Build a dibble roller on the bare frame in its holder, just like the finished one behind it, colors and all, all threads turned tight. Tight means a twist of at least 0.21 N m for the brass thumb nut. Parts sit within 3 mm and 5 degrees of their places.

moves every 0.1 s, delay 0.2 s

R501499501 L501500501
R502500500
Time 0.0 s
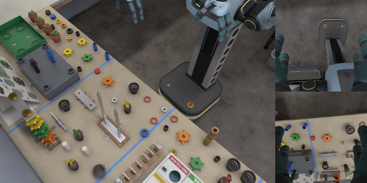C558 R492678472500600500565500424112t519434631i519566631m481566631r481434631e503637546 L571657423500600500435500576112t519566631i519434631m481434631r481566631e643626416

R505503497498498497500
R511508491496496494500
R520513485492493488500
R529517478489491483500
R539519472485489477500
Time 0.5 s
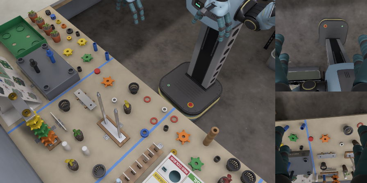C558 R494679470504600498567495426112t519434631i519566631m481566631r481434631e502639546 L571657423500600500435500576112t519566631i519434631m481434631r481566631e643626416

R547518467481488472500
R554513464476489467500
R557505463472491462500 L501499501
R557493464469495458500e482550503
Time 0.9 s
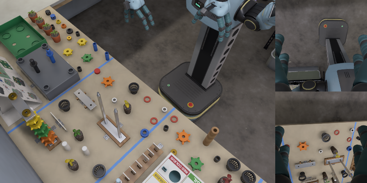C558 R508686460531594483570465438112t519434631i519566631m481566631r481434631e497647545 L571657423500600500435500576112t519566631i519434631m481434631r481566631e643626416

R550480465467500454500e483557505
R536468467466507451500e486561509
R516460470467515449500e490563514
R492457475469523448500
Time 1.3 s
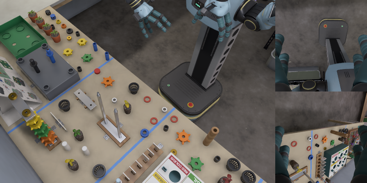C558 R527682447570558459545419462112t519434631i519566631m481566631r481434631e492664546 L571657423500600500435500576112t519566631i519434631m481434631r481566631e643625416

R465461480474531447500
R439473487480537448500
R417492495489542449500
R402517504498546452500
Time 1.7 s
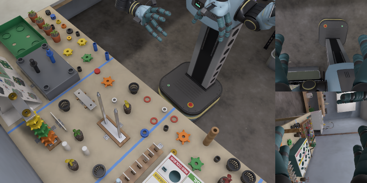C558 R524667437571495430483402490112t519434631i519566631m481566631r481434631e491684553 L571657423500600500435500576112t519566631i519434631m481434631r481566631e643626416

R397544515508547454500
R401570527517545457500
R413593539525541459500
R429611549533536461500e529529544
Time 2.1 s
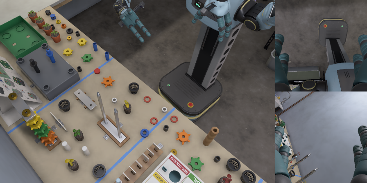C558 R491672438516469406435425514112t519434631i519566631m481566631r481434631e497702566 L571657423500600500435500576112t519566631i519434631m481434631r481566631e643626416

R448626558540531461500e530525540
R471629567544523462500e531520537
R484610578540516464500e529510538
R487575584531512469500e525495541
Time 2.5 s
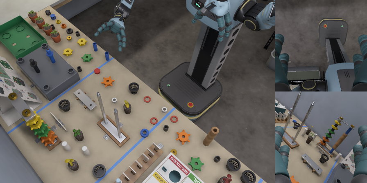C558 R466710454470510405414453522112t519434631i519566631m481566631r481434631e506710581 L571657423500600500435500576112t519566631i519434631m481434631r481566631e643626416

R487542582522509475500e519482540
R491519573516506480500e514474535
R498506560513503483500e510471529
R504499547511500486500
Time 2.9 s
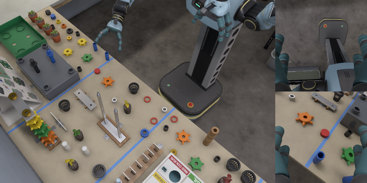C558 R461736481469551420405478522112t519434631i519566631m481566631r481434631e514706594 L571657424500600500435500576112t519566631i519434631m481434631r481566631e643626416

R509494535509498488500
R512491525508496489500e500474512
R514489518506495491500e498475508
R514489512505495492500e497476506
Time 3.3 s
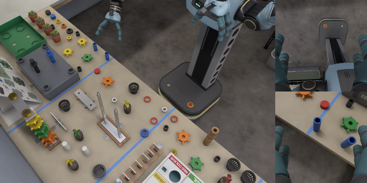C558 R462737497478565427403491521112t519434631i519566631m481566631r481434631e516698601 L571657423500600500435500576112t519566631i519434631m481434631r481566631e643626416

R512491507503495494500e497482503
R510493504502496496500e497487501
R507495502
R504497501501499499500
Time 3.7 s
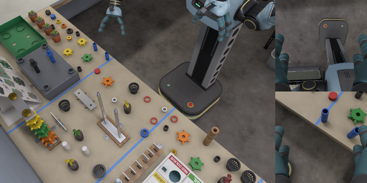C558 R466734501488570429401499515112t519434631i519566631m481566631r481434631e516691603 L571657424500600500435500576112t519566631i519434631m481434631r481566631e643625416

hold
hold
hold
hold
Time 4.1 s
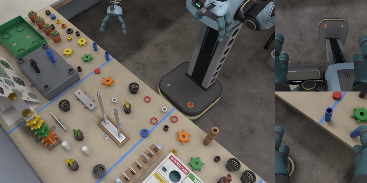C558 R467733501490571430401500513112t519434631i519566631m481566631r481434631e515690603 L571657423500600500435500576112t519566631i519434631m481434631r481566631e643626416

R502499500
R503498500
hold
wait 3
L500501501501500500500
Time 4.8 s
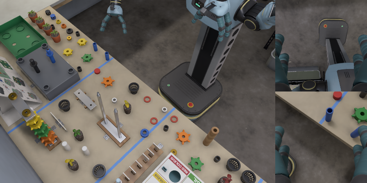C558 R467733501491571430401500513112t519434631i519566631m481566631r481434631e516691603 L571657424500600500435500576112t519566631i519434631m481434631r481566631e643626416

L497503505503501501500
L493506510506502501500
L489509515510502502500e491507491
L485512521514503503500e488511487
L482514527518503503500e485515484
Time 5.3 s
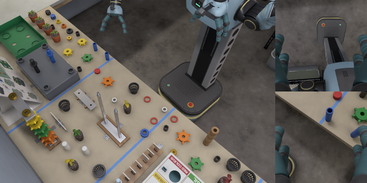C558 R467733501490571430401500513112t519434631i519566631m481566631r481434631e516691603 L568658426499600506436495577112t519566631i519434631m481434631r481566631e641626415

L480514533522503504500e483519482
L479513538527502504500e481523480
L478510543531502503500e480528478
L478506546536500503500e479532477
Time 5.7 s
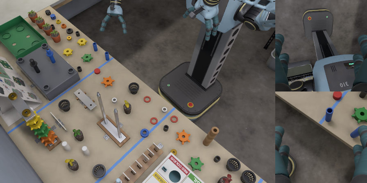C558 R467733501490571430401500513112t519434631i519566631m481566631r481434631e516691603 L561663437496596529440475576112t519566631i519434631m481434631r481566631e636632410

L479499547540498502500e479538476
L479491545544496500500e480544476
L480482540548493498500e482549477
L480473531551491496500e485554479
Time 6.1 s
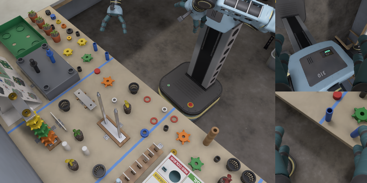C558 R467733501490571430401500513112t519434631i519566631m481566631r481434631e516691603 L553663454494575566440445558112t519566631i519434631m481434631r481566631e629643402

L480466518555488493500e489560481
L479461503557487489500e495565484
L478459488560485484500e499566488
Re499497500 L478460473563484478500e505568492
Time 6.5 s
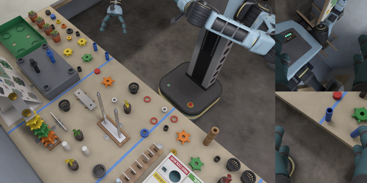C558 R467733501490571430401500513112t519434631i519566631m481566631r481434631e516691603 L546652463488526596431428510112t519566631i519434631m481434631r481566631e624661396

L478465460566485470500e512569497
L478476448569487462500e521567501
L477492439570491455500e526565506
L477513435571495450500e531561511
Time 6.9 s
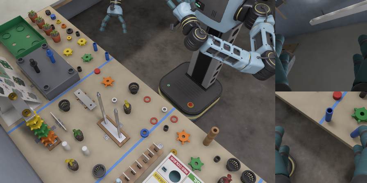C558 R467733501490571430401500513112t519434631i519566631m481566631r481434631e516691603 L538638452468462587417467455112t519566631i519434631m481434631r481566631e627683394

L479535436570500447500e536556515
L482556440568503446500e541548518
L487575446566505446500e544540520
L494589452563506447500e546532522
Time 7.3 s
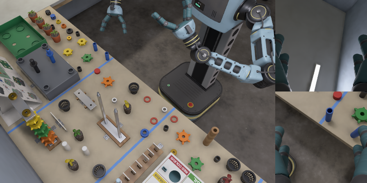C558 R467733501491571430401500513112t519434631i519566631m481566631r481434631e516691603 L529646429433439542426555462112t519566631i519434631m481434631r481566631e639702398

L503600458561505449500e548523522
L513605464558503452500
L521605471555501455500
L529601479552500458500
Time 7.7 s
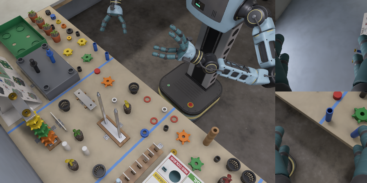C558 R467733501491571430401500513112t519434631i519566631m481566631r481434631e516690603 L528678413405470511473594523112t519566631i519434631m481434631r481566631e655710405

L534594488548500460500e538491514
L538585497544499463500e534487512
L539575505541499466500e528486510
L539565511537499469500e524485508
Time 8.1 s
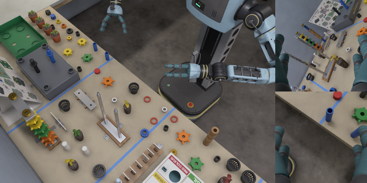C558 R467733501491571430401500513112t519434631i519566631m481566631r481434631e515690603 L538711407401512506513569572112t519566631i519434631m481434631r481566631e669708410

L538554515533499472500e519485506
L535544518528499476500e515485504
L531534518524500479500e511486502
L526526517520500483500e509488501
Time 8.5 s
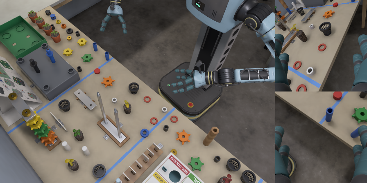C558 R467733501491571430401500513112t519434631i519566631m481566631r481434631e515690603 L550731412409539516528528592112t519566631i519434631m481434631r481566631e676703413

L521519514516500486500e507491501
L516513511511500490500e504492500
L510508507506500494500e502495500
L505504504503500497500
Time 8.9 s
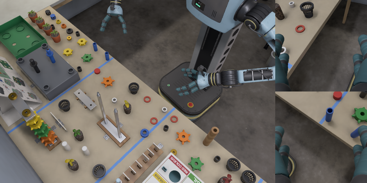C558 R467733501491571430401500513112t519434631i519566631m481566631r481434631e515690603 L558739417417550525530503595112t519566631i519434631m481434631r481566631e679699413

L502501501
hold
hold
hold
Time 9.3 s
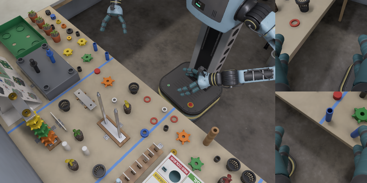C558 R467733501490571430401500513112t519434631i519566631m481566631r481434631e515690603 L559740418418552526530500595112t519566631i519434631m481434631r481566631e679699413

hold
L501499501
L502499501
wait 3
B501499501
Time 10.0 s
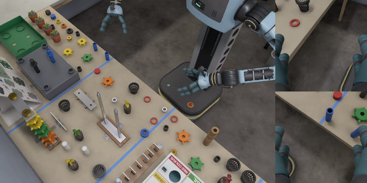C558 R467733501490571430401500513112t519434631i519566631m481566631r481434631e515690603 L559740418418551526530500595112t519566631i519434631m481434631r481566631e679698413

B508496505
B519491512
B533485521
B544480528
B552477533
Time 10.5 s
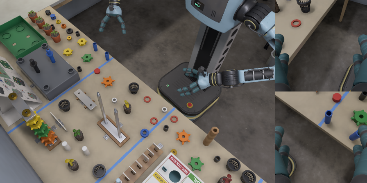C558 R464732497492571430401499511112t519434631i519566631m481566631r481434631e505690598 L557740416417551524528500596112t519566631i519434631m481434631r481566631e675698413

B556475536
B557474537
B555475536
B549478532
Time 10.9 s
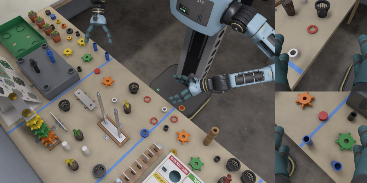C558 R442733475499571429400500501112t519434631i519566631m481566631r481434631e473690579 L543740403416552516518500598112t519566631i519434631m481434631r481566631e661698413

B539483526
B527488518
B514493509
hold
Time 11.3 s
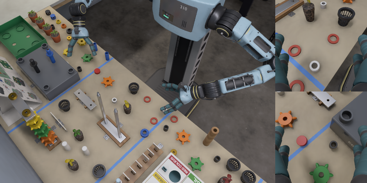C558 R426733454505571430400500493112t519434631i519566631m481566631r481434631e451690563 L533741392415552508510500600112t519566631i519434631m481434631r481566631e652698412

hold
hold
hold
hold
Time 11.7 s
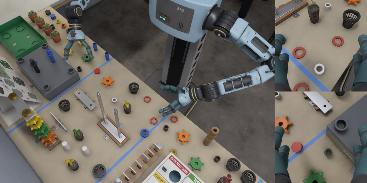C558 R425732452506571429400500492112t519434631i519566631m481566631r481434631e450690562 L533740391415551508509500600112t519566631i519434631m481434631r481566631e651698412

hold
hold
R502499502t500501500i500499500m500499500r500501500 L501500501t500499500i500501500m500501500r500499500
R503499507499500500500t500512500i500488500m500488500r500512500 L498504497500501500500t500488500i500512500m500512500r500488500
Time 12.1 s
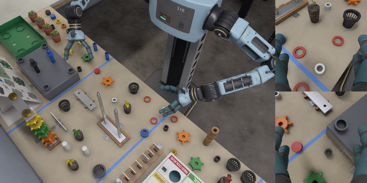C558 R425733452506571430400500492112t519434631i519566631m481566631r481434631e450690562 L533740391415552508509500600112t519566631i519434631m481434631r481566631e651698412

R506499514498499500500 L493510492500502499500
R510498528497498499500t500511500i500489500m500489500r500511500 L486519484499503497500t500489500i500511500m500511500r500489500
R515497542495498499500t500511499i500490499m500490499r500510499 L481526480499505496500t500489500i500511500m500511500r500489500
R519496555494498499500t500511500i500489500m500489500r500511500 L484524483499508495500t500489500i500511500m500511500r500489500
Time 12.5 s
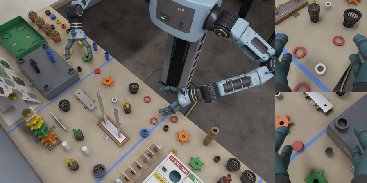C558 R426732455506570429400500491095t519445631i519556632m481556632r481444632e455697565 L531742389415552509510500599095t519555631i519444631m481444631r481556631e648703411

R521497563494498500500t500511500i500489500m500489500r500511500e569536529 L493515491499509494500t500489500i500511500m500511500r500489500
R523496567495498500500t500512500i500488500m500488500r500512500 L508498505498509494500t500489500i500510500m500510500r500489500
R523498566496498499500t500512500i500489500m500489500r500511500 L519485515498507494500t500489500i500511500m500511500r500489500
R520509555497498499500t500512500i500489500m500489500r500511500 L521480520499506495500t500489500i500511500m500511500r500489500
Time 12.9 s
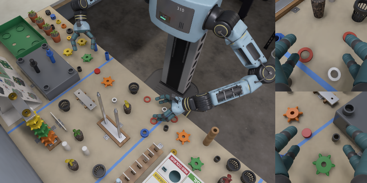C558 R432731472508565424401500489070t519458631i519544631m481544631r481456631e477710575 L527750384419557516519500598070t519542631i519456632m481456632r481544631e640711408

R515522541498498499500t500511500i500488500m500488500r500512500e547519500 L517483517t500493500i500511500m500511500r500489500
R509527523t500505500i500489500m500489500r500511500e531518494 L510490510500503498500t500495500i500505500m500505500r500495500
R505525510t500504500i500495500m500495500r500505500e518514494 Lt500496500i500505500m500505500r500495500
R502516503500499500500t500504499i500495499m500495499r500505499 Lt500495499i500507499m500507499r500493499
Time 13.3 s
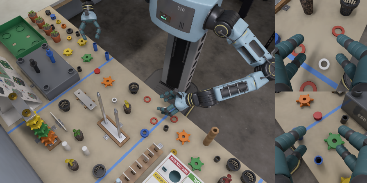C558 R438735490509562422401500488042t519473631i519531631m481531631r481469631e494717576 L533744390423561519525500597046t519530632i519468632m481468632r481532632e646701408

Rt500512497i500484496m500484496r500516496 Lt500486496i500521494m500521494r500479494
Rt500501500i500498500m500498500r500502500 Lt500500499i500502500m500502500r500498500
Rt500497501 Lt500504501
hold
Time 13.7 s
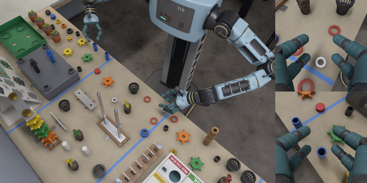C558 R438740491510561422401500487023t519480630i519520630m481520630r481480630e496718575 L534744390424562521526500596024t519521629i519480629m481480629r481519629e646701407

hold
R500503500 Li500498500m500498500r500502500
R500508499
R500517499
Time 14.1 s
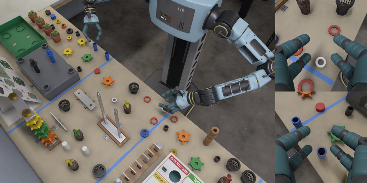C558 R439740491510561422401500487033t519475631i519524631m481524631r481476631e496718575 L534744390424562521526500596037t519527631i519474631m481474631r481526631e646701407

R500525499
R501531500501500500500
R501532501
R501526501
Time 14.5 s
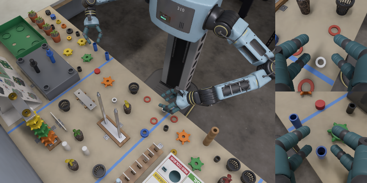C558 R438746491511561422401500487033t519475631i519524631m481525631r481476631e497720574 L534744390424562521526500597038t519527631i519473631m481473631r481527631e646701407

R500518501
R500510501
hold
hold
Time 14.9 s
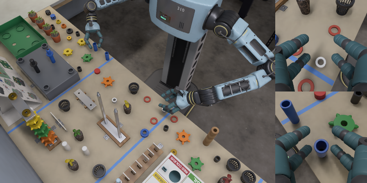C558 R438755491511562422401500487033t519475631i519525631m481525631r481476631e498721573 L534744390424562521526500597038t519527631i519473631m481473631r481527631e646701407

Rt500505500i500495500m500495500r500506500
hold
Rt500505500i500495500m500495500
hold
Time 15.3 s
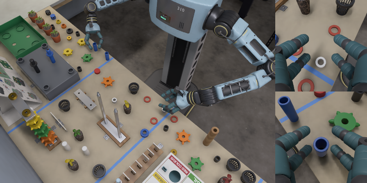C558 R438755491511562422401500487029t519478631i519523631m481523631r481478631e498721573 L534744390424562521526500596038t519527631i519473631m481473631r481527631e646701407

Rt500510497i500485495m500485495r500514495
Rt500503500i500497500m500497500r500502500
Rt500510496i500485494m500484494r500516494
Rt500497501i500504501m500499500r500501500
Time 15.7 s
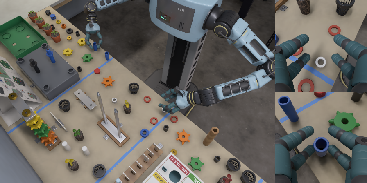C558 R438755491511562422401500487012t519485630i519514630m481517631r481483631e498721573 L534744390424562521526500596038t519527631i519473631m481473631r481527631e646701407

R501498500i500505502
R501493500
R500486500t500498501m500499500
R500472500500501500500r500502500
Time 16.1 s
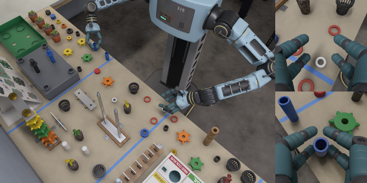C558 R438755491510562422401500487013t519484630i519514630m481517631r481482631e498721574 L534744390424562521526500596038t519527631i519473631m481473631r481527631e646701407

R500461496m500498500
R498460479
R496466460499501500500m500497500r500503500
R494474445499502500500r500503499e454497490
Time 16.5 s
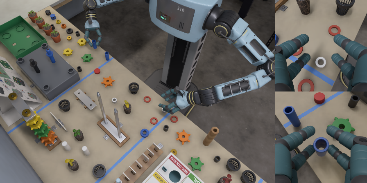C558 R438746490510562422401500488017t519483631i519516631m481518631r481482632e495719575 L534744390424562521526500596038t519527631i519473631m481473631r481527631e646701407

R493479438
R493482436499502500500m500497499r500503499
R493482436499502500500r500503499
R493482436m500496498
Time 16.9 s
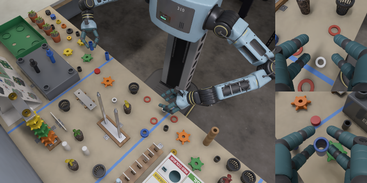C558 R436737472509562422401500489017t519483631i519516631m481518632r481483632e478718570 L534744390424562520526500597038t519527631i519473631m481473631r481527631e646701407

R494482435499502500500
R494482436r500504499
R495480437499503501500m500496499e454484455
R498477438e464495447
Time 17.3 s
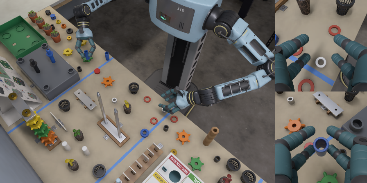C558 R434731450508562422400501491017t519483631i519516631m481517631r481483632e458712559 L534744390424562520526500597038t519527631i519473631m481473631r481527631e646701407

R502474439499503501500m500496499r500504498
R507470440
R512467442499502500500r500505498
R518463445499502500500
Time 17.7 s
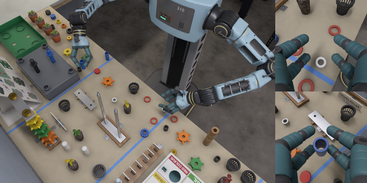C558 R433724429505562422400500493017t519483631i519516631m481517631r481483631e448712540 L533744390424562520526500597038t519527631i519473631m481473631r481527631e646701407

R523460448500502500500
R527457452500502501500m500495499
R530455456
R533454460499502501500m500495498
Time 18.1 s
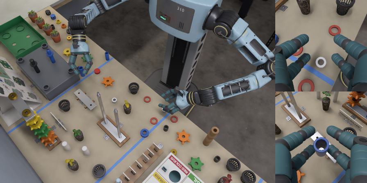C558 R439712410504562422400501496017t519483631i519516631m481517631r481483631e445712519 L534744390424562520526500597038t519527631i519473631m481473631r481527631e646701407

R535453464499502500500
R536452466r500506499
R536453467499501500500
R534456469499501500500
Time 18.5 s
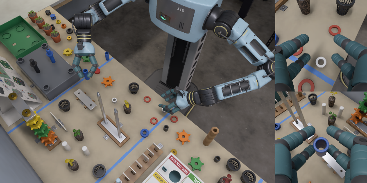C558 R449697397502562422400500498017t519483631i519516631m481517631r481483631e446706500 L534744390424562520526500597038t519527631i519473631m481473631r481527631e646701407

R531460473499502500500m500495499
R524469480r500506498
R516478487
R509488494m500494498
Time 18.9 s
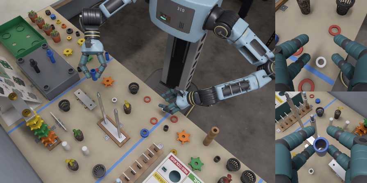C558 R460683386500562422400500500017t519483631i519516631m481517631r481483632e449698485 L534744390424562521526500597038t519527631i519473631m481473631r481527631e646701407

hold
hold
hold
hold
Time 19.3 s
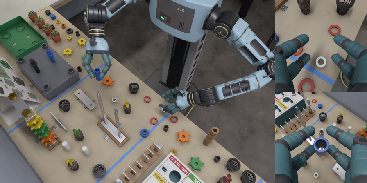C558 R464678383500562421400500500017t519483631i519516631m481517631r481483631e451696482 L534744390424562521526500596038t519527631i519473631m481473631r481527631e646701408

Rm500493498
R499500502
R498500502
hold
Rr500506497
hold
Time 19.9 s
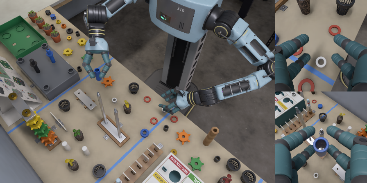C558 R463679383500562421400500500017t519483631i519516631m481517631r481483631e451696482 L534744390424562521526500596038t519527631i519473631m481473631r481527631e646701408

hold
Rr500507498
hold
R500499499m500493498 L500503502
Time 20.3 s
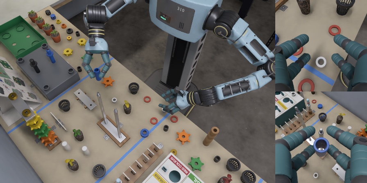C558 R463679383500562421400500500017t519483631i519516631m481517631r481483631e451696482 L534744390424562521526500596038t519527631i519473631m481473631r481527631e646701408

R500499493 L500509501
R500499482 L500519501
R500500470 L500530501
R500500466 L500535502500499500500
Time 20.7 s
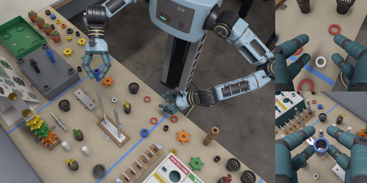C558 R463679381500562421400500500017t519483631i519516631m481517631r481483631e451695481 L534746390424562521526500597038t519527631i519473631m481473631r481527631e646702408

R500499470 L500531501
R500502480 L500521501t500495500i500505500m500505500r500495500
R500506491r500508498 L500510502500500500500
R500512498 L500503502t500495500i500505500m500505500r500495500
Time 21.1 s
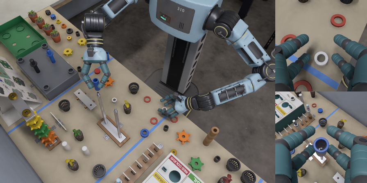C558 R463679370500562422400500500017t519483631i519516631m481517631r481483631e456691474 L534757390424561520526500597036t519526631i519474631m481474631r481526631e644708410

R500518501 Lt500495500i500505500m500505500r500495500
R500522502 Lt500495499i500507498m500507498r500493498
R500525501 Lt500484494i500524490m500524490r500476490
R500530501m500492498e498515508 L500496501t500475488i500537479m500537479r500463479
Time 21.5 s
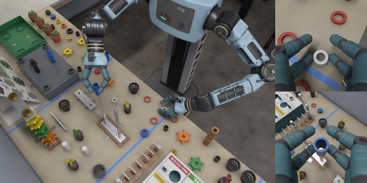C558 R463684369500562421400500500017t519483631i519516631m481517631r481483631e456694475 L534758390424561520526500597023t519519631i519480631m481480631r481520631e644709411

R500536501 L500490501t500480490i500529483m500535481r500466481
R500545502500500500500 L500477501t500511504i500485506m500500501r500501501
R500555502 L499462500500499500500t500512505i500483507r500502502
R500561502 L491452493500497500500m500500501
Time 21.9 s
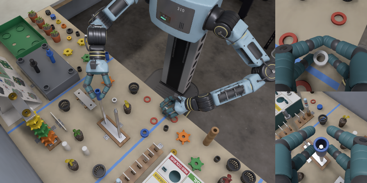C558 R463696369500562421400500500017t519483631i519516631m481517631r481483631e456700478 L534755390424561520526500597000t519509627i519496625m481482630r481517630e644707410

R500564502m500492497 L479449483500495500500
R499565502e505526516 L469452472500493500500i500497501
R499565501 L462454466500492501500m500502500
R500565502 L459456463500492501500t500499500r500498499
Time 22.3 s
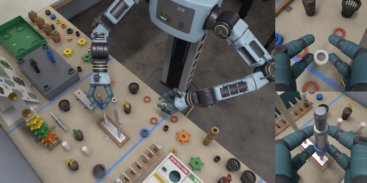C558 R463717369500562421400500500017t519483631i519516631m481516631r481483631e457711484 L528739385423562517521500598022t519519631i519481631m481480632r481520632e641705405

R500564502r500509497 L459456463499491501500
R500560502 L459455464499491500500m500502499r500497499
R500553502 L460453465499491500500m500503499
R501541502 L462450467500492500500r500497499
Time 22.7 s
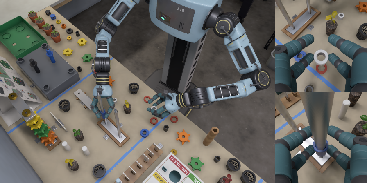C558 R463739369500562421400500500017t519483631i519516631m481516631r481483631e461718488 L515725372422561509511500599021t519518631i519481631m481480632r481520632e626710397

R501529502 L466446470500493500500
R500518502t500494500i500506500m500500498r500502498 L470442474499494501500m500503499
Rm500501498r500501498 L474438479
Rm500501498r500500498 L477438483499497501500r500497499
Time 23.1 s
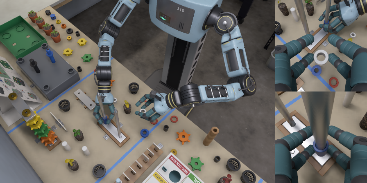C558 R463751369500562421400500500019t519482631i519517631m481517631r481483631e463722489 L503707361421562503504499600021t519518631i519481631m481481632r481519631e608706389

Rm500502499r500499498 L481440485
R500497504t500497500i500504500m500505500r500496499 L485448488500498500500m500504499r500496499
R501492509i500503500m500506501r500495500 L489461492500498500500
R502482517r500494501e489498512 L493476496r500496498
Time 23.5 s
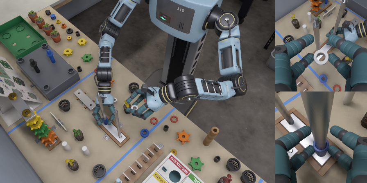C558 R463752369500562421400500500030t519477631i519523631m481520629r481481629e464722489 L496687354421562501501500600021t519518631i519481631m481481631r481519631e595696384

R504469525m500503501r500496502 L497488499m500504498
R503457532t500499500i500502500m500503501r500496501
R500448537 Lr500496499
R491446540498501500500i500501500
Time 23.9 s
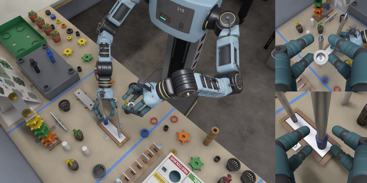C558 R464743376500562421400500500034t519475631i519525631m481524631r481475631e459722495 L494681353421562500500500600021t519518631i519481631m481481631r481519631e591692383

R480448541496502500500 Lm500505499
R470451541495502500500e476486536
R463454541494502501500e476483538 Lr500495499
R460455541494503501500
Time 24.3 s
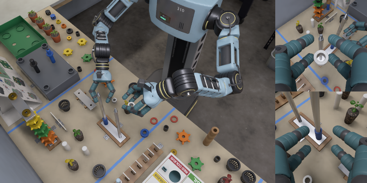C558 R459726389498559419400500502036t519474631i519526631m481526631r481474631e452719506 L494681353421561500500500600021t519518631i519481631m481481631r481519631e591692383

R459455541494503500500
R459455541494503500500
R459456541494503500500 Lm500505499r500495499
R459457543494503501500
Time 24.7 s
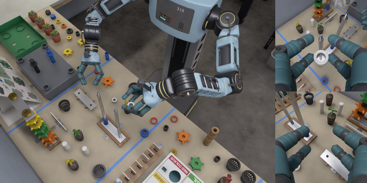C558 R445711403495553415400500506036t519474631i519526631m481526631r481474631e445713520 L494681353421561500500500600021t519518631i519481631m481481631r481519631e591692383

R460460546493503501500
R460464550493504501500
R461469554493504501500 Lm500506499r500494499
R464474558494505500500
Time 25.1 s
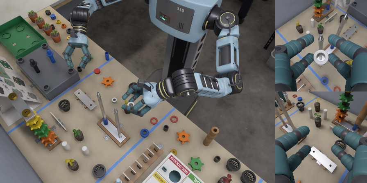C558 R431698418492547412400500509036t519474631i519526631m481526631r481474631e443705535 L494681353421562500500500600021t519518631i519481631m481481631r481519631e591693383

R468480560495505500500 Lm500506498
R473486562498507500500
R476493564501510499500
R479501567504513499500
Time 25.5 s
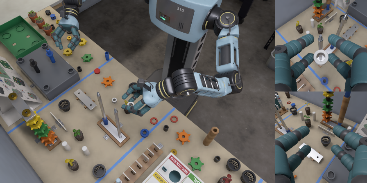C558 R419691437487541410401501515036t519474631i519526631m481526631r481474631e447698554 L494681353421562500500500600021t519518631i519481631m481481631r481519632e591693383

R481509569506514498500 Lr500494498
R485516570506514498500 Lm500506498
R488521570506514498500
R491525568506514497500
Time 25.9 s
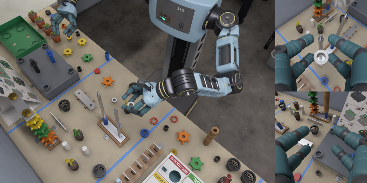C558 R413693459475546415404502529036t519474631i519526631m481526631r481474631e459711560 L494681353421562500500500600021t519518631i519481631m481481631r481519632e591692383

R493527567506513497500
R494529567506512497500 Lr500494498
R494529567506512498500
R495530567506512498500e543512510
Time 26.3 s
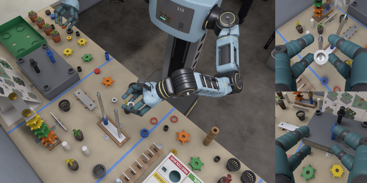C558 R409702482464551422410502543036t519474631i519526631m481526631r481474631e474721564 L494681353421562500500500600021t519518631i519481631m481481631r481519631e591692383

R495529566506512498500 Lm500507498
R495530566506513497500 Lr500494497
R495531565506513497500
R496538559505513497500
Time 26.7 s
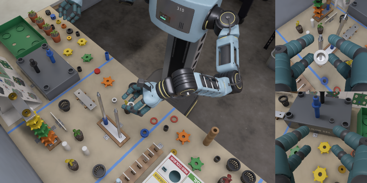C558 R407711504456557431416501555036t519474631i519526631m481526631r481474631e488726567 L494681353421562500500500600021t519518631i519481631m481481631r481519631e591692383

R497548549504512498500 Lr500493498
R498556535503511499500
R500561520502509499500
R501553509502507500500
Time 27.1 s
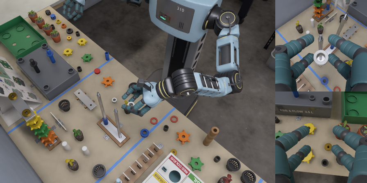C558 R405726521448561440425500566036t519474631i519526631m481526631r481474631e500729566 L494681353421562500500500600021t519518631i519481631m481481631r481519631e591692383

R502541503501505500500 Lr500493499
R502524501
R501512500
hold
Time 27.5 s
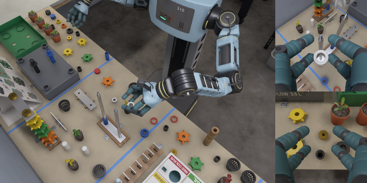C558 R405742523444561444429500570036t519474631i519526631m481526631r481474631e508732561 L494681353421562500500500600021t519518631i519481631m481481631r481519631e591692383

hold
hold
Lm500508497r500493498
hold
hold
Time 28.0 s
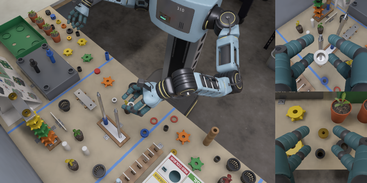C558 R405743523444562444429500571036t519474631i519526631m481526631r481474631e508732561 L494681353421562500500500600021t519518631i519481631m481481631r481519631e591692383

R502499500
hold
R502499500
Lr500493497
hold
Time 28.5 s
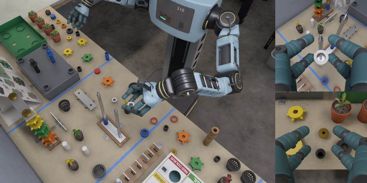C558 R405743523444562444429500571036t519474631i519526631m481526631r481474631e509732561 L494681353421562500500500600021t519518631i519481631m481482631r481519631e591692383

hold
Lr500492498
Lm500507498r500492498
L498499501
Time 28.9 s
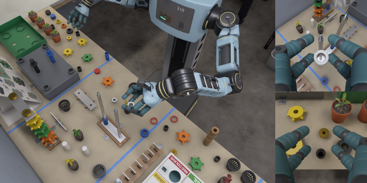C558 R405743523444562444429500571036t519474631i519526631m481526631r481474631e509732561 L494681353421562500500500600021t519518631i519481631m481482631r481519631e591692383

L492499501
L481499500
L468499500
L464499500m500508498
L468500501
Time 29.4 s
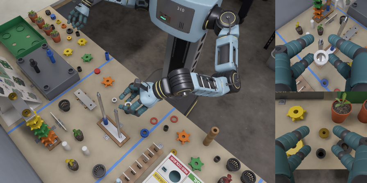C558 R406743523444562445429500571036t519474631i519526631m481526631r481474631e509732561 L488681353421562500500500600021t519518631i519481631m481481631r481519631e586691384

L479502501
L490506501m500508498
L497512501
L501518500r500492498
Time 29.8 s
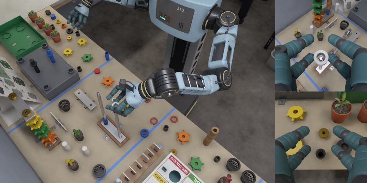C558 R405743523444562444429500571036t519474631i519526631m481526631r481474631e509732561 L479682353421562500500500600021t519518631i519481631m481481631r481519631e579689385

L502521500
L502524500
L501530500e509515502
L501540501e511519503
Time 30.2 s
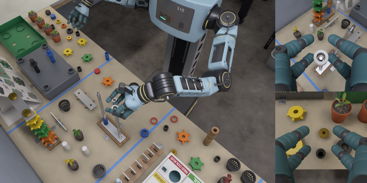C558 R405743523444562444429500571036t519474631i519526631m481526631r481474631e509732561 L479689353421562500500500600021t519518631i519481631m481481631r481519631e581693385

L501550501
L501557501
L501561500
L501563501
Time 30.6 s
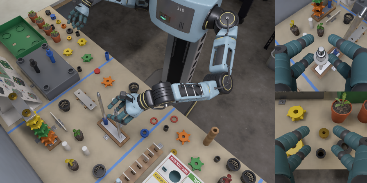C558 R406743523444562444429500571036t519474631i519526631m481526631r481474631e509732561 L479704353421562500500500600021t519518631i519481631m481481631r481518631e584700387

L501564501
L501564501
L501564501
L501564501
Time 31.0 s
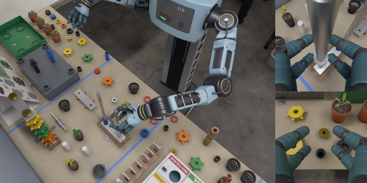C558 R405743523444562444429500571036t519474631i519526631m481526631r481474631e509732561 L479726353421561500500500600021t519518631i519481631m481481631r481518631e587709391

L501560501m500509497
L501552500
L501540500r500492497
L502529501e498506505
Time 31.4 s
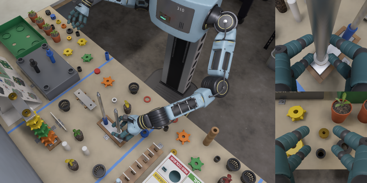C558 R405743523444562444429500571036t519474631i519526631m481526631r481474631e509732561 L479746353421561500500500600021t519518631i519481631m481481631r481518631e586716395

L501517501t500506500i500494500m500502498r500499498e500502502
Lm500501498r500500498
Lm500500498r500501499
Lm500499499r500501499
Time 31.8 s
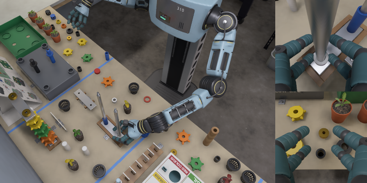C558 R405743523444562444429500571036t519474631i519526631m481526631r481474631e509732561 L479754353421561500500500600029t519522631i519478631m481481631r481519630e586718396

Lm500499499r500502500
Lm500498500r500503501
L504497500t500503500i500497500m500494501r500506501
L509494500
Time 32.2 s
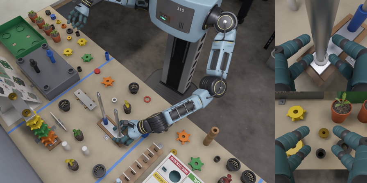C558 R405743523444562444429500571036t519474631i519526631m481526631r481474631e509732561 L479754353421562500500500600032t519524631i519475631m481479629r481521630e586718396

L520490500i500498500m500495501
L534485500
L548482501
L558480502
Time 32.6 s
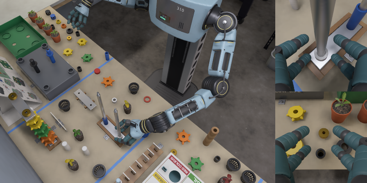C558 R405743523444562444429500571036t519474631i519526631m481526631r481474631e509732561 L484752353421562500500500600038t519527631i519473631m481474631r481526631e592718396

L552475509500499500500t500511500i500489500m500488501r500512501
L533467520500497500500
L505461531500496500500m500491500r500510500
L480460537500495500500
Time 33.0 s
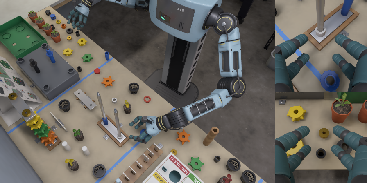C558 R406743523444562444429500571036t519474631i519526631m481526631r481474631e509732561 L501744355421562498498500600052t519535631i519466631m481466632r481534631e609717396

L464462539500495500500
L457464540500494501500
L456468543500494501500
L457473548500493501500
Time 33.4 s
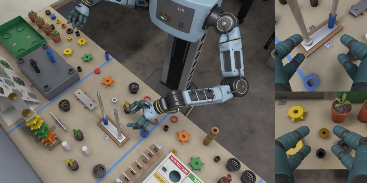C558 R405743523444562445429500571036t519474631i519526631m481526631r481474631e508732561 L492731368422562493491501600059t519538631i519463631m481462631r481538631e605717395

L459480552500494500500
L461489556500495500500e458506509
L465499558500496501500e462509513
L470509560500497501500e467512518
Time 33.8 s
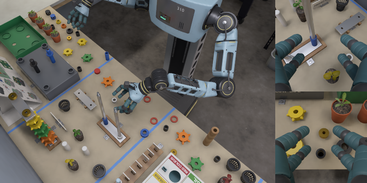C558 R405743523444562445429500571036t519474631i519526631m481526631r481474631e509732561 L477724384422562487484501599059t519538631i519462631m481462631r481538631e591718396

L475516561500497501500e471516522
L480523561
L482528561500498500500
L484530560500498500500
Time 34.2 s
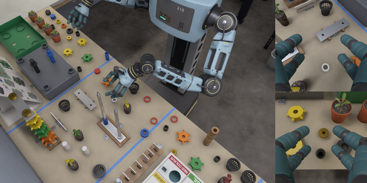C558 R405743523444562445429500571036t519474631i519526631m481526631r481474631e509732561 L467729404423562484480501598059t519538631i519462631m481462631r481538631e580723403

L485530558
L486528555500499501500e483514530
L489523546500499501500e486510525
L492516534
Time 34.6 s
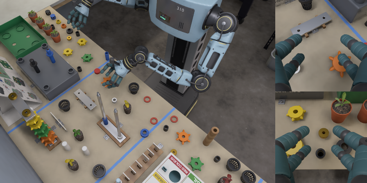C558 R405743523444562444429500571036t519474631i519526631m481526631r481474631e509732561 L461739424423562483478501598059t519538631i519462631m481462631r481538631e573729413

L496510521
hold
hold
hold
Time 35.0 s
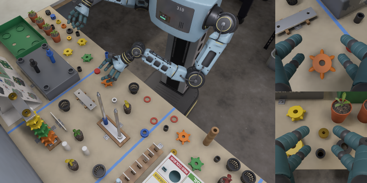C558 R405743523444562444429500571036t519474631i519526631m481526631r481474631e509732561 L459743433423561482478501597059t519538631i519462631m481462631r481538631e571731418

hold
hold
hold
L502500499
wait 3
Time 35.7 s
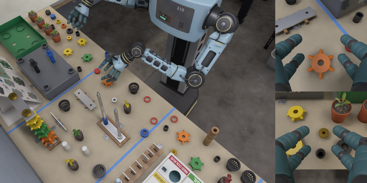C558 R405743523444562444429500571036t519474631i519526631m481526631r481474631e509732561 L459744433423561482478501597059t519538631i519462631m481462631r481538631e571731418

hold
L501506501500499500500
L501513500
L501526500501499500500
L502534500
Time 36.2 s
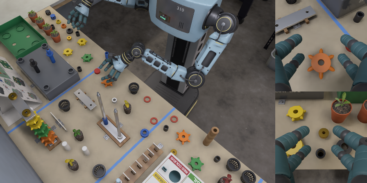C558 R405743523444562444429500571036t519474631i519526631m481526631r481474631e509732561 L459745433423561482477500597059t519538631i519462631m481462631r481538631e571732419

L502534500e507506504
L502527501
L501516500
hold
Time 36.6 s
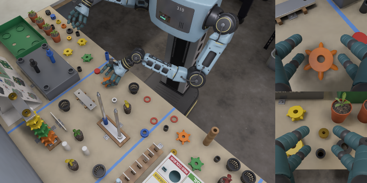C558 R405743523444562444429500571036t519474631i519526631m481526631r481474631e509732561 L459756433423561482477500597059t519538631i519462631m481462631r481538631e574734421

hold
Lt500495500i500505500m500505500r500495500
hold
Lt500495500i500505500r500495500
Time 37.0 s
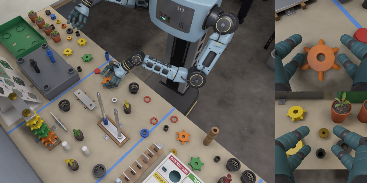C558 R405743523444562444429500571036t519474631i519526631m481526631r481474631e509732561 L459758433423561482477500597058t519537631i519463631m481462631r481538631e574734421

Lt500495500i500505500m500505500r500495500
Lt500496500i500505500m500505500r500495500
Lt500497500m500505500r500495500
Lm500505500
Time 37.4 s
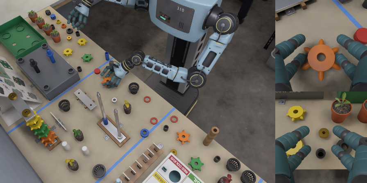C558 R405743523444562444429500571036t519474631i519526631m481526631r481474631e509732561 L459758433423561482477500597045t519530631i519469631m481466631r481532631e574734421

Lt500496499i500505499m500505499r500495499
L501499500t500491498i500513497m500513498r500488498
L501493501t500501500i500499500m500504500r500498500
L501484501t500503501i500496501m500504500
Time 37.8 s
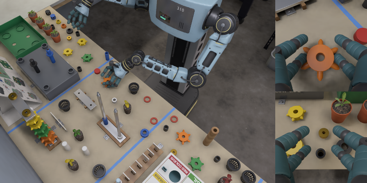C558 R405743523444562444429500571036t519474631i519526631m481526631r481474631e509732561 L459758433423561482477500597034t519526630i519475630m481468631r481529631e574734421

L501468500500500500500m500504500
L501454500m500505500e488490492
L501440500e483486490
L501433500r500497500e478482490
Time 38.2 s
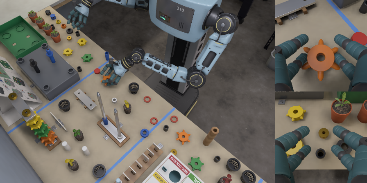C558 R405743523444562444429500571036t519474631i519526631m481526631r481474631e509732561 L459750433423562482477500597040t519528631i519472631m481469631r481531631e572733420

L500429496m500505499e476480491
L499429490m500505499r500496500e474477490
L497431480m500505499r500495499e475474488
L496436471m500505499e477471486
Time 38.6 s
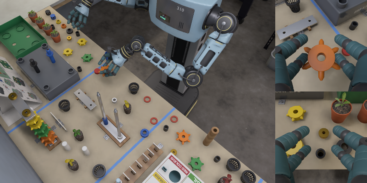C558 R405743523444562444429500571036t519474631i519526631m481526631r481474631e509732561 L459727432423562482477500597041t519528631i519471631m481470631r481531632e565726416

L494442461r500494499e482470484
L493448453500499500500r500494499e485470482
L492453447r500493499e488470482
L492456444m500506499e489469483
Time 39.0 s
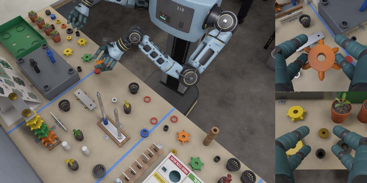C558 R405743523444562444429500571036t519474631i519526631m481526631r481474631e509732561 L456707420424562482477500597041t519528631i519471631m481470631r481531631e558717411

L491456443e491467484
L491457443r500492499e491465485
L491457443r500492499e491462486
L493458442m500506498r500492498
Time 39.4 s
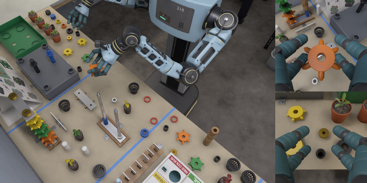C558 R405743523444562444429500571036t519474631i519526631m481526631r481474631e509732561 L453692401424562482476499597041t519528631i519471631m481470631r481531631e555705405

L497460441m500507498r500492498
L504464440499499501500r500492498
L517473440r500492498
R502499500 L531484442499498501500
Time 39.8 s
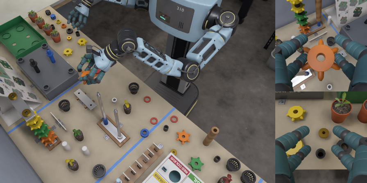C558 R405743523444562444429500571036t519474631i519526631m481526631r481474631e509732561 L451679381424562482476499597041t519528631i519471631m481470631r481530631e552692401

L545498448m500508499
L553508455r500492499
L555514462500499500500m500509499r500491499
L552516468
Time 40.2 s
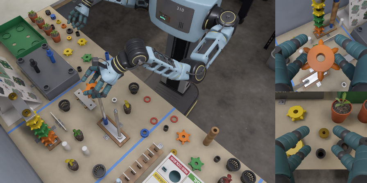C558 R406743523444562444429500571036t519474631i519526631m481526631r481474631e509732561 L463676363424562481475500597041t519528631i519471631m481470631r481530631e560692395

L541514476e530516489
L529510484500499500500m500510499
L516505492m500510498r500491498
L508502497
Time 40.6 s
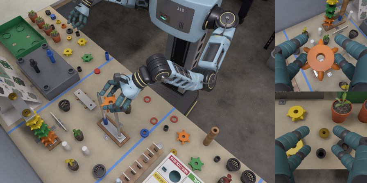C558 R406743523444562444429500571036t519474631i519526631m481526631r481474631e509732561 L478681354424561480474500597041t519528631i519471631m481470631r481530631e570698391

Lm500510498
Lm500510498r500490498
Lm500511498
hold
R501503500 L501502500
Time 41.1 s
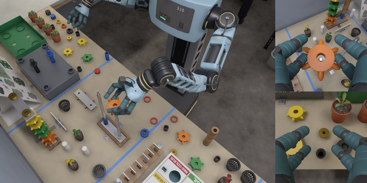C558 R406743523444562444429500571036t519474631i519526631m481526631r481474631e509732561 L479681353424562480474500597041t519528631i519471631m481470631r481530631e572699390

R501509500 L500506500
R501519500 L500513500r500489498
R501530501 L500518500
R501535501 L501523500m500512498
R501531501 L502526501
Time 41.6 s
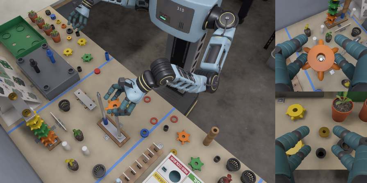C558 R405747523444562444429500571036t519474631i519526631m481526631r481474631e510733560 L479684353424561480474500597041t519528631i519471631m481470631r481530631e572701391

R501521501t500505500i500494500m500495500r500504500 L502534501
R502511500 L502545501r500488498
Rt500505500m500495500r500504501 L501556500
Rt500505500i500495500m500495500r500504501 L501564500m500512497
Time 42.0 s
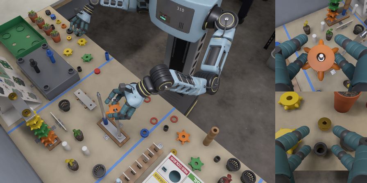C558 R405757523444562444429500571031t519477631i519524631m481524631r481475631e512734557 L479694353424561479474500596041t519528631i519471631m481470631r481530631e575708393

Rm500496500r500504500 L501568500r500488497
Rt500503499i500494499m500495499r500505499 L501569501m500513497
R501495501t500511496i500482494m500483494r500517494 L502569501
R500489501t500500501i500500499m500499500r500503500 L502568501r500487497e513521515
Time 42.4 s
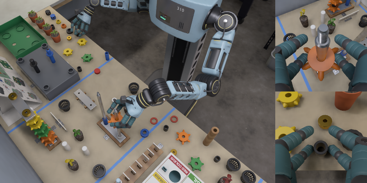C558 R406757523444562444429500571020t519482631i519518631m481519631r481480631e512735557 L479715353424561480474499597041t519528631i519471631m481471631r481530631e580718398

R497479504t500497501i500504501 L502565501
R490468511500498500500r500502500 L502558501
R486458507498496500500 L502546500
R486452494496493501500m500498500r500503500 L501533501m500513497
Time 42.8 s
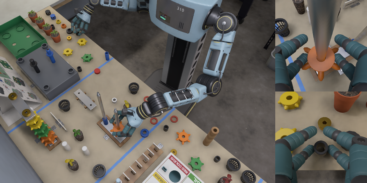C558 R405753524444562444429500571015t519484631i519514630m481519631r481481631e510733559 L479738353424562480474500597041t519528631i519471631m481471631r481530631e584725403

R491449475494491503500 L501520501t500507500i500493500m500506498r500494498
R498451459493490504500r500503499 L501510500m500505499r500495499
R502453451493491504500m500497499r500503499 Lm500504499r500496499
R505455447492491504500r500504499e475499498 Lm500503499r500497499
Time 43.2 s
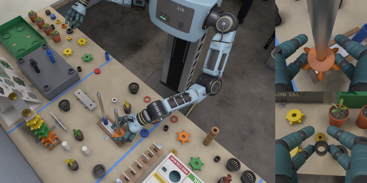C558 R401738520448558438424502565018t519482631i519517631m481519632r481482632e500731562 L479750353424562480474500597047t519532631i519469631m481470631r481530631e584727406

R505455446492491504500m500496499 Lm500502499
R505455446491490504500 Lm500501499r500498500
R505455446492490504500 L502495501t500503500i500497500m500497500r500502500
R505455446492490505500m500495498r500503498 L503489501m500496500r500503500
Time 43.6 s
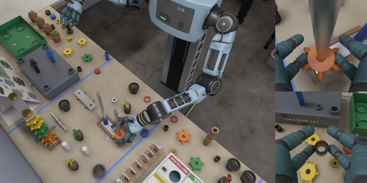C558 R402722502453551428417503556019t519482631i519517631m481519632r481482632e490731561 L479750353424562480474500597054t519535631i519465631m481469631r481531630e584727406

R505455446492491505500 L511481503m500496500r500504500
R505455446491491504500r500504498 L524473506500500500500m500495501r500505501
R505455446491491504500 L536466507500499500500r500505501
R506455446491490504500m500495498 L544459505500498500500
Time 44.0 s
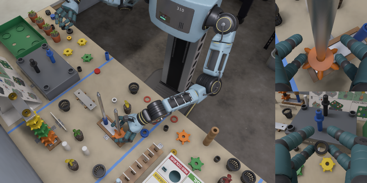C558 R403707484459542419411504546019t519482631i519517631m481518631r481482631e478729558 L481746353424562480474500596059t519538631i519463631m481466630r481534631e587728405

R507456446491490504500 L542456494500494500500r500502500
R508458445491490504500m500495499 L535454480500487500500m500499500
R510460444491490505500r500505499 L527455467501481500500
R513463443491490505500 L523456461501477500500e496483484
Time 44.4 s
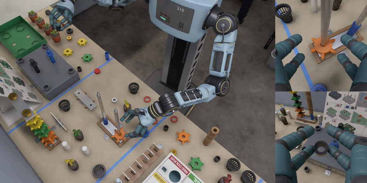C558 R405692465467532411407504536019t519482631i519517631m481518631r481482631e464724552 L494733353425561476470500595059t519538631i519462631m481463631r481538631e597727403

R517466442491490505500 L525463463500476500500
R521469441491490505500m500494498 L529472471499476500500
R525473440493490504500r500505499 L535486482499477500500
R528477440497492502500 L540499493500477500500
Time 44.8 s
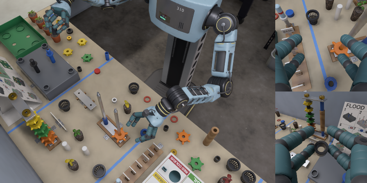C558 R409680445477522405403502524019t519482631i519517631m481518631r481482631e453717545 L502720341434562458446499584059t519538631i519462631m481462631r481538631e596722399

R531481440502493501500r500506499 L546512503500476500500
R535485441506495500500 L551524512500476500500
R538489441509496500500 L555531518500476500500
R542492442510497500500m500494498 L556534522500476499500
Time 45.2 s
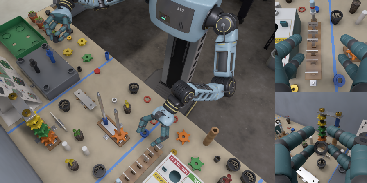C558 R418673425485520403401500515019t519482631i519517631m481518631r481482631e444710532 L516719338447562442426500567059t519538631i519462631m481462631r481538631e603727404

R544496443510497500500 L557536522500476499500e536517536
R546500444510497500500 L556536522500476499500e535514537
R548503446510496499500r500507498 L554535522500477499500e532511538
R549506447510496499500m500493498 L552533521500478499500e527509537
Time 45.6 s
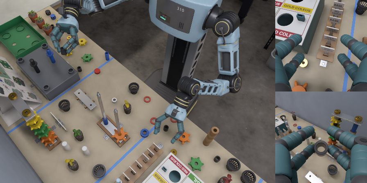C558 R432671405489531406401499512019t519482631i519517631m481518631r481482632e442704511 L535730344465562429410500544059t519538631i519462631m481462631r481538631e616733416

R550508448510497499500 L544528518500481499500e521507532
R550509448509497500500 L532521514500486499500e514504524
R550509448509497500500 L520514509500491499500
R550509448509497500500r500507497
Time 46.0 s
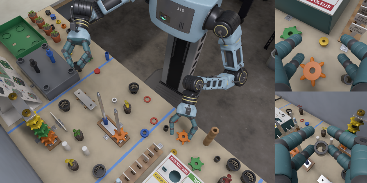C558 R447673387493542410400500508019t519482631i519517631m481518631r481482632e446700492 L552741350483561423402500521059t519538631i519462631m481462631r481538631e624736427

R550509449510497499500 L504503502501498500500
R550509449510497499500
R548509451509497499500
R546509453508497500500r500507498
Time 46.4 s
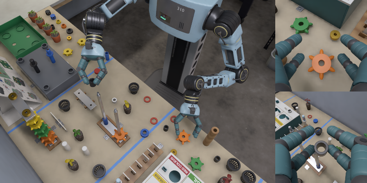C558 R464677370496552415400500505019t519482631i519517631m481518631r481482631e456693475 L555743352488562422401500515059t519538631i519462631m481462631r481538631e625736429

R539507461507497500500
R530505472505498500500m500492498
R519503484
R510501493501499500500
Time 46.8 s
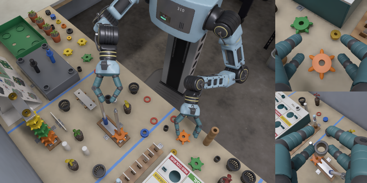C558 R478680354499560420400500501019t519482631i519517631m481518631r481482631e468684463 L556744352488562423401500515059t519538631i519462631m481462631r481538631e625736429

hold
hold
Rr500508498
hold
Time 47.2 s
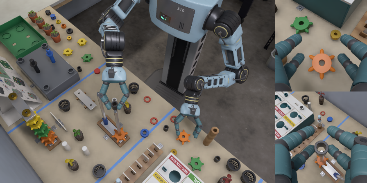C558 R481680351500562421400500500019t519482631i519517631m481518631r481482631e471683461 L556744352488562423401500515059t519538631i519462631m481462631r481538631e625736429

hold
hold
R499499502 L499499502
R498499503 L499499503
Rm500491497
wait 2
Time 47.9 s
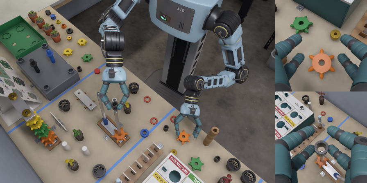C558 R481680351500562421400500500019t519482631i519517631m481518631r481482631e471683461 L555744352488562423401500515059t519538631i519462631m481462631r481538631e625736429

hold
R501504502 L499506501
R501509502 L499513501499500500500
R500516502 L499526501
R499520502 L499534501499501500500e505501510
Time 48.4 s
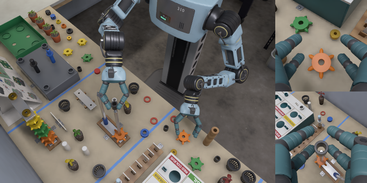C558 R481681351500562421400500500019t519482631i519517631m481518631r481482631e471684462 L555745352488562423401500515059t519538631i519462631m481462631r481538631e625736430

R500523502e496513504 L500534501e505501509
R500527501e496514505 L500527501t500495500i500505500m500505500r500495500e504500506
R500536501 L500515502
R500546502 Lt500495500i500505500m500505500r500495500
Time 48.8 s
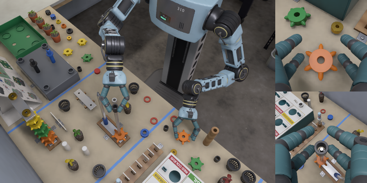C558 R481688351500562421400500500019t519482631i519517631m481518631r481482631e469689463 L555755352488561422401500516059t519538631i519462631m481462631r481538631e627737433

R500556502 L500501501t500495500i500505500m500505500r500495500
R500562502r500509497 Lt500499500i500502500m500502500r500498500
R500565502 Lt500489497i500516496m500516496r500483496
R500567502e503529511 L500499501t500478493i500533488m500533488r500466488
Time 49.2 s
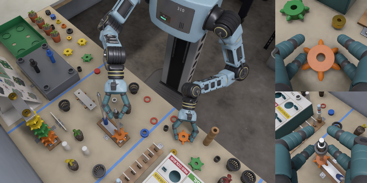C558 R481704351500562421400500500019t519482631i519517631m481518631r481482631e469698466 L555758352487561422401500516047t519531631i519468631m481468631r481533631e627737434

R500566502m500490496e505526510 L500493501t500472489i500541481m500542480r500457480
R500565502e507523509 L500485501t500508503i500490503m500500501r500499501
R500558502e508519507 L499469501500503500500t500518506
R500550502 L497456500500506500500
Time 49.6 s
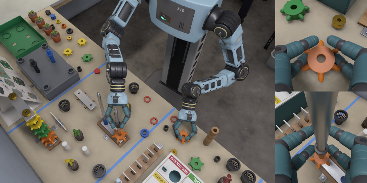C558 R481727351500562421400500500019t519482631i519517631m481518631r481482631e471708470 L555757352487562422401500516000t519510624i519498621m481472630r481528631e627737433

R500537502 L486448496500513500500
R500524502t500494500i500507500m500497497r500502497 L475446491499518500500e492489464
R500513502m500498497 L464447487499522500500m500503500e486487457
Rm500499498r500500498 L460448486500523500500r500497499e481485455
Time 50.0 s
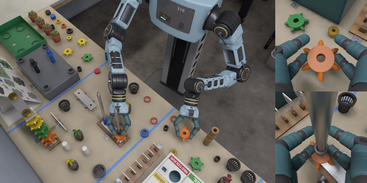C558 R481743351500562421400500500019t519482631i519517631m481518631r481482631e473712471 L553743351480562424403500525040t519529631i519473631m481469632r481530632e626734426

Rm500499499r500500499 L457448485500524500500i500499500m500504499e476483455
R500498503t500497500i500503500m500503500r500496500 L457448485500524501500e472481456
R500494507m500504500r500495500 L456448485500524501500m500504499r500496499e469478458
R501489514i500502500m500505501r500495501 L456448485499524501500m500504499
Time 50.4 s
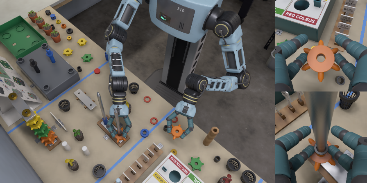C558 R481745351500562421400500500031t519476631i519524631m481519629r481481629e473713471 L539726346462562432413500549041t519529631i519472631m481470632r481530631e619729411

R505480525m500505501r500496501 L456448484499524501500
R510471537m500504501r500497501 L456449485499525501500m500505499
R515463546r500498501 L456448485500525501500r500495499
R517459552e477508528 L456448486500524501500
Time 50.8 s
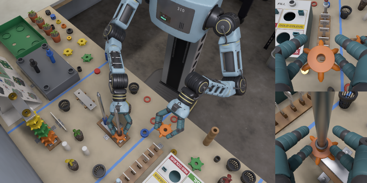C558 R482741356500562421400500500036t519474631i519526631m481524630r481476630e469715477 L524710340444562444430500571041t519529631i519471631m481470631r481530631e607720398

R512457555 L457450489500524501500m500505499
R502458555499501500500 L458454496499523501500
R482463551496503500500 L459460511499520501500m500506499r500494499
R463470544494505501500 L460466527499516500500
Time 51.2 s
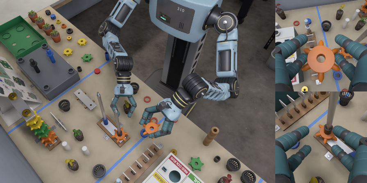C558 R487728373500561421400500500036t519474631i519526631m481526631r481474631e461718487 L509693336431562463452500588041t519529631i519471631m481470631r481530631e592708389

R447476537492506501500e473496545 L462474543500512500500
R439480532492507502500e474493546 L464481551500509500500
R435482529491507502500 L460490542500507501500
R435483528491507502500 L457497526m500507499r500493499
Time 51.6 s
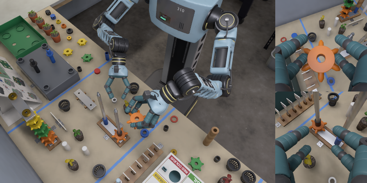C558 R474718387495555417400499506036t519474631i519526631m481526631r481474631e452717501 L496682345425562476469500595041t519529631i519471631m481470631r481530631e582701388

R435484527491507502500 L461501510
R435485528491507502500 L471503501500501500500
R437489531491507502500e489486547 L485502499
R440493536491508502500e492485550
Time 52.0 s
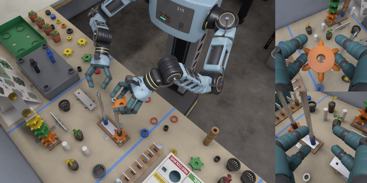C558 R452712396487546412401499514036t519474631i519526631m481526631r481474631e447715517 L482681353424561480474500597041t519529631i519471631m481470631r481530631e573699390

R445501541492510502500e497486552 Lm500508499r500492499
R451509547493512501500
R461520551497516500500
R471528554501520499500
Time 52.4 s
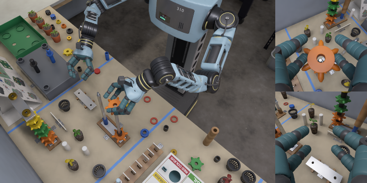C558 R431711409478537410403499524036t519474631i519526631m481526631r481474631e445710535 L479681353424562480474500597041t519529631i519471631m481470631r481530631e572698390

R482535555504521498500
R489540555504522497500 Lr500491499
R495544555504521497500
R497545555504521497500e530512533 Lm500509499
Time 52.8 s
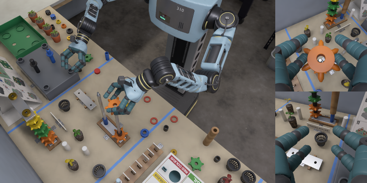C558 R421720427460538417410500543036t519474631i519526631m481526631r481474631e450709550 L479681353424561480474500597041t519529631i519471631m481470631r481530631e572698390

R498544553504519498500e532513529 Lr500491498
R499540548504518498500e537520524
R500532538503514498500e537525516 Lm500509498
R500522528502511499500
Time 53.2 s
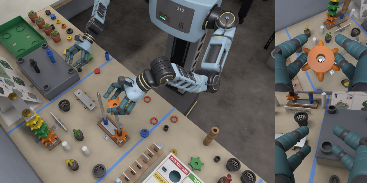C558 R419735445444543429421501562036t519474631i519526631m481526631r481474631e461712561 L479681353424561480474500597041t519529631i519471631m481470632r481529631e572698390

R500513516 L501499500m500510498
hold
Lm500510498
R501500501
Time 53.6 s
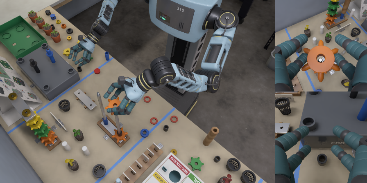C558 R419742453437545436429500570036t519474631i519526631m481526631r481474631e469718564 L479681353424561480474500597041t519529631i519471631m481470631r481529631e572698390

hold
hold
Lr500490498
Lm500510497
R502499499 L503500500m500511497
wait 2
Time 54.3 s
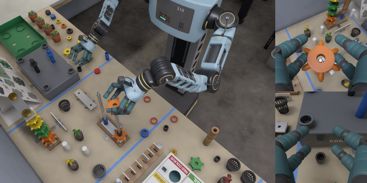C558 R418743454437545437429500571036t519474631i519526631m481526631r481474631e469718564 L479681353424561480474500597041t519529631i519471631m481471631r481529631e572698390

Lr500490497
hold
hold
R501506501 L500504500r500489498
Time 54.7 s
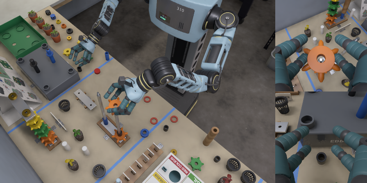C558 R419743453437545437429500571036t519474631i519526631m481526631r481474631e469718563 L479681353424561480474500597041t519529631i519471631m481471631r481530631e573698390

R501513501 L499509500r500489498
R501526501 L499516500
R501534501501500500500e511513495 L500520500m500511498
R501534501e511512495 L501525500
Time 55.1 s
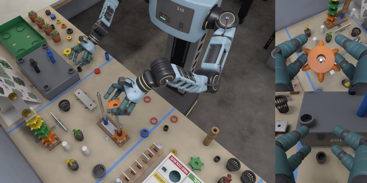C558 R419745453437545437429500571036t519474631i519526631m481526631r481474631e471720563 L479683353424562480474500597041t519529631i519471631m481471631r481530631e573700390

R501526501t500505500i500495500m500496501r500505500e508509495 L501530500r500488498
R501515501e505506497 L501541501
R502507500t500505500i500495500m500496500r500505500 L501552501
Rt500505500i500495500m500495500r500505500 L502562500
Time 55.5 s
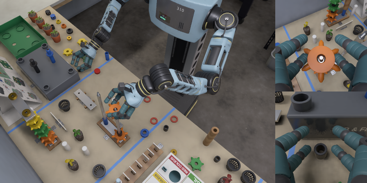C558 R419756454437545437429500571032t519476631i519524631m481524631r481476631e474724562 L479692352424561480474500597041t519529631i519471631m481471631r481530631e575706392

Rt500503499i500494498m500494498r500505498 L502567500r500488498
Rt500515495i500477491m500477491r500522491 L502569501
R501498501t500506498i500491497m500491497r500509497 L501569501e515525515
R501492501t500513495i500480491m500477490r500524490 L501563501
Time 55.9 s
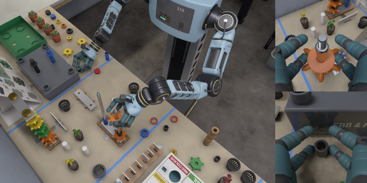C558 R419757453437546437429500571019t519482630i519517630m481519630r481482630e474724561 L479713352424561480474500597041t519529631i519471631m481471631r481529631e581717397

R501484501t500493503i500511504m500500501r500500501 L502555501
R500469501i500512505 L502541501r500487498
R500454499500498500500m500500501r500500501e478478506 L502528501t500506500i500494500m500505499r500494499
R501442496500497500500e470471504 L501514500i500493500m500504499r500496499
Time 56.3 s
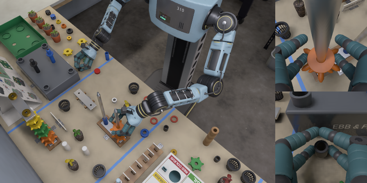C558 R419754454437546437429500571004t519488629i519508627m481518631r481482631e473722562 L479734352424562480474500597041t519529631i519471631m481471631r481529631e584723401

R503436489500496500500i500503501m500498500e464469498 Lt500505500m500503500r500497499
R505437477499495500500e462476484 Lm500502500r500498499
R506442464499495500500m500497500r500502500e460485469 L501499501m500501500r500498500
R507448454500495500500 Lm500500499r500499500
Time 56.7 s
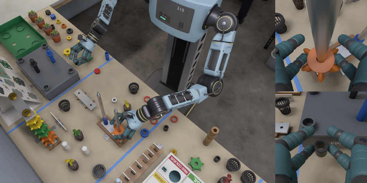C558 R419735451439546435427500568018t519483631i519517631m481519631r481481632e462713562 L479739352424561480474500597053t519535631i519465631m481470631r481530631e585724402

R508451449500494500500r500503500 L501498500t500503500i500497500m500497500r500503500
R509453447500494500500r500503499 L502493500m500496500r500504500
R510453446499494500500m500497499 L506486502m500495500r500506500
R510453445499494500500r500503499 L520481506m500495500r500506500
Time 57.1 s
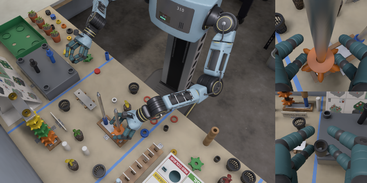C558 R421718436443546432423500564018t519483631i519517631m481518632r481481632e451713545 L479739352424562480474500597056t519536631i519464631m481468631r481531631e585724402

R511453444500493500500r500504499 L537479509500501500500
R512453444500493501500 L553479509
R513453444500493501500 L562479506
R516455444499494500500r500504498e499482433 L563476496500502500500
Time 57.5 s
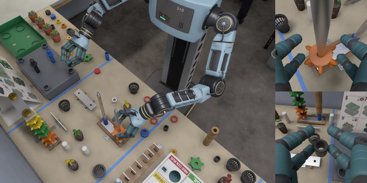C558 R423703418448546428419500559019t519483631i519517631m481518632r481482632e446714521 L486733354424561480474500597059t519538631i519462631m481463631r481537631e593725402

R520458445499493500500m500496498e503478436 L561472486
R528462446499492500500r500504498e507477441 L559468477500503500500
R535467448499491500500e511478446 L558468473500503500500
R543473451499488500500e514481453 L559472470500504500500
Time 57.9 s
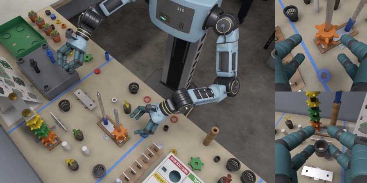C558 R429688399453546425415500553019t519483631i519517631m481518631r481482631e447708499 L506725352423561481476500597059t519538631i519462631m481463631r481538631e609723401

R550479455499484500500e516485460 L561481469500504500500
R556486459499482500500m500496499r500505499e517489467 L562494469500505500500
R560492464499481500500e518493471 L561508469500507500500
R563497467499482500500e519495473 L558522470500508499500
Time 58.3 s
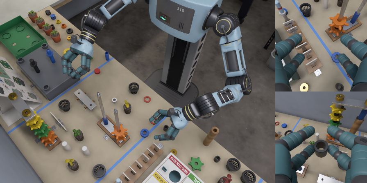C558 R443679383464546419408500540019t519483631i519517631m481518631r481482631e451701484 L526717342422561484480500598059t519538631i519462631m481463631r481538631e619718399

R564500469499482500500m500495499e520497475 L555534472500509499500
R565501470499483500500e522497475 L551541474500508499500
R562501470499483500500e523495475 L549545475500508500500
R549503464499485500500e524492475 L545544477500507500500
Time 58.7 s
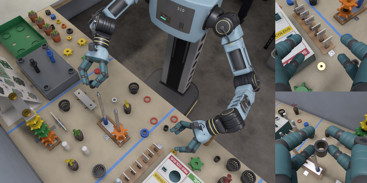C558 R464678371482546413402500521019t519483631i519517631m481518631r481482631e458700476 L545725332421561491489500599059t519538631i519462631m481463631r481538631e624716400

R533505459500487500500e524488476 L541540480500507499500
R517506462500491500500r500506498e520486480 L531531485500505499500
R507505472499494499500 L521521490500504499500
R501503485499497499500 L511511496
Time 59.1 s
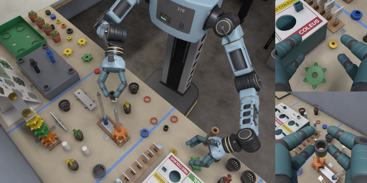C558 R480679358496546411400500504019t519483631i519517631m481518631r481482631e466696467 L561739324421561499498500600059t519538631i519462631m481463631r481538631e623715399

Rm500494498 L505505500
L502500501499500499500
hold
L500499501
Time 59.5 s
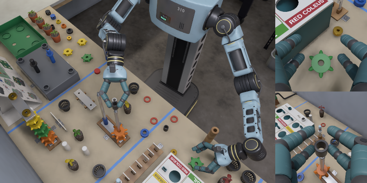C558 R481680352500546411400500500019t519483631i519517631m481518631r481482631e467694466 L565744322421561501501500600059t519538631i519462631m481463631r481538631e622714398

hold
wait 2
R498499503m500494498r500506498 L498498503
hold
hold
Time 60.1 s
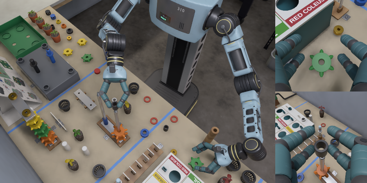C558 R481680352500546411400500500019t519483631i519517631m481518631r481482631e467694466 L565744322421561501501500600059t519538631i519462631m481463631r481538631e622714398

L499499502
Rr500507498
hold
hold
R500504502m500493498 L500505502
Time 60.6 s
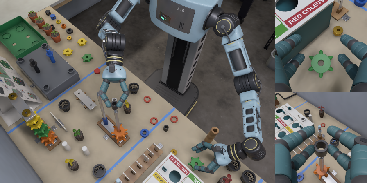C558 R481680352500546411400500500019t519483631i519517631m481518631r481482631e467694466 L564744322421561501501500600059t519538631i519462631m481463631r481538631e622714398

R500509502 L501513502
R500516501 L501526502
R500519501 L501534502
R500523501 L500534502
R500528502 L500526502t500495500i500505500m500505500r500495500
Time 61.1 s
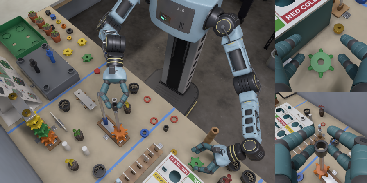C558 R481684352500546411400500500019t519483631i519517631m481518631r481482631e467697467 L565749323421561501501500600059t519538631i519462631m481463631r481538631e620715398

R500537502 L500515502
R500548502 L500507502500500499500t500495500i500505500m500505500r500495500
R500557502e502527513 Lt500495500i500505500m500505500r500495500
R499563502e503527514 Lt500499500i500501500m500501500r500499500
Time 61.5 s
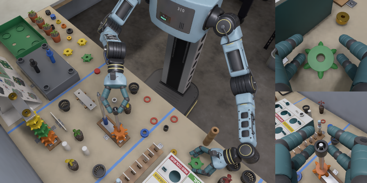C558 R481694352500546411400500500019t519483631i519517631m481518631r481482631e468704470 L565758323421561501501500600052t519534631i519466631m481466631r481534631e618717398

R499565502r500508498e505526514 L500499501t500490498i500516497m500516497r500484497
R500565502e508524513 L500498501t500478493i500533488m500534488r500467488
R501559502m500493498e508520510 L500492501t500470488i500543478m500545478r500456478
R500550502 L500484502t500507502i500490502m500501500r500500501
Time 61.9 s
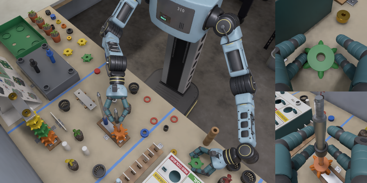C558 R481715352500546411400500500019t519483631i519517631m481518631r481482631e469713475 L565758323421562501501500600035t519526630i519475630m481470631r481530631e618717398

R500537503 L499469502i500475509m500500501r500500501
R500524502t500494500i500506500m500499498r500501498 L496455504500499500500
R500513502m500500498r500500498 L487445509500498500500
Rm500501498r500499498 L477441515500496500500r500497500
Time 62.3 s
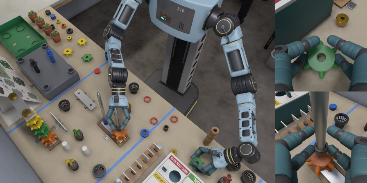C558 R481732352500546411400500500019t519482631i519517631m481518631r481482631e471718477 L564752322421562501501500600029t519525630i519479629m481470631r481531631e621716398

Rm500501499r500499499 L468442521500496501500m500503500r500496500
R500499503t500497500i500504500m500505500r500496500 L463442523500496501500
R500496508t500497500m500506501r500494501 L462443525500496501500m500504499r500496499
R501491514 L461444524500496501500r500496499e497492493
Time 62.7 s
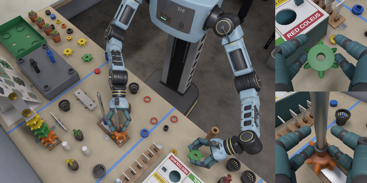C558 R481734352500546411400500500030t519477631i519523631m481520630r481480630e472719477 L557733327422562497496500600041t519528631i519471631m481469632r481531632e624715400

R503481526m500504501r500496501 L461445525500496501500m500505499
R506470536m500502501 L460445525500496501500m500505499r500495499
R508461545 L458446526500496501500
R509455550t500496500i500504500m500505500r500495500e480503524 L456449527500496501500m500505499
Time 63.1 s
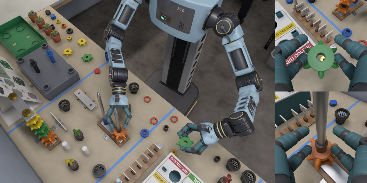C558 R482731358500546411400500500036t519474631i519526631m481525631r481475631e469721482 L544715334422562493491500600041t519528631i519471631m481469631r481530632e623712397

R502454552500501501500m500504500 L454452528500496501500m500506499
R491455553499502501500 L452455529500496501500r500494499
R475461551499505501500 L450458530500496501500
R462467548498507500500 L448461532500496501500m500506499
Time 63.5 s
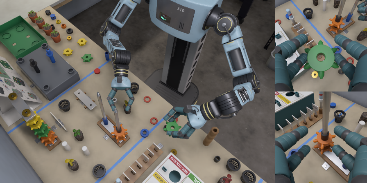C558 R483716374499545411400500501042t519471631i519529631m481529631r481471631e462722491 L529698343422562489486500599041t519528631i519471631m481470631r481530631e615708391

R452472545498508500500e476493536 L447464531500496501500r500494498
R448476543498509501500e476490538 L444467529499496501500m500507498r500493498
R446477542498509501500e477488539 L440475520499496501500
R445477541498509501500e480487540 L436483511499495500500
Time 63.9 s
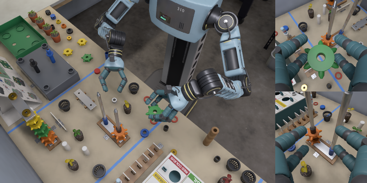C558 R471705390492543410400500509044t519470631i519530631m481530631r481470631e454720503 L511685352423562486481500598041t519528631i519471631m481470631r481530631e600703386

R445477541498509501500e483486541 L437493501500496500500m500507499
R445477541498509501500e485485541 L442500494500496500500m500508499r500492499
R446478542498510501500e487484542 L456504492500497501500
R446478542497510501500 L470505493
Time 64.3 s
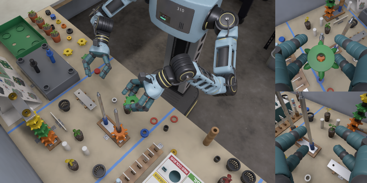C558 R452698403482541411402499519044t519470631i519530631m481530631r481470631e447716517 L490680355424562482477500597041t519528631i519471631m481470631r481530631e583696386

R447480543497510501500 L485503496
R448483545498510502500 L495501497499499501500m500508499r500491499
R449487548498510502500
R451490550498510501500 Lm500509499
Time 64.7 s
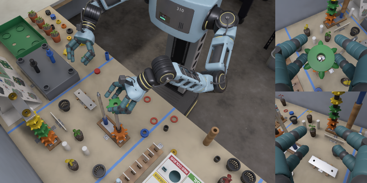C558 R433691417472538412404499529044t519470631i519530631m481530631r481470631e445710533 L479681353424562480475500597041t519528631i519471631m481470631r481530631e577694387

R452495551497510501500
R454499553497510501500 Lr500491498
R456504554498509501500
R457508557499507501500 Lr500490498
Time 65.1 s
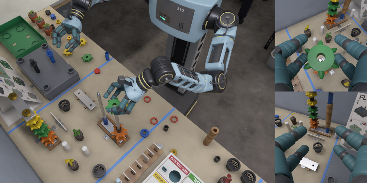C558 R416688434463535414408499540044t519470631i519530631m481530631r481470631e448706549 L479681353424562480474500597041t519528631i519471631m481470631r481530631e577694387

R460513559500506501500 Lm500510498
R462518560499505501500
R465522560499505501500 Lr500490498
R468526560
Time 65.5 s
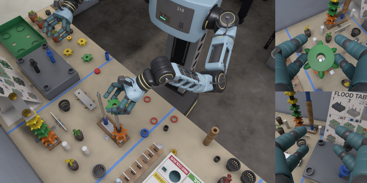C558 R402691452456533416411499546044t519470631i519530631m481530631r481470631e458714557 L479681353424562480474500597041t519528631i519471631m481470631r481530631e577694387

R471530560500504500500
R474532560500504500500 Lm500511498r500489498
R476534560500505500500
R477536560500504500500e526512506
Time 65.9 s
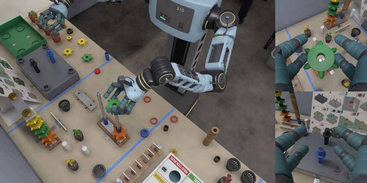C558 R391700472453532418413499549044t519470631i519530631m481530631r481470631e469721560 L479681353424562480474500597041t519528631i519471631m481470631r481530631e577694387

R478537560499504500500e522510504
R479537560499504500500
R479536559499504500500 Lm500512498
R479536559500504500500 Lr500488498
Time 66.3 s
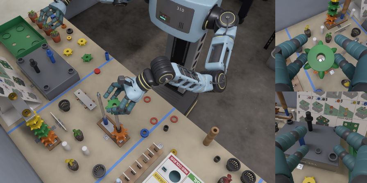C558 R383711492450531419415499553044t519470631i519530631m481530631r481470631e477725562 L479681353424562480474500597041t519528631i519471631m481470631r481530631e577694387

R479536559500504500500
R479536559500504500500 Lr500488497
R479535558500504500500
R479535557500504500500
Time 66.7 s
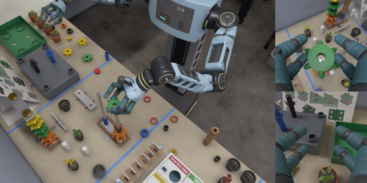C558 R375723512447530421417500556044t519470631i519530631m481530631r481470631e478726561 L479681353424562479474500597041t519528631i519471631m481471631r481530631e577694387

R480533555499504500500 Lm500512497r500488497
R482531550
R486524539500503500500 Lr500487497
R491517527 Lm500513497
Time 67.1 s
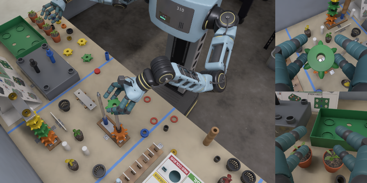C558 R367735531444529423419500559044t519470631i519530631m481530631r481470631e473724560 L479681353424562479474500597041t519528631i519471631m481470631r481530631e577694387

R496509515
hold
hold
hold
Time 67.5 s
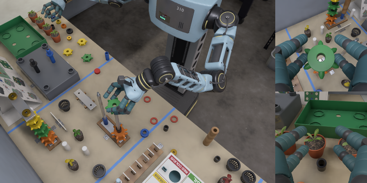C558 R364740540442529424420500560044t519470631i519530631m481530631r481470631e469722559 L479681353424562479474500597041t519528631i519471631m481471631r481530631e577694387

Lr500486497
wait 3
R502499499 L503500500
R503498498 L504500499m500514497
Lr500485497
hold
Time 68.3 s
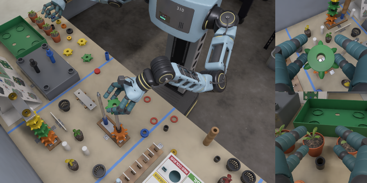C558 R364741540442530424421500561044t519470631i519530631m481530631r481470631e470722559 L479681353424562479474500597041t519528631i519471631m481471631r481530631e577695387

hold
hold
R501506501 L500503501500502500500
R501513501 L500507501500504500500
R501526500 L500514501500504500500
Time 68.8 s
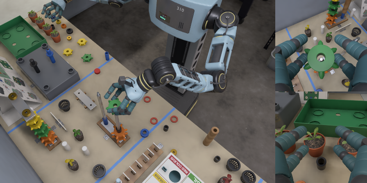C558 R364741540442530424421500561044t519470631i519530631m481530631r481470631e470723559 L480681353424562479474500597041t519528631i519471631m481471631r481529631e577695387

R501534500 L500518500500503500500
R501534500 L501521500m500515497
R501527500t500506500i500494500m500494500r500506500 L501523500r500484497
R501515500t500512500i500488500m500488500r500512500 L502530500
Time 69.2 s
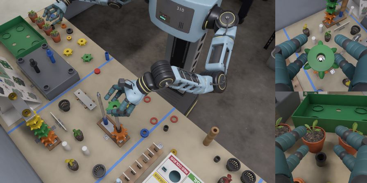C558 R364750540442529424421500561044t519470631i519530631m481530631r481470631e468723557 L479686353423562483478500598041t519528631i519471631m481471631r481529631e578698388

Rt500511500r500512500 L502539500
R501501500t500508497i500486496m500486496r500513496 L502549501
R501500500500501500500t500521491i500469485m500469485r500531485 L501556501m500515496
Rt500530483i500458471m500457471r500542471 L501560501
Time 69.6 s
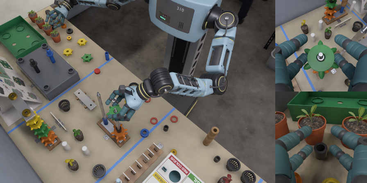C558 R364755540442529424420500561024t519480631i519520631m481519631r481480631e467723555 L479697353423562483478500598041t519528631i519471631m481470631r481529631e581704389

R501498500t500524487i500467477m500459472r500541473 L502560501r500484496
R501492501t500490505i500516507m500501501r500499502 L502554501m500516496
R502485502t500489506m500502502 L501545500
R508476512500499501500r500499502 L501532500e506510506
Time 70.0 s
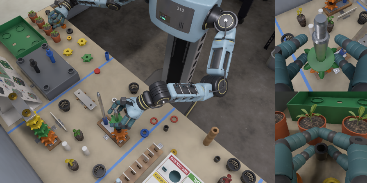C558 R364755540441529424421500561000t519492626i519502624m481516630r481484629e467724555 L479717353423562483479500598041t519528631i519471631m481471631r481529631e585714394

R516469521500498501500t500495502i500509503r500501501 L502522500t500506500i500494500m500510498r500490497
R525463518500495501500e519496521 L502512501t500507500i500493500m500508498r500492497
R530461506500493500500m500498500r500502500 Lm500507498r500493498
R530465480499492500500 Lm500506498r500494498
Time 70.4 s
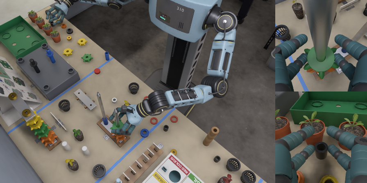C558 R367747544442529424420500560020t519482631i519517631m481519632r481481632e471723560 L479728353423562483479500598046t519531631i519469631m481470631r481530631e587717395

R528470458499491500500r500502499 Lm500506499r500495499
R525474442499491500500t500501500i500499500m500497499 Lm500505499r500496499
R524476436499491500500r500503499 L501498500t500503500i500497499m500501499r500500499
R523476435499491500500 L503493500i500497500m500500499r500502500
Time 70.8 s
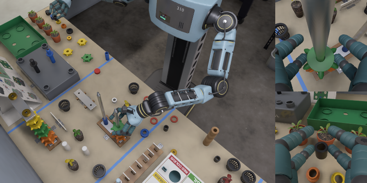C558 R376736537449529419415500553021t519482631i519518631m481519632r481482632e479726563 L479729353423562483478500598054t519535631i519465631m481469631r481530630e587717395

R523476435499490501500m500497499r500503499e506506497 L506485501i500498500m500499500r500503500
R523476435499490501500r500503498 L518476504m500498500r500503500
R524476435499490500500 L532469507t500495500i500505500m500503501r500498501
R525476435499491500500m500496498 L546464508m500502501
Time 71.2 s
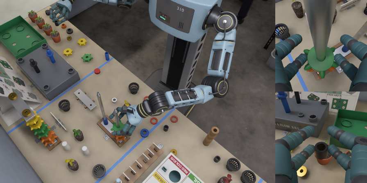C558 R384729515457530415411500545019t519483631i519517631m481518632r481482632e483728562 L480726353423562483478500598059t519538631i519462631m481468630r481532630e588716394

R526476435499491500500r500503499 L555463507t500495500i500505500
R526476436499491500500 L562466503501499500500t500496500i500505500r500499500
R527476436499491501500r500504499 L566472499t500492499i500512498m500512498r500488498
R528477437500491501500 L568476495500498500500t500498500i500503500m500499500r500501500
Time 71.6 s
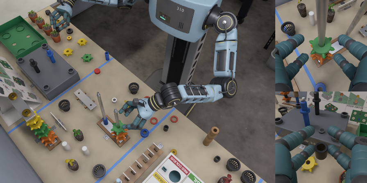C558 R392721494466529411407500536019t519483631i519517631m481518631r481482631e481729560 L495715355423561482478501598050t519533631i519467631m481470631r481530631e602715393

R530476437500491501500 L569479493m500498500r500502500e557484506
R532477438500491500500m500496499 L570482493500498500500e558483511
R533477439499492500500 L571485493
R534478440499493500500r500505499 L571490493501498499500
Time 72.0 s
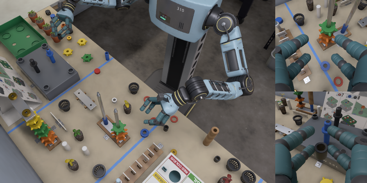C558 R401713472475530408403499526019t519483631i519517631m481518631r481482631e475727558 L517707354423561480476500597042t519529631i519472631m481472631r481528631e621711395

R535478441499495500500 L571495493501497499500i500499500e548491527
R537479442499496500500 L570501493500496499500e539503533
R538479443499496500500m500495499 L570506493500495500500
R540479443500496500500 L571512493500494499500
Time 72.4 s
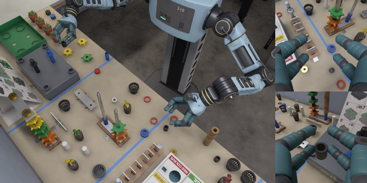C558 R413706452482529406402500519019t519483631i519517631m481518631r481482631e467725554 L541704351424561479473500596043t519530631i519471631m481470631r481529631e638708404

R540479444500496500500r500505499 L570516493500494499500
R542480445500496500500 L567518493500494499500
R542480446499496500500 L561518494501494499500
R544480446 L548514496
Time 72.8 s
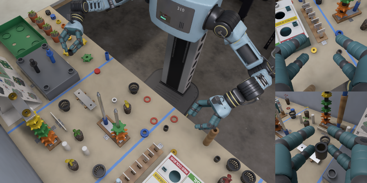C558 R426700433486530406401500515019t519483631i519517631m481518631r481482631e457721545 L564707349425561474467500594043t519530631i519470631m481470631r481530631e643716417

R544480446499497501500 L534510497501497499500
R544480446499496501500m500494499 L519505499500498499500
R544480446
R545480446500496500500m500494498r500506499
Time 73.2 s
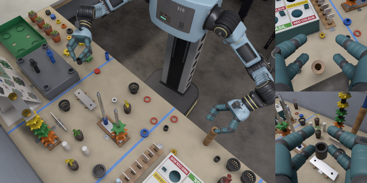C558 R440694415489529405401500512019t519483631i519517631m481518631r481482631e452722526 L579712347427561471462500593043t519530631i519470631m481470631r481530631e644720423

R545479447500496500500
R545479447500496500500
R545480447499496501500r500506498
R545480447499496501500m500494498
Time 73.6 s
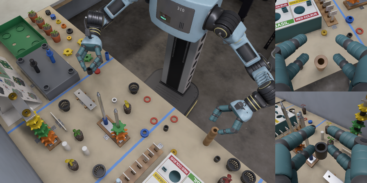C558 R455687396493529405400500507019t519483631i519517631m481518631r481482632e454720504 L580712347427562470462500592043t519530631i519470631m481470631r481530631e644720423

R545480447e518480443
R545480447500497500500
R543482446499497500500
R533488445499497500500
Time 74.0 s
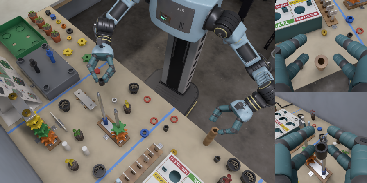C558 R470681378497529404400500504019t519483631i519517631m481518631r481482632e460715484 L580712347427562470462500592043t519530631i519470631m481470631r481530631e644720423

R523495447
R511499457r500506497
R505501470
R501501484
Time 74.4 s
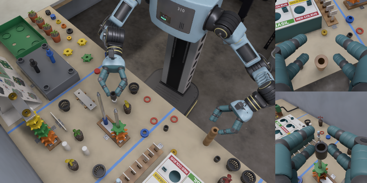C558 R481678359500529404400501501019t519483631i519517631m481518631r481482632e468707471 L580712347427562470462500592043t519530631i519470631m481470631r481530631e644720423

Rm500493498
hold
Rm500493497
R500499501
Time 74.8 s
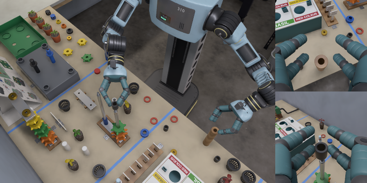C558 R481678353500529404400500501019t519483631i519517631m481518631r481482631e470705469 L580712347427562470462500592043t519530631i519470631m481470631r481530631e644720423

Rr500507498
Rr500507499
hold
R498499503m500493498 L498499502
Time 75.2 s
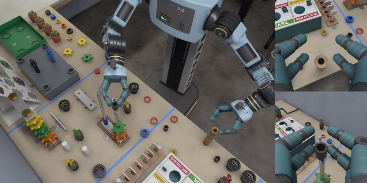C558 R481678353500529404400500501019t519483631i519517631m481517631r481482631e470705469 L580712347427562470462500592043t519530631i519470631m481470631r481530631e644720423

hold
hold
hold
hold
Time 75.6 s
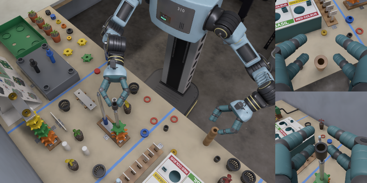C558 R481678353500529404400500501019t519483631i519517631m481517631r481482632e470705469 L580712347427562470462500592043t519530631i519470631m481470631r481530631e644720423

R500504501r500508497 L500506502
R501509501 L500513502
R500516502 L500526502
R500521502m500493499 L501534501
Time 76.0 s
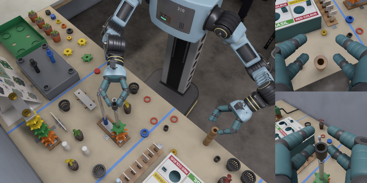C558 R481680353499529404400500501019t519483631i519517631m481518631r481483631e470706469 L580714347427562470462500592043t519530631i519470631m481470631r481530631e644721424

R500525502e499511508 L501534501
R500529502 L500527501t500494500i500505500m500505500r500495500
R500537502m500492498 L500516502t500490500r500491500
R499546502 Lt500495500i500505500r500496500
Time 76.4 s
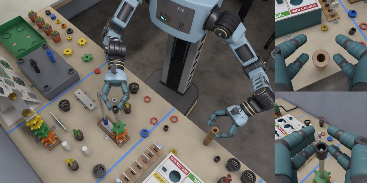C558 R481688353499529404400500501019t519483631i519517631m481518632r481483631e470710472 L580725347427562470462500592042t519529631i519471631m481471631r481529631e642724429

R500556501m500492497r500507498 Lt500495500i500505500m500505500r500496500
R500561501 Li500505500m500505500r500496500
R500560502m500491497 Li500504500
R500553502e505516513 Lt500493498i500511497m500511497r500489497
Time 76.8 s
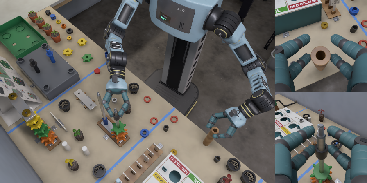C558 R481705353500529404400500501019t519483631i519517631m481518632r481483631e472718477 L580727347427562470462500592027t519521631i519477631m481477631r481523631e642725430

R500540502r500507498e503510509 Lt500486494i500522491m500523491r500477491
R500527502t500494500i500506500m500497497r500501498e501506505 Lt500501500i500499500m500502500r500498500
R500514502m500499497r500499498e502503502 Lt500506502m500502500
Rm500500498r500499499e501501500 L500499501i500489504
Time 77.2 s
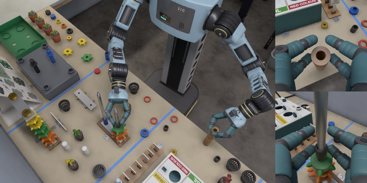C558 R481720353499529404400500501021t519481631i519518631m481518631r481482631e474723480 L580727347427562470462500592004t519512628i519491627m481478631r481521631e642725430

Rm500501499r500499499 Lm500504500
Rm500501500r500498500 L500498501r500497500
Rm500502500r500497501 L500493501m500505500
R500498502t500497500i500503500m500506501r500494501 L499485501m500505499r500496499
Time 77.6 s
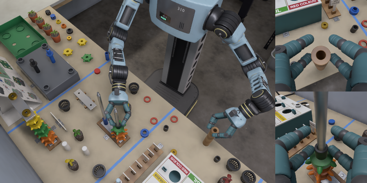C558 R481722353500529404400500501030t519477631i519523631m481519630r481480630e474723481 L580727347427562470462500592022t519520631i519481631m481478632r481522632e642725429

R500497508 L498471501
R499494516m500505501 L494459501r500495498
R499491532 L478458501m500505498
R499487546 L459463499r500494498
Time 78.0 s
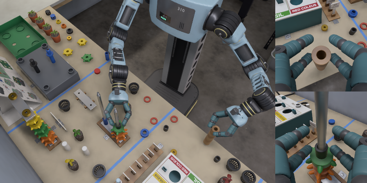C558 R481721355500529404400500501036t519474631i519526631m481524630r481475631e473724482 L580719347427562470462500592023t519520631i519481631m481478632r481522632e643722426

R499484559 L444471498m500506498r500494499
R497481565500499501500t500495499i500506500m500506500r500494500 L437475497
R491477566501498501500t500488499i500512500m500513500r500487500 L434478498r500493499e493467459
R483471562502497501500t500489500 L434479498m500507498
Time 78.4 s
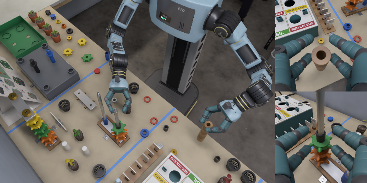C558 R481717372499529404400500501038t519473631i519527631m481527631r481474631e469730495 L564708345428562470462500592023t519520631i519481631m481479631r481522632e642715414

R473465556503496501500m500508500r500492500e460481539 L435480498
R466460549504494501500 L436479497r500492498e466480461
R461457544505493501500 L436477499
R458456542505493501500 L436474503m500508497
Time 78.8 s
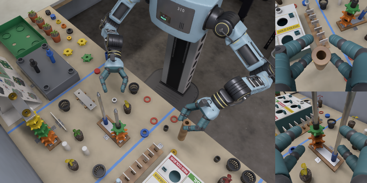C558 R473706392503532405400499497059t519462631i519537631m481538631r481462631e457726509 L542702344428562470461500592023t519520631i519481631m481479631r481522632e636704400

R457457543505493501500 L437470508
R456460545505492501500 L439466513r500491497
R456466549506492501500 L442462519m500508498
R456476553506491501500 L446459524m500509498
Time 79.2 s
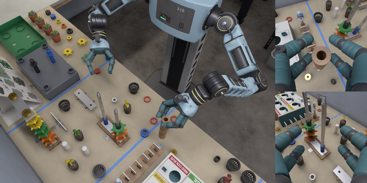C558 R459693405510537408401498489060t519462631i519538631m481538631r481462631e446714520 L521693345428562470461500592023t519520631i519481631m481479631r481522632e617703389

R460490558506491502500 L451456528r500491497
R463503560506491502500e503486549 L456454532r500491497
R469518560506491502500e511495548 L462453535
R475529557506492501500e517504543 L466452538m500510497r500490497
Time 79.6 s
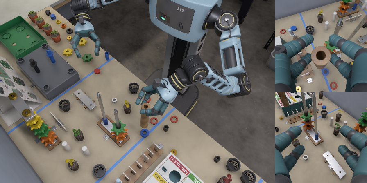C558 R445689424518544412402497479060t519462631i519538631m481538631r481462631e443706536 L503679353428562470462500592023t519520631i519481631m481478631r481521631e598696384

R480540554506492501500e523513537 L469452539m500511497
R483546552506493501500 L471451540
R485549551506493501500 L471452539
R486550550506493502500 L468454536m500512497
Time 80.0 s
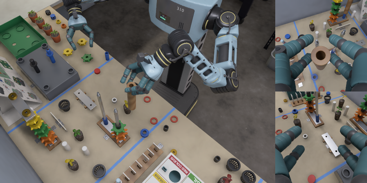C558 R437700442525550417405498470060t519462631i519538631m481538631r481462631e450709550 L492663366428562470462500592023t519520631i519481631m481478631r481521631e583686384

R486551550506493502500 L459462525
R487551550506493502500 L449474512
R487551550506494501500 L446487498r500489496
R487551548506494501500 L449498488m500513496
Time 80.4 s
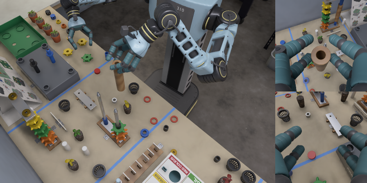C558 R432717459531555422408498462060t519462631i519538631m481538631r481462631e460716557 L478650375428562470462500592023t519520631i519481631m481479632r481521631e568673388

R490552539505494501500 L461503485
R493552528505494501500 L474504488r500489497
R497544516504495501500 L487502493
R500532507503496501500 L496501496r500488497
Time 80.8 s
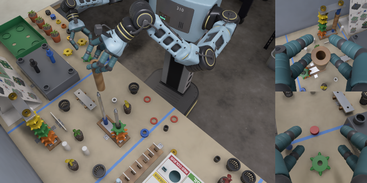C558 R428735473535559427410499456060t519462631i519538631m481538631r481462631e467719560 L463650372428563470462500592023t519520631i519481631m481479632r481521631e558667394

R501517502502498501500
R501507501 Lm500514495
hold
Lr500487496
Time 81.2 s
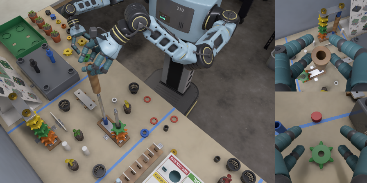C558 R428743474537561430412500452060t519462631i519538631m481538631r481462631e467720560 L461650371427562470462500592023t519520631i519481631m481479631r481521631e558667395

hold
hold
Lr500486495
R502499500
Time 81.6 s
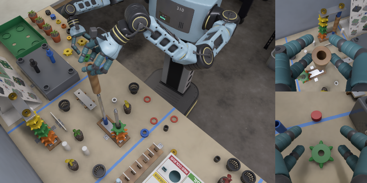C558 R428744475537562430412500453060t519462631i519538631m481538631r481462631e467720560 L461650371427562470462500592023t519520631i519481631m481479631r481522632e558667395

R503499499 L504499499r500485495
hold
Lm500514495
Lr500485495
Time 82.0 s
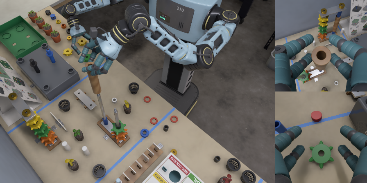C558 R428744474537562430412500453060t519462631i519538631m481538631r481462631e467720560 L462650370427562470462500592023t519520631i519481631m481479631r481521631e558667395

hold
Lm500515495r500484495
hold
R502501500 L502501501
R502507500 L502505501
R501516500 L502510501
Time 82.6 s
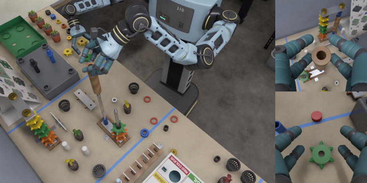C558 R428744474537562430412500453060t519462631i519538631m481538631r481462631e467720560 L462650370427562470462500592023t519520631i519481631m481479631r481521631e558668395

R501528500 L502516501r500483494
R501534500501500500500 L502521500
R501532500 L502525500e506516494
R501524500t500505500i500495500m500495500r500505500 L502528500m500516495
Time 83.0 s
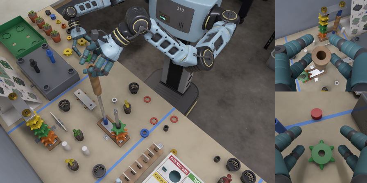C558 R428750474537561430412500452060t519462631i519538631m481538631r481462631e469722559 L462654371427562470462500592023t519520631i519481631m481479631r481521631e559671393

R501513500 L502533500
Rt500505500i500495500m500495500r500505500 L502537500r500482494
Rt500505500i500495500m500495500r500505500 L502541500
Rt500505500i500495500m500495500r500505500 L502542500
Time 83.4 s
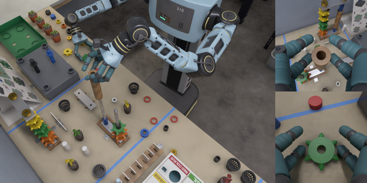C558 R428758474538562431412500452052t519466631i519534631m481534631r481466631e469724558 L462664370427562470462500592023t519520631i519481631m481479631r481521631e562679391

Rt500506499i500491499m500491499r500509499 L502542500
Rt500517495i500474492m500474492r500526492 L502542500m500517494
Rt500499500i500500501m500498500r500502500 L502542500r500482494e512524499
Rt500495501i500506501 L502543501e512523500
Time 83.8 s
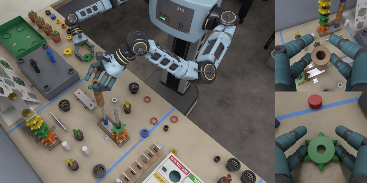C558 R428758474537562431412500452038t519473631i519527631m481530631r481470631e469724558 L462678370427562470462500592023t519520631i519481631m481479631r481521631e566689390

L502545501m500518494e513524501
L502547501e512525503
Rm500497500r500503500 L502547500e511525504
R501497500 L502544500m500518493e510522504
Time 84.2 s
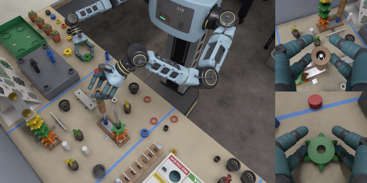C558 R428758474537562431412500452039t519471631i519527631m481531631r481469631e469723558 L462693370427562470462500592023t519520631i519481631m481479631r481521631e570697391

R501492500m500496500r500504500 L502534500
R501482500500501500500 L502523500t500508500i500492500m500511495r500489495
R502467499499502500500 Lm500509495r500491495
R506455494499504500500r500504499 L502504501m500508495r500492495
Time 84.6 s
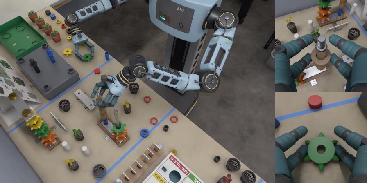C558 R428757474537562431412500453041t519471631i519528631m481530631r481469631e469723558 L462707370427562470462500592023t519520631i519480631m481479631r481521631e573703392

R513449482500505500500m500495499r500505499e493491504 Lm500507496r500493496
R521449468500505500500e489491499 Lm500506497r500494497
R526452458500504500500 Lm500505498r500495498
R529454454499504500500m500495499r500505499 L503498500t500503500i500497500m500501499r500498499
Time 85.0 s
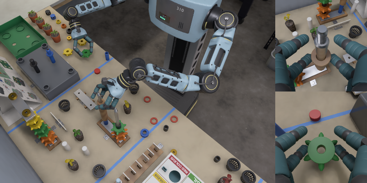C558 R430743471534562429410500457041t519471631i519528631m481530631r481470631e467720560 L462709370427562470462500592038t519527631i519473631m481478629r481521629e573704392

R529455453499504500500m500494499 L508494502m500499500r500499500
R530455452499504500500r500506499 L516490506t500502500m500498500r500501500
R530455452499504500500 L530485512m500497501r500502501
R530455452499504499500 L543482518m500495501r500506501
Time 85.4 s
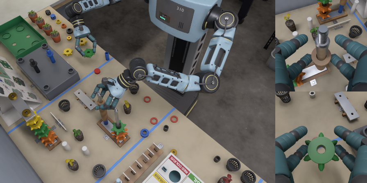C558 R439727455530562428408500461041t519471631i519528631m481530631r481470631e460717555 L463709371427562470462500592043t519530631i519471631m481477629r481522629e574704392

R530456452499505499500m500493499 L555480522m500494502r500507502
R530458451499505500500r500507499 L561478523500501500500t500499500i500501500m500499501r500500501e545501490
R530460450499505500500 L563473521500503500500t500489498i500517496m500516497r500483496
R531461448499505500500 L561467518500505500500t500498500i500502500m500501500r500498500
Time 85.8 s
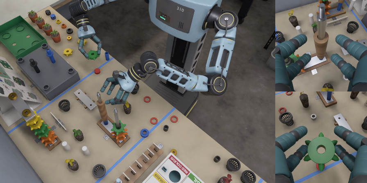C558 R449713439527562427406501466041t519471631i519528631m481530631r481470631e449711544 L477703376427561470462500592043t519530631i519470631m481473630r481527631e586706389

R532463447499508500500m500493499 L557459513501507499500t500485496i500522493m500521493r500480493
R533464446499511500500r500508499 L553453508501509499500t500502501i500495502m500493502r500508502
R534467445499513500500m500492498 L551449505501510499500i500494502
R535468444499514501500 L552450502500512500500m500488503
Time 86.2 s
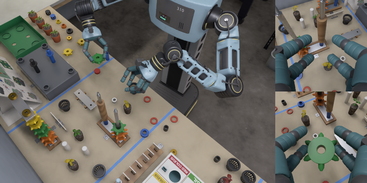C558 R459701421522562425404501473041t519471631i519528631m481530631r481470631e443709523 L497691382425561473466500594019t519519629i519484628m481485628r481514628e600702386

R535471443499515501500 L556459497500514500500
R536472443499516501500r500508498 L557476491500515500500
R536474443499516501500 L551506485500513500500
R536475442499516501500m500492499r500509498 L541533480500511500500
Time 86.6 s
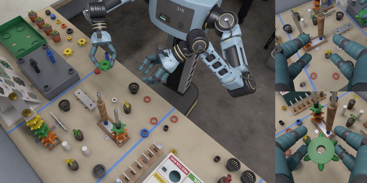C558 R469691402509562422401501489041t519471631i519528631m481530631r481470631e445704497 L514676382423561484480500598035t519526631i519475631m481475631r481525631e613697386

R534476441499516501500 L529553478500508500500
R530479440499515500500m500491499 L520562478500506499500
R520485437499514500500 L515565479500505499500
R509492436499513501500r500509498 L513566479500505499500
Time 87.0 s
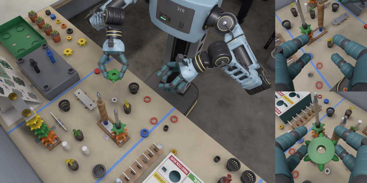C558 R481682382495562422400500507041t519471631i519528631m481530631r481470631e456694475 L527687375421561494492500600035t519526631i519474631m481474631r481526631e629703395

R498499438499511501500 L512567480500505500500
R492503446499509501500 L511568482500504500500
R491504459499506501500m500490498 L510569486500503499500
R492503474499504501500r500510498 L507568491
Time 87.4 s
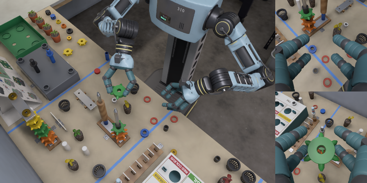C558 R483680361484563424402501521041t519471631i519528631m481530631r481471631e469685462 L532709368420561499498499600035t519526631i519474631m481474631r481526631e635711404

R495502487 L504565496499501499500
L502558500
R499500500 L501545502
L500529502
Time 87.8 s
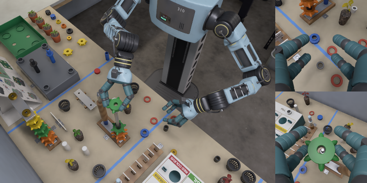C558 R481681351480562425403500526041t519471631i519528631m481530631r481471631e474681459 L534732364421561501501499600035t519526631i519474631m481474631r481526631e636718411

Rm500489497 L500515501
hold
hold
Rm500489498
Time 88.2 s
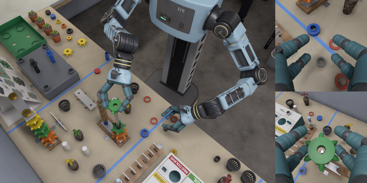C558 R481681351480562424403500526041t519471631i519528631m481530631r481471631e474681459 L534743364421561501501500600035t519526631i519474631m481474631r481526631e636720413

L500499502
Rr500511498
hold
Rm500488498
R499499503 L498499502
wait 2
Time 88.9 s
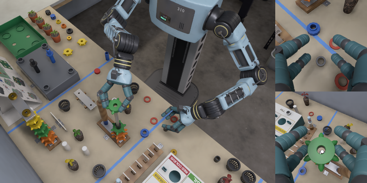C558 R481681351480562424403500526041t519471631i519528631m481529631r481471631e474681459 L534743365421561501501500600035t519526631i519474631m481474631r481526631e636720413

R499499503
Rm500488498 L500499502
Rr500512498
hold
R499502501 L500502501
R499505500 L500508501
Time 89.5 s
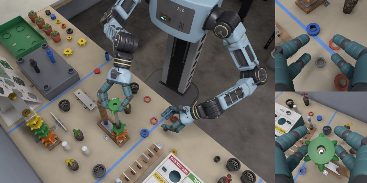C558 R481681352480562424403500526041t519471631i519528631m481529631r481470631e474682460 L534743365421561500501500600035t519526631i519474631m481474631r481526631e636720413

R499510499 L500519501500499500500
R500515500m500487497e498506502 L500531501
R500520501 L500536501
R499522502r500513498 L500531502
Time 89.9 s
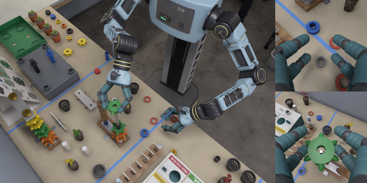C558 R481684351480562424403500526041t519471631i519528631m481529631r481471631e474683460 L534748365421561500500500600035t519526631i519474631m481474631r481526631e635722414

R499527502 L500521502t500495500i500505500m500505500r500495500
R500534502
R500543502 Li500505500r500495500
R500552502 L500500501t500495500i500505500m500505500r500495500
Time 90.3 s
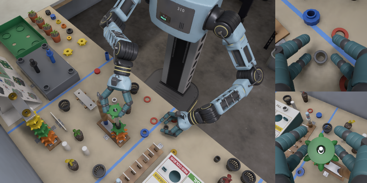C558 R480693351480562424403500526041t519471631i519528631m481529631r481470632e473688461 L534757365421561500500500600029t519522631i519477631m481477631r481523631e634724416

R500554502e498527510 Lt500499500i500501500m500501500r500498500
R500549502e499522508 Lt500491497i500515495m500515495r500485495
R500539502 Lt500499500i500502500m500502500r500498500
R500527502r500514497 Lt500491497i500514495m500515495r500485494
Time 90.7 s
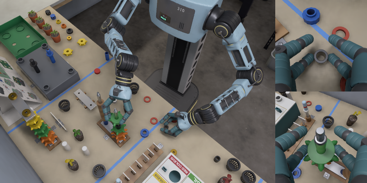C558 R480711351480562424403500526041t519471631i519528631m481529631r481470632e472697464 L534757365421561500500500600019t519518630i519483630m481481630r481518631e634724416

R500516502t500493500i500507500m500494498r500506498 Lt500485493i500523488m500528486r500472486
R500508502m500495499r500505498 Lt500503502i500495502m500501501r500500501
Rt500495500m500496499r500504498 Lr500501501
Rm500497499r500503498
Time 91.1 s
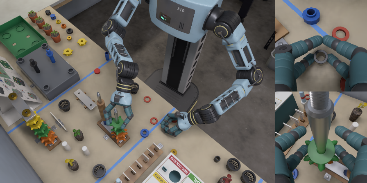C558 R480718351480562424403500526050t519466631i519532631m481530631r481470631e472701465 L534757365421561500500500600000t519509628i519496626m481482631r481517630e634724416

Rm500498499r500502499 Lt500503501
Rm500499499r500501499
Rm500500499r500501500 Lm500502499
Rm500501500r500500501 Lr500498500
Rm500502500r500499500 L500496501m500503499
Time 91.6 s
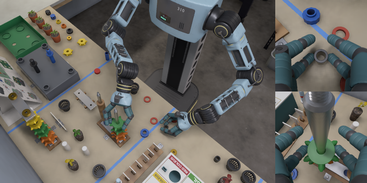C558 R480719351480562424403500526054t519465631i519535631m481531630r481469630e472701465 L534757365421561500500500600018t519517631i519483631m481481632r481519632e634724416

Rm500502501r500499500 L500490501
R500495502t500497500i500503500m500506501r500495500 L499477501r500497499
R500489503r500494500 L498462501m500503499
R506482511 L491451496
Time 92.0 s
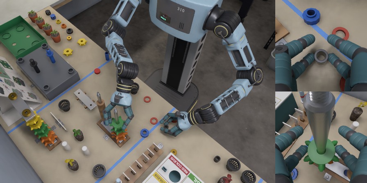C558 R480719351480562424403500526054t519465631i519535631m481533631r481468630e472701465 L534755365421561500500500600018t519517631i519483631m481482631r481519632e634723416

R515479525 L480446490
R519477539r500498501 L469445483r500497499
R516477550m500501500e478510520 L463446479m500503499
R503476555e472506524 L460446477r500496498
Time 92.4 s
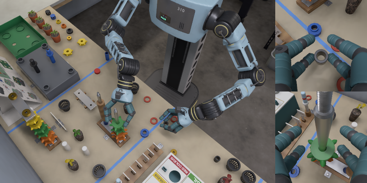C558 R483713355480562424403500526059t519462631i519537631m481537631r481463630e469702467 L530740362421561500500500600018t519517631i519483631m481482631r481519632e630720408

R485474556500500500500 L460446477m500504499
R469472554 L461444480
R460471553 L464441484
R457471553 L469437490m500504498r500496499
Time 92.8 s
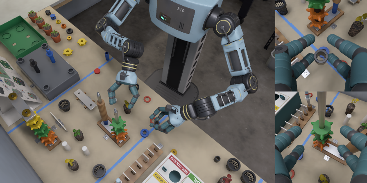C558 R483705373480561424403500526059t519462631i519537631m481538631r481462631e459704477 L517722354421562500500499600018t519517631i519483631m481482631r481518631e615716396

R457470553e469493539 L475434496
R458470553e471491540 L479432502
R458470553e473490542 L482431508m500505499
R457470553e477490543 L477437510r500495499
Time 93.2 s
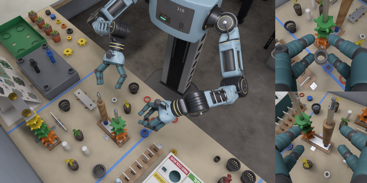C558 R469695390480561424403500526059t519462631i519537631m481538631r481462631e448703490 L506701350421562500500500600018t519517631i519483631m481482631r481518631e601706388

R457471554e480490544 L464449509
R457473554e483490547 L452467507
R458477556 L444486505
R459481558501501500500 L449498503
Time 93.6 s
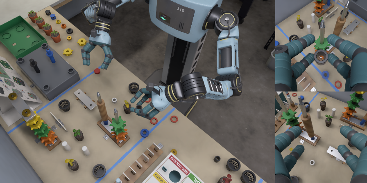C558 R455685407480561423403500526059t519462631i519537631m481538631r481462631e441700505 L497681353421562500500499600018t519517631i519483631m481482631r481518631e588695385

R461487561 L461503502r500495499
R463493563 L477503501
R465499564500501500500 L490502501m500506498
R469506564e516501574
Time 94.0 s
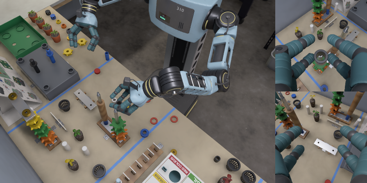C558 R441679427479561424404500526059t519462631i519537631m481538631r481462631e438698525 L481680353421562500500500600018t519517631i519483631m481482631r481518631e577690386

R472512564e524517559
R476519563e531538538
R478525563 Lr500494498
R480532563
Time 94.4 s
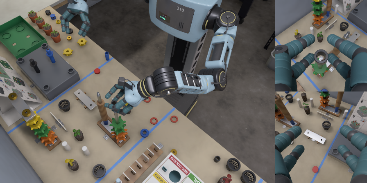C558 R430682448479561423404501527059t519462631i519537631m481538631r481462631e445703546 L479680354421561500500500600018t519517631i519483631m481482631r481518631e576690386

R482538563501502501500
R485541561
R487543560502502500500
R489544559 Lr500494498
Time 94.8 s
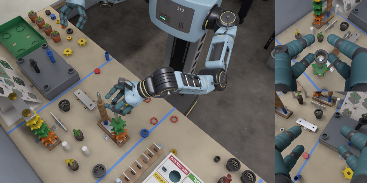C558 R423692468479560423404500527059t519462631i519537631m481538631r481462631e461722550 L479680353421561500500500600018t519517631i519483631m481482631r481518631e576691386

R489545558502502500500
R489545558
R489546557 Lm500506498
R491550551
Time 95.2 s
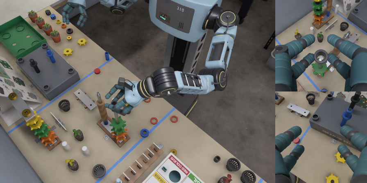C558 R419707488478560424404500528059t519462631i519537631m481538631r481462631e478732553 L479680354421561500500500600018t519517631i519483631m481482631r481518631e576691386

R493557542
R495562529
R498563516501501499500 Lm500507499r500493498
R500555507
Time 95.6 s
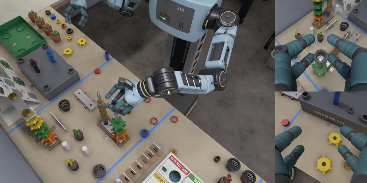C558 R415724504477561424404500528059t519462631i519537631m481538631r481462631e491736553 L479680354421561500500500600018t519517631i519483631m481482631r481518631e576690386

R502542502501501500500
R502525501 Lm500507498
R501512501
R501504501 Lm500507497
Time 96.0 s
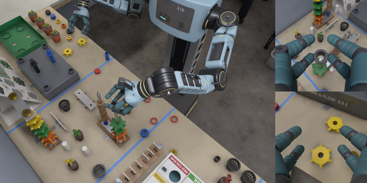C558 R415741506477561424404500529059t519462631i519537631m481538631r481462631e498738551 L479680354421561500500500600018t519517631i519483631m481482632r481518631e576690386

hold
hold
hold
hold
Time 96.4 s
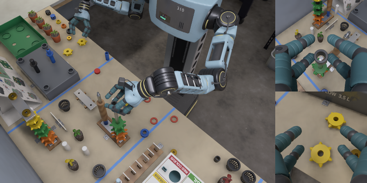C558 R415744506477561424404500529059t519462631i519537631m481538631r481462631e499738551 L479680354421561500500500600018t519517631i519483631m481482631r481518631e576690386

hold
R502499499 L502499499
hold
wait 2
Lm500508497
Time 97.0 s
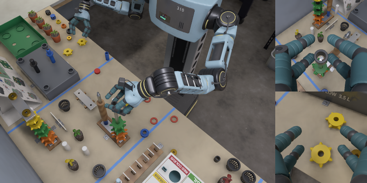C558 R415744506477561425404500529059t519462631i519537631m481538631r481462631e499738551 L479680353421561500500500600018t519517631i519483631m481482631r481518631e576690386

hold
hold
R501506500 L502505501
R501513500 L502510501
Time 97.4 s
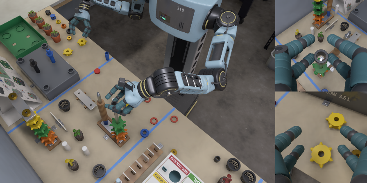C558 R415744506477561425404500529059t519462631i519537631m481538631r481462631e499738551 L479680353421561500500500600018t519517631i519483631m481483631r481518631e576690386

R501526501 L502516501
R501534501 L502520500r500492497
R501534501 L501525501
R501527500t500505501i500495501m500495500r500505500 L501529500m500507498
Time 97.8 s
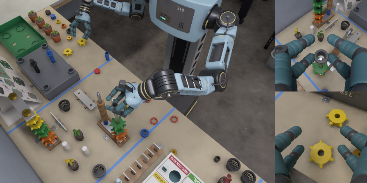C558 R415751506477561424404500529059t519462631i519537631m481538631r481462631e501739550 L479685353421561500500500600018t519517631i519483631m481483631r481518631e577693387

R501516500t500505501 L501540501
Rt500505500i500495500m500495500r500505500 L502549500
Rt500505500i500495500m500495500r500505500 L502554501
Rt500505500i500496500m500495500r500505500 L502550501
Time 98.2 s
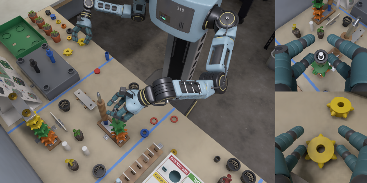C558 R415758506477561424404500529051t519467632i519533631m481534631r481466631e503739549 L479697353421561500500500600018t519517631i519483631m481482631r481517631e580701388

Rt500509498i500486497m500486497r500515497 L501539501
R501498501t500521493i500469489m500469489r500532489 L501526500t500506500i500494500m500502498r500498498
R501493501t500499500i500501500m500499500r500502500 L501514500m500501498r500500498
R500485502r500501500 Lt500505500m500500498r500501499
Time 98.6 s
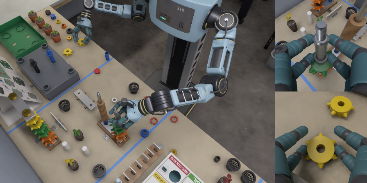C558 R415758506477561425404500529024t519479629i519519629m481529631r481470631e503739549 L479712353421561500500500600020t519518631i519482631m481482631r481518631e583708391

R494473507r500502500 Lm500499499r500501499
R488462511m500498500 L503499501t500503500i500496500m500496500r500504500
R487453500 L507495501t500503500m500495500r500505500
R491449483500499500500m500497500r500504500 L514491501m500494501r500506501
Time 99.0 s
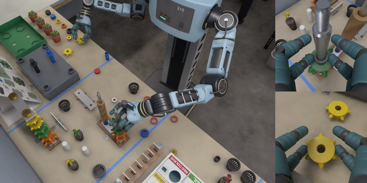C558 R413751508477561425404500530040t519472631i519527631m481531631r481469631e500738551 L479714353421561500500500600031t519524631i519476631m481480630r481520630e583708391

R499450463 L528487500
R504452451m500496499 L544484500m500497501
R508454446r500504499 L558482500e546502496
R510454445m500495499 L566484501e553501498
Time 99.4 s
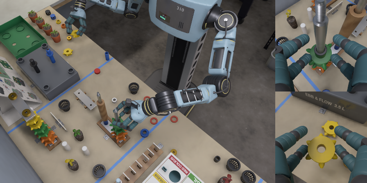C558 R411734499477562425404500529041t519471631i519528631m481531632r481470632e490737551 L487710353421561499499500600036t519526631i519474631m481475631r481525630e589709390

R510455445r500505499 L570490503500501499500
R509455444499499500500m500495499 L571496505500502498500
R509456444m500494499 L571505508500504496500
R509456445 L570511509500505496500
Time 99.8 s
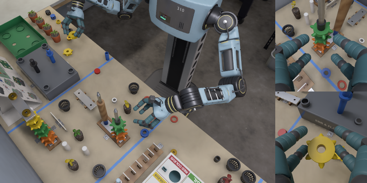C558 R414719480478562425404500529041t519471631i519529631m481531631r481470631e478735547 L509706354421562499499501600036t519526631i519474631m481474631r481526631e608710391

R509455445m500494499r500506499 L569517511500506495500
R509455445m500493499 L569519512500506495500
R508455445e453470469 L569520512500506495500
R508455445499499500500e455467464 L568521512500506495500
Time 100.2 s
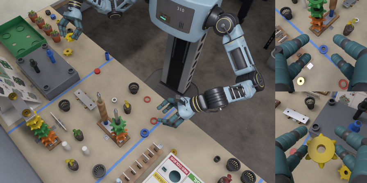C558 R417705461478562425404500528041t519471631i519529631m481530631r481470631e462728541 L532711357424565503505501600036t519526631i519474631m481474631r481526631e628709398

R508455445m500493499r500507499e460464459 L568522510500506494500e536501532
R509456444e465463455 L567523506500506494500
R511458443m500492499e473465450 L565526497500506494500
R515461442 L562529487500506494500
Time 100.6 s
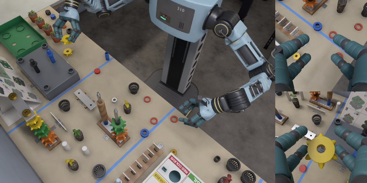C558 R420690442479562425404500528041t519471631i519529631m481530631r481470631e448716528 L555718360428569507511501599036t519526631i519474631m481474631r481526631e642709409

R519464441r500508498 L556531474499506493500
R523468439499499501500m500492499 L549532463499506494500
R527473439 L540533453499506494500
R531478438m500491499 L533533447499505494500
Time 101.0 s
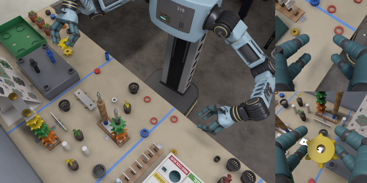C558 R425678422479562425404500528041t519471631i519529631m481530631r481470631e442705509 L574729353433574511518501598036t519526631i519474631m481474631r481526631e645710412

R535484439499499500500r500508499 L528530446499505494500
R538489440 L525527450499504495500
R542494442r500509499 L519520461499503496500
R544499444m500490498 L513514474
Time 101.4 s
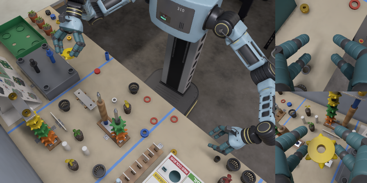C558 R436672401479563425404500527041t519471631i519529631m481530632r481470631e446697491 L584739335438577516525499597036t519526631i519474631m481474631r481526631e637704401

R547504447 L506507487
R549508449 L503502495498500498500
R550511450r500510498 L501500500
R550513450e531492468 L500499501499500499500
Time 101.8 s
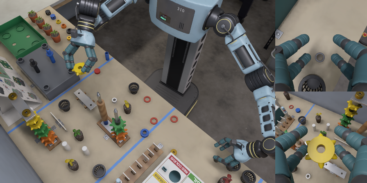C558 R451673383479562425404500527041t519471631i519529631m481530632r481470631e454693477 L588743328440578517526499597036t519526631i519474631m481474631r481526631e630703396

R550514450e533489469
R550513450m500490497r500511498e535485470
R548512453
R544512458
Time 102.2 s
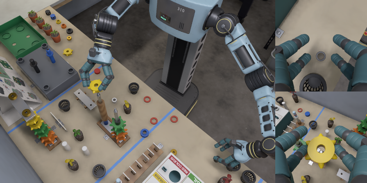C558 R467677365479562425404500527041t519471631i519529631m481530631r481470631e465690466 L588743328441579516526500597036t519526631i519474631m481474631r481526631e630703396

R534509468m500489498
R524506478
R514504489499499500500r500512498
hold
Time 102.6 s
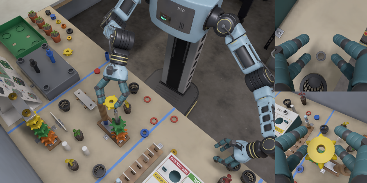C558 R479681353479562425404500527041t519471631i519529631m481529631r481470631e475685459 L588744328441579516526500597036t519526631i519474631m481474631r481526631e631703396

hold
hold
Rr500512497
Rm500488498
hold
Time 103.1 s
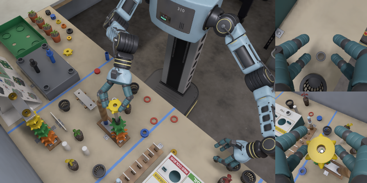C558 R481681351479562424404500526041t519471631i519529631m481530631r481470631e477685459 L588743328441579516526500597036t519526631i519474631m481474631r481526631e631703396

Rr500512497
R499499503 L499499503
Rm500487497
hold
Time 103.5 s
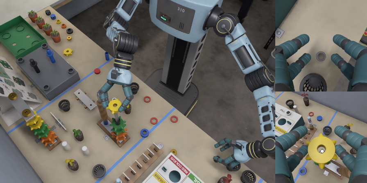C558 R481681351480562424404500526041t519471631i519529631m481530631r481471631e477685459 L588743328441579516526500597036t519526631i519474631m481474631r481526631e631703396

R499499502m500486497
Rr500512498
hold
Rm500486497
R500501502m500486497 L499502502
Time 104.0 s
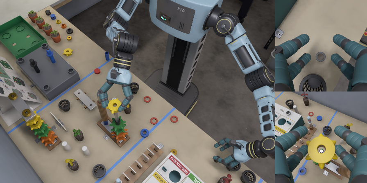C558 R481681351480562424404500526041t519471631i519529631m481530631r481471631e476685459 L588743328441579516526500597036t519526631i519474631m481474631r481526631e631703396

R500505501500501500500r500513497 L499508502
R500511501m500486497 L499518502
R500516501500501500500r500514497 L500530501
R500520501 L500534501
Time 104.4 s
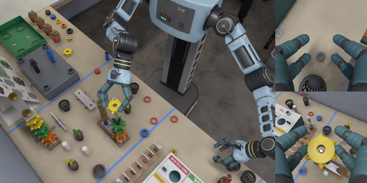C558 R481683351479562424404500527041t519471631i519529631m481530631r481470631e477686459 L588746328441579516526500597036t519526631i519474631m481474631r481526631e630704396

R500521502m500485497 L500531502
R500527502 L499520502t500494500i500505500m500505501r500496501
R500534502 L500510502m500505501
R500540502 Lt500494500i500505500m500505500r500496500
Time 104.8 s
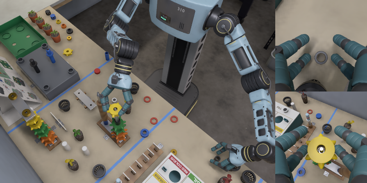C558 R481690351479562424404500527041t519471631i519529631m481529631r481470631e476691460 L587757328441579516526500597034t519525631i519475631m481475631r481525631e627707396

R500541502e498520507 L500500502t500496500i500505500m500506500r500495500
R500535502r500515497 Lt500495498i500507498m500508497r500493498
R500526502 Lt500486494i500520492m500521491r500479492
R500516502t500493500i500507500m500492498r500507498 L500495502t500496499i500506498m500507498r500494498
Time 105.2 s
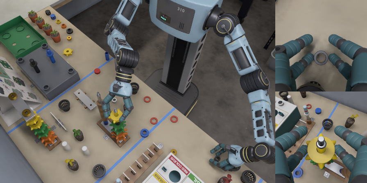C558 R481704351479562424404500527041t519471631i519529631m481529631r481470631e475698462 L587758328441579516526500597020t519518631i519481631m481482631r481520631e627707396

Rm500493498r500506498 L500489502t500492497i500512495m500516494r500484494
Rm500494498r500505498 L499477502t500507503i500491504m500499501r500499501
Rm500495499r500504499 L498462502500499500500
Rm500496499r500503499 L489453505500498500500m500499501
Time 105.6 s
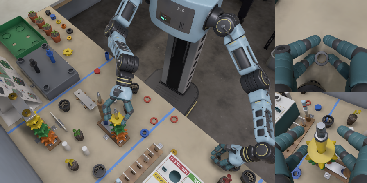C558 R481708351479562424404500527053t519465631i519534631m481530631r481470631e475700463 L587755328441579516526500597001t519510628i519492627m481483630r481518631e628706396

Rm500497499r500502500 L473451509t500503501
R500495503t500497500i500503500m500501499r500499500 L458454514500498501500r500498500
R500489504m500502500r500497500 L448458516r500497500
R503482513t500498500m500503500r500496500 L444460517500498501500m500502499
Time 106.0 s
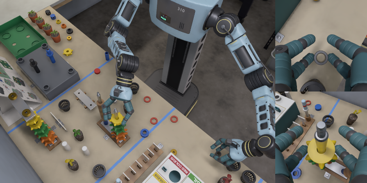C558 R481708351479562424404500527056t519464631i519536631m481531630r481469631e475700463 L580740330441579515524500597018t519517631i519483631m481481632r481519632e631704396

R508477528m500504500r500495500 L442461517r500497499
R512476545m500505500r500495500 L442461517500498501500m500503499
R515478559e480517520 L442461517
R512480566m500503501e478517523 L443460516500498501500m500504499
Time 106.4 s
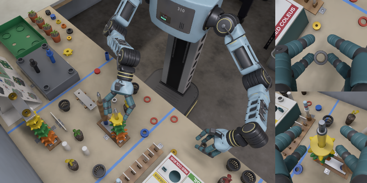C558 R483701358479561424404500527060t519462631i519538631m481535630r481465631e472702466 L561727335441579513522500598018t519517631i519483631m481481631r481518632e626705394

R505481569e476514525 L443461516r500498499
R492480567501498500500 L443461516500498501500
R478478564501496500500 L442461517500496501500m500504499
R465477560501495500500r500499501 L443461517500495501500
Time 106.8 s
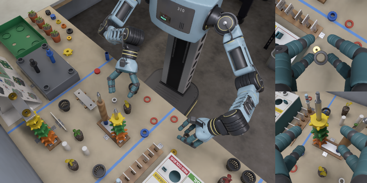C558 R485694380479561423404501527060t519462631i519538631m481538631r481463630e464707474 L542714340440579513520500598018t519517631i519483631m481481631r481518631e615703389

R458476557501495500500 L443461517500494500500m500504499r500497498
R455477555501495500500e471500538 L443461517500494500500m500504499
R455477554501495500500e472498540 L443461516499494501500
R454479554501494500500 L443461516499494501500m500504499r500496499
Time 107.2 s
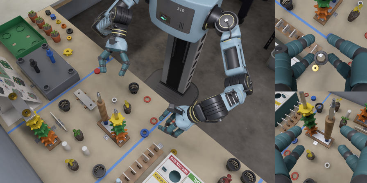C558 R473687399484561423402501521060t519462631i519538631m481538631r481462631e455709486 L522701345440579509514499599018t519517631i519483631m481482631r481518631e601699385

R453482555500494501500 L443461517499494501500m500505499
R452488556500494501500 L443462517500494501500
R452494556500494500500 L443462517500494501500
R452502556501494500500 L443469514499494501500r500495499
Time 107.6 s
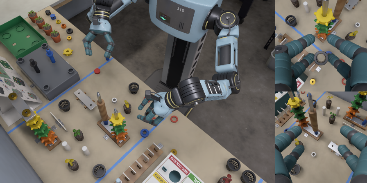C558 R457681417489561422401500514060t519462631i519538631m481538631r481462631e447710501 L503688350439579505507500600018t519517631i519483631m481482631r481518631e586691384

R453510555501495500500 L444481510499495500500
R455519554501496501500 L451492506499496500500
R457527551 L463499503r500495499
R459535548500498500500 L478502501
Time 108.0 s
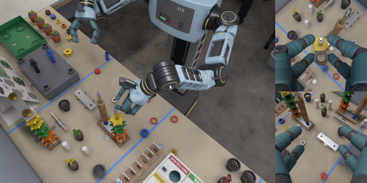C558 R441683435495561421400500507060t519462631i519538631m481538631r481462631e446714519 L484680353439579501502500600018t519517631i519483631m481482631r481518631e570680387

R462541545500498500500e528528536 L491502500m500505498
R464546543501498500500e531528530 Lr500494499
R466550541
R467552540501499501500
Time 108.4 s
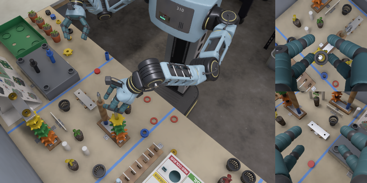C558 R428696451497561420400501504060t519462631i519538631m481538631r481462631e455723532 L478681354439579500500500600018t519517631i519483631m481482631r481518631e566678389

R467553540501499501500
R467553540501498501500
R467553539
R467553539501499500500
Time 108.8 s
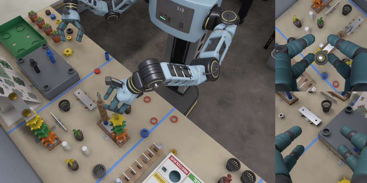C558 R416713464499561421400500502060t519462631i519538631m481538631r481462631e465730540 L478681354439579500500500600018t519517631i519483631m481482631r481518632e566678389

R468553539501499500500 Lr500494498
R469551539501499500500
R470549537501499500500
R475541531501499501500 Lr500494498
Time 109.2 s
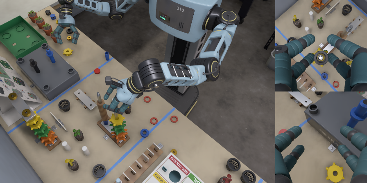C558 R405731476501561421400500500060t519462631i519538631m481538631r481462631e469731544 L478681353439579500500500600018t519517631i519483631m481482631r481518631e566678389

R482531523 Lm500506498
R489519515501500501500
hold
hold
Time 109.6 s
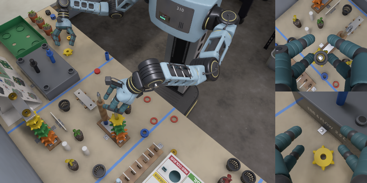C558 R398743485501561421400500498060t519462631i519538631m481538631r481462631e469731545 L478681354439579500500500600018t519517631i519483631m481482631r481518631e566678389

hold
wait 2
Lm500507498
R502499499 Lr500494497
L503500500
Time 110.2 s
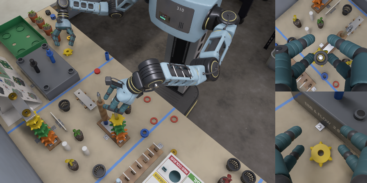C558 R397743486501561421400500499060t519462631i519538631m481538631r481462631e469730545 L478681353439579500500500600018t519517631i519483631m481482631r481518631e566678389

R502499499
R502499499
Lr500494498
hold
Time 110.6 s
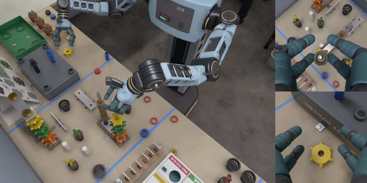C558 R397743485501562421400500499060t519462631i519538631m481538631r481462631e469731545 L478681353439579500500500600018t519517631i519483631m481482631r481518630e566678389

hold
R501505501 L501504500r500494499
R501513501 L501510500
R501526500 L501517500m500508498
R502535500 L502521500
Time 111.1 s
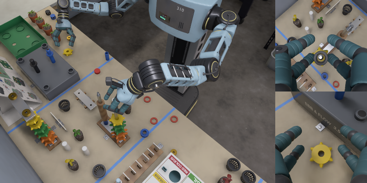C558 R397745485501561421400500499060t519462631i519538631m481538631r481462631e469731545 L478682353439579500500500600018t519517631i519483631m481482631r481518631e566679389

R502534500 L502525500r500493498
R502527500t500505500i500495500m500495500r500505500 L502529500e509519499
R501515500 L502535501e510520498
Rt500505500i500495500m500495500r500505500 L502538501r500492498e510523500
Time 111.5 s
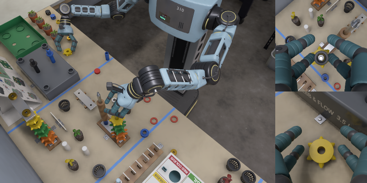C558 R397756485501561421400500498058t519463631i519537631m481537631r481462631e471733544 L478690353439579500500500600018t519517631i519483631m481483631r481518631e568685389

Rt500505500i500495500m500495500r500505500 L502534501m500507497e508521501
Rt500504500i500495500m500495500r500505500 L501525501t500506500i500494500m500501498r500498499
Rt500509498i500486498m500485497r500515497 L501514500m500499498r500500499
Rt500521493i500468489m500468488r500533488 Lt500505500m500499498r500501498
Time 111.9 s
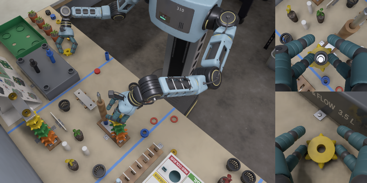C558 R397758485501561421400500499046t519470631i519531631m481531631r481468632e472733544 L478702353439579500500500600021t519518631i519482631m481482631r481518631e571692388

Rt500500501i500501501m500499500r500502500 L502501500m500499499r500502499
R502498501t500493502i500510502r500501500 Lm500498499r500502499
R502492500 Lm500497500r500503500
R501483500m500498500 Lt500503500i500497500m500494501r500506501
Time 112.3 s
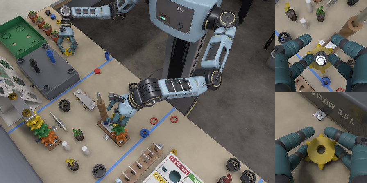C558 R397758485501561421400500499029t519476630i519521630m481531631r481470631e472733544 L478704353439579500500500600030t519523631i519477631m481480629r481520630e572693389

R501467500500501500500r500503500 L506495500m500495502
R501453500m500497499 L512490500
R501440500m500496499 L528485500
R502432499r500504499 L542484500500499501500t500502500i500498500m500497500r500503500
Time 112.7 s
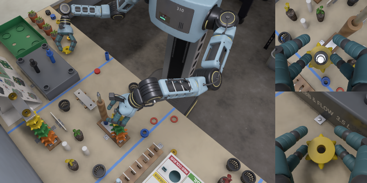C558 R397749485500562421400500499041t519472631i519528631m481531631r481470631e470732545 L479702353439579500500500600035t519526631i519474631m481475631r481525631e572693388

R505428496 L554492494500497503500i500498500
R509429491500501500500m500496499 L558503487500494506500
R515433482r500505499 L556517476500490509500
R520438473m500495499 L551527468499487512500
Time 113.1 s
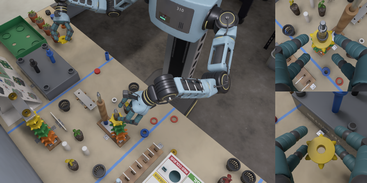C558 R398726484500562421400500500041t519472631i519529631m481530631r481470631e464727546 L494699351436577497497501600039t519528631i519473631m481472631r481527631e585698386

R527445464499501500500m500495500 L545532464499485514500
R531452457 L539532466498486514500
R535457453499501500500m500494500r500505499 L530525473498488511500
R536460451499501500500r500506499 L522517482499492508500
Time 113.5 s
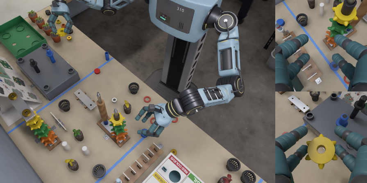C558 R406707473498562422400500502041t519472631i519529631m481530631r481470631e458723543 L510709340427567486481500598039t519528631i519472631m481472631r481528631e603708389

R537462450499502500500 L512509490
R536463450m500494499 L506504496500498502500
R537463450m500493499e477478474
R537463450499501499500r500507499
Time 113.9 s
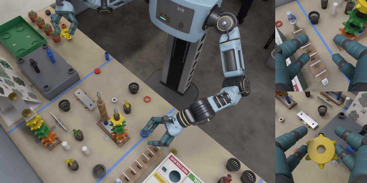C558 R418694456497563422400499504041t519472631i519529631m481530632r481470631e451718538 L515713335423561480474499597039t519528631i519472631m481472631r481528631e609712392

R538465448
R538468447498501500500
R539472445498501500500m500492498
R540476444498501500500
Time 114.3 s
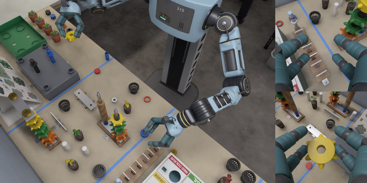C558 R430682439496563422400500505041t519472631i519529631m481530632r481470631e443709527 L515713335423561480474500597039t519528631i519472631m481472631r481528631e609712392

R542480443499502500500r500508499
R543484442499503500500
R543488442499504500500
R543492441499504500500
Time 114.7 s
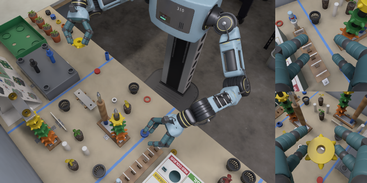C558 R443676420494562422400500508041t519472631i519529631m481529631r481470631e441702509 L515713335424561480474500597039t519528631i519472631m481472631r481528631e609712392

R544496441499504501500r500509499
R544500441499505501500
R544504441499505501500m500492498
R543507441499505500500
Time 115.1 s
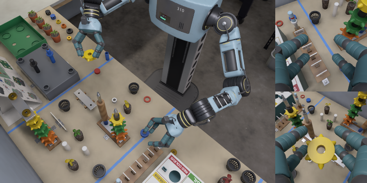C558 R457674400489562423401500514041t519472631i519529631m481530631r481470631e446697490 L515713335424561480474500597039t519528631i519472631m481472631r481528631e609712392

R543508441499504500500r500509498
R543509442499504500500m500491498r500510498
R543509442499504501500
R540509442499504501500m500491499
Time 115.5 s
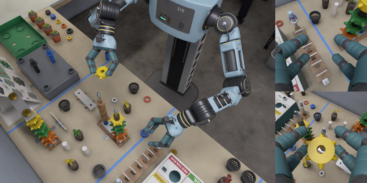C558 R471676380485563423402500520041t519472631i519529631m481530631r481470631e456693474 L515713335423561480474499597039t519528631i519472631m481472631r481528631e609712392

R529509442499504501500
R515510444499503500500m500490499
R504508456498502500500r500510498
R498506470
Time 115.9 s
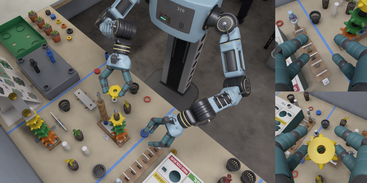C558 R482679360481563424403500524041t519472631i519529631m481530631r481470631e470686462 L515713335423561480474499597039t519528631i519472631m481472631r481528631e609712392

R497503485499501501500
R498502494
hold
Rr500511497
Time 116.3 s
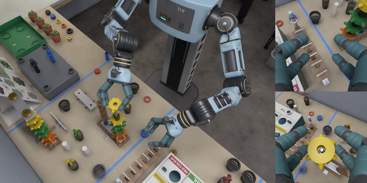C558 R481681352480562424403500526041t519472631i519529631m481530631r481470631e475683459 L515713335423561480474499597039t519528631i519472631m481472631r481528631e609712392

Rm500489497
hold
hold
hold
R499499503r500511498 L498499502
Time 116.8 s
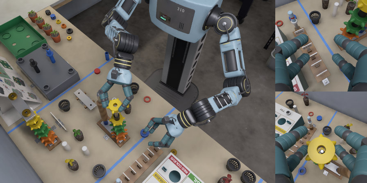C558 R481681351479562424403500526041t519472631i519529631m481530631r481471631e475683459 L515713335423561480474499597039t519528631i519472631m481472631r481528631e609712392

Rm500489498 L498499503
R498499503m500488498
hold
hold
Rr500512498
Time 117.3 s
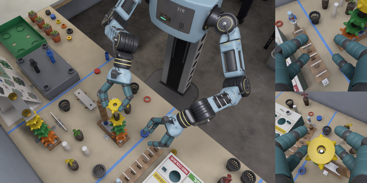C558 R481681352479562424403500526041t519472631i519529631m481529631r481471631e475683459 L515713335423561480474499597039t519528631i519472631m481472631r481528631e609712392

hold
R500501502
R500505500
R500510500e499503501
R500515500e498506502
R500519501m500487498
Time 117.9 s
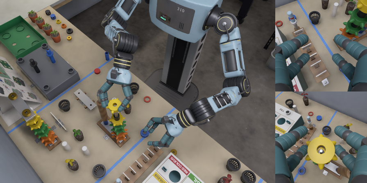C558 R481682351479562424403500526041t519472631i519529631m481529631r481471631e475684459 L515713335423561480474499597039t519528631i519472631m481472631r481528631e609712392

R500522501r500513498
R500522502
R500523502
R500521502m500487497r500513497
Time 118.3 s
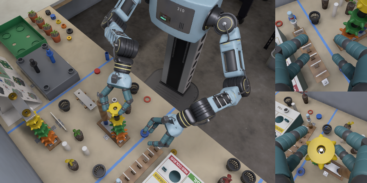C558 R481689351479562424403500526041t519472631i519529631m481529631r481470631e474688460 L515713335423561480474499597039t519528631i519472631m481472631r481528631e609712392

R500518502
R500513502t500493500i500507500m500494498r500506498
Rm500495498r500505498
R500503502m500497498r500504498
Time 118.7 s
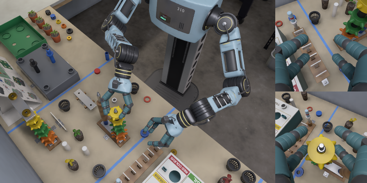C558 R481696351479562424403500526041t519471631i519529631m481529631r481471631e474692461 L515713335423561480474499597039t519528631i519472631m481472631r481528631e609712392

R500500502m500497499r500503499
Rm500498499r500502499
Rm500499499r500501499
Rm500499500r500499500
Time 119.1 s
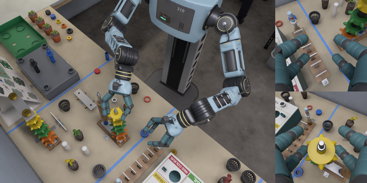C558 R481697351479562424403500526054t519465631i519535631m481531630r481469630e474693462 L515713335423561480474499597039t519528631i519472631m481472631r481528631e609712392

Rm500501500
R500496503t500497500i500503500m500504500r500496500
R500490504m500505500r500494500
R502483511m500505501r500494501
R507478526m500504501e487499507
R511477542
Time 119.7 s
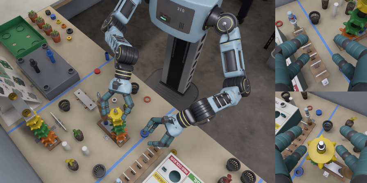C558 R481695352479562424403500526059t519462631i519537631m481535630r481464630e473692462 L515713335423561480474499597039t519528631i519472631m481472631r481528631e609712392

R514479557
R511480564t500505500i500495500m500495500r500505500
R503481567
R489480565t500505500i500495500m500495500r500505500e472509526 L500499501
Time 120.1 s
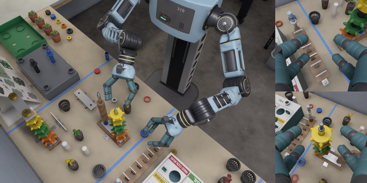C558 R485687368479561424403500526058t519463631i519537631m481537631r481463631e466695467 L515713335423561480474499597039t519528631i519472631m481472631r481528631e609712392

R472479559t500505500i500495500m500495500r500505500e469505530
R458479552t500505500i500495500m500495500r500505500e469502532
R449480547t500501500i500499500m500499500r500501500e470501534
R445484545t500508499i500487498m500487497r500513497e472502537
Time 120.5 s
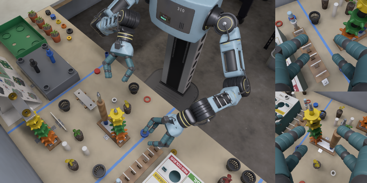C558 R478681388480561423403500526045t519470631i519531631m481531631r481469631e456698476 L515713335423561480474499597039t519528631i519472631m481472631r481528631e609712392

R444490544500500500500t500502500i500498500m500498500r500502500e474505541
R443498544t500509498i500487497m500487497r500513497e477509546
R443508543t500498501i500503501m500504501r500497501e480514551
R445519542t500497501i500504501r500496501
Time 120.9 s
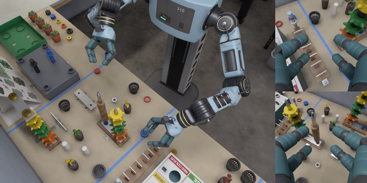C558 R460677402480561423403500525033t519475630i519524630m481524630r481476630e447700490 L515713335423561480474499597039t519528631i519472631m481472631r481528631e609712392

R448530540
R452538537
R455543534
R457546533
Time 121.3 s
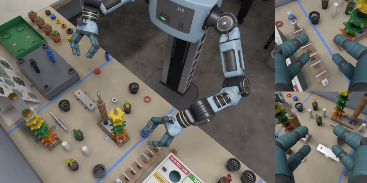C558 R442685415480561423403500525039t519472631i519527631m481527631r481473631e443707510 L515713335423561480474499597039t519528631i519472631m481472631r481528631e609712392

R459548532
R460547532
R462545530
R468538526
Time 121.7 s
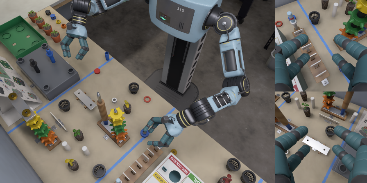C558 R427701426480561423403500525040t519472631i519528631m481528631r481472631e446713529 L515713335423561480474499597039t519528631i519472631m481472631r481528631e609712392

R476529519
R485518512
hold
hold
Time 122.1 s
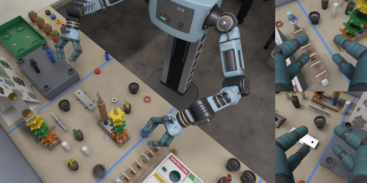C558 R418712433480561423403500525040t519472631i519528631m481528631r481472631e450715539 L514713335423561480474499597039t519528631i519472631m481472631r481528631e609712392

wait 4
R501499500
R502499500
hold
hold
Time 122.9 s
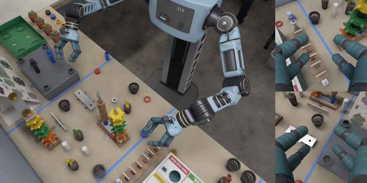C558 R417713433480561424403500526040t519472631i519528631m481528631r481472631e450715539 L514713335423561480474499597039t519528631i519472631m481472631r481528631e609712392

hold
L498498507t500497500i500503500m500503500r500497500
L495496515t500492498i500512497m500512497r500488497
L489494530500501500500t500498500i500502500m500503500r500498500
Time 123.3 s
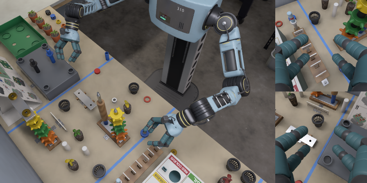C558 R417713433480561424403500526040t519472631i519528631m481528631r481472631e450715539 L514713335423561480474499597038t519527631i519473631m481472631r481527631e609712392

L483491543500502500500t500490497i500516495m500515496r500485496e501503502
L478489554500503500500t500502501i500496501m500496501r500504501
L475487561500504500500t500503501
L474486565500504500500r500508502
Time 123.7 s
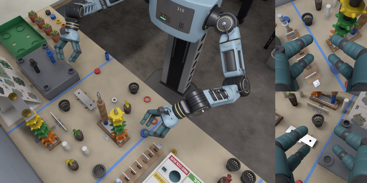C558 R417713433480561424403500526040t519472631i519528631m481528631r481472631e450715539 L509711348423561480475500597020t519520629i519483629m481483629r481517629e609713393

L474487566500504500500m500496501
L474488566
L474490566500504500500
L473493567501504500500
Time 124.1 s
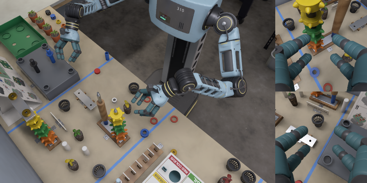C558 R417713433480561424403500526040t519472631i519528631m481528631r481472631e450715539 L500706369423561483479500598033t519525631i519475631m481475631r481525631e604715394

L473496567501504500500
L473500567500504501500
L474503566500504501500
L474507566500506500500
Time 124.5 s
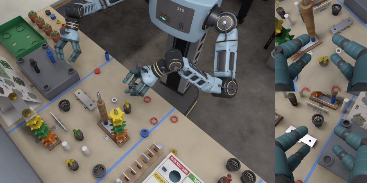C558 R417713433480561424403500526040t519472631i519528631m481528631r481472631e450715539 L490705392422562486483500598033t519525631i519475631m481475631r481525631e594718395

L475510565500508500500
L475515565500510500500e471507514
L475518563501510500500
L476522562501511500500
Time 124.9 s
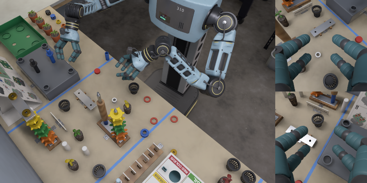C558 R417713433480561424403500526040t519472631i519528631m481528631r481472631e450715539 L481708414422562492490501600033t519525631i519475631m481475631r481525631e582721400

L476525561501511500500
L477528560500511500500
L477531560500510501500
L477532559500510501500e481509523
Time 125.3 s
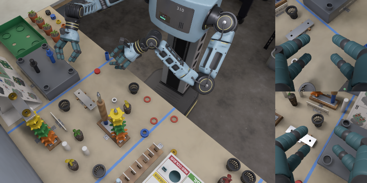C558 R417713433480561424403500526040t519472631i519528631m481528631r481472631e450715539 L472716435421562502502500600033t519525631i519475631m481475631r481525631e574724406

L477533558500510500500
L477534557500510500500
L478534556500510500500
L479533554500510500500
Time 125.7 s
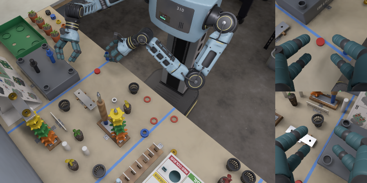C558 R417713433480561424403500526040t519472631i519528631m481528631r481472631e450715539 L464727455422562510513500599033t519525631i519475631m481475631r481525631e566727415

L481530550500509500500e482502524
L485523539501507500500
L490516527501505500500
hold
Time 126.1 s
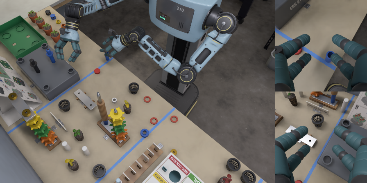C558 R417713433480561424403500526040t519472631i519528631m481528631r481472631e450715539 L457738472424562518523501597033t519525631i519475631m481475631r481525631e560728424

L499504505
L501501501
hold
hold
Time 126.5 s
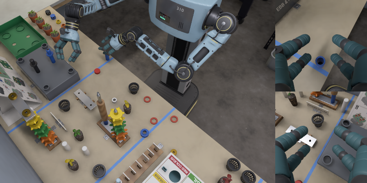C558 R417713433480561424403500526040t519472631i519528631m481528631r481472631e450715539 L455740476424562520526500597033t519525631i519475631m481475631r481525631e559728426

hold
hold
L502499499
L503500498
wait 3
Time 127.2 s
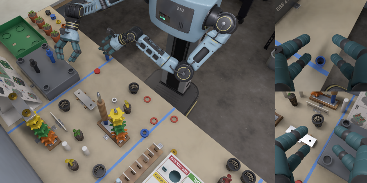C558 R417713433480561424403500526040t519472631i519528631m481528631r481472631e450715539 L455740475424562520526500597033t519525631i519475631m481475631r481525631e560728425

L501506501500500501500
L500514501
L501527501500501501500
L501535500
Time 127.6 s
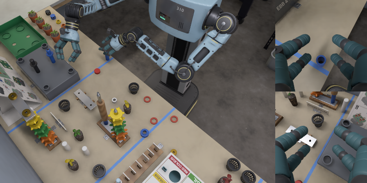C558 R417713433480561424403500526040t519472631i519528631m481528631r481472631e450715539 L456741475424562520526500597033t519525631i519475631m481475631r481525631e560729426

L501535500
L501528500e506504502
L501517500
hold
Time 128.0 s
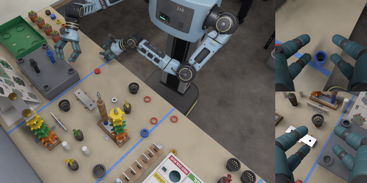C558 R417713433480561424403500526040t519472631i519528631m481528631r481472631e450715539 L455752475424561521526500596033t519525631i519475631m481475631r481525631e563731427

hold
L502499501t500495500i500505500m500505500r500495500
hold
Lt500495500
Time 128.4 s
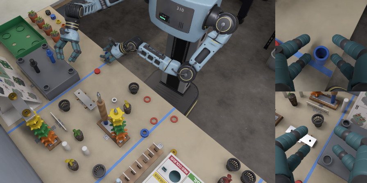C558 R417713433480561424403500526040t519472631i519528631m481528631r481472631e450715539 L455755475424561521526500596033t519525631i519475631m481475631r481525631e564731427

Lt500495500i500505500m500505500r500495500
Li500504500m500504500r500496500
Lt500492497i500513496m500513496r500487496
Lt500482491i500528486m500528486r500472486
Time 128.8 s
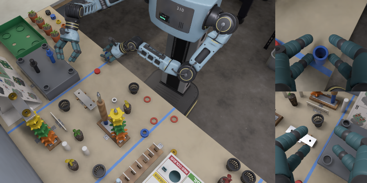C558 R417713433480561424403500526040t519472631i519528631m481528631r481472631e450715539 L455755476424561521526500596020t519518631i519481631m481481631r481519631e564731427

Lt500478488i500533480m500535479r500465479
L501498500t500507503i500491504m500500501r500500501
L501493500t500510505
L501485500i500487505r500501501
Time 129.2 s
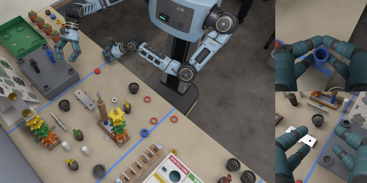C558 R417713433480561424403500526040t519472631i519528631m481528631r481472631e450715539 L455755476424561521526500596000t519507626i519496625m481484630r481515630e564731427

L501470499500498500500
L502457496500495500500i500497501m500502500
L504449483500492500500r500498500e491490492
L506448469500490500500
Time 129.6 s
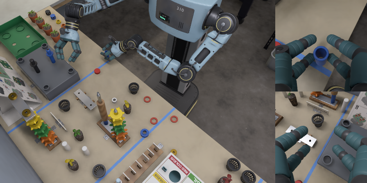C558 R417713433480561424403500526040t519472631i519528631m481528631r481472631e450715539 L455749475424561520526500597016t519517631i519484631m481482632r481518631e562730427

L508449457500489500500m500503500
L509451451500489500500m500503499r500497499
L510452449499489500500
L509453449499488500500m500503499e497485480
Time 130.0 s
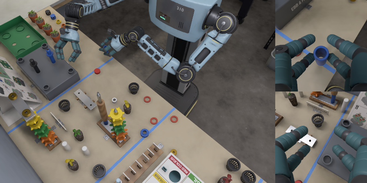C558 R417713433480561424403500526040t519472631i519528631m481528631r481472631e450715539 L457732465422561512515500599017t519517631i519483631m481482632r481518632e561727421

L509453449499488500500m500503499r500497499e497484480
L509453448500488501500r500496499e496482480
L510454447500488500500
L510456445500488500500m500504498
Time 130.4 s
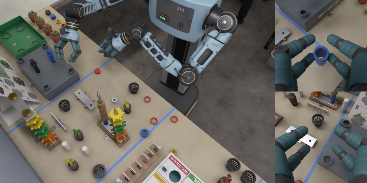C558 R417713433480561424403500526040t519472631i519528631m481528631r481472631e450715539 L460716448421561501502500600017t519517631i519483631m481483632r481518632e560722415

L510457444499488500500
L510460443499488500500
L511462441499488500500
L511465440500488500500m500504499r500495499
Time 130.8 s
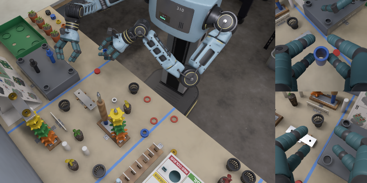C558 R417713433480561424403500526040t519472631i519528631m481528631r481472631e450715539 L463702429422561491489500599017t519517631i519483631m481483631r481517632e559716409

L511467439500488501500r500495498
L511469438500488501500m500505499e505479481
L511472437499488500500
L512473437499488500500
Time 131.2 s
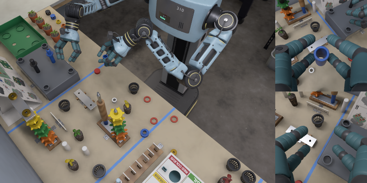C558 R417713433480561424403500526040t519472631i519528631m481528631r481472631e450715539 L466690409424561481475500597017t519517631i519483631m481483631r481517631e560710403

L511473437499488500500
L508475438500488501500
L496482444500488501500r500495498
L482491454499489501500m500506498
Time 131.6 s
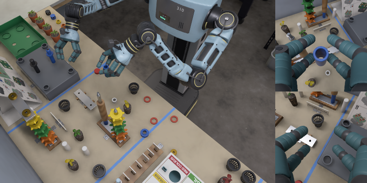C558 R417713433480561424403500526040t519472631i519528631m481528631r481472631e450715539 L469681387427562470463500593017t519517631i519483631m481483631r481517631e561702398

L477498468499491500500
L479501481
L488501492
L495501497r500494499
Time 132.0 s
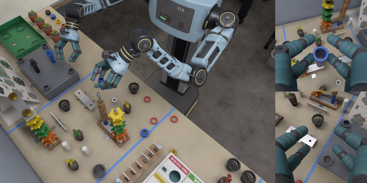C558 R417713433480561424403500526040t519472631i519528631m481528631r481472631e450715539 L464678371431562462452500588017t519517631i519483631m481483631r481517631e557696398

R502499500 L500500500499499501500m500506498
hold
hold
hold
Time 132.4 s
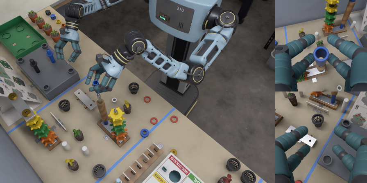C558 R417713433480561424403500526040t519472631i519528631m481528631r481472631e450715539 L462678370431561461450500587017t519517631i519483631m481483631r481517631e557695398

hold
hold
Lm500507498
L502499501r500493498
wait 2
Lr500493497
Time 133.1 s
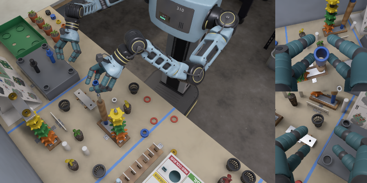C558 R417713433480561424403500526040t519472631i519528631m481528631r481472631e450715539 L462678370431561460450501587017t519517631i519483631m481483631r481517631e557695398

R504501499t500501500i500499500m500499500r500501500 L501502501
R507505497500499500500 L500506500
R515513492500497500500 L500513500
R525523487500494500500 L500518499e506509499
R534533481500492500500 L501522499r500493498
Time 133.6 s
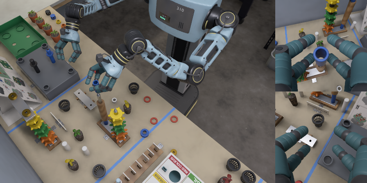C558 R418714432480561423403500525039t519473631i519527631m481527631r481473631e450716539 L461679370432561460450501587017t519517631i519483631m481483631r481517631e557696398

R540539478500491500500 L502526499
R544542475500490500500 L502530500
R547542474500490500500 L502534501
R550539472500490500500 L502533501
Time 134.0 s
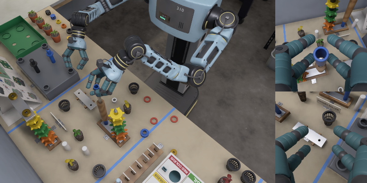C558 R429725426487561422401500517038t519473631i519527631m481527631r481473631e454722537 L461687370431561460450501587017t519517631i519483631m481483631r481517631e560701398

R553533471500491500500 L502528500
R556525469501493500500 L502518500t500506500i500494500m500500498r500500498
R558517468500495500500 Lm500499498
R558511468500496500500 L501503501m500499499r500501499
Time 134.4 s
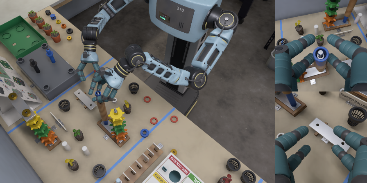C558 R446738416496562421400500506038t519473631i519527631m481527631r481473631e460729531 L461698370431561460450501587018t519517631i519483631m481483631r481517631e563707400

R555507469500497500500 Lm500499499r500502500
R547504474500497500500e514511471 L504498502t500503500i500497500m500495500r500505500
R535502481 L509494505m500494500r500506501
R522501489 L519489510m500495501r500505501
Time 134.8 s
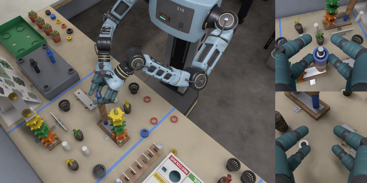C558 R464743405499562422400500501038t519473631i519527631m481527631r481473631e467734520 L461700370431561460450501587029t519523631i519477631m481481630r481519630e563708400

L531484518m500497501e515505494
L544482524e522508492
L555482528
L561490519t500503500i500497500m500497500r500504500
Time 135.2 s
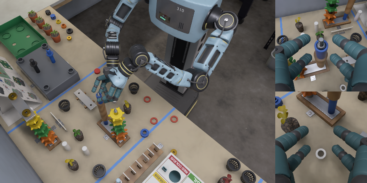C558 R472743401500562421400500500038t519473631i519527631m481527631r481473631e468735517 L468696374431561460450501587033t519525631i519475631m481476631r481524631e567710398

L562499501501502499500m500497500
L556510478501503499500i500497500
L547518459501504499500
L539524448500505499500
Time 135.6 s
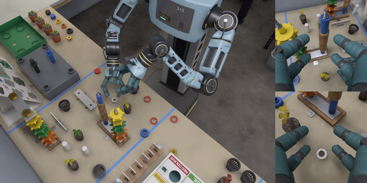C558 R472743402500562421400500500038t519473631i519527631m481527631r481473631e468735517 L488693378431561461451500587038t519528631i519473631m481473631r481527631e581716396

L535526443500506499500e545505498
L533526442500508500500
L533526441500510500500
L532525443500511500500
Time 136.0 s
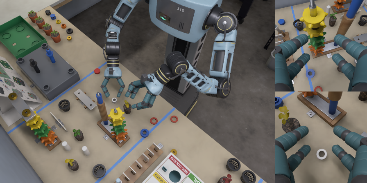C558 R472743401500562421400500500038t519473631i519527631m481527631r481473631e468735517 L501701361429562466457500590040t519528631i519472631m481472631r481528631e596719396

L530524446500511500500
L525520455500509500500
L519514467500507500500
L512508480499504500500
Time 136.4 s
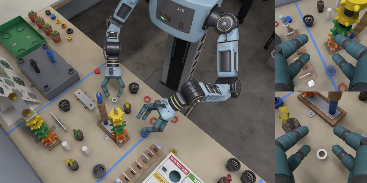C558 R472743401500562421400500500038t519473631i519527631m481527631r481473631e468735517 L511710342425562476469499595040t519528631i519472631m481472631r481528631e603717395

hold
L502501498
hold
hold
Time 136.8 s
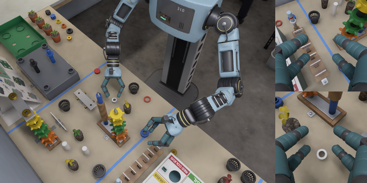C558 R472743401500562421400500500038t519473631i519527631m481527631r481473631e468735517 L515713335424561480474500597040t519528631i519472631m481472631r481528631e604716394

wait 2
R500500501 L499499502
hold
L499499502
hold
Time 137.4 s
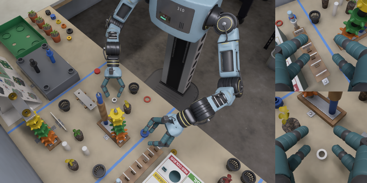C558 R472743401500562421400500500038t519473631i519527631m481527631r481473631e468735517 L515713335424562480474500597040t519528631i519472631m481472631r481528631e604716394

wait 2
R500506502
R499514502
R499526502
R499534502
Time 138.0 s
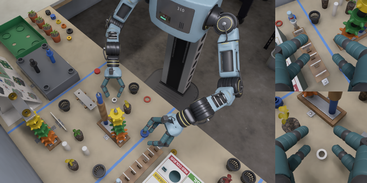C558 R472744401500562421400500500038t519473631i519527631m481527631r481473631e469735517 L515713335424562480474500597040t519528631i519472631m481472631r481528631e604716394

R500534502
R500527502
R501516502
hold
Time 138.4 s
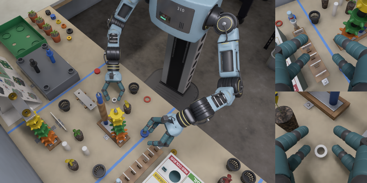C558 R471755402500562421400500500038t519473631i519527631m481527631r481473631e471737520 L515713335424562480474500597040t519528631i519472631m481472631r481528631e604716394

hold
Rt500505500i500495500m500495500r500505500
hold
Rt500505500m500495500r500505500
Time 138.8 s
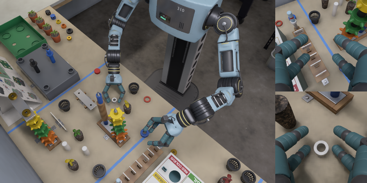C558 R472758402500562421400500500038t519473631i519527631m481527631r481473631e472737521 L515713335424562480474500597040t519528631i519472631m481472631r481528631e604716394

Rt500505500i500495500m500495500r500505500
Rt500501500i500499500m500499500r500501500
Rt500510497i500486496m500486496r500515496
R500498501t500520492i500472487m500471487r500529487
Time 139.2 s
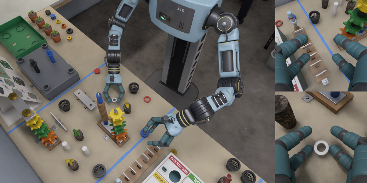C558 R472758402500562421400500500025t519480631i519521631m481521631r481479631e472737521 L515713335424562480474500597040t519528631i519472631m481472631r481528631e604716394

R500493501t500524488i500466481m500465480r500536480
R500485501t500493503i500509504m500501501r500500501
R500470501
R500456500t500489504e488493488
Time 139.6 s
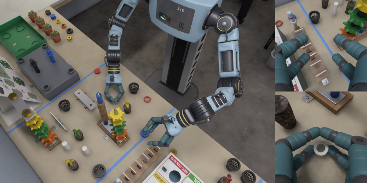C558 R472757402500562421400500500000t519493626i519504625m481517630r481482631e471737520 L515713335424562480474500597040t519528631i519472631m481472631r481528631e604716394

R500442499t500495501
R502435497500500499500
R503432492i500501500r500502499
R505431487m500498500
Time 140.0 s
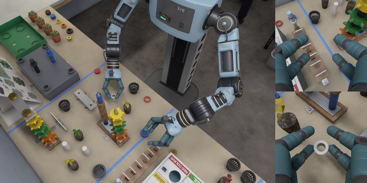C558 R471742402500562421400500500020t519482631i519518631m481520632r481480632e467734515 L515713335424562480474500597040t519528631i519472631m481472631r481528631e604716394

R506432483
R508433480m500497499r500502499
R509433479e492469447
R509434478
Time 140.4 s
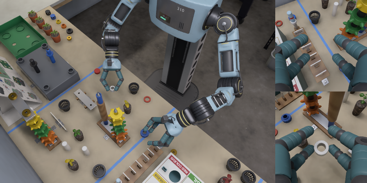C558 R473719397500562422400501500021t519481631i519518631m481520632r481481632e464728500 L515713335424562480474500597040t519528631i519472631m481472631r481528631e604716394

R510435475m500497499r500503499
R511438470
R513443463m500497499
R514449457
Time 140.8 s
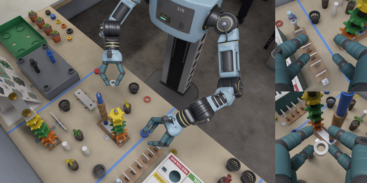C558 R476697388500562422400501500021t519481631i519518631m481519631r481481631e463715482 L515713335424562480474500597040t519528631i519472631m481472631r481528631e604716394

R512462448
R509475442r500504499
R504490440
R501500444
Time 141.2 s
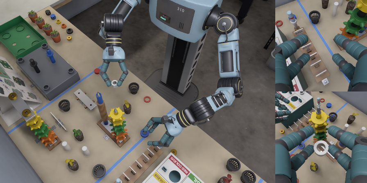C558 R480681373501563422400501500021t519481631i519518631m481519631r481481631e469699467 L515713335424562479474500597040t519528631i519472631m481472631r481528631e604716394

R499504456m500496498
R499504470
R499503485r500504498
Rm500496499
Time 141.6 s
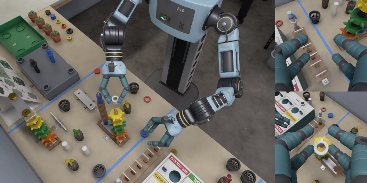C558 R481681354501563422400501500021t519481631i519518631m481519631r481481631e476689460 L515713335424562480474500597040t519528631i519472631m481472631r481528631e604716394

Rr500505498
Rr500505499
hold
hold
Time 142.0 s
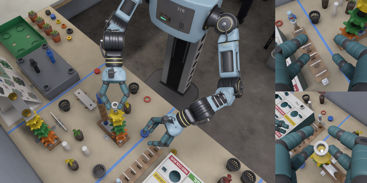C558 R481681352500562422400501500021t519481631i519518631m481519631r481481631e477689459 L515713335424562480474500597040t519528631i519472631m481472631r481528631e604716394

Rm500495499
hold
R499499502
hold
Rm500495499r500505499
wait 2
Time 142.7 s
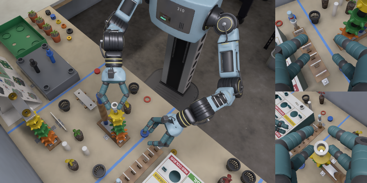C558 R481681352500562421400501500021t519481631i519518631m481519631r481481631e476689459 L515713335424562480474500597040t519528631i519472631m481472631r481528631e604716394

R500503503m500494499
R500508503
R500514502r500506499
R500518502
R500520502
R500521502r500506498
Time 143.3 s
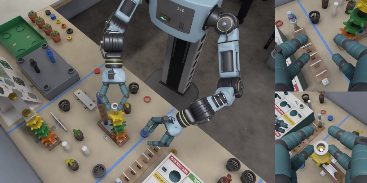C558 R481684352500562421400501500021t519481631i519518631m481519632r481481631e476692460 L515713335424562480474500597040t519528631i519472631m481472631r481528631e604716394

R500519502
R500516502t500494500i500506500m500501499r500500498e497508504
R500510502m500502498r500498498
Rm500502498
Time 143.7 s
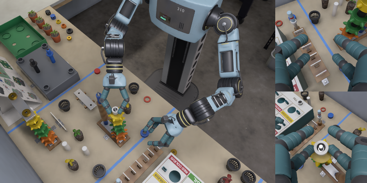C558 R481691352500562421400501500021t519481631i519518631m481519632r481481631e476696462 L515713335424562480474500597040t519528631i519472631m481472631r481528631e604716394

Rm500502499r500497499
R500499503t500497500i500504500m500506501r500494501
R500495507m500506501r500494501
R501492515
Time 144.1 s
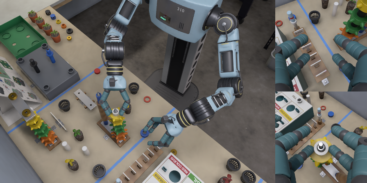C558 R481693352500562421400501500033t519475631i519524631m481521630r481478630e475697462 L515713335424562480474500597040t519528631i519472631m481472631r481528631e604716394

R504488530
R506488544t500494500i500506500m500507500r500493500
R507492556t500493500i500507500m500508500r500492500
R505499562502499501500
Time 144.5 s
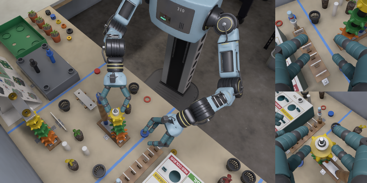C558 R482691357500562421400501500038t519473631i519527631m481527631r481474631e472701465 L515713335424562480474500597040t519528631i519472631m481472631r481528631e604716394

R498509559507494503500
R490517553512490505500
R482525546516487506500
R477530543518485507500e477503523
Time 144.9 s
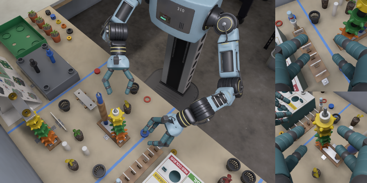C558 R483691377501564423400498497051t519466631i519533631m481534631r481466631e467709473 L515713335424562480474500597040t519528631i519472631m481472631r481528631e604716394

R474534542519484507500
R473534542519484507500
R473534542519485507500
R474534542519485507500e475494527
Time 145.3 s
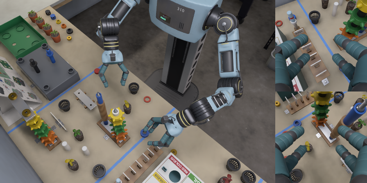C558 R475701391507578438402493480051t519466631i519534631m481534631r481466631e459711482 L515713335424562480474500597040t519528631i519472631m481472631r481528631e604716394

R474535542519485507500e468485532
R473535542519485507500e466478535
R473535542518485507500e472480532
R473534542518485507500e477481530
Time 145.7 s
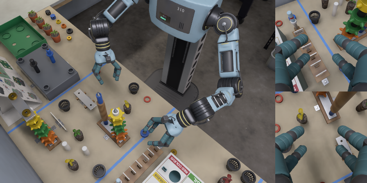C558 R467713405509590457408490461052t519466631i519534631m481534631r481466631e450708492 L515713335424562480474500597040t519528631i519472631m481472631r481528631e604716394

R474534542518485507500e483485526
R474534541518485507500e484482524
R475533540518485507500
R476531538517486506500
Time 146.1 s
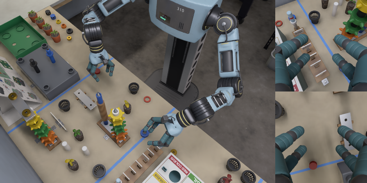C558 R458725419506597477417493444052t519466631i519534631m481534631r481466631e443702502 L515713335424562480474500597040t519528631i519472631m481472631r481528631e604716394

R482525531514489505500
R487518522510492504500
R493510512
hold
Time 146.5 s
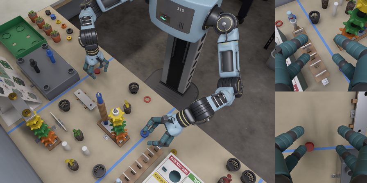C558 R450735431502600496427498431052t519466631i519534631m481534631r481466631e441700507 L514713335424562480474500597040t519528631i519472631m481472631r481528631e604716394

hold
hold
hold
R501499501
hold
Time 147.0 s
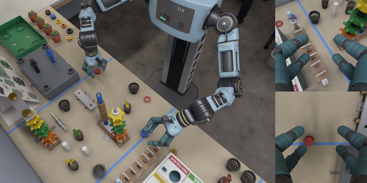C558 R449737433500600499429500429052t519466631i519534631m481534631r481466631e441701508 L515713335424562480474500597040t519528631i519472631m481472631r481528631e604716394

R501496501e500496498 L500496501e499496499
R501491501e500490498 L500491501e499490499
R501484501e500483498 L500484501e499483499
R500478501e500478498 L501477501e498477499
R500471501e500474498 L501471501e497473498
R500467501e500472497 L501466501e497471498
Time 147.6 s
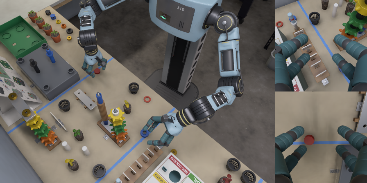C558 R449734433500600499429500429052t519466631i519534631m481534631r481466631e441696508 L514710335424562480474500597040t519528631i519472631m481472631r481528631e604712394

R501468501e500472497 L500468501e497471498
R501471501e500473498 L500470501e498472499
R501473501e500473498 L500473501e498473499
R500474501e500474498 L501474501e499474500
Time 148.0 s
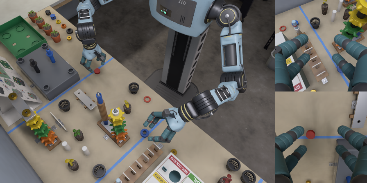C558 R449724433500600499429500429052t519466631i519534631m481534631r481466631e440687508 L514699335424562480474500597040t519528631i519472631m481472631r481528631e604702394

R500474501e500474498 L501474502e499474500
R500475501e501475498 L501475502e499474500
R500474501e501474498 L501474501e498473500
R501472501e501473498 L501472501e498472499
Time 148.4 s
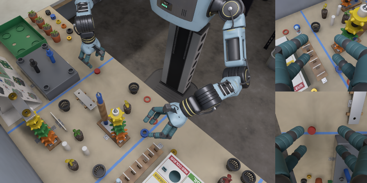C558 R449715433500600499429500429052t519466631i519534631m481534631r481466631e440678508 L514691335424562480474500597040t519528631i519472631m481472631r481528631e604694394

R501472501e500472498 L500471501e498471499
R501473501e500472498 L500472501e498472499
R500473501e500473498 L500473501e498473499
R500474501e500474498 L501474501e498474499
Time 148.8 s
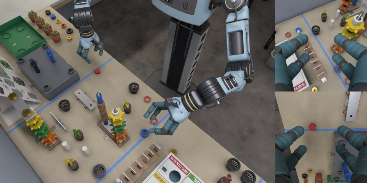C558 R449706433500600499429500429052t519466631i519534631m481534631r481466631e440669508 L514681335424562480474500597040t519528631i519472631m481472631r481528631e604684394

R500474502e501475498 L501474502e498474499
R501475502e501475498 L501474502e499474500
R501477502e501475499 L501477502e499474501
R501482501e501478499 L500482501e499478501
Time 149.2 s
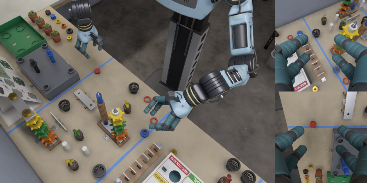C558 R449697433500600499429500429052t519466631i519534631m481534631r481466631e440660508 L514673335424562480474500597040t519528631i519472631m481472631r481528631e604676394

R500489501e501486499 L500489501
hold
hold
hold
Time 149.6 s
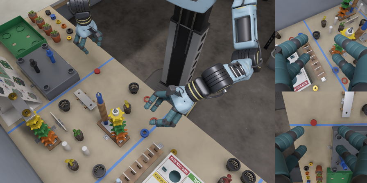C558 R449692433500600499429500429052t519466631i519534631m481534631r481466631e441654508 L514667335424562480474500597040t519528631i519472631m481472631r481528631e604670394

hold
hold
B504501500
B513502500
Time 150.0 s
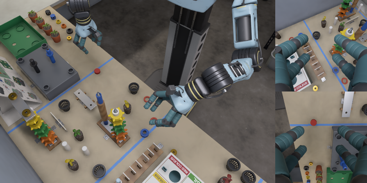C558 R449692433500600499429500429052t519466631i519534631m481534631r481466631e441654508 L514667335424562480474500597040t519528631i519472631m481472631r481528631e604670394

B525504500
R499501497501500500500 B536506500
B543507500
B546507500
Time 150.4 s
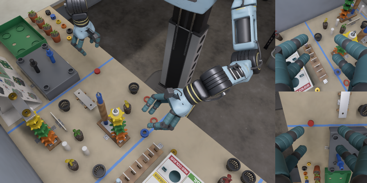C558 R445691426500600499429499429052t519466631i519534631m481534631r481466631e436654499 L510667328424561479474500597040t519528631i519472631m481472631r481528631e599670386

B544507500
B538506500
B529505500
B519503500
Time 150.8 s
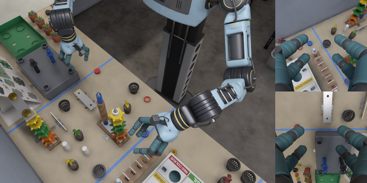C558 R435692408500600500429500429052t519466631i519534631m481534631r481466631e428654483 L501668310424562480474500597040t519528631i519472631m481472631r481528631e591670370

hold
hold
hold
hold
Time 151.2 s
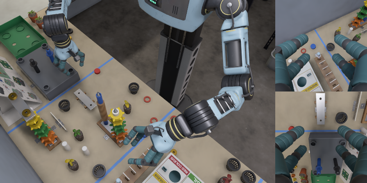C558 R433691404500600500429500429052t519466631i519534631m481534631r481466631e425654479 L499667306424562480474500597040t519528631i519472631m481472631r481528631e589670366

hold
hold
hold
hold
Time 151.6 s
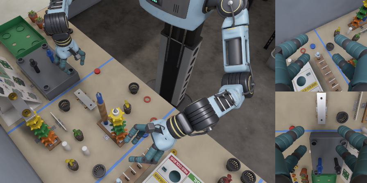C558 R433691404500600500429500429052t519466631i519534631m481534631r481466631e426654479 L499667307424562480474500597040t519528631i519472631m481472631r481528631e589670366

hold
R499505500 L504504504496504497500t500501500i500499500m500499500r500501500
R495513496 L507512506491509493500
R490527490 L513527510483517487500
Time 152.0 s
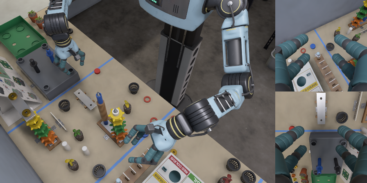C558 R433692405500600500429500429052t519466631i519534631m481534631r481466631e425654479 L499667307424562480475501597040t519528631i519472631m481472631r481528631e589670366

R485539485 L519539514476525482500
R481550482 L525549518473531478500
R481556482 L528555521473534476500
R495554496 L530558522475536475500
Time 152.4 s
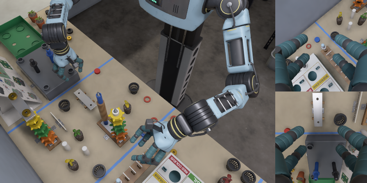C558 R429703400501600500429501429052t519466631i519534631m481534631r481466631e427658476 L505679311432571482501527596041t519529631i519471631m481472631r481529631e596671367

R511549512 L530559522477538475500
R521549523 L531558523480540475500
R522552524 L533557525482541475500
R515555517 L535555526484542476500
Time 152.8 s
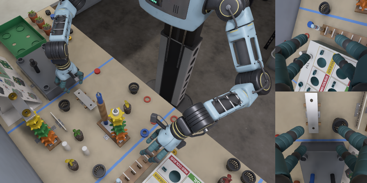C558 R430721401500600500429500429052t519466631i519534631m481534631r481466631e430664478 L515699318447584486550544574041t519529631i519471631m481472631r481529631e605670370

R508555509e510515501 L537553527485543477500
R503545503 L539550528488544477500
R501532501 L542548530490545478500
R501517501 L544545532493546479500
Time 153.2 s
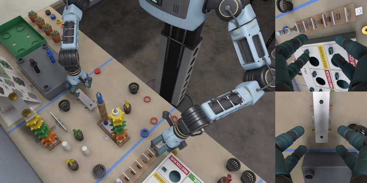C558 R433739405500600500429500429052t519466631i519534631m481534631r481466631e433669480 L527718327466594491588535531041t519529631i519471631m481472631r481529631e612668372

L543544533495546480500
L536546527497547481500
L525547519499545482500
L513541511501538486500
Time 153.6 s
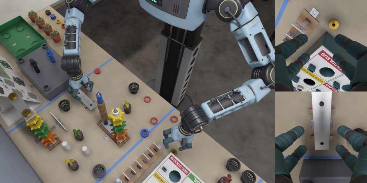C558 R434744405500600500429500429052t519466631i519534631m481534631r481466631e434671480 L542734337486599497597513478041t519529631i519471631m481472631r481529631e617665373

L505530505501528490500
L501516503501516495500
hold
L501501501500502499500
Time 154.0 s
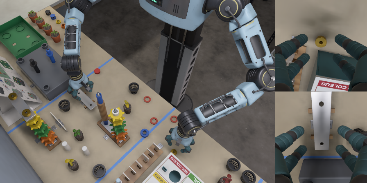C558 R434744405500600500429500429052t519466631i519534631m481534631r481466631e434671480 L545746339499600501583501444041t519529631i519471631m481472631r481529631e612669373

hold
hold
hold
hold
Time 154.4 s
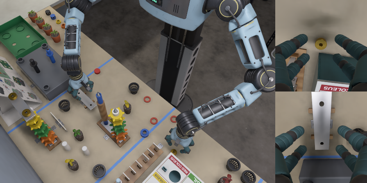C558 R434744405500600500429500429052t519466631i519534631m481534631r481466631e434671480 L546746339500600501582500443041t519529631i519471631m481472631r481529631e611669373

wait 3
R501504501
R500509501
R500519501
R500527501
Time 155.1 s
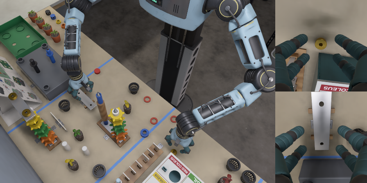C558 R434745405500600500429500429052t519466631i519534631m481534631r481466631e435671479 L546746339500600501582500443041t519529631i519471631m481472631r481529631e611669373

R500534501
R500534502500500501500
R500528502
R501519501
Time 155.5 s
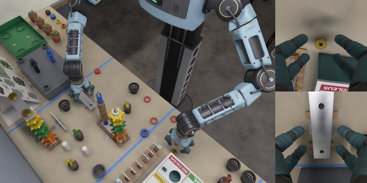C558 R433755405500600500429500429052t519466631i519534631m481534631r481466631e438674477 L546746339500600501582500443041t519529631i519471631m481472631r481529631e611669373

R500510501
R501504501
hold
Rt500505500i500495500m500495500r500505500
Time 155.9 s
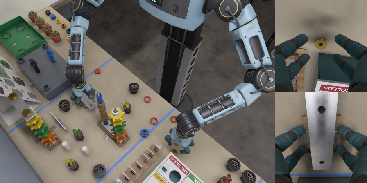C558 R433760405499600500429500429052t519466631i519534631m481534631r481466631e440676475 L546746339500600501582500443041t519529631i519471631m481472631r481529631e611669373

hold
Rt500505500i500495500m500495500
Rt500505500i500495500m500495500r500504500
Rt500505500i500495500m500495500r500504500
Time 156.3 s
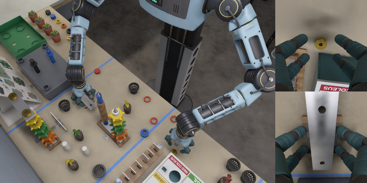C558 R434760405499600500429500429043t519471631i519530631m481530631r481470631e440676476 L546746339500600501582500443041t519529631i519471631m481472631r481529631e611669373

Rr500504500
Rt500506499i500490498m500491499r500508499
Rt500518494i500472489m500473490r500526491
R500498501t500528488i500458478m500459479r500540480
R500493501t500525489i500462481m500464482r500536483
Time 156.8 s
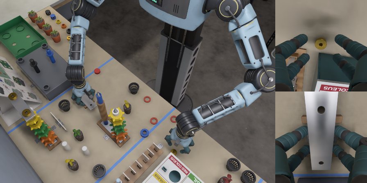C558 R434760405499600500429500429035t519475631i519526631m481525631r481474631e440676476 L546746339500600501582500443041t519529631i519471631m481472631r481529631e611669373

R500484501t500521492i500467485m500468486r500531486
R500468501t500519494i500470487m500471488r500528489
R500453501t500517494i500471488m500473489r500526490
R500440501i500472489r500525490e481481509
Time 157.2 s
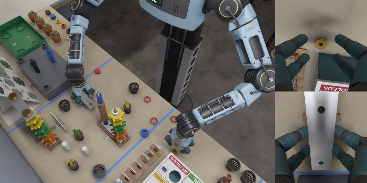C558 R434756405499600500429499429034t519476630i519525631m481525631r481475630e438675477 L546746339500600501582500443041t519529631i519471631m481472631r481529631e611669373

R501433501t500516495i500473490m500475490r500524491e481478508
R502429500
R505428499 L500499501
R513430496500500498500
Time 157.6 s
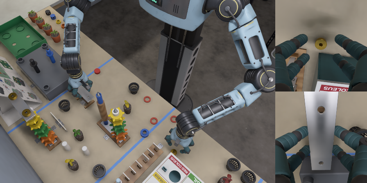C558 R434735405499600499429499429034t519475630i519525631m481525631r481475630e432668481 L546746340500600501582500443041t519529631i519471631m481472631r481529631e611669373

R523433493498500497500
R535441489495500494500
R546450485492500491500
R555460482491500489500
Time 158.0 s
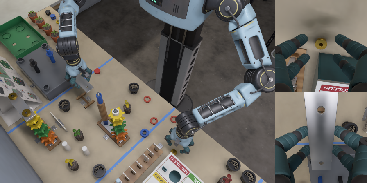C558 R440712402502600497429499429034t519475630i519525631m481525631r481475630e429663480 L546746340500600501582500443041t519529631i519471631m481472631r481529631e611669373

R560466479490500489500e506502481
R562470479492500491500
R562471478
R564471478500499500500
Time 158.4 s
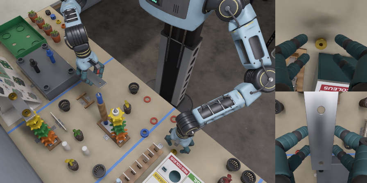C558 R459700395513598486429499430034t519475630i519525631m481525631r481475630e431663474 L546746340500600501582500443041t519529631i519471631m481472631r481529631e611669373

R564471477505499505500e524485439
R565471477508500508500e527468432
R561472475510500509500e530454432
R546476467509500509500e534450439
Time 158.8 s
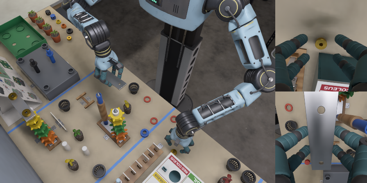C558 R480691387510599490429500429034t519475630i519525631m481525631r481475630e438659456 L546746340500600501582500443041t519529631i519471631m481472631r481529631e611669373

R526481459508500508500e539456448
R499490455e533469464
R478498457e522479479
R471503467e513490489
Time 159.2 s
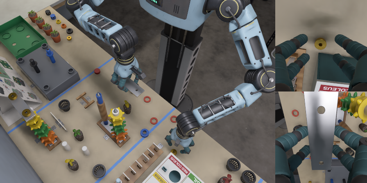C558 R492684374500600501429500429034t519475630i519525631m481525631r481475630e450645437 L546747339500600501582500443041t519529631i519471631m481472631r481529631e611669373

R475503478499500500500e508493494
R485502489
hold
hold
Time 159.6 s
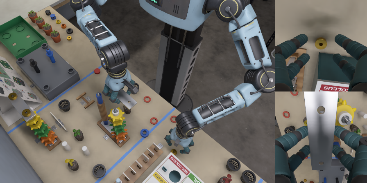C558 R484685365500600501429501429034t519475630i519525631m481525631r481475630e454641434 L545746339500600501582500443041t519529631i519471631m481472631r481529631e611669373

hold
R498499502499500500500
hold
R499499502
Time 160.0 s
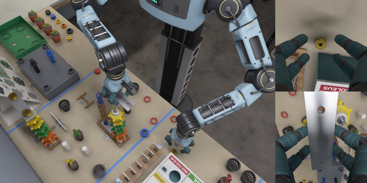C558 R484685364500600501429500429034t519475630i519525631m481525631r481475630e454641434 L546746339500600501582500443041t519529631i519471631m481472631r481529631e611669373

hold
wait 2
R500499503
hold
hold
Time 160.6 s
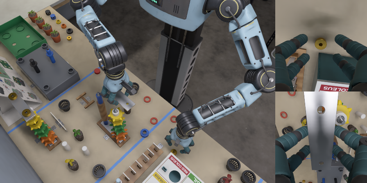C558 R483685364500600500429500429034t519475630i519525631m481525631r481475630e454641434 L546746339500600501582500443041t519529631i519471631m481472631r481529631e611669373

hold
hold
R495500500
R489501499
R479502497
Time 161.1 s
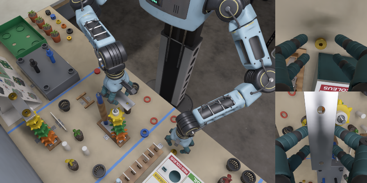C558 R483685364500600500429500429034t519475630i519525631m481525631r481475630e453641434 L546746339500600501582500443041t519529631i519471631m481472631r481529631e611669373

R472503496
R472505496
R478506497
R487507499
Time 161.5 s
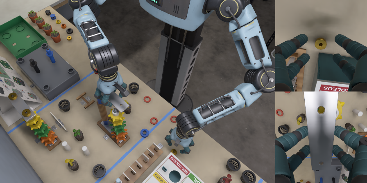C558 R475686363500600500429500429034t519475630i519525631m481525631r481475630e452641435 L546746339500600501582500443041t519529631i519471631m481472631r481529631e611669373

R495508501
R499510502
R500511502
R500512502
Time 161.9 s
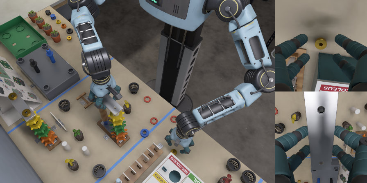C558 R472689362500600500429500429034t519475630i519525631m481525631r481475630e452642436 L546746339500600501582500443041t519529631i519471631m481472631r481529631e611669373

R500512502t500512497i500479493m500480493r500519494
R500508502t500504499i500493498m500493498r500507498
Rt500499500i500501500m500501500r500499500
Rt500497500i500503500m500503500r500497500
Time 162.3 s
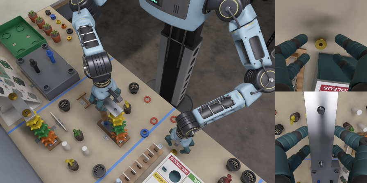C558 R472694362500600500429500429035t519475630i519526631m481525631r481474631e452644436 L546746339500600501582500443041t519529631i519471631m481472631r481529631e611669373

Rt500495500i500505500m500505500r500495500
Rt500494500i500506500m500506500r500494500
Ri500504500
Rm500502500r500498500
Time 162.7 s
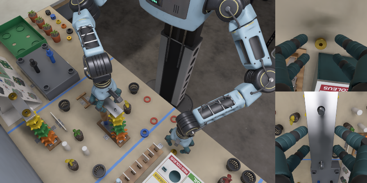C558 R472694362500600500429500429045t519470630i519530631m481530631r481470631e452644436 L546746339500600501582500443041t519529631i519471631m481472631r481529631e611669373

hold
hold
R500493502m500501500r500499500
R500485503
R501472509
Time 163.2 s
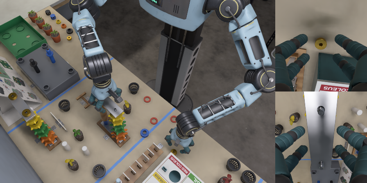C558 R472693362500600500429500429049t519467630i519532631m481532631r481468631e452644436 L546746339500600501582500443041t519529631i519471631m481472631r481529631e611669373

R502463516t500504500i500495500m500495500r500505500
R501461519499499499500
R497464516497499496500t500504500i500495500
R493471509492500492500t500500501i500498500m500499500r500501500
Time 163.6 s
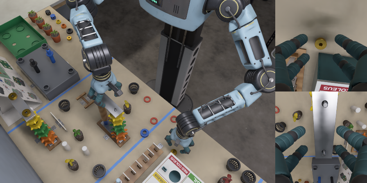C558 R473683365500600499429499429043t519470630i519529631m481530631r481470631e449641438 L546746339500600501582500443041t519529631i519471631m481472631r481529631e611669373

R489477501488500487500t500509498i500485496m500485496r500514497e479501518
R486482495485500484500t500503500i500499500m500498500r500502500e479505520
R484484491484500483500t500511498i500483496m500483496r500516496
R483485490483500483500t500498502i500506502m500505502r500496502
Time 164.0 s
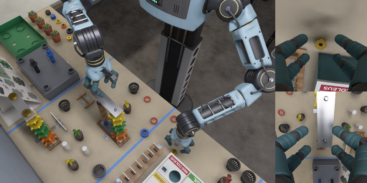C558 R470674366512599488430500429029t519476630i519521630m481521629r481478630e442641443 L546746339500600501582500443041t519529631i519471631m481472631r481529631e611669373

R483485489483500483500t500497501
R483484489483500483500
R483485488483500483500
R483485488482500483500t500499500r500498500
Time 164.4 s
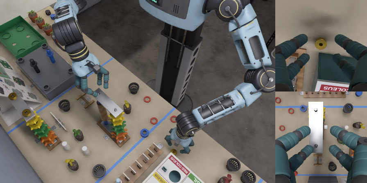C558 R465669361531590470430500429034t519475631i519525631m481525631r481476631e437645450 L546746339500600501582500443041t519529631i519471631m481472631r481529631e611669373

R483486488482501484500
R483486488482501484500
R483486488483500483500
R484486489483500483500
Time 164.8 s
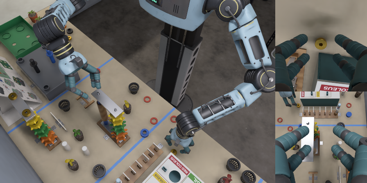C558 R460664356547575453430499429037t519474631i519526631m481526631r481474631e435650454 L546746339500600501582500443041t519529631i519471631m481472631r481529631e611669373

R484487489483500483500
R484488490482500483500
R485489492482500483500
R485490494483501483500
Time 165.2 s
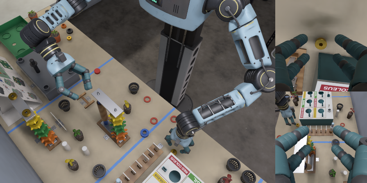C558 R454659352560553441430500429037t519474631i519526631m481526631r481474631e436655456 L546746339500600501582500443041t519529631i519471631m481472631r481529631e611669373

R486491495483501483500
R486493496483501483500
R487494497483500483500
R488495499483500483500
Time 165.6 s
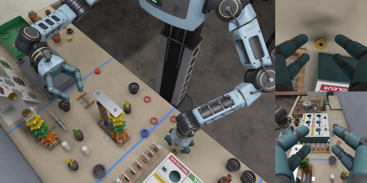C558 R450655349568528432429500429037t519474631i519526631m481526631r481474631e438660456 L546746340500600501582500443041t519529631i519471631m481472631r481529631e611669373

R488496500482500483500
R489497502482500483500
R488498504484501484500
R483500512492505490500e501512509
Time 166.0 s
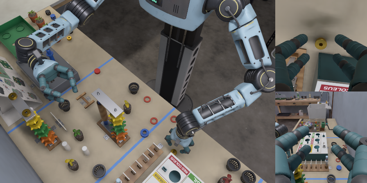C558 R445653348571500430430499429037t519474631i519526631m481526631r481474631e443664454 L546746339500600501582500443041t519529631i519471631m481472631r481529631e611669373

R478503523500509496500e492517528
R475510539507512500500e486525549
R476518552509513501500e487528563
R479524561509512502500
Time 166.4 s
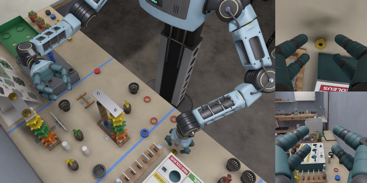C558 R438654354564491424424502435037t519474631i519526631m481526631r481474631e442670462 L546746339500600501582500443041t519529631i519471631m481472631r481529631e611669373

R483528564509511502500
R485529564509510502500
R486530563509510502500
R486530563509510502500
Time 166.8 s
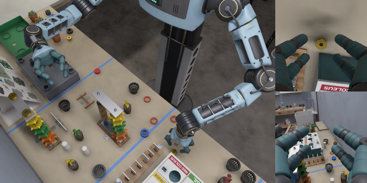C558 R431663374553501415415507448037t519474631i519526631m481526631r481474631e439678486 L546746340500600501582500443041t519529631i519471631m481472631r481529631e611669373

R486530563509510502500
R486530563508510502500
R485530563508510502500
R485530563509510502500
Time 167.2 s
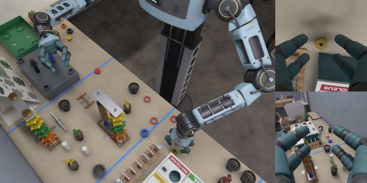C558 R426674395541511410409510460037t519474631i519526631m481526631r481474631e442679510 L546746340500600501582500443041t519529631i519471631m481472631r481529631e611669372

R485530563509510502500
R485530563509510502500
R485531563509510503500
R485531563509511503500
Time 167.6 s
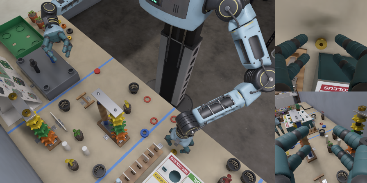C558 R420684416530521407405511472037t519474631i519526631m481526631r481474631e450675528 L545746340500600501582500443041t519529631i519471631m481472631r481529631e611670372

R485531563509511502500
R484531563509511502500e532491528
R484531563509511502500
R484531563510511502500
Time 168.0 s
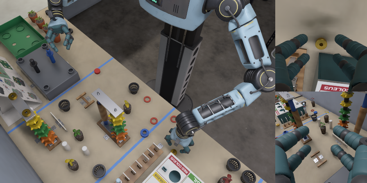C558 R415694437517531407402511485037t519474631i519526631m481526631r481474631e462673540 L546746340500600501582500443041t519529631i519471631m481472631r481529631e611670372

R484532564510511502500
R484532564510511502500
R484532564509511502500
R485531564509511502500
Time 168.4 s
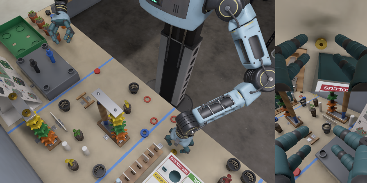C558 R409705457505542409400509499037t519474631i519526631m481526631r481474631e472670546 L545746340500600501582500443041t519529631i519471631m481472631r481529631e611670372

R485532564509511502500e518494508
R485532564509512502500
R485532564509512502500
R485532564510512502500
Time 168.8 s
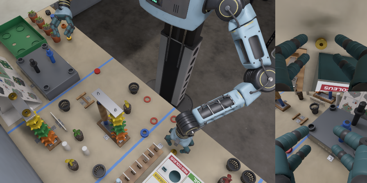C558 R403715478492550414401506512037t519474631i519526631m481526631r481474631e478669549 L545746340500600501582500443041t519529631i519471631m481472631r481529631e611670372

R485532563510511502500
R485532563510512502500
R486533561509512502500
R489538551506511501500
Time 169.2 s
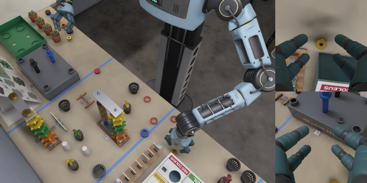C558 R398726499481558421403501525037t519474631i519526631m481526631r481474631e480669549 L545746340500600501582500443041t519529631i519471631m481472631r481529631e611670372

R492543537503510500500e492512489
R496540521501508500500
R499532510500505500500
R501519504500503500500
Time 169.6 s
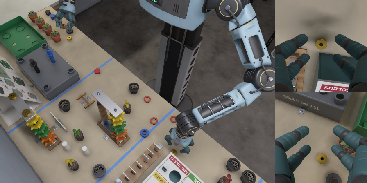C558 R394739513471562427407499536037t519474631i519526631m481526631r481474631e478672546 L545746340500600501582500443041t519529631i519471631m481472631r481529631e611669372

hold
hold
hold
hold
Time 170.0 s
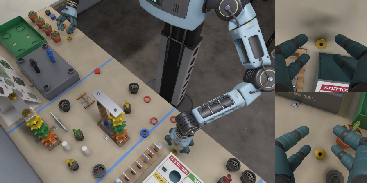C558 R394744514469561427408499538037t519474631i519526631m481526631r481474631e478674544 L545746340500600501582500443041t519529631i519471631m481472631r481529631e611669372

hold
hold
R501499499
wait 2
R501500500
hold
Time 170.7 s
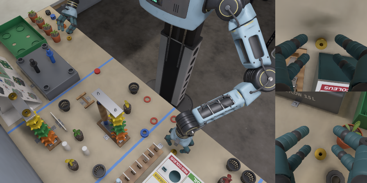C558 R394744514470562427408499538037t519474631i519526631m481526631r481474631e478674544 L545746340500600501582500443041t519529631i519471631m481472631r481529631e611669372

hold
R501506501
R501513501
R501526501499500499500
R501534500
R501534500
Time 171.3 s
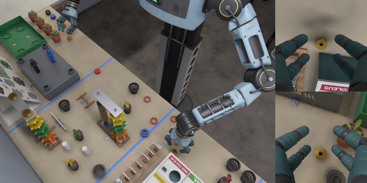C558 R394746514469561427408499538037t519474631i519526631m481526631r481474631e476676542 L545746340500600501582500443041t519529631i519471631m481472631r481529631e611669372

R501527500
R501516500
hold
hold
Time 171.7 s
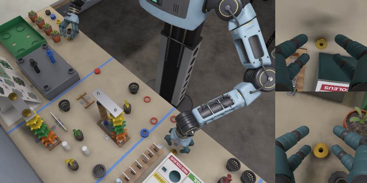C558 R394757514470561426408501538037t519474631i519526631m481526631r481474631e471680536 L545746340500600501582500443041t519529631i519471631m481472631r481529631e611669372

Rt500505500i500494500m500494500r500505500
hold
Rt500505500i500494500r500505500
Rt500501499i500497499m500498499r500502499
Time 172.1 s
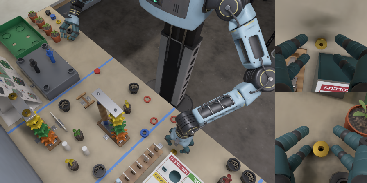C558 R394758514470561427408500538032t519476631i519524632m481524631r481476631e471680536 L545746340500600501582500443041t519529631i519471631m481472631r481529631e611669372

Rt500508497i500486495m500485495r500515495
Rt500518492i500472486m500470486r500529486
Rt500526487i500462475m500458474r500541475
Ri500471480m500458473r500541474
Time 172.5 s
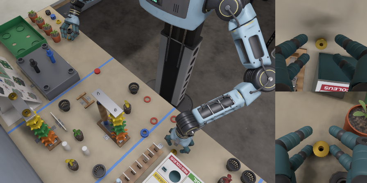C558 R394758514470561427408500538015t519483629i519514629m481520631r481479631e471680536 L545746340500600501582500443041t519529631i519471631m481472631r481529631e611669372

Rt500489505i500517507m500499500r500501501
Rt500489506i500518508
Rt500489505r500502501
Rt500495502m500497500
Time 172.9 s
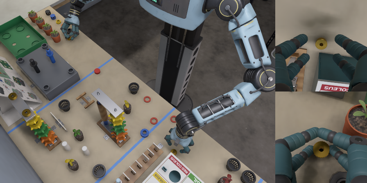C558 R394758514470561427408500538002t519488628i519506626m481521631r481479631e471680536 L545746340500600501582500443041t519529631i519471631m481472631r481529631e611669372

R501498501m500496500r500504500
R501493501m500495500r500505500
R501485500t500501500m500494499
R501469498i500499500r500506499
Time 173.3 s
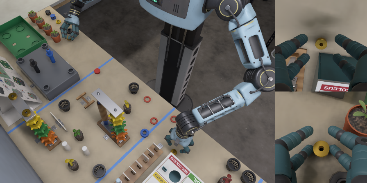C558 R394758514470561427408500538022t519480631i519519631m481522632r481479632e471680536 L545746340500600501582500443041t519529631i519471631m481472631r481529631e611669372

R503457493501499500500m500494498
R507456476503499499500m500493498r500507498e525477527
R512463457506498498500
R517471442508498497500m500492498r500507497
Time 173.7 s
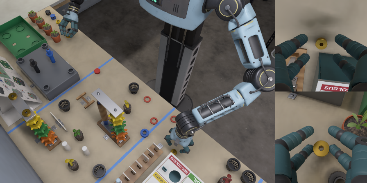C558 R394748512470562428407500538021t519481631i519518631m481521632r481479633e478675543 L545746340500600501582500443041t519529631i519471631m481472631r481529631e611669372

R519474434508498497500i500501500r500508497e510487512
R519476432508497497500m500491497e506498503
R518476432508497497500r500508497e497501499
R517476434508498497500
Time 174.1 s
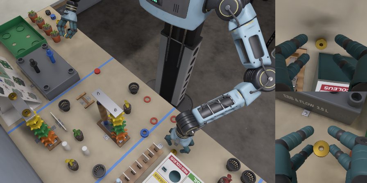C558 R400738494474570434407500536021t519481631i519518631m481521632r481480632e482670549 L545746340500600501582500443041t519529631i519471631m481472631r481529631e611670372

R517477434508498497500m500490497r500509497
R518477433508498497500
R518477433508498497500r500510497
R518477433509498497500m500489496
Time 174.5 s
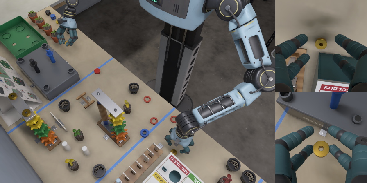C558 R405731471478577441406499533022t519481631i519519631m481521632r481479631e475669548 L545746340500600501582500443041t519529631i519471631m481472631r481529631e611669372

R518477434509498497500r500511497
R518477435509498496500
R519477436509498496500m500489496
R521475438509498496500m500488496r500512496
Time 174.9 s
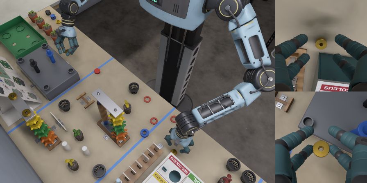C558 R412724448483584449405499531022t519481631i519519631m481520631r481479631e460672539 L545746340500600501582500443041t519529631i519471631m481472631r481529631e611669372

R523474439509498497500
R527472441508498497500r500513496
R531470442506498498500m500487496
R535469445499498499500r500513496
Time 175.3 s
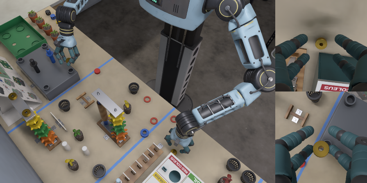C558 R419716427487590458404499529022t519481631i519519631m481520631r481479631e445676521 L545746340500600501582500443041t519529631i519471631m481472631r481529631e611669372

R538468448491498502500r500514496
R542467452485499503500
R545466456483499504500m500486495
R547465460482499504500r500514495
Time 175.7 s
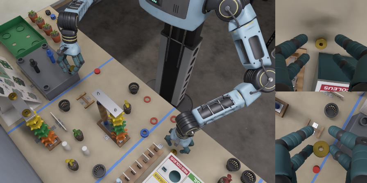C558 R430706408487589457404500528022t519481631i519519631m481520631r481480631e444681504 L545746339500600501582500443041t519529631i519471631m481472631r481529631e611669373

R548465462482499504500r500515495
R549465463483499504500m500485495
R549465464483499504500e514510466
R548466467484499504500r500516495
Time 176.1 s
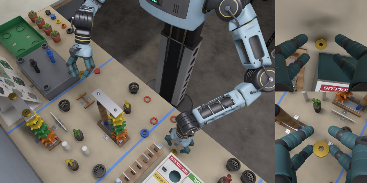C558 R446694394483578440404500527022t519481631i519519631m481520631r481480631e449686493 L546746340500600501582500443041t519529631i519471631m481472631r481529631e611669373

R544469470485499504500m500484495
R534475477489500503500
R523483485492500502500m500483494
R512491493r500517494
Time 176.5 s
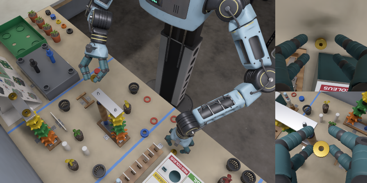C558 R461683382480566427403500526022t519481631i519519631m481520631r481480631e454689482 L546746339500600501582500443041t519529631i519471631m481472631r481529631e611669372

R505496498
hold
Rm500482493
hold
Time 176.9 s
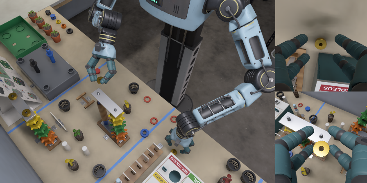C558 R466680379479562424404500526022t519481631i519519631m481520632r481480631e455689480 L546746339500600501582500443041t519529631i519471631m481472631r481529631e611669372

Rr500518494
Rm500481493
hold
R499499503r500518493
Rr500519493
Rm500480493
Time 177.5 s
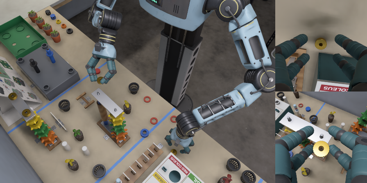C558 R466680379479562424403500526022t519481631i519519631m481520631r481480631e455689480 L546746339500600501582500443041t519529631i519471631m481472631r481529631e611669372

hold
Rm500480492
Rr500520492
Rm500479492
R499500499 L500503501
R498501495 L500509501499500500500
R496502488 L499519501
R494503480m500478491r500521492 L499531500
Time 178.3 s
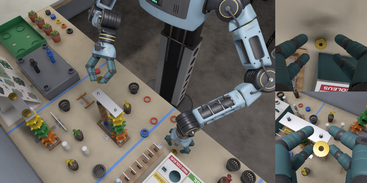C558 R465680379479562424404500526022t519481631i519519631m481520631r481480631e455689479 L546747339500600501582500443041t519529631i519471631m481472631r481529631e611670373

R493503477 L499535500
R494503480e498495486 L500531500
R496503487 L500521502499501500500t500490500i500505500m500510500r500490500
R498504495m500477491r500522491
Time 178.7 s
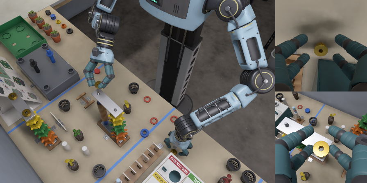C558 R463681372479562424404500526022t519481631i519519631m481520631r481480631e456688475 L545757339500600500582500443041t519529631i519471631m481472631r481529631e607674374

R499505499 Lt500495500i500506500m500505500r500495500
R500507501 Lt500497500i500506500r500496500
R500509501 Li500506500m500499500r500501500
R500510502 Lt500496498i500505498m500506498r500494498
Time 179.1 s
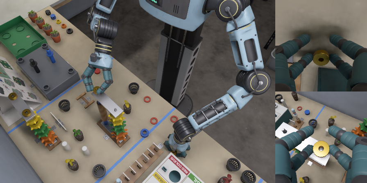C558 R463683369479562424403500526022t519481631i519519631m481520631r481480631e456688474 L545761339500600500581500442028t519521631i519476631m481478631r481522631e606675375

R500508502t500491500i500509500m500486493r500513493 Lt500489496i500515494m500519494r500482494
Rm500488493r500511494 Lt500483493i500524489m500529488r500472488
Rm500489494r500510494 Lt500484493i500523488m500530486r500470486
Rt500497500m500491495r500509495 Lt500509504i500490505m500501501r500498501
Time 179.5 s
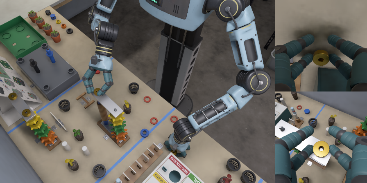C558 R463686369480562424403500526030t519477631i519523631m481520631r481480631e456689476 L545761339500600500582500442009t519513629i519487628m481480631r481520631e606675375

Rm500492496r500507496 Lm500501501
Rm500493497r500506497 L500499501
Rm500495498r500505498 Li500493502m500504500r500496500
Rm500497499r500504499 Lr500496499
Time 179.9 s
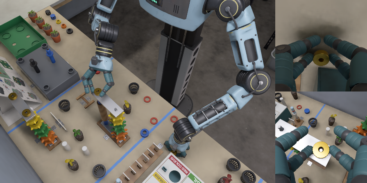C558 R463686369480562424403500526040t519472631i519528631m481520629r481479629e456689476 L545761339500600499582500442014t519516631i519486630m481478632r481521632e606675375

Rm500498499r500503500 L500496501m500505499r500495499
Rm500499500r500502501 L500490501m500506499
R501497504t500499500i500501500m500501501r500500501 L500477500m500506498r500494498
R502493509m500503501r500499501 L502461499
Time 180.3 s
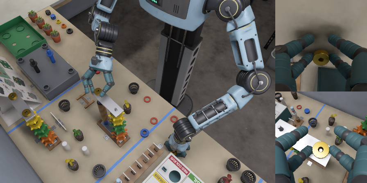C558 R463686369480562424403500526040t519472631i519528631m481521629r481478629e456689476 L545760339500600499582500442020t519518631i519482631m481479632r481521632e607675375

R508485516m500504501r500497501 L504446497500497500500m500507498r500493498
R518474523m500505501r500495501 L506436496500493500500m500507498r500493498
R516468522500498500500t500497500i500503500m500507501r500492501 L506430495500485500500m500508497r500492497
R503467513500495499500m500506501 L507428494500476500500
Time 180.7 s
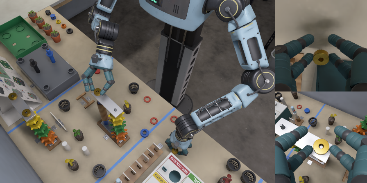C558 R464683372479562424403500526041t519471631i519529631m481524630r481476630e456689476 L546747338500600499583500444020t519518631i519481631m481479632r481521632e612669372

R480473499501491498500t500498500i500502500e482486492 L505428494501468500500r500492497
R457481487502488497500 L502428494501464500500m500509497r500491497
R444490482503485496500 L493429494501463500500
R441499484502484495500m500501500 L482432494500463500500m500510497
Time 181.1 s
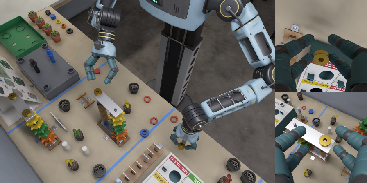C558 R464673375485562423402501520046t519469631i519531631m481530631r481470631e452686474 L548724336500600499595500468020t519518631i519481631m481479631r481521631e617660370

R450510492498484495500 L467439496500463500500r500490497e465502482
R464520502491485496500 L454449497500463500500e451500477
R480532513485487497500 L442460499500464500500m500511497r500489497e442494474
R492542521481488497500 L435471500500464500500e438487475
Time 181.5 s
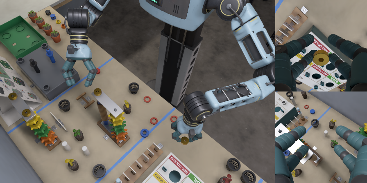C558 R447674369503564423400506501046t519469631i519531631m481531631r481469631e446682477 L542702334500600499599500511021t519518631i519481631m481479631r481521631e608659365

R501550528479488497500 L431478503500464500500e436481479
R507554532479488497500 L430481506500463500500m500512497r500488497e436478484
R509557534479488497500 L431482511499463500500r500488496e437477490
R510558534480488497500 L433481517499464501500e439480496
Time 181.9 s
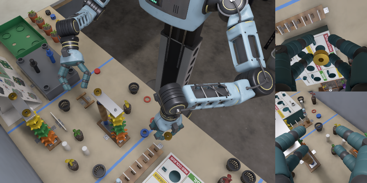C558 R444688376518546413402509484046t519469631i519531631m481531631r481469631e451688497 L520692333501600500586499551021t519518631i519481631m481479631r481521631e587654357

R509558533480488497500e536514522 L436481525499464501500m500513496r500487496e442480501
R510557531480488497500 L439480533499464501500e445482506
R513549521480488498500 L444481537499463501500e448482509
R518538505481488498500 L449481539500463501500m500514495r500487496e453482512
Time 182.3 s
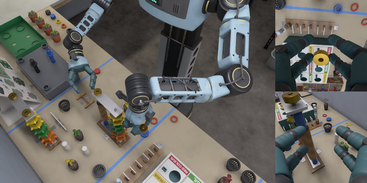C558 R447707387532525409405507468046t519469631i519531631m481531631r481469631e463692507 L497686339501600500557499582021t519518631i519481631m481479632r481520631e567647356

R522524486484489498500 L458484534500467501500r500486496e461483512
R525512470488489499500 L470488525500474501500m500515495
R525504463492492500500 L483493515500483501500r500486495
R524500463 L493496507m500515495r500485495
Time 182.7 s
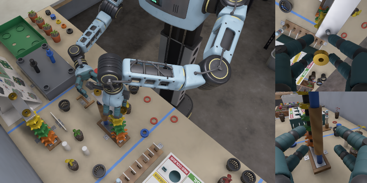C558 R453720388545504411411502455046t519469631i519531631m481531631r481469631e469696496 L480680351501600500520499598021t519518631i519481631m481480631r481520632e553642360

R521499468
R516499475
R511499483t500510500i500495500m500495500r500505500 Lm500516495r500484495
Lm500516494r500484494
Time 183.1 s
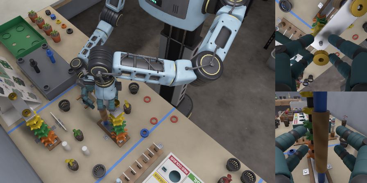C558 R461720376550499413413500450046t519469631i519531631m481531631r481469631e470696486 L477679354501600500509499600021t519518631i519481631m481480631r481520632e551641361

Rt500505500i500495500m500495500r500505500
Rt500503500i500495500m500495500r500505500 Lm500517494r500483494
R501499501i500495500m500495500r500505500
Ri500499500m500498500r500501500
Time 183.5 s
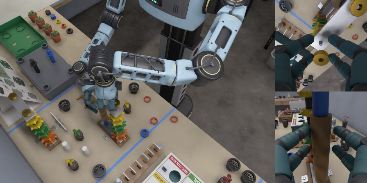C558 R462720372550500413413500450033t519477631i519526631m481526631r481474631e471696484 L477679354500600500509499600021t519518631i519481631m481480631r481520631e551641361

Rt500508498i500489497m500489497r500511497
Rt500516494i500477491m500477491r500523491 Lr500482494
Rt500519492i500472488m500473488r500527488 Lm500518493r500482493
Rt500515494i500478491m500478491r500521491
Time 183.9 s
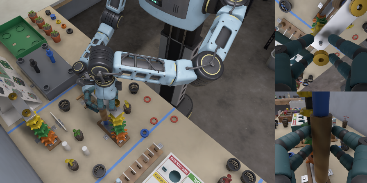C558 R462720372550500413413500450027t519479631i519522631m481522631r481479631e471696484 L477679354500600500509499600021t519518631i519481631m481480631r481520631e551641361

Rt500513495i500480493m500481493r500518493
Rt500512496i500482493m500482493r500517494 Lr500481493
Rr500516494 Lm500519493
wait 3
R501499500 Lm500520492r500480492
hold
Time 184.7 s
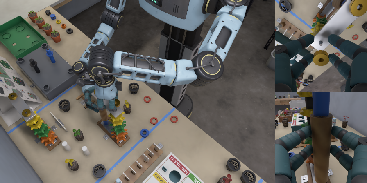C558 R462720372550500413413499450026t519480630i519522630m481521630r481480630e471696484 L477679354500600500509499600021t519518631i519481631m481480631r481520631e551641361

L502499501
hold
Lr500479492
Lm500521492
hold
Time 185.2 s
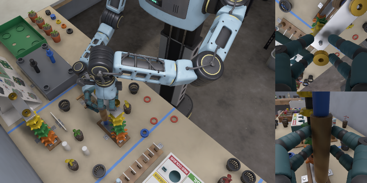C558 R462720372550500413413499450026t519480630i519522630m481521630r481480630e471696484 L477679354500600500509500600021t519518631i519481631m481480631r481520631e552641361

L501501501
L499505501
L498511501m500522491r500478491
L497516501
L496518501
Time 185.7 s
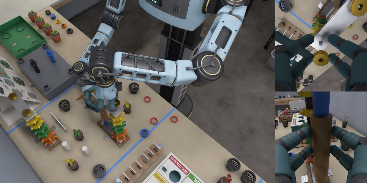C558 R462720372550500413413499450026t519480630i519522630m481521630r481480630e471696484 L477681354501600500509500600021t519518631i519481631m481480631r481520631e551642361

L498516501
L499513501
L501511501m500523491r500477491
L501510501
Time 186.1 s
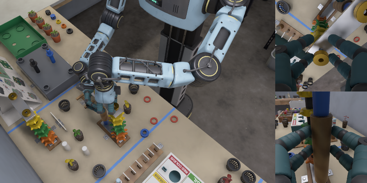C558 R462720372550500413413499450026t519480630i519522630m481521630r481480630e471696484 L476686354501600501509499600021t519518631i519481631m481480631r481520631e551644362

hold
Lm500523490r500477490
hold
Lm500524490r500476490
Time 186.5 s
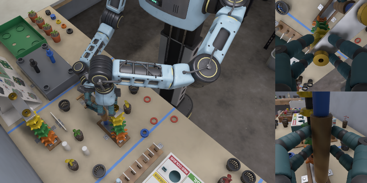C558 R462720372550500413413499450026t519480630i519522630m481521630r481480630e471696484 L476689354501600500509500600021t519518631i519481631m481480631r481520631e551645362

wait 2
L502501503500514500500
L503501506499530501500
L505501509499549501500
L507501511500561501500m500525490r500475490e508497495
L510501511500569500500e510496494
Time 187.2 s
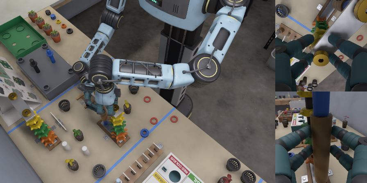C558 R462720372550500413413499450026t519480630i519522630m481521630r481480630e471696484 L476689355500600500528500596021t519518631i519481631m481480631r481520631e552645362

L512501510500572500500e511494493
L514501507501574500500m500525489
L515501505501574499500m500526489
L516501501501574499500
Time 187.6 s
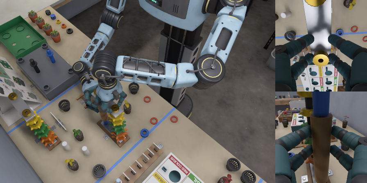C558 R462720372550500413413499450026t519480630i519522630m481521630r481480630e471696484 L479689358499600499588501548021t519518631i519481631m481480631r481519631e556644359

L516501499500574499500
L515500496500573500500
L514500493500573500500m500527488r500475489
L512500491500573499500e509494496
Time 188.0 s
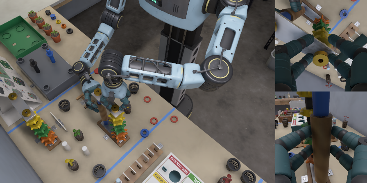C558 R462720372550500413413499450026t519480630i519522630m481521630r481480630e471696484 L483689358499600499594500465021t519518631i519481631m481480631r481519631e560643357

L510500489500573499500e505493497
L507500487500573499500e502493498
L504500486500573499500e501494499
L501500486500573500500m500528488e497492499
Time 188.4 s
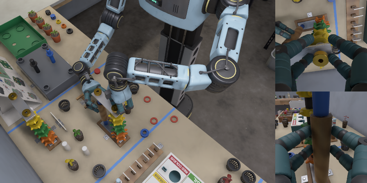C558 R462720372550500413413499450026t519480630i519522630m481521630r481480630e471696484 L486689355499600500536500407021t519518631i519481631m481480631r481519631e563641356

L498500487500573500500m500528487
L495500488500573500500
L493500490499572500500
L493500492499564500500
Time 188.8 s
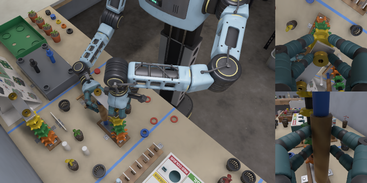C558 R462720372550500413413499450026t519480630i519522630m481521630r481480630e471697484 L486689350500600501453501412021t519518631i519481631m481481631r481519631e562639356

L494500495499552500500t500506500i500495500m500523489r500480491
L496500497499533500500t500508500i500493500m500520490r500483492
L499500499500517500500m500518491r500484492
Li500496500m500516491r500484492
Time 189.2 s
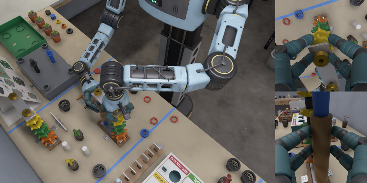C558 R462720372550500413413500450026t519480630i519522630m481521630r481480630e471697484 L483689348501600501407501464026t519521631i519479631m481481631r481520631e559638357

Lm500515492r500485493
Lm500513493r500485494
Lm500512495r500486495
R502499501 Lm500511496r500487496
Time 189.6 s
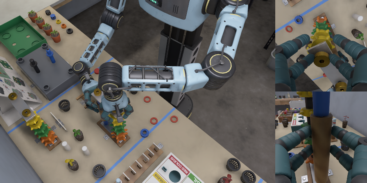C558 R463720372550500413413500450026t519480630i519522630m481521630r481480630e471697484 L483689348501600501404501473036t519526631i519474631m481481629r481521630e559638357

Lm500510496r500488496
Lm500509497r500489497
Lm500507497r500490497
Lm500506498r500491498
Lm500505499r500492498
Lm500504499r500493499
Lm500503499r500494499
Lt500501500i500498500m500501500r500497499
Lm500499500r500498499
Lm500498501r500499500
Lm500497501r500500499
L501499501m500495501r500501500
Lm500495501r500502500
Lr500502501
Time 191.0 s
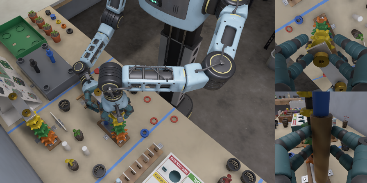C558 R463720372550500413413500450026t519480630i519522630m481521630r481480630e471697484 L483689347501600501404501472038t519527631i519472631m481478630r481522630e559638357

Lm500497500r500504501
Lr500504501
Lm500499500
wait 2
L503499504499485500500t500499500i500502500m500501500r500499500
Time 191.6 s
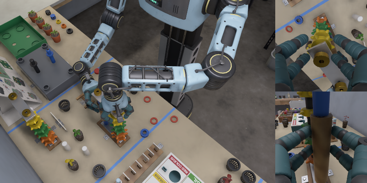C558 R463720372550500413413500450026t519480630i519522630m481521630r481480630e471697484 L483689347501600501404501472038t519527631i519472631m481472631r481527631e559638357

L504499506499469500500e503498499
L506499508500449500500
L508499509500437500500m500501500
L508499511500429500500
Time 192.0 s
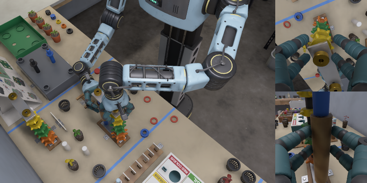C558 R463720372550500413413500450026t519480630i519522630m481521630r481480630e471696484 L484689349500600500416500446036t519526631i519474631m481473631r481526631e560638357

L507499512500425500500
L504500513500424500500
L501500513500424500500e500504501
L499500513500424500500
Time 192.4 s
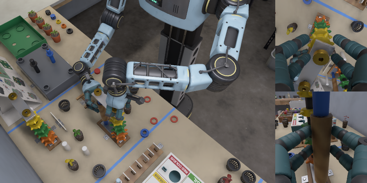C558 R463720372550500413413500450026t519480630i519522630m481521630r481480630e471696484 L486689352500600500485500401036t519526631i519474631m481474631r481526631e562640356

L496499512500424500500
L494499511501424500500
L492499509500424500500
L491500507500424500500e489505505
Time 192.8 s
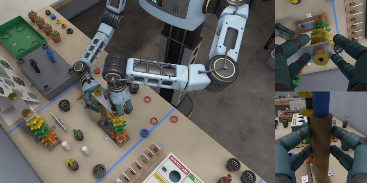C558 R463720372550500413413500450026t519480630i519522630m481521630r481480630e471696484 L485689356500600500567500425036t519526631i519474631m481474631r481526631e561642357

L490500505500425500500e488503505
L489499501500425501500e488502505
L489499499500424501500e487504506
L490499497500424500500e488502506
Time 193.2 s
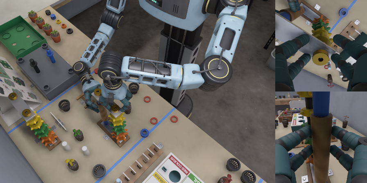C558 R463720372550500413413500450026t519480630i519522630m481521630r481480630e471696484 L481689358500600500600500504036t519526631i519474631m481474631r481526631e557643359

L491500495500424500500
L493499492499424500500
L495499491499424500500
L498500490499424500500
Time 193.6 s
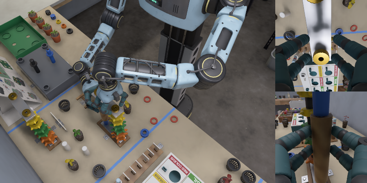C558 R463720372550500413413500450026t519480630i519522630m481521630r481480630e471696484 L477689356500600500560500580036t519526631i519474631m481474631r481526631e553644361

L500500489499425500500
L502500489499425500500e498505503
L505499490499425500500e501503501
L507499491499424501500e503503499
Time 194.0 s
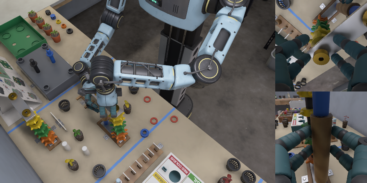C558 R463720372550500413413500450026t519480630i519522630m481521630r481480630e471696484 L477689352501600500477500597036t519526631i519474631m481474631r481526631e551646362

L509499492499426500500
L510499494500434500500
L509500497500446500500t500494500i500505500m500505500r500495500
L506500499500465500500
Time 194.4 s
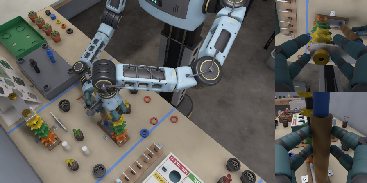C558 R463720372550500413413500450026t519480630i519522630m481521630r481480630e471696484 L479689349501600500411500546036t519526631i519474631m481474631r481526631e553648362

Lt500494500i500505500m500505500r500495500
Li500504500m500505500r500499500
Lt500493498i500510497m500510497r500489497
Lt500486494i500522491m500522491r500477491
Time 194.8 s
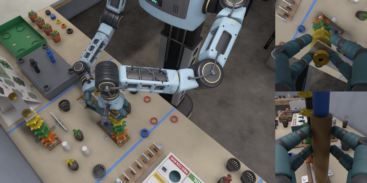C558 R463720372550500413413500450026t519480630i519522630m481521630r481480630e471696484 L480689348500600500401500517024t519519631i519480631m481478631r481522631e554650362

Lt500501500i500500501m500503500r500497500
hold
Li500489504r500497500
Lt500503501m500504500
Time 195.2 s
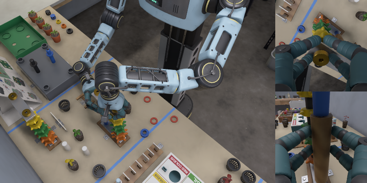C558 R463720372550500413413500450026t519480630i519522630m481521630r481480630e471696484 L480689348501600500402501517012t519516630i519487630m481479631r481521631e554650362

Lm500505499r500495499
Lm500506499
Lr500494499
L500500502500508500500m500507499
L498500502500522500500r500493499
L495500504500540500500m500507498
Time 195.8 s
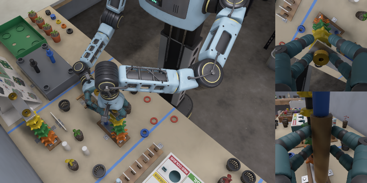C558 R463720372550500413413500450026t519480630i519522630m481521630r481480630e471696484 L480689348501600500402501518021t519519631i519482631m481479632r481521632e554649362

L493500506500557501500m500508498r500492498
L493500509500568501500e495492500
L494500511500573501500r500491498e496491499
L496500512500575500500m500509497e497491499
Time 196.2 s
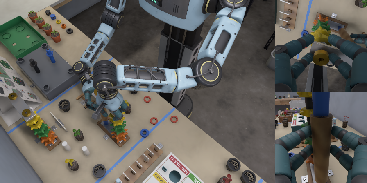C558 R463720372550500413413500450026t519480630i519522630m481521630r481480630e471696484 L478689349501600500421500561021t519519631i519481631m481479632r481521632e552648362

L498500513500576500500r500491497
Ri500481493m500481493r500518494 L501500513500576500500r500490497
L504500512500576501500m500510497
L507500511500576501500r500490497
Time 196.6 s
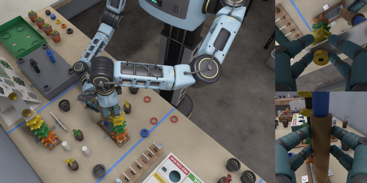C558 R463720372550500413413499450026t519480630i519522630m481521630r481480630e471696484 L476689353501600500496500600021t519519631i519481631m481479632r481521632e552645362

L509500510500576500500m500511496e509496495
L511500508500576500500r500489496e509494494
L512500506501575499500m500512496e512493494
L513500503501575499500r500489496
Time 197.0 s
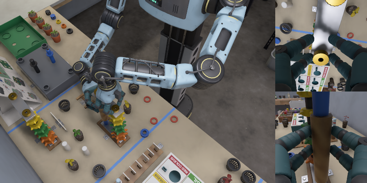C558 R463720372550500413413499450026t519480630i519522630m481521630r481479630e471696484 L478689357500600499575501566021t519519631i519481631m481479632r481520632e555644360

Rt500512496i500482494m500482494r500517494 L514500500501575500500m500513496r500489496
L514500498500576500500
L513500495500576500500r500488496
L511500493500576500500m500514495
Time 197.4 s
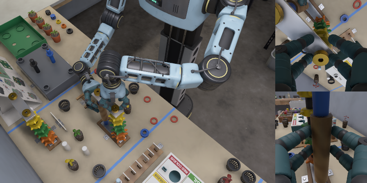C558 R463720372550500413413500450026t519480630i519522630m481521630r481479630e471696484 L482689358499600500599501485021t519519631i519481631m481479631r481520631e559643358

L509500491500576499500
L507500490500576499500m500515495r500488496e504493498
L505500489500576500500r500487496e501492498
L502499489500576500500m500515495e499492499
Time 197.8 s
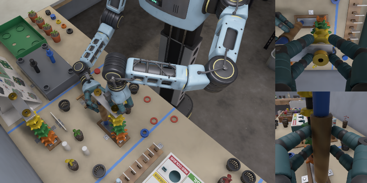C558 R463720372550500413413500450026t519480630i519522630m481521630r481480630e471696484 L485689355500600500551501414021t519519631i519481631m481479631r481520631e562642357

L499500489500576500500m500516495e497493500
L496500490499576500500r500486496
Rt500511496i500483494m500483494r500516494 L494500491499576500500m500516495
L493500493500571500500
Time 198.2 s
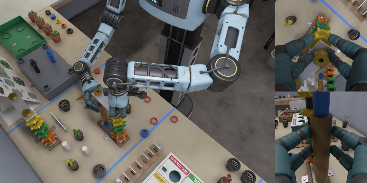C558 R463720372550500413413500450026t519480630i519522630m481521630r481480630e471696484 L486689351500600501466501406021t519519631i519481631m481480631r481520631e562639356

L493500495500561500500m500516495
Rt500512496i500481493m500482493r500517494 L494500498500545500500t500507500i500492500m500508496r500493497
Ri500480493m500480493r500518493 Lm500507496r500494496
L499500501500511501500t500506500i500494500m500506497r500494497
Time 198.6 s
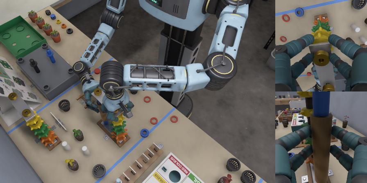C558 R463720372550500413413500450026t519480630i519522630m481522630r481480630e471696484 L483689348501600501409501458021t519519631i519481631m481480631r481521632e559638357

L501499501m500505497r500495497
Lm500504498r500496498
Lm500503498
Lm500502499r500497499
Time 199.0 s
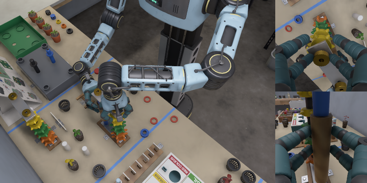C558 R463720372550500413413500450026t519480630i519522630m481521630r481480630e471696484 L482689348500600501404500473035t519526631i519474631m481480630r481522630e559638357

Lm500501499r500498499
L502499502499492500500m500499500r500499500
L504498503500478500500
L506498505500460500500m500499501r500500501e504498498
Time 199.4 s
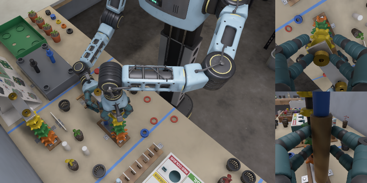C558 R463720372550500413413500450026t519480630i519522630m481521630r481480630e471696484 L483689348500600501404500472035t519526631i519474631m481479629r481522630e559638357

L508499506500443500500m500498501
L509499508500432500500m500497501r500502501
L508500510500426500500m500497501r500503501
L506500512500424500500
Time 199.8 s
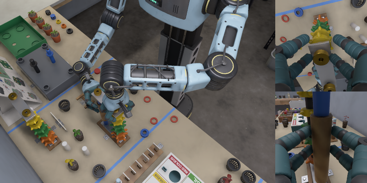C558 R463720372550500413413500450026t519480630i519522630m481521630r481480630e471697484 L484689350500600500427500431035t519526631i519474631m481477630r481523631e561639356

L503500513501424500500
L501499513501424500500e498503501
L498499512501424500500m500499500r500501500
L496500512500424499500
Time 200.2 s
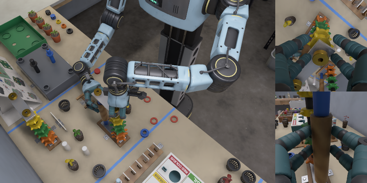C558 R463720372550500413413500450026t519480630i519522630m481521630r481480630e471697484 L486689353499600500506500400035t519526631i519474631m481475631r481525631e563641356

L493500511500425500500
L491499509500425500500
L490499506500424500500
L490500504500424500500e487504506
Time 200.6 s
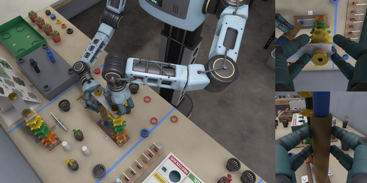C558 R463720372550500413413500450026t519480630i519522630m481521630r481480630e471696484 L484689357500600500581500441035t519526631i519474631m481474631r481526631e560643357

L490500501500424500500e487503506
L489499498500424501500e488503506
L490499496500424501500e488503506
L491499494499424501500e489503506
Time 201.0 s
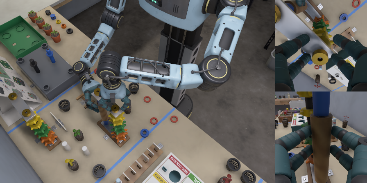C558 R463720372550500413413500450026t519480630i519522630m481521630r481480630e471696484 L480689357500600500597500526035t519526631i519474631m481474631r481526631e556644359

L493499492499425500500e490503506
L496500490500425500500e491504505
L499500489500424500500e494504504
L501500489499424500500e497504503
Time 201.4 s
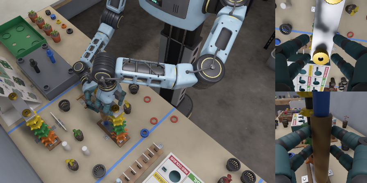C558 R463720372550500413413500450026t519480630i519522630m481521630r481480630e471696484 L477689355500600500542500591036t519526631i519474631m481474631r481526631e552645361

L503499489499424500500e499504502
L506499490499425500500e501506501
L508499491499425500500e503508501
L509500493500430500500e505507500
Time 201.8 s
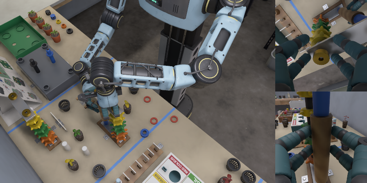C558 R463720372550500413413500450026t519480630i519522630m481521630r481480630e471696484 L477689351501600500456500590036t519526631i519474631m481474631r481526631e552646362

L509499495499439500500
L508500498500455500500t500495500i500505500m500505500r500494500
L505499500500474500500
Lt500495500i500505500m500505500r500494500
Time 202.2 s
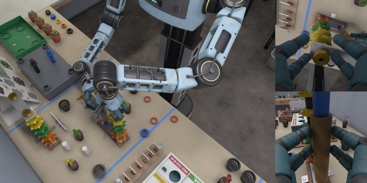C558 R463720372550500413413500450026t519480630i519522630m481521630r481480630e471696484 L480689348501600500405500532035t519526631i519474631m481474631r481526631e554649362

Lt500498500i500502500m500502500r500498500
Lt500492497i500513496m500513496r500486495
Lt500483493i500526488m500527488r500472487
Lt500478489i500534481m500536480r500463479
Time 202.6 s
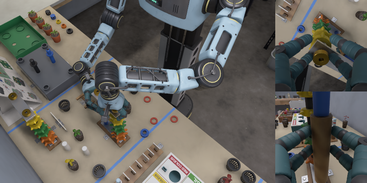C558 R463720372550500413413500450026t519480630i519522630m481521630r481480630e471696484 L480689348500600501402500517024t519520631i519479631m481478631r481522632e554649362

Lt500487494i500521488m500532484r500467483
Lt500511505i500484507m500502501r500499500
Li500483507
Lt500510504
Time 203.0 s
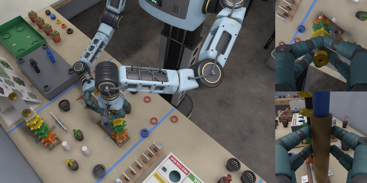C558 R463720372550500413413500450026t519480630i519522630m481521630r481480630e471696484 L480689348500600500402500518000t519508626i519497624m481480630r481519631e554649362

Lm500504500r500497500
Li500497501m500505500r500496500
Lt500499500m500505499
L501500501499502500500t500499500m500506498r500495499
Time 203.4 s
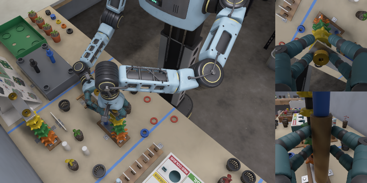C558 R463720372550500413413500450026t519480630i519522630m481521630r481480630e471696484 L480689348501600501402500518022t519519631i519481631m481479632r481521632e554649362

L499500502499515500500r500494499
L496500503500531500500m500506498
L493500505500550500500m500506498r500493498
L492500507500563500500m500507498
L493500510500571500500r500492498e495492501
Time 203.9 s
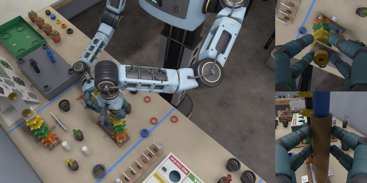C558 R463720372550500413413500450026t519480630i519522630m481521630r481480630e471696484 L479689349501600500407501538021t519518631i519481631m481479632r481521632e553648362

L495500512500574500500m500508498r500492498e497493500
L498500513500576501500r500492497e500493498
L500500513500576501500m500509497r500491497e502493497
L503500513501576500500
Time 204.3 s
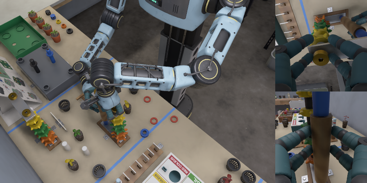C558 R463720372550500413413500450026t519480630i519522630m481521630r481480630e471696484 L477689352501600499464501593021t519518631i519481631m481479632r481521632e552646362

L506500512501576500500m500510497
L509500511500576500500r500491497
L511500509500576500500r500490497
L513500507500575500500m500511497
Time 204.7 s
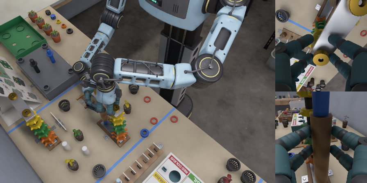C558 R463720372550500413413500450026t519480630i519522630m481521630r481480630e471696484 L477689356500600499549500587021t519518631i519481631m481479631r481521632e554645361

L513500504501575500500r500490497
L514500501501575499500m500512497r500489497e511493494
L514500499500576499500
L514500496500576500500m500513496r500489496
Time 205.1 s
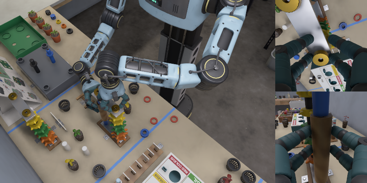C558 R463720372550500413413500450026t519480630i519522630m481521630r481480630e471696484 L480689358499600500598501517021t519518631i519481631m481479632r481520631e558644359

L512500494500576500500r500489496
L510500491500576500500m500514496
L508500490500576499500r500488496
L506500489500576499500e502493498
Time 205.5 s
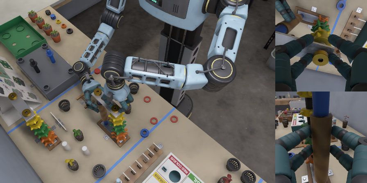C558 R463720372550500413413500450026t519480630i519522630m481521630r481480630e471696484 L485689357499600500576501435021t519518631i519481631m481479632r481520631e562642357

L503500488500575500500m500515495e499493499
L500500488500575500500e497493500
L497500489500576500500m500515495r500487496e495493501
L495500490499576500500m500516495
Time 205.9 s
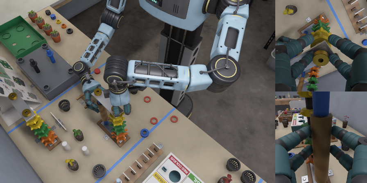C558 R463720372550500413413500450026t519480630i519522630m481521630r481480630e471696484 L486689353500600501498501400021t519518631i519481631m481479632r481520631e563640356

L493500492499575500500
L492500495499566500500r500486496
L493500497500554500500t500507500i500494500m500510496r500492496
L495500499500535501500t500508500i500493500m500507496r500494496
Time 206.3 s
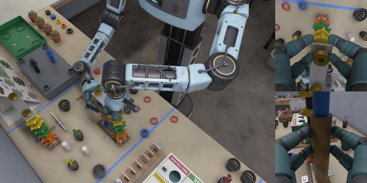C558 R463720372550500413413500450026t519480630i519522630m481521630r481480630e471696484 L484689349501600501422501437021t519518631i519481631m481480631r481520631e560638357

Lm500506496r500495497
Lm500505497r500496497
Lm500504498r500496498
Lm500503498r500497499
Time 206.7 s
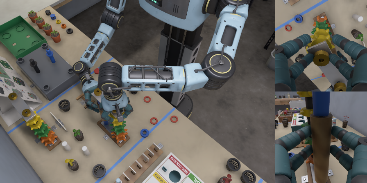C558 R463720372550500413413500450026t519480630i519522630m481521630r481480630e471696484 L483690348500600501404501472035t519526631i519475631m481480630r481521630e559638357

Lm500502499r500498499
Lm500501499r500499500
L501498502500498500500m500501500
L503498503500486500500m500501500r500500501
L505498504500470500500m500499500r500501500
L508499506500450500500m500499500r500501500e506502498
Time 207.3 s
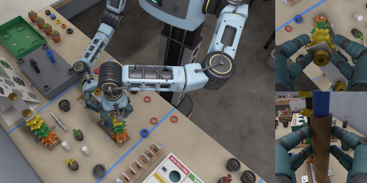C558 R463720372550500413413500450026t519480630i519522630m481521630r481480630e471696484 L483690348500600500405500469036t519526631i519474631m481478630r481522630e559638357

L509499508500437500500m500498501r500502501e507502498
L509500509500429499500m500497501r500503501e506501498
L507500511500425499500m500497501
L505500512500424500500
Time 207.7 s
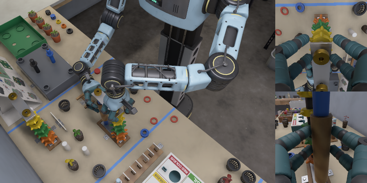C558 R463720372550500413413500450026t519480630i519522630m481521630r481480630e471696484 L485689350500600500443500418036t519526631i519474631m481476630r481524631e562639356

L502499513500424500500
L499499513500424500500
L497499512500424500500
L494500511501424500500e493503503
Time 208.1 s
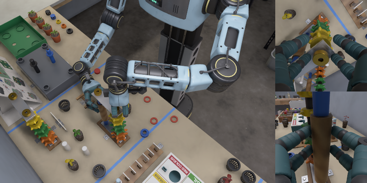C558 R463720372550500413413500450026t519480630i519522630m481521630r481480630e471696484 L486689354500600500528500404036t519526631i519474631m481475631r481525631e562641356

L493500509500424500500
L491499507500424500500
L490499505500425500500
L489499503500425501500
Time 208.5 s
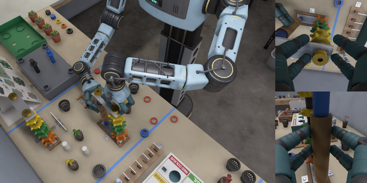C558 R463720372550500413413500450026t519480630i519522630m481521630r481480630e471697484 L483689357500600500592500461036t519526631i519474631m481475631r481526631e560642358

L489500501500424501500
L490500497500424500500
L491500495500424500500e488502506
L492499493499424500500e488501506
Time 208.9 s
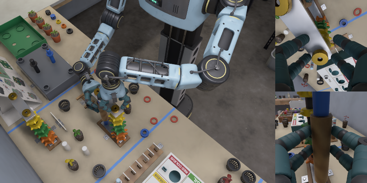C558 R463720372550500413413500450026t519480630i519522630m481521630r481480630e471697484 L479689357500600500589500546036t519526631i519474631m481475631r481526631e555645360

L494499492499425500500e491501505
L497499490499425500500e494502504
L499500489500425501500
L502500489499424501500
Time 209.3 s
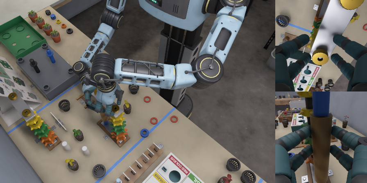C558 R463720372550500413413500450026t519480630i519522630m481521630r481480630e471696484 L477689354501600500521500598036t519526631i519474631m481475631r481526631e552645361

L505499489499424500500
L507499491499424500500
L509499492500426500500e503506500
L509500494500434500500e505505499
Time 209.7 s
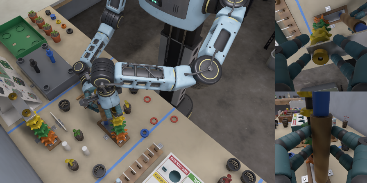C558 R463720372550500413413500450026t519480630i519522630m481521630r481480630e471696484 L478689350501600500438500578036t519526631i519474631m481475631r481526631e552647362

L509500496500446500500t500495500i500505500m500504500r500495500
L506499499500465500500
Li500505500m500504500r500495500
Lt500496500i500504500m500504500r500499500
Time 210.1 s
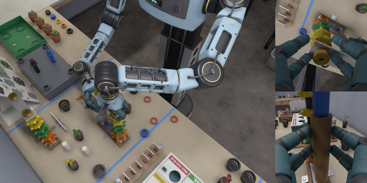C558 R463720372550500413413500450026t519480630i519522630m481521630r481480630e471696484 L480689348500600500403500523029t519523631i519477631m481477631r481523631e554649362

Lt500497499i500506498m500506499r500493498
L501500501t500486495i500522491m500522492r500477491
Lt500477488i500535480m500536480r500463479
Lt500479489i500532480m500538477r500461477
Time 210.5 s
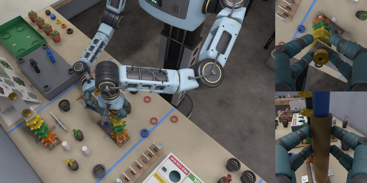C558 R463720372550500413413500450026t519480630i519522630m481521630r481480630e471696484 L480689349500600500402500518014t519516629i519486629m481479631r481521631e554649362

Lt500510505i500485507m500501501r500499501
Lt500512505i500483507m500501501r500499501
L501499501m500502501r500498501
Lt500505502r500496500
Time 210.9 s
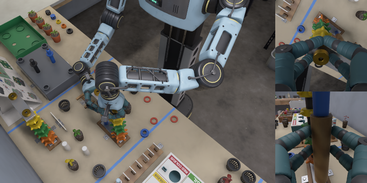C558 R463720372550500413413500450026t519480630i519522630m481521630r481480630e471696484 L480689349500600500402500518008t519515629i519490628m481479631r481521631e554649362

Lm500504499
Lm500505499r500495499
Lt500499500i500500501
L500500501499508500500m500506499r500494499
L498500502499522500500r500494498
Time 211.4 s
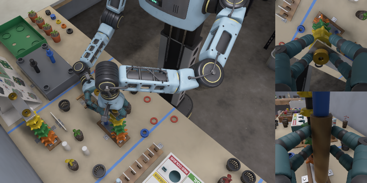C558 R463720372550500413413500450026t519480630i519522630m481521630r481480630e471696484 L480689349500600501402500518022t519519631i519481631m481479632r481521632e554649362

L495500504500540500500m500507498r500493498
L494500506500557500500
L494500507500568500500r500492498
L495500509500573500500m500508498e496491500
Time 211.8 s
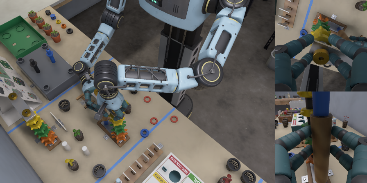C558 R463720372550500413413500450026t519480630i519522630m481521630r481480630e471696484 L479689349501600500415500553021t519519631i519481631m481479632r481521632e553648362

L496500511500575500500e498490499
L499500512500576501500m500508497r500491497
L501500512500576501500m500509497
L504500511501576500500r500490497
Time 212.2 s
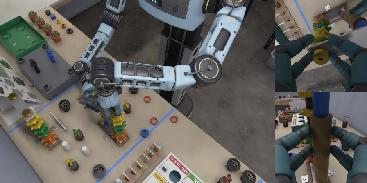C558 R463720372550500413413500450026t519480630i519522630m481521630r481480630e471696484 L477689352501600499485501599021t519519631i519482631m481479632r481521632e552645362

L506500510500576500500m500510497
L508500509500576500500r500490497
L510500508500575500500m500511497e508496495
L511500505500575500500r500489497e510494494
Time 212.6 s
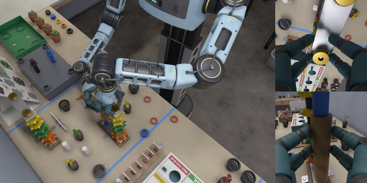C558 R463720372550500413413500450026t519480630i519522630m481521630r481480630e471696484 L478690356500600499567501574021t519519631i519482631m481479632r481520632e554645360

L512500503500575500500e510493494
L513500501501576499500m500512496r500488496
L512500498500576499500
L512500496500576499500m500513496
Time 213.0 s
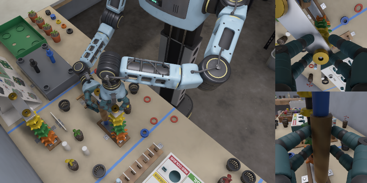C558 R463720372550500413413500450026t519480630i519522630m481521630r481480630e471696484 L481690357499600499600501495021t519519631i519482631m481479632r481520631e558643358

L510500494500575500500r500488496
L509500492500575500500m500514496
L507500491500576500500r500488496e504493497
Rt500511497i500481493m500481493 L504500490500576499500m500515496r500487496e501493499
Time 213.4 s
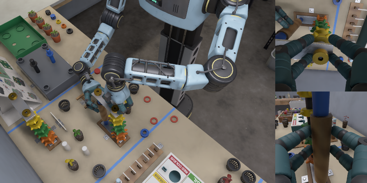C558 R463720372550500413413500450026t519480630i519522630m481521630r481480630e471696484 L485690355499600500560501420021t519519631i519482631m481479632r481520631e561642357

L502500489500576499500m500515495e499491499
L499500489500576500500m500516495
L497500490500576500500
Ri500482493m500482493r500517493 L495500491500576500500m500517495
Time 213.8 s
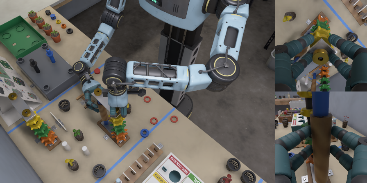C558 R463720372550500413413500450026t519480631i519521630m481521630r481480630e471697484 L485690352500600501476501403021t519519631i519482631m481479632r481520631e562639356

L494500493499570500500m500517494r500486496
Rt500510497i500483494m500483494r500516494 L494500495499561501500m500517494
L495500498499544501500t500507500i500492500m500509496r500494497
L498500499500526500500m500508496r500495497
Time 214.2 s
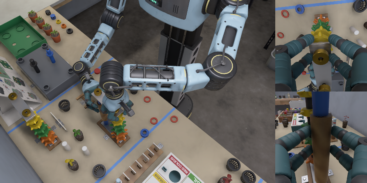C558 R463720372550500413413500450026t519479631i519521630m481521630r481479630e471697484 L483690349501600501413501451021t519519631i519482631m481480631r481520632e559639357

Lm500507496r500495497
L501500500500503500500m500506497r500496497
L501499501m500504497
Lm500503498r500497498
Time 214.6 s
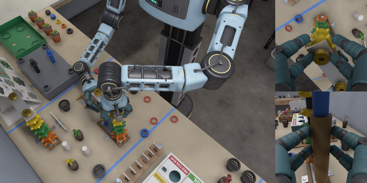C558 R463720372550500413413500450026t519479631i519521630m481521630r481479630e471697484 L482690349501600501404501472035t519526631i519474632m481480630r481522630e558639358

Lm500502499
Lm500502499r500498499
L502499501500492500500m500501500r500499500
L504498501500478500500m500500499e502496499
L507498502500460500500m500499501r500500501
L509498505500443500500r500501501
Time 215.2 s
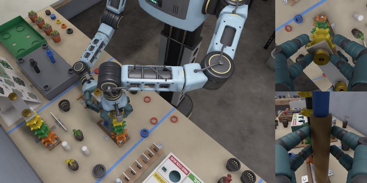C558 R463720372550500413413500450026t519479631i519521630m481521630r481479630e471697484 L482690349501600500405501468036t519526631i519474632m481479629r481522629e559638357

L509499508500432500500m500498501r500503501
L508500511500427500500m500497501r500503501
L506500512500425500500
L503500513500424500500e503504500
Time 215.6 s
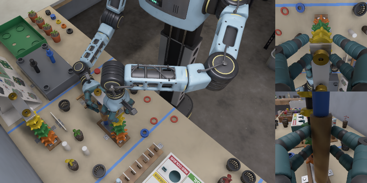C558 R463720372550500413413500450026t519479631i519521630m481521630r481479630e471697484 L485690350500600501444500417036t519526631i519474632m481477630r481524630e562639356

L501500513500424500500r500501500
L498500512500424500500m500499500
L496499512501424500500
L493499510501424500500
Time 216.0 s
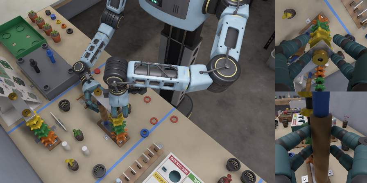C558 R463720372550500413413500450026t519479631i519521630m481521630r481479630e471696484 L486690354499600500528500404036t519526631i519474632m481475631r481525631e562641356

L492499509500424500500
L490500506500424500500e488503505
L489500504500425500500e487503506
L489499501500425500500e487502506
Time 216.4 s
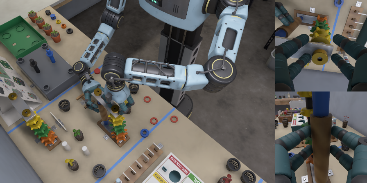C558 R463720372550500413413500450026t519479631i519521630m481521630r481479630e471696484 L483690357500600500592500461036t519526631i519474632m481474631r481526631e559643358

L490499499500424500500e487502506
L490499496500424500500
L492499494500424501500
L493500492499425501500
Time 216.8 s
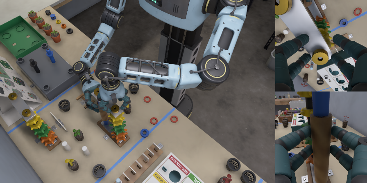C558 R463720372550500413413500450026t519479631i519521630m481521630r481479630e471696484 L479690357500600500589500546036t519526631i519474632m481474631r481526631e555644360

L496500491499425500500
L498500490499424500500
L500499489500424500500e496502503
L503499489499424500500
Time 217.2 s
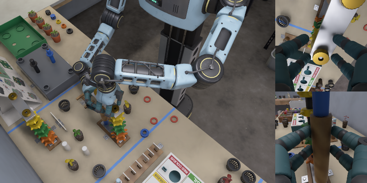C558 R463720372550500413413500450026t519479631i519521630m481521630r481479630e471696484 L477690354500600500521500598036t519526631i519474632m481474631r481526631e552646362

L506499490499425500500
L508500491499425500500
L509500493500430500500
L509499495500439500500e505505499
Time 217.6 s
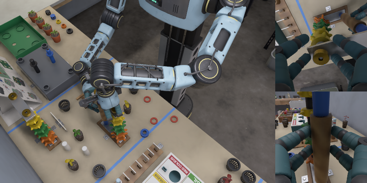C558 R463720372550500413413500450026t519479631i519521630m481521630r481479630e471696484 L477690350501600500438500578036t519526631i519474632m481474631r481526631e552647362

L508499498500455500500t500495500i500506500m500505500r500495500
L505499499499474500500
Lt500495500i500506500
L501500501t500499500i500502499
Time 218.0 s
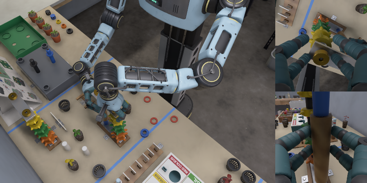C558 R463720372550500413413500450026t519479631i519521630m481521630r481479630e471696484 L480690348500600501403500523031t519523631i519476632m481476631r481524631e554649362

Lt500492497i500513495m500512496r500488496
Lt500483493i500525488m500525489r500475489
Lt500478489i500533482m500535482r500465482
Lt500486493i500522488m500532484r500468484
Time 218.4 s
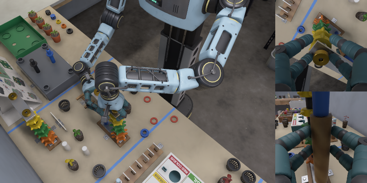C558 R463720372550500413413500450026t519479631i519521630m481521630r481479630e471696484 L480690348501600500402501517015t519516630i519485629m481479631r481520631e554649362

Lt500511505i500484507m500501501r500499501
Lt500512505i500483507m500502501
Lt500510504r500498501
hold
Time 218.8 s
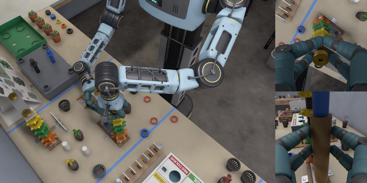C558 R463720372550500413413500450026t519479631i519521630m481521630r481479630e471696484 L480690348501600500402501518003t519512628i519493627m481479631r481521631e554649362

Lm500504500r500496500
Li500499500m500505499r500495499
L501500501500502500500
L499500502500514500500m500506499r500495499
L497500503500528500500t500499500r500494499
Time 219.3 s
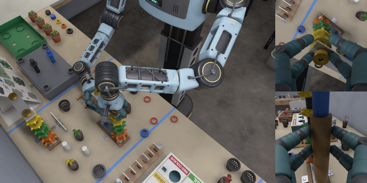C558 R463720372550500413413500450026t519479631i519521630m481521630r481479630e471696484 L480690348501600500402501518022t519519631i519481631m481479632r481521632e554649362

L494500505500546500500m500507498
L493500506500558500500r500493498
L493500508500566500500m500508498
L495500510500569501500r500492498e497492499
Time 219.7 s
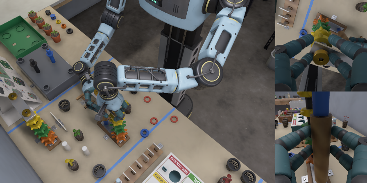C558 R463720372550500413413500450026t519479631i519521630m481521630r481479630e471696484 L479690349501600500414501551021t519518631i519481631m481479632r481521632e552648362

L497500511500570501500
L499500512500570501500m500509497
L501500512500570500500r500491497
L503500512500570500500m500510497
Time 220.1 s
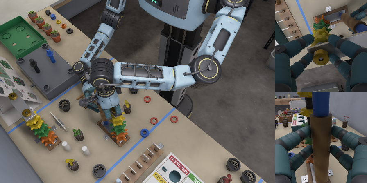C558 R463720372550500413413500450026t519479631i519521630m481521630r481479630e471696484 L476690352500600499476501597021t519518631i519481631m481479632r481521632e552646362

L506500511500570500500e505495496
L508500510500569500500r500491497
L510500508501569500500m500511497r500490497
L511500506501569500500
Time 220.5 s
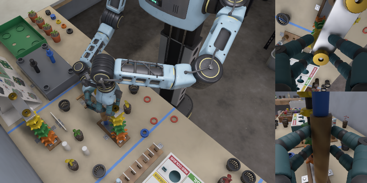C558 R463720372550500413413500450026t519479631i519521630m481521630r481479630e471696484 L477690356500600499554501584021t519518631i519481631m481479632r481520632e554644360

L512500504501570500500
L513500502500570500500m500512496r500489496
L513500500500570500500e509495495
L512500498500568499500m500513496e510492495
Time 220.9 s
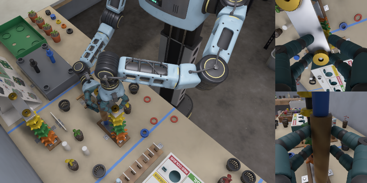C558 R463720372550500413413500450026t519479631i519521630m481521630r481479630e471696484 L480690358499600500598501519021t519518631i519481631m481479632r481520632e557644359

L510500496500561499500
L508500496500550500500t500507500i500494500m500507496r500496497
L505500497500532500500t500508500i500493500m500505496r500498497
Lm500504497r500498498
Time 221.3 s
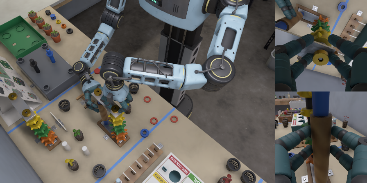C558 R463720372550500413413500450026t519479631i519521630m481521630r481479630e471696484 L484690357499600500584500446021t519518631i519481631m481479632r481520631e561642357

Lm500504497r500499498
Lm500503498r500500499
Lm500502499r500501500
L502499501500500500500
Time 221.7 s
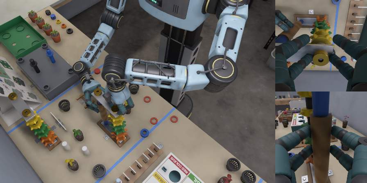C558 R463720372550500413413500450026t519479631i519521630m481521630r481479630e471696484 L484690356500600500571501430035t519526631i519474631m481478629r481522629e561642357

Lm500501500r500502501
Lm500500501r500503501
Lm500500501r500503501
Lm500499501
Rt500511496r500517493 Lr500502501
Lm500499500
L501496501m500498500
Rt500512496i500482493m500481493r500518493 L501491501
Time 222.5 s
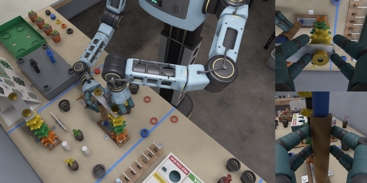C558 R463720372550500413413500450026t519480631i519521630m481521630r481479630e471696484 L485690356500600500571501430036t519526631i519474631m481476631r481526631e561642357

Rt500514496i500479492m500479492r500521492 L498481500t500503500i500497500m500495500r500503500
Rt500514495i500478491m500478491r500522491 L494469500
L488468499500496500500
Ri500479492m500479491r500521491 L482477498500488500500
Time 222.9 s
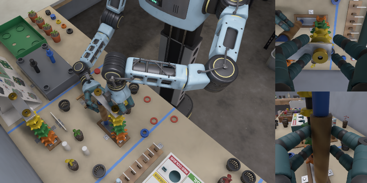C558 R463720372550500413413500450026t519480631i519521630m481521630r481479630e471696484 L484686356500600500571501430038t519527631i519473631m481473631r481527631e560640357

L478490496500475500500
L476497496500460500500
L475499496499448500500
L476499499499441500500e472496515
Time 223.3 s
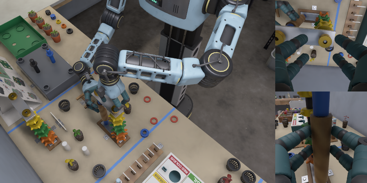C558 R463720372550500413413500450026t519480630i519521630m481521630r481480630e471696484 L478679355500600501582501443041t519529631i519472631m481471631r481529631e553637360

L476499501499439500500e473494516
L477499504499439500500
L478499506500439500500
L478498507500439501500
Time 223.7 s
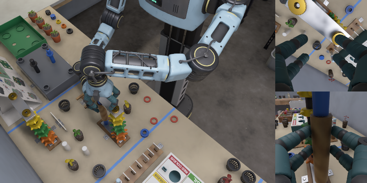C558 R463720372550500413413500450026t519480630i519521630m481521630r481480630e471696484 L469679354501600500600499507041t519529631i519471631m481471631r481529631e543635365

L482498510500439501500
L488499514499439500500
L494499519499439500500e494500506
L498499520499439500500e497503503
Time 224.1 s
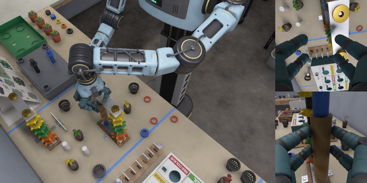C558 R463720372550500413413500450026t519480630i519521630m481521630r481480630e471697484 L462679356500600501571499570041t519529631i519471631m481471631r481529631e536635370

L499498520499439500500e498504503
L499499518500439500500e496505504
L499499515500439500500e496504504
L500499512500439500500e498504503
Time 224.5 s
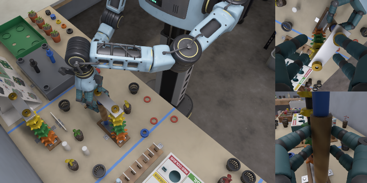C558 R463720372550500413413500450026t519480630i519521630m481521630r481480630e471696484 L460679363500600500508500600041t519529631i519471631m481471631r481529631e536636371

L501499509500445500500
L501499508500457500500
L501499506500472501500
L501499504500485500500
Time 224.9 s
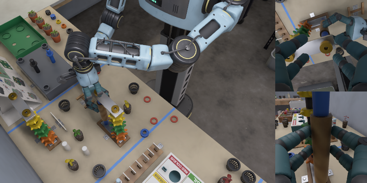C558 R463720372550500413413500450026t519480630i519521630m481521630r481480630e471696484 L460679366500600500444500583041t519529631i519471631m481471631r481529631e535637372

L502500502500494500500
hold
hold
hold
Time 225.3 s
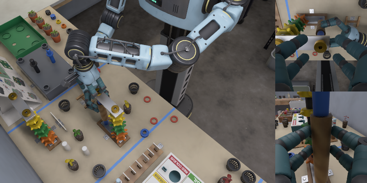C558 R463720372550500413413500450026t519480630i519521630m481521630r481480630e471696484 L460679368500600500429500571041t519529631i519471631m481471631r481529631e535638372

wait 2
L502504501
L502509500
L503518500
L503523500499500501500
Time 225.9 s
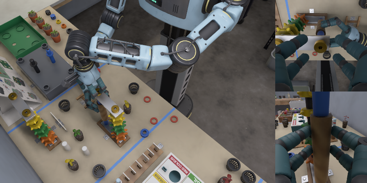C558 R463720372550500413413500450026t519480630i519521630m481521630r481480630e471696484 L460680368500600500429500571041t519529631i519471631m481471631r481529631e535639372

L503523500
L502518500
L502510501
hold
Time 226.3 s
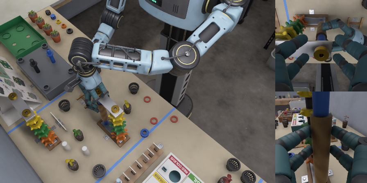C558 R463720372550500413413500450026t519480630i519521630m481521630r481480630e471696484 L460687367500600500429500571041t519529631i519471631m481471631r481529631e537643372

L501501501
Lt500494500i500505500m500505500r500494500
Lt500497500r500495499
Lt500485496i500523494m500523494r500477493
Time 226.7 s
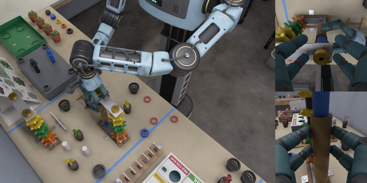C558 R463720372550500413413500450026t519480630i519521630m481521630r481480630e471696484 L460689367500600500429500571039t519528631i519472631m481471631r481528631e537643372

Lt500495500i500504500m500504500r500495500
Lt500497501i500502501m500499501r500503501
Lt500498500i500504499m500509498r500492498
Lt500483493i500527488m500530487r500470487
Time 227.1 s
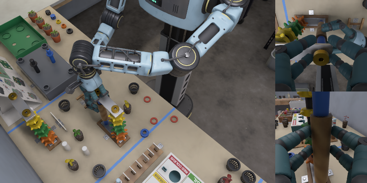C558 R463720372550500413413500450026t519480630i519521630m481521630r481480630e471696484 L460689367500600500429500571020t519519630i519483630m481478630r481522631e537643372

Lt500472484i500541472m500544472r500456472
Lt500479488i500531478m500541474r500458474
Lt500511505i500482507m500500501r500498501
hold
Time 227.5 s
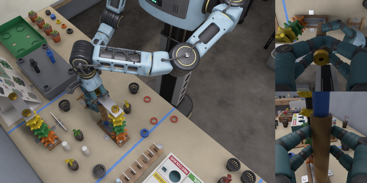C558 R463720372550500413413500450026t519480630i519521630m481521630r481480630e471696484 L460689367500600500429500571000t519508626i519499624m481481630r481520630e537643372

Lt500511505i500482507m500501501
Lt500505502i500490503r500496500
Li500496501m500503500r500495500
Lm500504500
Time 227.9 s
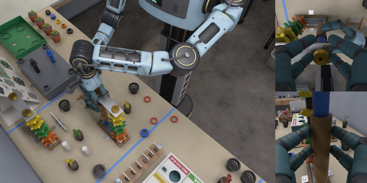C558 R463720372550500413413500450026t519480630i519521630m481521630r481480630e471696484 L460688367500600500429500571022t519519631i519482631m481479632r481521632e537643372

Lr500494499
Lt500499500i500501500m500505499
L501500501500508500500r500494498
L500500503500522500500m500506498r500493498
L499500506500540500500
L498500509500556500500m500506498r500492498e496494502
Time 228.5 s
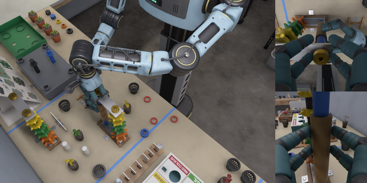C558 R463720372550500413413500450026t519480630i519521630m481521630r481480630e471696484 L460688368500600500436500577021t519519631i519481631m481479632r481521632e536643372

L499500511500567500500m500506498r500492497e498494501
L501500512500573500500m500507498e500493499
L503500512500575500500r500491497
L506500511500575500500m500508497
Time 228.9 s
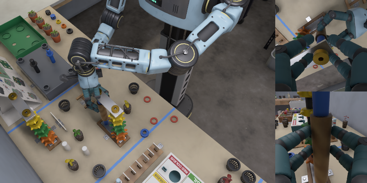C558 R463720372550500413413500450026t519480630i519521630m481521630r481480630e471696484 L459689371500600500501500600021t519519631i519481631m481479632r481520632e536641372

L508500510501575500500r500491497
L510500509501575500500m500509497
L512500507501575500500
L513500504500575500500r500490497e510496491
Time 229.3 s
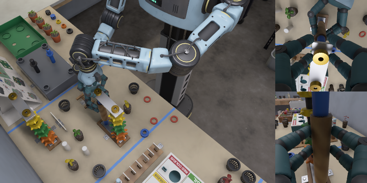C558 R463720372550500413413500450026t519480630i519521630m481521630r481480630e471696484 L461689374500600500577500563021t519519631i519481631m481479631r481520631e537641371

L514500502500575500500m500510497
L514500499500574500500
L513499497500574499500m500511497
L512500495500575499500r500490497
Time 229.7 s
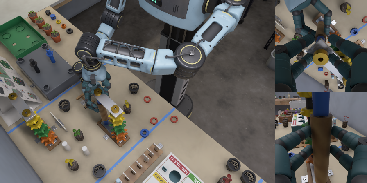C558 R463720372550500413413500450026t519480630i519521630m481521630r481480630e471696484 L465689375499600500598501481021t519519631i519481631m481479631r481520631e541640367

L510500492500575499500m500512496
L508500491500575500500e505494495
L506500490500575500500m500513496r500489496e504493496
L504500489500575500500e503493497
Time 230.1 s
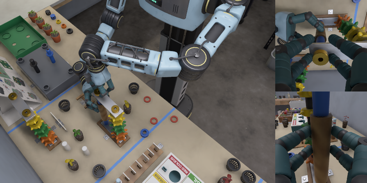C558 R463720372550500413413500450026t519480630i519521630m481521630r481480630e471696484 L468689373500600500549500413021t519519631i519481631m481479631r481520631e544639365

L501500489500575500500m500514496e498496500
L499499489500575500500e497495501
L496500490500575500500m500514496r500488496
L494500491499575500500m500514496
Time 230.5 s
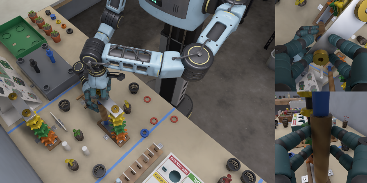C558 R463720372550500413413500450026t519480630i519521630m481521630r481480630e471696484 L468689369500600500465501406021t519519631i519481631m481480631r481520631e544637364

L493500493499570500500r500487496
L494499495499560500500m500514496
L495499497500544500500t500507500i500492500m500506497r500495497
L498500499500525501500m500505497r500496497
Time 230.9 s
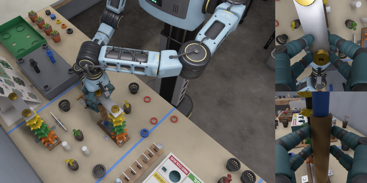C558 R463720372550500413413500450026t519480630i519521630m481521630r481480630e471696484 L465689366501600500408501462021t519519631i519481631m481480631r481520631e542636366

L500500500500511501500i500494500m500504497r500496497
Lm500503498r500497498
Lm500502499
Lm500501499r500498499
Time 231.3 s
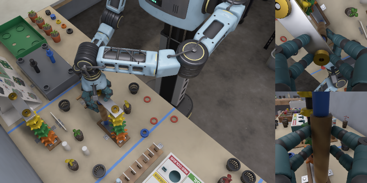C558 R463720372550500413413500450026t519480630i519521630m481521630r481480630e471696484 L464689366500600500401500483035t519526631i519474631m481480630r481522630e541636367

Lm500500499r500499500
Lm500499500
L503498501500492500500m500498500r500500501
L504498502500478500500m500498501r500501501e501498499
L507499503500460500500m500496501e504499497
L509499505500443500500r500502500e505500496
L510500507500432500500m500497501r500503500
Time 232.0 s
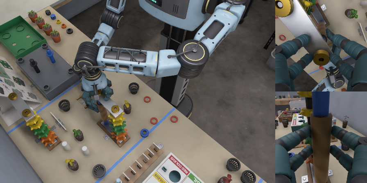C558 R463720372550500413413500450026t519480630i519521630m481521630r481480630e471696484 L465689366500600500405500469035t519526631i519474631m481477630r481523631e542636366

L509499509500426500500
L508499511500425500500
L505499512500424500500
L503500513500424500500e499503501
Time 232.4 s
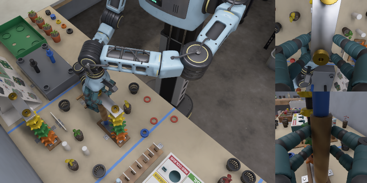C558 R463720372550500413413500450026t519480630i519521630m481521630r481480630e471696484 L468689368500600500453500411035t519526631i519474631m481474631r481526631e544637364

L500500512500424500500
L497500512501424500500
L495499511501424500500
L493499509501424500500
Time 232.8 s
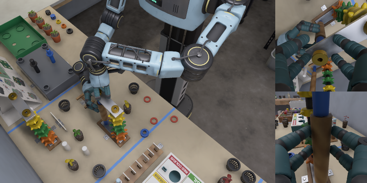C558 R463720372550500413413500450026t519480630i519521630m481521630r481480630e471696484 L468689372500600500539499408035t519526631i519474631m481474631r481526631e544639365

L491500507500424500500e490501508
L490500505500424500500
Ri500478491r500520492 L489499502500425500500
L490499500500425500500
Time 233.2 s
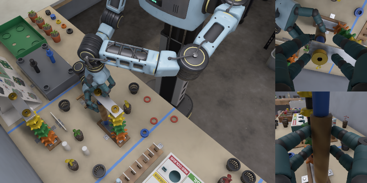C558 R463720372550500413413500450026t519480630i519521630m481521630r481480630e471696484 L465689375500600501596500472035t519526631i519474631m481474631r481526631e541640368

L490499497500424500500
L492500495499424500500
L493500493499424501500e492499506
L495500491499424501500e495501505
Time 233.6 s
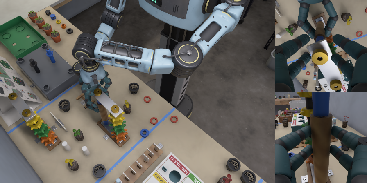C558 R463720372550500413413500450026t519480630i519521630m481521630r481479630e471696484 L461689375500600501583499556035t519526631i519474631m481474631r481526631e537641371

L497499489499424501500e496501504
L500499489500425500500e497501503
L502499488500425500500
L505499489500425500500
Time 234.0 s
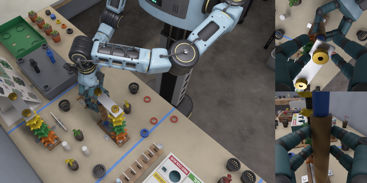C558 R463720372550500413413500450026t519480630i519521630m481521630r481479630e471696484 L459689371500600500509500600035t519526631i519474631m481474631r481526631e536641372

L507499490499424500500
L509499492499429500500
L509500495499439500500
L508500497500456500500t500494500i500505500m500505500r500496500
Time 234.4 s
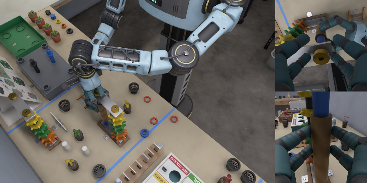C558 R463720372550500413413500450026t519480630i519521630m481521630r481479630e471696484 L460689368500600500429500571035t519526631i519474631m481474631r481526631e537643372

L505500499500475500500
L503500500500489500500t500494500i500505500m500505500r500496500
Li500504500m500505500r500496500
Lm500503500r500496500
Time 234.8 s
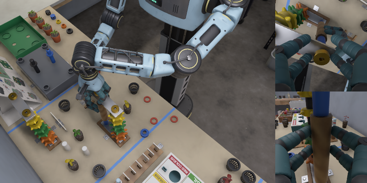C558 R463720372550500413413500450026t519480630i519521630m481521630r481479630e471696484 L462689366500600500404500529026t519521631i519478631m481478631r481523631e538645371

Lt500495498i500506498m500507498r500494498
Lt500500499i500501500m500502500r500496500
Lt500501500m500503499r500496500
Lm500503500r500495500
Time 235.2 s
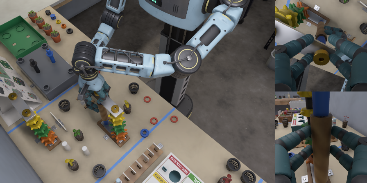C558 R463720372550500413413500450026t519480630i519521630m481521630r481479630e471696484 L462689366500600500404500528018t519517630i519483630m481479631r481522631e538645371

hold
Lm500504499r500494499
Lm500505499
Lr500494499
Lr500493498
Lm500506498
L502500500r500492498
Lm500507498
Lr500492498
Lm500507498r500491498
Lm500508498
hold
L502500500500502500500m500509497r500490497
L500500501500515500500e498494500
L498500503500531500500
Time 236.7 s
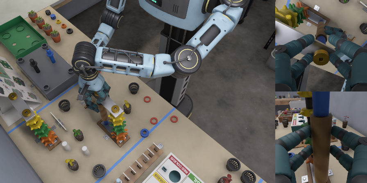C558 R463720372550500413413500450026t519480630i519521630m481521630r481479630e471696484 L462689366500600500404500528020t519519631i519482631m481479632r481521632e538645371

L495500505500550500500m500509497r500489497
L494500508500563500500
L495499510500571501500m500510497r500488496
L497499512500575501500
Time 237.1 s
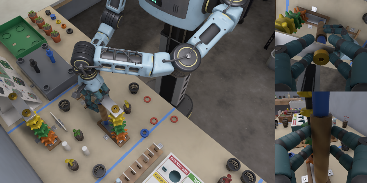C558 R463720372550500413413500450026t519480630i519521630m481521630r481479630e471696484 L461689367500600500421500562020t519519631i519482631m481480631r481521632e537643372

L500500512500576501500r500488496e499494499
L502500513500576500500m500511497r500488496
L505500512500576500500
Rt500515495i500478491m500478492r500521492 L507500511500576500500m500512497r500487496
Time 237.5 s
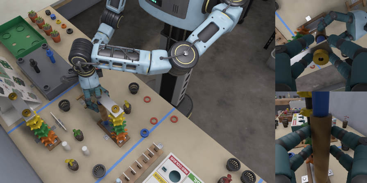C558 R463720372550500413413500450026t519480630i519521630m481521630r481479630e471696484 L459689371499600500496500600020t519519631i519482631m481480631r481520631e536641372

L510500509500576500500
L512500508500576500500
L514500505501576500500m500513496e509496491
L514500503501576499500m500514496
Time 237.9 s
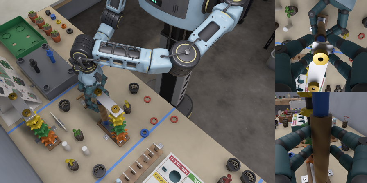C558 R463720372550500413413500450025t519480630i519521630m481521630r481479630e471696484 L461689374499600500575501567020t519519631i519482631m481479632r481519631e538641370

Rt500514495i500479491m500479491r500520492 L515500500500575499500m500515495
L514500497500575499500
Ri500479492m500480492 L513500495500575500500m500516495r500488496
L512500492500576500500
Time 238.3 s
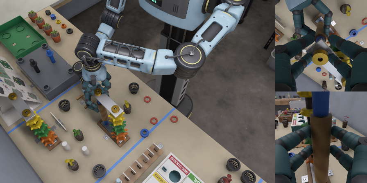C558 R463720372550500413413500450025t519480630i519521630m481521630r481479630e471696484 L465689375500600500599500485020t519519631i519482631m481479632r481519631e541640367

L510500490500576500500m500517494e506494494
L508500489500576499500r500488495e504493496
L505500488500575499500m500518494e501493498
L503500488500575500500e499495499
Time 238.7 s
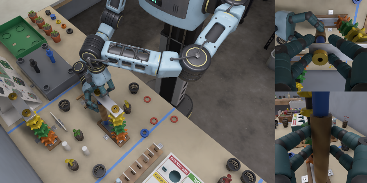C558 R463720372550500413413500450026t519480630i519521630m481521630r481479630e471696484 L468689373500600500551500414020t519519631i519482631m481479632r481519631e544639365

L500500488500576500500m500519493e497496501
L497500489500576500500r500487496e495495503
L495500490499576500500m500519493e494494504
L493500492499574501500
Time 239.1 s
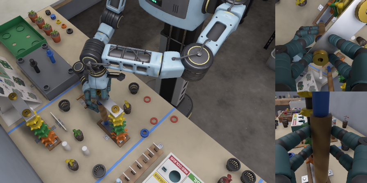C558 R463720372550500413413500450026t519480630i519521630m481521630r481479630e471696484 L468689369501600501466501406020t519519631i519482631m481480631r481520631e544637365

L493500494499566501500m500519493r500485495
L494500496500554500500t500506500i500493500m500512494r500491496
L496500498500535500500t500508500i500492500m500510495r500494496
Lt500506500m500508495
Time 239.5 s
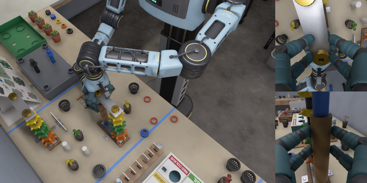C558 R463720372550500413413500450026t519480630i519521630m481521630r481479630e471696484 L465689366500600500408500461021t519519631i519482631m481481631r481521631e542636366

Lm500507496r500494497
Lm500505497r500495498
Lm500504498
Lm500503499r500496499
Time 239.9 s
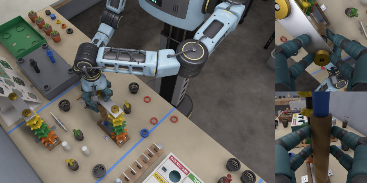C558 R463720372550500413413500450026t519480630i519521630m481521630r481479630e471696484 L464690366500600500401500483035t519526631i519474631m481481629r481522630e541636367

Lm500502499r500497499
L502499501500498500500m500501500r500498500
L504498501500485500500m500501500r500499500
L507498502500470500500m500500501
L509498504500451500500m500499501r500500501
L510499506500437500500m500498501r500501501e508500495
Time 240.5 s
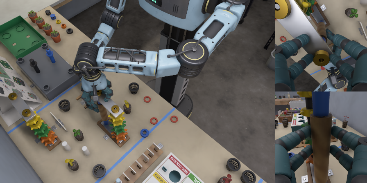C558 R463720372550500413413500450026t519480630i519521630m481521630r481479630e471696484 L465689366500600500403500474035t519526631i519474631m481479630r481522630e542636366

L510499509500428500500m500498501
L509500510500425500500m500497501r500503501
L506499512500424500500m500497500r500503500
L504500512500424500500
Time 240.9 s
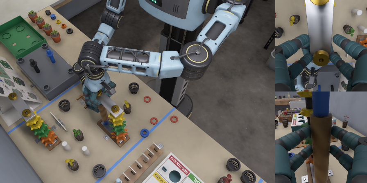C558 R463720372550500413413500450026t519480630i519521630m481521630r481479630e471696484 L468689368500600500444500417036t519526631i519474631m481477631r481523631e545637364

L501500513500424500500m500498500
L499500512501424500500e496503503
L496499511500424500500
L494499510500424500500
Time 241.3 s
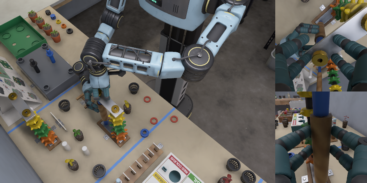C558 R463720372550500413413500450026t519480630i519521630m481521630r481479630e471696484 L468689372500600500528500404036t519526631i519474631m481474631r481526631e545639365

L492499509500425500500
L490500506501425500500
L489500504501424500500e490501509
L489499501500424500500e489502510
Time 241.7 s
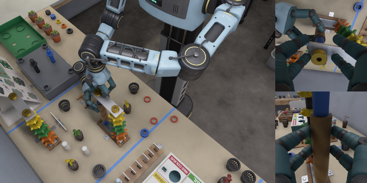C558 R463720372550500413413500450026t519480630i519521630m481521630r481479630e471696484 L466689375500600500592500461036t519526631i519474631m481474631r481526631e541640367

L490499498499424500500e491501509
L491499496499424500500e491502509
L492499493499424501500e492500507
L494499492500425501500
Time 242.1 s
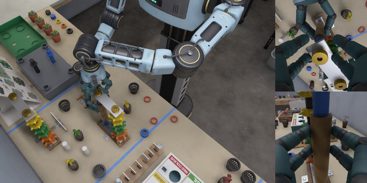C558 R463720372550500413413500450026t519480630i519521630m481521630r481479630e471696484 L462689375501600501589499547036t519526631i519474631m481474631r481526631e538641370

L496500490500425501500
L499500489500425500500
L501500489499424500500
L504499489499424500500
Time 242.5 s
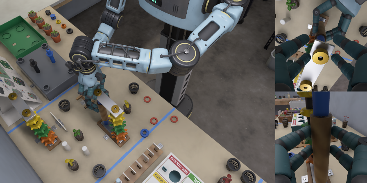C558 R463720372550500413413500450026t519480630i519521630m481521630r481479630e471696484 L459689372500600501521499598036t519526631i519474631m481474631r481526631e536642372

L506499490499424500500e503503498
L509499491500426500500e505503496
L509499493500434500500
L508500496500446500500t500495500i500505500m500505500r500496500
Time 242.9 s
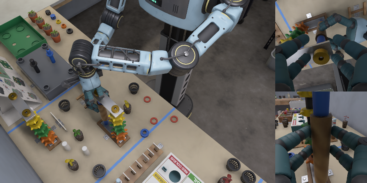C558 R463720372550500413413500450026t519480630i519521630m481521630r481479630e471696484 L460689368500600500437500578036t519526631i519474631m481474631r481526631e537643371

L506500498499465500500
Lt500495500i500505500m500505500r500496500
Lt500496500i500505500m500505500r500496500
Lt500497499i500505499m500505499r500495499
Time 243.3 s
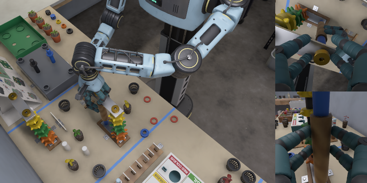C558 R463720372550500413413500450026t519480630i519521630m481521630r481479630e471696484 L462689366500600500405500530028t519522631i519478631m481478631r481523631e538645371

Lt500488495i500519493m500519493r500480493
Lt500480490i500530484m500532483r500467484
Li500527485m500532483r500467483
Lt500510505i500486506m500500501r500498501
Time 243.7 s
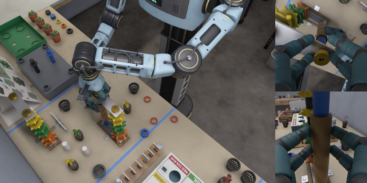C558 R463720372550500413413500450026t519480630i519521630m481521630r481479630e471696484 L462689366500600499404500528007t519513628i519490628m481481631r481521631e538645371

Lr500498501
Lr500497501
Li500493502m500502500r500495500
Lm500503500
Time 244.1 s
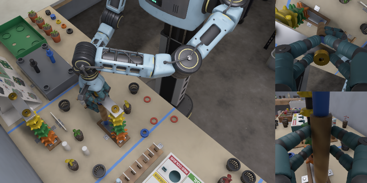C558 R463720372550500413413500450026t519480630i519521630m481521630r481479630e471696484 L462689366500600499404500528014t519516631i519486630m481479632r481522632e538645371

L501500501500508500500i500499500r500494499
L499500502500522500500m500504499r500494498
L496500504500540500500r500493498
L494500506500557500500m500505499
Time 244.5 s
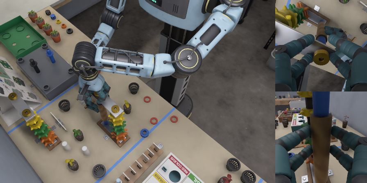C558 R463720372550500413413500450026t519480630i519521630m481521630r481479630e471696484 L462689366500600499405500532020t519518631i519482631m481479632r481521632e538644371

L495500508500568500500m500505498r500493497e494491503
L496500510500574501500r500492497
L498500511500575501500m500506498
L501499512500576500500r500491498
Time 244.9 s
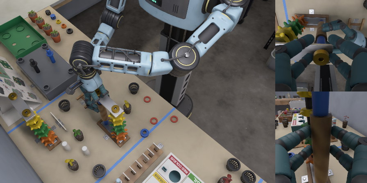C558 R463720372550500413413500450026t519480630i519521630m481521630r481479630e471696484 L460689368500600500444500583020t519518631i519482631m481479632r481521632e536642372

L503499512500576500500
L506499512500576500500m500507498
L508500510501576500500r500491497e505496495
L511500509501576500500m500508498r500491497
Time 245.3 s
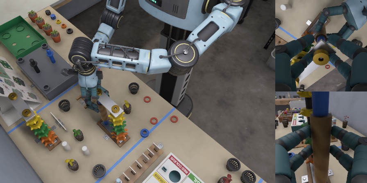C558 R463720372550500413413500450026t519480630i519521630m481521630r481479630e471696484 L459689372500600500528500596020t519518631i519482631m481479632r481520632e536642372

L512500506500576500500r500491497
L514500504500576500500m500509497r500491497
L514500502500576500500m500510497
L514500499500575499500r500490497e509496492
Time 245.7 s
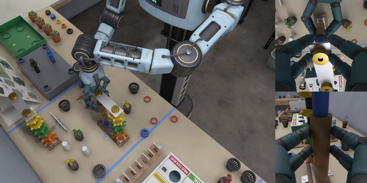C558 R463720372550500413413500450026t519480630i519521630m481521630r481479630e471696484 L462689375499600500592501539020t519518631i519482631m481479632r481519631e539641369

L513499496500575499500m500511497e510494492
L512499494500575499500m500512497e508494493
L511499492500576499500e507495494
L509500491500576499500m500513496e507495495
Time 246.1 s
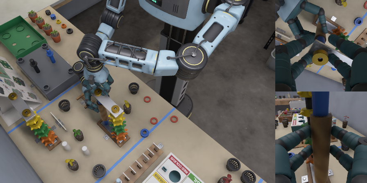C558 R463720372550500413413500450026t519480630i519521630m481521630r481479630e471696484 L466689375500600500589500454020t519518631i519482631m481478632r481519631e543640366

L507500489500576500500m500514496
L504500489500576500500
L501500489500576500500m500515496
L499500489500576500500m500515495
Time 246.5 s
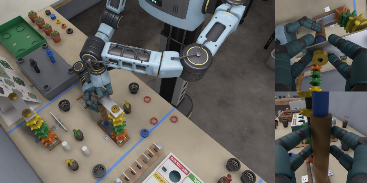C558 R463720372550500413413500450026t519480630i519521630m481521630r481479630e471697484 L468690371500600500520500402020t519518631i519482631m481479632r481519631e545638364

L496500490500576500500m500515495
L494500491499576500500m500515495r500489497e491493505
L493500493499570500500m500515495
L493499495499561501500m500515495
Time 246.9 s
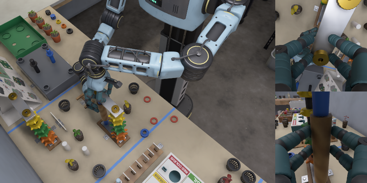C558 R463720372550500413413500450026t519480630i519521630m481521630r481479630e471696484 L467690368501600501437501422020t519518631i519482631m481480631r481520631e543637365

L495500498500545501500t500508500i500492500m500507496r500496497
L498500499500526500500m500505496r500497497
Lm500504497r500497497
Lm500503498r500498498
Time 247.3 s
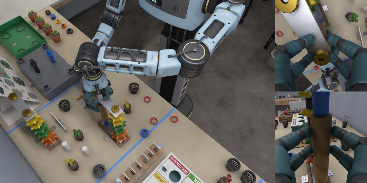C558 R463720372550500413413500450026t519480630i519521630m481521630r481479630e471696484 L465690366500600500402500478028t519522631i519478631m481480631r481522631e541636367

Lm500502499
Lm500501499r500499499
Lm500500499
Lm500499500r500499500
L502499501500492501500m500498501r500500501
L505498502500478501500m500497501r500501501
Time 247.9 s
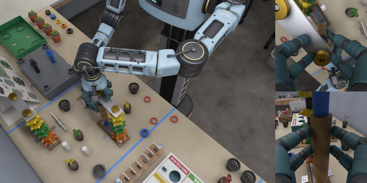C558 R463720372550500413413500450026t519480630i519521630m481521630r481479630e471696484 L465690366501600500401501483036t519526631i519474631m481479629r481523630e541636367

L507498503500460500500m500496501r500502501
L510499505500443500500m500496501r500503501e505502496
L510499507500432500500e505502496
L509500509500427500500e507502496
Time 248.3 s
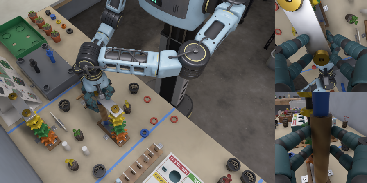C558 R463720372550500413413500450026t519480630i519521630m481521630r481479630e471696484 L466689367500600500415500447036t519526631i519474631m481476630r481524631e543637366

L508500510500425500500e502504498
L505499512500424500500e500504500
L502499513500424500500e497504502
L500499513501424500500e496505503
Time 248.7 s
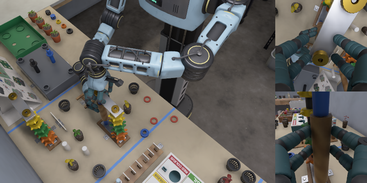C558 R463720372550500413413500450026t519480630i519521630m481521630r481479630e471696484 L468690370500600499484500401036t519526631i519474631m481474631r481526631e545638364

L497500512501424500500e494506505
L495500511501424500500e492505506
L493499509500424500500e492504507
L492499507500424500500e490504508
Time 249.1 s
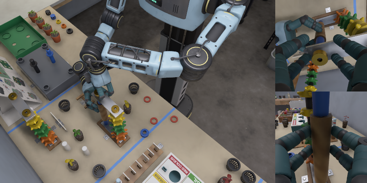C558 R463720372550500413413500450026t519480630i519521630m481521630r481479630e471696484 L467690374500600500567500425036t519526631i519474631m481474631r481526631e543639365

L490499505500425500500e490503509
L490500503500425500500e488504510
L489500500500425500500e489503510
L490500497500424500500e490501509
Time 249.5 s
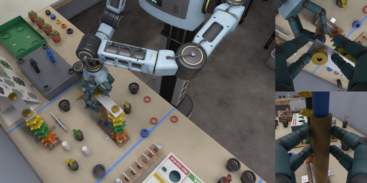C558 R463720372550500413413500450026t519480630i519521630m481521630r481479630e471696484 L464689375500600501600500504036t519526631i519474631m481474631r481526631e540640368

L491499494499424501500
L493499492499424500500
L495499491499424500500
L498500490500424500500
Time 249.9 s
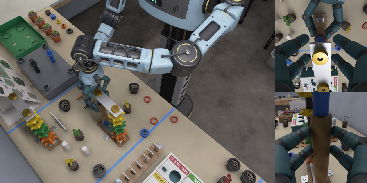C558 R463720372550500413413500450026t519480630i519521630m481521630r481479630e471696484 L460689374500600500560500580036t519526631i519474631m481474631r481526631e537641371

L500499489499425501500e498502502
L502499488499425501500e501502500
L505499489499425501500e502503498
L507500490500424500500e504505498
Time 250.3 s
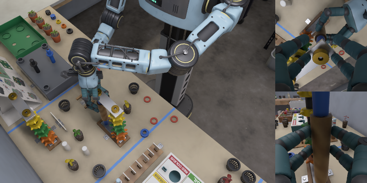C558 R463720372550500413413500450026t519480630i519521630m481521630r481479630e471696484 L459689370500600500477500597036t519526631i519474631m481474631r481526631e536642372

L509500492500429500500e505506497
L509500495500439500500e505506497
L508499497499456500500t500494500i500505500m500504500r500495500e504503497
L505499499500475500500e502502499
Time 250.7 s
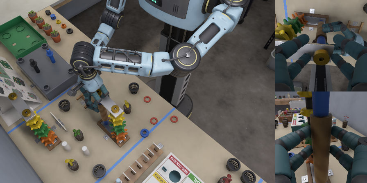C558 R463720372550500413413500450026t519480630i519521630m481521630r481479630e471696484 L461690367500600500413500549036t519526631i519474631m481474631r481526631e538644371

Lt500494500i500505500m500504500r500495500
L501500501500497500500t500496500i500505500m500504500r500499500
Lt500497499i500504499m500504499r500495498
Lt500490496i500515495m500515495r500482494
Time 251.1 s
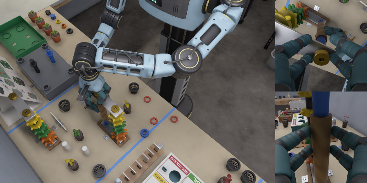C558 R463720372550500413413500450026t519480630i519521630m481521630r481479630e471696484 L462690366500600500404500528024t519520631i519479631m481478631r481522631e538644370

Lt500483493i500525489m500526489r500472488
Lm500526489r500473488
Lt500509503i500490504m500502501r500499500
Lr500499501
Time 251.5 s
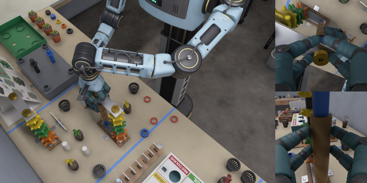C558 R463720372550500413413500450026t519480630i519521630m481521630r481479630e471696484 L462690366500600500404500528000t519507627i519496625m481480630r481520631e538644371

L502499500r500498501
Lr500496500
L501500501500503500500m500504500
L500500502500515500500r500495499
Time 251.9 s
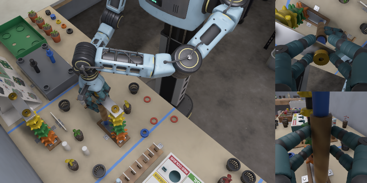C558 R463720372550500413413500450026t519480630i519521630m481521630r481479630e471696484 L462689366500600500404500528019t519519631i519483631m481479632r481522632e538644370

L497500503500530500500m500505499r500494498
L495500505500549500500
L494500508500563500500r500493498
L495500511500572501500m500505498
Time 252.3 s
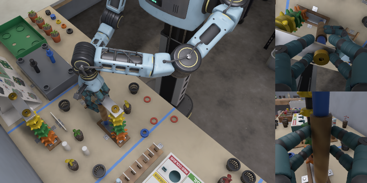C558 R463720372550500413413500450026t519480630i519521630m481521630r481479630e471696484 L461690367500600500416500554020t519519631i519482631m481480632r481521632e537644371

Rm500479491 L497500512500575501500r500492498e497493501
L500500512500576501500m500506498
L502500512500576500500m500507498
L505499512500575500500r500492498
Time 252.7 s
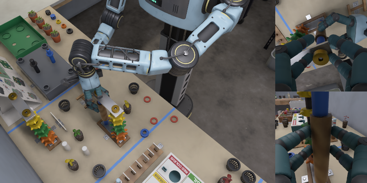C558 R463720372550500413413499450026t519480630i519521630m481521630r481479630e471696484 L459690370500600500485500599020t519519631i519482631m481479632r481520632e536642372

L507500511500575500500m500508498
L510500510500575500500e505498494
L512500508501576500500m500509497r500492497e508496492
L513499505501576500500r500491497
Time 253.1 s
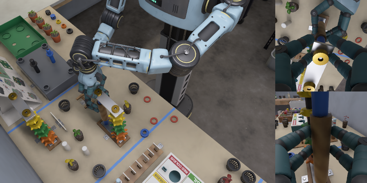C558 R463720372550500413413499450026t519480630i519521630m481521630r481479630e471696484 L460690374499600500567501574020t519519631i519482631m481479632r481520632e537641371

L514500503501576499500m500510496
L514500500500575500500m500511496
L514500498500575500500m500512496
L513499495500576500500m500513497e510495492
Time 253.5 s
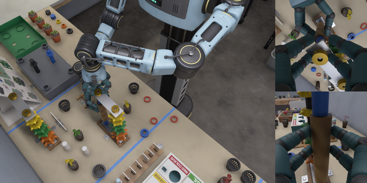C558 R463720372550500413413500450026t519480630i519521630m481521630r481479630e471696484 L464690375500600500600500495020t519519631i519482631m481478631r481519631e541641368

L512499493500576499500e507494494
L510499491500576499500m500514496e506493495
L508500489500575500500m500515496e504496496
L505500488500575500500e504495497
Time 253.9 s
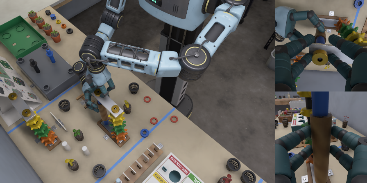C558 R463720372550500413413500450026t519480630i519521630m481521630r481479630e471696484 L468690373500600500560500420020t519519631i519482631m481478632r481519631e544639365

L502500488500576500500m500516495
L500500488499576500500
L497500489499576500500m500516495
L495500490499575500500
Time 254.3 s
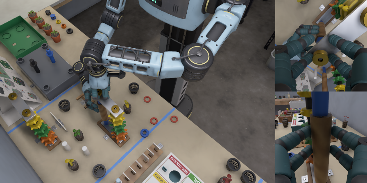C558 R463720372550500413413500450026t519480630i519521630m481521630r481479630e471696484 L468690369501600500476501403020t519519631i519482631m481479632r481520631e545638364

L493500492500574500500m500516495r500490497
L493500494500566500500r500489497e491495506
L493500496500554501500t500507500i500493500m500508496r500495498e492495505
L496499498500535501500i500492500m500506496r500497498
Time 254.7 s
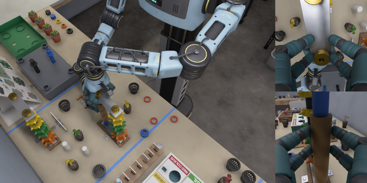C558 R463720372550500413413500450026t519480630i519521630m481521630r481479630e471696484 L466690367501600500411501454020t519519631i519482631m481481631r481521631e542637366

Lm500505497r500497498
Lm500503497r500497498
Lm500502498r500498498
Lm500501499r500498499
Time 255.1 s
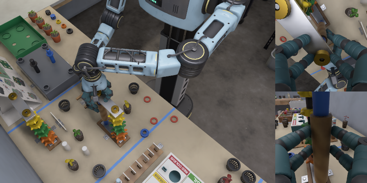C558 R463720372550500413413500450026t519480630i519521630m481521630r481479630e471697484 L464690366500600500401500483035t519526631i519475631m481481630r481523631e541636366

L502499501499498500500m500500499r500499499
L504499501499486500500m500499500r500499500
L506499502500471500500m500499500r500501500
L508499504500453500500m500498501
L510499506500439500500m500498501r500502500
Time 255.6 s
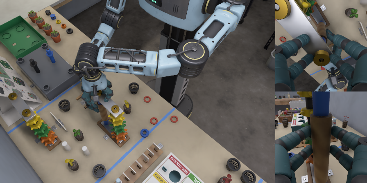C558 R463720372550500413413500450026t519480630i519521630m481521630r481479630e471696484 L465690366500600499403500475035t519526631i519474631m481479629r481523630e542636366

L510499508500432500500m500497501r500502501e506502496
L509499509500428500500m500497501r500502501e504502497
L506499511500428500500r500502501e502502499
L504500512500427500500e501503500
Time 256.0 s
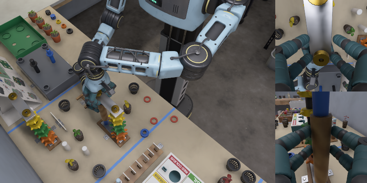C558 R463720372550500413413500450026t519480630i519521630m481521630r481479630e471696484 L468690368500600499441500419035t519526631i519474631m481476630r481525630e544637364

L502500513500428500500
L500500512501427500500
L497499512501428500500m500499500
L495499510501427500500
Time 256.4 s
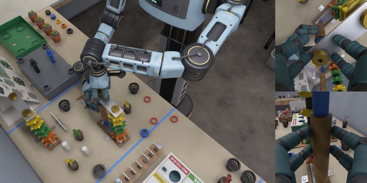C558 R463720372550500413413500450026t519480630i519521630m481521630r481479630e471697484 L469690371501600499521499402035t519526631i519474631m481475631r481526631e545638364

L493499509500428500500
L492500507500427500500e489502508
L490500505500428500500
L490499502500427500500
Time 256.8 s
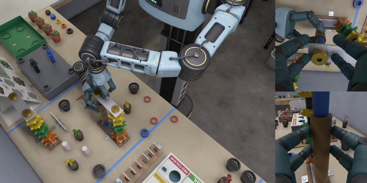C558 R463720372550500413413500450026t519480630i519521630m481521630r481479630e471697484 L466690375501600501587500451035t519526631i519474631m481474631r481526631e542640367

L490499500499428500500
L491499497499427500500
L491500495499428501500e492500507
L493500493500428501500
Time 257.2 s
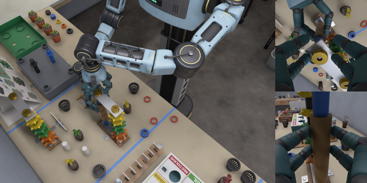C558 R463720372550500413413500450026t519480630i519521630m481521630r481479630e471696484 L463690375501600501595499532035t519526631i519474631m481474631r481526631e538641370

L495500492500428501500
L497499491500428500500
L499499490499427500500
L501499490499429500500
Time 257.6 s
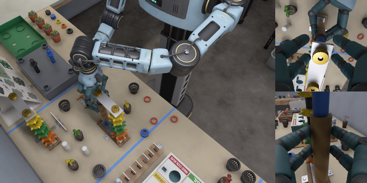C558 R463720372550500413413500450026t519480630i519521630m481521630r481479630e471696484 L460690373500600501539499592035t519526631i519474631m481474631r481526631e536641372

L502499491499437500500e500501501
L504500492500448500500t500496500i500505500m500505500r500495500e501500499
L504499495500467500500
L503499498t500496500r500495500
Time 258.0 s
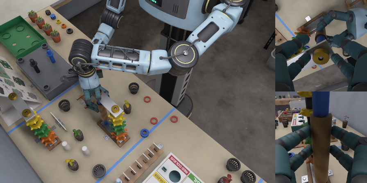C558 R463720372550500413413500450026t519480630i519521630m481521630r481479630e471696484 L459690369500600500461500592035t519526631i519474631m481474631r481526631e536642372

Lt500496500i500504500m500504500r500499500
Lt500497499i500506498m500506498r500493498
Lt500486495i500522491m500522491r500476490
Lt500477488i500536479m500537479r500461478
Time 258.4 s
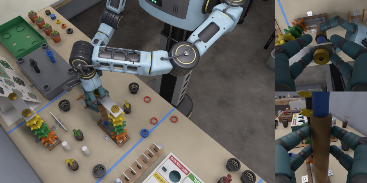C558 R463720372550500413413500450026t519480630i519521630m481521630r481479630e471696484 L460690368500600500443500582024t519520631i519480631m481479631r481523631e536642372

Lt500476487i500535477m500541474r500457473
Lt500510505i500485507m500500501r500498501
Lt500511506i500482508
Lt500511505m500501501
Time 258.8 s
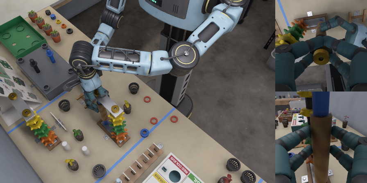C558 R463720372550500413413500450026t519480630i519521630m481521630r481479630e471696484 L460690368500600500443500582000t519508626i519498623m481481630r481520630e536642372

Lt500505502r500496500
Lm500503500r500495499
Li500499500m500504500r500494499
Lt500499500
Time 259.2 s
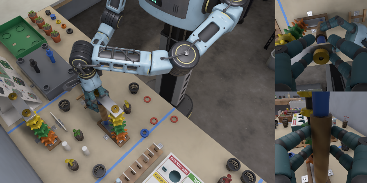C558 R463720372550500413413500450026t519480630i519521630m481521630r481479630e471696484 L460690368500600500443500582022t519519631i519481631m481479632r481522632e536642372

L501500501499507501500r500493498
L500500503500519501500m500505499
L500501506500535500500r500493498
L500501508500550500500r500492498
L501500510500561500500m500506498
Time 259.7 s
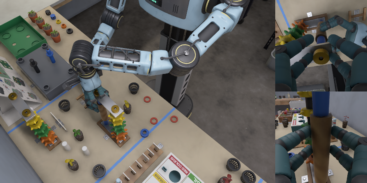C558 R463720372550500413413500450026t519480630i519521630m481521630r481479630e471696484 L460690369500600500453500588021t519518631i519481631m481479632r481521632e536642372

L502500511500566501500r500492497e501496498
L504500511500567500500m500507498r500491497
L506500510500567500500m500507498
L508500509500567500500m500508497r500491497
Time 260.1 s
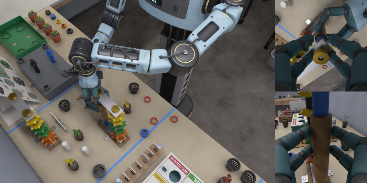C558 R463720372550500413413500450026t519480630i519521630m481521630r481479630e471696484 L459690372500600500520500598021t519518631i519481631m481479632r481520632e536641372

L510500507501567500500m500509497
L511500506501567500500r500491497
L512500504501568500500m500510497r500491497e506497493
L512500502500568500500e508494492
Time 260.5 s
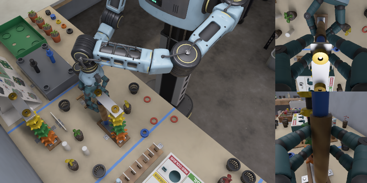C558 R463720372550500413413500450026t519480630i519521630m481521630r481479630e471696484 L461690375499600500583500555021t519518631i519481631m481479632r481520631e539641370

L512500500500567500500m500511497r500491497
L511500498500562499500m500512496
L510500498500554499500r500490497
L508500498500540499500t500508500i500493500m500505497r500499498
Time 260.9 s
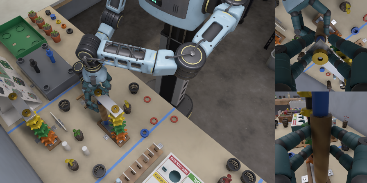C558 R463720372550500413413500450026t519480630i519521630m481521630r481479630e471696484 L465690375499600500598501480021t519518631i519481631m481478632r481519631e542640367

Lm500504497r500500498
L503500500500509500500m500503497r500501498
Rt500515494r500521492 Lm500503498r500502499
Lm500502499r500502500
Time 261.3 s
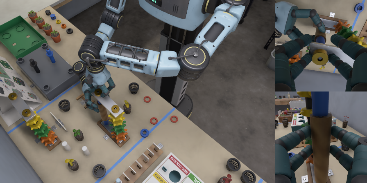C558 R463720372550500413413499450026t519480630i519521630m481521630r481479630e471696484 L467690374500600500580500441033t519525631i519476631m481478630r481520630e543640366

Lr500503501
Rt500516494i500478491m500477490r500522491 L502499500500500500500m500501500r500504502
Rt500517494i500476491m500476490r500523491
Ri500476490r500524490 Lm500501500
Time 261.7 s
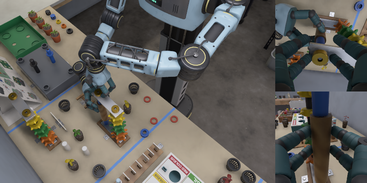C558 R463720372550500413413499450025t519480630i519521630m481521630r481479630e471696484 L467690374500600500580500440036t519526631i519474631m481477630r481523630e543640366

Lm500500501
Rr500523491 Lr500501500
hold
Lm500500501
Lm500499500
Rt500516494i500477491m500477490r500522491 L501500501500498500500
L500499502500490500500
L499499503500480500500
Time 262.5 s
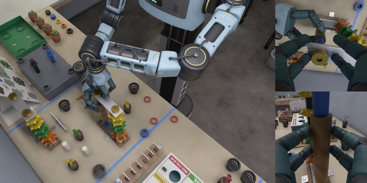C558 R463720372550500413413500450025t519480630i519521630m481521630r481479630e471696484 L467690374500600500580500440036t519526631i519474631m481475631r481526631e543640366

L497499503500468500500
L495499503500460500500
L495499503500460500500e493499505
L496499502500466500500
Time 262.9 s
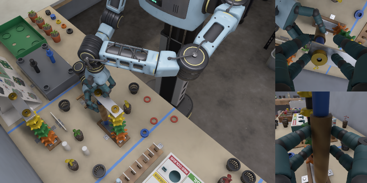C558 R463720372550500413413500450025t519480630i519521630m481521630r481479630e471696484 L466690375501600501595500467036t519526631i519474631m481474631r481526631e542640367

L498499502500478501500
hold
hold
hold
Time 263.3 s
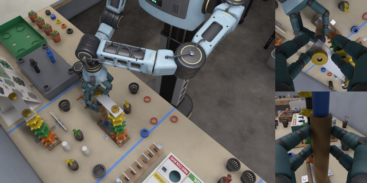C558 R463720372550500413413500450025t519480630i519521630m481521630r481479630e471696484 L464690375500600501600500498036t519526631i519474631m481474631r481526631e540640368

hold
L501499500499500500500
L500499500t500494500i500505500m500505500r500495500
hold
Lt500494500i500505500m500505500r500495500
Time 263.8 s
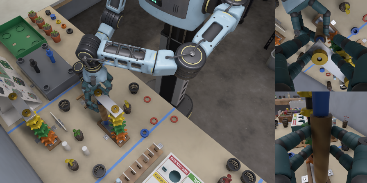C558 R463720372550500413413500450025t519480630i519521630m481521630r481479630e471696484 L464690375500600500600500499036t519526631i519474631m481475631r481526631e540640368

Lt500495500i500505500m500499500r500495500
Lt500498500i500501500m500502500r500498500
Lt500491496i500513495m500515495r500486495
Lt500483492i500526488m500530487r500472487
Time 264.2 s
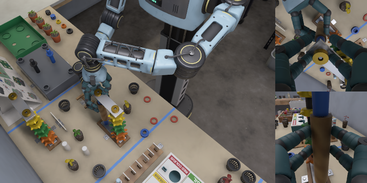C558 R463720372550500413413500450025t519480630i519521630m481521630r481479630e471696484 L464690375500600500600500499022t519518631i519480631m481477631r481521631e540640368

Lt500479489i500532482m500537480r500465480
Lt500487493i500521488m500534482r500468482
Lt500510505i500487506m500503500r500498500
Lt500511505i500486506m500504500
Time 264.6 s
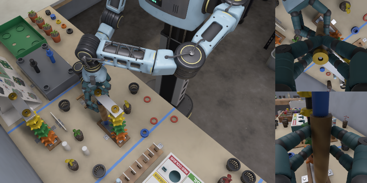C558 R463720372550500413413500450025t519480630i519521630m481521630r481479630e471696484 L464690375500600500600500499000t519507626i519496625m481480631r481519631e540640368

Lm500505500
L502500501499501500500m500507500r500496501
L502500501499506500500i500497501m500508499r500495500
L503500501500511500500m500509499r500494500
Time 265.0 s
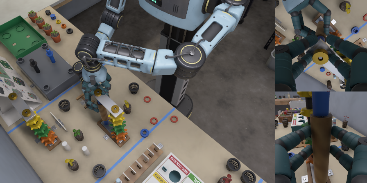C558 R463720372550500413413500450025t519480630i519521630m481521630r481479630e471696484 L464690375500600500600500499016t519517631i519484630m481478632r481520631e540640368

L504500500500515500500t500499500m500509498r500494499
L504500500500516500500m500510497r500493498
L504500500500516500500r500492497
L504500500500516499500m500511496
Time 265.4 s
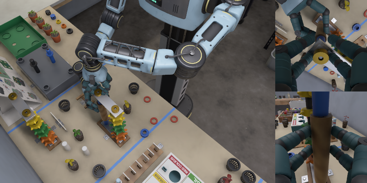C558 R463720372550500413413500450025t519480630i519521630m481521630r481479630e471696484 L464690375500600499599500487018t519517631i519483631m481479633r481520633e541640368

L505500500500516499500r500491497
L505500499500516500500m500512496r500490497
L504500499500516500500
L504500499500516500500m500513496r500489497
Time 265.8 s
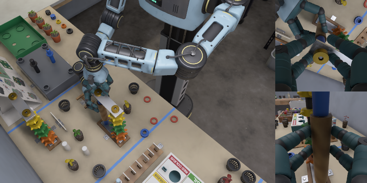C558 R463720372550500413413500450025t519480630i519521630m481521630r481479630e471696484 L465690375500600499595499468018t519517631i519483631m481479632r481520632e541640367

L504500499500517500500m500514495r500489496
L504500499500516500500m500515495r500488496
L504500499500511500500
L503500500m500516495r500487496
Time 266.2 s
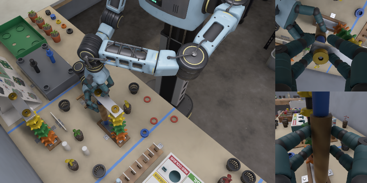C558 R463720372550500413413500450025t519480630i519521630m481521630r481479630e471696484 L466690375500600499587500451018t519517631i519483631m481480632r481520632e542640366

Lm500516494
Lm500517494r500486495
hold
Lm500518493
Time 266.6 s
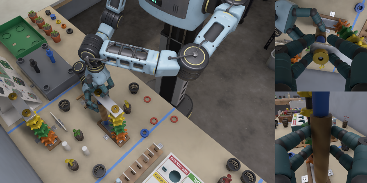C558 R463720372550500413413499450025t519480630i519521630m481521630r481479630e471696484 L466690374500600499583500445018t519517631i519483631m481480632r481520632e542640366

L502500500500503500500m500519493r500485494
L503500499500509500500
L503500499500511500500r500484494
Lm500520492
Lm500521492r500483494
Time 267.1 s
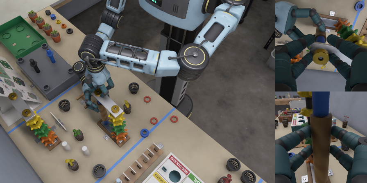C558 R463720372550500413413500450025t519480630i519521630m481521630r481479630e471696484 L466690374500600499579500439018t519517631i519483631m481480632r481520631e543640366

hold
L502499500m500522492r500482494
Lm500522491
L502499500500501500500m500523491r500481493
L503500500500506500500
L504500499500511500500m500524490r500480493
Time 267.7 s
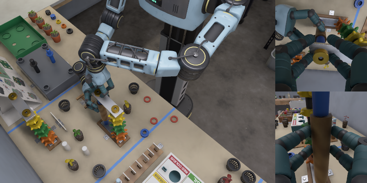C558 R463720372550500413413500450025t519480630i519521630m481521630r481479630e471696484 L466690374500600499577500436018t519517631i519483631m481480632r481520632e543640366

L504500499500510500500
Lr500479492
Lm500525489
L502499500500501500500m500526489r500479492
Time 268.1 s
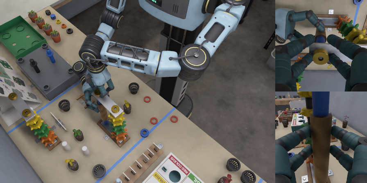C558 R463720372550500413413499450025t519480630i519521630m481521630r481479630e471696484 L467690374500600499571500429018t519517631i519483631m481480632r481520632e543640366

Lr500478492
Lm500527488
L503500500500504500500r500477491
L503500499500509500500m500528488
L503500499500511500500
Lm500528487r500476490
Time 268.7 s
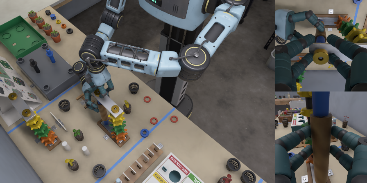C558 R463720372550500413413499450025t519480630i519521630m481521630r481479630e471696484 L467690374500600499569500427018t519517631i519483631m481480632r481520632e543640366

Lm500529487
Lr500475490
L502499500500501500500m500530486
Lr500474489
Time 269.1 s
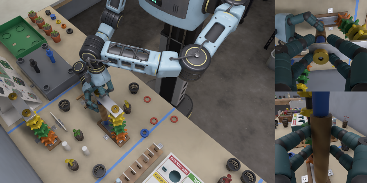C558 R463720372550500413413499450025t519480630i519521630m481521630r481479630e471696484 L467690374500600499563500422018t519517631i519483631m481480632r481520632e543640366

hold
L503500500500502500500m500531485
L503500500500506500500r500473488e500495499
L503500499500511500500m500532484
L503499499500510500500r500472488
Ri500476490r500523490 Lm500533484
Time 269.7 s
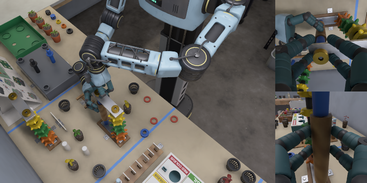C558 R463720372550500413413499450025t519480630i519521630m481521630r481479630e471696484 L467690373500600499560500420018t519517631i519483631m481480632r481520632e544639365

Lr500472487
Lm500534483r500471487
hold
Lr500470486
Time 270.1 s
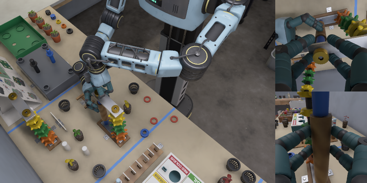C558 R463720372550500413413499450025t519480630i519521630m481521630r481479630e471696484 L467690373500600499554500416018t519517631i519483631m481480632r481519632e544638365

Lt500511501i500490501m500524487r500481490
Lt500511500i500490500m500523487r500482490
Lm500522487r500484490
Lm500520489r500484492
Li500498500m500519490r500485493
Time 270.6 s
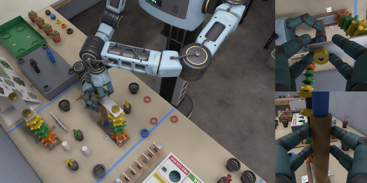C558 R463720372550500413413499450025t519480630i519521630m481521630r481479630e471696484 L467690373500600500554500416036t519527631i519474631m481480630r481520630e544638365

Lm500517491r500486494
Lm500516492r500488494
Lm500515493r500489495
Lm500514494r500490496
Lm500512495r500491497
Lm500511496r500492498
Lm500510497r500494499
Lm500509498r500495499
Lm500507499r500496500
Lm500506499r500497500
Lm500505499r500498500
Lm500504499r500499500
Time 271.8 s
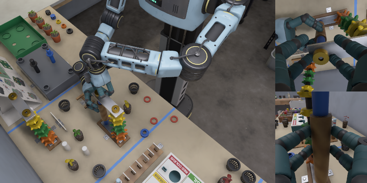C558 R463720372550500413413499450025t519480630i519521630m481521630r481479630e471696484 L467690373500600499554500416039t519528631i519473631m481479630r481521630e544638365

L502499500m500503499r500501500
Lm500502500r500502501
Lm500501500r500503501
Lm500501500r500504501
Lm500500499r500504501
Lm500499500
Lm500499500r500502500
Lm500498501
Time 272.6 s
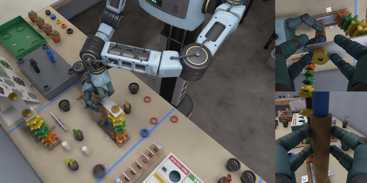C558 R463720372550500413413500450025t519480630i519521630m481521630r481479630e471696484 L467690373500600499554500416039t519528631i519473631m481477630r481526631e544638365

Lr500501500
Lm500498500
Lt500499500i500501500m500499500r500499500
L501499501t500497499i500505499m500504499r500495499
L501499501501500500500t500499500i500501500m500501500r500499500
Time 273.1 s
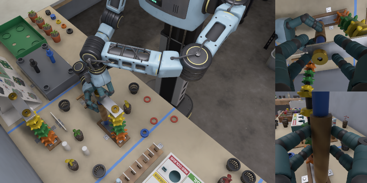C558 R463720372550500413413500450025t519480630i519521630m481521630r481479630e471696484 L468690373500600499554500416038t519527631i519473631m481474631r481527631e544638365

Lt500491500i500505500m500504500r500495500
L501499501t500494500m500504500r500496500
Lt500496500i500504500r500495500
Lt500497500i500504500m500499500r500495500
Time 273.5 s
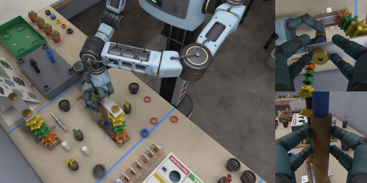C558 R463720372550500413413500450025t519480630i519521630m481521630r481479630e471696484 L467690373500600500554500416027t519520631i519477631m481477631r481523631e544638365

Li500504500r500501500
Li500504499m500506499r500494499
Lt500487495i500521491m500525491r500476490
Lt500476487i500536478m500541478r500461477
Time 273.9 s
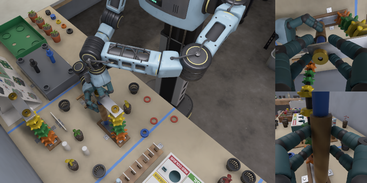C558 R463720372550500413413500450025t519480630i519521630m481521630r481479630e471696484 L467690373500600500554500416020t519518631i519481631m481477631r481521631e544638365

Lt500474484i500537473m500545470r500456469
Lt500511505i500485507m500501501r500499501
Li500485507m500504500r500498500
Li500485507r500497501
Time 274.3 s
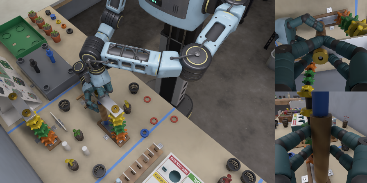C558 R463720372550500413413500450025t519480630i519521630m481521630r481479630e471696484 L467690373500600500554500416000t519508626i519497624m481479631r481519631e544638365

Lm500507500
Li500497501m500508499r500495499
L502500500500503500500m500509499r500494499
L502500500500507500500m500510498r500493498
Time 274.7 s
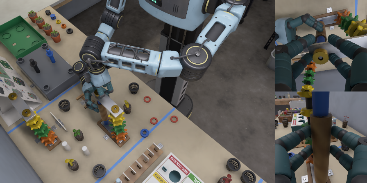C558 R463720372550500413413500450025t519480630i519521630m481521630r481479630e471696484 L467690373500600500554500416019t519518631i519482631m481478632r481521632e544638365

L503500499500510500500t500499500i500501500
L503500499500511500500m500511497r500492498
L502500499500509500500m500512497r500491497
Lm500512496
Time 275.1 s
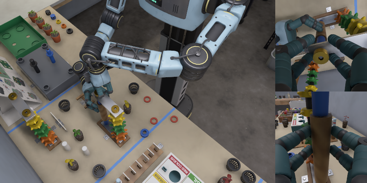C558 R463720372550500413413500450025t519480630i519521630m481521630r481479630e471696484 L468689373500600500545500411018t519517631i519483631m481479633r481521632e544638365

L502500500m500513496r500490497
Lm500514495r500489497
Lr500489496
Lm500515495r500488496
L502500500500502500500m500515494
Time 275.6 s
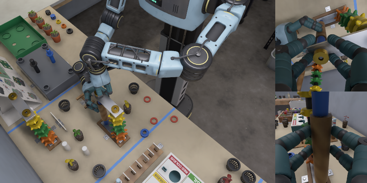C558 R463720372550500413413500450025t519480630i519521630m481521630r481479630e471696484 L468690373500600500541500409017t519517631i519483631m481480632r481520632e544638365

L502500499500507500500m500516494r500487496
L502500499500511500500r500487495
L502500499m500517494r500486495
L502500499500505500500
Lm500518493r500485495
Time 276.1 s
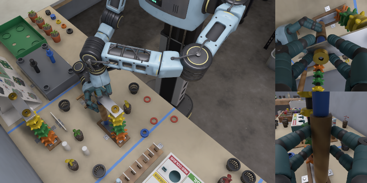C558 R463720372550500413413500450025t519480630i519521630m481521630r481479630e471696484 L468690372500600500534500406017t519517631i519483631m481480632r481520632e544638365

hold
Lm500519493r500484495
Lm500519492r500484494
L502500500500505500500r500483494
L502500499500510500500m500520492
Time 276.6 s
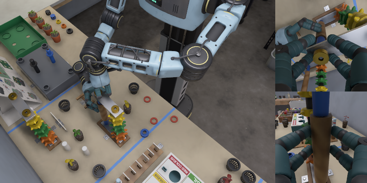C558 R463720372550500413413500450025t519480630i519521630m481521630r481479630e471696484 L468690372500600500532500405017t519517631i519483631m481480632r481520632e544638365

L502499499500511500500r500482494
L502499499m500521492
Lr500481494
Lm500522491r500481493
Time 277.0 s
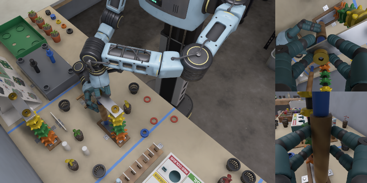C558 R463720372550500413413500450025t519480630i519521630m481521630r481479630e471696484 L468690372500600501523501403017t519517631i519483631m481480631r481520632e544638365

Lr500480493
Lm500523491
Lt500508500i500491500m500515493r500488494
Lt500510500i500489500m500511494r500491495
Lt500509500m500510494r500493495
Lm500509495r500494496
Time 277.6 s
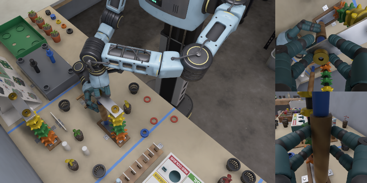C558 R463720372550500413413500450025t519480630i519521630m481521630r481479630e471696484 L468690372500600500522500402029t519523631i519477631m481480631r481520631e544638365

Lm500508496r500495497
Lm500507497r500496498
Lm500505497r500497498
Lm500504498r500499499
Lm500503499r500500499
Lm500502499r500501500
Lm500501500r500501501
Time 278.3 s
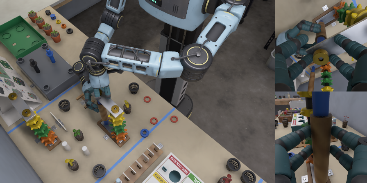C558 R463720372550500413413500450025t519480630i519521630m481521630r481479630e471696484 L468690372500600501522500402039t519528631i519472631m481479629r481522629e544638365

Lm500499500r500502501
Lm500499501r500504502
Lm500498501r500504502
Lm500497501r500504501
Lm500496501
hold
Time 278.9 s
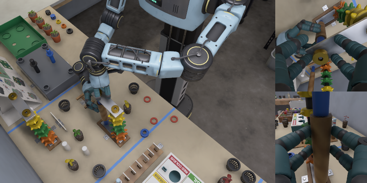C558 R463720372550500413413500450025t519480630i519521630m481521630r481479630e471696484 L468690372500600501522500402039t519528631i519472631m481475630r481527631e544638365

Lt500498500i500501500m500499501r500499500
L501500501t500497499i500504499m500504500r500496499
L501500501499501500500t500492498i500511498m500511498r500489498
Lt500495500i500510500m500505500r500496500
Lt500496501i500503501m500500501r500497501
Lt500497501i500503501m500498501r500502501
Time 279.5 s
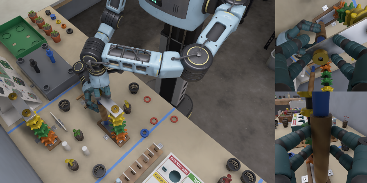C558 R463720372550500413413500450025t519480630i519521630m481521630r481479630e471696484 L468690372500600500521500402028t519522630i519478630m481478630r481522630e544638365

Lt500498499i500502499m500503499r500497499
Lt500486494i500522491m500524491r500478491
Lt500475487i500537478m500540478r500461479
Lt500470482i500542467m500548465r500453466
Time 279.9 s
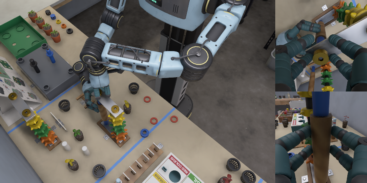C558 R463720372550500413413500450025t519480630i519521630m481521630r481479630e471696484 L468690372500600500521500402013t519516629i519486629m481479631r481520630e544638365

Lt500481489i500527479m500545469r500456470
Lt500488493i500519487m500539477r500463478
Lt500494497i500511493m500531484r500470485
Lt500499500i500502498m500523490r500479491
Rt500515495m500476489 Lt500506502i500493502m500514495r500488496
L501499500500502500500t500511504i500485505m500504499r500497500
L501499499500506500500i500487505
L501500499500510500500t500497499i500504499m500519494r500482494
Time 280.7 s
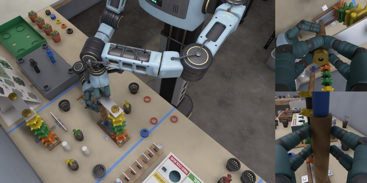C558 R463720372550500413413500450025t519480630i519521630m481521630r481479630e471696484 L468690372500600500521500402001t519512627i519495625m481480631r481520630e544638365

L501500499500512500500t500481491i500525485m500535482r500466482
L501500499500510500500t500471483i500539470m500547466r500454467
Lt500479487i500529476
Lt500487493i500518487m500540475r500461476
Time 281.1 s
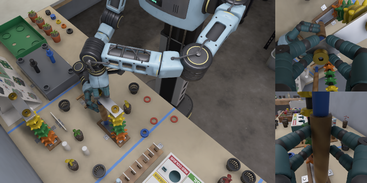C558 R463720372550500413413500450025t519480630i519521630m481521630r481479630e471696484 L468690371500600500511500401000t519508626i519498624m481480631r481519631e544638365

Lt500493496i500510493m500533482r500468483
Lt500499500i500502499m500525489r500476490
Lt500505503i500494503m500516495r500486495
L502500500500502501500t500511505i500485506m500506499r500496499
L502500500500507500500t500511504i500486506m500505499r500496499
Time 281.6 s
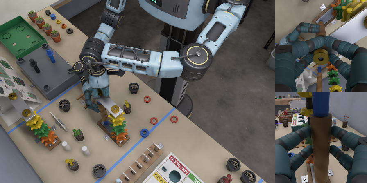C558 R463720372550500413413500450025t519480630i519521630m481521630r481479630e471696484 L468690371500600500508500400000t519510627i519497624m481480631r481520631e544638365

L501500499500511500500t500498499i500502499m500518493r500483494
L501500499500510500500t500484492i500521488m500532484r500469485
Lt500473485i500535475m500544471r500457472
Li500528479m500545469r500456470
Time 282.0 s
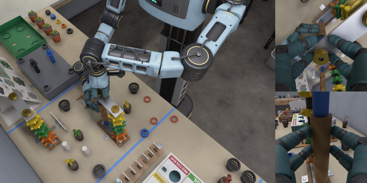C558 R463720372550500413413500450025t519480630i519521630m481521630r481479630e471696484 L468690371500600500499500400001t519512628i519494625m481480631r481520631e544638365

Lt500488493i500517488m500540475r500461476
Lt500494497i500509495m500532483r500469484
Lt500499500i500501500m500525489r500476490
Lt500502501i500498501m500521491r500480492
Lt500510503i500486505m500509496r500491497
Ri500477490m500477490 Lt500519505i500474507m500496500r500504500
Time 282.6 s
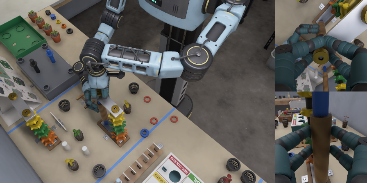C558 R463720372550500413413500450025t519480630i519521630m481521630r481479630e471696484 L468690371500600500496500400000t519510627i519498623m481480631r481520631e544638365

Lt500518504i500474506m500493500r500508500
Lt500511502m500493500r500508500
Li500492501m500494500
Lt500501500i500498501m500498500r500502500
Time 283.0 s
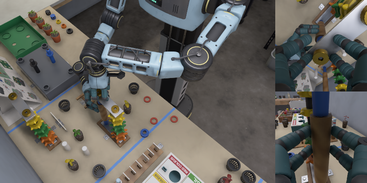C558 R463720372550500413413500450025t519480630i519521630m481521630r481479630e471696484 L468690371500600500496500400040t519529631i519473630m481474631r481526631e545638365

Lt500499500
hold
Li500501500
Lt500499500
Li500501500
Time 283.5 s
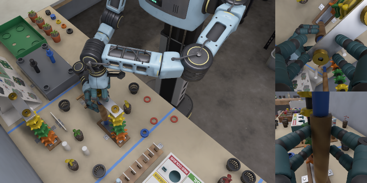C558 R463720372550500413413500450025t519480630i519521630m481521630r481479630e471696484 L468690371500600500496500400042t519529631i519471631m481472631r481528631e545638365

Lt500499500i500501500
Li500501500
L501499501500497500500t500499500m500501500
L502499503500487500500t500493498i500510498m500510498r500490498
L502499505500475500500t500498500i500502500m500502500r500498500
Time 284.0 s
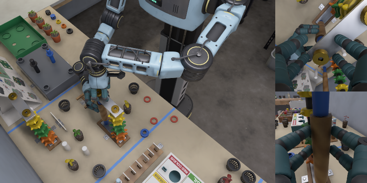C558 R463720372550500413413500450025t519480630i519521630m481521630r481479630e471696484 L468690371500600500497500400040t519528631i519472631m481472631r481528631e545638365

L501499508500461500500t500491498i500514497m500513497r500487497
L499499508500453500500t500502501i500497501m500497501r500503501e495500503
L498499508500453500500
L498500506500461500500m500494501r500506501
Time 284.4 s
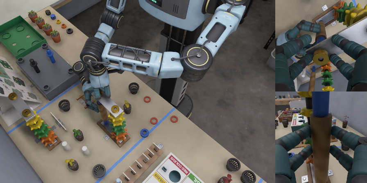C558 R463720372550500413413500450025t519480630i519521630m481521630r481479630e471696484 L468690372500600500534500406025t519521630i519481630m481479630r481521630e544639365

L499500504500475500500t500502500r500503500
Li500499500m500499500r500501500
hold
hold
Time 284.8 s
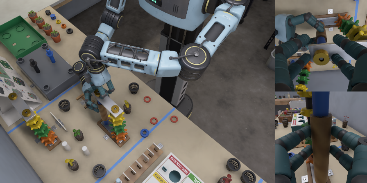C558 R463720372550500413413500450025t519480630i519521630m481521630r481479630e471696484 L467690374500600500565500424036t519526631i519474631m481474631r481526631e543639366

hold
hold
L502499501
L502498501500499501500t500495500i500505500m500506500r500495500
Lm500510500r500490500
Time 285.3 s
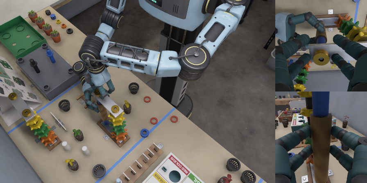C558 R463720372550500413413500450025t519480630i519521630m481521630r481479630e471696484 L467690374500600500565500424036t519526631i519474631m481474631r481526631e543639366

Lt500495500i500505500m500505500r500494500
Lt500495500i500505500r500496500
Lt500495500i500505500m500499500r500501500
Lt500497499i500505498m500507498r500493498
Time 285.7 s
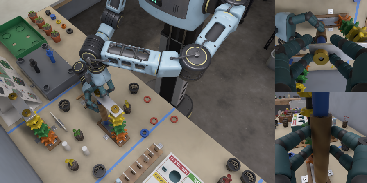C558 R463720372550500413413500450025t519480630i519521630m481521630r481479630e471696484 L467690374500600500566500425024t519520631i519480631m481478631r481521631e544639365

Lt500488494i500520491m500525490r500476490
Lt500478488i500534479m500539478r500461478
Lt500476486i500535475m500544471r500457471
Lt500485492i500522485m500542473r500459474
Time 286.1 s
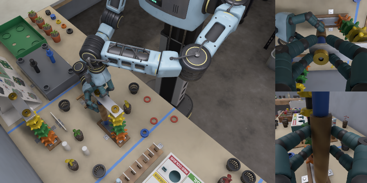C558 R463720372550500413413500450025t519480630i519521630m481521630r481479630e471696484 L467690374500600500566500425000t519508626i519497624m481480631r481519631e544639365

Lt500491496i500513492m500535480r500465481
Lt500498499i500505497m500527487r500473488
Lt500504501i500496501m500518493r500482493
Lt500510504i500487505m500509498r500492498
Lt500511504i500485506m500505499r500496499
Lt500499500i500501500m500519493r500481493
Lt500482491i500524486m500536480r500464481
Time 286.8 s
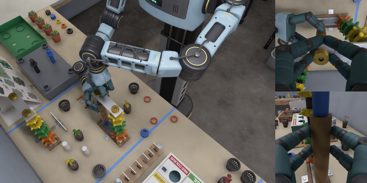C558 R463720372550500413413500450025t519480630i519521630m481521630r481479630e471696484 L467690374500600500566500425007t519514629i519491627m481480631r481520631e544639365

Lt500471482i500539469m500548463r500452464
Lt500479486i500530476m500547464
Lt500487492i500519486m500542472r500458472
Lt500493496i500511493m500535480r500465480
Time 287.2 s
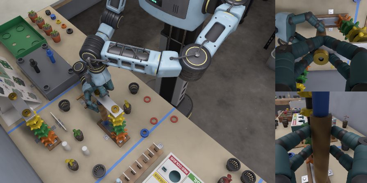C558 R463720372550500413413500450025t519480630i519521630m481521630r481479630e471696484 L467690374500600500566500425000t519508625i519498623m481481631r481519631e544639365

Lt500499499i500503498m500527487r500473487
Lt500505502i500494502m500518493r500482493
Lt500510504i500485505m500509497r500492497
Lt500512505i500483507m500505499r500496499
Lt500496498i500504498m500523490r500477490
Lt500479489i500528482m500540476r500460476
Lt500470482i500539469m500549463r500452463
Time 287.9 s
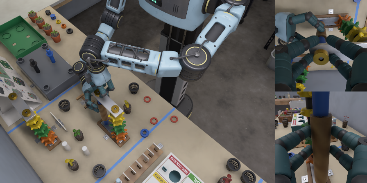C558 R463720372550500413413500450025t519480630i519521630m481521630r481479630e471696484 L467690374500600500566500425018t519519630i519485628m481480631r481521631e544639365

Lt500480487i500528477m500548463
Lt500487493i500518487m500543471r500457471
Lt500493497i500511494m500536479r500464480
Lt500499500i500503499m500529486r500471486
Lt500505502i500495503m500520492r500480492
Lt500510504i500486506m500510497r500490497
Lt500512505i500482507m500504499r500496499
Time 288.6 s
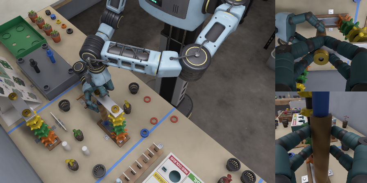C558 R463720372550500413413500450025t519480630i519521630m481521630r481479630e471696484 L467690374500600500566500425000t519509626i519497623m481481631r481519631e544639365

Lt500497499i500504498m500524490r500477490
Lt500479488i500528481m500541474r500459475
Lt500470481i500539469m500549462r500452463
Lt500480487i500527477
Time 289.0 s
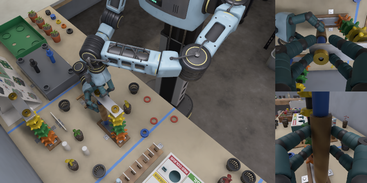C558 R463720372550500413413500450025t519480630i519521630m481521630r481479630e471696484 L467690374500600500566500425008t519514628i519490626m481480631r481520631e544639365

Lt500487493i500517488m500543471r500457471
Lt500493497i500510494m500536479r500464479
Lt500499500i500502499m500529486r500471486
Lt500505502i500494503m500520492r500480492
Lt500511504i500486506m500511497r500490497
Lt500513505i500482507m500504499r500496499
Lt500496499i500504498m500524490r500476490
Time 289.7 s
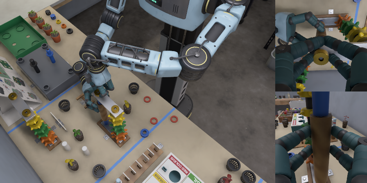C558 R463720372550500413413500450025t519480630i519521630m481521630r481479630e471696484 L467690374500600500566500425000t519511626i519495623m481480631r481520631e544639365

Lt500478489i500528482m500541475r500459475
Lt500470481i500539469m500549462r500452462
Lt500480487i500527478r500452463
Lt500488493i500517488m500543470r500457471
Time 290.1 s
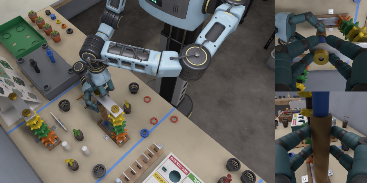C558 R463720372550500413413500450025t519480630i519521630m481521630r481479630e471696484 L467690374500600500566500425000t519508625i519498622m481481631r481519631e544639365

Lt500493496i500509494m500537478r500464479
Lt500499500i500501500m500529486r500472486
Lt500505502i500493503m500520491r500480492
Lt500511505i500485507m500511497r500490497
L501500500499501500500t500513505i500481508m500505499r500496499
L502500500499504500500t500496499i500504499m500524490r500477490
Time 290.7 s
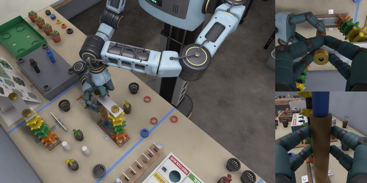C558 R463720372550500413413500450025t519480630i519521630m481521630r481479630e471696484 L467690374500600500566500425004t519513627i519493624m481480631r481520631e544639365

L502500499500508500500t500478488i500529481m500541474r500459475
L502500499500511500500t500470481i500539469m500549462r500452463
L502499499500511500500t500481487i500527477
L502499499500508500500t500488493i500517488m500543471r500457471
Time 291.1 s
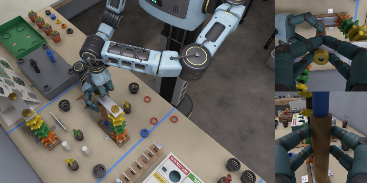C558 R463720372550500413413500450025t519480630i519521630m481521630r481479630e471696484 L467690374500600500561500420000t519508624i519498621m481481631r481519631e544639365

L502499500t500494497i500509495m500537479r500464479
Lt500499500i500502499m500529485r500472486
Lt500505503i500494503m500520492r500480492
Lt500511505i500485507m500511497r500490497
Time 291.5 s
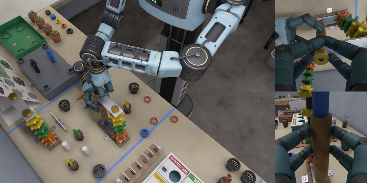C558 R463720372550500413413500450025t519480630i519521630m481521630r481479630e471696484 L467690373500600500555500417000t519509625i519498621m481481631r481519631e544639365

Lt500513505i500481508m500505499r500496499
Lt500495498i500505497m500526488r500475489
Lt500477487i500530479m500543472r500458473
Lt500470481i500539469m500549462r500452463
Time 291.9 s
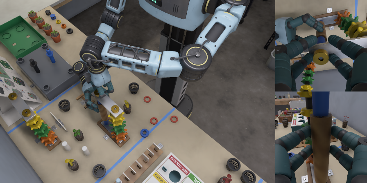C558 R463720372550500413413500450025t519480630i519521630m481521630r481479630e471696484 L467690373500600500555500417017t519518629i519485628m481480631r481520631e544639365

Lt500482488i500526480
Lt500488493i500516489m500543471r500457471
Lt500494497i500509495m500537479r500464479
Lt500499500i500501500m500529486r500472486
Lt500505503i500493504m500521492r500480492
Lt500511505i500485507m500511497r500490497
Lt500512505i500483507m500507498r500494499
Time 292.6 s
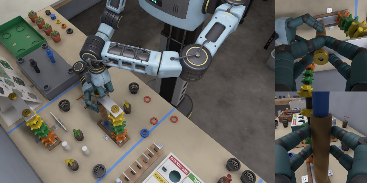C558 R463720372550500413413500450025t519480630i519521630m481521630r481479630e471696484 L467690373500600500555500417000t519509625i519498621m481480631r481519631e544639365

Lt500494497i500507496m500528487r500473488
Lt500476486i500531478m500544470r500457471
Lt500471481i500537470m500549462r500452462
Lt500483489i500524481m500548463r500453464
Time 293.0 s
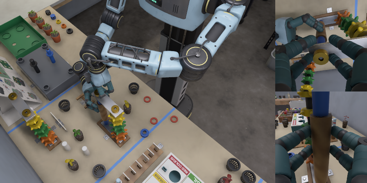C558 R463720372550500413413500450025t519480630i519521630m481521630r481479630e471696484 L467690373500600500555500417006t519513628i519491625m481480631r481520631e544639365

Lt500489494i500515490m500542472r500459473
Lt500495498i500507497m500536480r500466481
Lt500501501i500499501m500528487r500473488
Lt500507503i500491504m500519493r500482493
Lt500512505i500483507m500509498r500492498
Lt500506503i500490505m500514495r500487495
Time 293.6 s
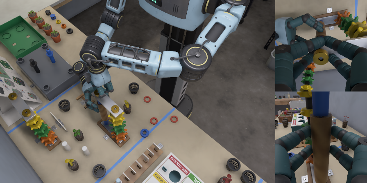C558 R463720372550500413413500450025t519480630i519521630m481521630r481479630e471696484 L467690373500600500555500417000t519511626i519496622m481480631r481519631e544639365

Lt500488494i500515492m500534482r500467483
Lt500473483i500535474m500548465r500453466
Lt500475484i500534473m500549462r500452463
Lt500484490i500522483m500547464r500454465
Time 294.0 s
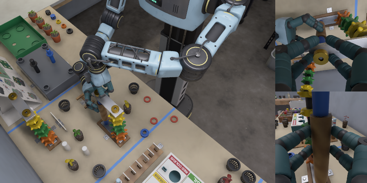C558 R463720372550500413413500450025t519480630i519521630m481521630r481479630e471696484 L467690373500600500555500417000t519508624i519498621m481480631r481519631e544639365

Lt500490495i500514491m500542473r500459474
Lt500496498i500507496m500535481r500466481
Lt500501501i500499501m500527488r500474488
Lt500507503i500491504m500518493r500483493
Lt500512505i500483507m500508498r500493498
Lt500509504i500487506m500509497r500491497
Lt500490496i500512494m500530485r500471486
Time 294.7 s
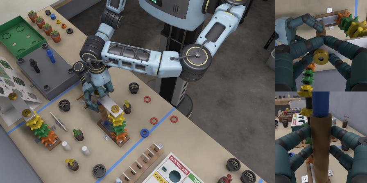C558 R463720372550500413413500450025t519480630i519521630m481521630r481479630e471696484 L467690373500600500555500417007t519515628i519491625m481480631r481520631e544639365

Lt500474485i500534477m500545469r500455470
Lt500472482i500536471m500549462r500452463
Lt500484490i500522483m500547466r500454466
Lt500490495i500514491m500541474r500460475
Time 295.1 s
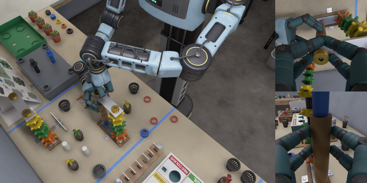C558 R463720372550500413413500450025t519480630i519521630m481521630r481479630e471696484 L467690373500600500555500417000t519508625i519498621m481480631r481519631e544639365

Lt500496498i500506497m500534482r500467482
Lt500502501i500498501m500526488r500475489
Lt500507503i500490504m500517494r500484494
L502500500500504500500t500513505i500482507m500507498r500494498
L502500499500510500500t500504502i500493503m500516494r500485494
L502500499500511500500t500486493i500518490m500535481r500465481
L502500499500508500500t500471482i500537472m500548463r500452464
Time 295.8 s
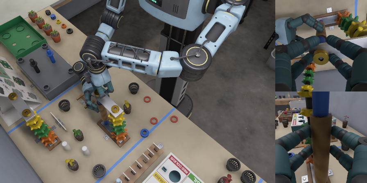C558 R463720372550500413413500450025t519480630i519521630m481521630r481479630e471696484 L468690373500600500552500414016t519518629i519486627m481479631r481520631e544639365

Lt500476485i500533475m500549463r500452464
Lt500486491i500520485m500545467r500455468
L501499501t500491495i500512492m500539476r500461476
Lt500497499i500505498m500532484r500469484
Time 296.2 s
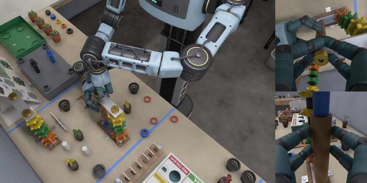C558 R463720372550500413413500450025t519480630i519521630m481521630r481479630e471696484 L468690373500600500546500411000t519508624i519499621m481481631r481519630e544639365

Lt500503502i500497502m500524490r500477490
Lt500508504i500488506m500515495r500486495
Lt500514505i500480508m500505499r500496499
Lt500502501i500495502m500518493r500483494
Lt500483491i500521487m500537479r500464480
Lt500469481i500539469m500549462r500451463
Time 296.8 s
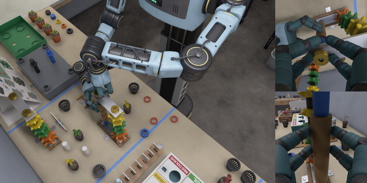C558 R463720372550500413413500450025t519480630i519521630m481521630r481479630e471696484 L468690373500600500546500411017t519519629i519486627m481480631r481521631e544639365

Lt500477485i500532475m500548463
Lt500487493i500519487m500543470r500457470
Lt500493496i500510494m500537478r500463478
Lt500499500i500503499m500529486r500471486
Lt500505503i500495503m500520492r500479492
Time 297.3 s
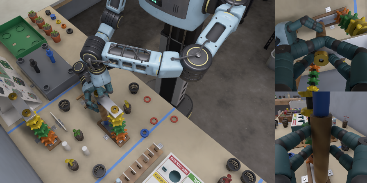C558 R463720372550500413413500450025t519480630i519521630m481521630r481479630e471696484 L468690373500600500546500411000t519509625i519498621m481481631r481519631e544639365

Lt500510504i500486506m500511496r500489496
Lt500513505i500481507m500504499r500496499
Lt500499499i500499500m500520492r500480492
Lt500481490i500525485m500538478r500462478
Lt500470482i500539470m500548463r500451463
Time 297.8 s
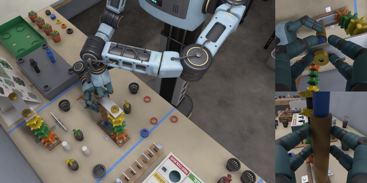C558 R463720372550500413413500450025t519480630i519521630m481521630r481479630e471696484 L468690373500600500546500411018t519519629i519485627m481480631r481520631e544639365

Lt500478486i500530476r500452463
Lt500486492i500520486m500544469r500456469
Lt500492496i500512493m500538477r500462477
Lt500497499i500504498m500531484r500469484
Lt500503502i500497502m500522490r500478490
Lt500509504i500488505m500513495r500487495
Lt500514505i500481507m500504499r500496499
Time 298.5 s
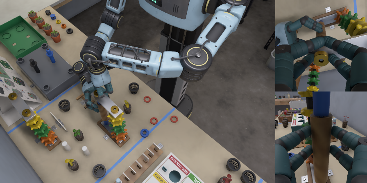C558 R463720372550500413413500450025t519480630i519521630m481521630r481479630e471696484 L468690373500600500546500411000t519509625i519498622m481481631r481519631e544639365

Lt500505502i500492504m500513496r500487496
Lt500485493i500518490m500533483r500467483
Lt500470483i500538472m500547466r500453466
Lt500474484i500535473m500547463r500452463
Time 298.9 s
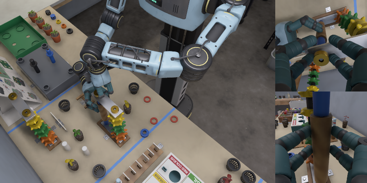C558 R463720372550500413413500450025t519480630i519521630m481521630r481479630e471696484 L468690373500600500546500411017t519518629i519485627m481481631r481520631e544639365

Lt500485491i500521484m500545467r500454467
Lt500491495i500513491m500539475r500461475
Lt500496499i500506497m500532483r500468483
Lt500502501i500498501m500523489r500476489
Lt500508504i500490505m500514495r500485495
Lt500513505i500482507m500504499r500495499
Lt500507503i500490505m500510497r500489497
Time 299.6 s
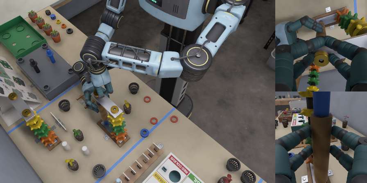C558 R463720372550500413413500450025t519480630i519521630m481521630r481479630e471696484 L468690373500600500546500411000t519510626i519497622m481481631r481520631e544639365

Lt500488494i500515492m500531484r500469484
Lt500472484i500536475m500545468r500454468
Lt500473483i500535472m500547463r500452463
Lt500484490i500522483m500545466r500454466
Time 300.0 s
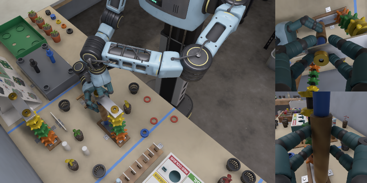C558 R463720372550500413413500450025t519480630i519521630m481521630r481479630e471696484 L468690373500600500546500411000t519510626i519494624m481481631r481519631e544639365

Lt500490495i500514491m500539475r500460475
Lt500496498i500506496m500532482r500467482
Lt500502501i500499501m500524489r500475489
Lt500507503i500490504m500515494r500484494
Lt500513505i500482507m500505498r500494498
Li500483507m500504499r500496499
Lt500508503i500488505m500502500r500498500
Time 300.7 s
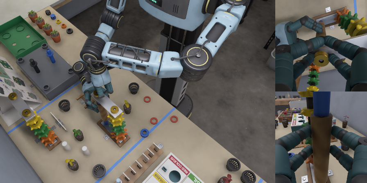C558 R463720372550500413413500450025t519480630i519521630m481521630r481480630e471696484 L468690373500600500546500411003t519513627i519494624m481481630r481520631e544639365

Lt500506501i500490503m500497500r500502500
Lt500507501i500490502m500494500r500506500
Lm500493500r500506500
Lm500494500r500505500
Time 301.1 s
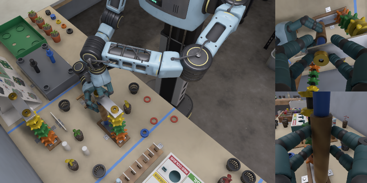C558 R463720372550500413413500450025t519480630i519521630m481521630r481479630e471696484 L468690373500600500546500411031t519524631i519477630m481478631r481522631e544639365

Lm500497500
hold
hold
L501493501i500501500
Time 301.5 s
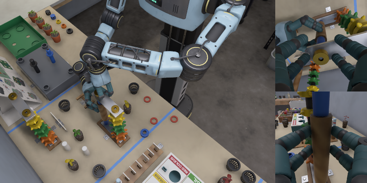C558 R463720372550500413413500450025t519480630i519521630m481521630r481479630e471696484 L468690373500600500546500411041t519528631i519472631m481472631r481527631e544639365

L502487500t500499500
L503483498500496500500
L505483496500492500500
L507488494500486500500
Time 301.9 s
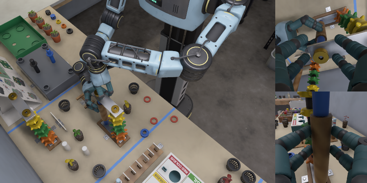C558 R463720372550500413413500450025t519480630i519521630m481521630r481479630e471696484 L468687373500600500546500411040t519528631i519472631m481472631r481528631e544638365

L509493492500481500500
L511497490500478500500
L511499489500477500500e510498494
L511500489500477500500
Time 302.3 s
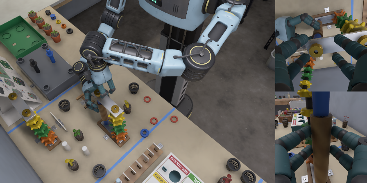C558 R463720372550500413413500450025t519480630i519521630m481521630r481479630e471696484 L470684371500600500560500420039t519528631i519472631m481472631r481528631e546637363

L511500489500477500500
L511499489500477500500
L511499489500477500500
L511500489500477500500
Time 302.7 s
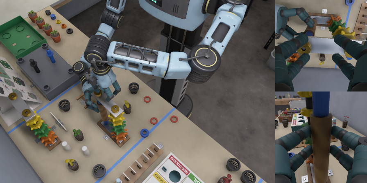C558 R463720372550500413413500450025t519480630i519521630m481521630r481479630e471696484 L473684367500600500579500439039t519528631i519472631m481472631r481528631e550637361

L511500489500477500500
L511500490500477500500
L511499490500477500500
L511499490500477500500
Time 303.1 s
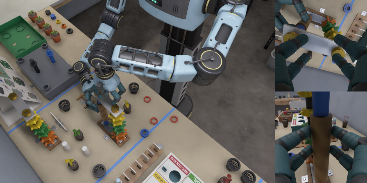C558 R463720372550500413413500450025t519480630i519521630m481521630r481479630e471696484 L477684363500600500593500463039t519528631i519472631m481472631r481528631e553638359

L510500490500477500500
L509506491500480500500
L507511493500485500500
L505516496500491500500
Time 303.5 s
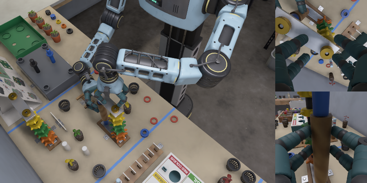C558 R463720372550500413413500450025t519480630i519521630m481521630r481479630e471696484 L480684359500600500599500489039t519528631i519472631m481472631r481528631e556639358

L503516498
L502512500
hold
hold
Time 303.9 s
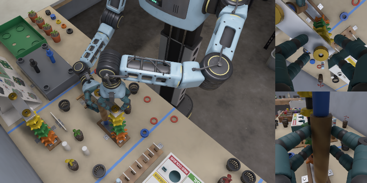C558 R463720372550500413413500450025t519480630i519521630m481521630r481479630e471696484 L481689357500600500600500500039t519528631i519472631m481472631r481528631e558641358

hold
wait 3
L500499502
hold
hold
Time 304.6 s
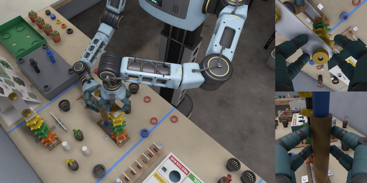C558 R463720372550500413413500450025t519480630i519521630m481521630r481479630e471696484 L481690357500600500600500500039t519528631i519472631m481472631r481528631e558641358

hold
hold
hold
Lt500497499i500504499m500504499r500496499
L501499500500500499500t500491498i500513497m500513497r500487497
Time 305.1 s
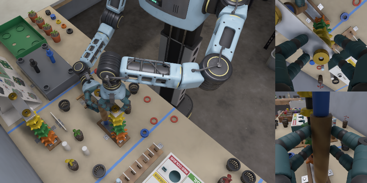C558 R463720372550500413413500450025t519480630i519521630m481521630r481479630e471696484 L481690358500600500600500500039t519528631i519472631m481472631r481528631e558641358

Lt500493500i500510500m500510500r500490500
Li500503501m500503501r500497501
Lt500497501i500502502m500497501r500503501
Lt500496499i500506499m500507498r500492498
Lt500483493i500526488m500528488r500471488
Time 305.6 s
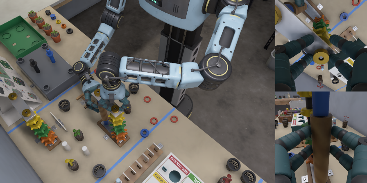C558 R463720372550500413413500450025t519480630i519521630m481521630r481479630e471696484 L481690357501600500600499500023t519520631i519481631m481478631r481522631e557641358

L501500501t500472484i500541472m500544473r500455472
Lt500474484i500536472m500545469r500454468
Lt500486492i500521485m500540475r500460474
Lt500492496i500512492m500533483r500467482
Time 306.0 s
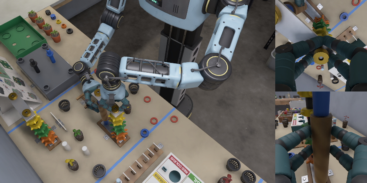C558 R463720372550500413413500450025t519480630i519521630m481521630r481479630e471696484 L481690357501600500600499500000t519508626i519497624m481481630r481519631e557641358

Lt500498499i500504497m500525489r500475489
Lt500504502i500495502m500515495r500484494
Lt500511504i500486505m500505499r500494498
L502500501500505500500i500486505m500505499r500495499e502495499
L503500501500511500500t500501500i500499500m500515495r500485495e502497499
L504500501500516500500t500487494i500517491m500528487r500472487
L504500500500518500500t500476487i500533478m500541474r500459474
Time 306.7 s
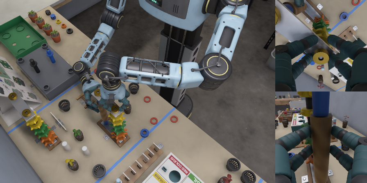C558 R463720372550500413413500450025t519480630i519521630m481521630r481479630e471696484 L481690357501600500600499495015t519517630i519486628m481479631r481520631e558640358

L504500500500518500500t500476485i500532475m500546467r500454466
L504499500500518500500t500485491i500521485m500543472r500458472
L504499500500518500500t500491495i500513492m500536480r500465480
L504499500500518500500t500497499i500504498m500528487r500473487
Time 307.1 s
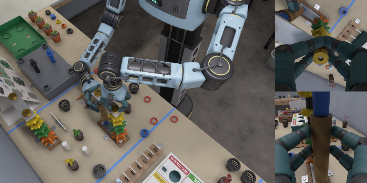C558 R463720372550500413413500450025t519480630i519521630m481521630r481479630e471696484 L482690357501600500597499474000t519508625i519499623m481480630r481519631e559640358

L504499500500518500500t500503502i500496502m500519493r500481493
L504499500500518500500t500509503i500487505m500509497r500491497
L504500500500518500500t500511504i500484506m500505499r500496499
L503500500500517500500t500505502i500493503m500511497r500490497
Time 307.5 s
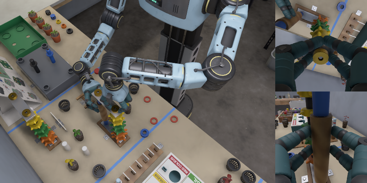C558 R463720372550500413413500450025t519480630i519521630m481521630r481479630e471696484 L483690357500600500589500455001t519512627i519494625m481479631r481519631e560640357

L502500500500512500500t500489496i500515493m500528488r500473488
Lt500474486i500534477m500543473r500458473
Lt500472482i500537470m500548463r500452463
Lt500484489i500523482m500545468r500455468
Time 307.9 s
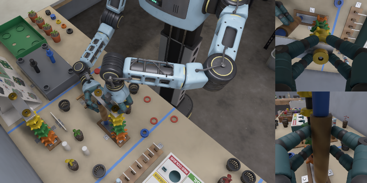C558 R463720372550500413413500450025t519480630i519521630m481521630r481479630e471696484 L484690357500600500581500442000t519508626i519498623m481480631r481519631e560640357

Lt500490494i500515490m500539477r500462477
Lt500496498i500507496m500531484r500469484
L502499501500503500500t500502501i500499501m500523491r500477491
L503499500500509500500t500507503i500490504m500513495r500487495
L503499500500511500500t500512505i500482507m500504499r500496499
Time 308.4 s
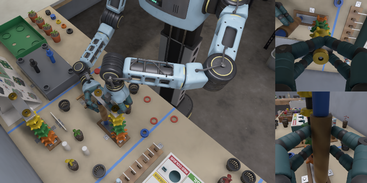C558 R463720372550500413413500450025t519480630i519521630m481521630r481479630e471696484 L484690357500600500581500441000t519510626i519498623m481480631r481519631e560640357

Lt500505502i500491504m500512496r500489496
Lt500489495i500514493m500529487r500471487
Lt500474485i500534476m500544471r500457471
Lt500473483i500536471m500549463r500452463
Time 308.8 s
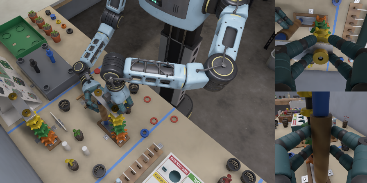C558 R463720372550500413413500450025t519480630i519521630m481521630r481479630e471696484 L484690356500600500575500434009t519514628i519489627m481480631r481519631e560640357

Lt500484490i500523482m500546468r500455468
L501500501500502500500t500490495i500515490m500539476r500461476
L502500500500507500500t500496498i500507496m500532484r500469484
L502499500500511500500t500502501i500499501m500524490r500477490
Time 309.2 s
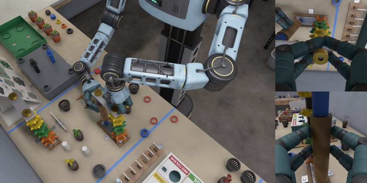C558 R463720372550500413413500450025t519480630i519521630m481521630r481479630e471696484 L484690356501600500575500433000t519508625i519498622m481480631r481519631e560640357

L502499500500510500500t500507503i500491504m500514495r500486495e502495499
Lt500513505i500482507m500505499r500496499
Lt500505503i500492504m500512496r500488496
L502500501500501500500t500489495i500514493m500530486r500470486
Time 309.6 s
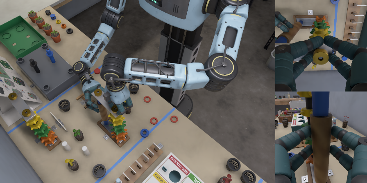C558 R463720372550500413413500450025t519480630i519521630m481521630r481479630e471697484 L484690356500600500568500426008t519515628i519491626m481479631r481520631e561639357

Lt500473485i500535475m500545470r500455470
Lt500473483i500536471m500549463r500452463
Lt500484490i500522483m500545468r500455468
Lt500490495i500514491m500539477r500462477
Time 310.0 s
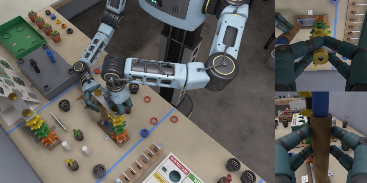C558 R463720372550500413413499450025t519480630i519521630m481521630r481479630e471697484 L484690356500600500567500426000t519508625i519499622m481480631r481519631e561639357

L501499500500504500500t500496498i500506496m500532484r500469484
L502499500500509500500t500502501i500498501m500523490r500478490
L502500500500511500500t500508503i500489504m500514495r500487495
L502500500t500513505i500482507m500505499r500496499
Lt500505502i500492504m500512496r500488496
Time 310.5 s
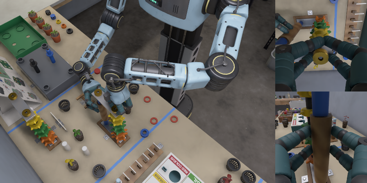C558 R463720372550500413413500450025t519480630i519521630m481521630r481479630e471697484 L484690356500600500563500422000t519510626i519497623m481480631r481519631e561639356

L502500501499502500500t500488494i500515492m500530485r500470485
Lt500473485i500536475m500545470r500455470
Lt500473483i500536471m500548463r500452463
Lt500484491i500522483m500545468r500455468
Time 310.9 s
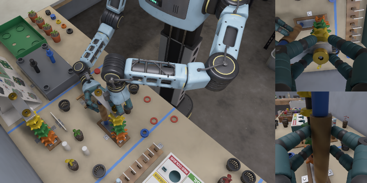C558 R463720372550500413413499450025t519480630i519521630m481521630r481479630e471697484 L485690356500600500559499419000t519510626i519495624m481480631r481519631e561639356

Lt500490495i500514490m500539476r500462476
Lt500493497i500510494m500535481r500466481
Lt500501500i500501499m500527488r500474488
Lt500514504i500483506m500508497r500493497
Lt500523506i500471508m500494500r500507500
Li500472507m500492500r500509500
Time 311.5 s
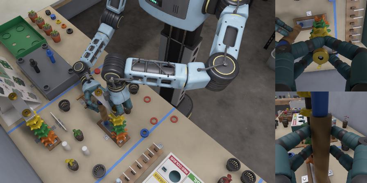C558 R463720372550500413413499450025t519480630i519521630m481521630r481479630e471697484 L485690356500600499559499419000t519512626i519496623m481480631r481519631e561639356

Lt500510502i500483504m500492500r500509500
Lr500505500
Lt500499500i500499501m500499500
Lr500500501
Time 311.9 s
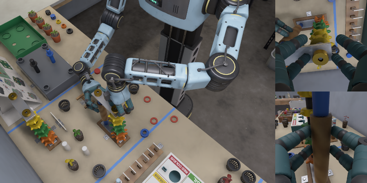C558 R463720372550500413413500450025t519480630i519521630m481521630r481479630e471697484 L485690356500600499559499419045t519531631i519470631m481472631r481528631e561639356

Lt500498500i500501500r500499500
Li500501500
Li500501500
Lt500499500
Lt500497499i500504499m500504499r500496499
L500499501501500501500t500487497i500519495m500518495r500482495
Lt500490500i500510500m500509500r500491500
Lt500495499i500508499m500507499r500493499
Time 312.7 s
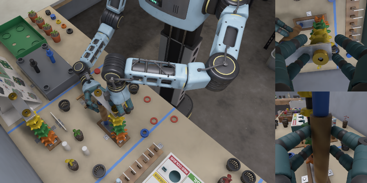C558 R463720372550500413413500450025t519480630i519521630m481521630r481479630e471697484 L485690356500600499559499419038t519527631i519473630m481474630r481525630e561639356

L501499501t500487495i500520492m500524490r500476490
Lt500476487i500536477m500541475r500459475
Lt500474484i500537472m500545467r500455467
L501499501t500484490i500523482m500545468
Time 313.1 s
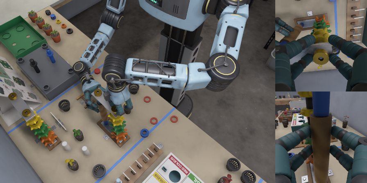C558 R463720372550500413413500450025t519480630i519521630m481521630r481479630e471697484 L485690356500600500559500419004t519512627i519492626m481480630r481520630e562639356

Lt500490494i500515489m500539475r500461475
Lt500496498i500507495m500532483r500468483
Lt500502500i500499499m500524489r500476489
Lt500508503i500491504m500515495r500485495
Lt500513505i500482507m500505499r500495499
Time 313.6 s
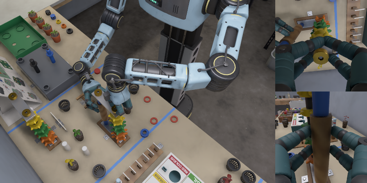C558 R463720372550500413413500450025t519480630i519521630m481521630r481479630e471697484 L485690356500600500559500419000t519509625i519497622m481480630r481519630e562639356

Lt500509503i500487505m500508497r500492497
Lt500490496i500512493m500529486r500471486
Lt500474485i500534475m500544470r500456470
Lt500475485i500534474m500545467r500455467
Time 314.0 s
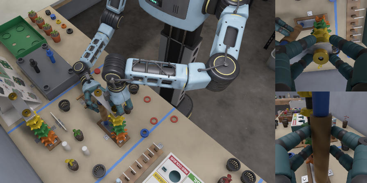C558 R463720372550500413413500450025t519480630i519521630m481521630r481479630e471697484 L485690356500600500559500419014t519517628i519487627m481479630r481520630e562639356

Lt500486492i500520485m500544468r500456468
Lt500491495i500512492m500539475r500462475
Lt500497499i500505498m500532483r500469483
Lt500503501i500497502m500524489r500476489
Lt500509504i500489506m500515495r500485495
Lt500514505i500481507m500505498r500495498
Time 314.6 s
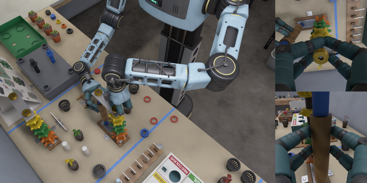C558 R463720372550500413413499450025t519480630i519521630m481521630r481479630e471697484 L485690356500600500559500419000t519510625i519498621m481480630r481519630e562639356

Lt500509503i500487505m500508497r500492497
Lt500490495i500513493m500529486r500472486
Lt500473485i500534476m500544470r500457470
Lt500474486i500534475m500545468r500456468
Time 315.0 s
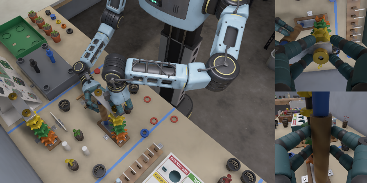C558 R463720372550500413413500450025t519480630i519521630m481521630r481479630e471697484 L485690356500600500559500419015t519518628i519487626m481480630r481520630e562639356

Lt500486492i500520485
Lt500492496i500512493m500538476r500462476
Lt500497499i500504498m500532483r500469483
Lt500503502i500496502m500524489r500477489
Lt500509504i500488505m500515495r500485495
Lt500514506i500481508m500505499r500495499
Lt500509504i500487506m500508498r500492498
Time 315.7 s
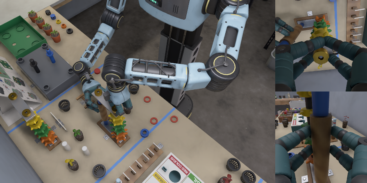C558 R463720372550500413413499450025t519480630i519521630m481521630r481479630e471697484 L485690356500600500559500419000t519511625i519497622m481480630r481519630e561639356

Lt500490495i500513493m500528486r500472486
Lt500473485i500535476m500543470r500457470
Lt500474485i500535475m500545468r500456468
Lt500486492i500520485m500544468
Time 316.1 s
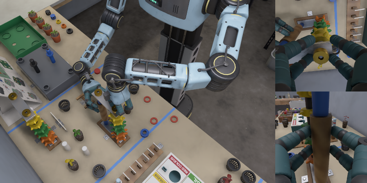C558 R463720372550500413413499450025t519480630i519521630m481521630r481479630e471697484 L485690356500600500559500419005t519513626i519492624m481480630r481519630e562639356

Lt500492496i500511493m500538476r500462476
Lt500497499i500504498m500531483r500469483
Lt500503502i500496503m500523490r500477490
Lt500509504i500488506m500514495r500486495
Lt500514506i500481508m500505499r500495499
Lt500509503i500487505m500508497r500492497
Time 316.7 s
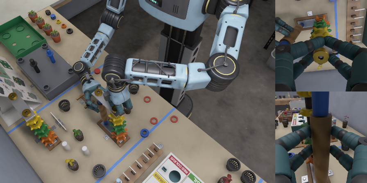C558 R463720372550500413413499450025t519480630i519521630m481521630r481479630e471697484 L485690356500600500559500419001t519512626i519495623m481480630r481519630e562639356

Lt500489495i500513493m500528486r500472486
Lt500473484i500535475m500543470r500457470
Lt500474485i500534474m500544468r500456468
Lt500487492i500520485
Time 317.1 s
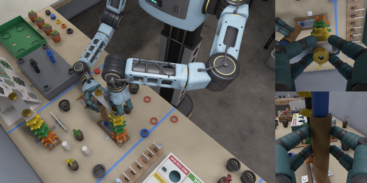C558 R463720372550500413413499450025t519480630i519521630m481521630r481479630e471697484 L485690356500600500559500419000t519508624i519498621m481481629r481518629e562639356

Lt500492496i500512493m500538476r500462476
Lt500498499i500504498m500531483r500469483
Lt500504502i500496502m500523490r500477490
Lt500509504i500488505m500515495r500486495
Lt500514506i500481508m500505499r500496499
Lt500509504i500487506m500508498r500493498
Lt500489495i500513493m500528486r500472486
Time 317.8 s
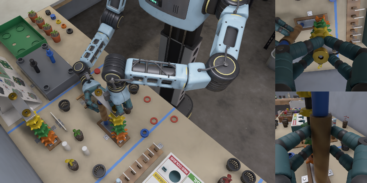C558 R463720372550500413413499450025t519480630i519521630m481521630r481479630e471697484 L485690356500600500559500419006t519515627i519492624m481480630r481519630e562639356

Lt500473485i500535476m500543471r500457471
L502500500500502500500t500474485i500535475m500544468r500456468
L502499500500506500500t500486492i500520485
Rt500516494i500477491m500477491r500524489 L502499500500509500500t500492496i500511493m500538476r500463476
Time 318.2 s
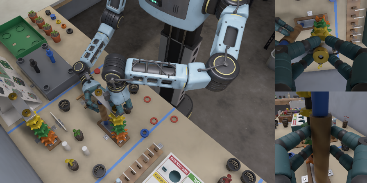C558 R463720372550500413413499450025t519479630i519521630m481521630r481479630e471697484 L485690356500600500559500419000t519508624i519499620m481481630r481518629e562639356

L503499500500511500500t500498499i500504498m500531483r500470483
L503499500500510500500t500503502i500496503m500523490r500477490
L502499500t500509504i500488506m500515495r500486495
Lt500514506i500480508m500505499r500496499
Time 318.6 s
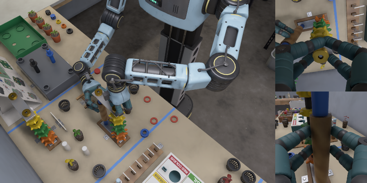C558 R463720372550500413413499450025t519479630i519521630m481521630r481480630e471697484 L485690355500600500551500414000t519510624i519498621m481481630r481518629e562639356

Lt500509503i500487505m500508497r500493497
Lt500489495i500513493m500529486r500473486
Lt500473485i500535475m500544470r500458471
Lt500474485i500535474m500545467r500457468
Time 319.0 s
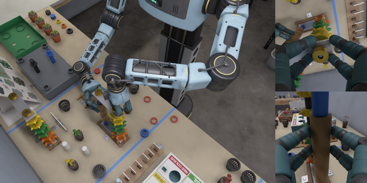C558 R463720372550500413413499450025t519479630i519521630m481521630r481480630e471697484 L485690355500600500548500412021t519521629i519483628m481479630r481519630e562639356

Lt500487492i500520485m500544468r500458469
Lt500493496i500511494m500538476r500464477
Lt500498500i500503499m500531484r500471484
Lt500504503i500496503m500523490r500479491
Lt500509504i500488506m500514495r500488496
Lt500514505i500480508m500504499r500497500
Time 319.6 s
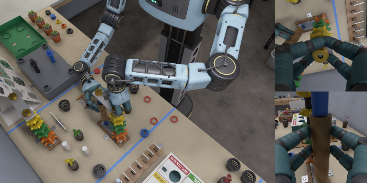C558 R463720372550500413413499450025t519479630i519521630m481521630r481480630e471697484 L485690355500600500548500412000t519510625i519498621m481480630r481518629e562639356

Lt500499500i500500499m500522491r500479491
Lt500481490i500524484m500539476r500462476
L502500501t500473484i500535474m500545467r500456467
Lt500482489i500525482r500458468
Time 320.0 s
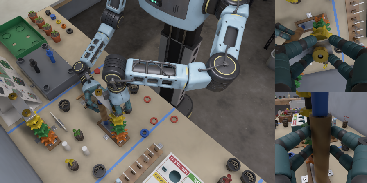C558 R463720372550500413413499450025t519479630i519521630m481521630r481480630e471697484 L485690355500600500547500412001t519511626i519494623m481480630r481518630e562639356

Lt500490495i500513492m500540474r500462475
Lt500496498i500505498m500533481r500469482
Lt500502501i500498502m500525488r500477489
Lt500508503i500490505m500517493r500485494
Lt500513505i500482507m500507498r500495498
Lt500508503i500487505m500510497r500492497
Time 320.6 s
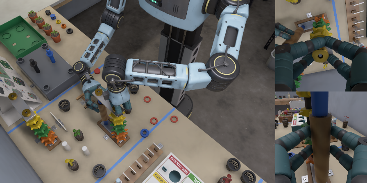C558 R463720372550500413413499450025t519479630i519521630m481521630r481480630e471697484 L485690355500600500548500412000t519511625i519498621m481480630r481518629e562639356

Lt500490495i500513493m500530485r500472485
Lt500473485i500534476m500544469r500457470
Li500532477m500544468r500457469
Lt500488494i500517489m500542472r500460473
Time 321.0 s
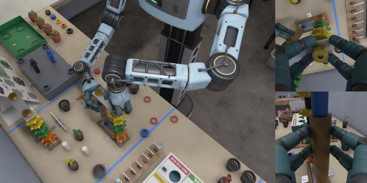C558 R463720372550500413413499450025t519479630i519521630m481521630r481480630e471697484 L485690355500600500547500412002t519512626i519493623m481480630r481518629e562639356

Lt500494498i500508496m500535480r500467481
Lt500500501i500500501m500528486r500474487
Lt500506503i500493504m500519492r500483493
Lt500511504i500485506m500510497r500492497
Lt500512504i500483506m500506498r500495498
Lt500494497i500507496m500527488r500475488
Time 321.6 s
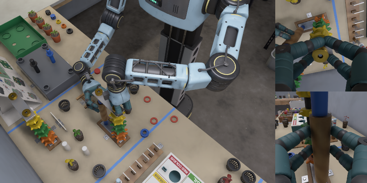C558 R463720372550500413413499450025t519479630i519521630m481521630r481480630e471697484 L485690355500600500547500412001t519512626i519495623m481480630r481518629e562639356

Lt500476487i500530479m500542472r500459473
Lt500474485i500534475m500545468r500457469
Lt500487492i500519486m500543470r500459471
Lt500493497i500509495m500537478r500466479
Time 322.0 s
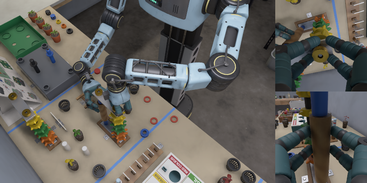C558 R463720372550500413413499450025t519479630i519520630m481521630r481480630e471697484 L485690355500600500547500412000t519508624i519499620m481481630r481517629e562639356

Lt500499500i500502500m500529485r500473486
Lt500505503i500494504m500521491r500481492
Lt500511504i500486506m500512496r500490496
Lt500515505i500479508m500502499r500500499
Lt500505502i500492503m500512496r500489496
Lt500485493i500519489m500532483r500470484
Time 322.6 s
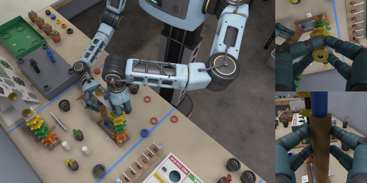C558 R463720372550500413413499450025t519479630i519520630m481521630r481480630e471697484 L485690355500600500547500412009t519516628i519491625m481480630r481518629e562639356

Lt500470483i500538472m500545467r500457468
Lt500476486i500532476m500544468r500458469
Lt500489494i500515490m500541473r500461474
Rt500518493m500476490r500525489 Lt500495498i500507497m500534480r500468481
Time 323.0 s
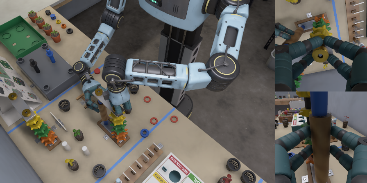C558 R463720372550500413413499450025t519479630i519520630m481521630r481479630e471697484 L485690355500600500547500412000t519508624i519499619m481481629r481517629e562639356

Lt500501501i500499501m500526487r500476488
Lt500507503i500492505m500518493r500484494
Lt500508503i500490505m500516494r500486495
Lt500511504i500484506m500507498r500495498
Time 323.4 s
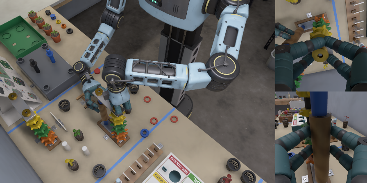C558 R463720372550500413413499450025t518479630i519520630m481521630r481480630e471697484 L485690355500600500547500412000t519511625i519497621m481480629r481517629e562639356

Lt500514505i500479507m500496501r500506501
Lt500513504i500481506m500493502r500509502
Lt500508502m500492502r500510502
Lt500503500i500494501r500507501
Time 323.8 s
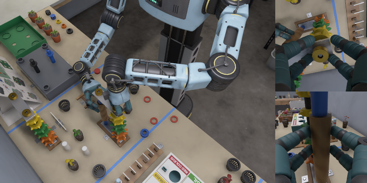C558 R463720372550500413413499450025t518480630i519521630m481521630r481480630e471697484 L485690355500600500547500412034t519526631i519476630m481477631r481522630e562639356

Li500498500m500498500r500503500
Lt500499500
Li500501500r500499500
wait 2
Rt500517494i500476490 Lt500499500
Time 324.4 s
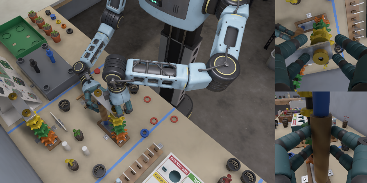C558 R463720372550500413413500450025t518480630i519521630m481521630r481480630e471697484 L485690355500600500547500412041t519528631i519472631m481473631r481527631e562639356

L501499501500498500500m500501500
L500499503500487500500t500494499i500508499m500509498r500492499
L498499504500473500500t500498500i500502501m500501500r500499500
L496500506500456500500i500501500
L494500507500444500500
L493500506500437500500i500499500e490503504
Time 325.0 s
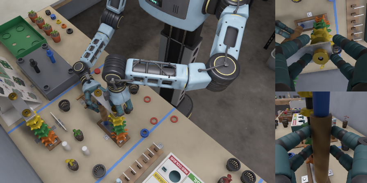C558 R463720372550500413413500450025t518480630i519521630m481521630r481480630e471697484 L484690356500600500563500422034t519525631i519475631m481476631r481524631e561639357

L492499505500434500500e490501504
L491499503500433500500e488502505
L491499501500432500500e489502505
L491499499500432500500e489502505
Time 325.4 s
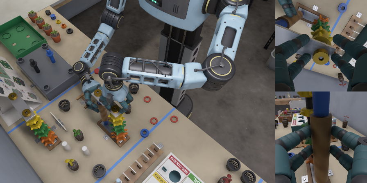C558 R463720372550500413413500450025t518480630i519521630m481521630r481480630e471696484 L482690357500600500599500483035t519526631i519474631m481474631r481526631e558640358

L492500497499434500500
L493500496499442500500
L495499496499452501500
L498499497500469501500
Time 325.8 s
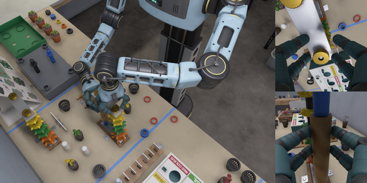C558 R463720372550500413413500450025t518480630i519521630m481521630r481480630e471696484 L478690357500600500582500557035t519526631i519474631m481474631r481526631e554641359

hold
hold
hold
hold
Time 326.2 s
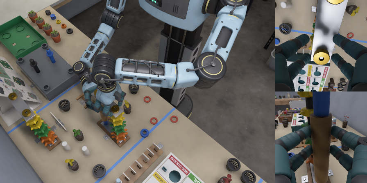C558 R463720372550500413413500450025t518480630i519521630m481521630r481480630e471696484 L477690355500600500557500582035t519526631i519474631m481474631r481526631e554642360

hold
L501500502t500494500i500505500m500506500r500495500
hold
Lt500494500m500506500r500495500
Lt500495500i500505500m500506500r500495500
Li500505500m500501500r500499500
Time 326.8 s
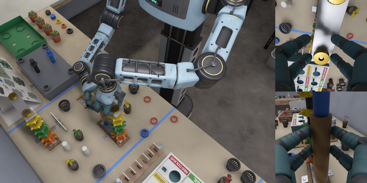C558 R463720372550500413413500450025t518480630i519521630m481521630r481480630e471696484 L477690356500600500557500582027t519521631i519478631m481478631r481522631e554642360

Lt500497499i500503499m500506498r500495499
Lt500491496i500513495m500517493r500484494
Lt500485493i500522490m500527488r500474489
L501499501499501500500t500486493i500521490m500527487r500473488
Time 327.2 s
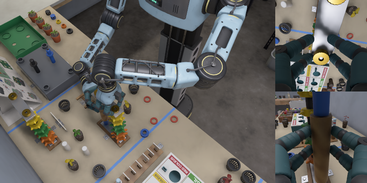C558 R463720372550500413413500450025t518480630i519521630m481521630r481480630e471696484 L477690356500600500557500582017t519516631i519482630m481479631r481521631e554642360

L502499501499504500500t500494497i500511495m500525489r500476490
L502499502499508500500t500510504i500488505m500503500r500496500
L502499502500510500500t500511504
L502499502500511500500t500508504i500489505m500504500r500494500
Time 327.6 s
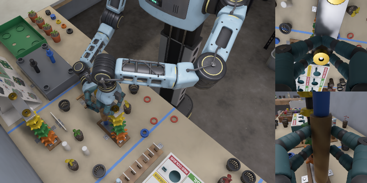C558 R463720372550500413413500450025t518480630i519521630m481521630r481480630e471696484 L477690356500600499559501580000t519507627i519495626m481481631r481520631e554642360

L502499502500508500500m500506500
Lt500501501m500507499r500492499
hold
Lm500508498r500491498
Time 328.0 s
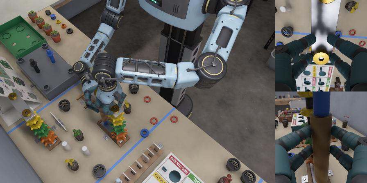C558 R463720372550500413413500450025t518480630i519521630m481521630r481480630e471696484 L478690356500600499568501574016t519517631i519484631m481479632r481521632e554642360

Lm500509498r500490498
Rt500516495 Lm500510497r500490497
L501500501500503500500r500489497
L502500501500508500500m500511496r500489496
Ri499477490m499477490r499524489 L502500502500509500500r500488496
Rt500515495i499478491m499478491r499523490 L502500501500507500500m500512496
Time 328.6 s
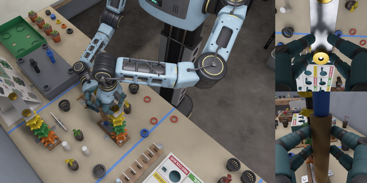C558 R463720372550500413413500450025t518480630i519521630m481521630r481480630e471696484 L478690356500600499569501572017t519517631i519483631m481480632r481520633e554642360

Rt500514495r499522491 Lr500487495
Ri499479492m499479492r499521491 Lm500513496r500486495
Lm500514495
Lr500485495
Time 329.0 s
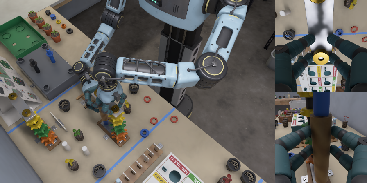C558 R463720372550500413413500450025t518480630i519521630m481521630r481480630e471696484 L478690356500600499574500567017t519517631i519483631m481480632r481520632e554642360

L501500501500501500500m500515495r500484494
Ri499479492m499479492 L502500501500505500500m500515494
Ri499479492m499479492 L502500502500509500500m500516494r500483494
Ri499479492m499479492r499521492 L502499502500509500500r500483493
Ri499479492m499479492r499521492 L502499501m500517494r500482493
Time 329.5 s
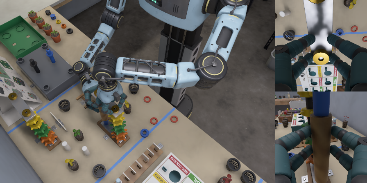C558 R463720372550500413413500450025t518480630i519521630m481521630r481480630e471696484 L478690356500600499577500564017t519517631i519483631m481480632r481520632e555642360

hold
Lm500518493r500481493
Lm500519493
Lr500480492
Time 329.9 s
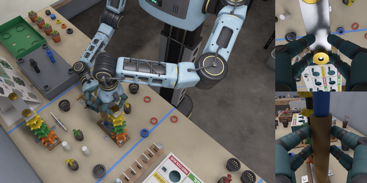C558 R463720372550500413413500450025t518480630i519521630m481521630r481480630e471696484 L478690357500600500580500561017t519517631i519483631m481480632r481520632e555642359

L501499501500503500500m500520492
L502499502500508500500r500479492
L502499502500510500500m500521492r500478491
hold
Lm500522491r500477491
Lm500523491
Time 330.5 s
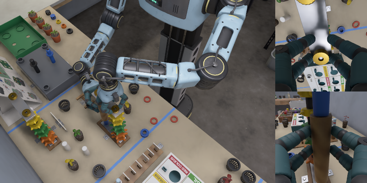C558 R463720372550500413413500450025t518480630i519521630m481521630r481480630e471696484 L478690357500600500584500554017t519517631i519483631m481480632r481520632e555642359

Lr500476490
hold
L502499501500502500500m500524490r500475490
L502499501500506500500m500525490r500475489
L503499501500510500500r500474489
L502499501500509500500m500526489
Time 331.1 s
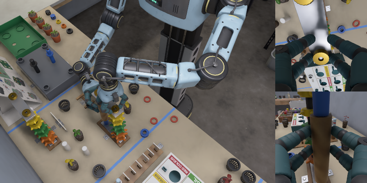C558 R463720372550500413413500450025t518480630i519521630m481521630r481480630e471696484 L479690357500600500585500552017t519517631i519483631m481480632r481520632e555642359

L502500501
Lm500527489r500473488
Lm500527488
Lm500528488r500472488
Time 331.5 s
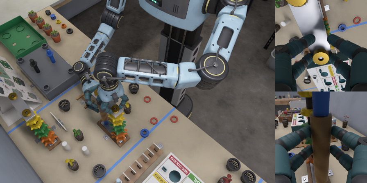C558 R463720372550500413413500450025t518480630i519521630m481521630r481480630e471696484 L479690357500600500589500546017t519517631i519483631m481480632r481520632e555642359

L501499501
L501499501500504500500m500529487r500471487e500497500
L502499502500508500500e502495499
L503499502500510500500m500530487
Lm500530486r500470486
Lm500531486r500470486
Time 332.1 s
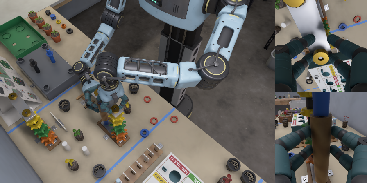C558 R463720372550500413413500450025t518480630i519521630m481521630r481480630e471696484 L479690357500600500591500540017t519517631i519483631m481480632r481519632e556641359

Lr500469486
Lm500531485r500469485
Lm500532485
Lt500506500i500494500m500527487r500474487
Lt500511500i500489500m500521489r500480489
Lm500520489r500481489
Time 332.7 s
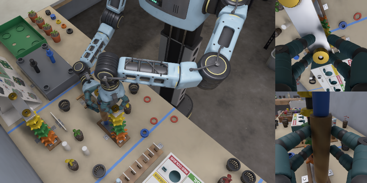C558 R463720372550500413413500450025t518480630i519521630m481521630r481480630e471696484 L480690357500600500593500538018t519517631i519483631m481480632r481519632e556640359

Lm500518490r500483490
L500499502m500517491r500484491
Lm500516492r500485492
Lm500515493r500487493
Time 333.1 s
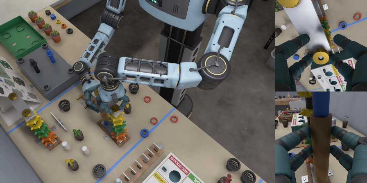C558 R463720372550500413413500450025t518480630i519521630m481521630r481479630e471696484 L480690357500600500593500538038t519528631i519474631m481480629r481520629e556641359

Lm500513494r500488495
Lm500512495r500489496
Li500498501m500510496r500490497
Lm500509496r500491497
Li500497501m500508497r500493498
Rt500513496i499480492m499480492r499520492 Lm500507498r500494499
Lm500506498r500495499
Lm500504499r500496500
Lm500503499r500498500
Li500498500m500502500r500499500
Lm500501500r500499500
Li500501500m500500501r500501500
Lm500499501r500501500
Lm500498501r500502501
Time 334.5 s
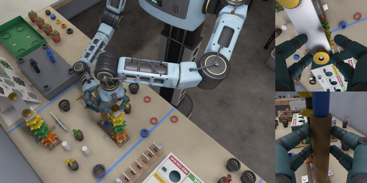C558 R463720372550500413413500450026t518480630i519521630m481521630r481479630e471696484 L479690357500600500593500537040t519528631i519471632m481478630r481522630e556641359

Lm500497501r500503501
Lm500496501r500504501
Lm500496500
hold
Lm500498500
Lr500501500
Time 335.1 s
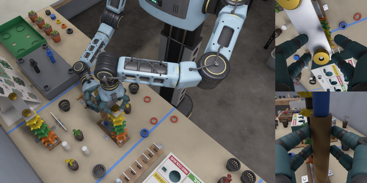C558 R463720372550500413413500450026t518480630i519521630m481521630r481479630e471696484 L479690357500600500593500537039t519528631i519472632m481473631r481527631e556641359

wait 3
L501493501
Ri499480492m499480492r499519492 L500486502
L496481505500496501500
L491482510500491501500
L483487516500485500500
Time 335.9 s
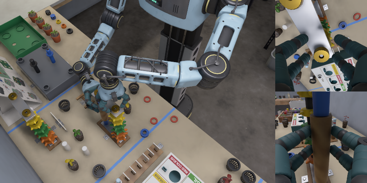C558 R463720372550500413413500450026t518480630i519521630m481521630r481479630e471696484 L479687358500600500592500538039t519528631i519472632m481473631r481527631e555639359

Ri499480492m499480492r499520492 L478493520500480500500
L474497523500478500500
L473499524500477500500
L473500525500476501500
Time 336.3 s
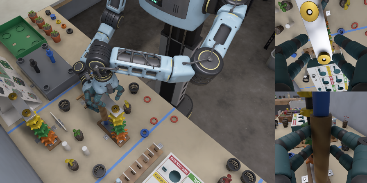C558 R463720372550500413413500450026t518480630i519521630m481521630r481479630e471696484 L472683363500600500583500556039t519528631i519472632m481473631r481527631e548638362

Ri499480492m499480492r499520492 L474500524499477501500
Ri499480492m499480492r499519492 L477505521499480501500
Ri499480492m499480492r499519492 L482510517500484501500
Ri499480492m499480492r499519492 L490516511500490501500
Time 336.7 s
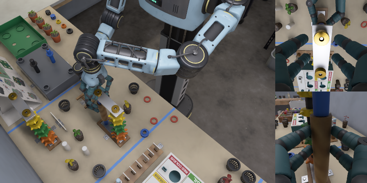C558 R463720372550500413413500450026t518480630i519521630m481521630r481479630e471696484 L463684371500600500565500576039t519528631i519472632m481473631r481527631e539638369

Ri499480492m499480492r499519492 L496517505
Ri499480492m499480492r499520492 L500513501
Ri499480492m499480492r499520492
Ri499480492m499480492r499519492 L502501501500500500500
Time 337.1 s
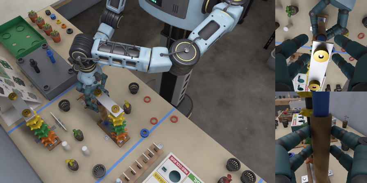C558 R463720372550500413413500450026t518480630i519521630m481521630r481479630e471696484 L460689373500600500558501582039t519528631i519472632m481473631r481527631e536640371

Ri499480492m499480492r499519492 L502500501
Ri499480492m499480492r499519492
Ri499480492m499480492r499519492
Ri499480492m499480492r499519492
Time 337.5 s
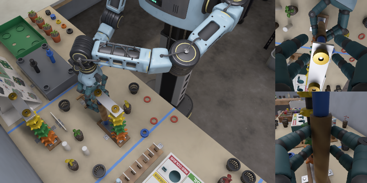C558 R463720372550500413413500450026t518480630i519521630m481521630r481479630e471696484 L460690373500600500558500582039t519528631i519472632m481473631r481527631e536641371

Ri499480492m499480492r499520492
Ri499480492m499480492r499520492 L502499500
Ri499480492m499480492r499520493
Ri499480492m499480492r499520493
Ri499480492m499480492r499520492
Ri499480492m499480492r499520492
Ri499480492m499480492r499519492
Ri499480493m499481493r499519493
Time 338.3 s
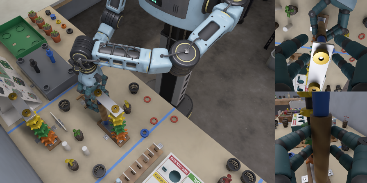C558 R463720372550500413413500450026t518480631i519521630m481521630r481479630e471696484 L460690373500600500558500582039t519528631i519472632m481473631r481527631e537641371

Ri499480493m499481493r499519493
Ri499480493m499481493r499519493
Ri499480492m499481493r499519493
Ri499481492m499481493r499518493 Lt500497499i500505499m500504499r500495499
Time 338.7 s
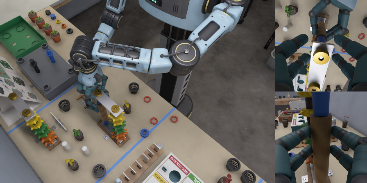C558 R463720372550500413413500450026t518480630i519521630m481521630r481479630e471696484 L460690373500600500558500582039t519528631i519472632m481473631r481527631e537641371

Ri499481492m499481493r499518493 Lt500493498i500511497m500510497r500489497
Ri499481492m499481493r499518493 L501500500500499500500t500490500i500506500m500510500r500495500
Ri499480493m499481493r499519493 Lt500496501i500504501m500503501r500496501
Ri499480492m499480492r499519492 Lt500497501i500503501m500496501r500502501
Ri499480492m499480492r499520492 Lt500498499i500503499m500503499r500497499
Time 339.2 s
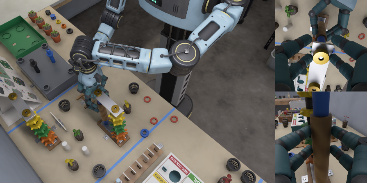C558 R463720372550500413413500450026t518480630i519521630m481521630r481479630e471696484 L460690373500600500557500582024t519520631i519479630m481479630r481522630e536641371

Ri499480492m499480492r499520492 Lt500487495i500520492m500521492r500479492
Ri499479492m499480492r499520492 L502499501t500476487i500535479m500539479r500462479
Ri499479492m499480492r499520492 Lt500470481i500542467m500547465r500453465
Ri499480492m499480492r499520492 Lt500482489i500526480m500544470r500456470
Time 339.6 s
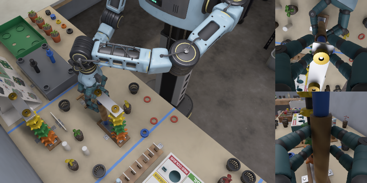C558 R463720372550500413413500450026t518480630i519521630m481521630r481479630e471696484 L460690373500600500557500582005t519512628i519490628m481481630r481520630e536641371

Ri499480492m499480492r499520492 Lt500489493i500518487m500538477r500462477
Ri499480492m499480492r499520492 Lt500495498i500510494m500530485r500470485
Ri499480492m499480492r499520492 L502499501500503500500t500501500i500502499m500522491r500478491
Ri499480492m499480492r499520492 L502499502500509500500t500506503i500492503m500513496r500488496
Ri499480492m499480492r499520492 L503499502500514500500t500512504i500483505m500503499r500498499
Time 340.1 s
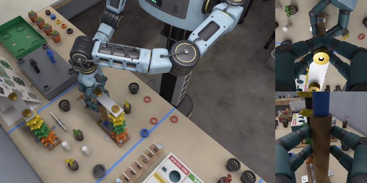C558 R463720372550500413413500450026t518480630i519521630m481521630r481479630e471696484 L460690373500600500558500582000t519508626i519497624m481481630r481520630e537641371

Ri499480492m499480492r499520492 L503499503500517500500i500485505m500503499
Ri499480492m499480492r499520492 L503499502500514500500t500497499i500504499m500518494r500483494
Ri499480492m499480492r499520492 L503499502500509500500t500480491i500527485m500534482r500465482
Ri499480492m499480492r499520492 Lt500470482i500540469m500547465r500453466
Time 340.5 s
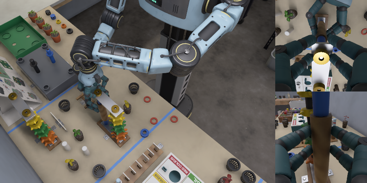C558 R463720372550500413413500450026t518480630i519521630m481521630r481479630e471696484 L460690374500600500571500571017t519518629i519485629m481480631r481521630e537641371

Ri499479492m499480492r499520492 Lt500478486i500530475
Ri499479492m499480492r499520492 Lt500487492i500519486m500541473r500459474
Ri499480492m499480492r499520492 Lt500492496i500511493m500534481r500466481
Ri499480492m499480492r499520492 L502499501500501500500t500498499i500503498m500526487r500474488
Ri499480492m499480492r499520492 L502499501500505500500t500504502i500495502m500517493r500483494e499496500
Ri499480492m499480492r499520492 L502499501500509500500t500510504i500486506m500508498r500493498
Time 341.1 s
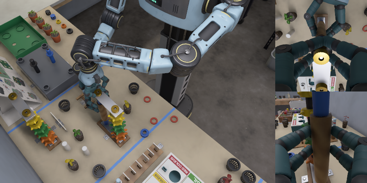C558 R463720372550500413413500450026t518480631i519521630m481521630r481479630e471696484 L460690374500600500573500569000t519508625i519497623m481481631r481520630e537641371

Ri499479492m499480492r499520492 L502499501500509500500t500512504i500483506m500503499r500498499
Ri499479492m499480492r499520492 Lt500499500i500501500m500519493r500481493
Ri499480492m499480492r499520492 Lt500482491i500525485m500536480r500464481
Ri499480492m499480492r499520492 Lt500471482i500539469m500547464r500452465
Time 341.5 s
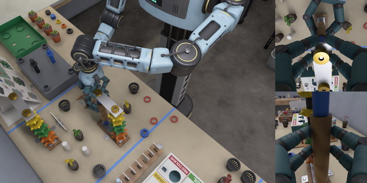C558 R463720372550500413413500450026t518480631i519521630m481521630r481479630e471696484 L461690374500600500578500563017t519518629i519485628m481480631r481522631e537640370

Ri499480492m499480492r499520492 Lt500478485i500530475
Ri499479492m499480492r499520492 Lt500487492i500519486m500541472r500458472
Ri499479492m499480492r499520492 L501499502t500493496i500511494m500534480r500465480
Ri499479492m499480492r499520492 Lt500496498i500507496m500531483r500468483
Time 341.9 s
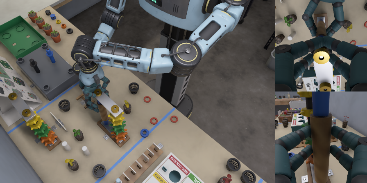C558 R463720372550500413413500450026t518480631i519521630m481521630r481479630e471696484 L461690374500600500579500562000t519508625i519498622m481482630r481520630e537640370

Ri499479492m499480492r499520492 Lt500506503i500493503m500517493r500482493
Ri499479492m499480492r499520492 Lt500519506i500476508m500498500r500501500
Ri499479492m499480492r499520492 Lt500523506i500471509m500491501r500507501
Ri499480492m499480492r499520492 Lt500516504i500477506m500491501r500508501
Ri499480492m498480492r498520492 Lt500506501i500489502m500492500r500508500
Ri498480492m498480492r498520492 Lm500497500r500503500
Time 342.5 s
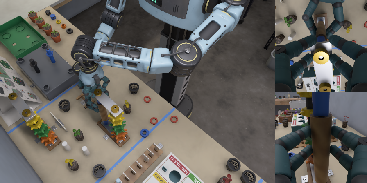C558 R463720372550500413413500450026t518480630i519521630m481521630r481479630e471696484 L461690374500600500579500562035t519528631i519476630m481477631r481524631e537640370

Ri498480492m498480492r498520492 Lt500499500i500499500
Ri498480492m498480492r498520492 Li500501500m500501500r500499500
Ri498479492m498480492r498520492
Ri498479492m498480492r498520492 Lt500499499
Ri498480492m498480492r498520492 Li500501500
Ri498480492m498480492r498520492 Li500501500
Ri498480492m498480492r498520492 Lt500499500
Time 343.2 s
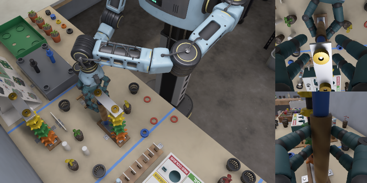C558 R463720372550500413413500450026t518480630i519521630m481521630r481479630e471696484 L461690374500600500579500562041t519529631i519471631m481472631r481528631e537640370

Ri498480492m498480492r498520492 L502499500500499500500t500500501r500499500
Ri498480492m498480492r498520492 L501499500500491500500t500493499i500511498m500512497r500488497
Ri498480492m498480492r498520492 L500499499500482500500t500498500i500503500m500502500r500498500
Ri498480492m498480492r498520492 L498500499500475500500t500490498i500514497m500514497r500486497
Ri498480492m498480492r498520492 L498500498500474500500t500496500i500503501m500498501r500497501
Ri498480492m498480492r498520492 L499500499500481500500t500496501i500503501r500502501
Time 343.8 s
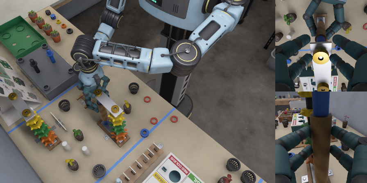C558 R463720372550500413413500450026t518480630i519521630m481521630r481479630e471696484 L460690374500600500571500571032t519525631i519477630m481477630r481522630e537640371

Ri498480492m498480492r498520492 Lt500497501i500501502
Ri498480492m498480492r498520492 Lt500498499i500504499m500506499r500494498
Rt501514495i498480492m498480492r498520492 L502499500t500485494i500523490m500526491r500474490
Ri498480492m498480492r498519492 Lt500475487i500537477m500541478r500459477
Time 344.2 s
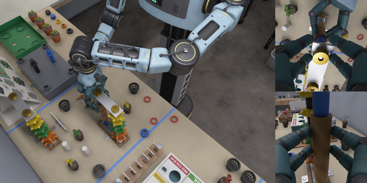C558 R463720372550500413413500450026t518480630i519521630m481521630r481479630e471696484 L460690373500600500555500584021t519519631i519481631m481476631r481522631e536640372

Ri498479492m498480492r498520492 Lt500474485i500537473m500545470r500455470
Ri498479492m498479492r498520492 Lt500485492i500522485m500540475r500460475
Ri498478491m498479491r498521492 Lt500511505i500484507m500503501r500498501
Ri498479491m498479491r498521492 Li500483507m500504501
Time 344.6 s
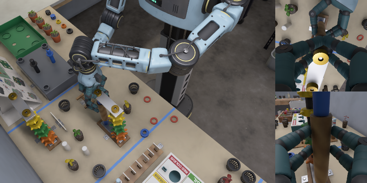C558 R463720372550500413413500450025t519480630i519521630m481521630r481479630e471696484 L460690373500600500555500584000t519507626i519498624m481480631r481518630e536641371

Ri499479491m499479491r499520492 Lt500511504
Ri499479491m499479491r499521492 Lt500505502m500507500r500495500
Ri499478491m499479491r499521492 Lm500507498
Ri499478491m499478491r499521491 Lt500499500i500499500m500508498r500494499
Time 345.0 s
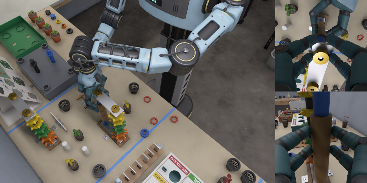C558 R463720372550500413413499450025t519480630i519521630m481521630r481479630e471696484 L460690373500600500555500584019t519518631i519483631m481479632r481521632e536640372

Ri499478491m499478491r499521491 Lm500509497r500493498
Ri499478491m499479491r499521491 L502500501500502501500i500501500r500492498
Ri499478491m499479491r499521491 L502500501500506501500m500510497
Ri499478491m499479491r499521491 L502500501500509501500t500499500r500491497
Rt500515495i499478491m499478491r499521491 L502500502500511500500m500511497
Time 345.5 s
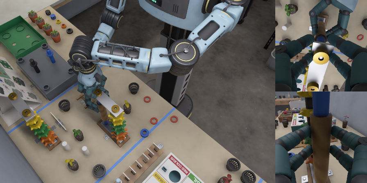C558 R463720372550500413413500450025t519480630i519521630m481521630r481479630e471696484 L460690373500600500557500582020t519518631i519482631m481480632r481521632e536640371

Ri499478491m499478491r499521491 L502500502500510500500m500511496r500490496
Lm500512496r500489496
hold
Rt500514495i499478491m499479491r499521492 Lm500512496r500488496
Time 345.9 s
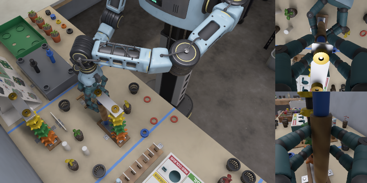C558 R463720372550500413413500450025t519480630i519521630m481521630r481479630e471696484 L460690374500600500565500576018t519517631i519482631m481480632r481521632e537640371

Lm500513495r500487496
hold
L502500500500501500500r500486496
L502500501500505500500m500514495r500485495
L503500501500509500500
L502500501500509500500m500515495r500484495
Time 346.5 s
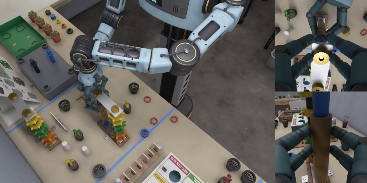C558 R463720372550500413413500450025t519480630i519521630m481521630r481479630e471696484 L460690374500600500567500575018t519517631i519482631m481480632r481521632e537641371

L502500501
Lm500515494r500483494
Lm500516494r500482494
hold
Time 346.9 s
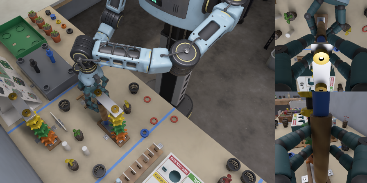C558 R463720372550500413413500450025t519480630i519521630m481521630r481479630e471696484 L460690374500600500572500569018t519517631i519482631m481481631r481520632e537641371

Lm500517494r500481494
L502499501500503500500r500481493
L502499501500508500500r500480493
L502499501500509501500m500518494
L502500501500507501500m500518493r500479492
L502500501m500519493
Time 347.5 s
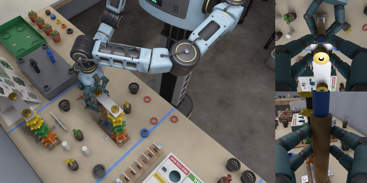C558 R463720372550500413413500450025t519480630i519521630m481521630r481479630e471696484 L460690374500600500576500565018t519517631i519482631m481481632r481520632e537641371

Lr500478492
Lm500520493
Lr500477491
L501499501500502500500m500521492
L502500501500506500500r500477491
L503500501500510500500r500476491
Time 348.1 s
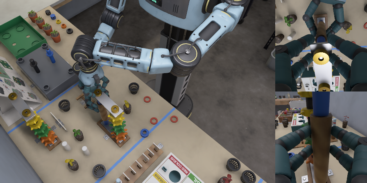C558 R463720372550500413413500450025t519480630i519521630m481521630r481479630e471696484 L461690374500600500577500563018t519517631i519482631m481480632r481520632e537641371

Lm500522491r500476490
Lr500475490
Lm500523491
hold
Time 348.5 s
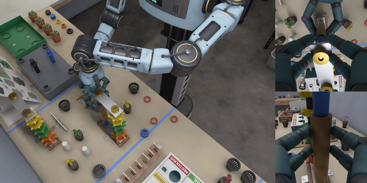C558 R463720372550500413413500450025t519480630i519521630m481521630r481479630e471696484 L461690374500600500582500557018t519517631i519482631m481480632r481520632e538641370

Lm500524490r500474489
hold
L502499501500504500500m500525490r500473489e498497500
L502499501500509500500e501495499
L502499501500510500500m500526489r500473488
L502500501r500472488
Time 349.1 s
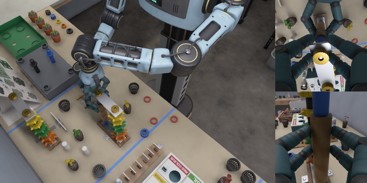C558 R463720372550500413413500450025t519480630i519521630m481521630r481479630e471696484 L461690375500600500584500554018t519517631i519482631m481480632r481519632e538640370

L502500501500504500500
Lm500527488r500472487
Lr500471487
Lm500528488
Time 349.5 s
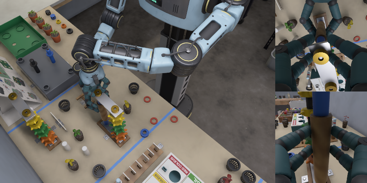C558 R463720372550500413413500450025t519480630i519521630m481521630r481479630e471696484 L461690375500600500587500549018t519517631i519482631m481480632r481519632e538639370

Lt500506500i500494500m500522489r500477488
Lt500510500i500490500m500517491r500482490
Lt500509500m500516491r500483490
Lm500514492r500484491
Lm500513494r500486493
Lm500512495r500487494
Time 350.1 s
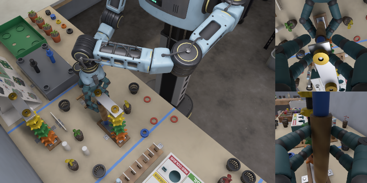C558 R463720372550500413413500450025t519480630i519521630m481521630r481479630e471696484 L461690375500600500587500549036t519526631i519474631m481480630r481520630e538640370

R501499501 Lm500511496r500489495
Lm500510496r500490496
Lm500509497r500491497
Lm500507497r500492497
Lm500506498r500493498
Lm500505499r500494499
Lm500504499r500496499
Lm500502499r500497499
Lm500501500r500498500
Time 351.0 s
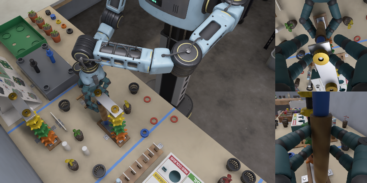C558 R462720372550500413413500450025t519480630i519521630m481521630r481479630e471696484 L461690375500600500587500548038t519527631i519472631m481479629r481521630e538640370

Lm500500501r500499500
Lm500499501r500500501
Lm500498500r500501500
Lm500497500r500502500
Lm500496501r500502500
Lm500496501r500504501
hold
Lr500503501
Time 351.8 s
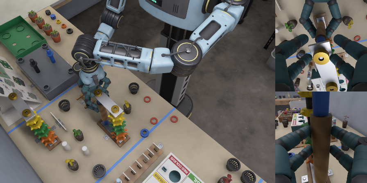C558 R463720372550500413413500450025t519480630i519521630m481521630r481479630e471696484 L461690375500600500588500548038t519527631i519472631m481474631r481524630e538640370

Rt499515495i501478491m501479492r501522491 L501497501i500501500r500501500
L501490501
L504482503
L511474509
Rt500514495i501479492m501479492r501521492 L517472513501500502500t500495500i500505500m500505500r500495500
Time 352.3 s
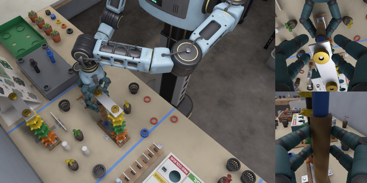C558 R463720372550500413413500450025t518480630i519521630m481521630r481479630e471696484 L461688375500600500588500548038t519527631i519473631m481473631r481527631e538639370

L519477513505499505500
L519485511510497508500t500495500i500505500m500505500
L518492507515496511500t500495500i500505500m500505500r500495500
L517495505517495513500t500498500i500502500m500502500r500498500
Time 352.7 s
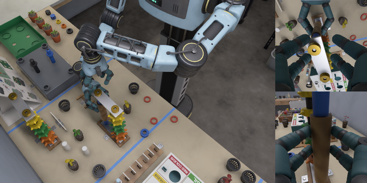C558 R462720372550500413413500450025t518480630i519521630m481521630r481479630e471696484 L466680379496600503587502549030t519523631i519477631m481477631r481523631e544638365

L517497504519495514500t500487496i500518494m500518494r500482494
L516498504519495514500t500496499i500505499m500505499r500495499
L516499503519495514500t500487495i500520492m500520492r500481492
L516501502518494514500t500505502i500494503m500494503r500506503
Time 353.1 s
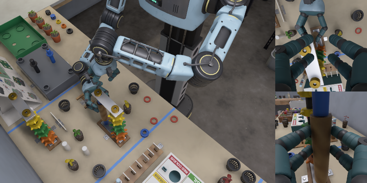C558 R463720372550500413413500450025t518480630i519521630m481521630r481479630e471696484 L471678381481596521584505554011t519514630i519487629m481486629r481513629e557645359

L516503501517494513500i500492503m500492503r500508503
L519510499514491511500
L523520495509486508500e547518499
L528532491504481505500
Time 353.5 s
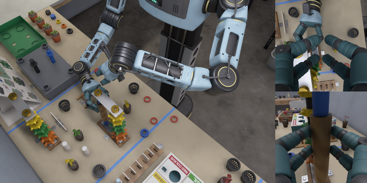C558 R463720372550500413413500450025t518480630i519521630m481521630r481479630e471696484 L475679382464585538579506561014t519516631i519486630m481485630r481515630e570654358

L531539487501478503500
L532543485501477503500
L532545484501477502500
L531545484501476502500
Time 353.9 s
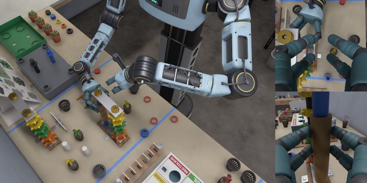C558 R463720372550500413413500450025t518480630i519521630m481521630r481479630e471696484 L484689378451581533563508577019t519518631i519482631m481482631r481518631e589659359

L531545484500476502500
L531545485500476502500
L532545485500476502500
L532546485501476502500
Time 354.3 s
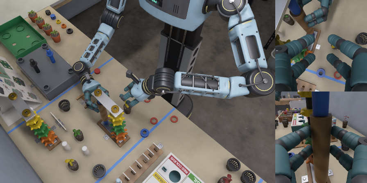C558 R463720372550500413413500450025t518480630i519521630m481521630r481479630e471696484 L494704372441579518539508592019t519518631i519482631m481482631r481518631e605661364

L531545484501476503500
L528544484500476503500
L520541485501477503500
L507538487502478505500
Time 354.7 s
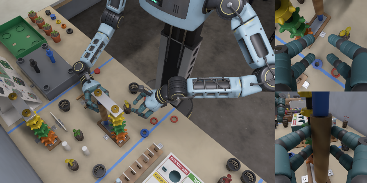C558 R463720372550500413413500450025t518480630i519521630m481521630r481479630e471696484 L504720366436577502512508599019t519518631i519482631m481482631r481518631e615662370

L490532489503479508500
L478526490503481509500
L475518493503484508500
L480511495502489506500
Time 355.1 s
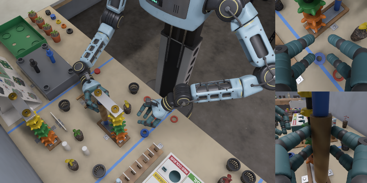C558 R463720372550500413413500450025t518480630i519521630m481521630r481479630e471696484 L506732361432573488487504599019t519518631i519482631m481482631r481518631e615670375

L488505498501494504500
hold
hold
hold
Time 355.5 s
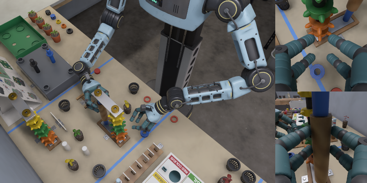C558 R463720372550500413413500450025t518480630i519521630m481521630r481479630e471696484 L499736359430568481474501597019t519518631i519482631m481482631r481518631e611677379

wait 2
L499499501e498498497
hold
L499499501
hold
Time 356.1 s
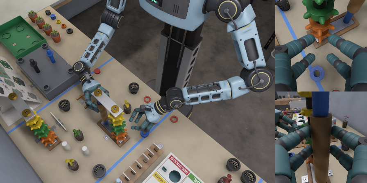C558 R463720372550500413413500450025t518480630i519521630m481521630r481479630e471696484 L499736359429568481474501597019t519518631i519482631m481482631r481518631e611676378

hold
L496499500
L491499499
L485500497
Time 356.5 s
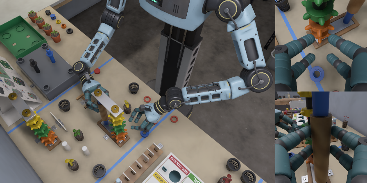C558 R463720372550500413413500450025t518480630i519521630m481521630r481479630e471696484 L499736359429568481474501597019t519518631i519482631m481482631r481518631e610676378

L483500496
L487499496
L493499496
L498499496
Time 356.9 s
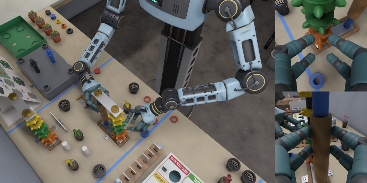C558 R463720372550500413413500450025t518480630i519521630m481521630r481479630e471696484 L493736357429568481474501597019t519518631i519482631m481482631r481518631e606678378

L500499496
L501500497
L501500497
hold
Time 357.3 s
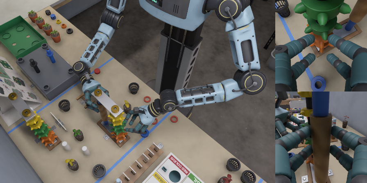C558 R463720372550500413413500450025t518480630i519521630m481521630r481479630e471696484 L493736356429568481474501597019t519518631i519482631m481482631r481518631e605678377

L501499500
hold
hold
hold
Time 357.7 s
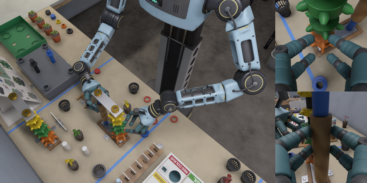C558 R463720372550500413413500450025t518480630i519521630m481521630r481479630e471696484 L493736355429568481474501597020t519518631i519482631m481482631r481518631e605678377

L501499500
L501499499
hold
L500499501
L500497503
L499494505
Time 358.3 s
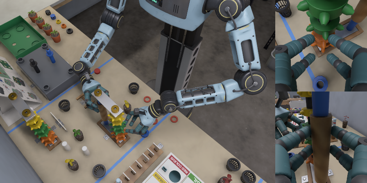C558 R463720372550500413413500450025t518480630i519521630m481521630r481479630e471696484 L493736355429568481474501597020t519518631i519482631m481482631r481518631e605678377

L499488504
L500483503
L500478502
L500477502
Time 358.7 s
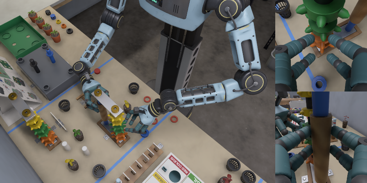C558 R463720372550500413413500450025t518480630i519521630m481521630r481479630e471696484 L493734356429568481474501597020t519518631i519482631m481482631r481518631e605677376

L500481503
L500486503
L499492504
L499496506
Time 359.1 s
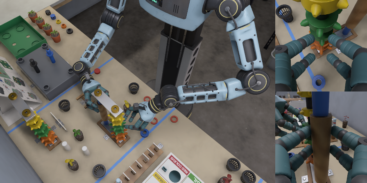C558 R463720372550500413413500450025t518480630i519521630m481521630r481479630e471696484 L493727356430568481474501597020t519518631i519482631m481482631r481518631e607675375

L499499506
hold
L500500503
hold
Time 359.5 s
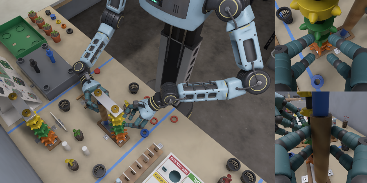C558 R463720372550500413413500450025t518480630i519521630m481521630r481479630e471696484 L492726358429568481474501597020t519518631i519482631m481482631r481518631e607676376

hold
L500499501
hold
L500499501
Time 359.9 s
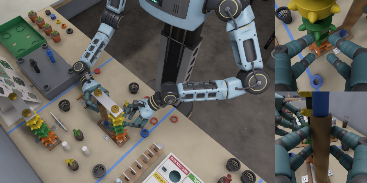C558 R463720372550500413413500450025t518480630i519521630m481521630r481479630e471696484 L492726358429568481474501597020t519518631i519482631m481482631r481518631e607676376

L501499500
L501498498
L502495496
L502490496
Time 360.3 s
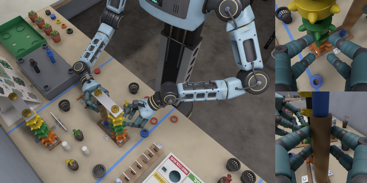C558 R463720372550500413413500450025t518480630i519521630m481521630r481479630e471696484 L492726358429568481474501597020t519518631i519482631m481482631r481518631e607676376

L501485498e501492493
L500480500
L500479500
L501479501
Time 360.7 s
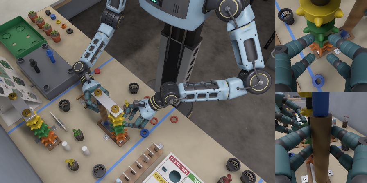C558 R463720372550500413413500450025t518480630i519521630m481521630r481479630e471696484 L493722356429568481474501597020t519518631i519482631m481482631r481518631e607674374

L500483502
L500489503
L499494504
hold
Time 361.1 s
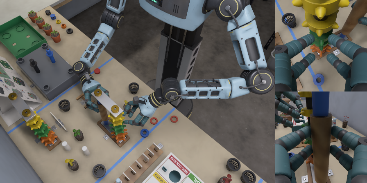C558 R463720372550500413413500450025t518480630i519521630m481521630r481479630e471696484 L493716357429568481474501597020t519518631i519482631m481482631r481518631e608672372

L500499504
hold
Rt500507498i500489497m500489497r500511497 L501500501
Rt500499500i500499500m500499500r500499500 L501499499
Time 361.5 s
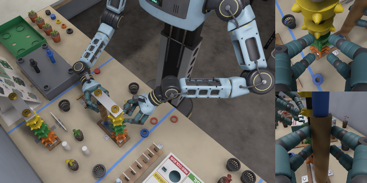C558 R463720372550500413413500450025t518480630i519521630m481521630r481479630e471696484 L493715357429568481474501597020t519518631i519482631m481482631r481518631e608672373

Rt500498500i500502500m500502500r500498500 L503499498
Rt500496500i500504500m500504500r500496500 L506499498
Rt500492500i500508500m500508500r500492500 L510499500
Rt500491500i500508500m500508500r500492500 L512498502
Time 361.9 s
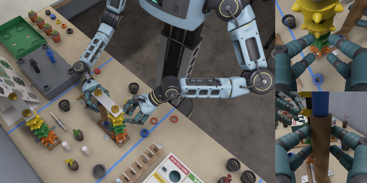C558 R463720372550500413413500450030t518477631i519523630m481523631r481477630e471696484 L493715357429568481474501597020t519518631i519482631m481482631r481518631e608671373

Rt500494500i500505500 L512498504
Rm500503500 L510498504
Ri500501501r500499501 L507498504
hold
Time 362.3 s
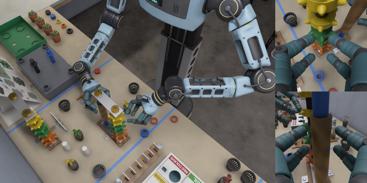C558 R463720372550500413413500450045t518469631i519530630m481530631r481470630e471696484 L497715357429568481474501597020t519518631i519482631m481482631r481518631e612669373

L502499502
hold
hold
L496500500
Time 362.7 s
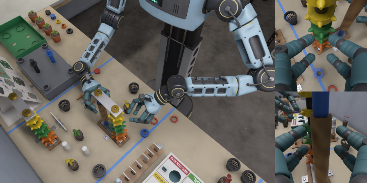C558 R463720372550500413413500450046t518469631i519531631m481531631r481469631e471696484 L498715358429568481474501597020t519518631i519482631m481482631r481518631e613669373

L492501499
L487501498
L486501499
L488501501
L493501503
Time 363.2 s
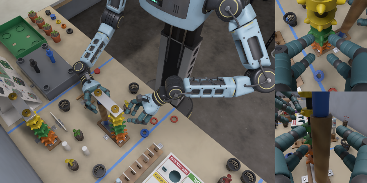C558 R463720372550500413413500450046t518469631i519531631m481531631r481469631e471696484 L495715357429568481474500597020t519518631i519482631m481482631r481518631e609671373

L497500504
hold
L499499503
hold
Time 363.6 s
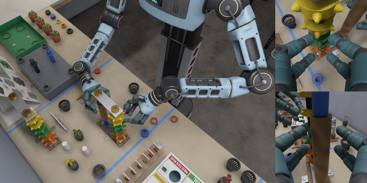C558 R463720372550500413413500450046t518469631i519531631m481531631r481469631e471696484 L493715358429568481474501597020t519518631i519482631m481482631r481518631e608672373

hold
hold
hold
L500499502
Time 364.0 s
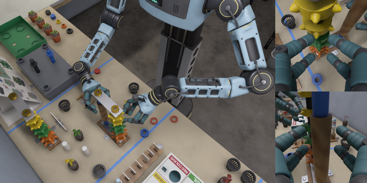C558 R463720372550500413413500450046t518469631i519531631m481531631r481469631e471696484 L492715358429568481474501597020t519518631i519482631m481482631r481518631e607672373

hold
L501500502
R498499505 L503500500
R495499511 L506499499
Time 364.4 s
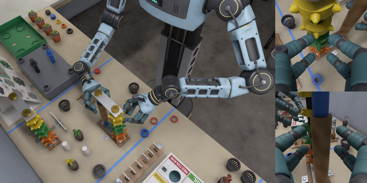C558 R463720372550500413413500450046t518469631i519531631m481531631r481469631e471696484 L492715358429568481474501597020t519518631i519482631m481482631r481518631e607673373

R488499522 L512498501
R482499532 L518498504500500499500t500506500i500494500m500494500r500506500
R476500543 L526497504501500496500t500513500i500487500m500487500r500513500
R474499549 L531495503502500493500
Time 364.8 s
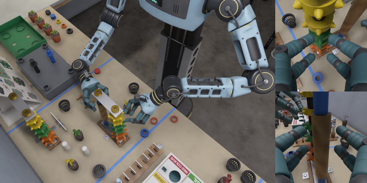C558 R459720378550500413413500450046t518469631i519531631m481531631r481469631e470697488 L496715358430568481474501597022t519519631i519481631m481481631r481519631e611671373

R473500549 L536494501503500488500e518472492
R476499544 L537493499504500486500
R481500534 L532494498503500487500
R488500523 L523496498503500490500
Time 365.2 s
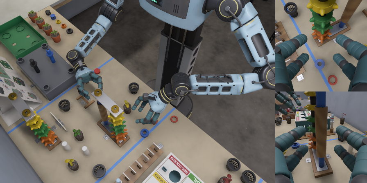C558 R451720394549500413413500451046t518469631i519531631m481531631r481469631e468696499 L507714358437576483474501597045t519531631i519470631m481470631r481530631e617662372

R494499512 L513498500
L506499500501500497500
R499499502
hold
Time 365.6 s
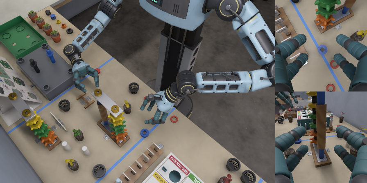C558 R447720399550500413413500450046t518469631i519531631m481531631r481469631e467695502 L513713358444582485474500597046t519531631i519469631m481469631r481531631e619658371

hold
L500499501
hold
R501500501
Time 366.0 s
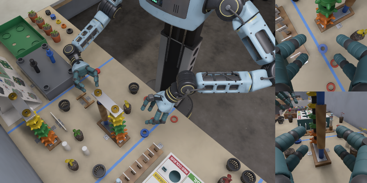C558 R447720399550500413413500450046t518469631i519531631m481531631r481469631e467695502 L513713358445582485474500597046t519531631i519469631m481469631r481531631e619658371

hold
hold
hold
hold
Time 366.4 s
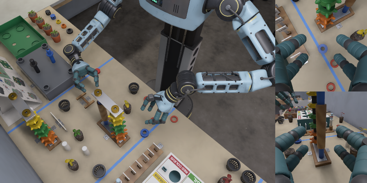C558 R447720399550500413413500450046t518469631i519531631m481531631r481469631e467695502 L513713358445582485474500597046t519531631i519469631m481469631r481531631e619658371

done
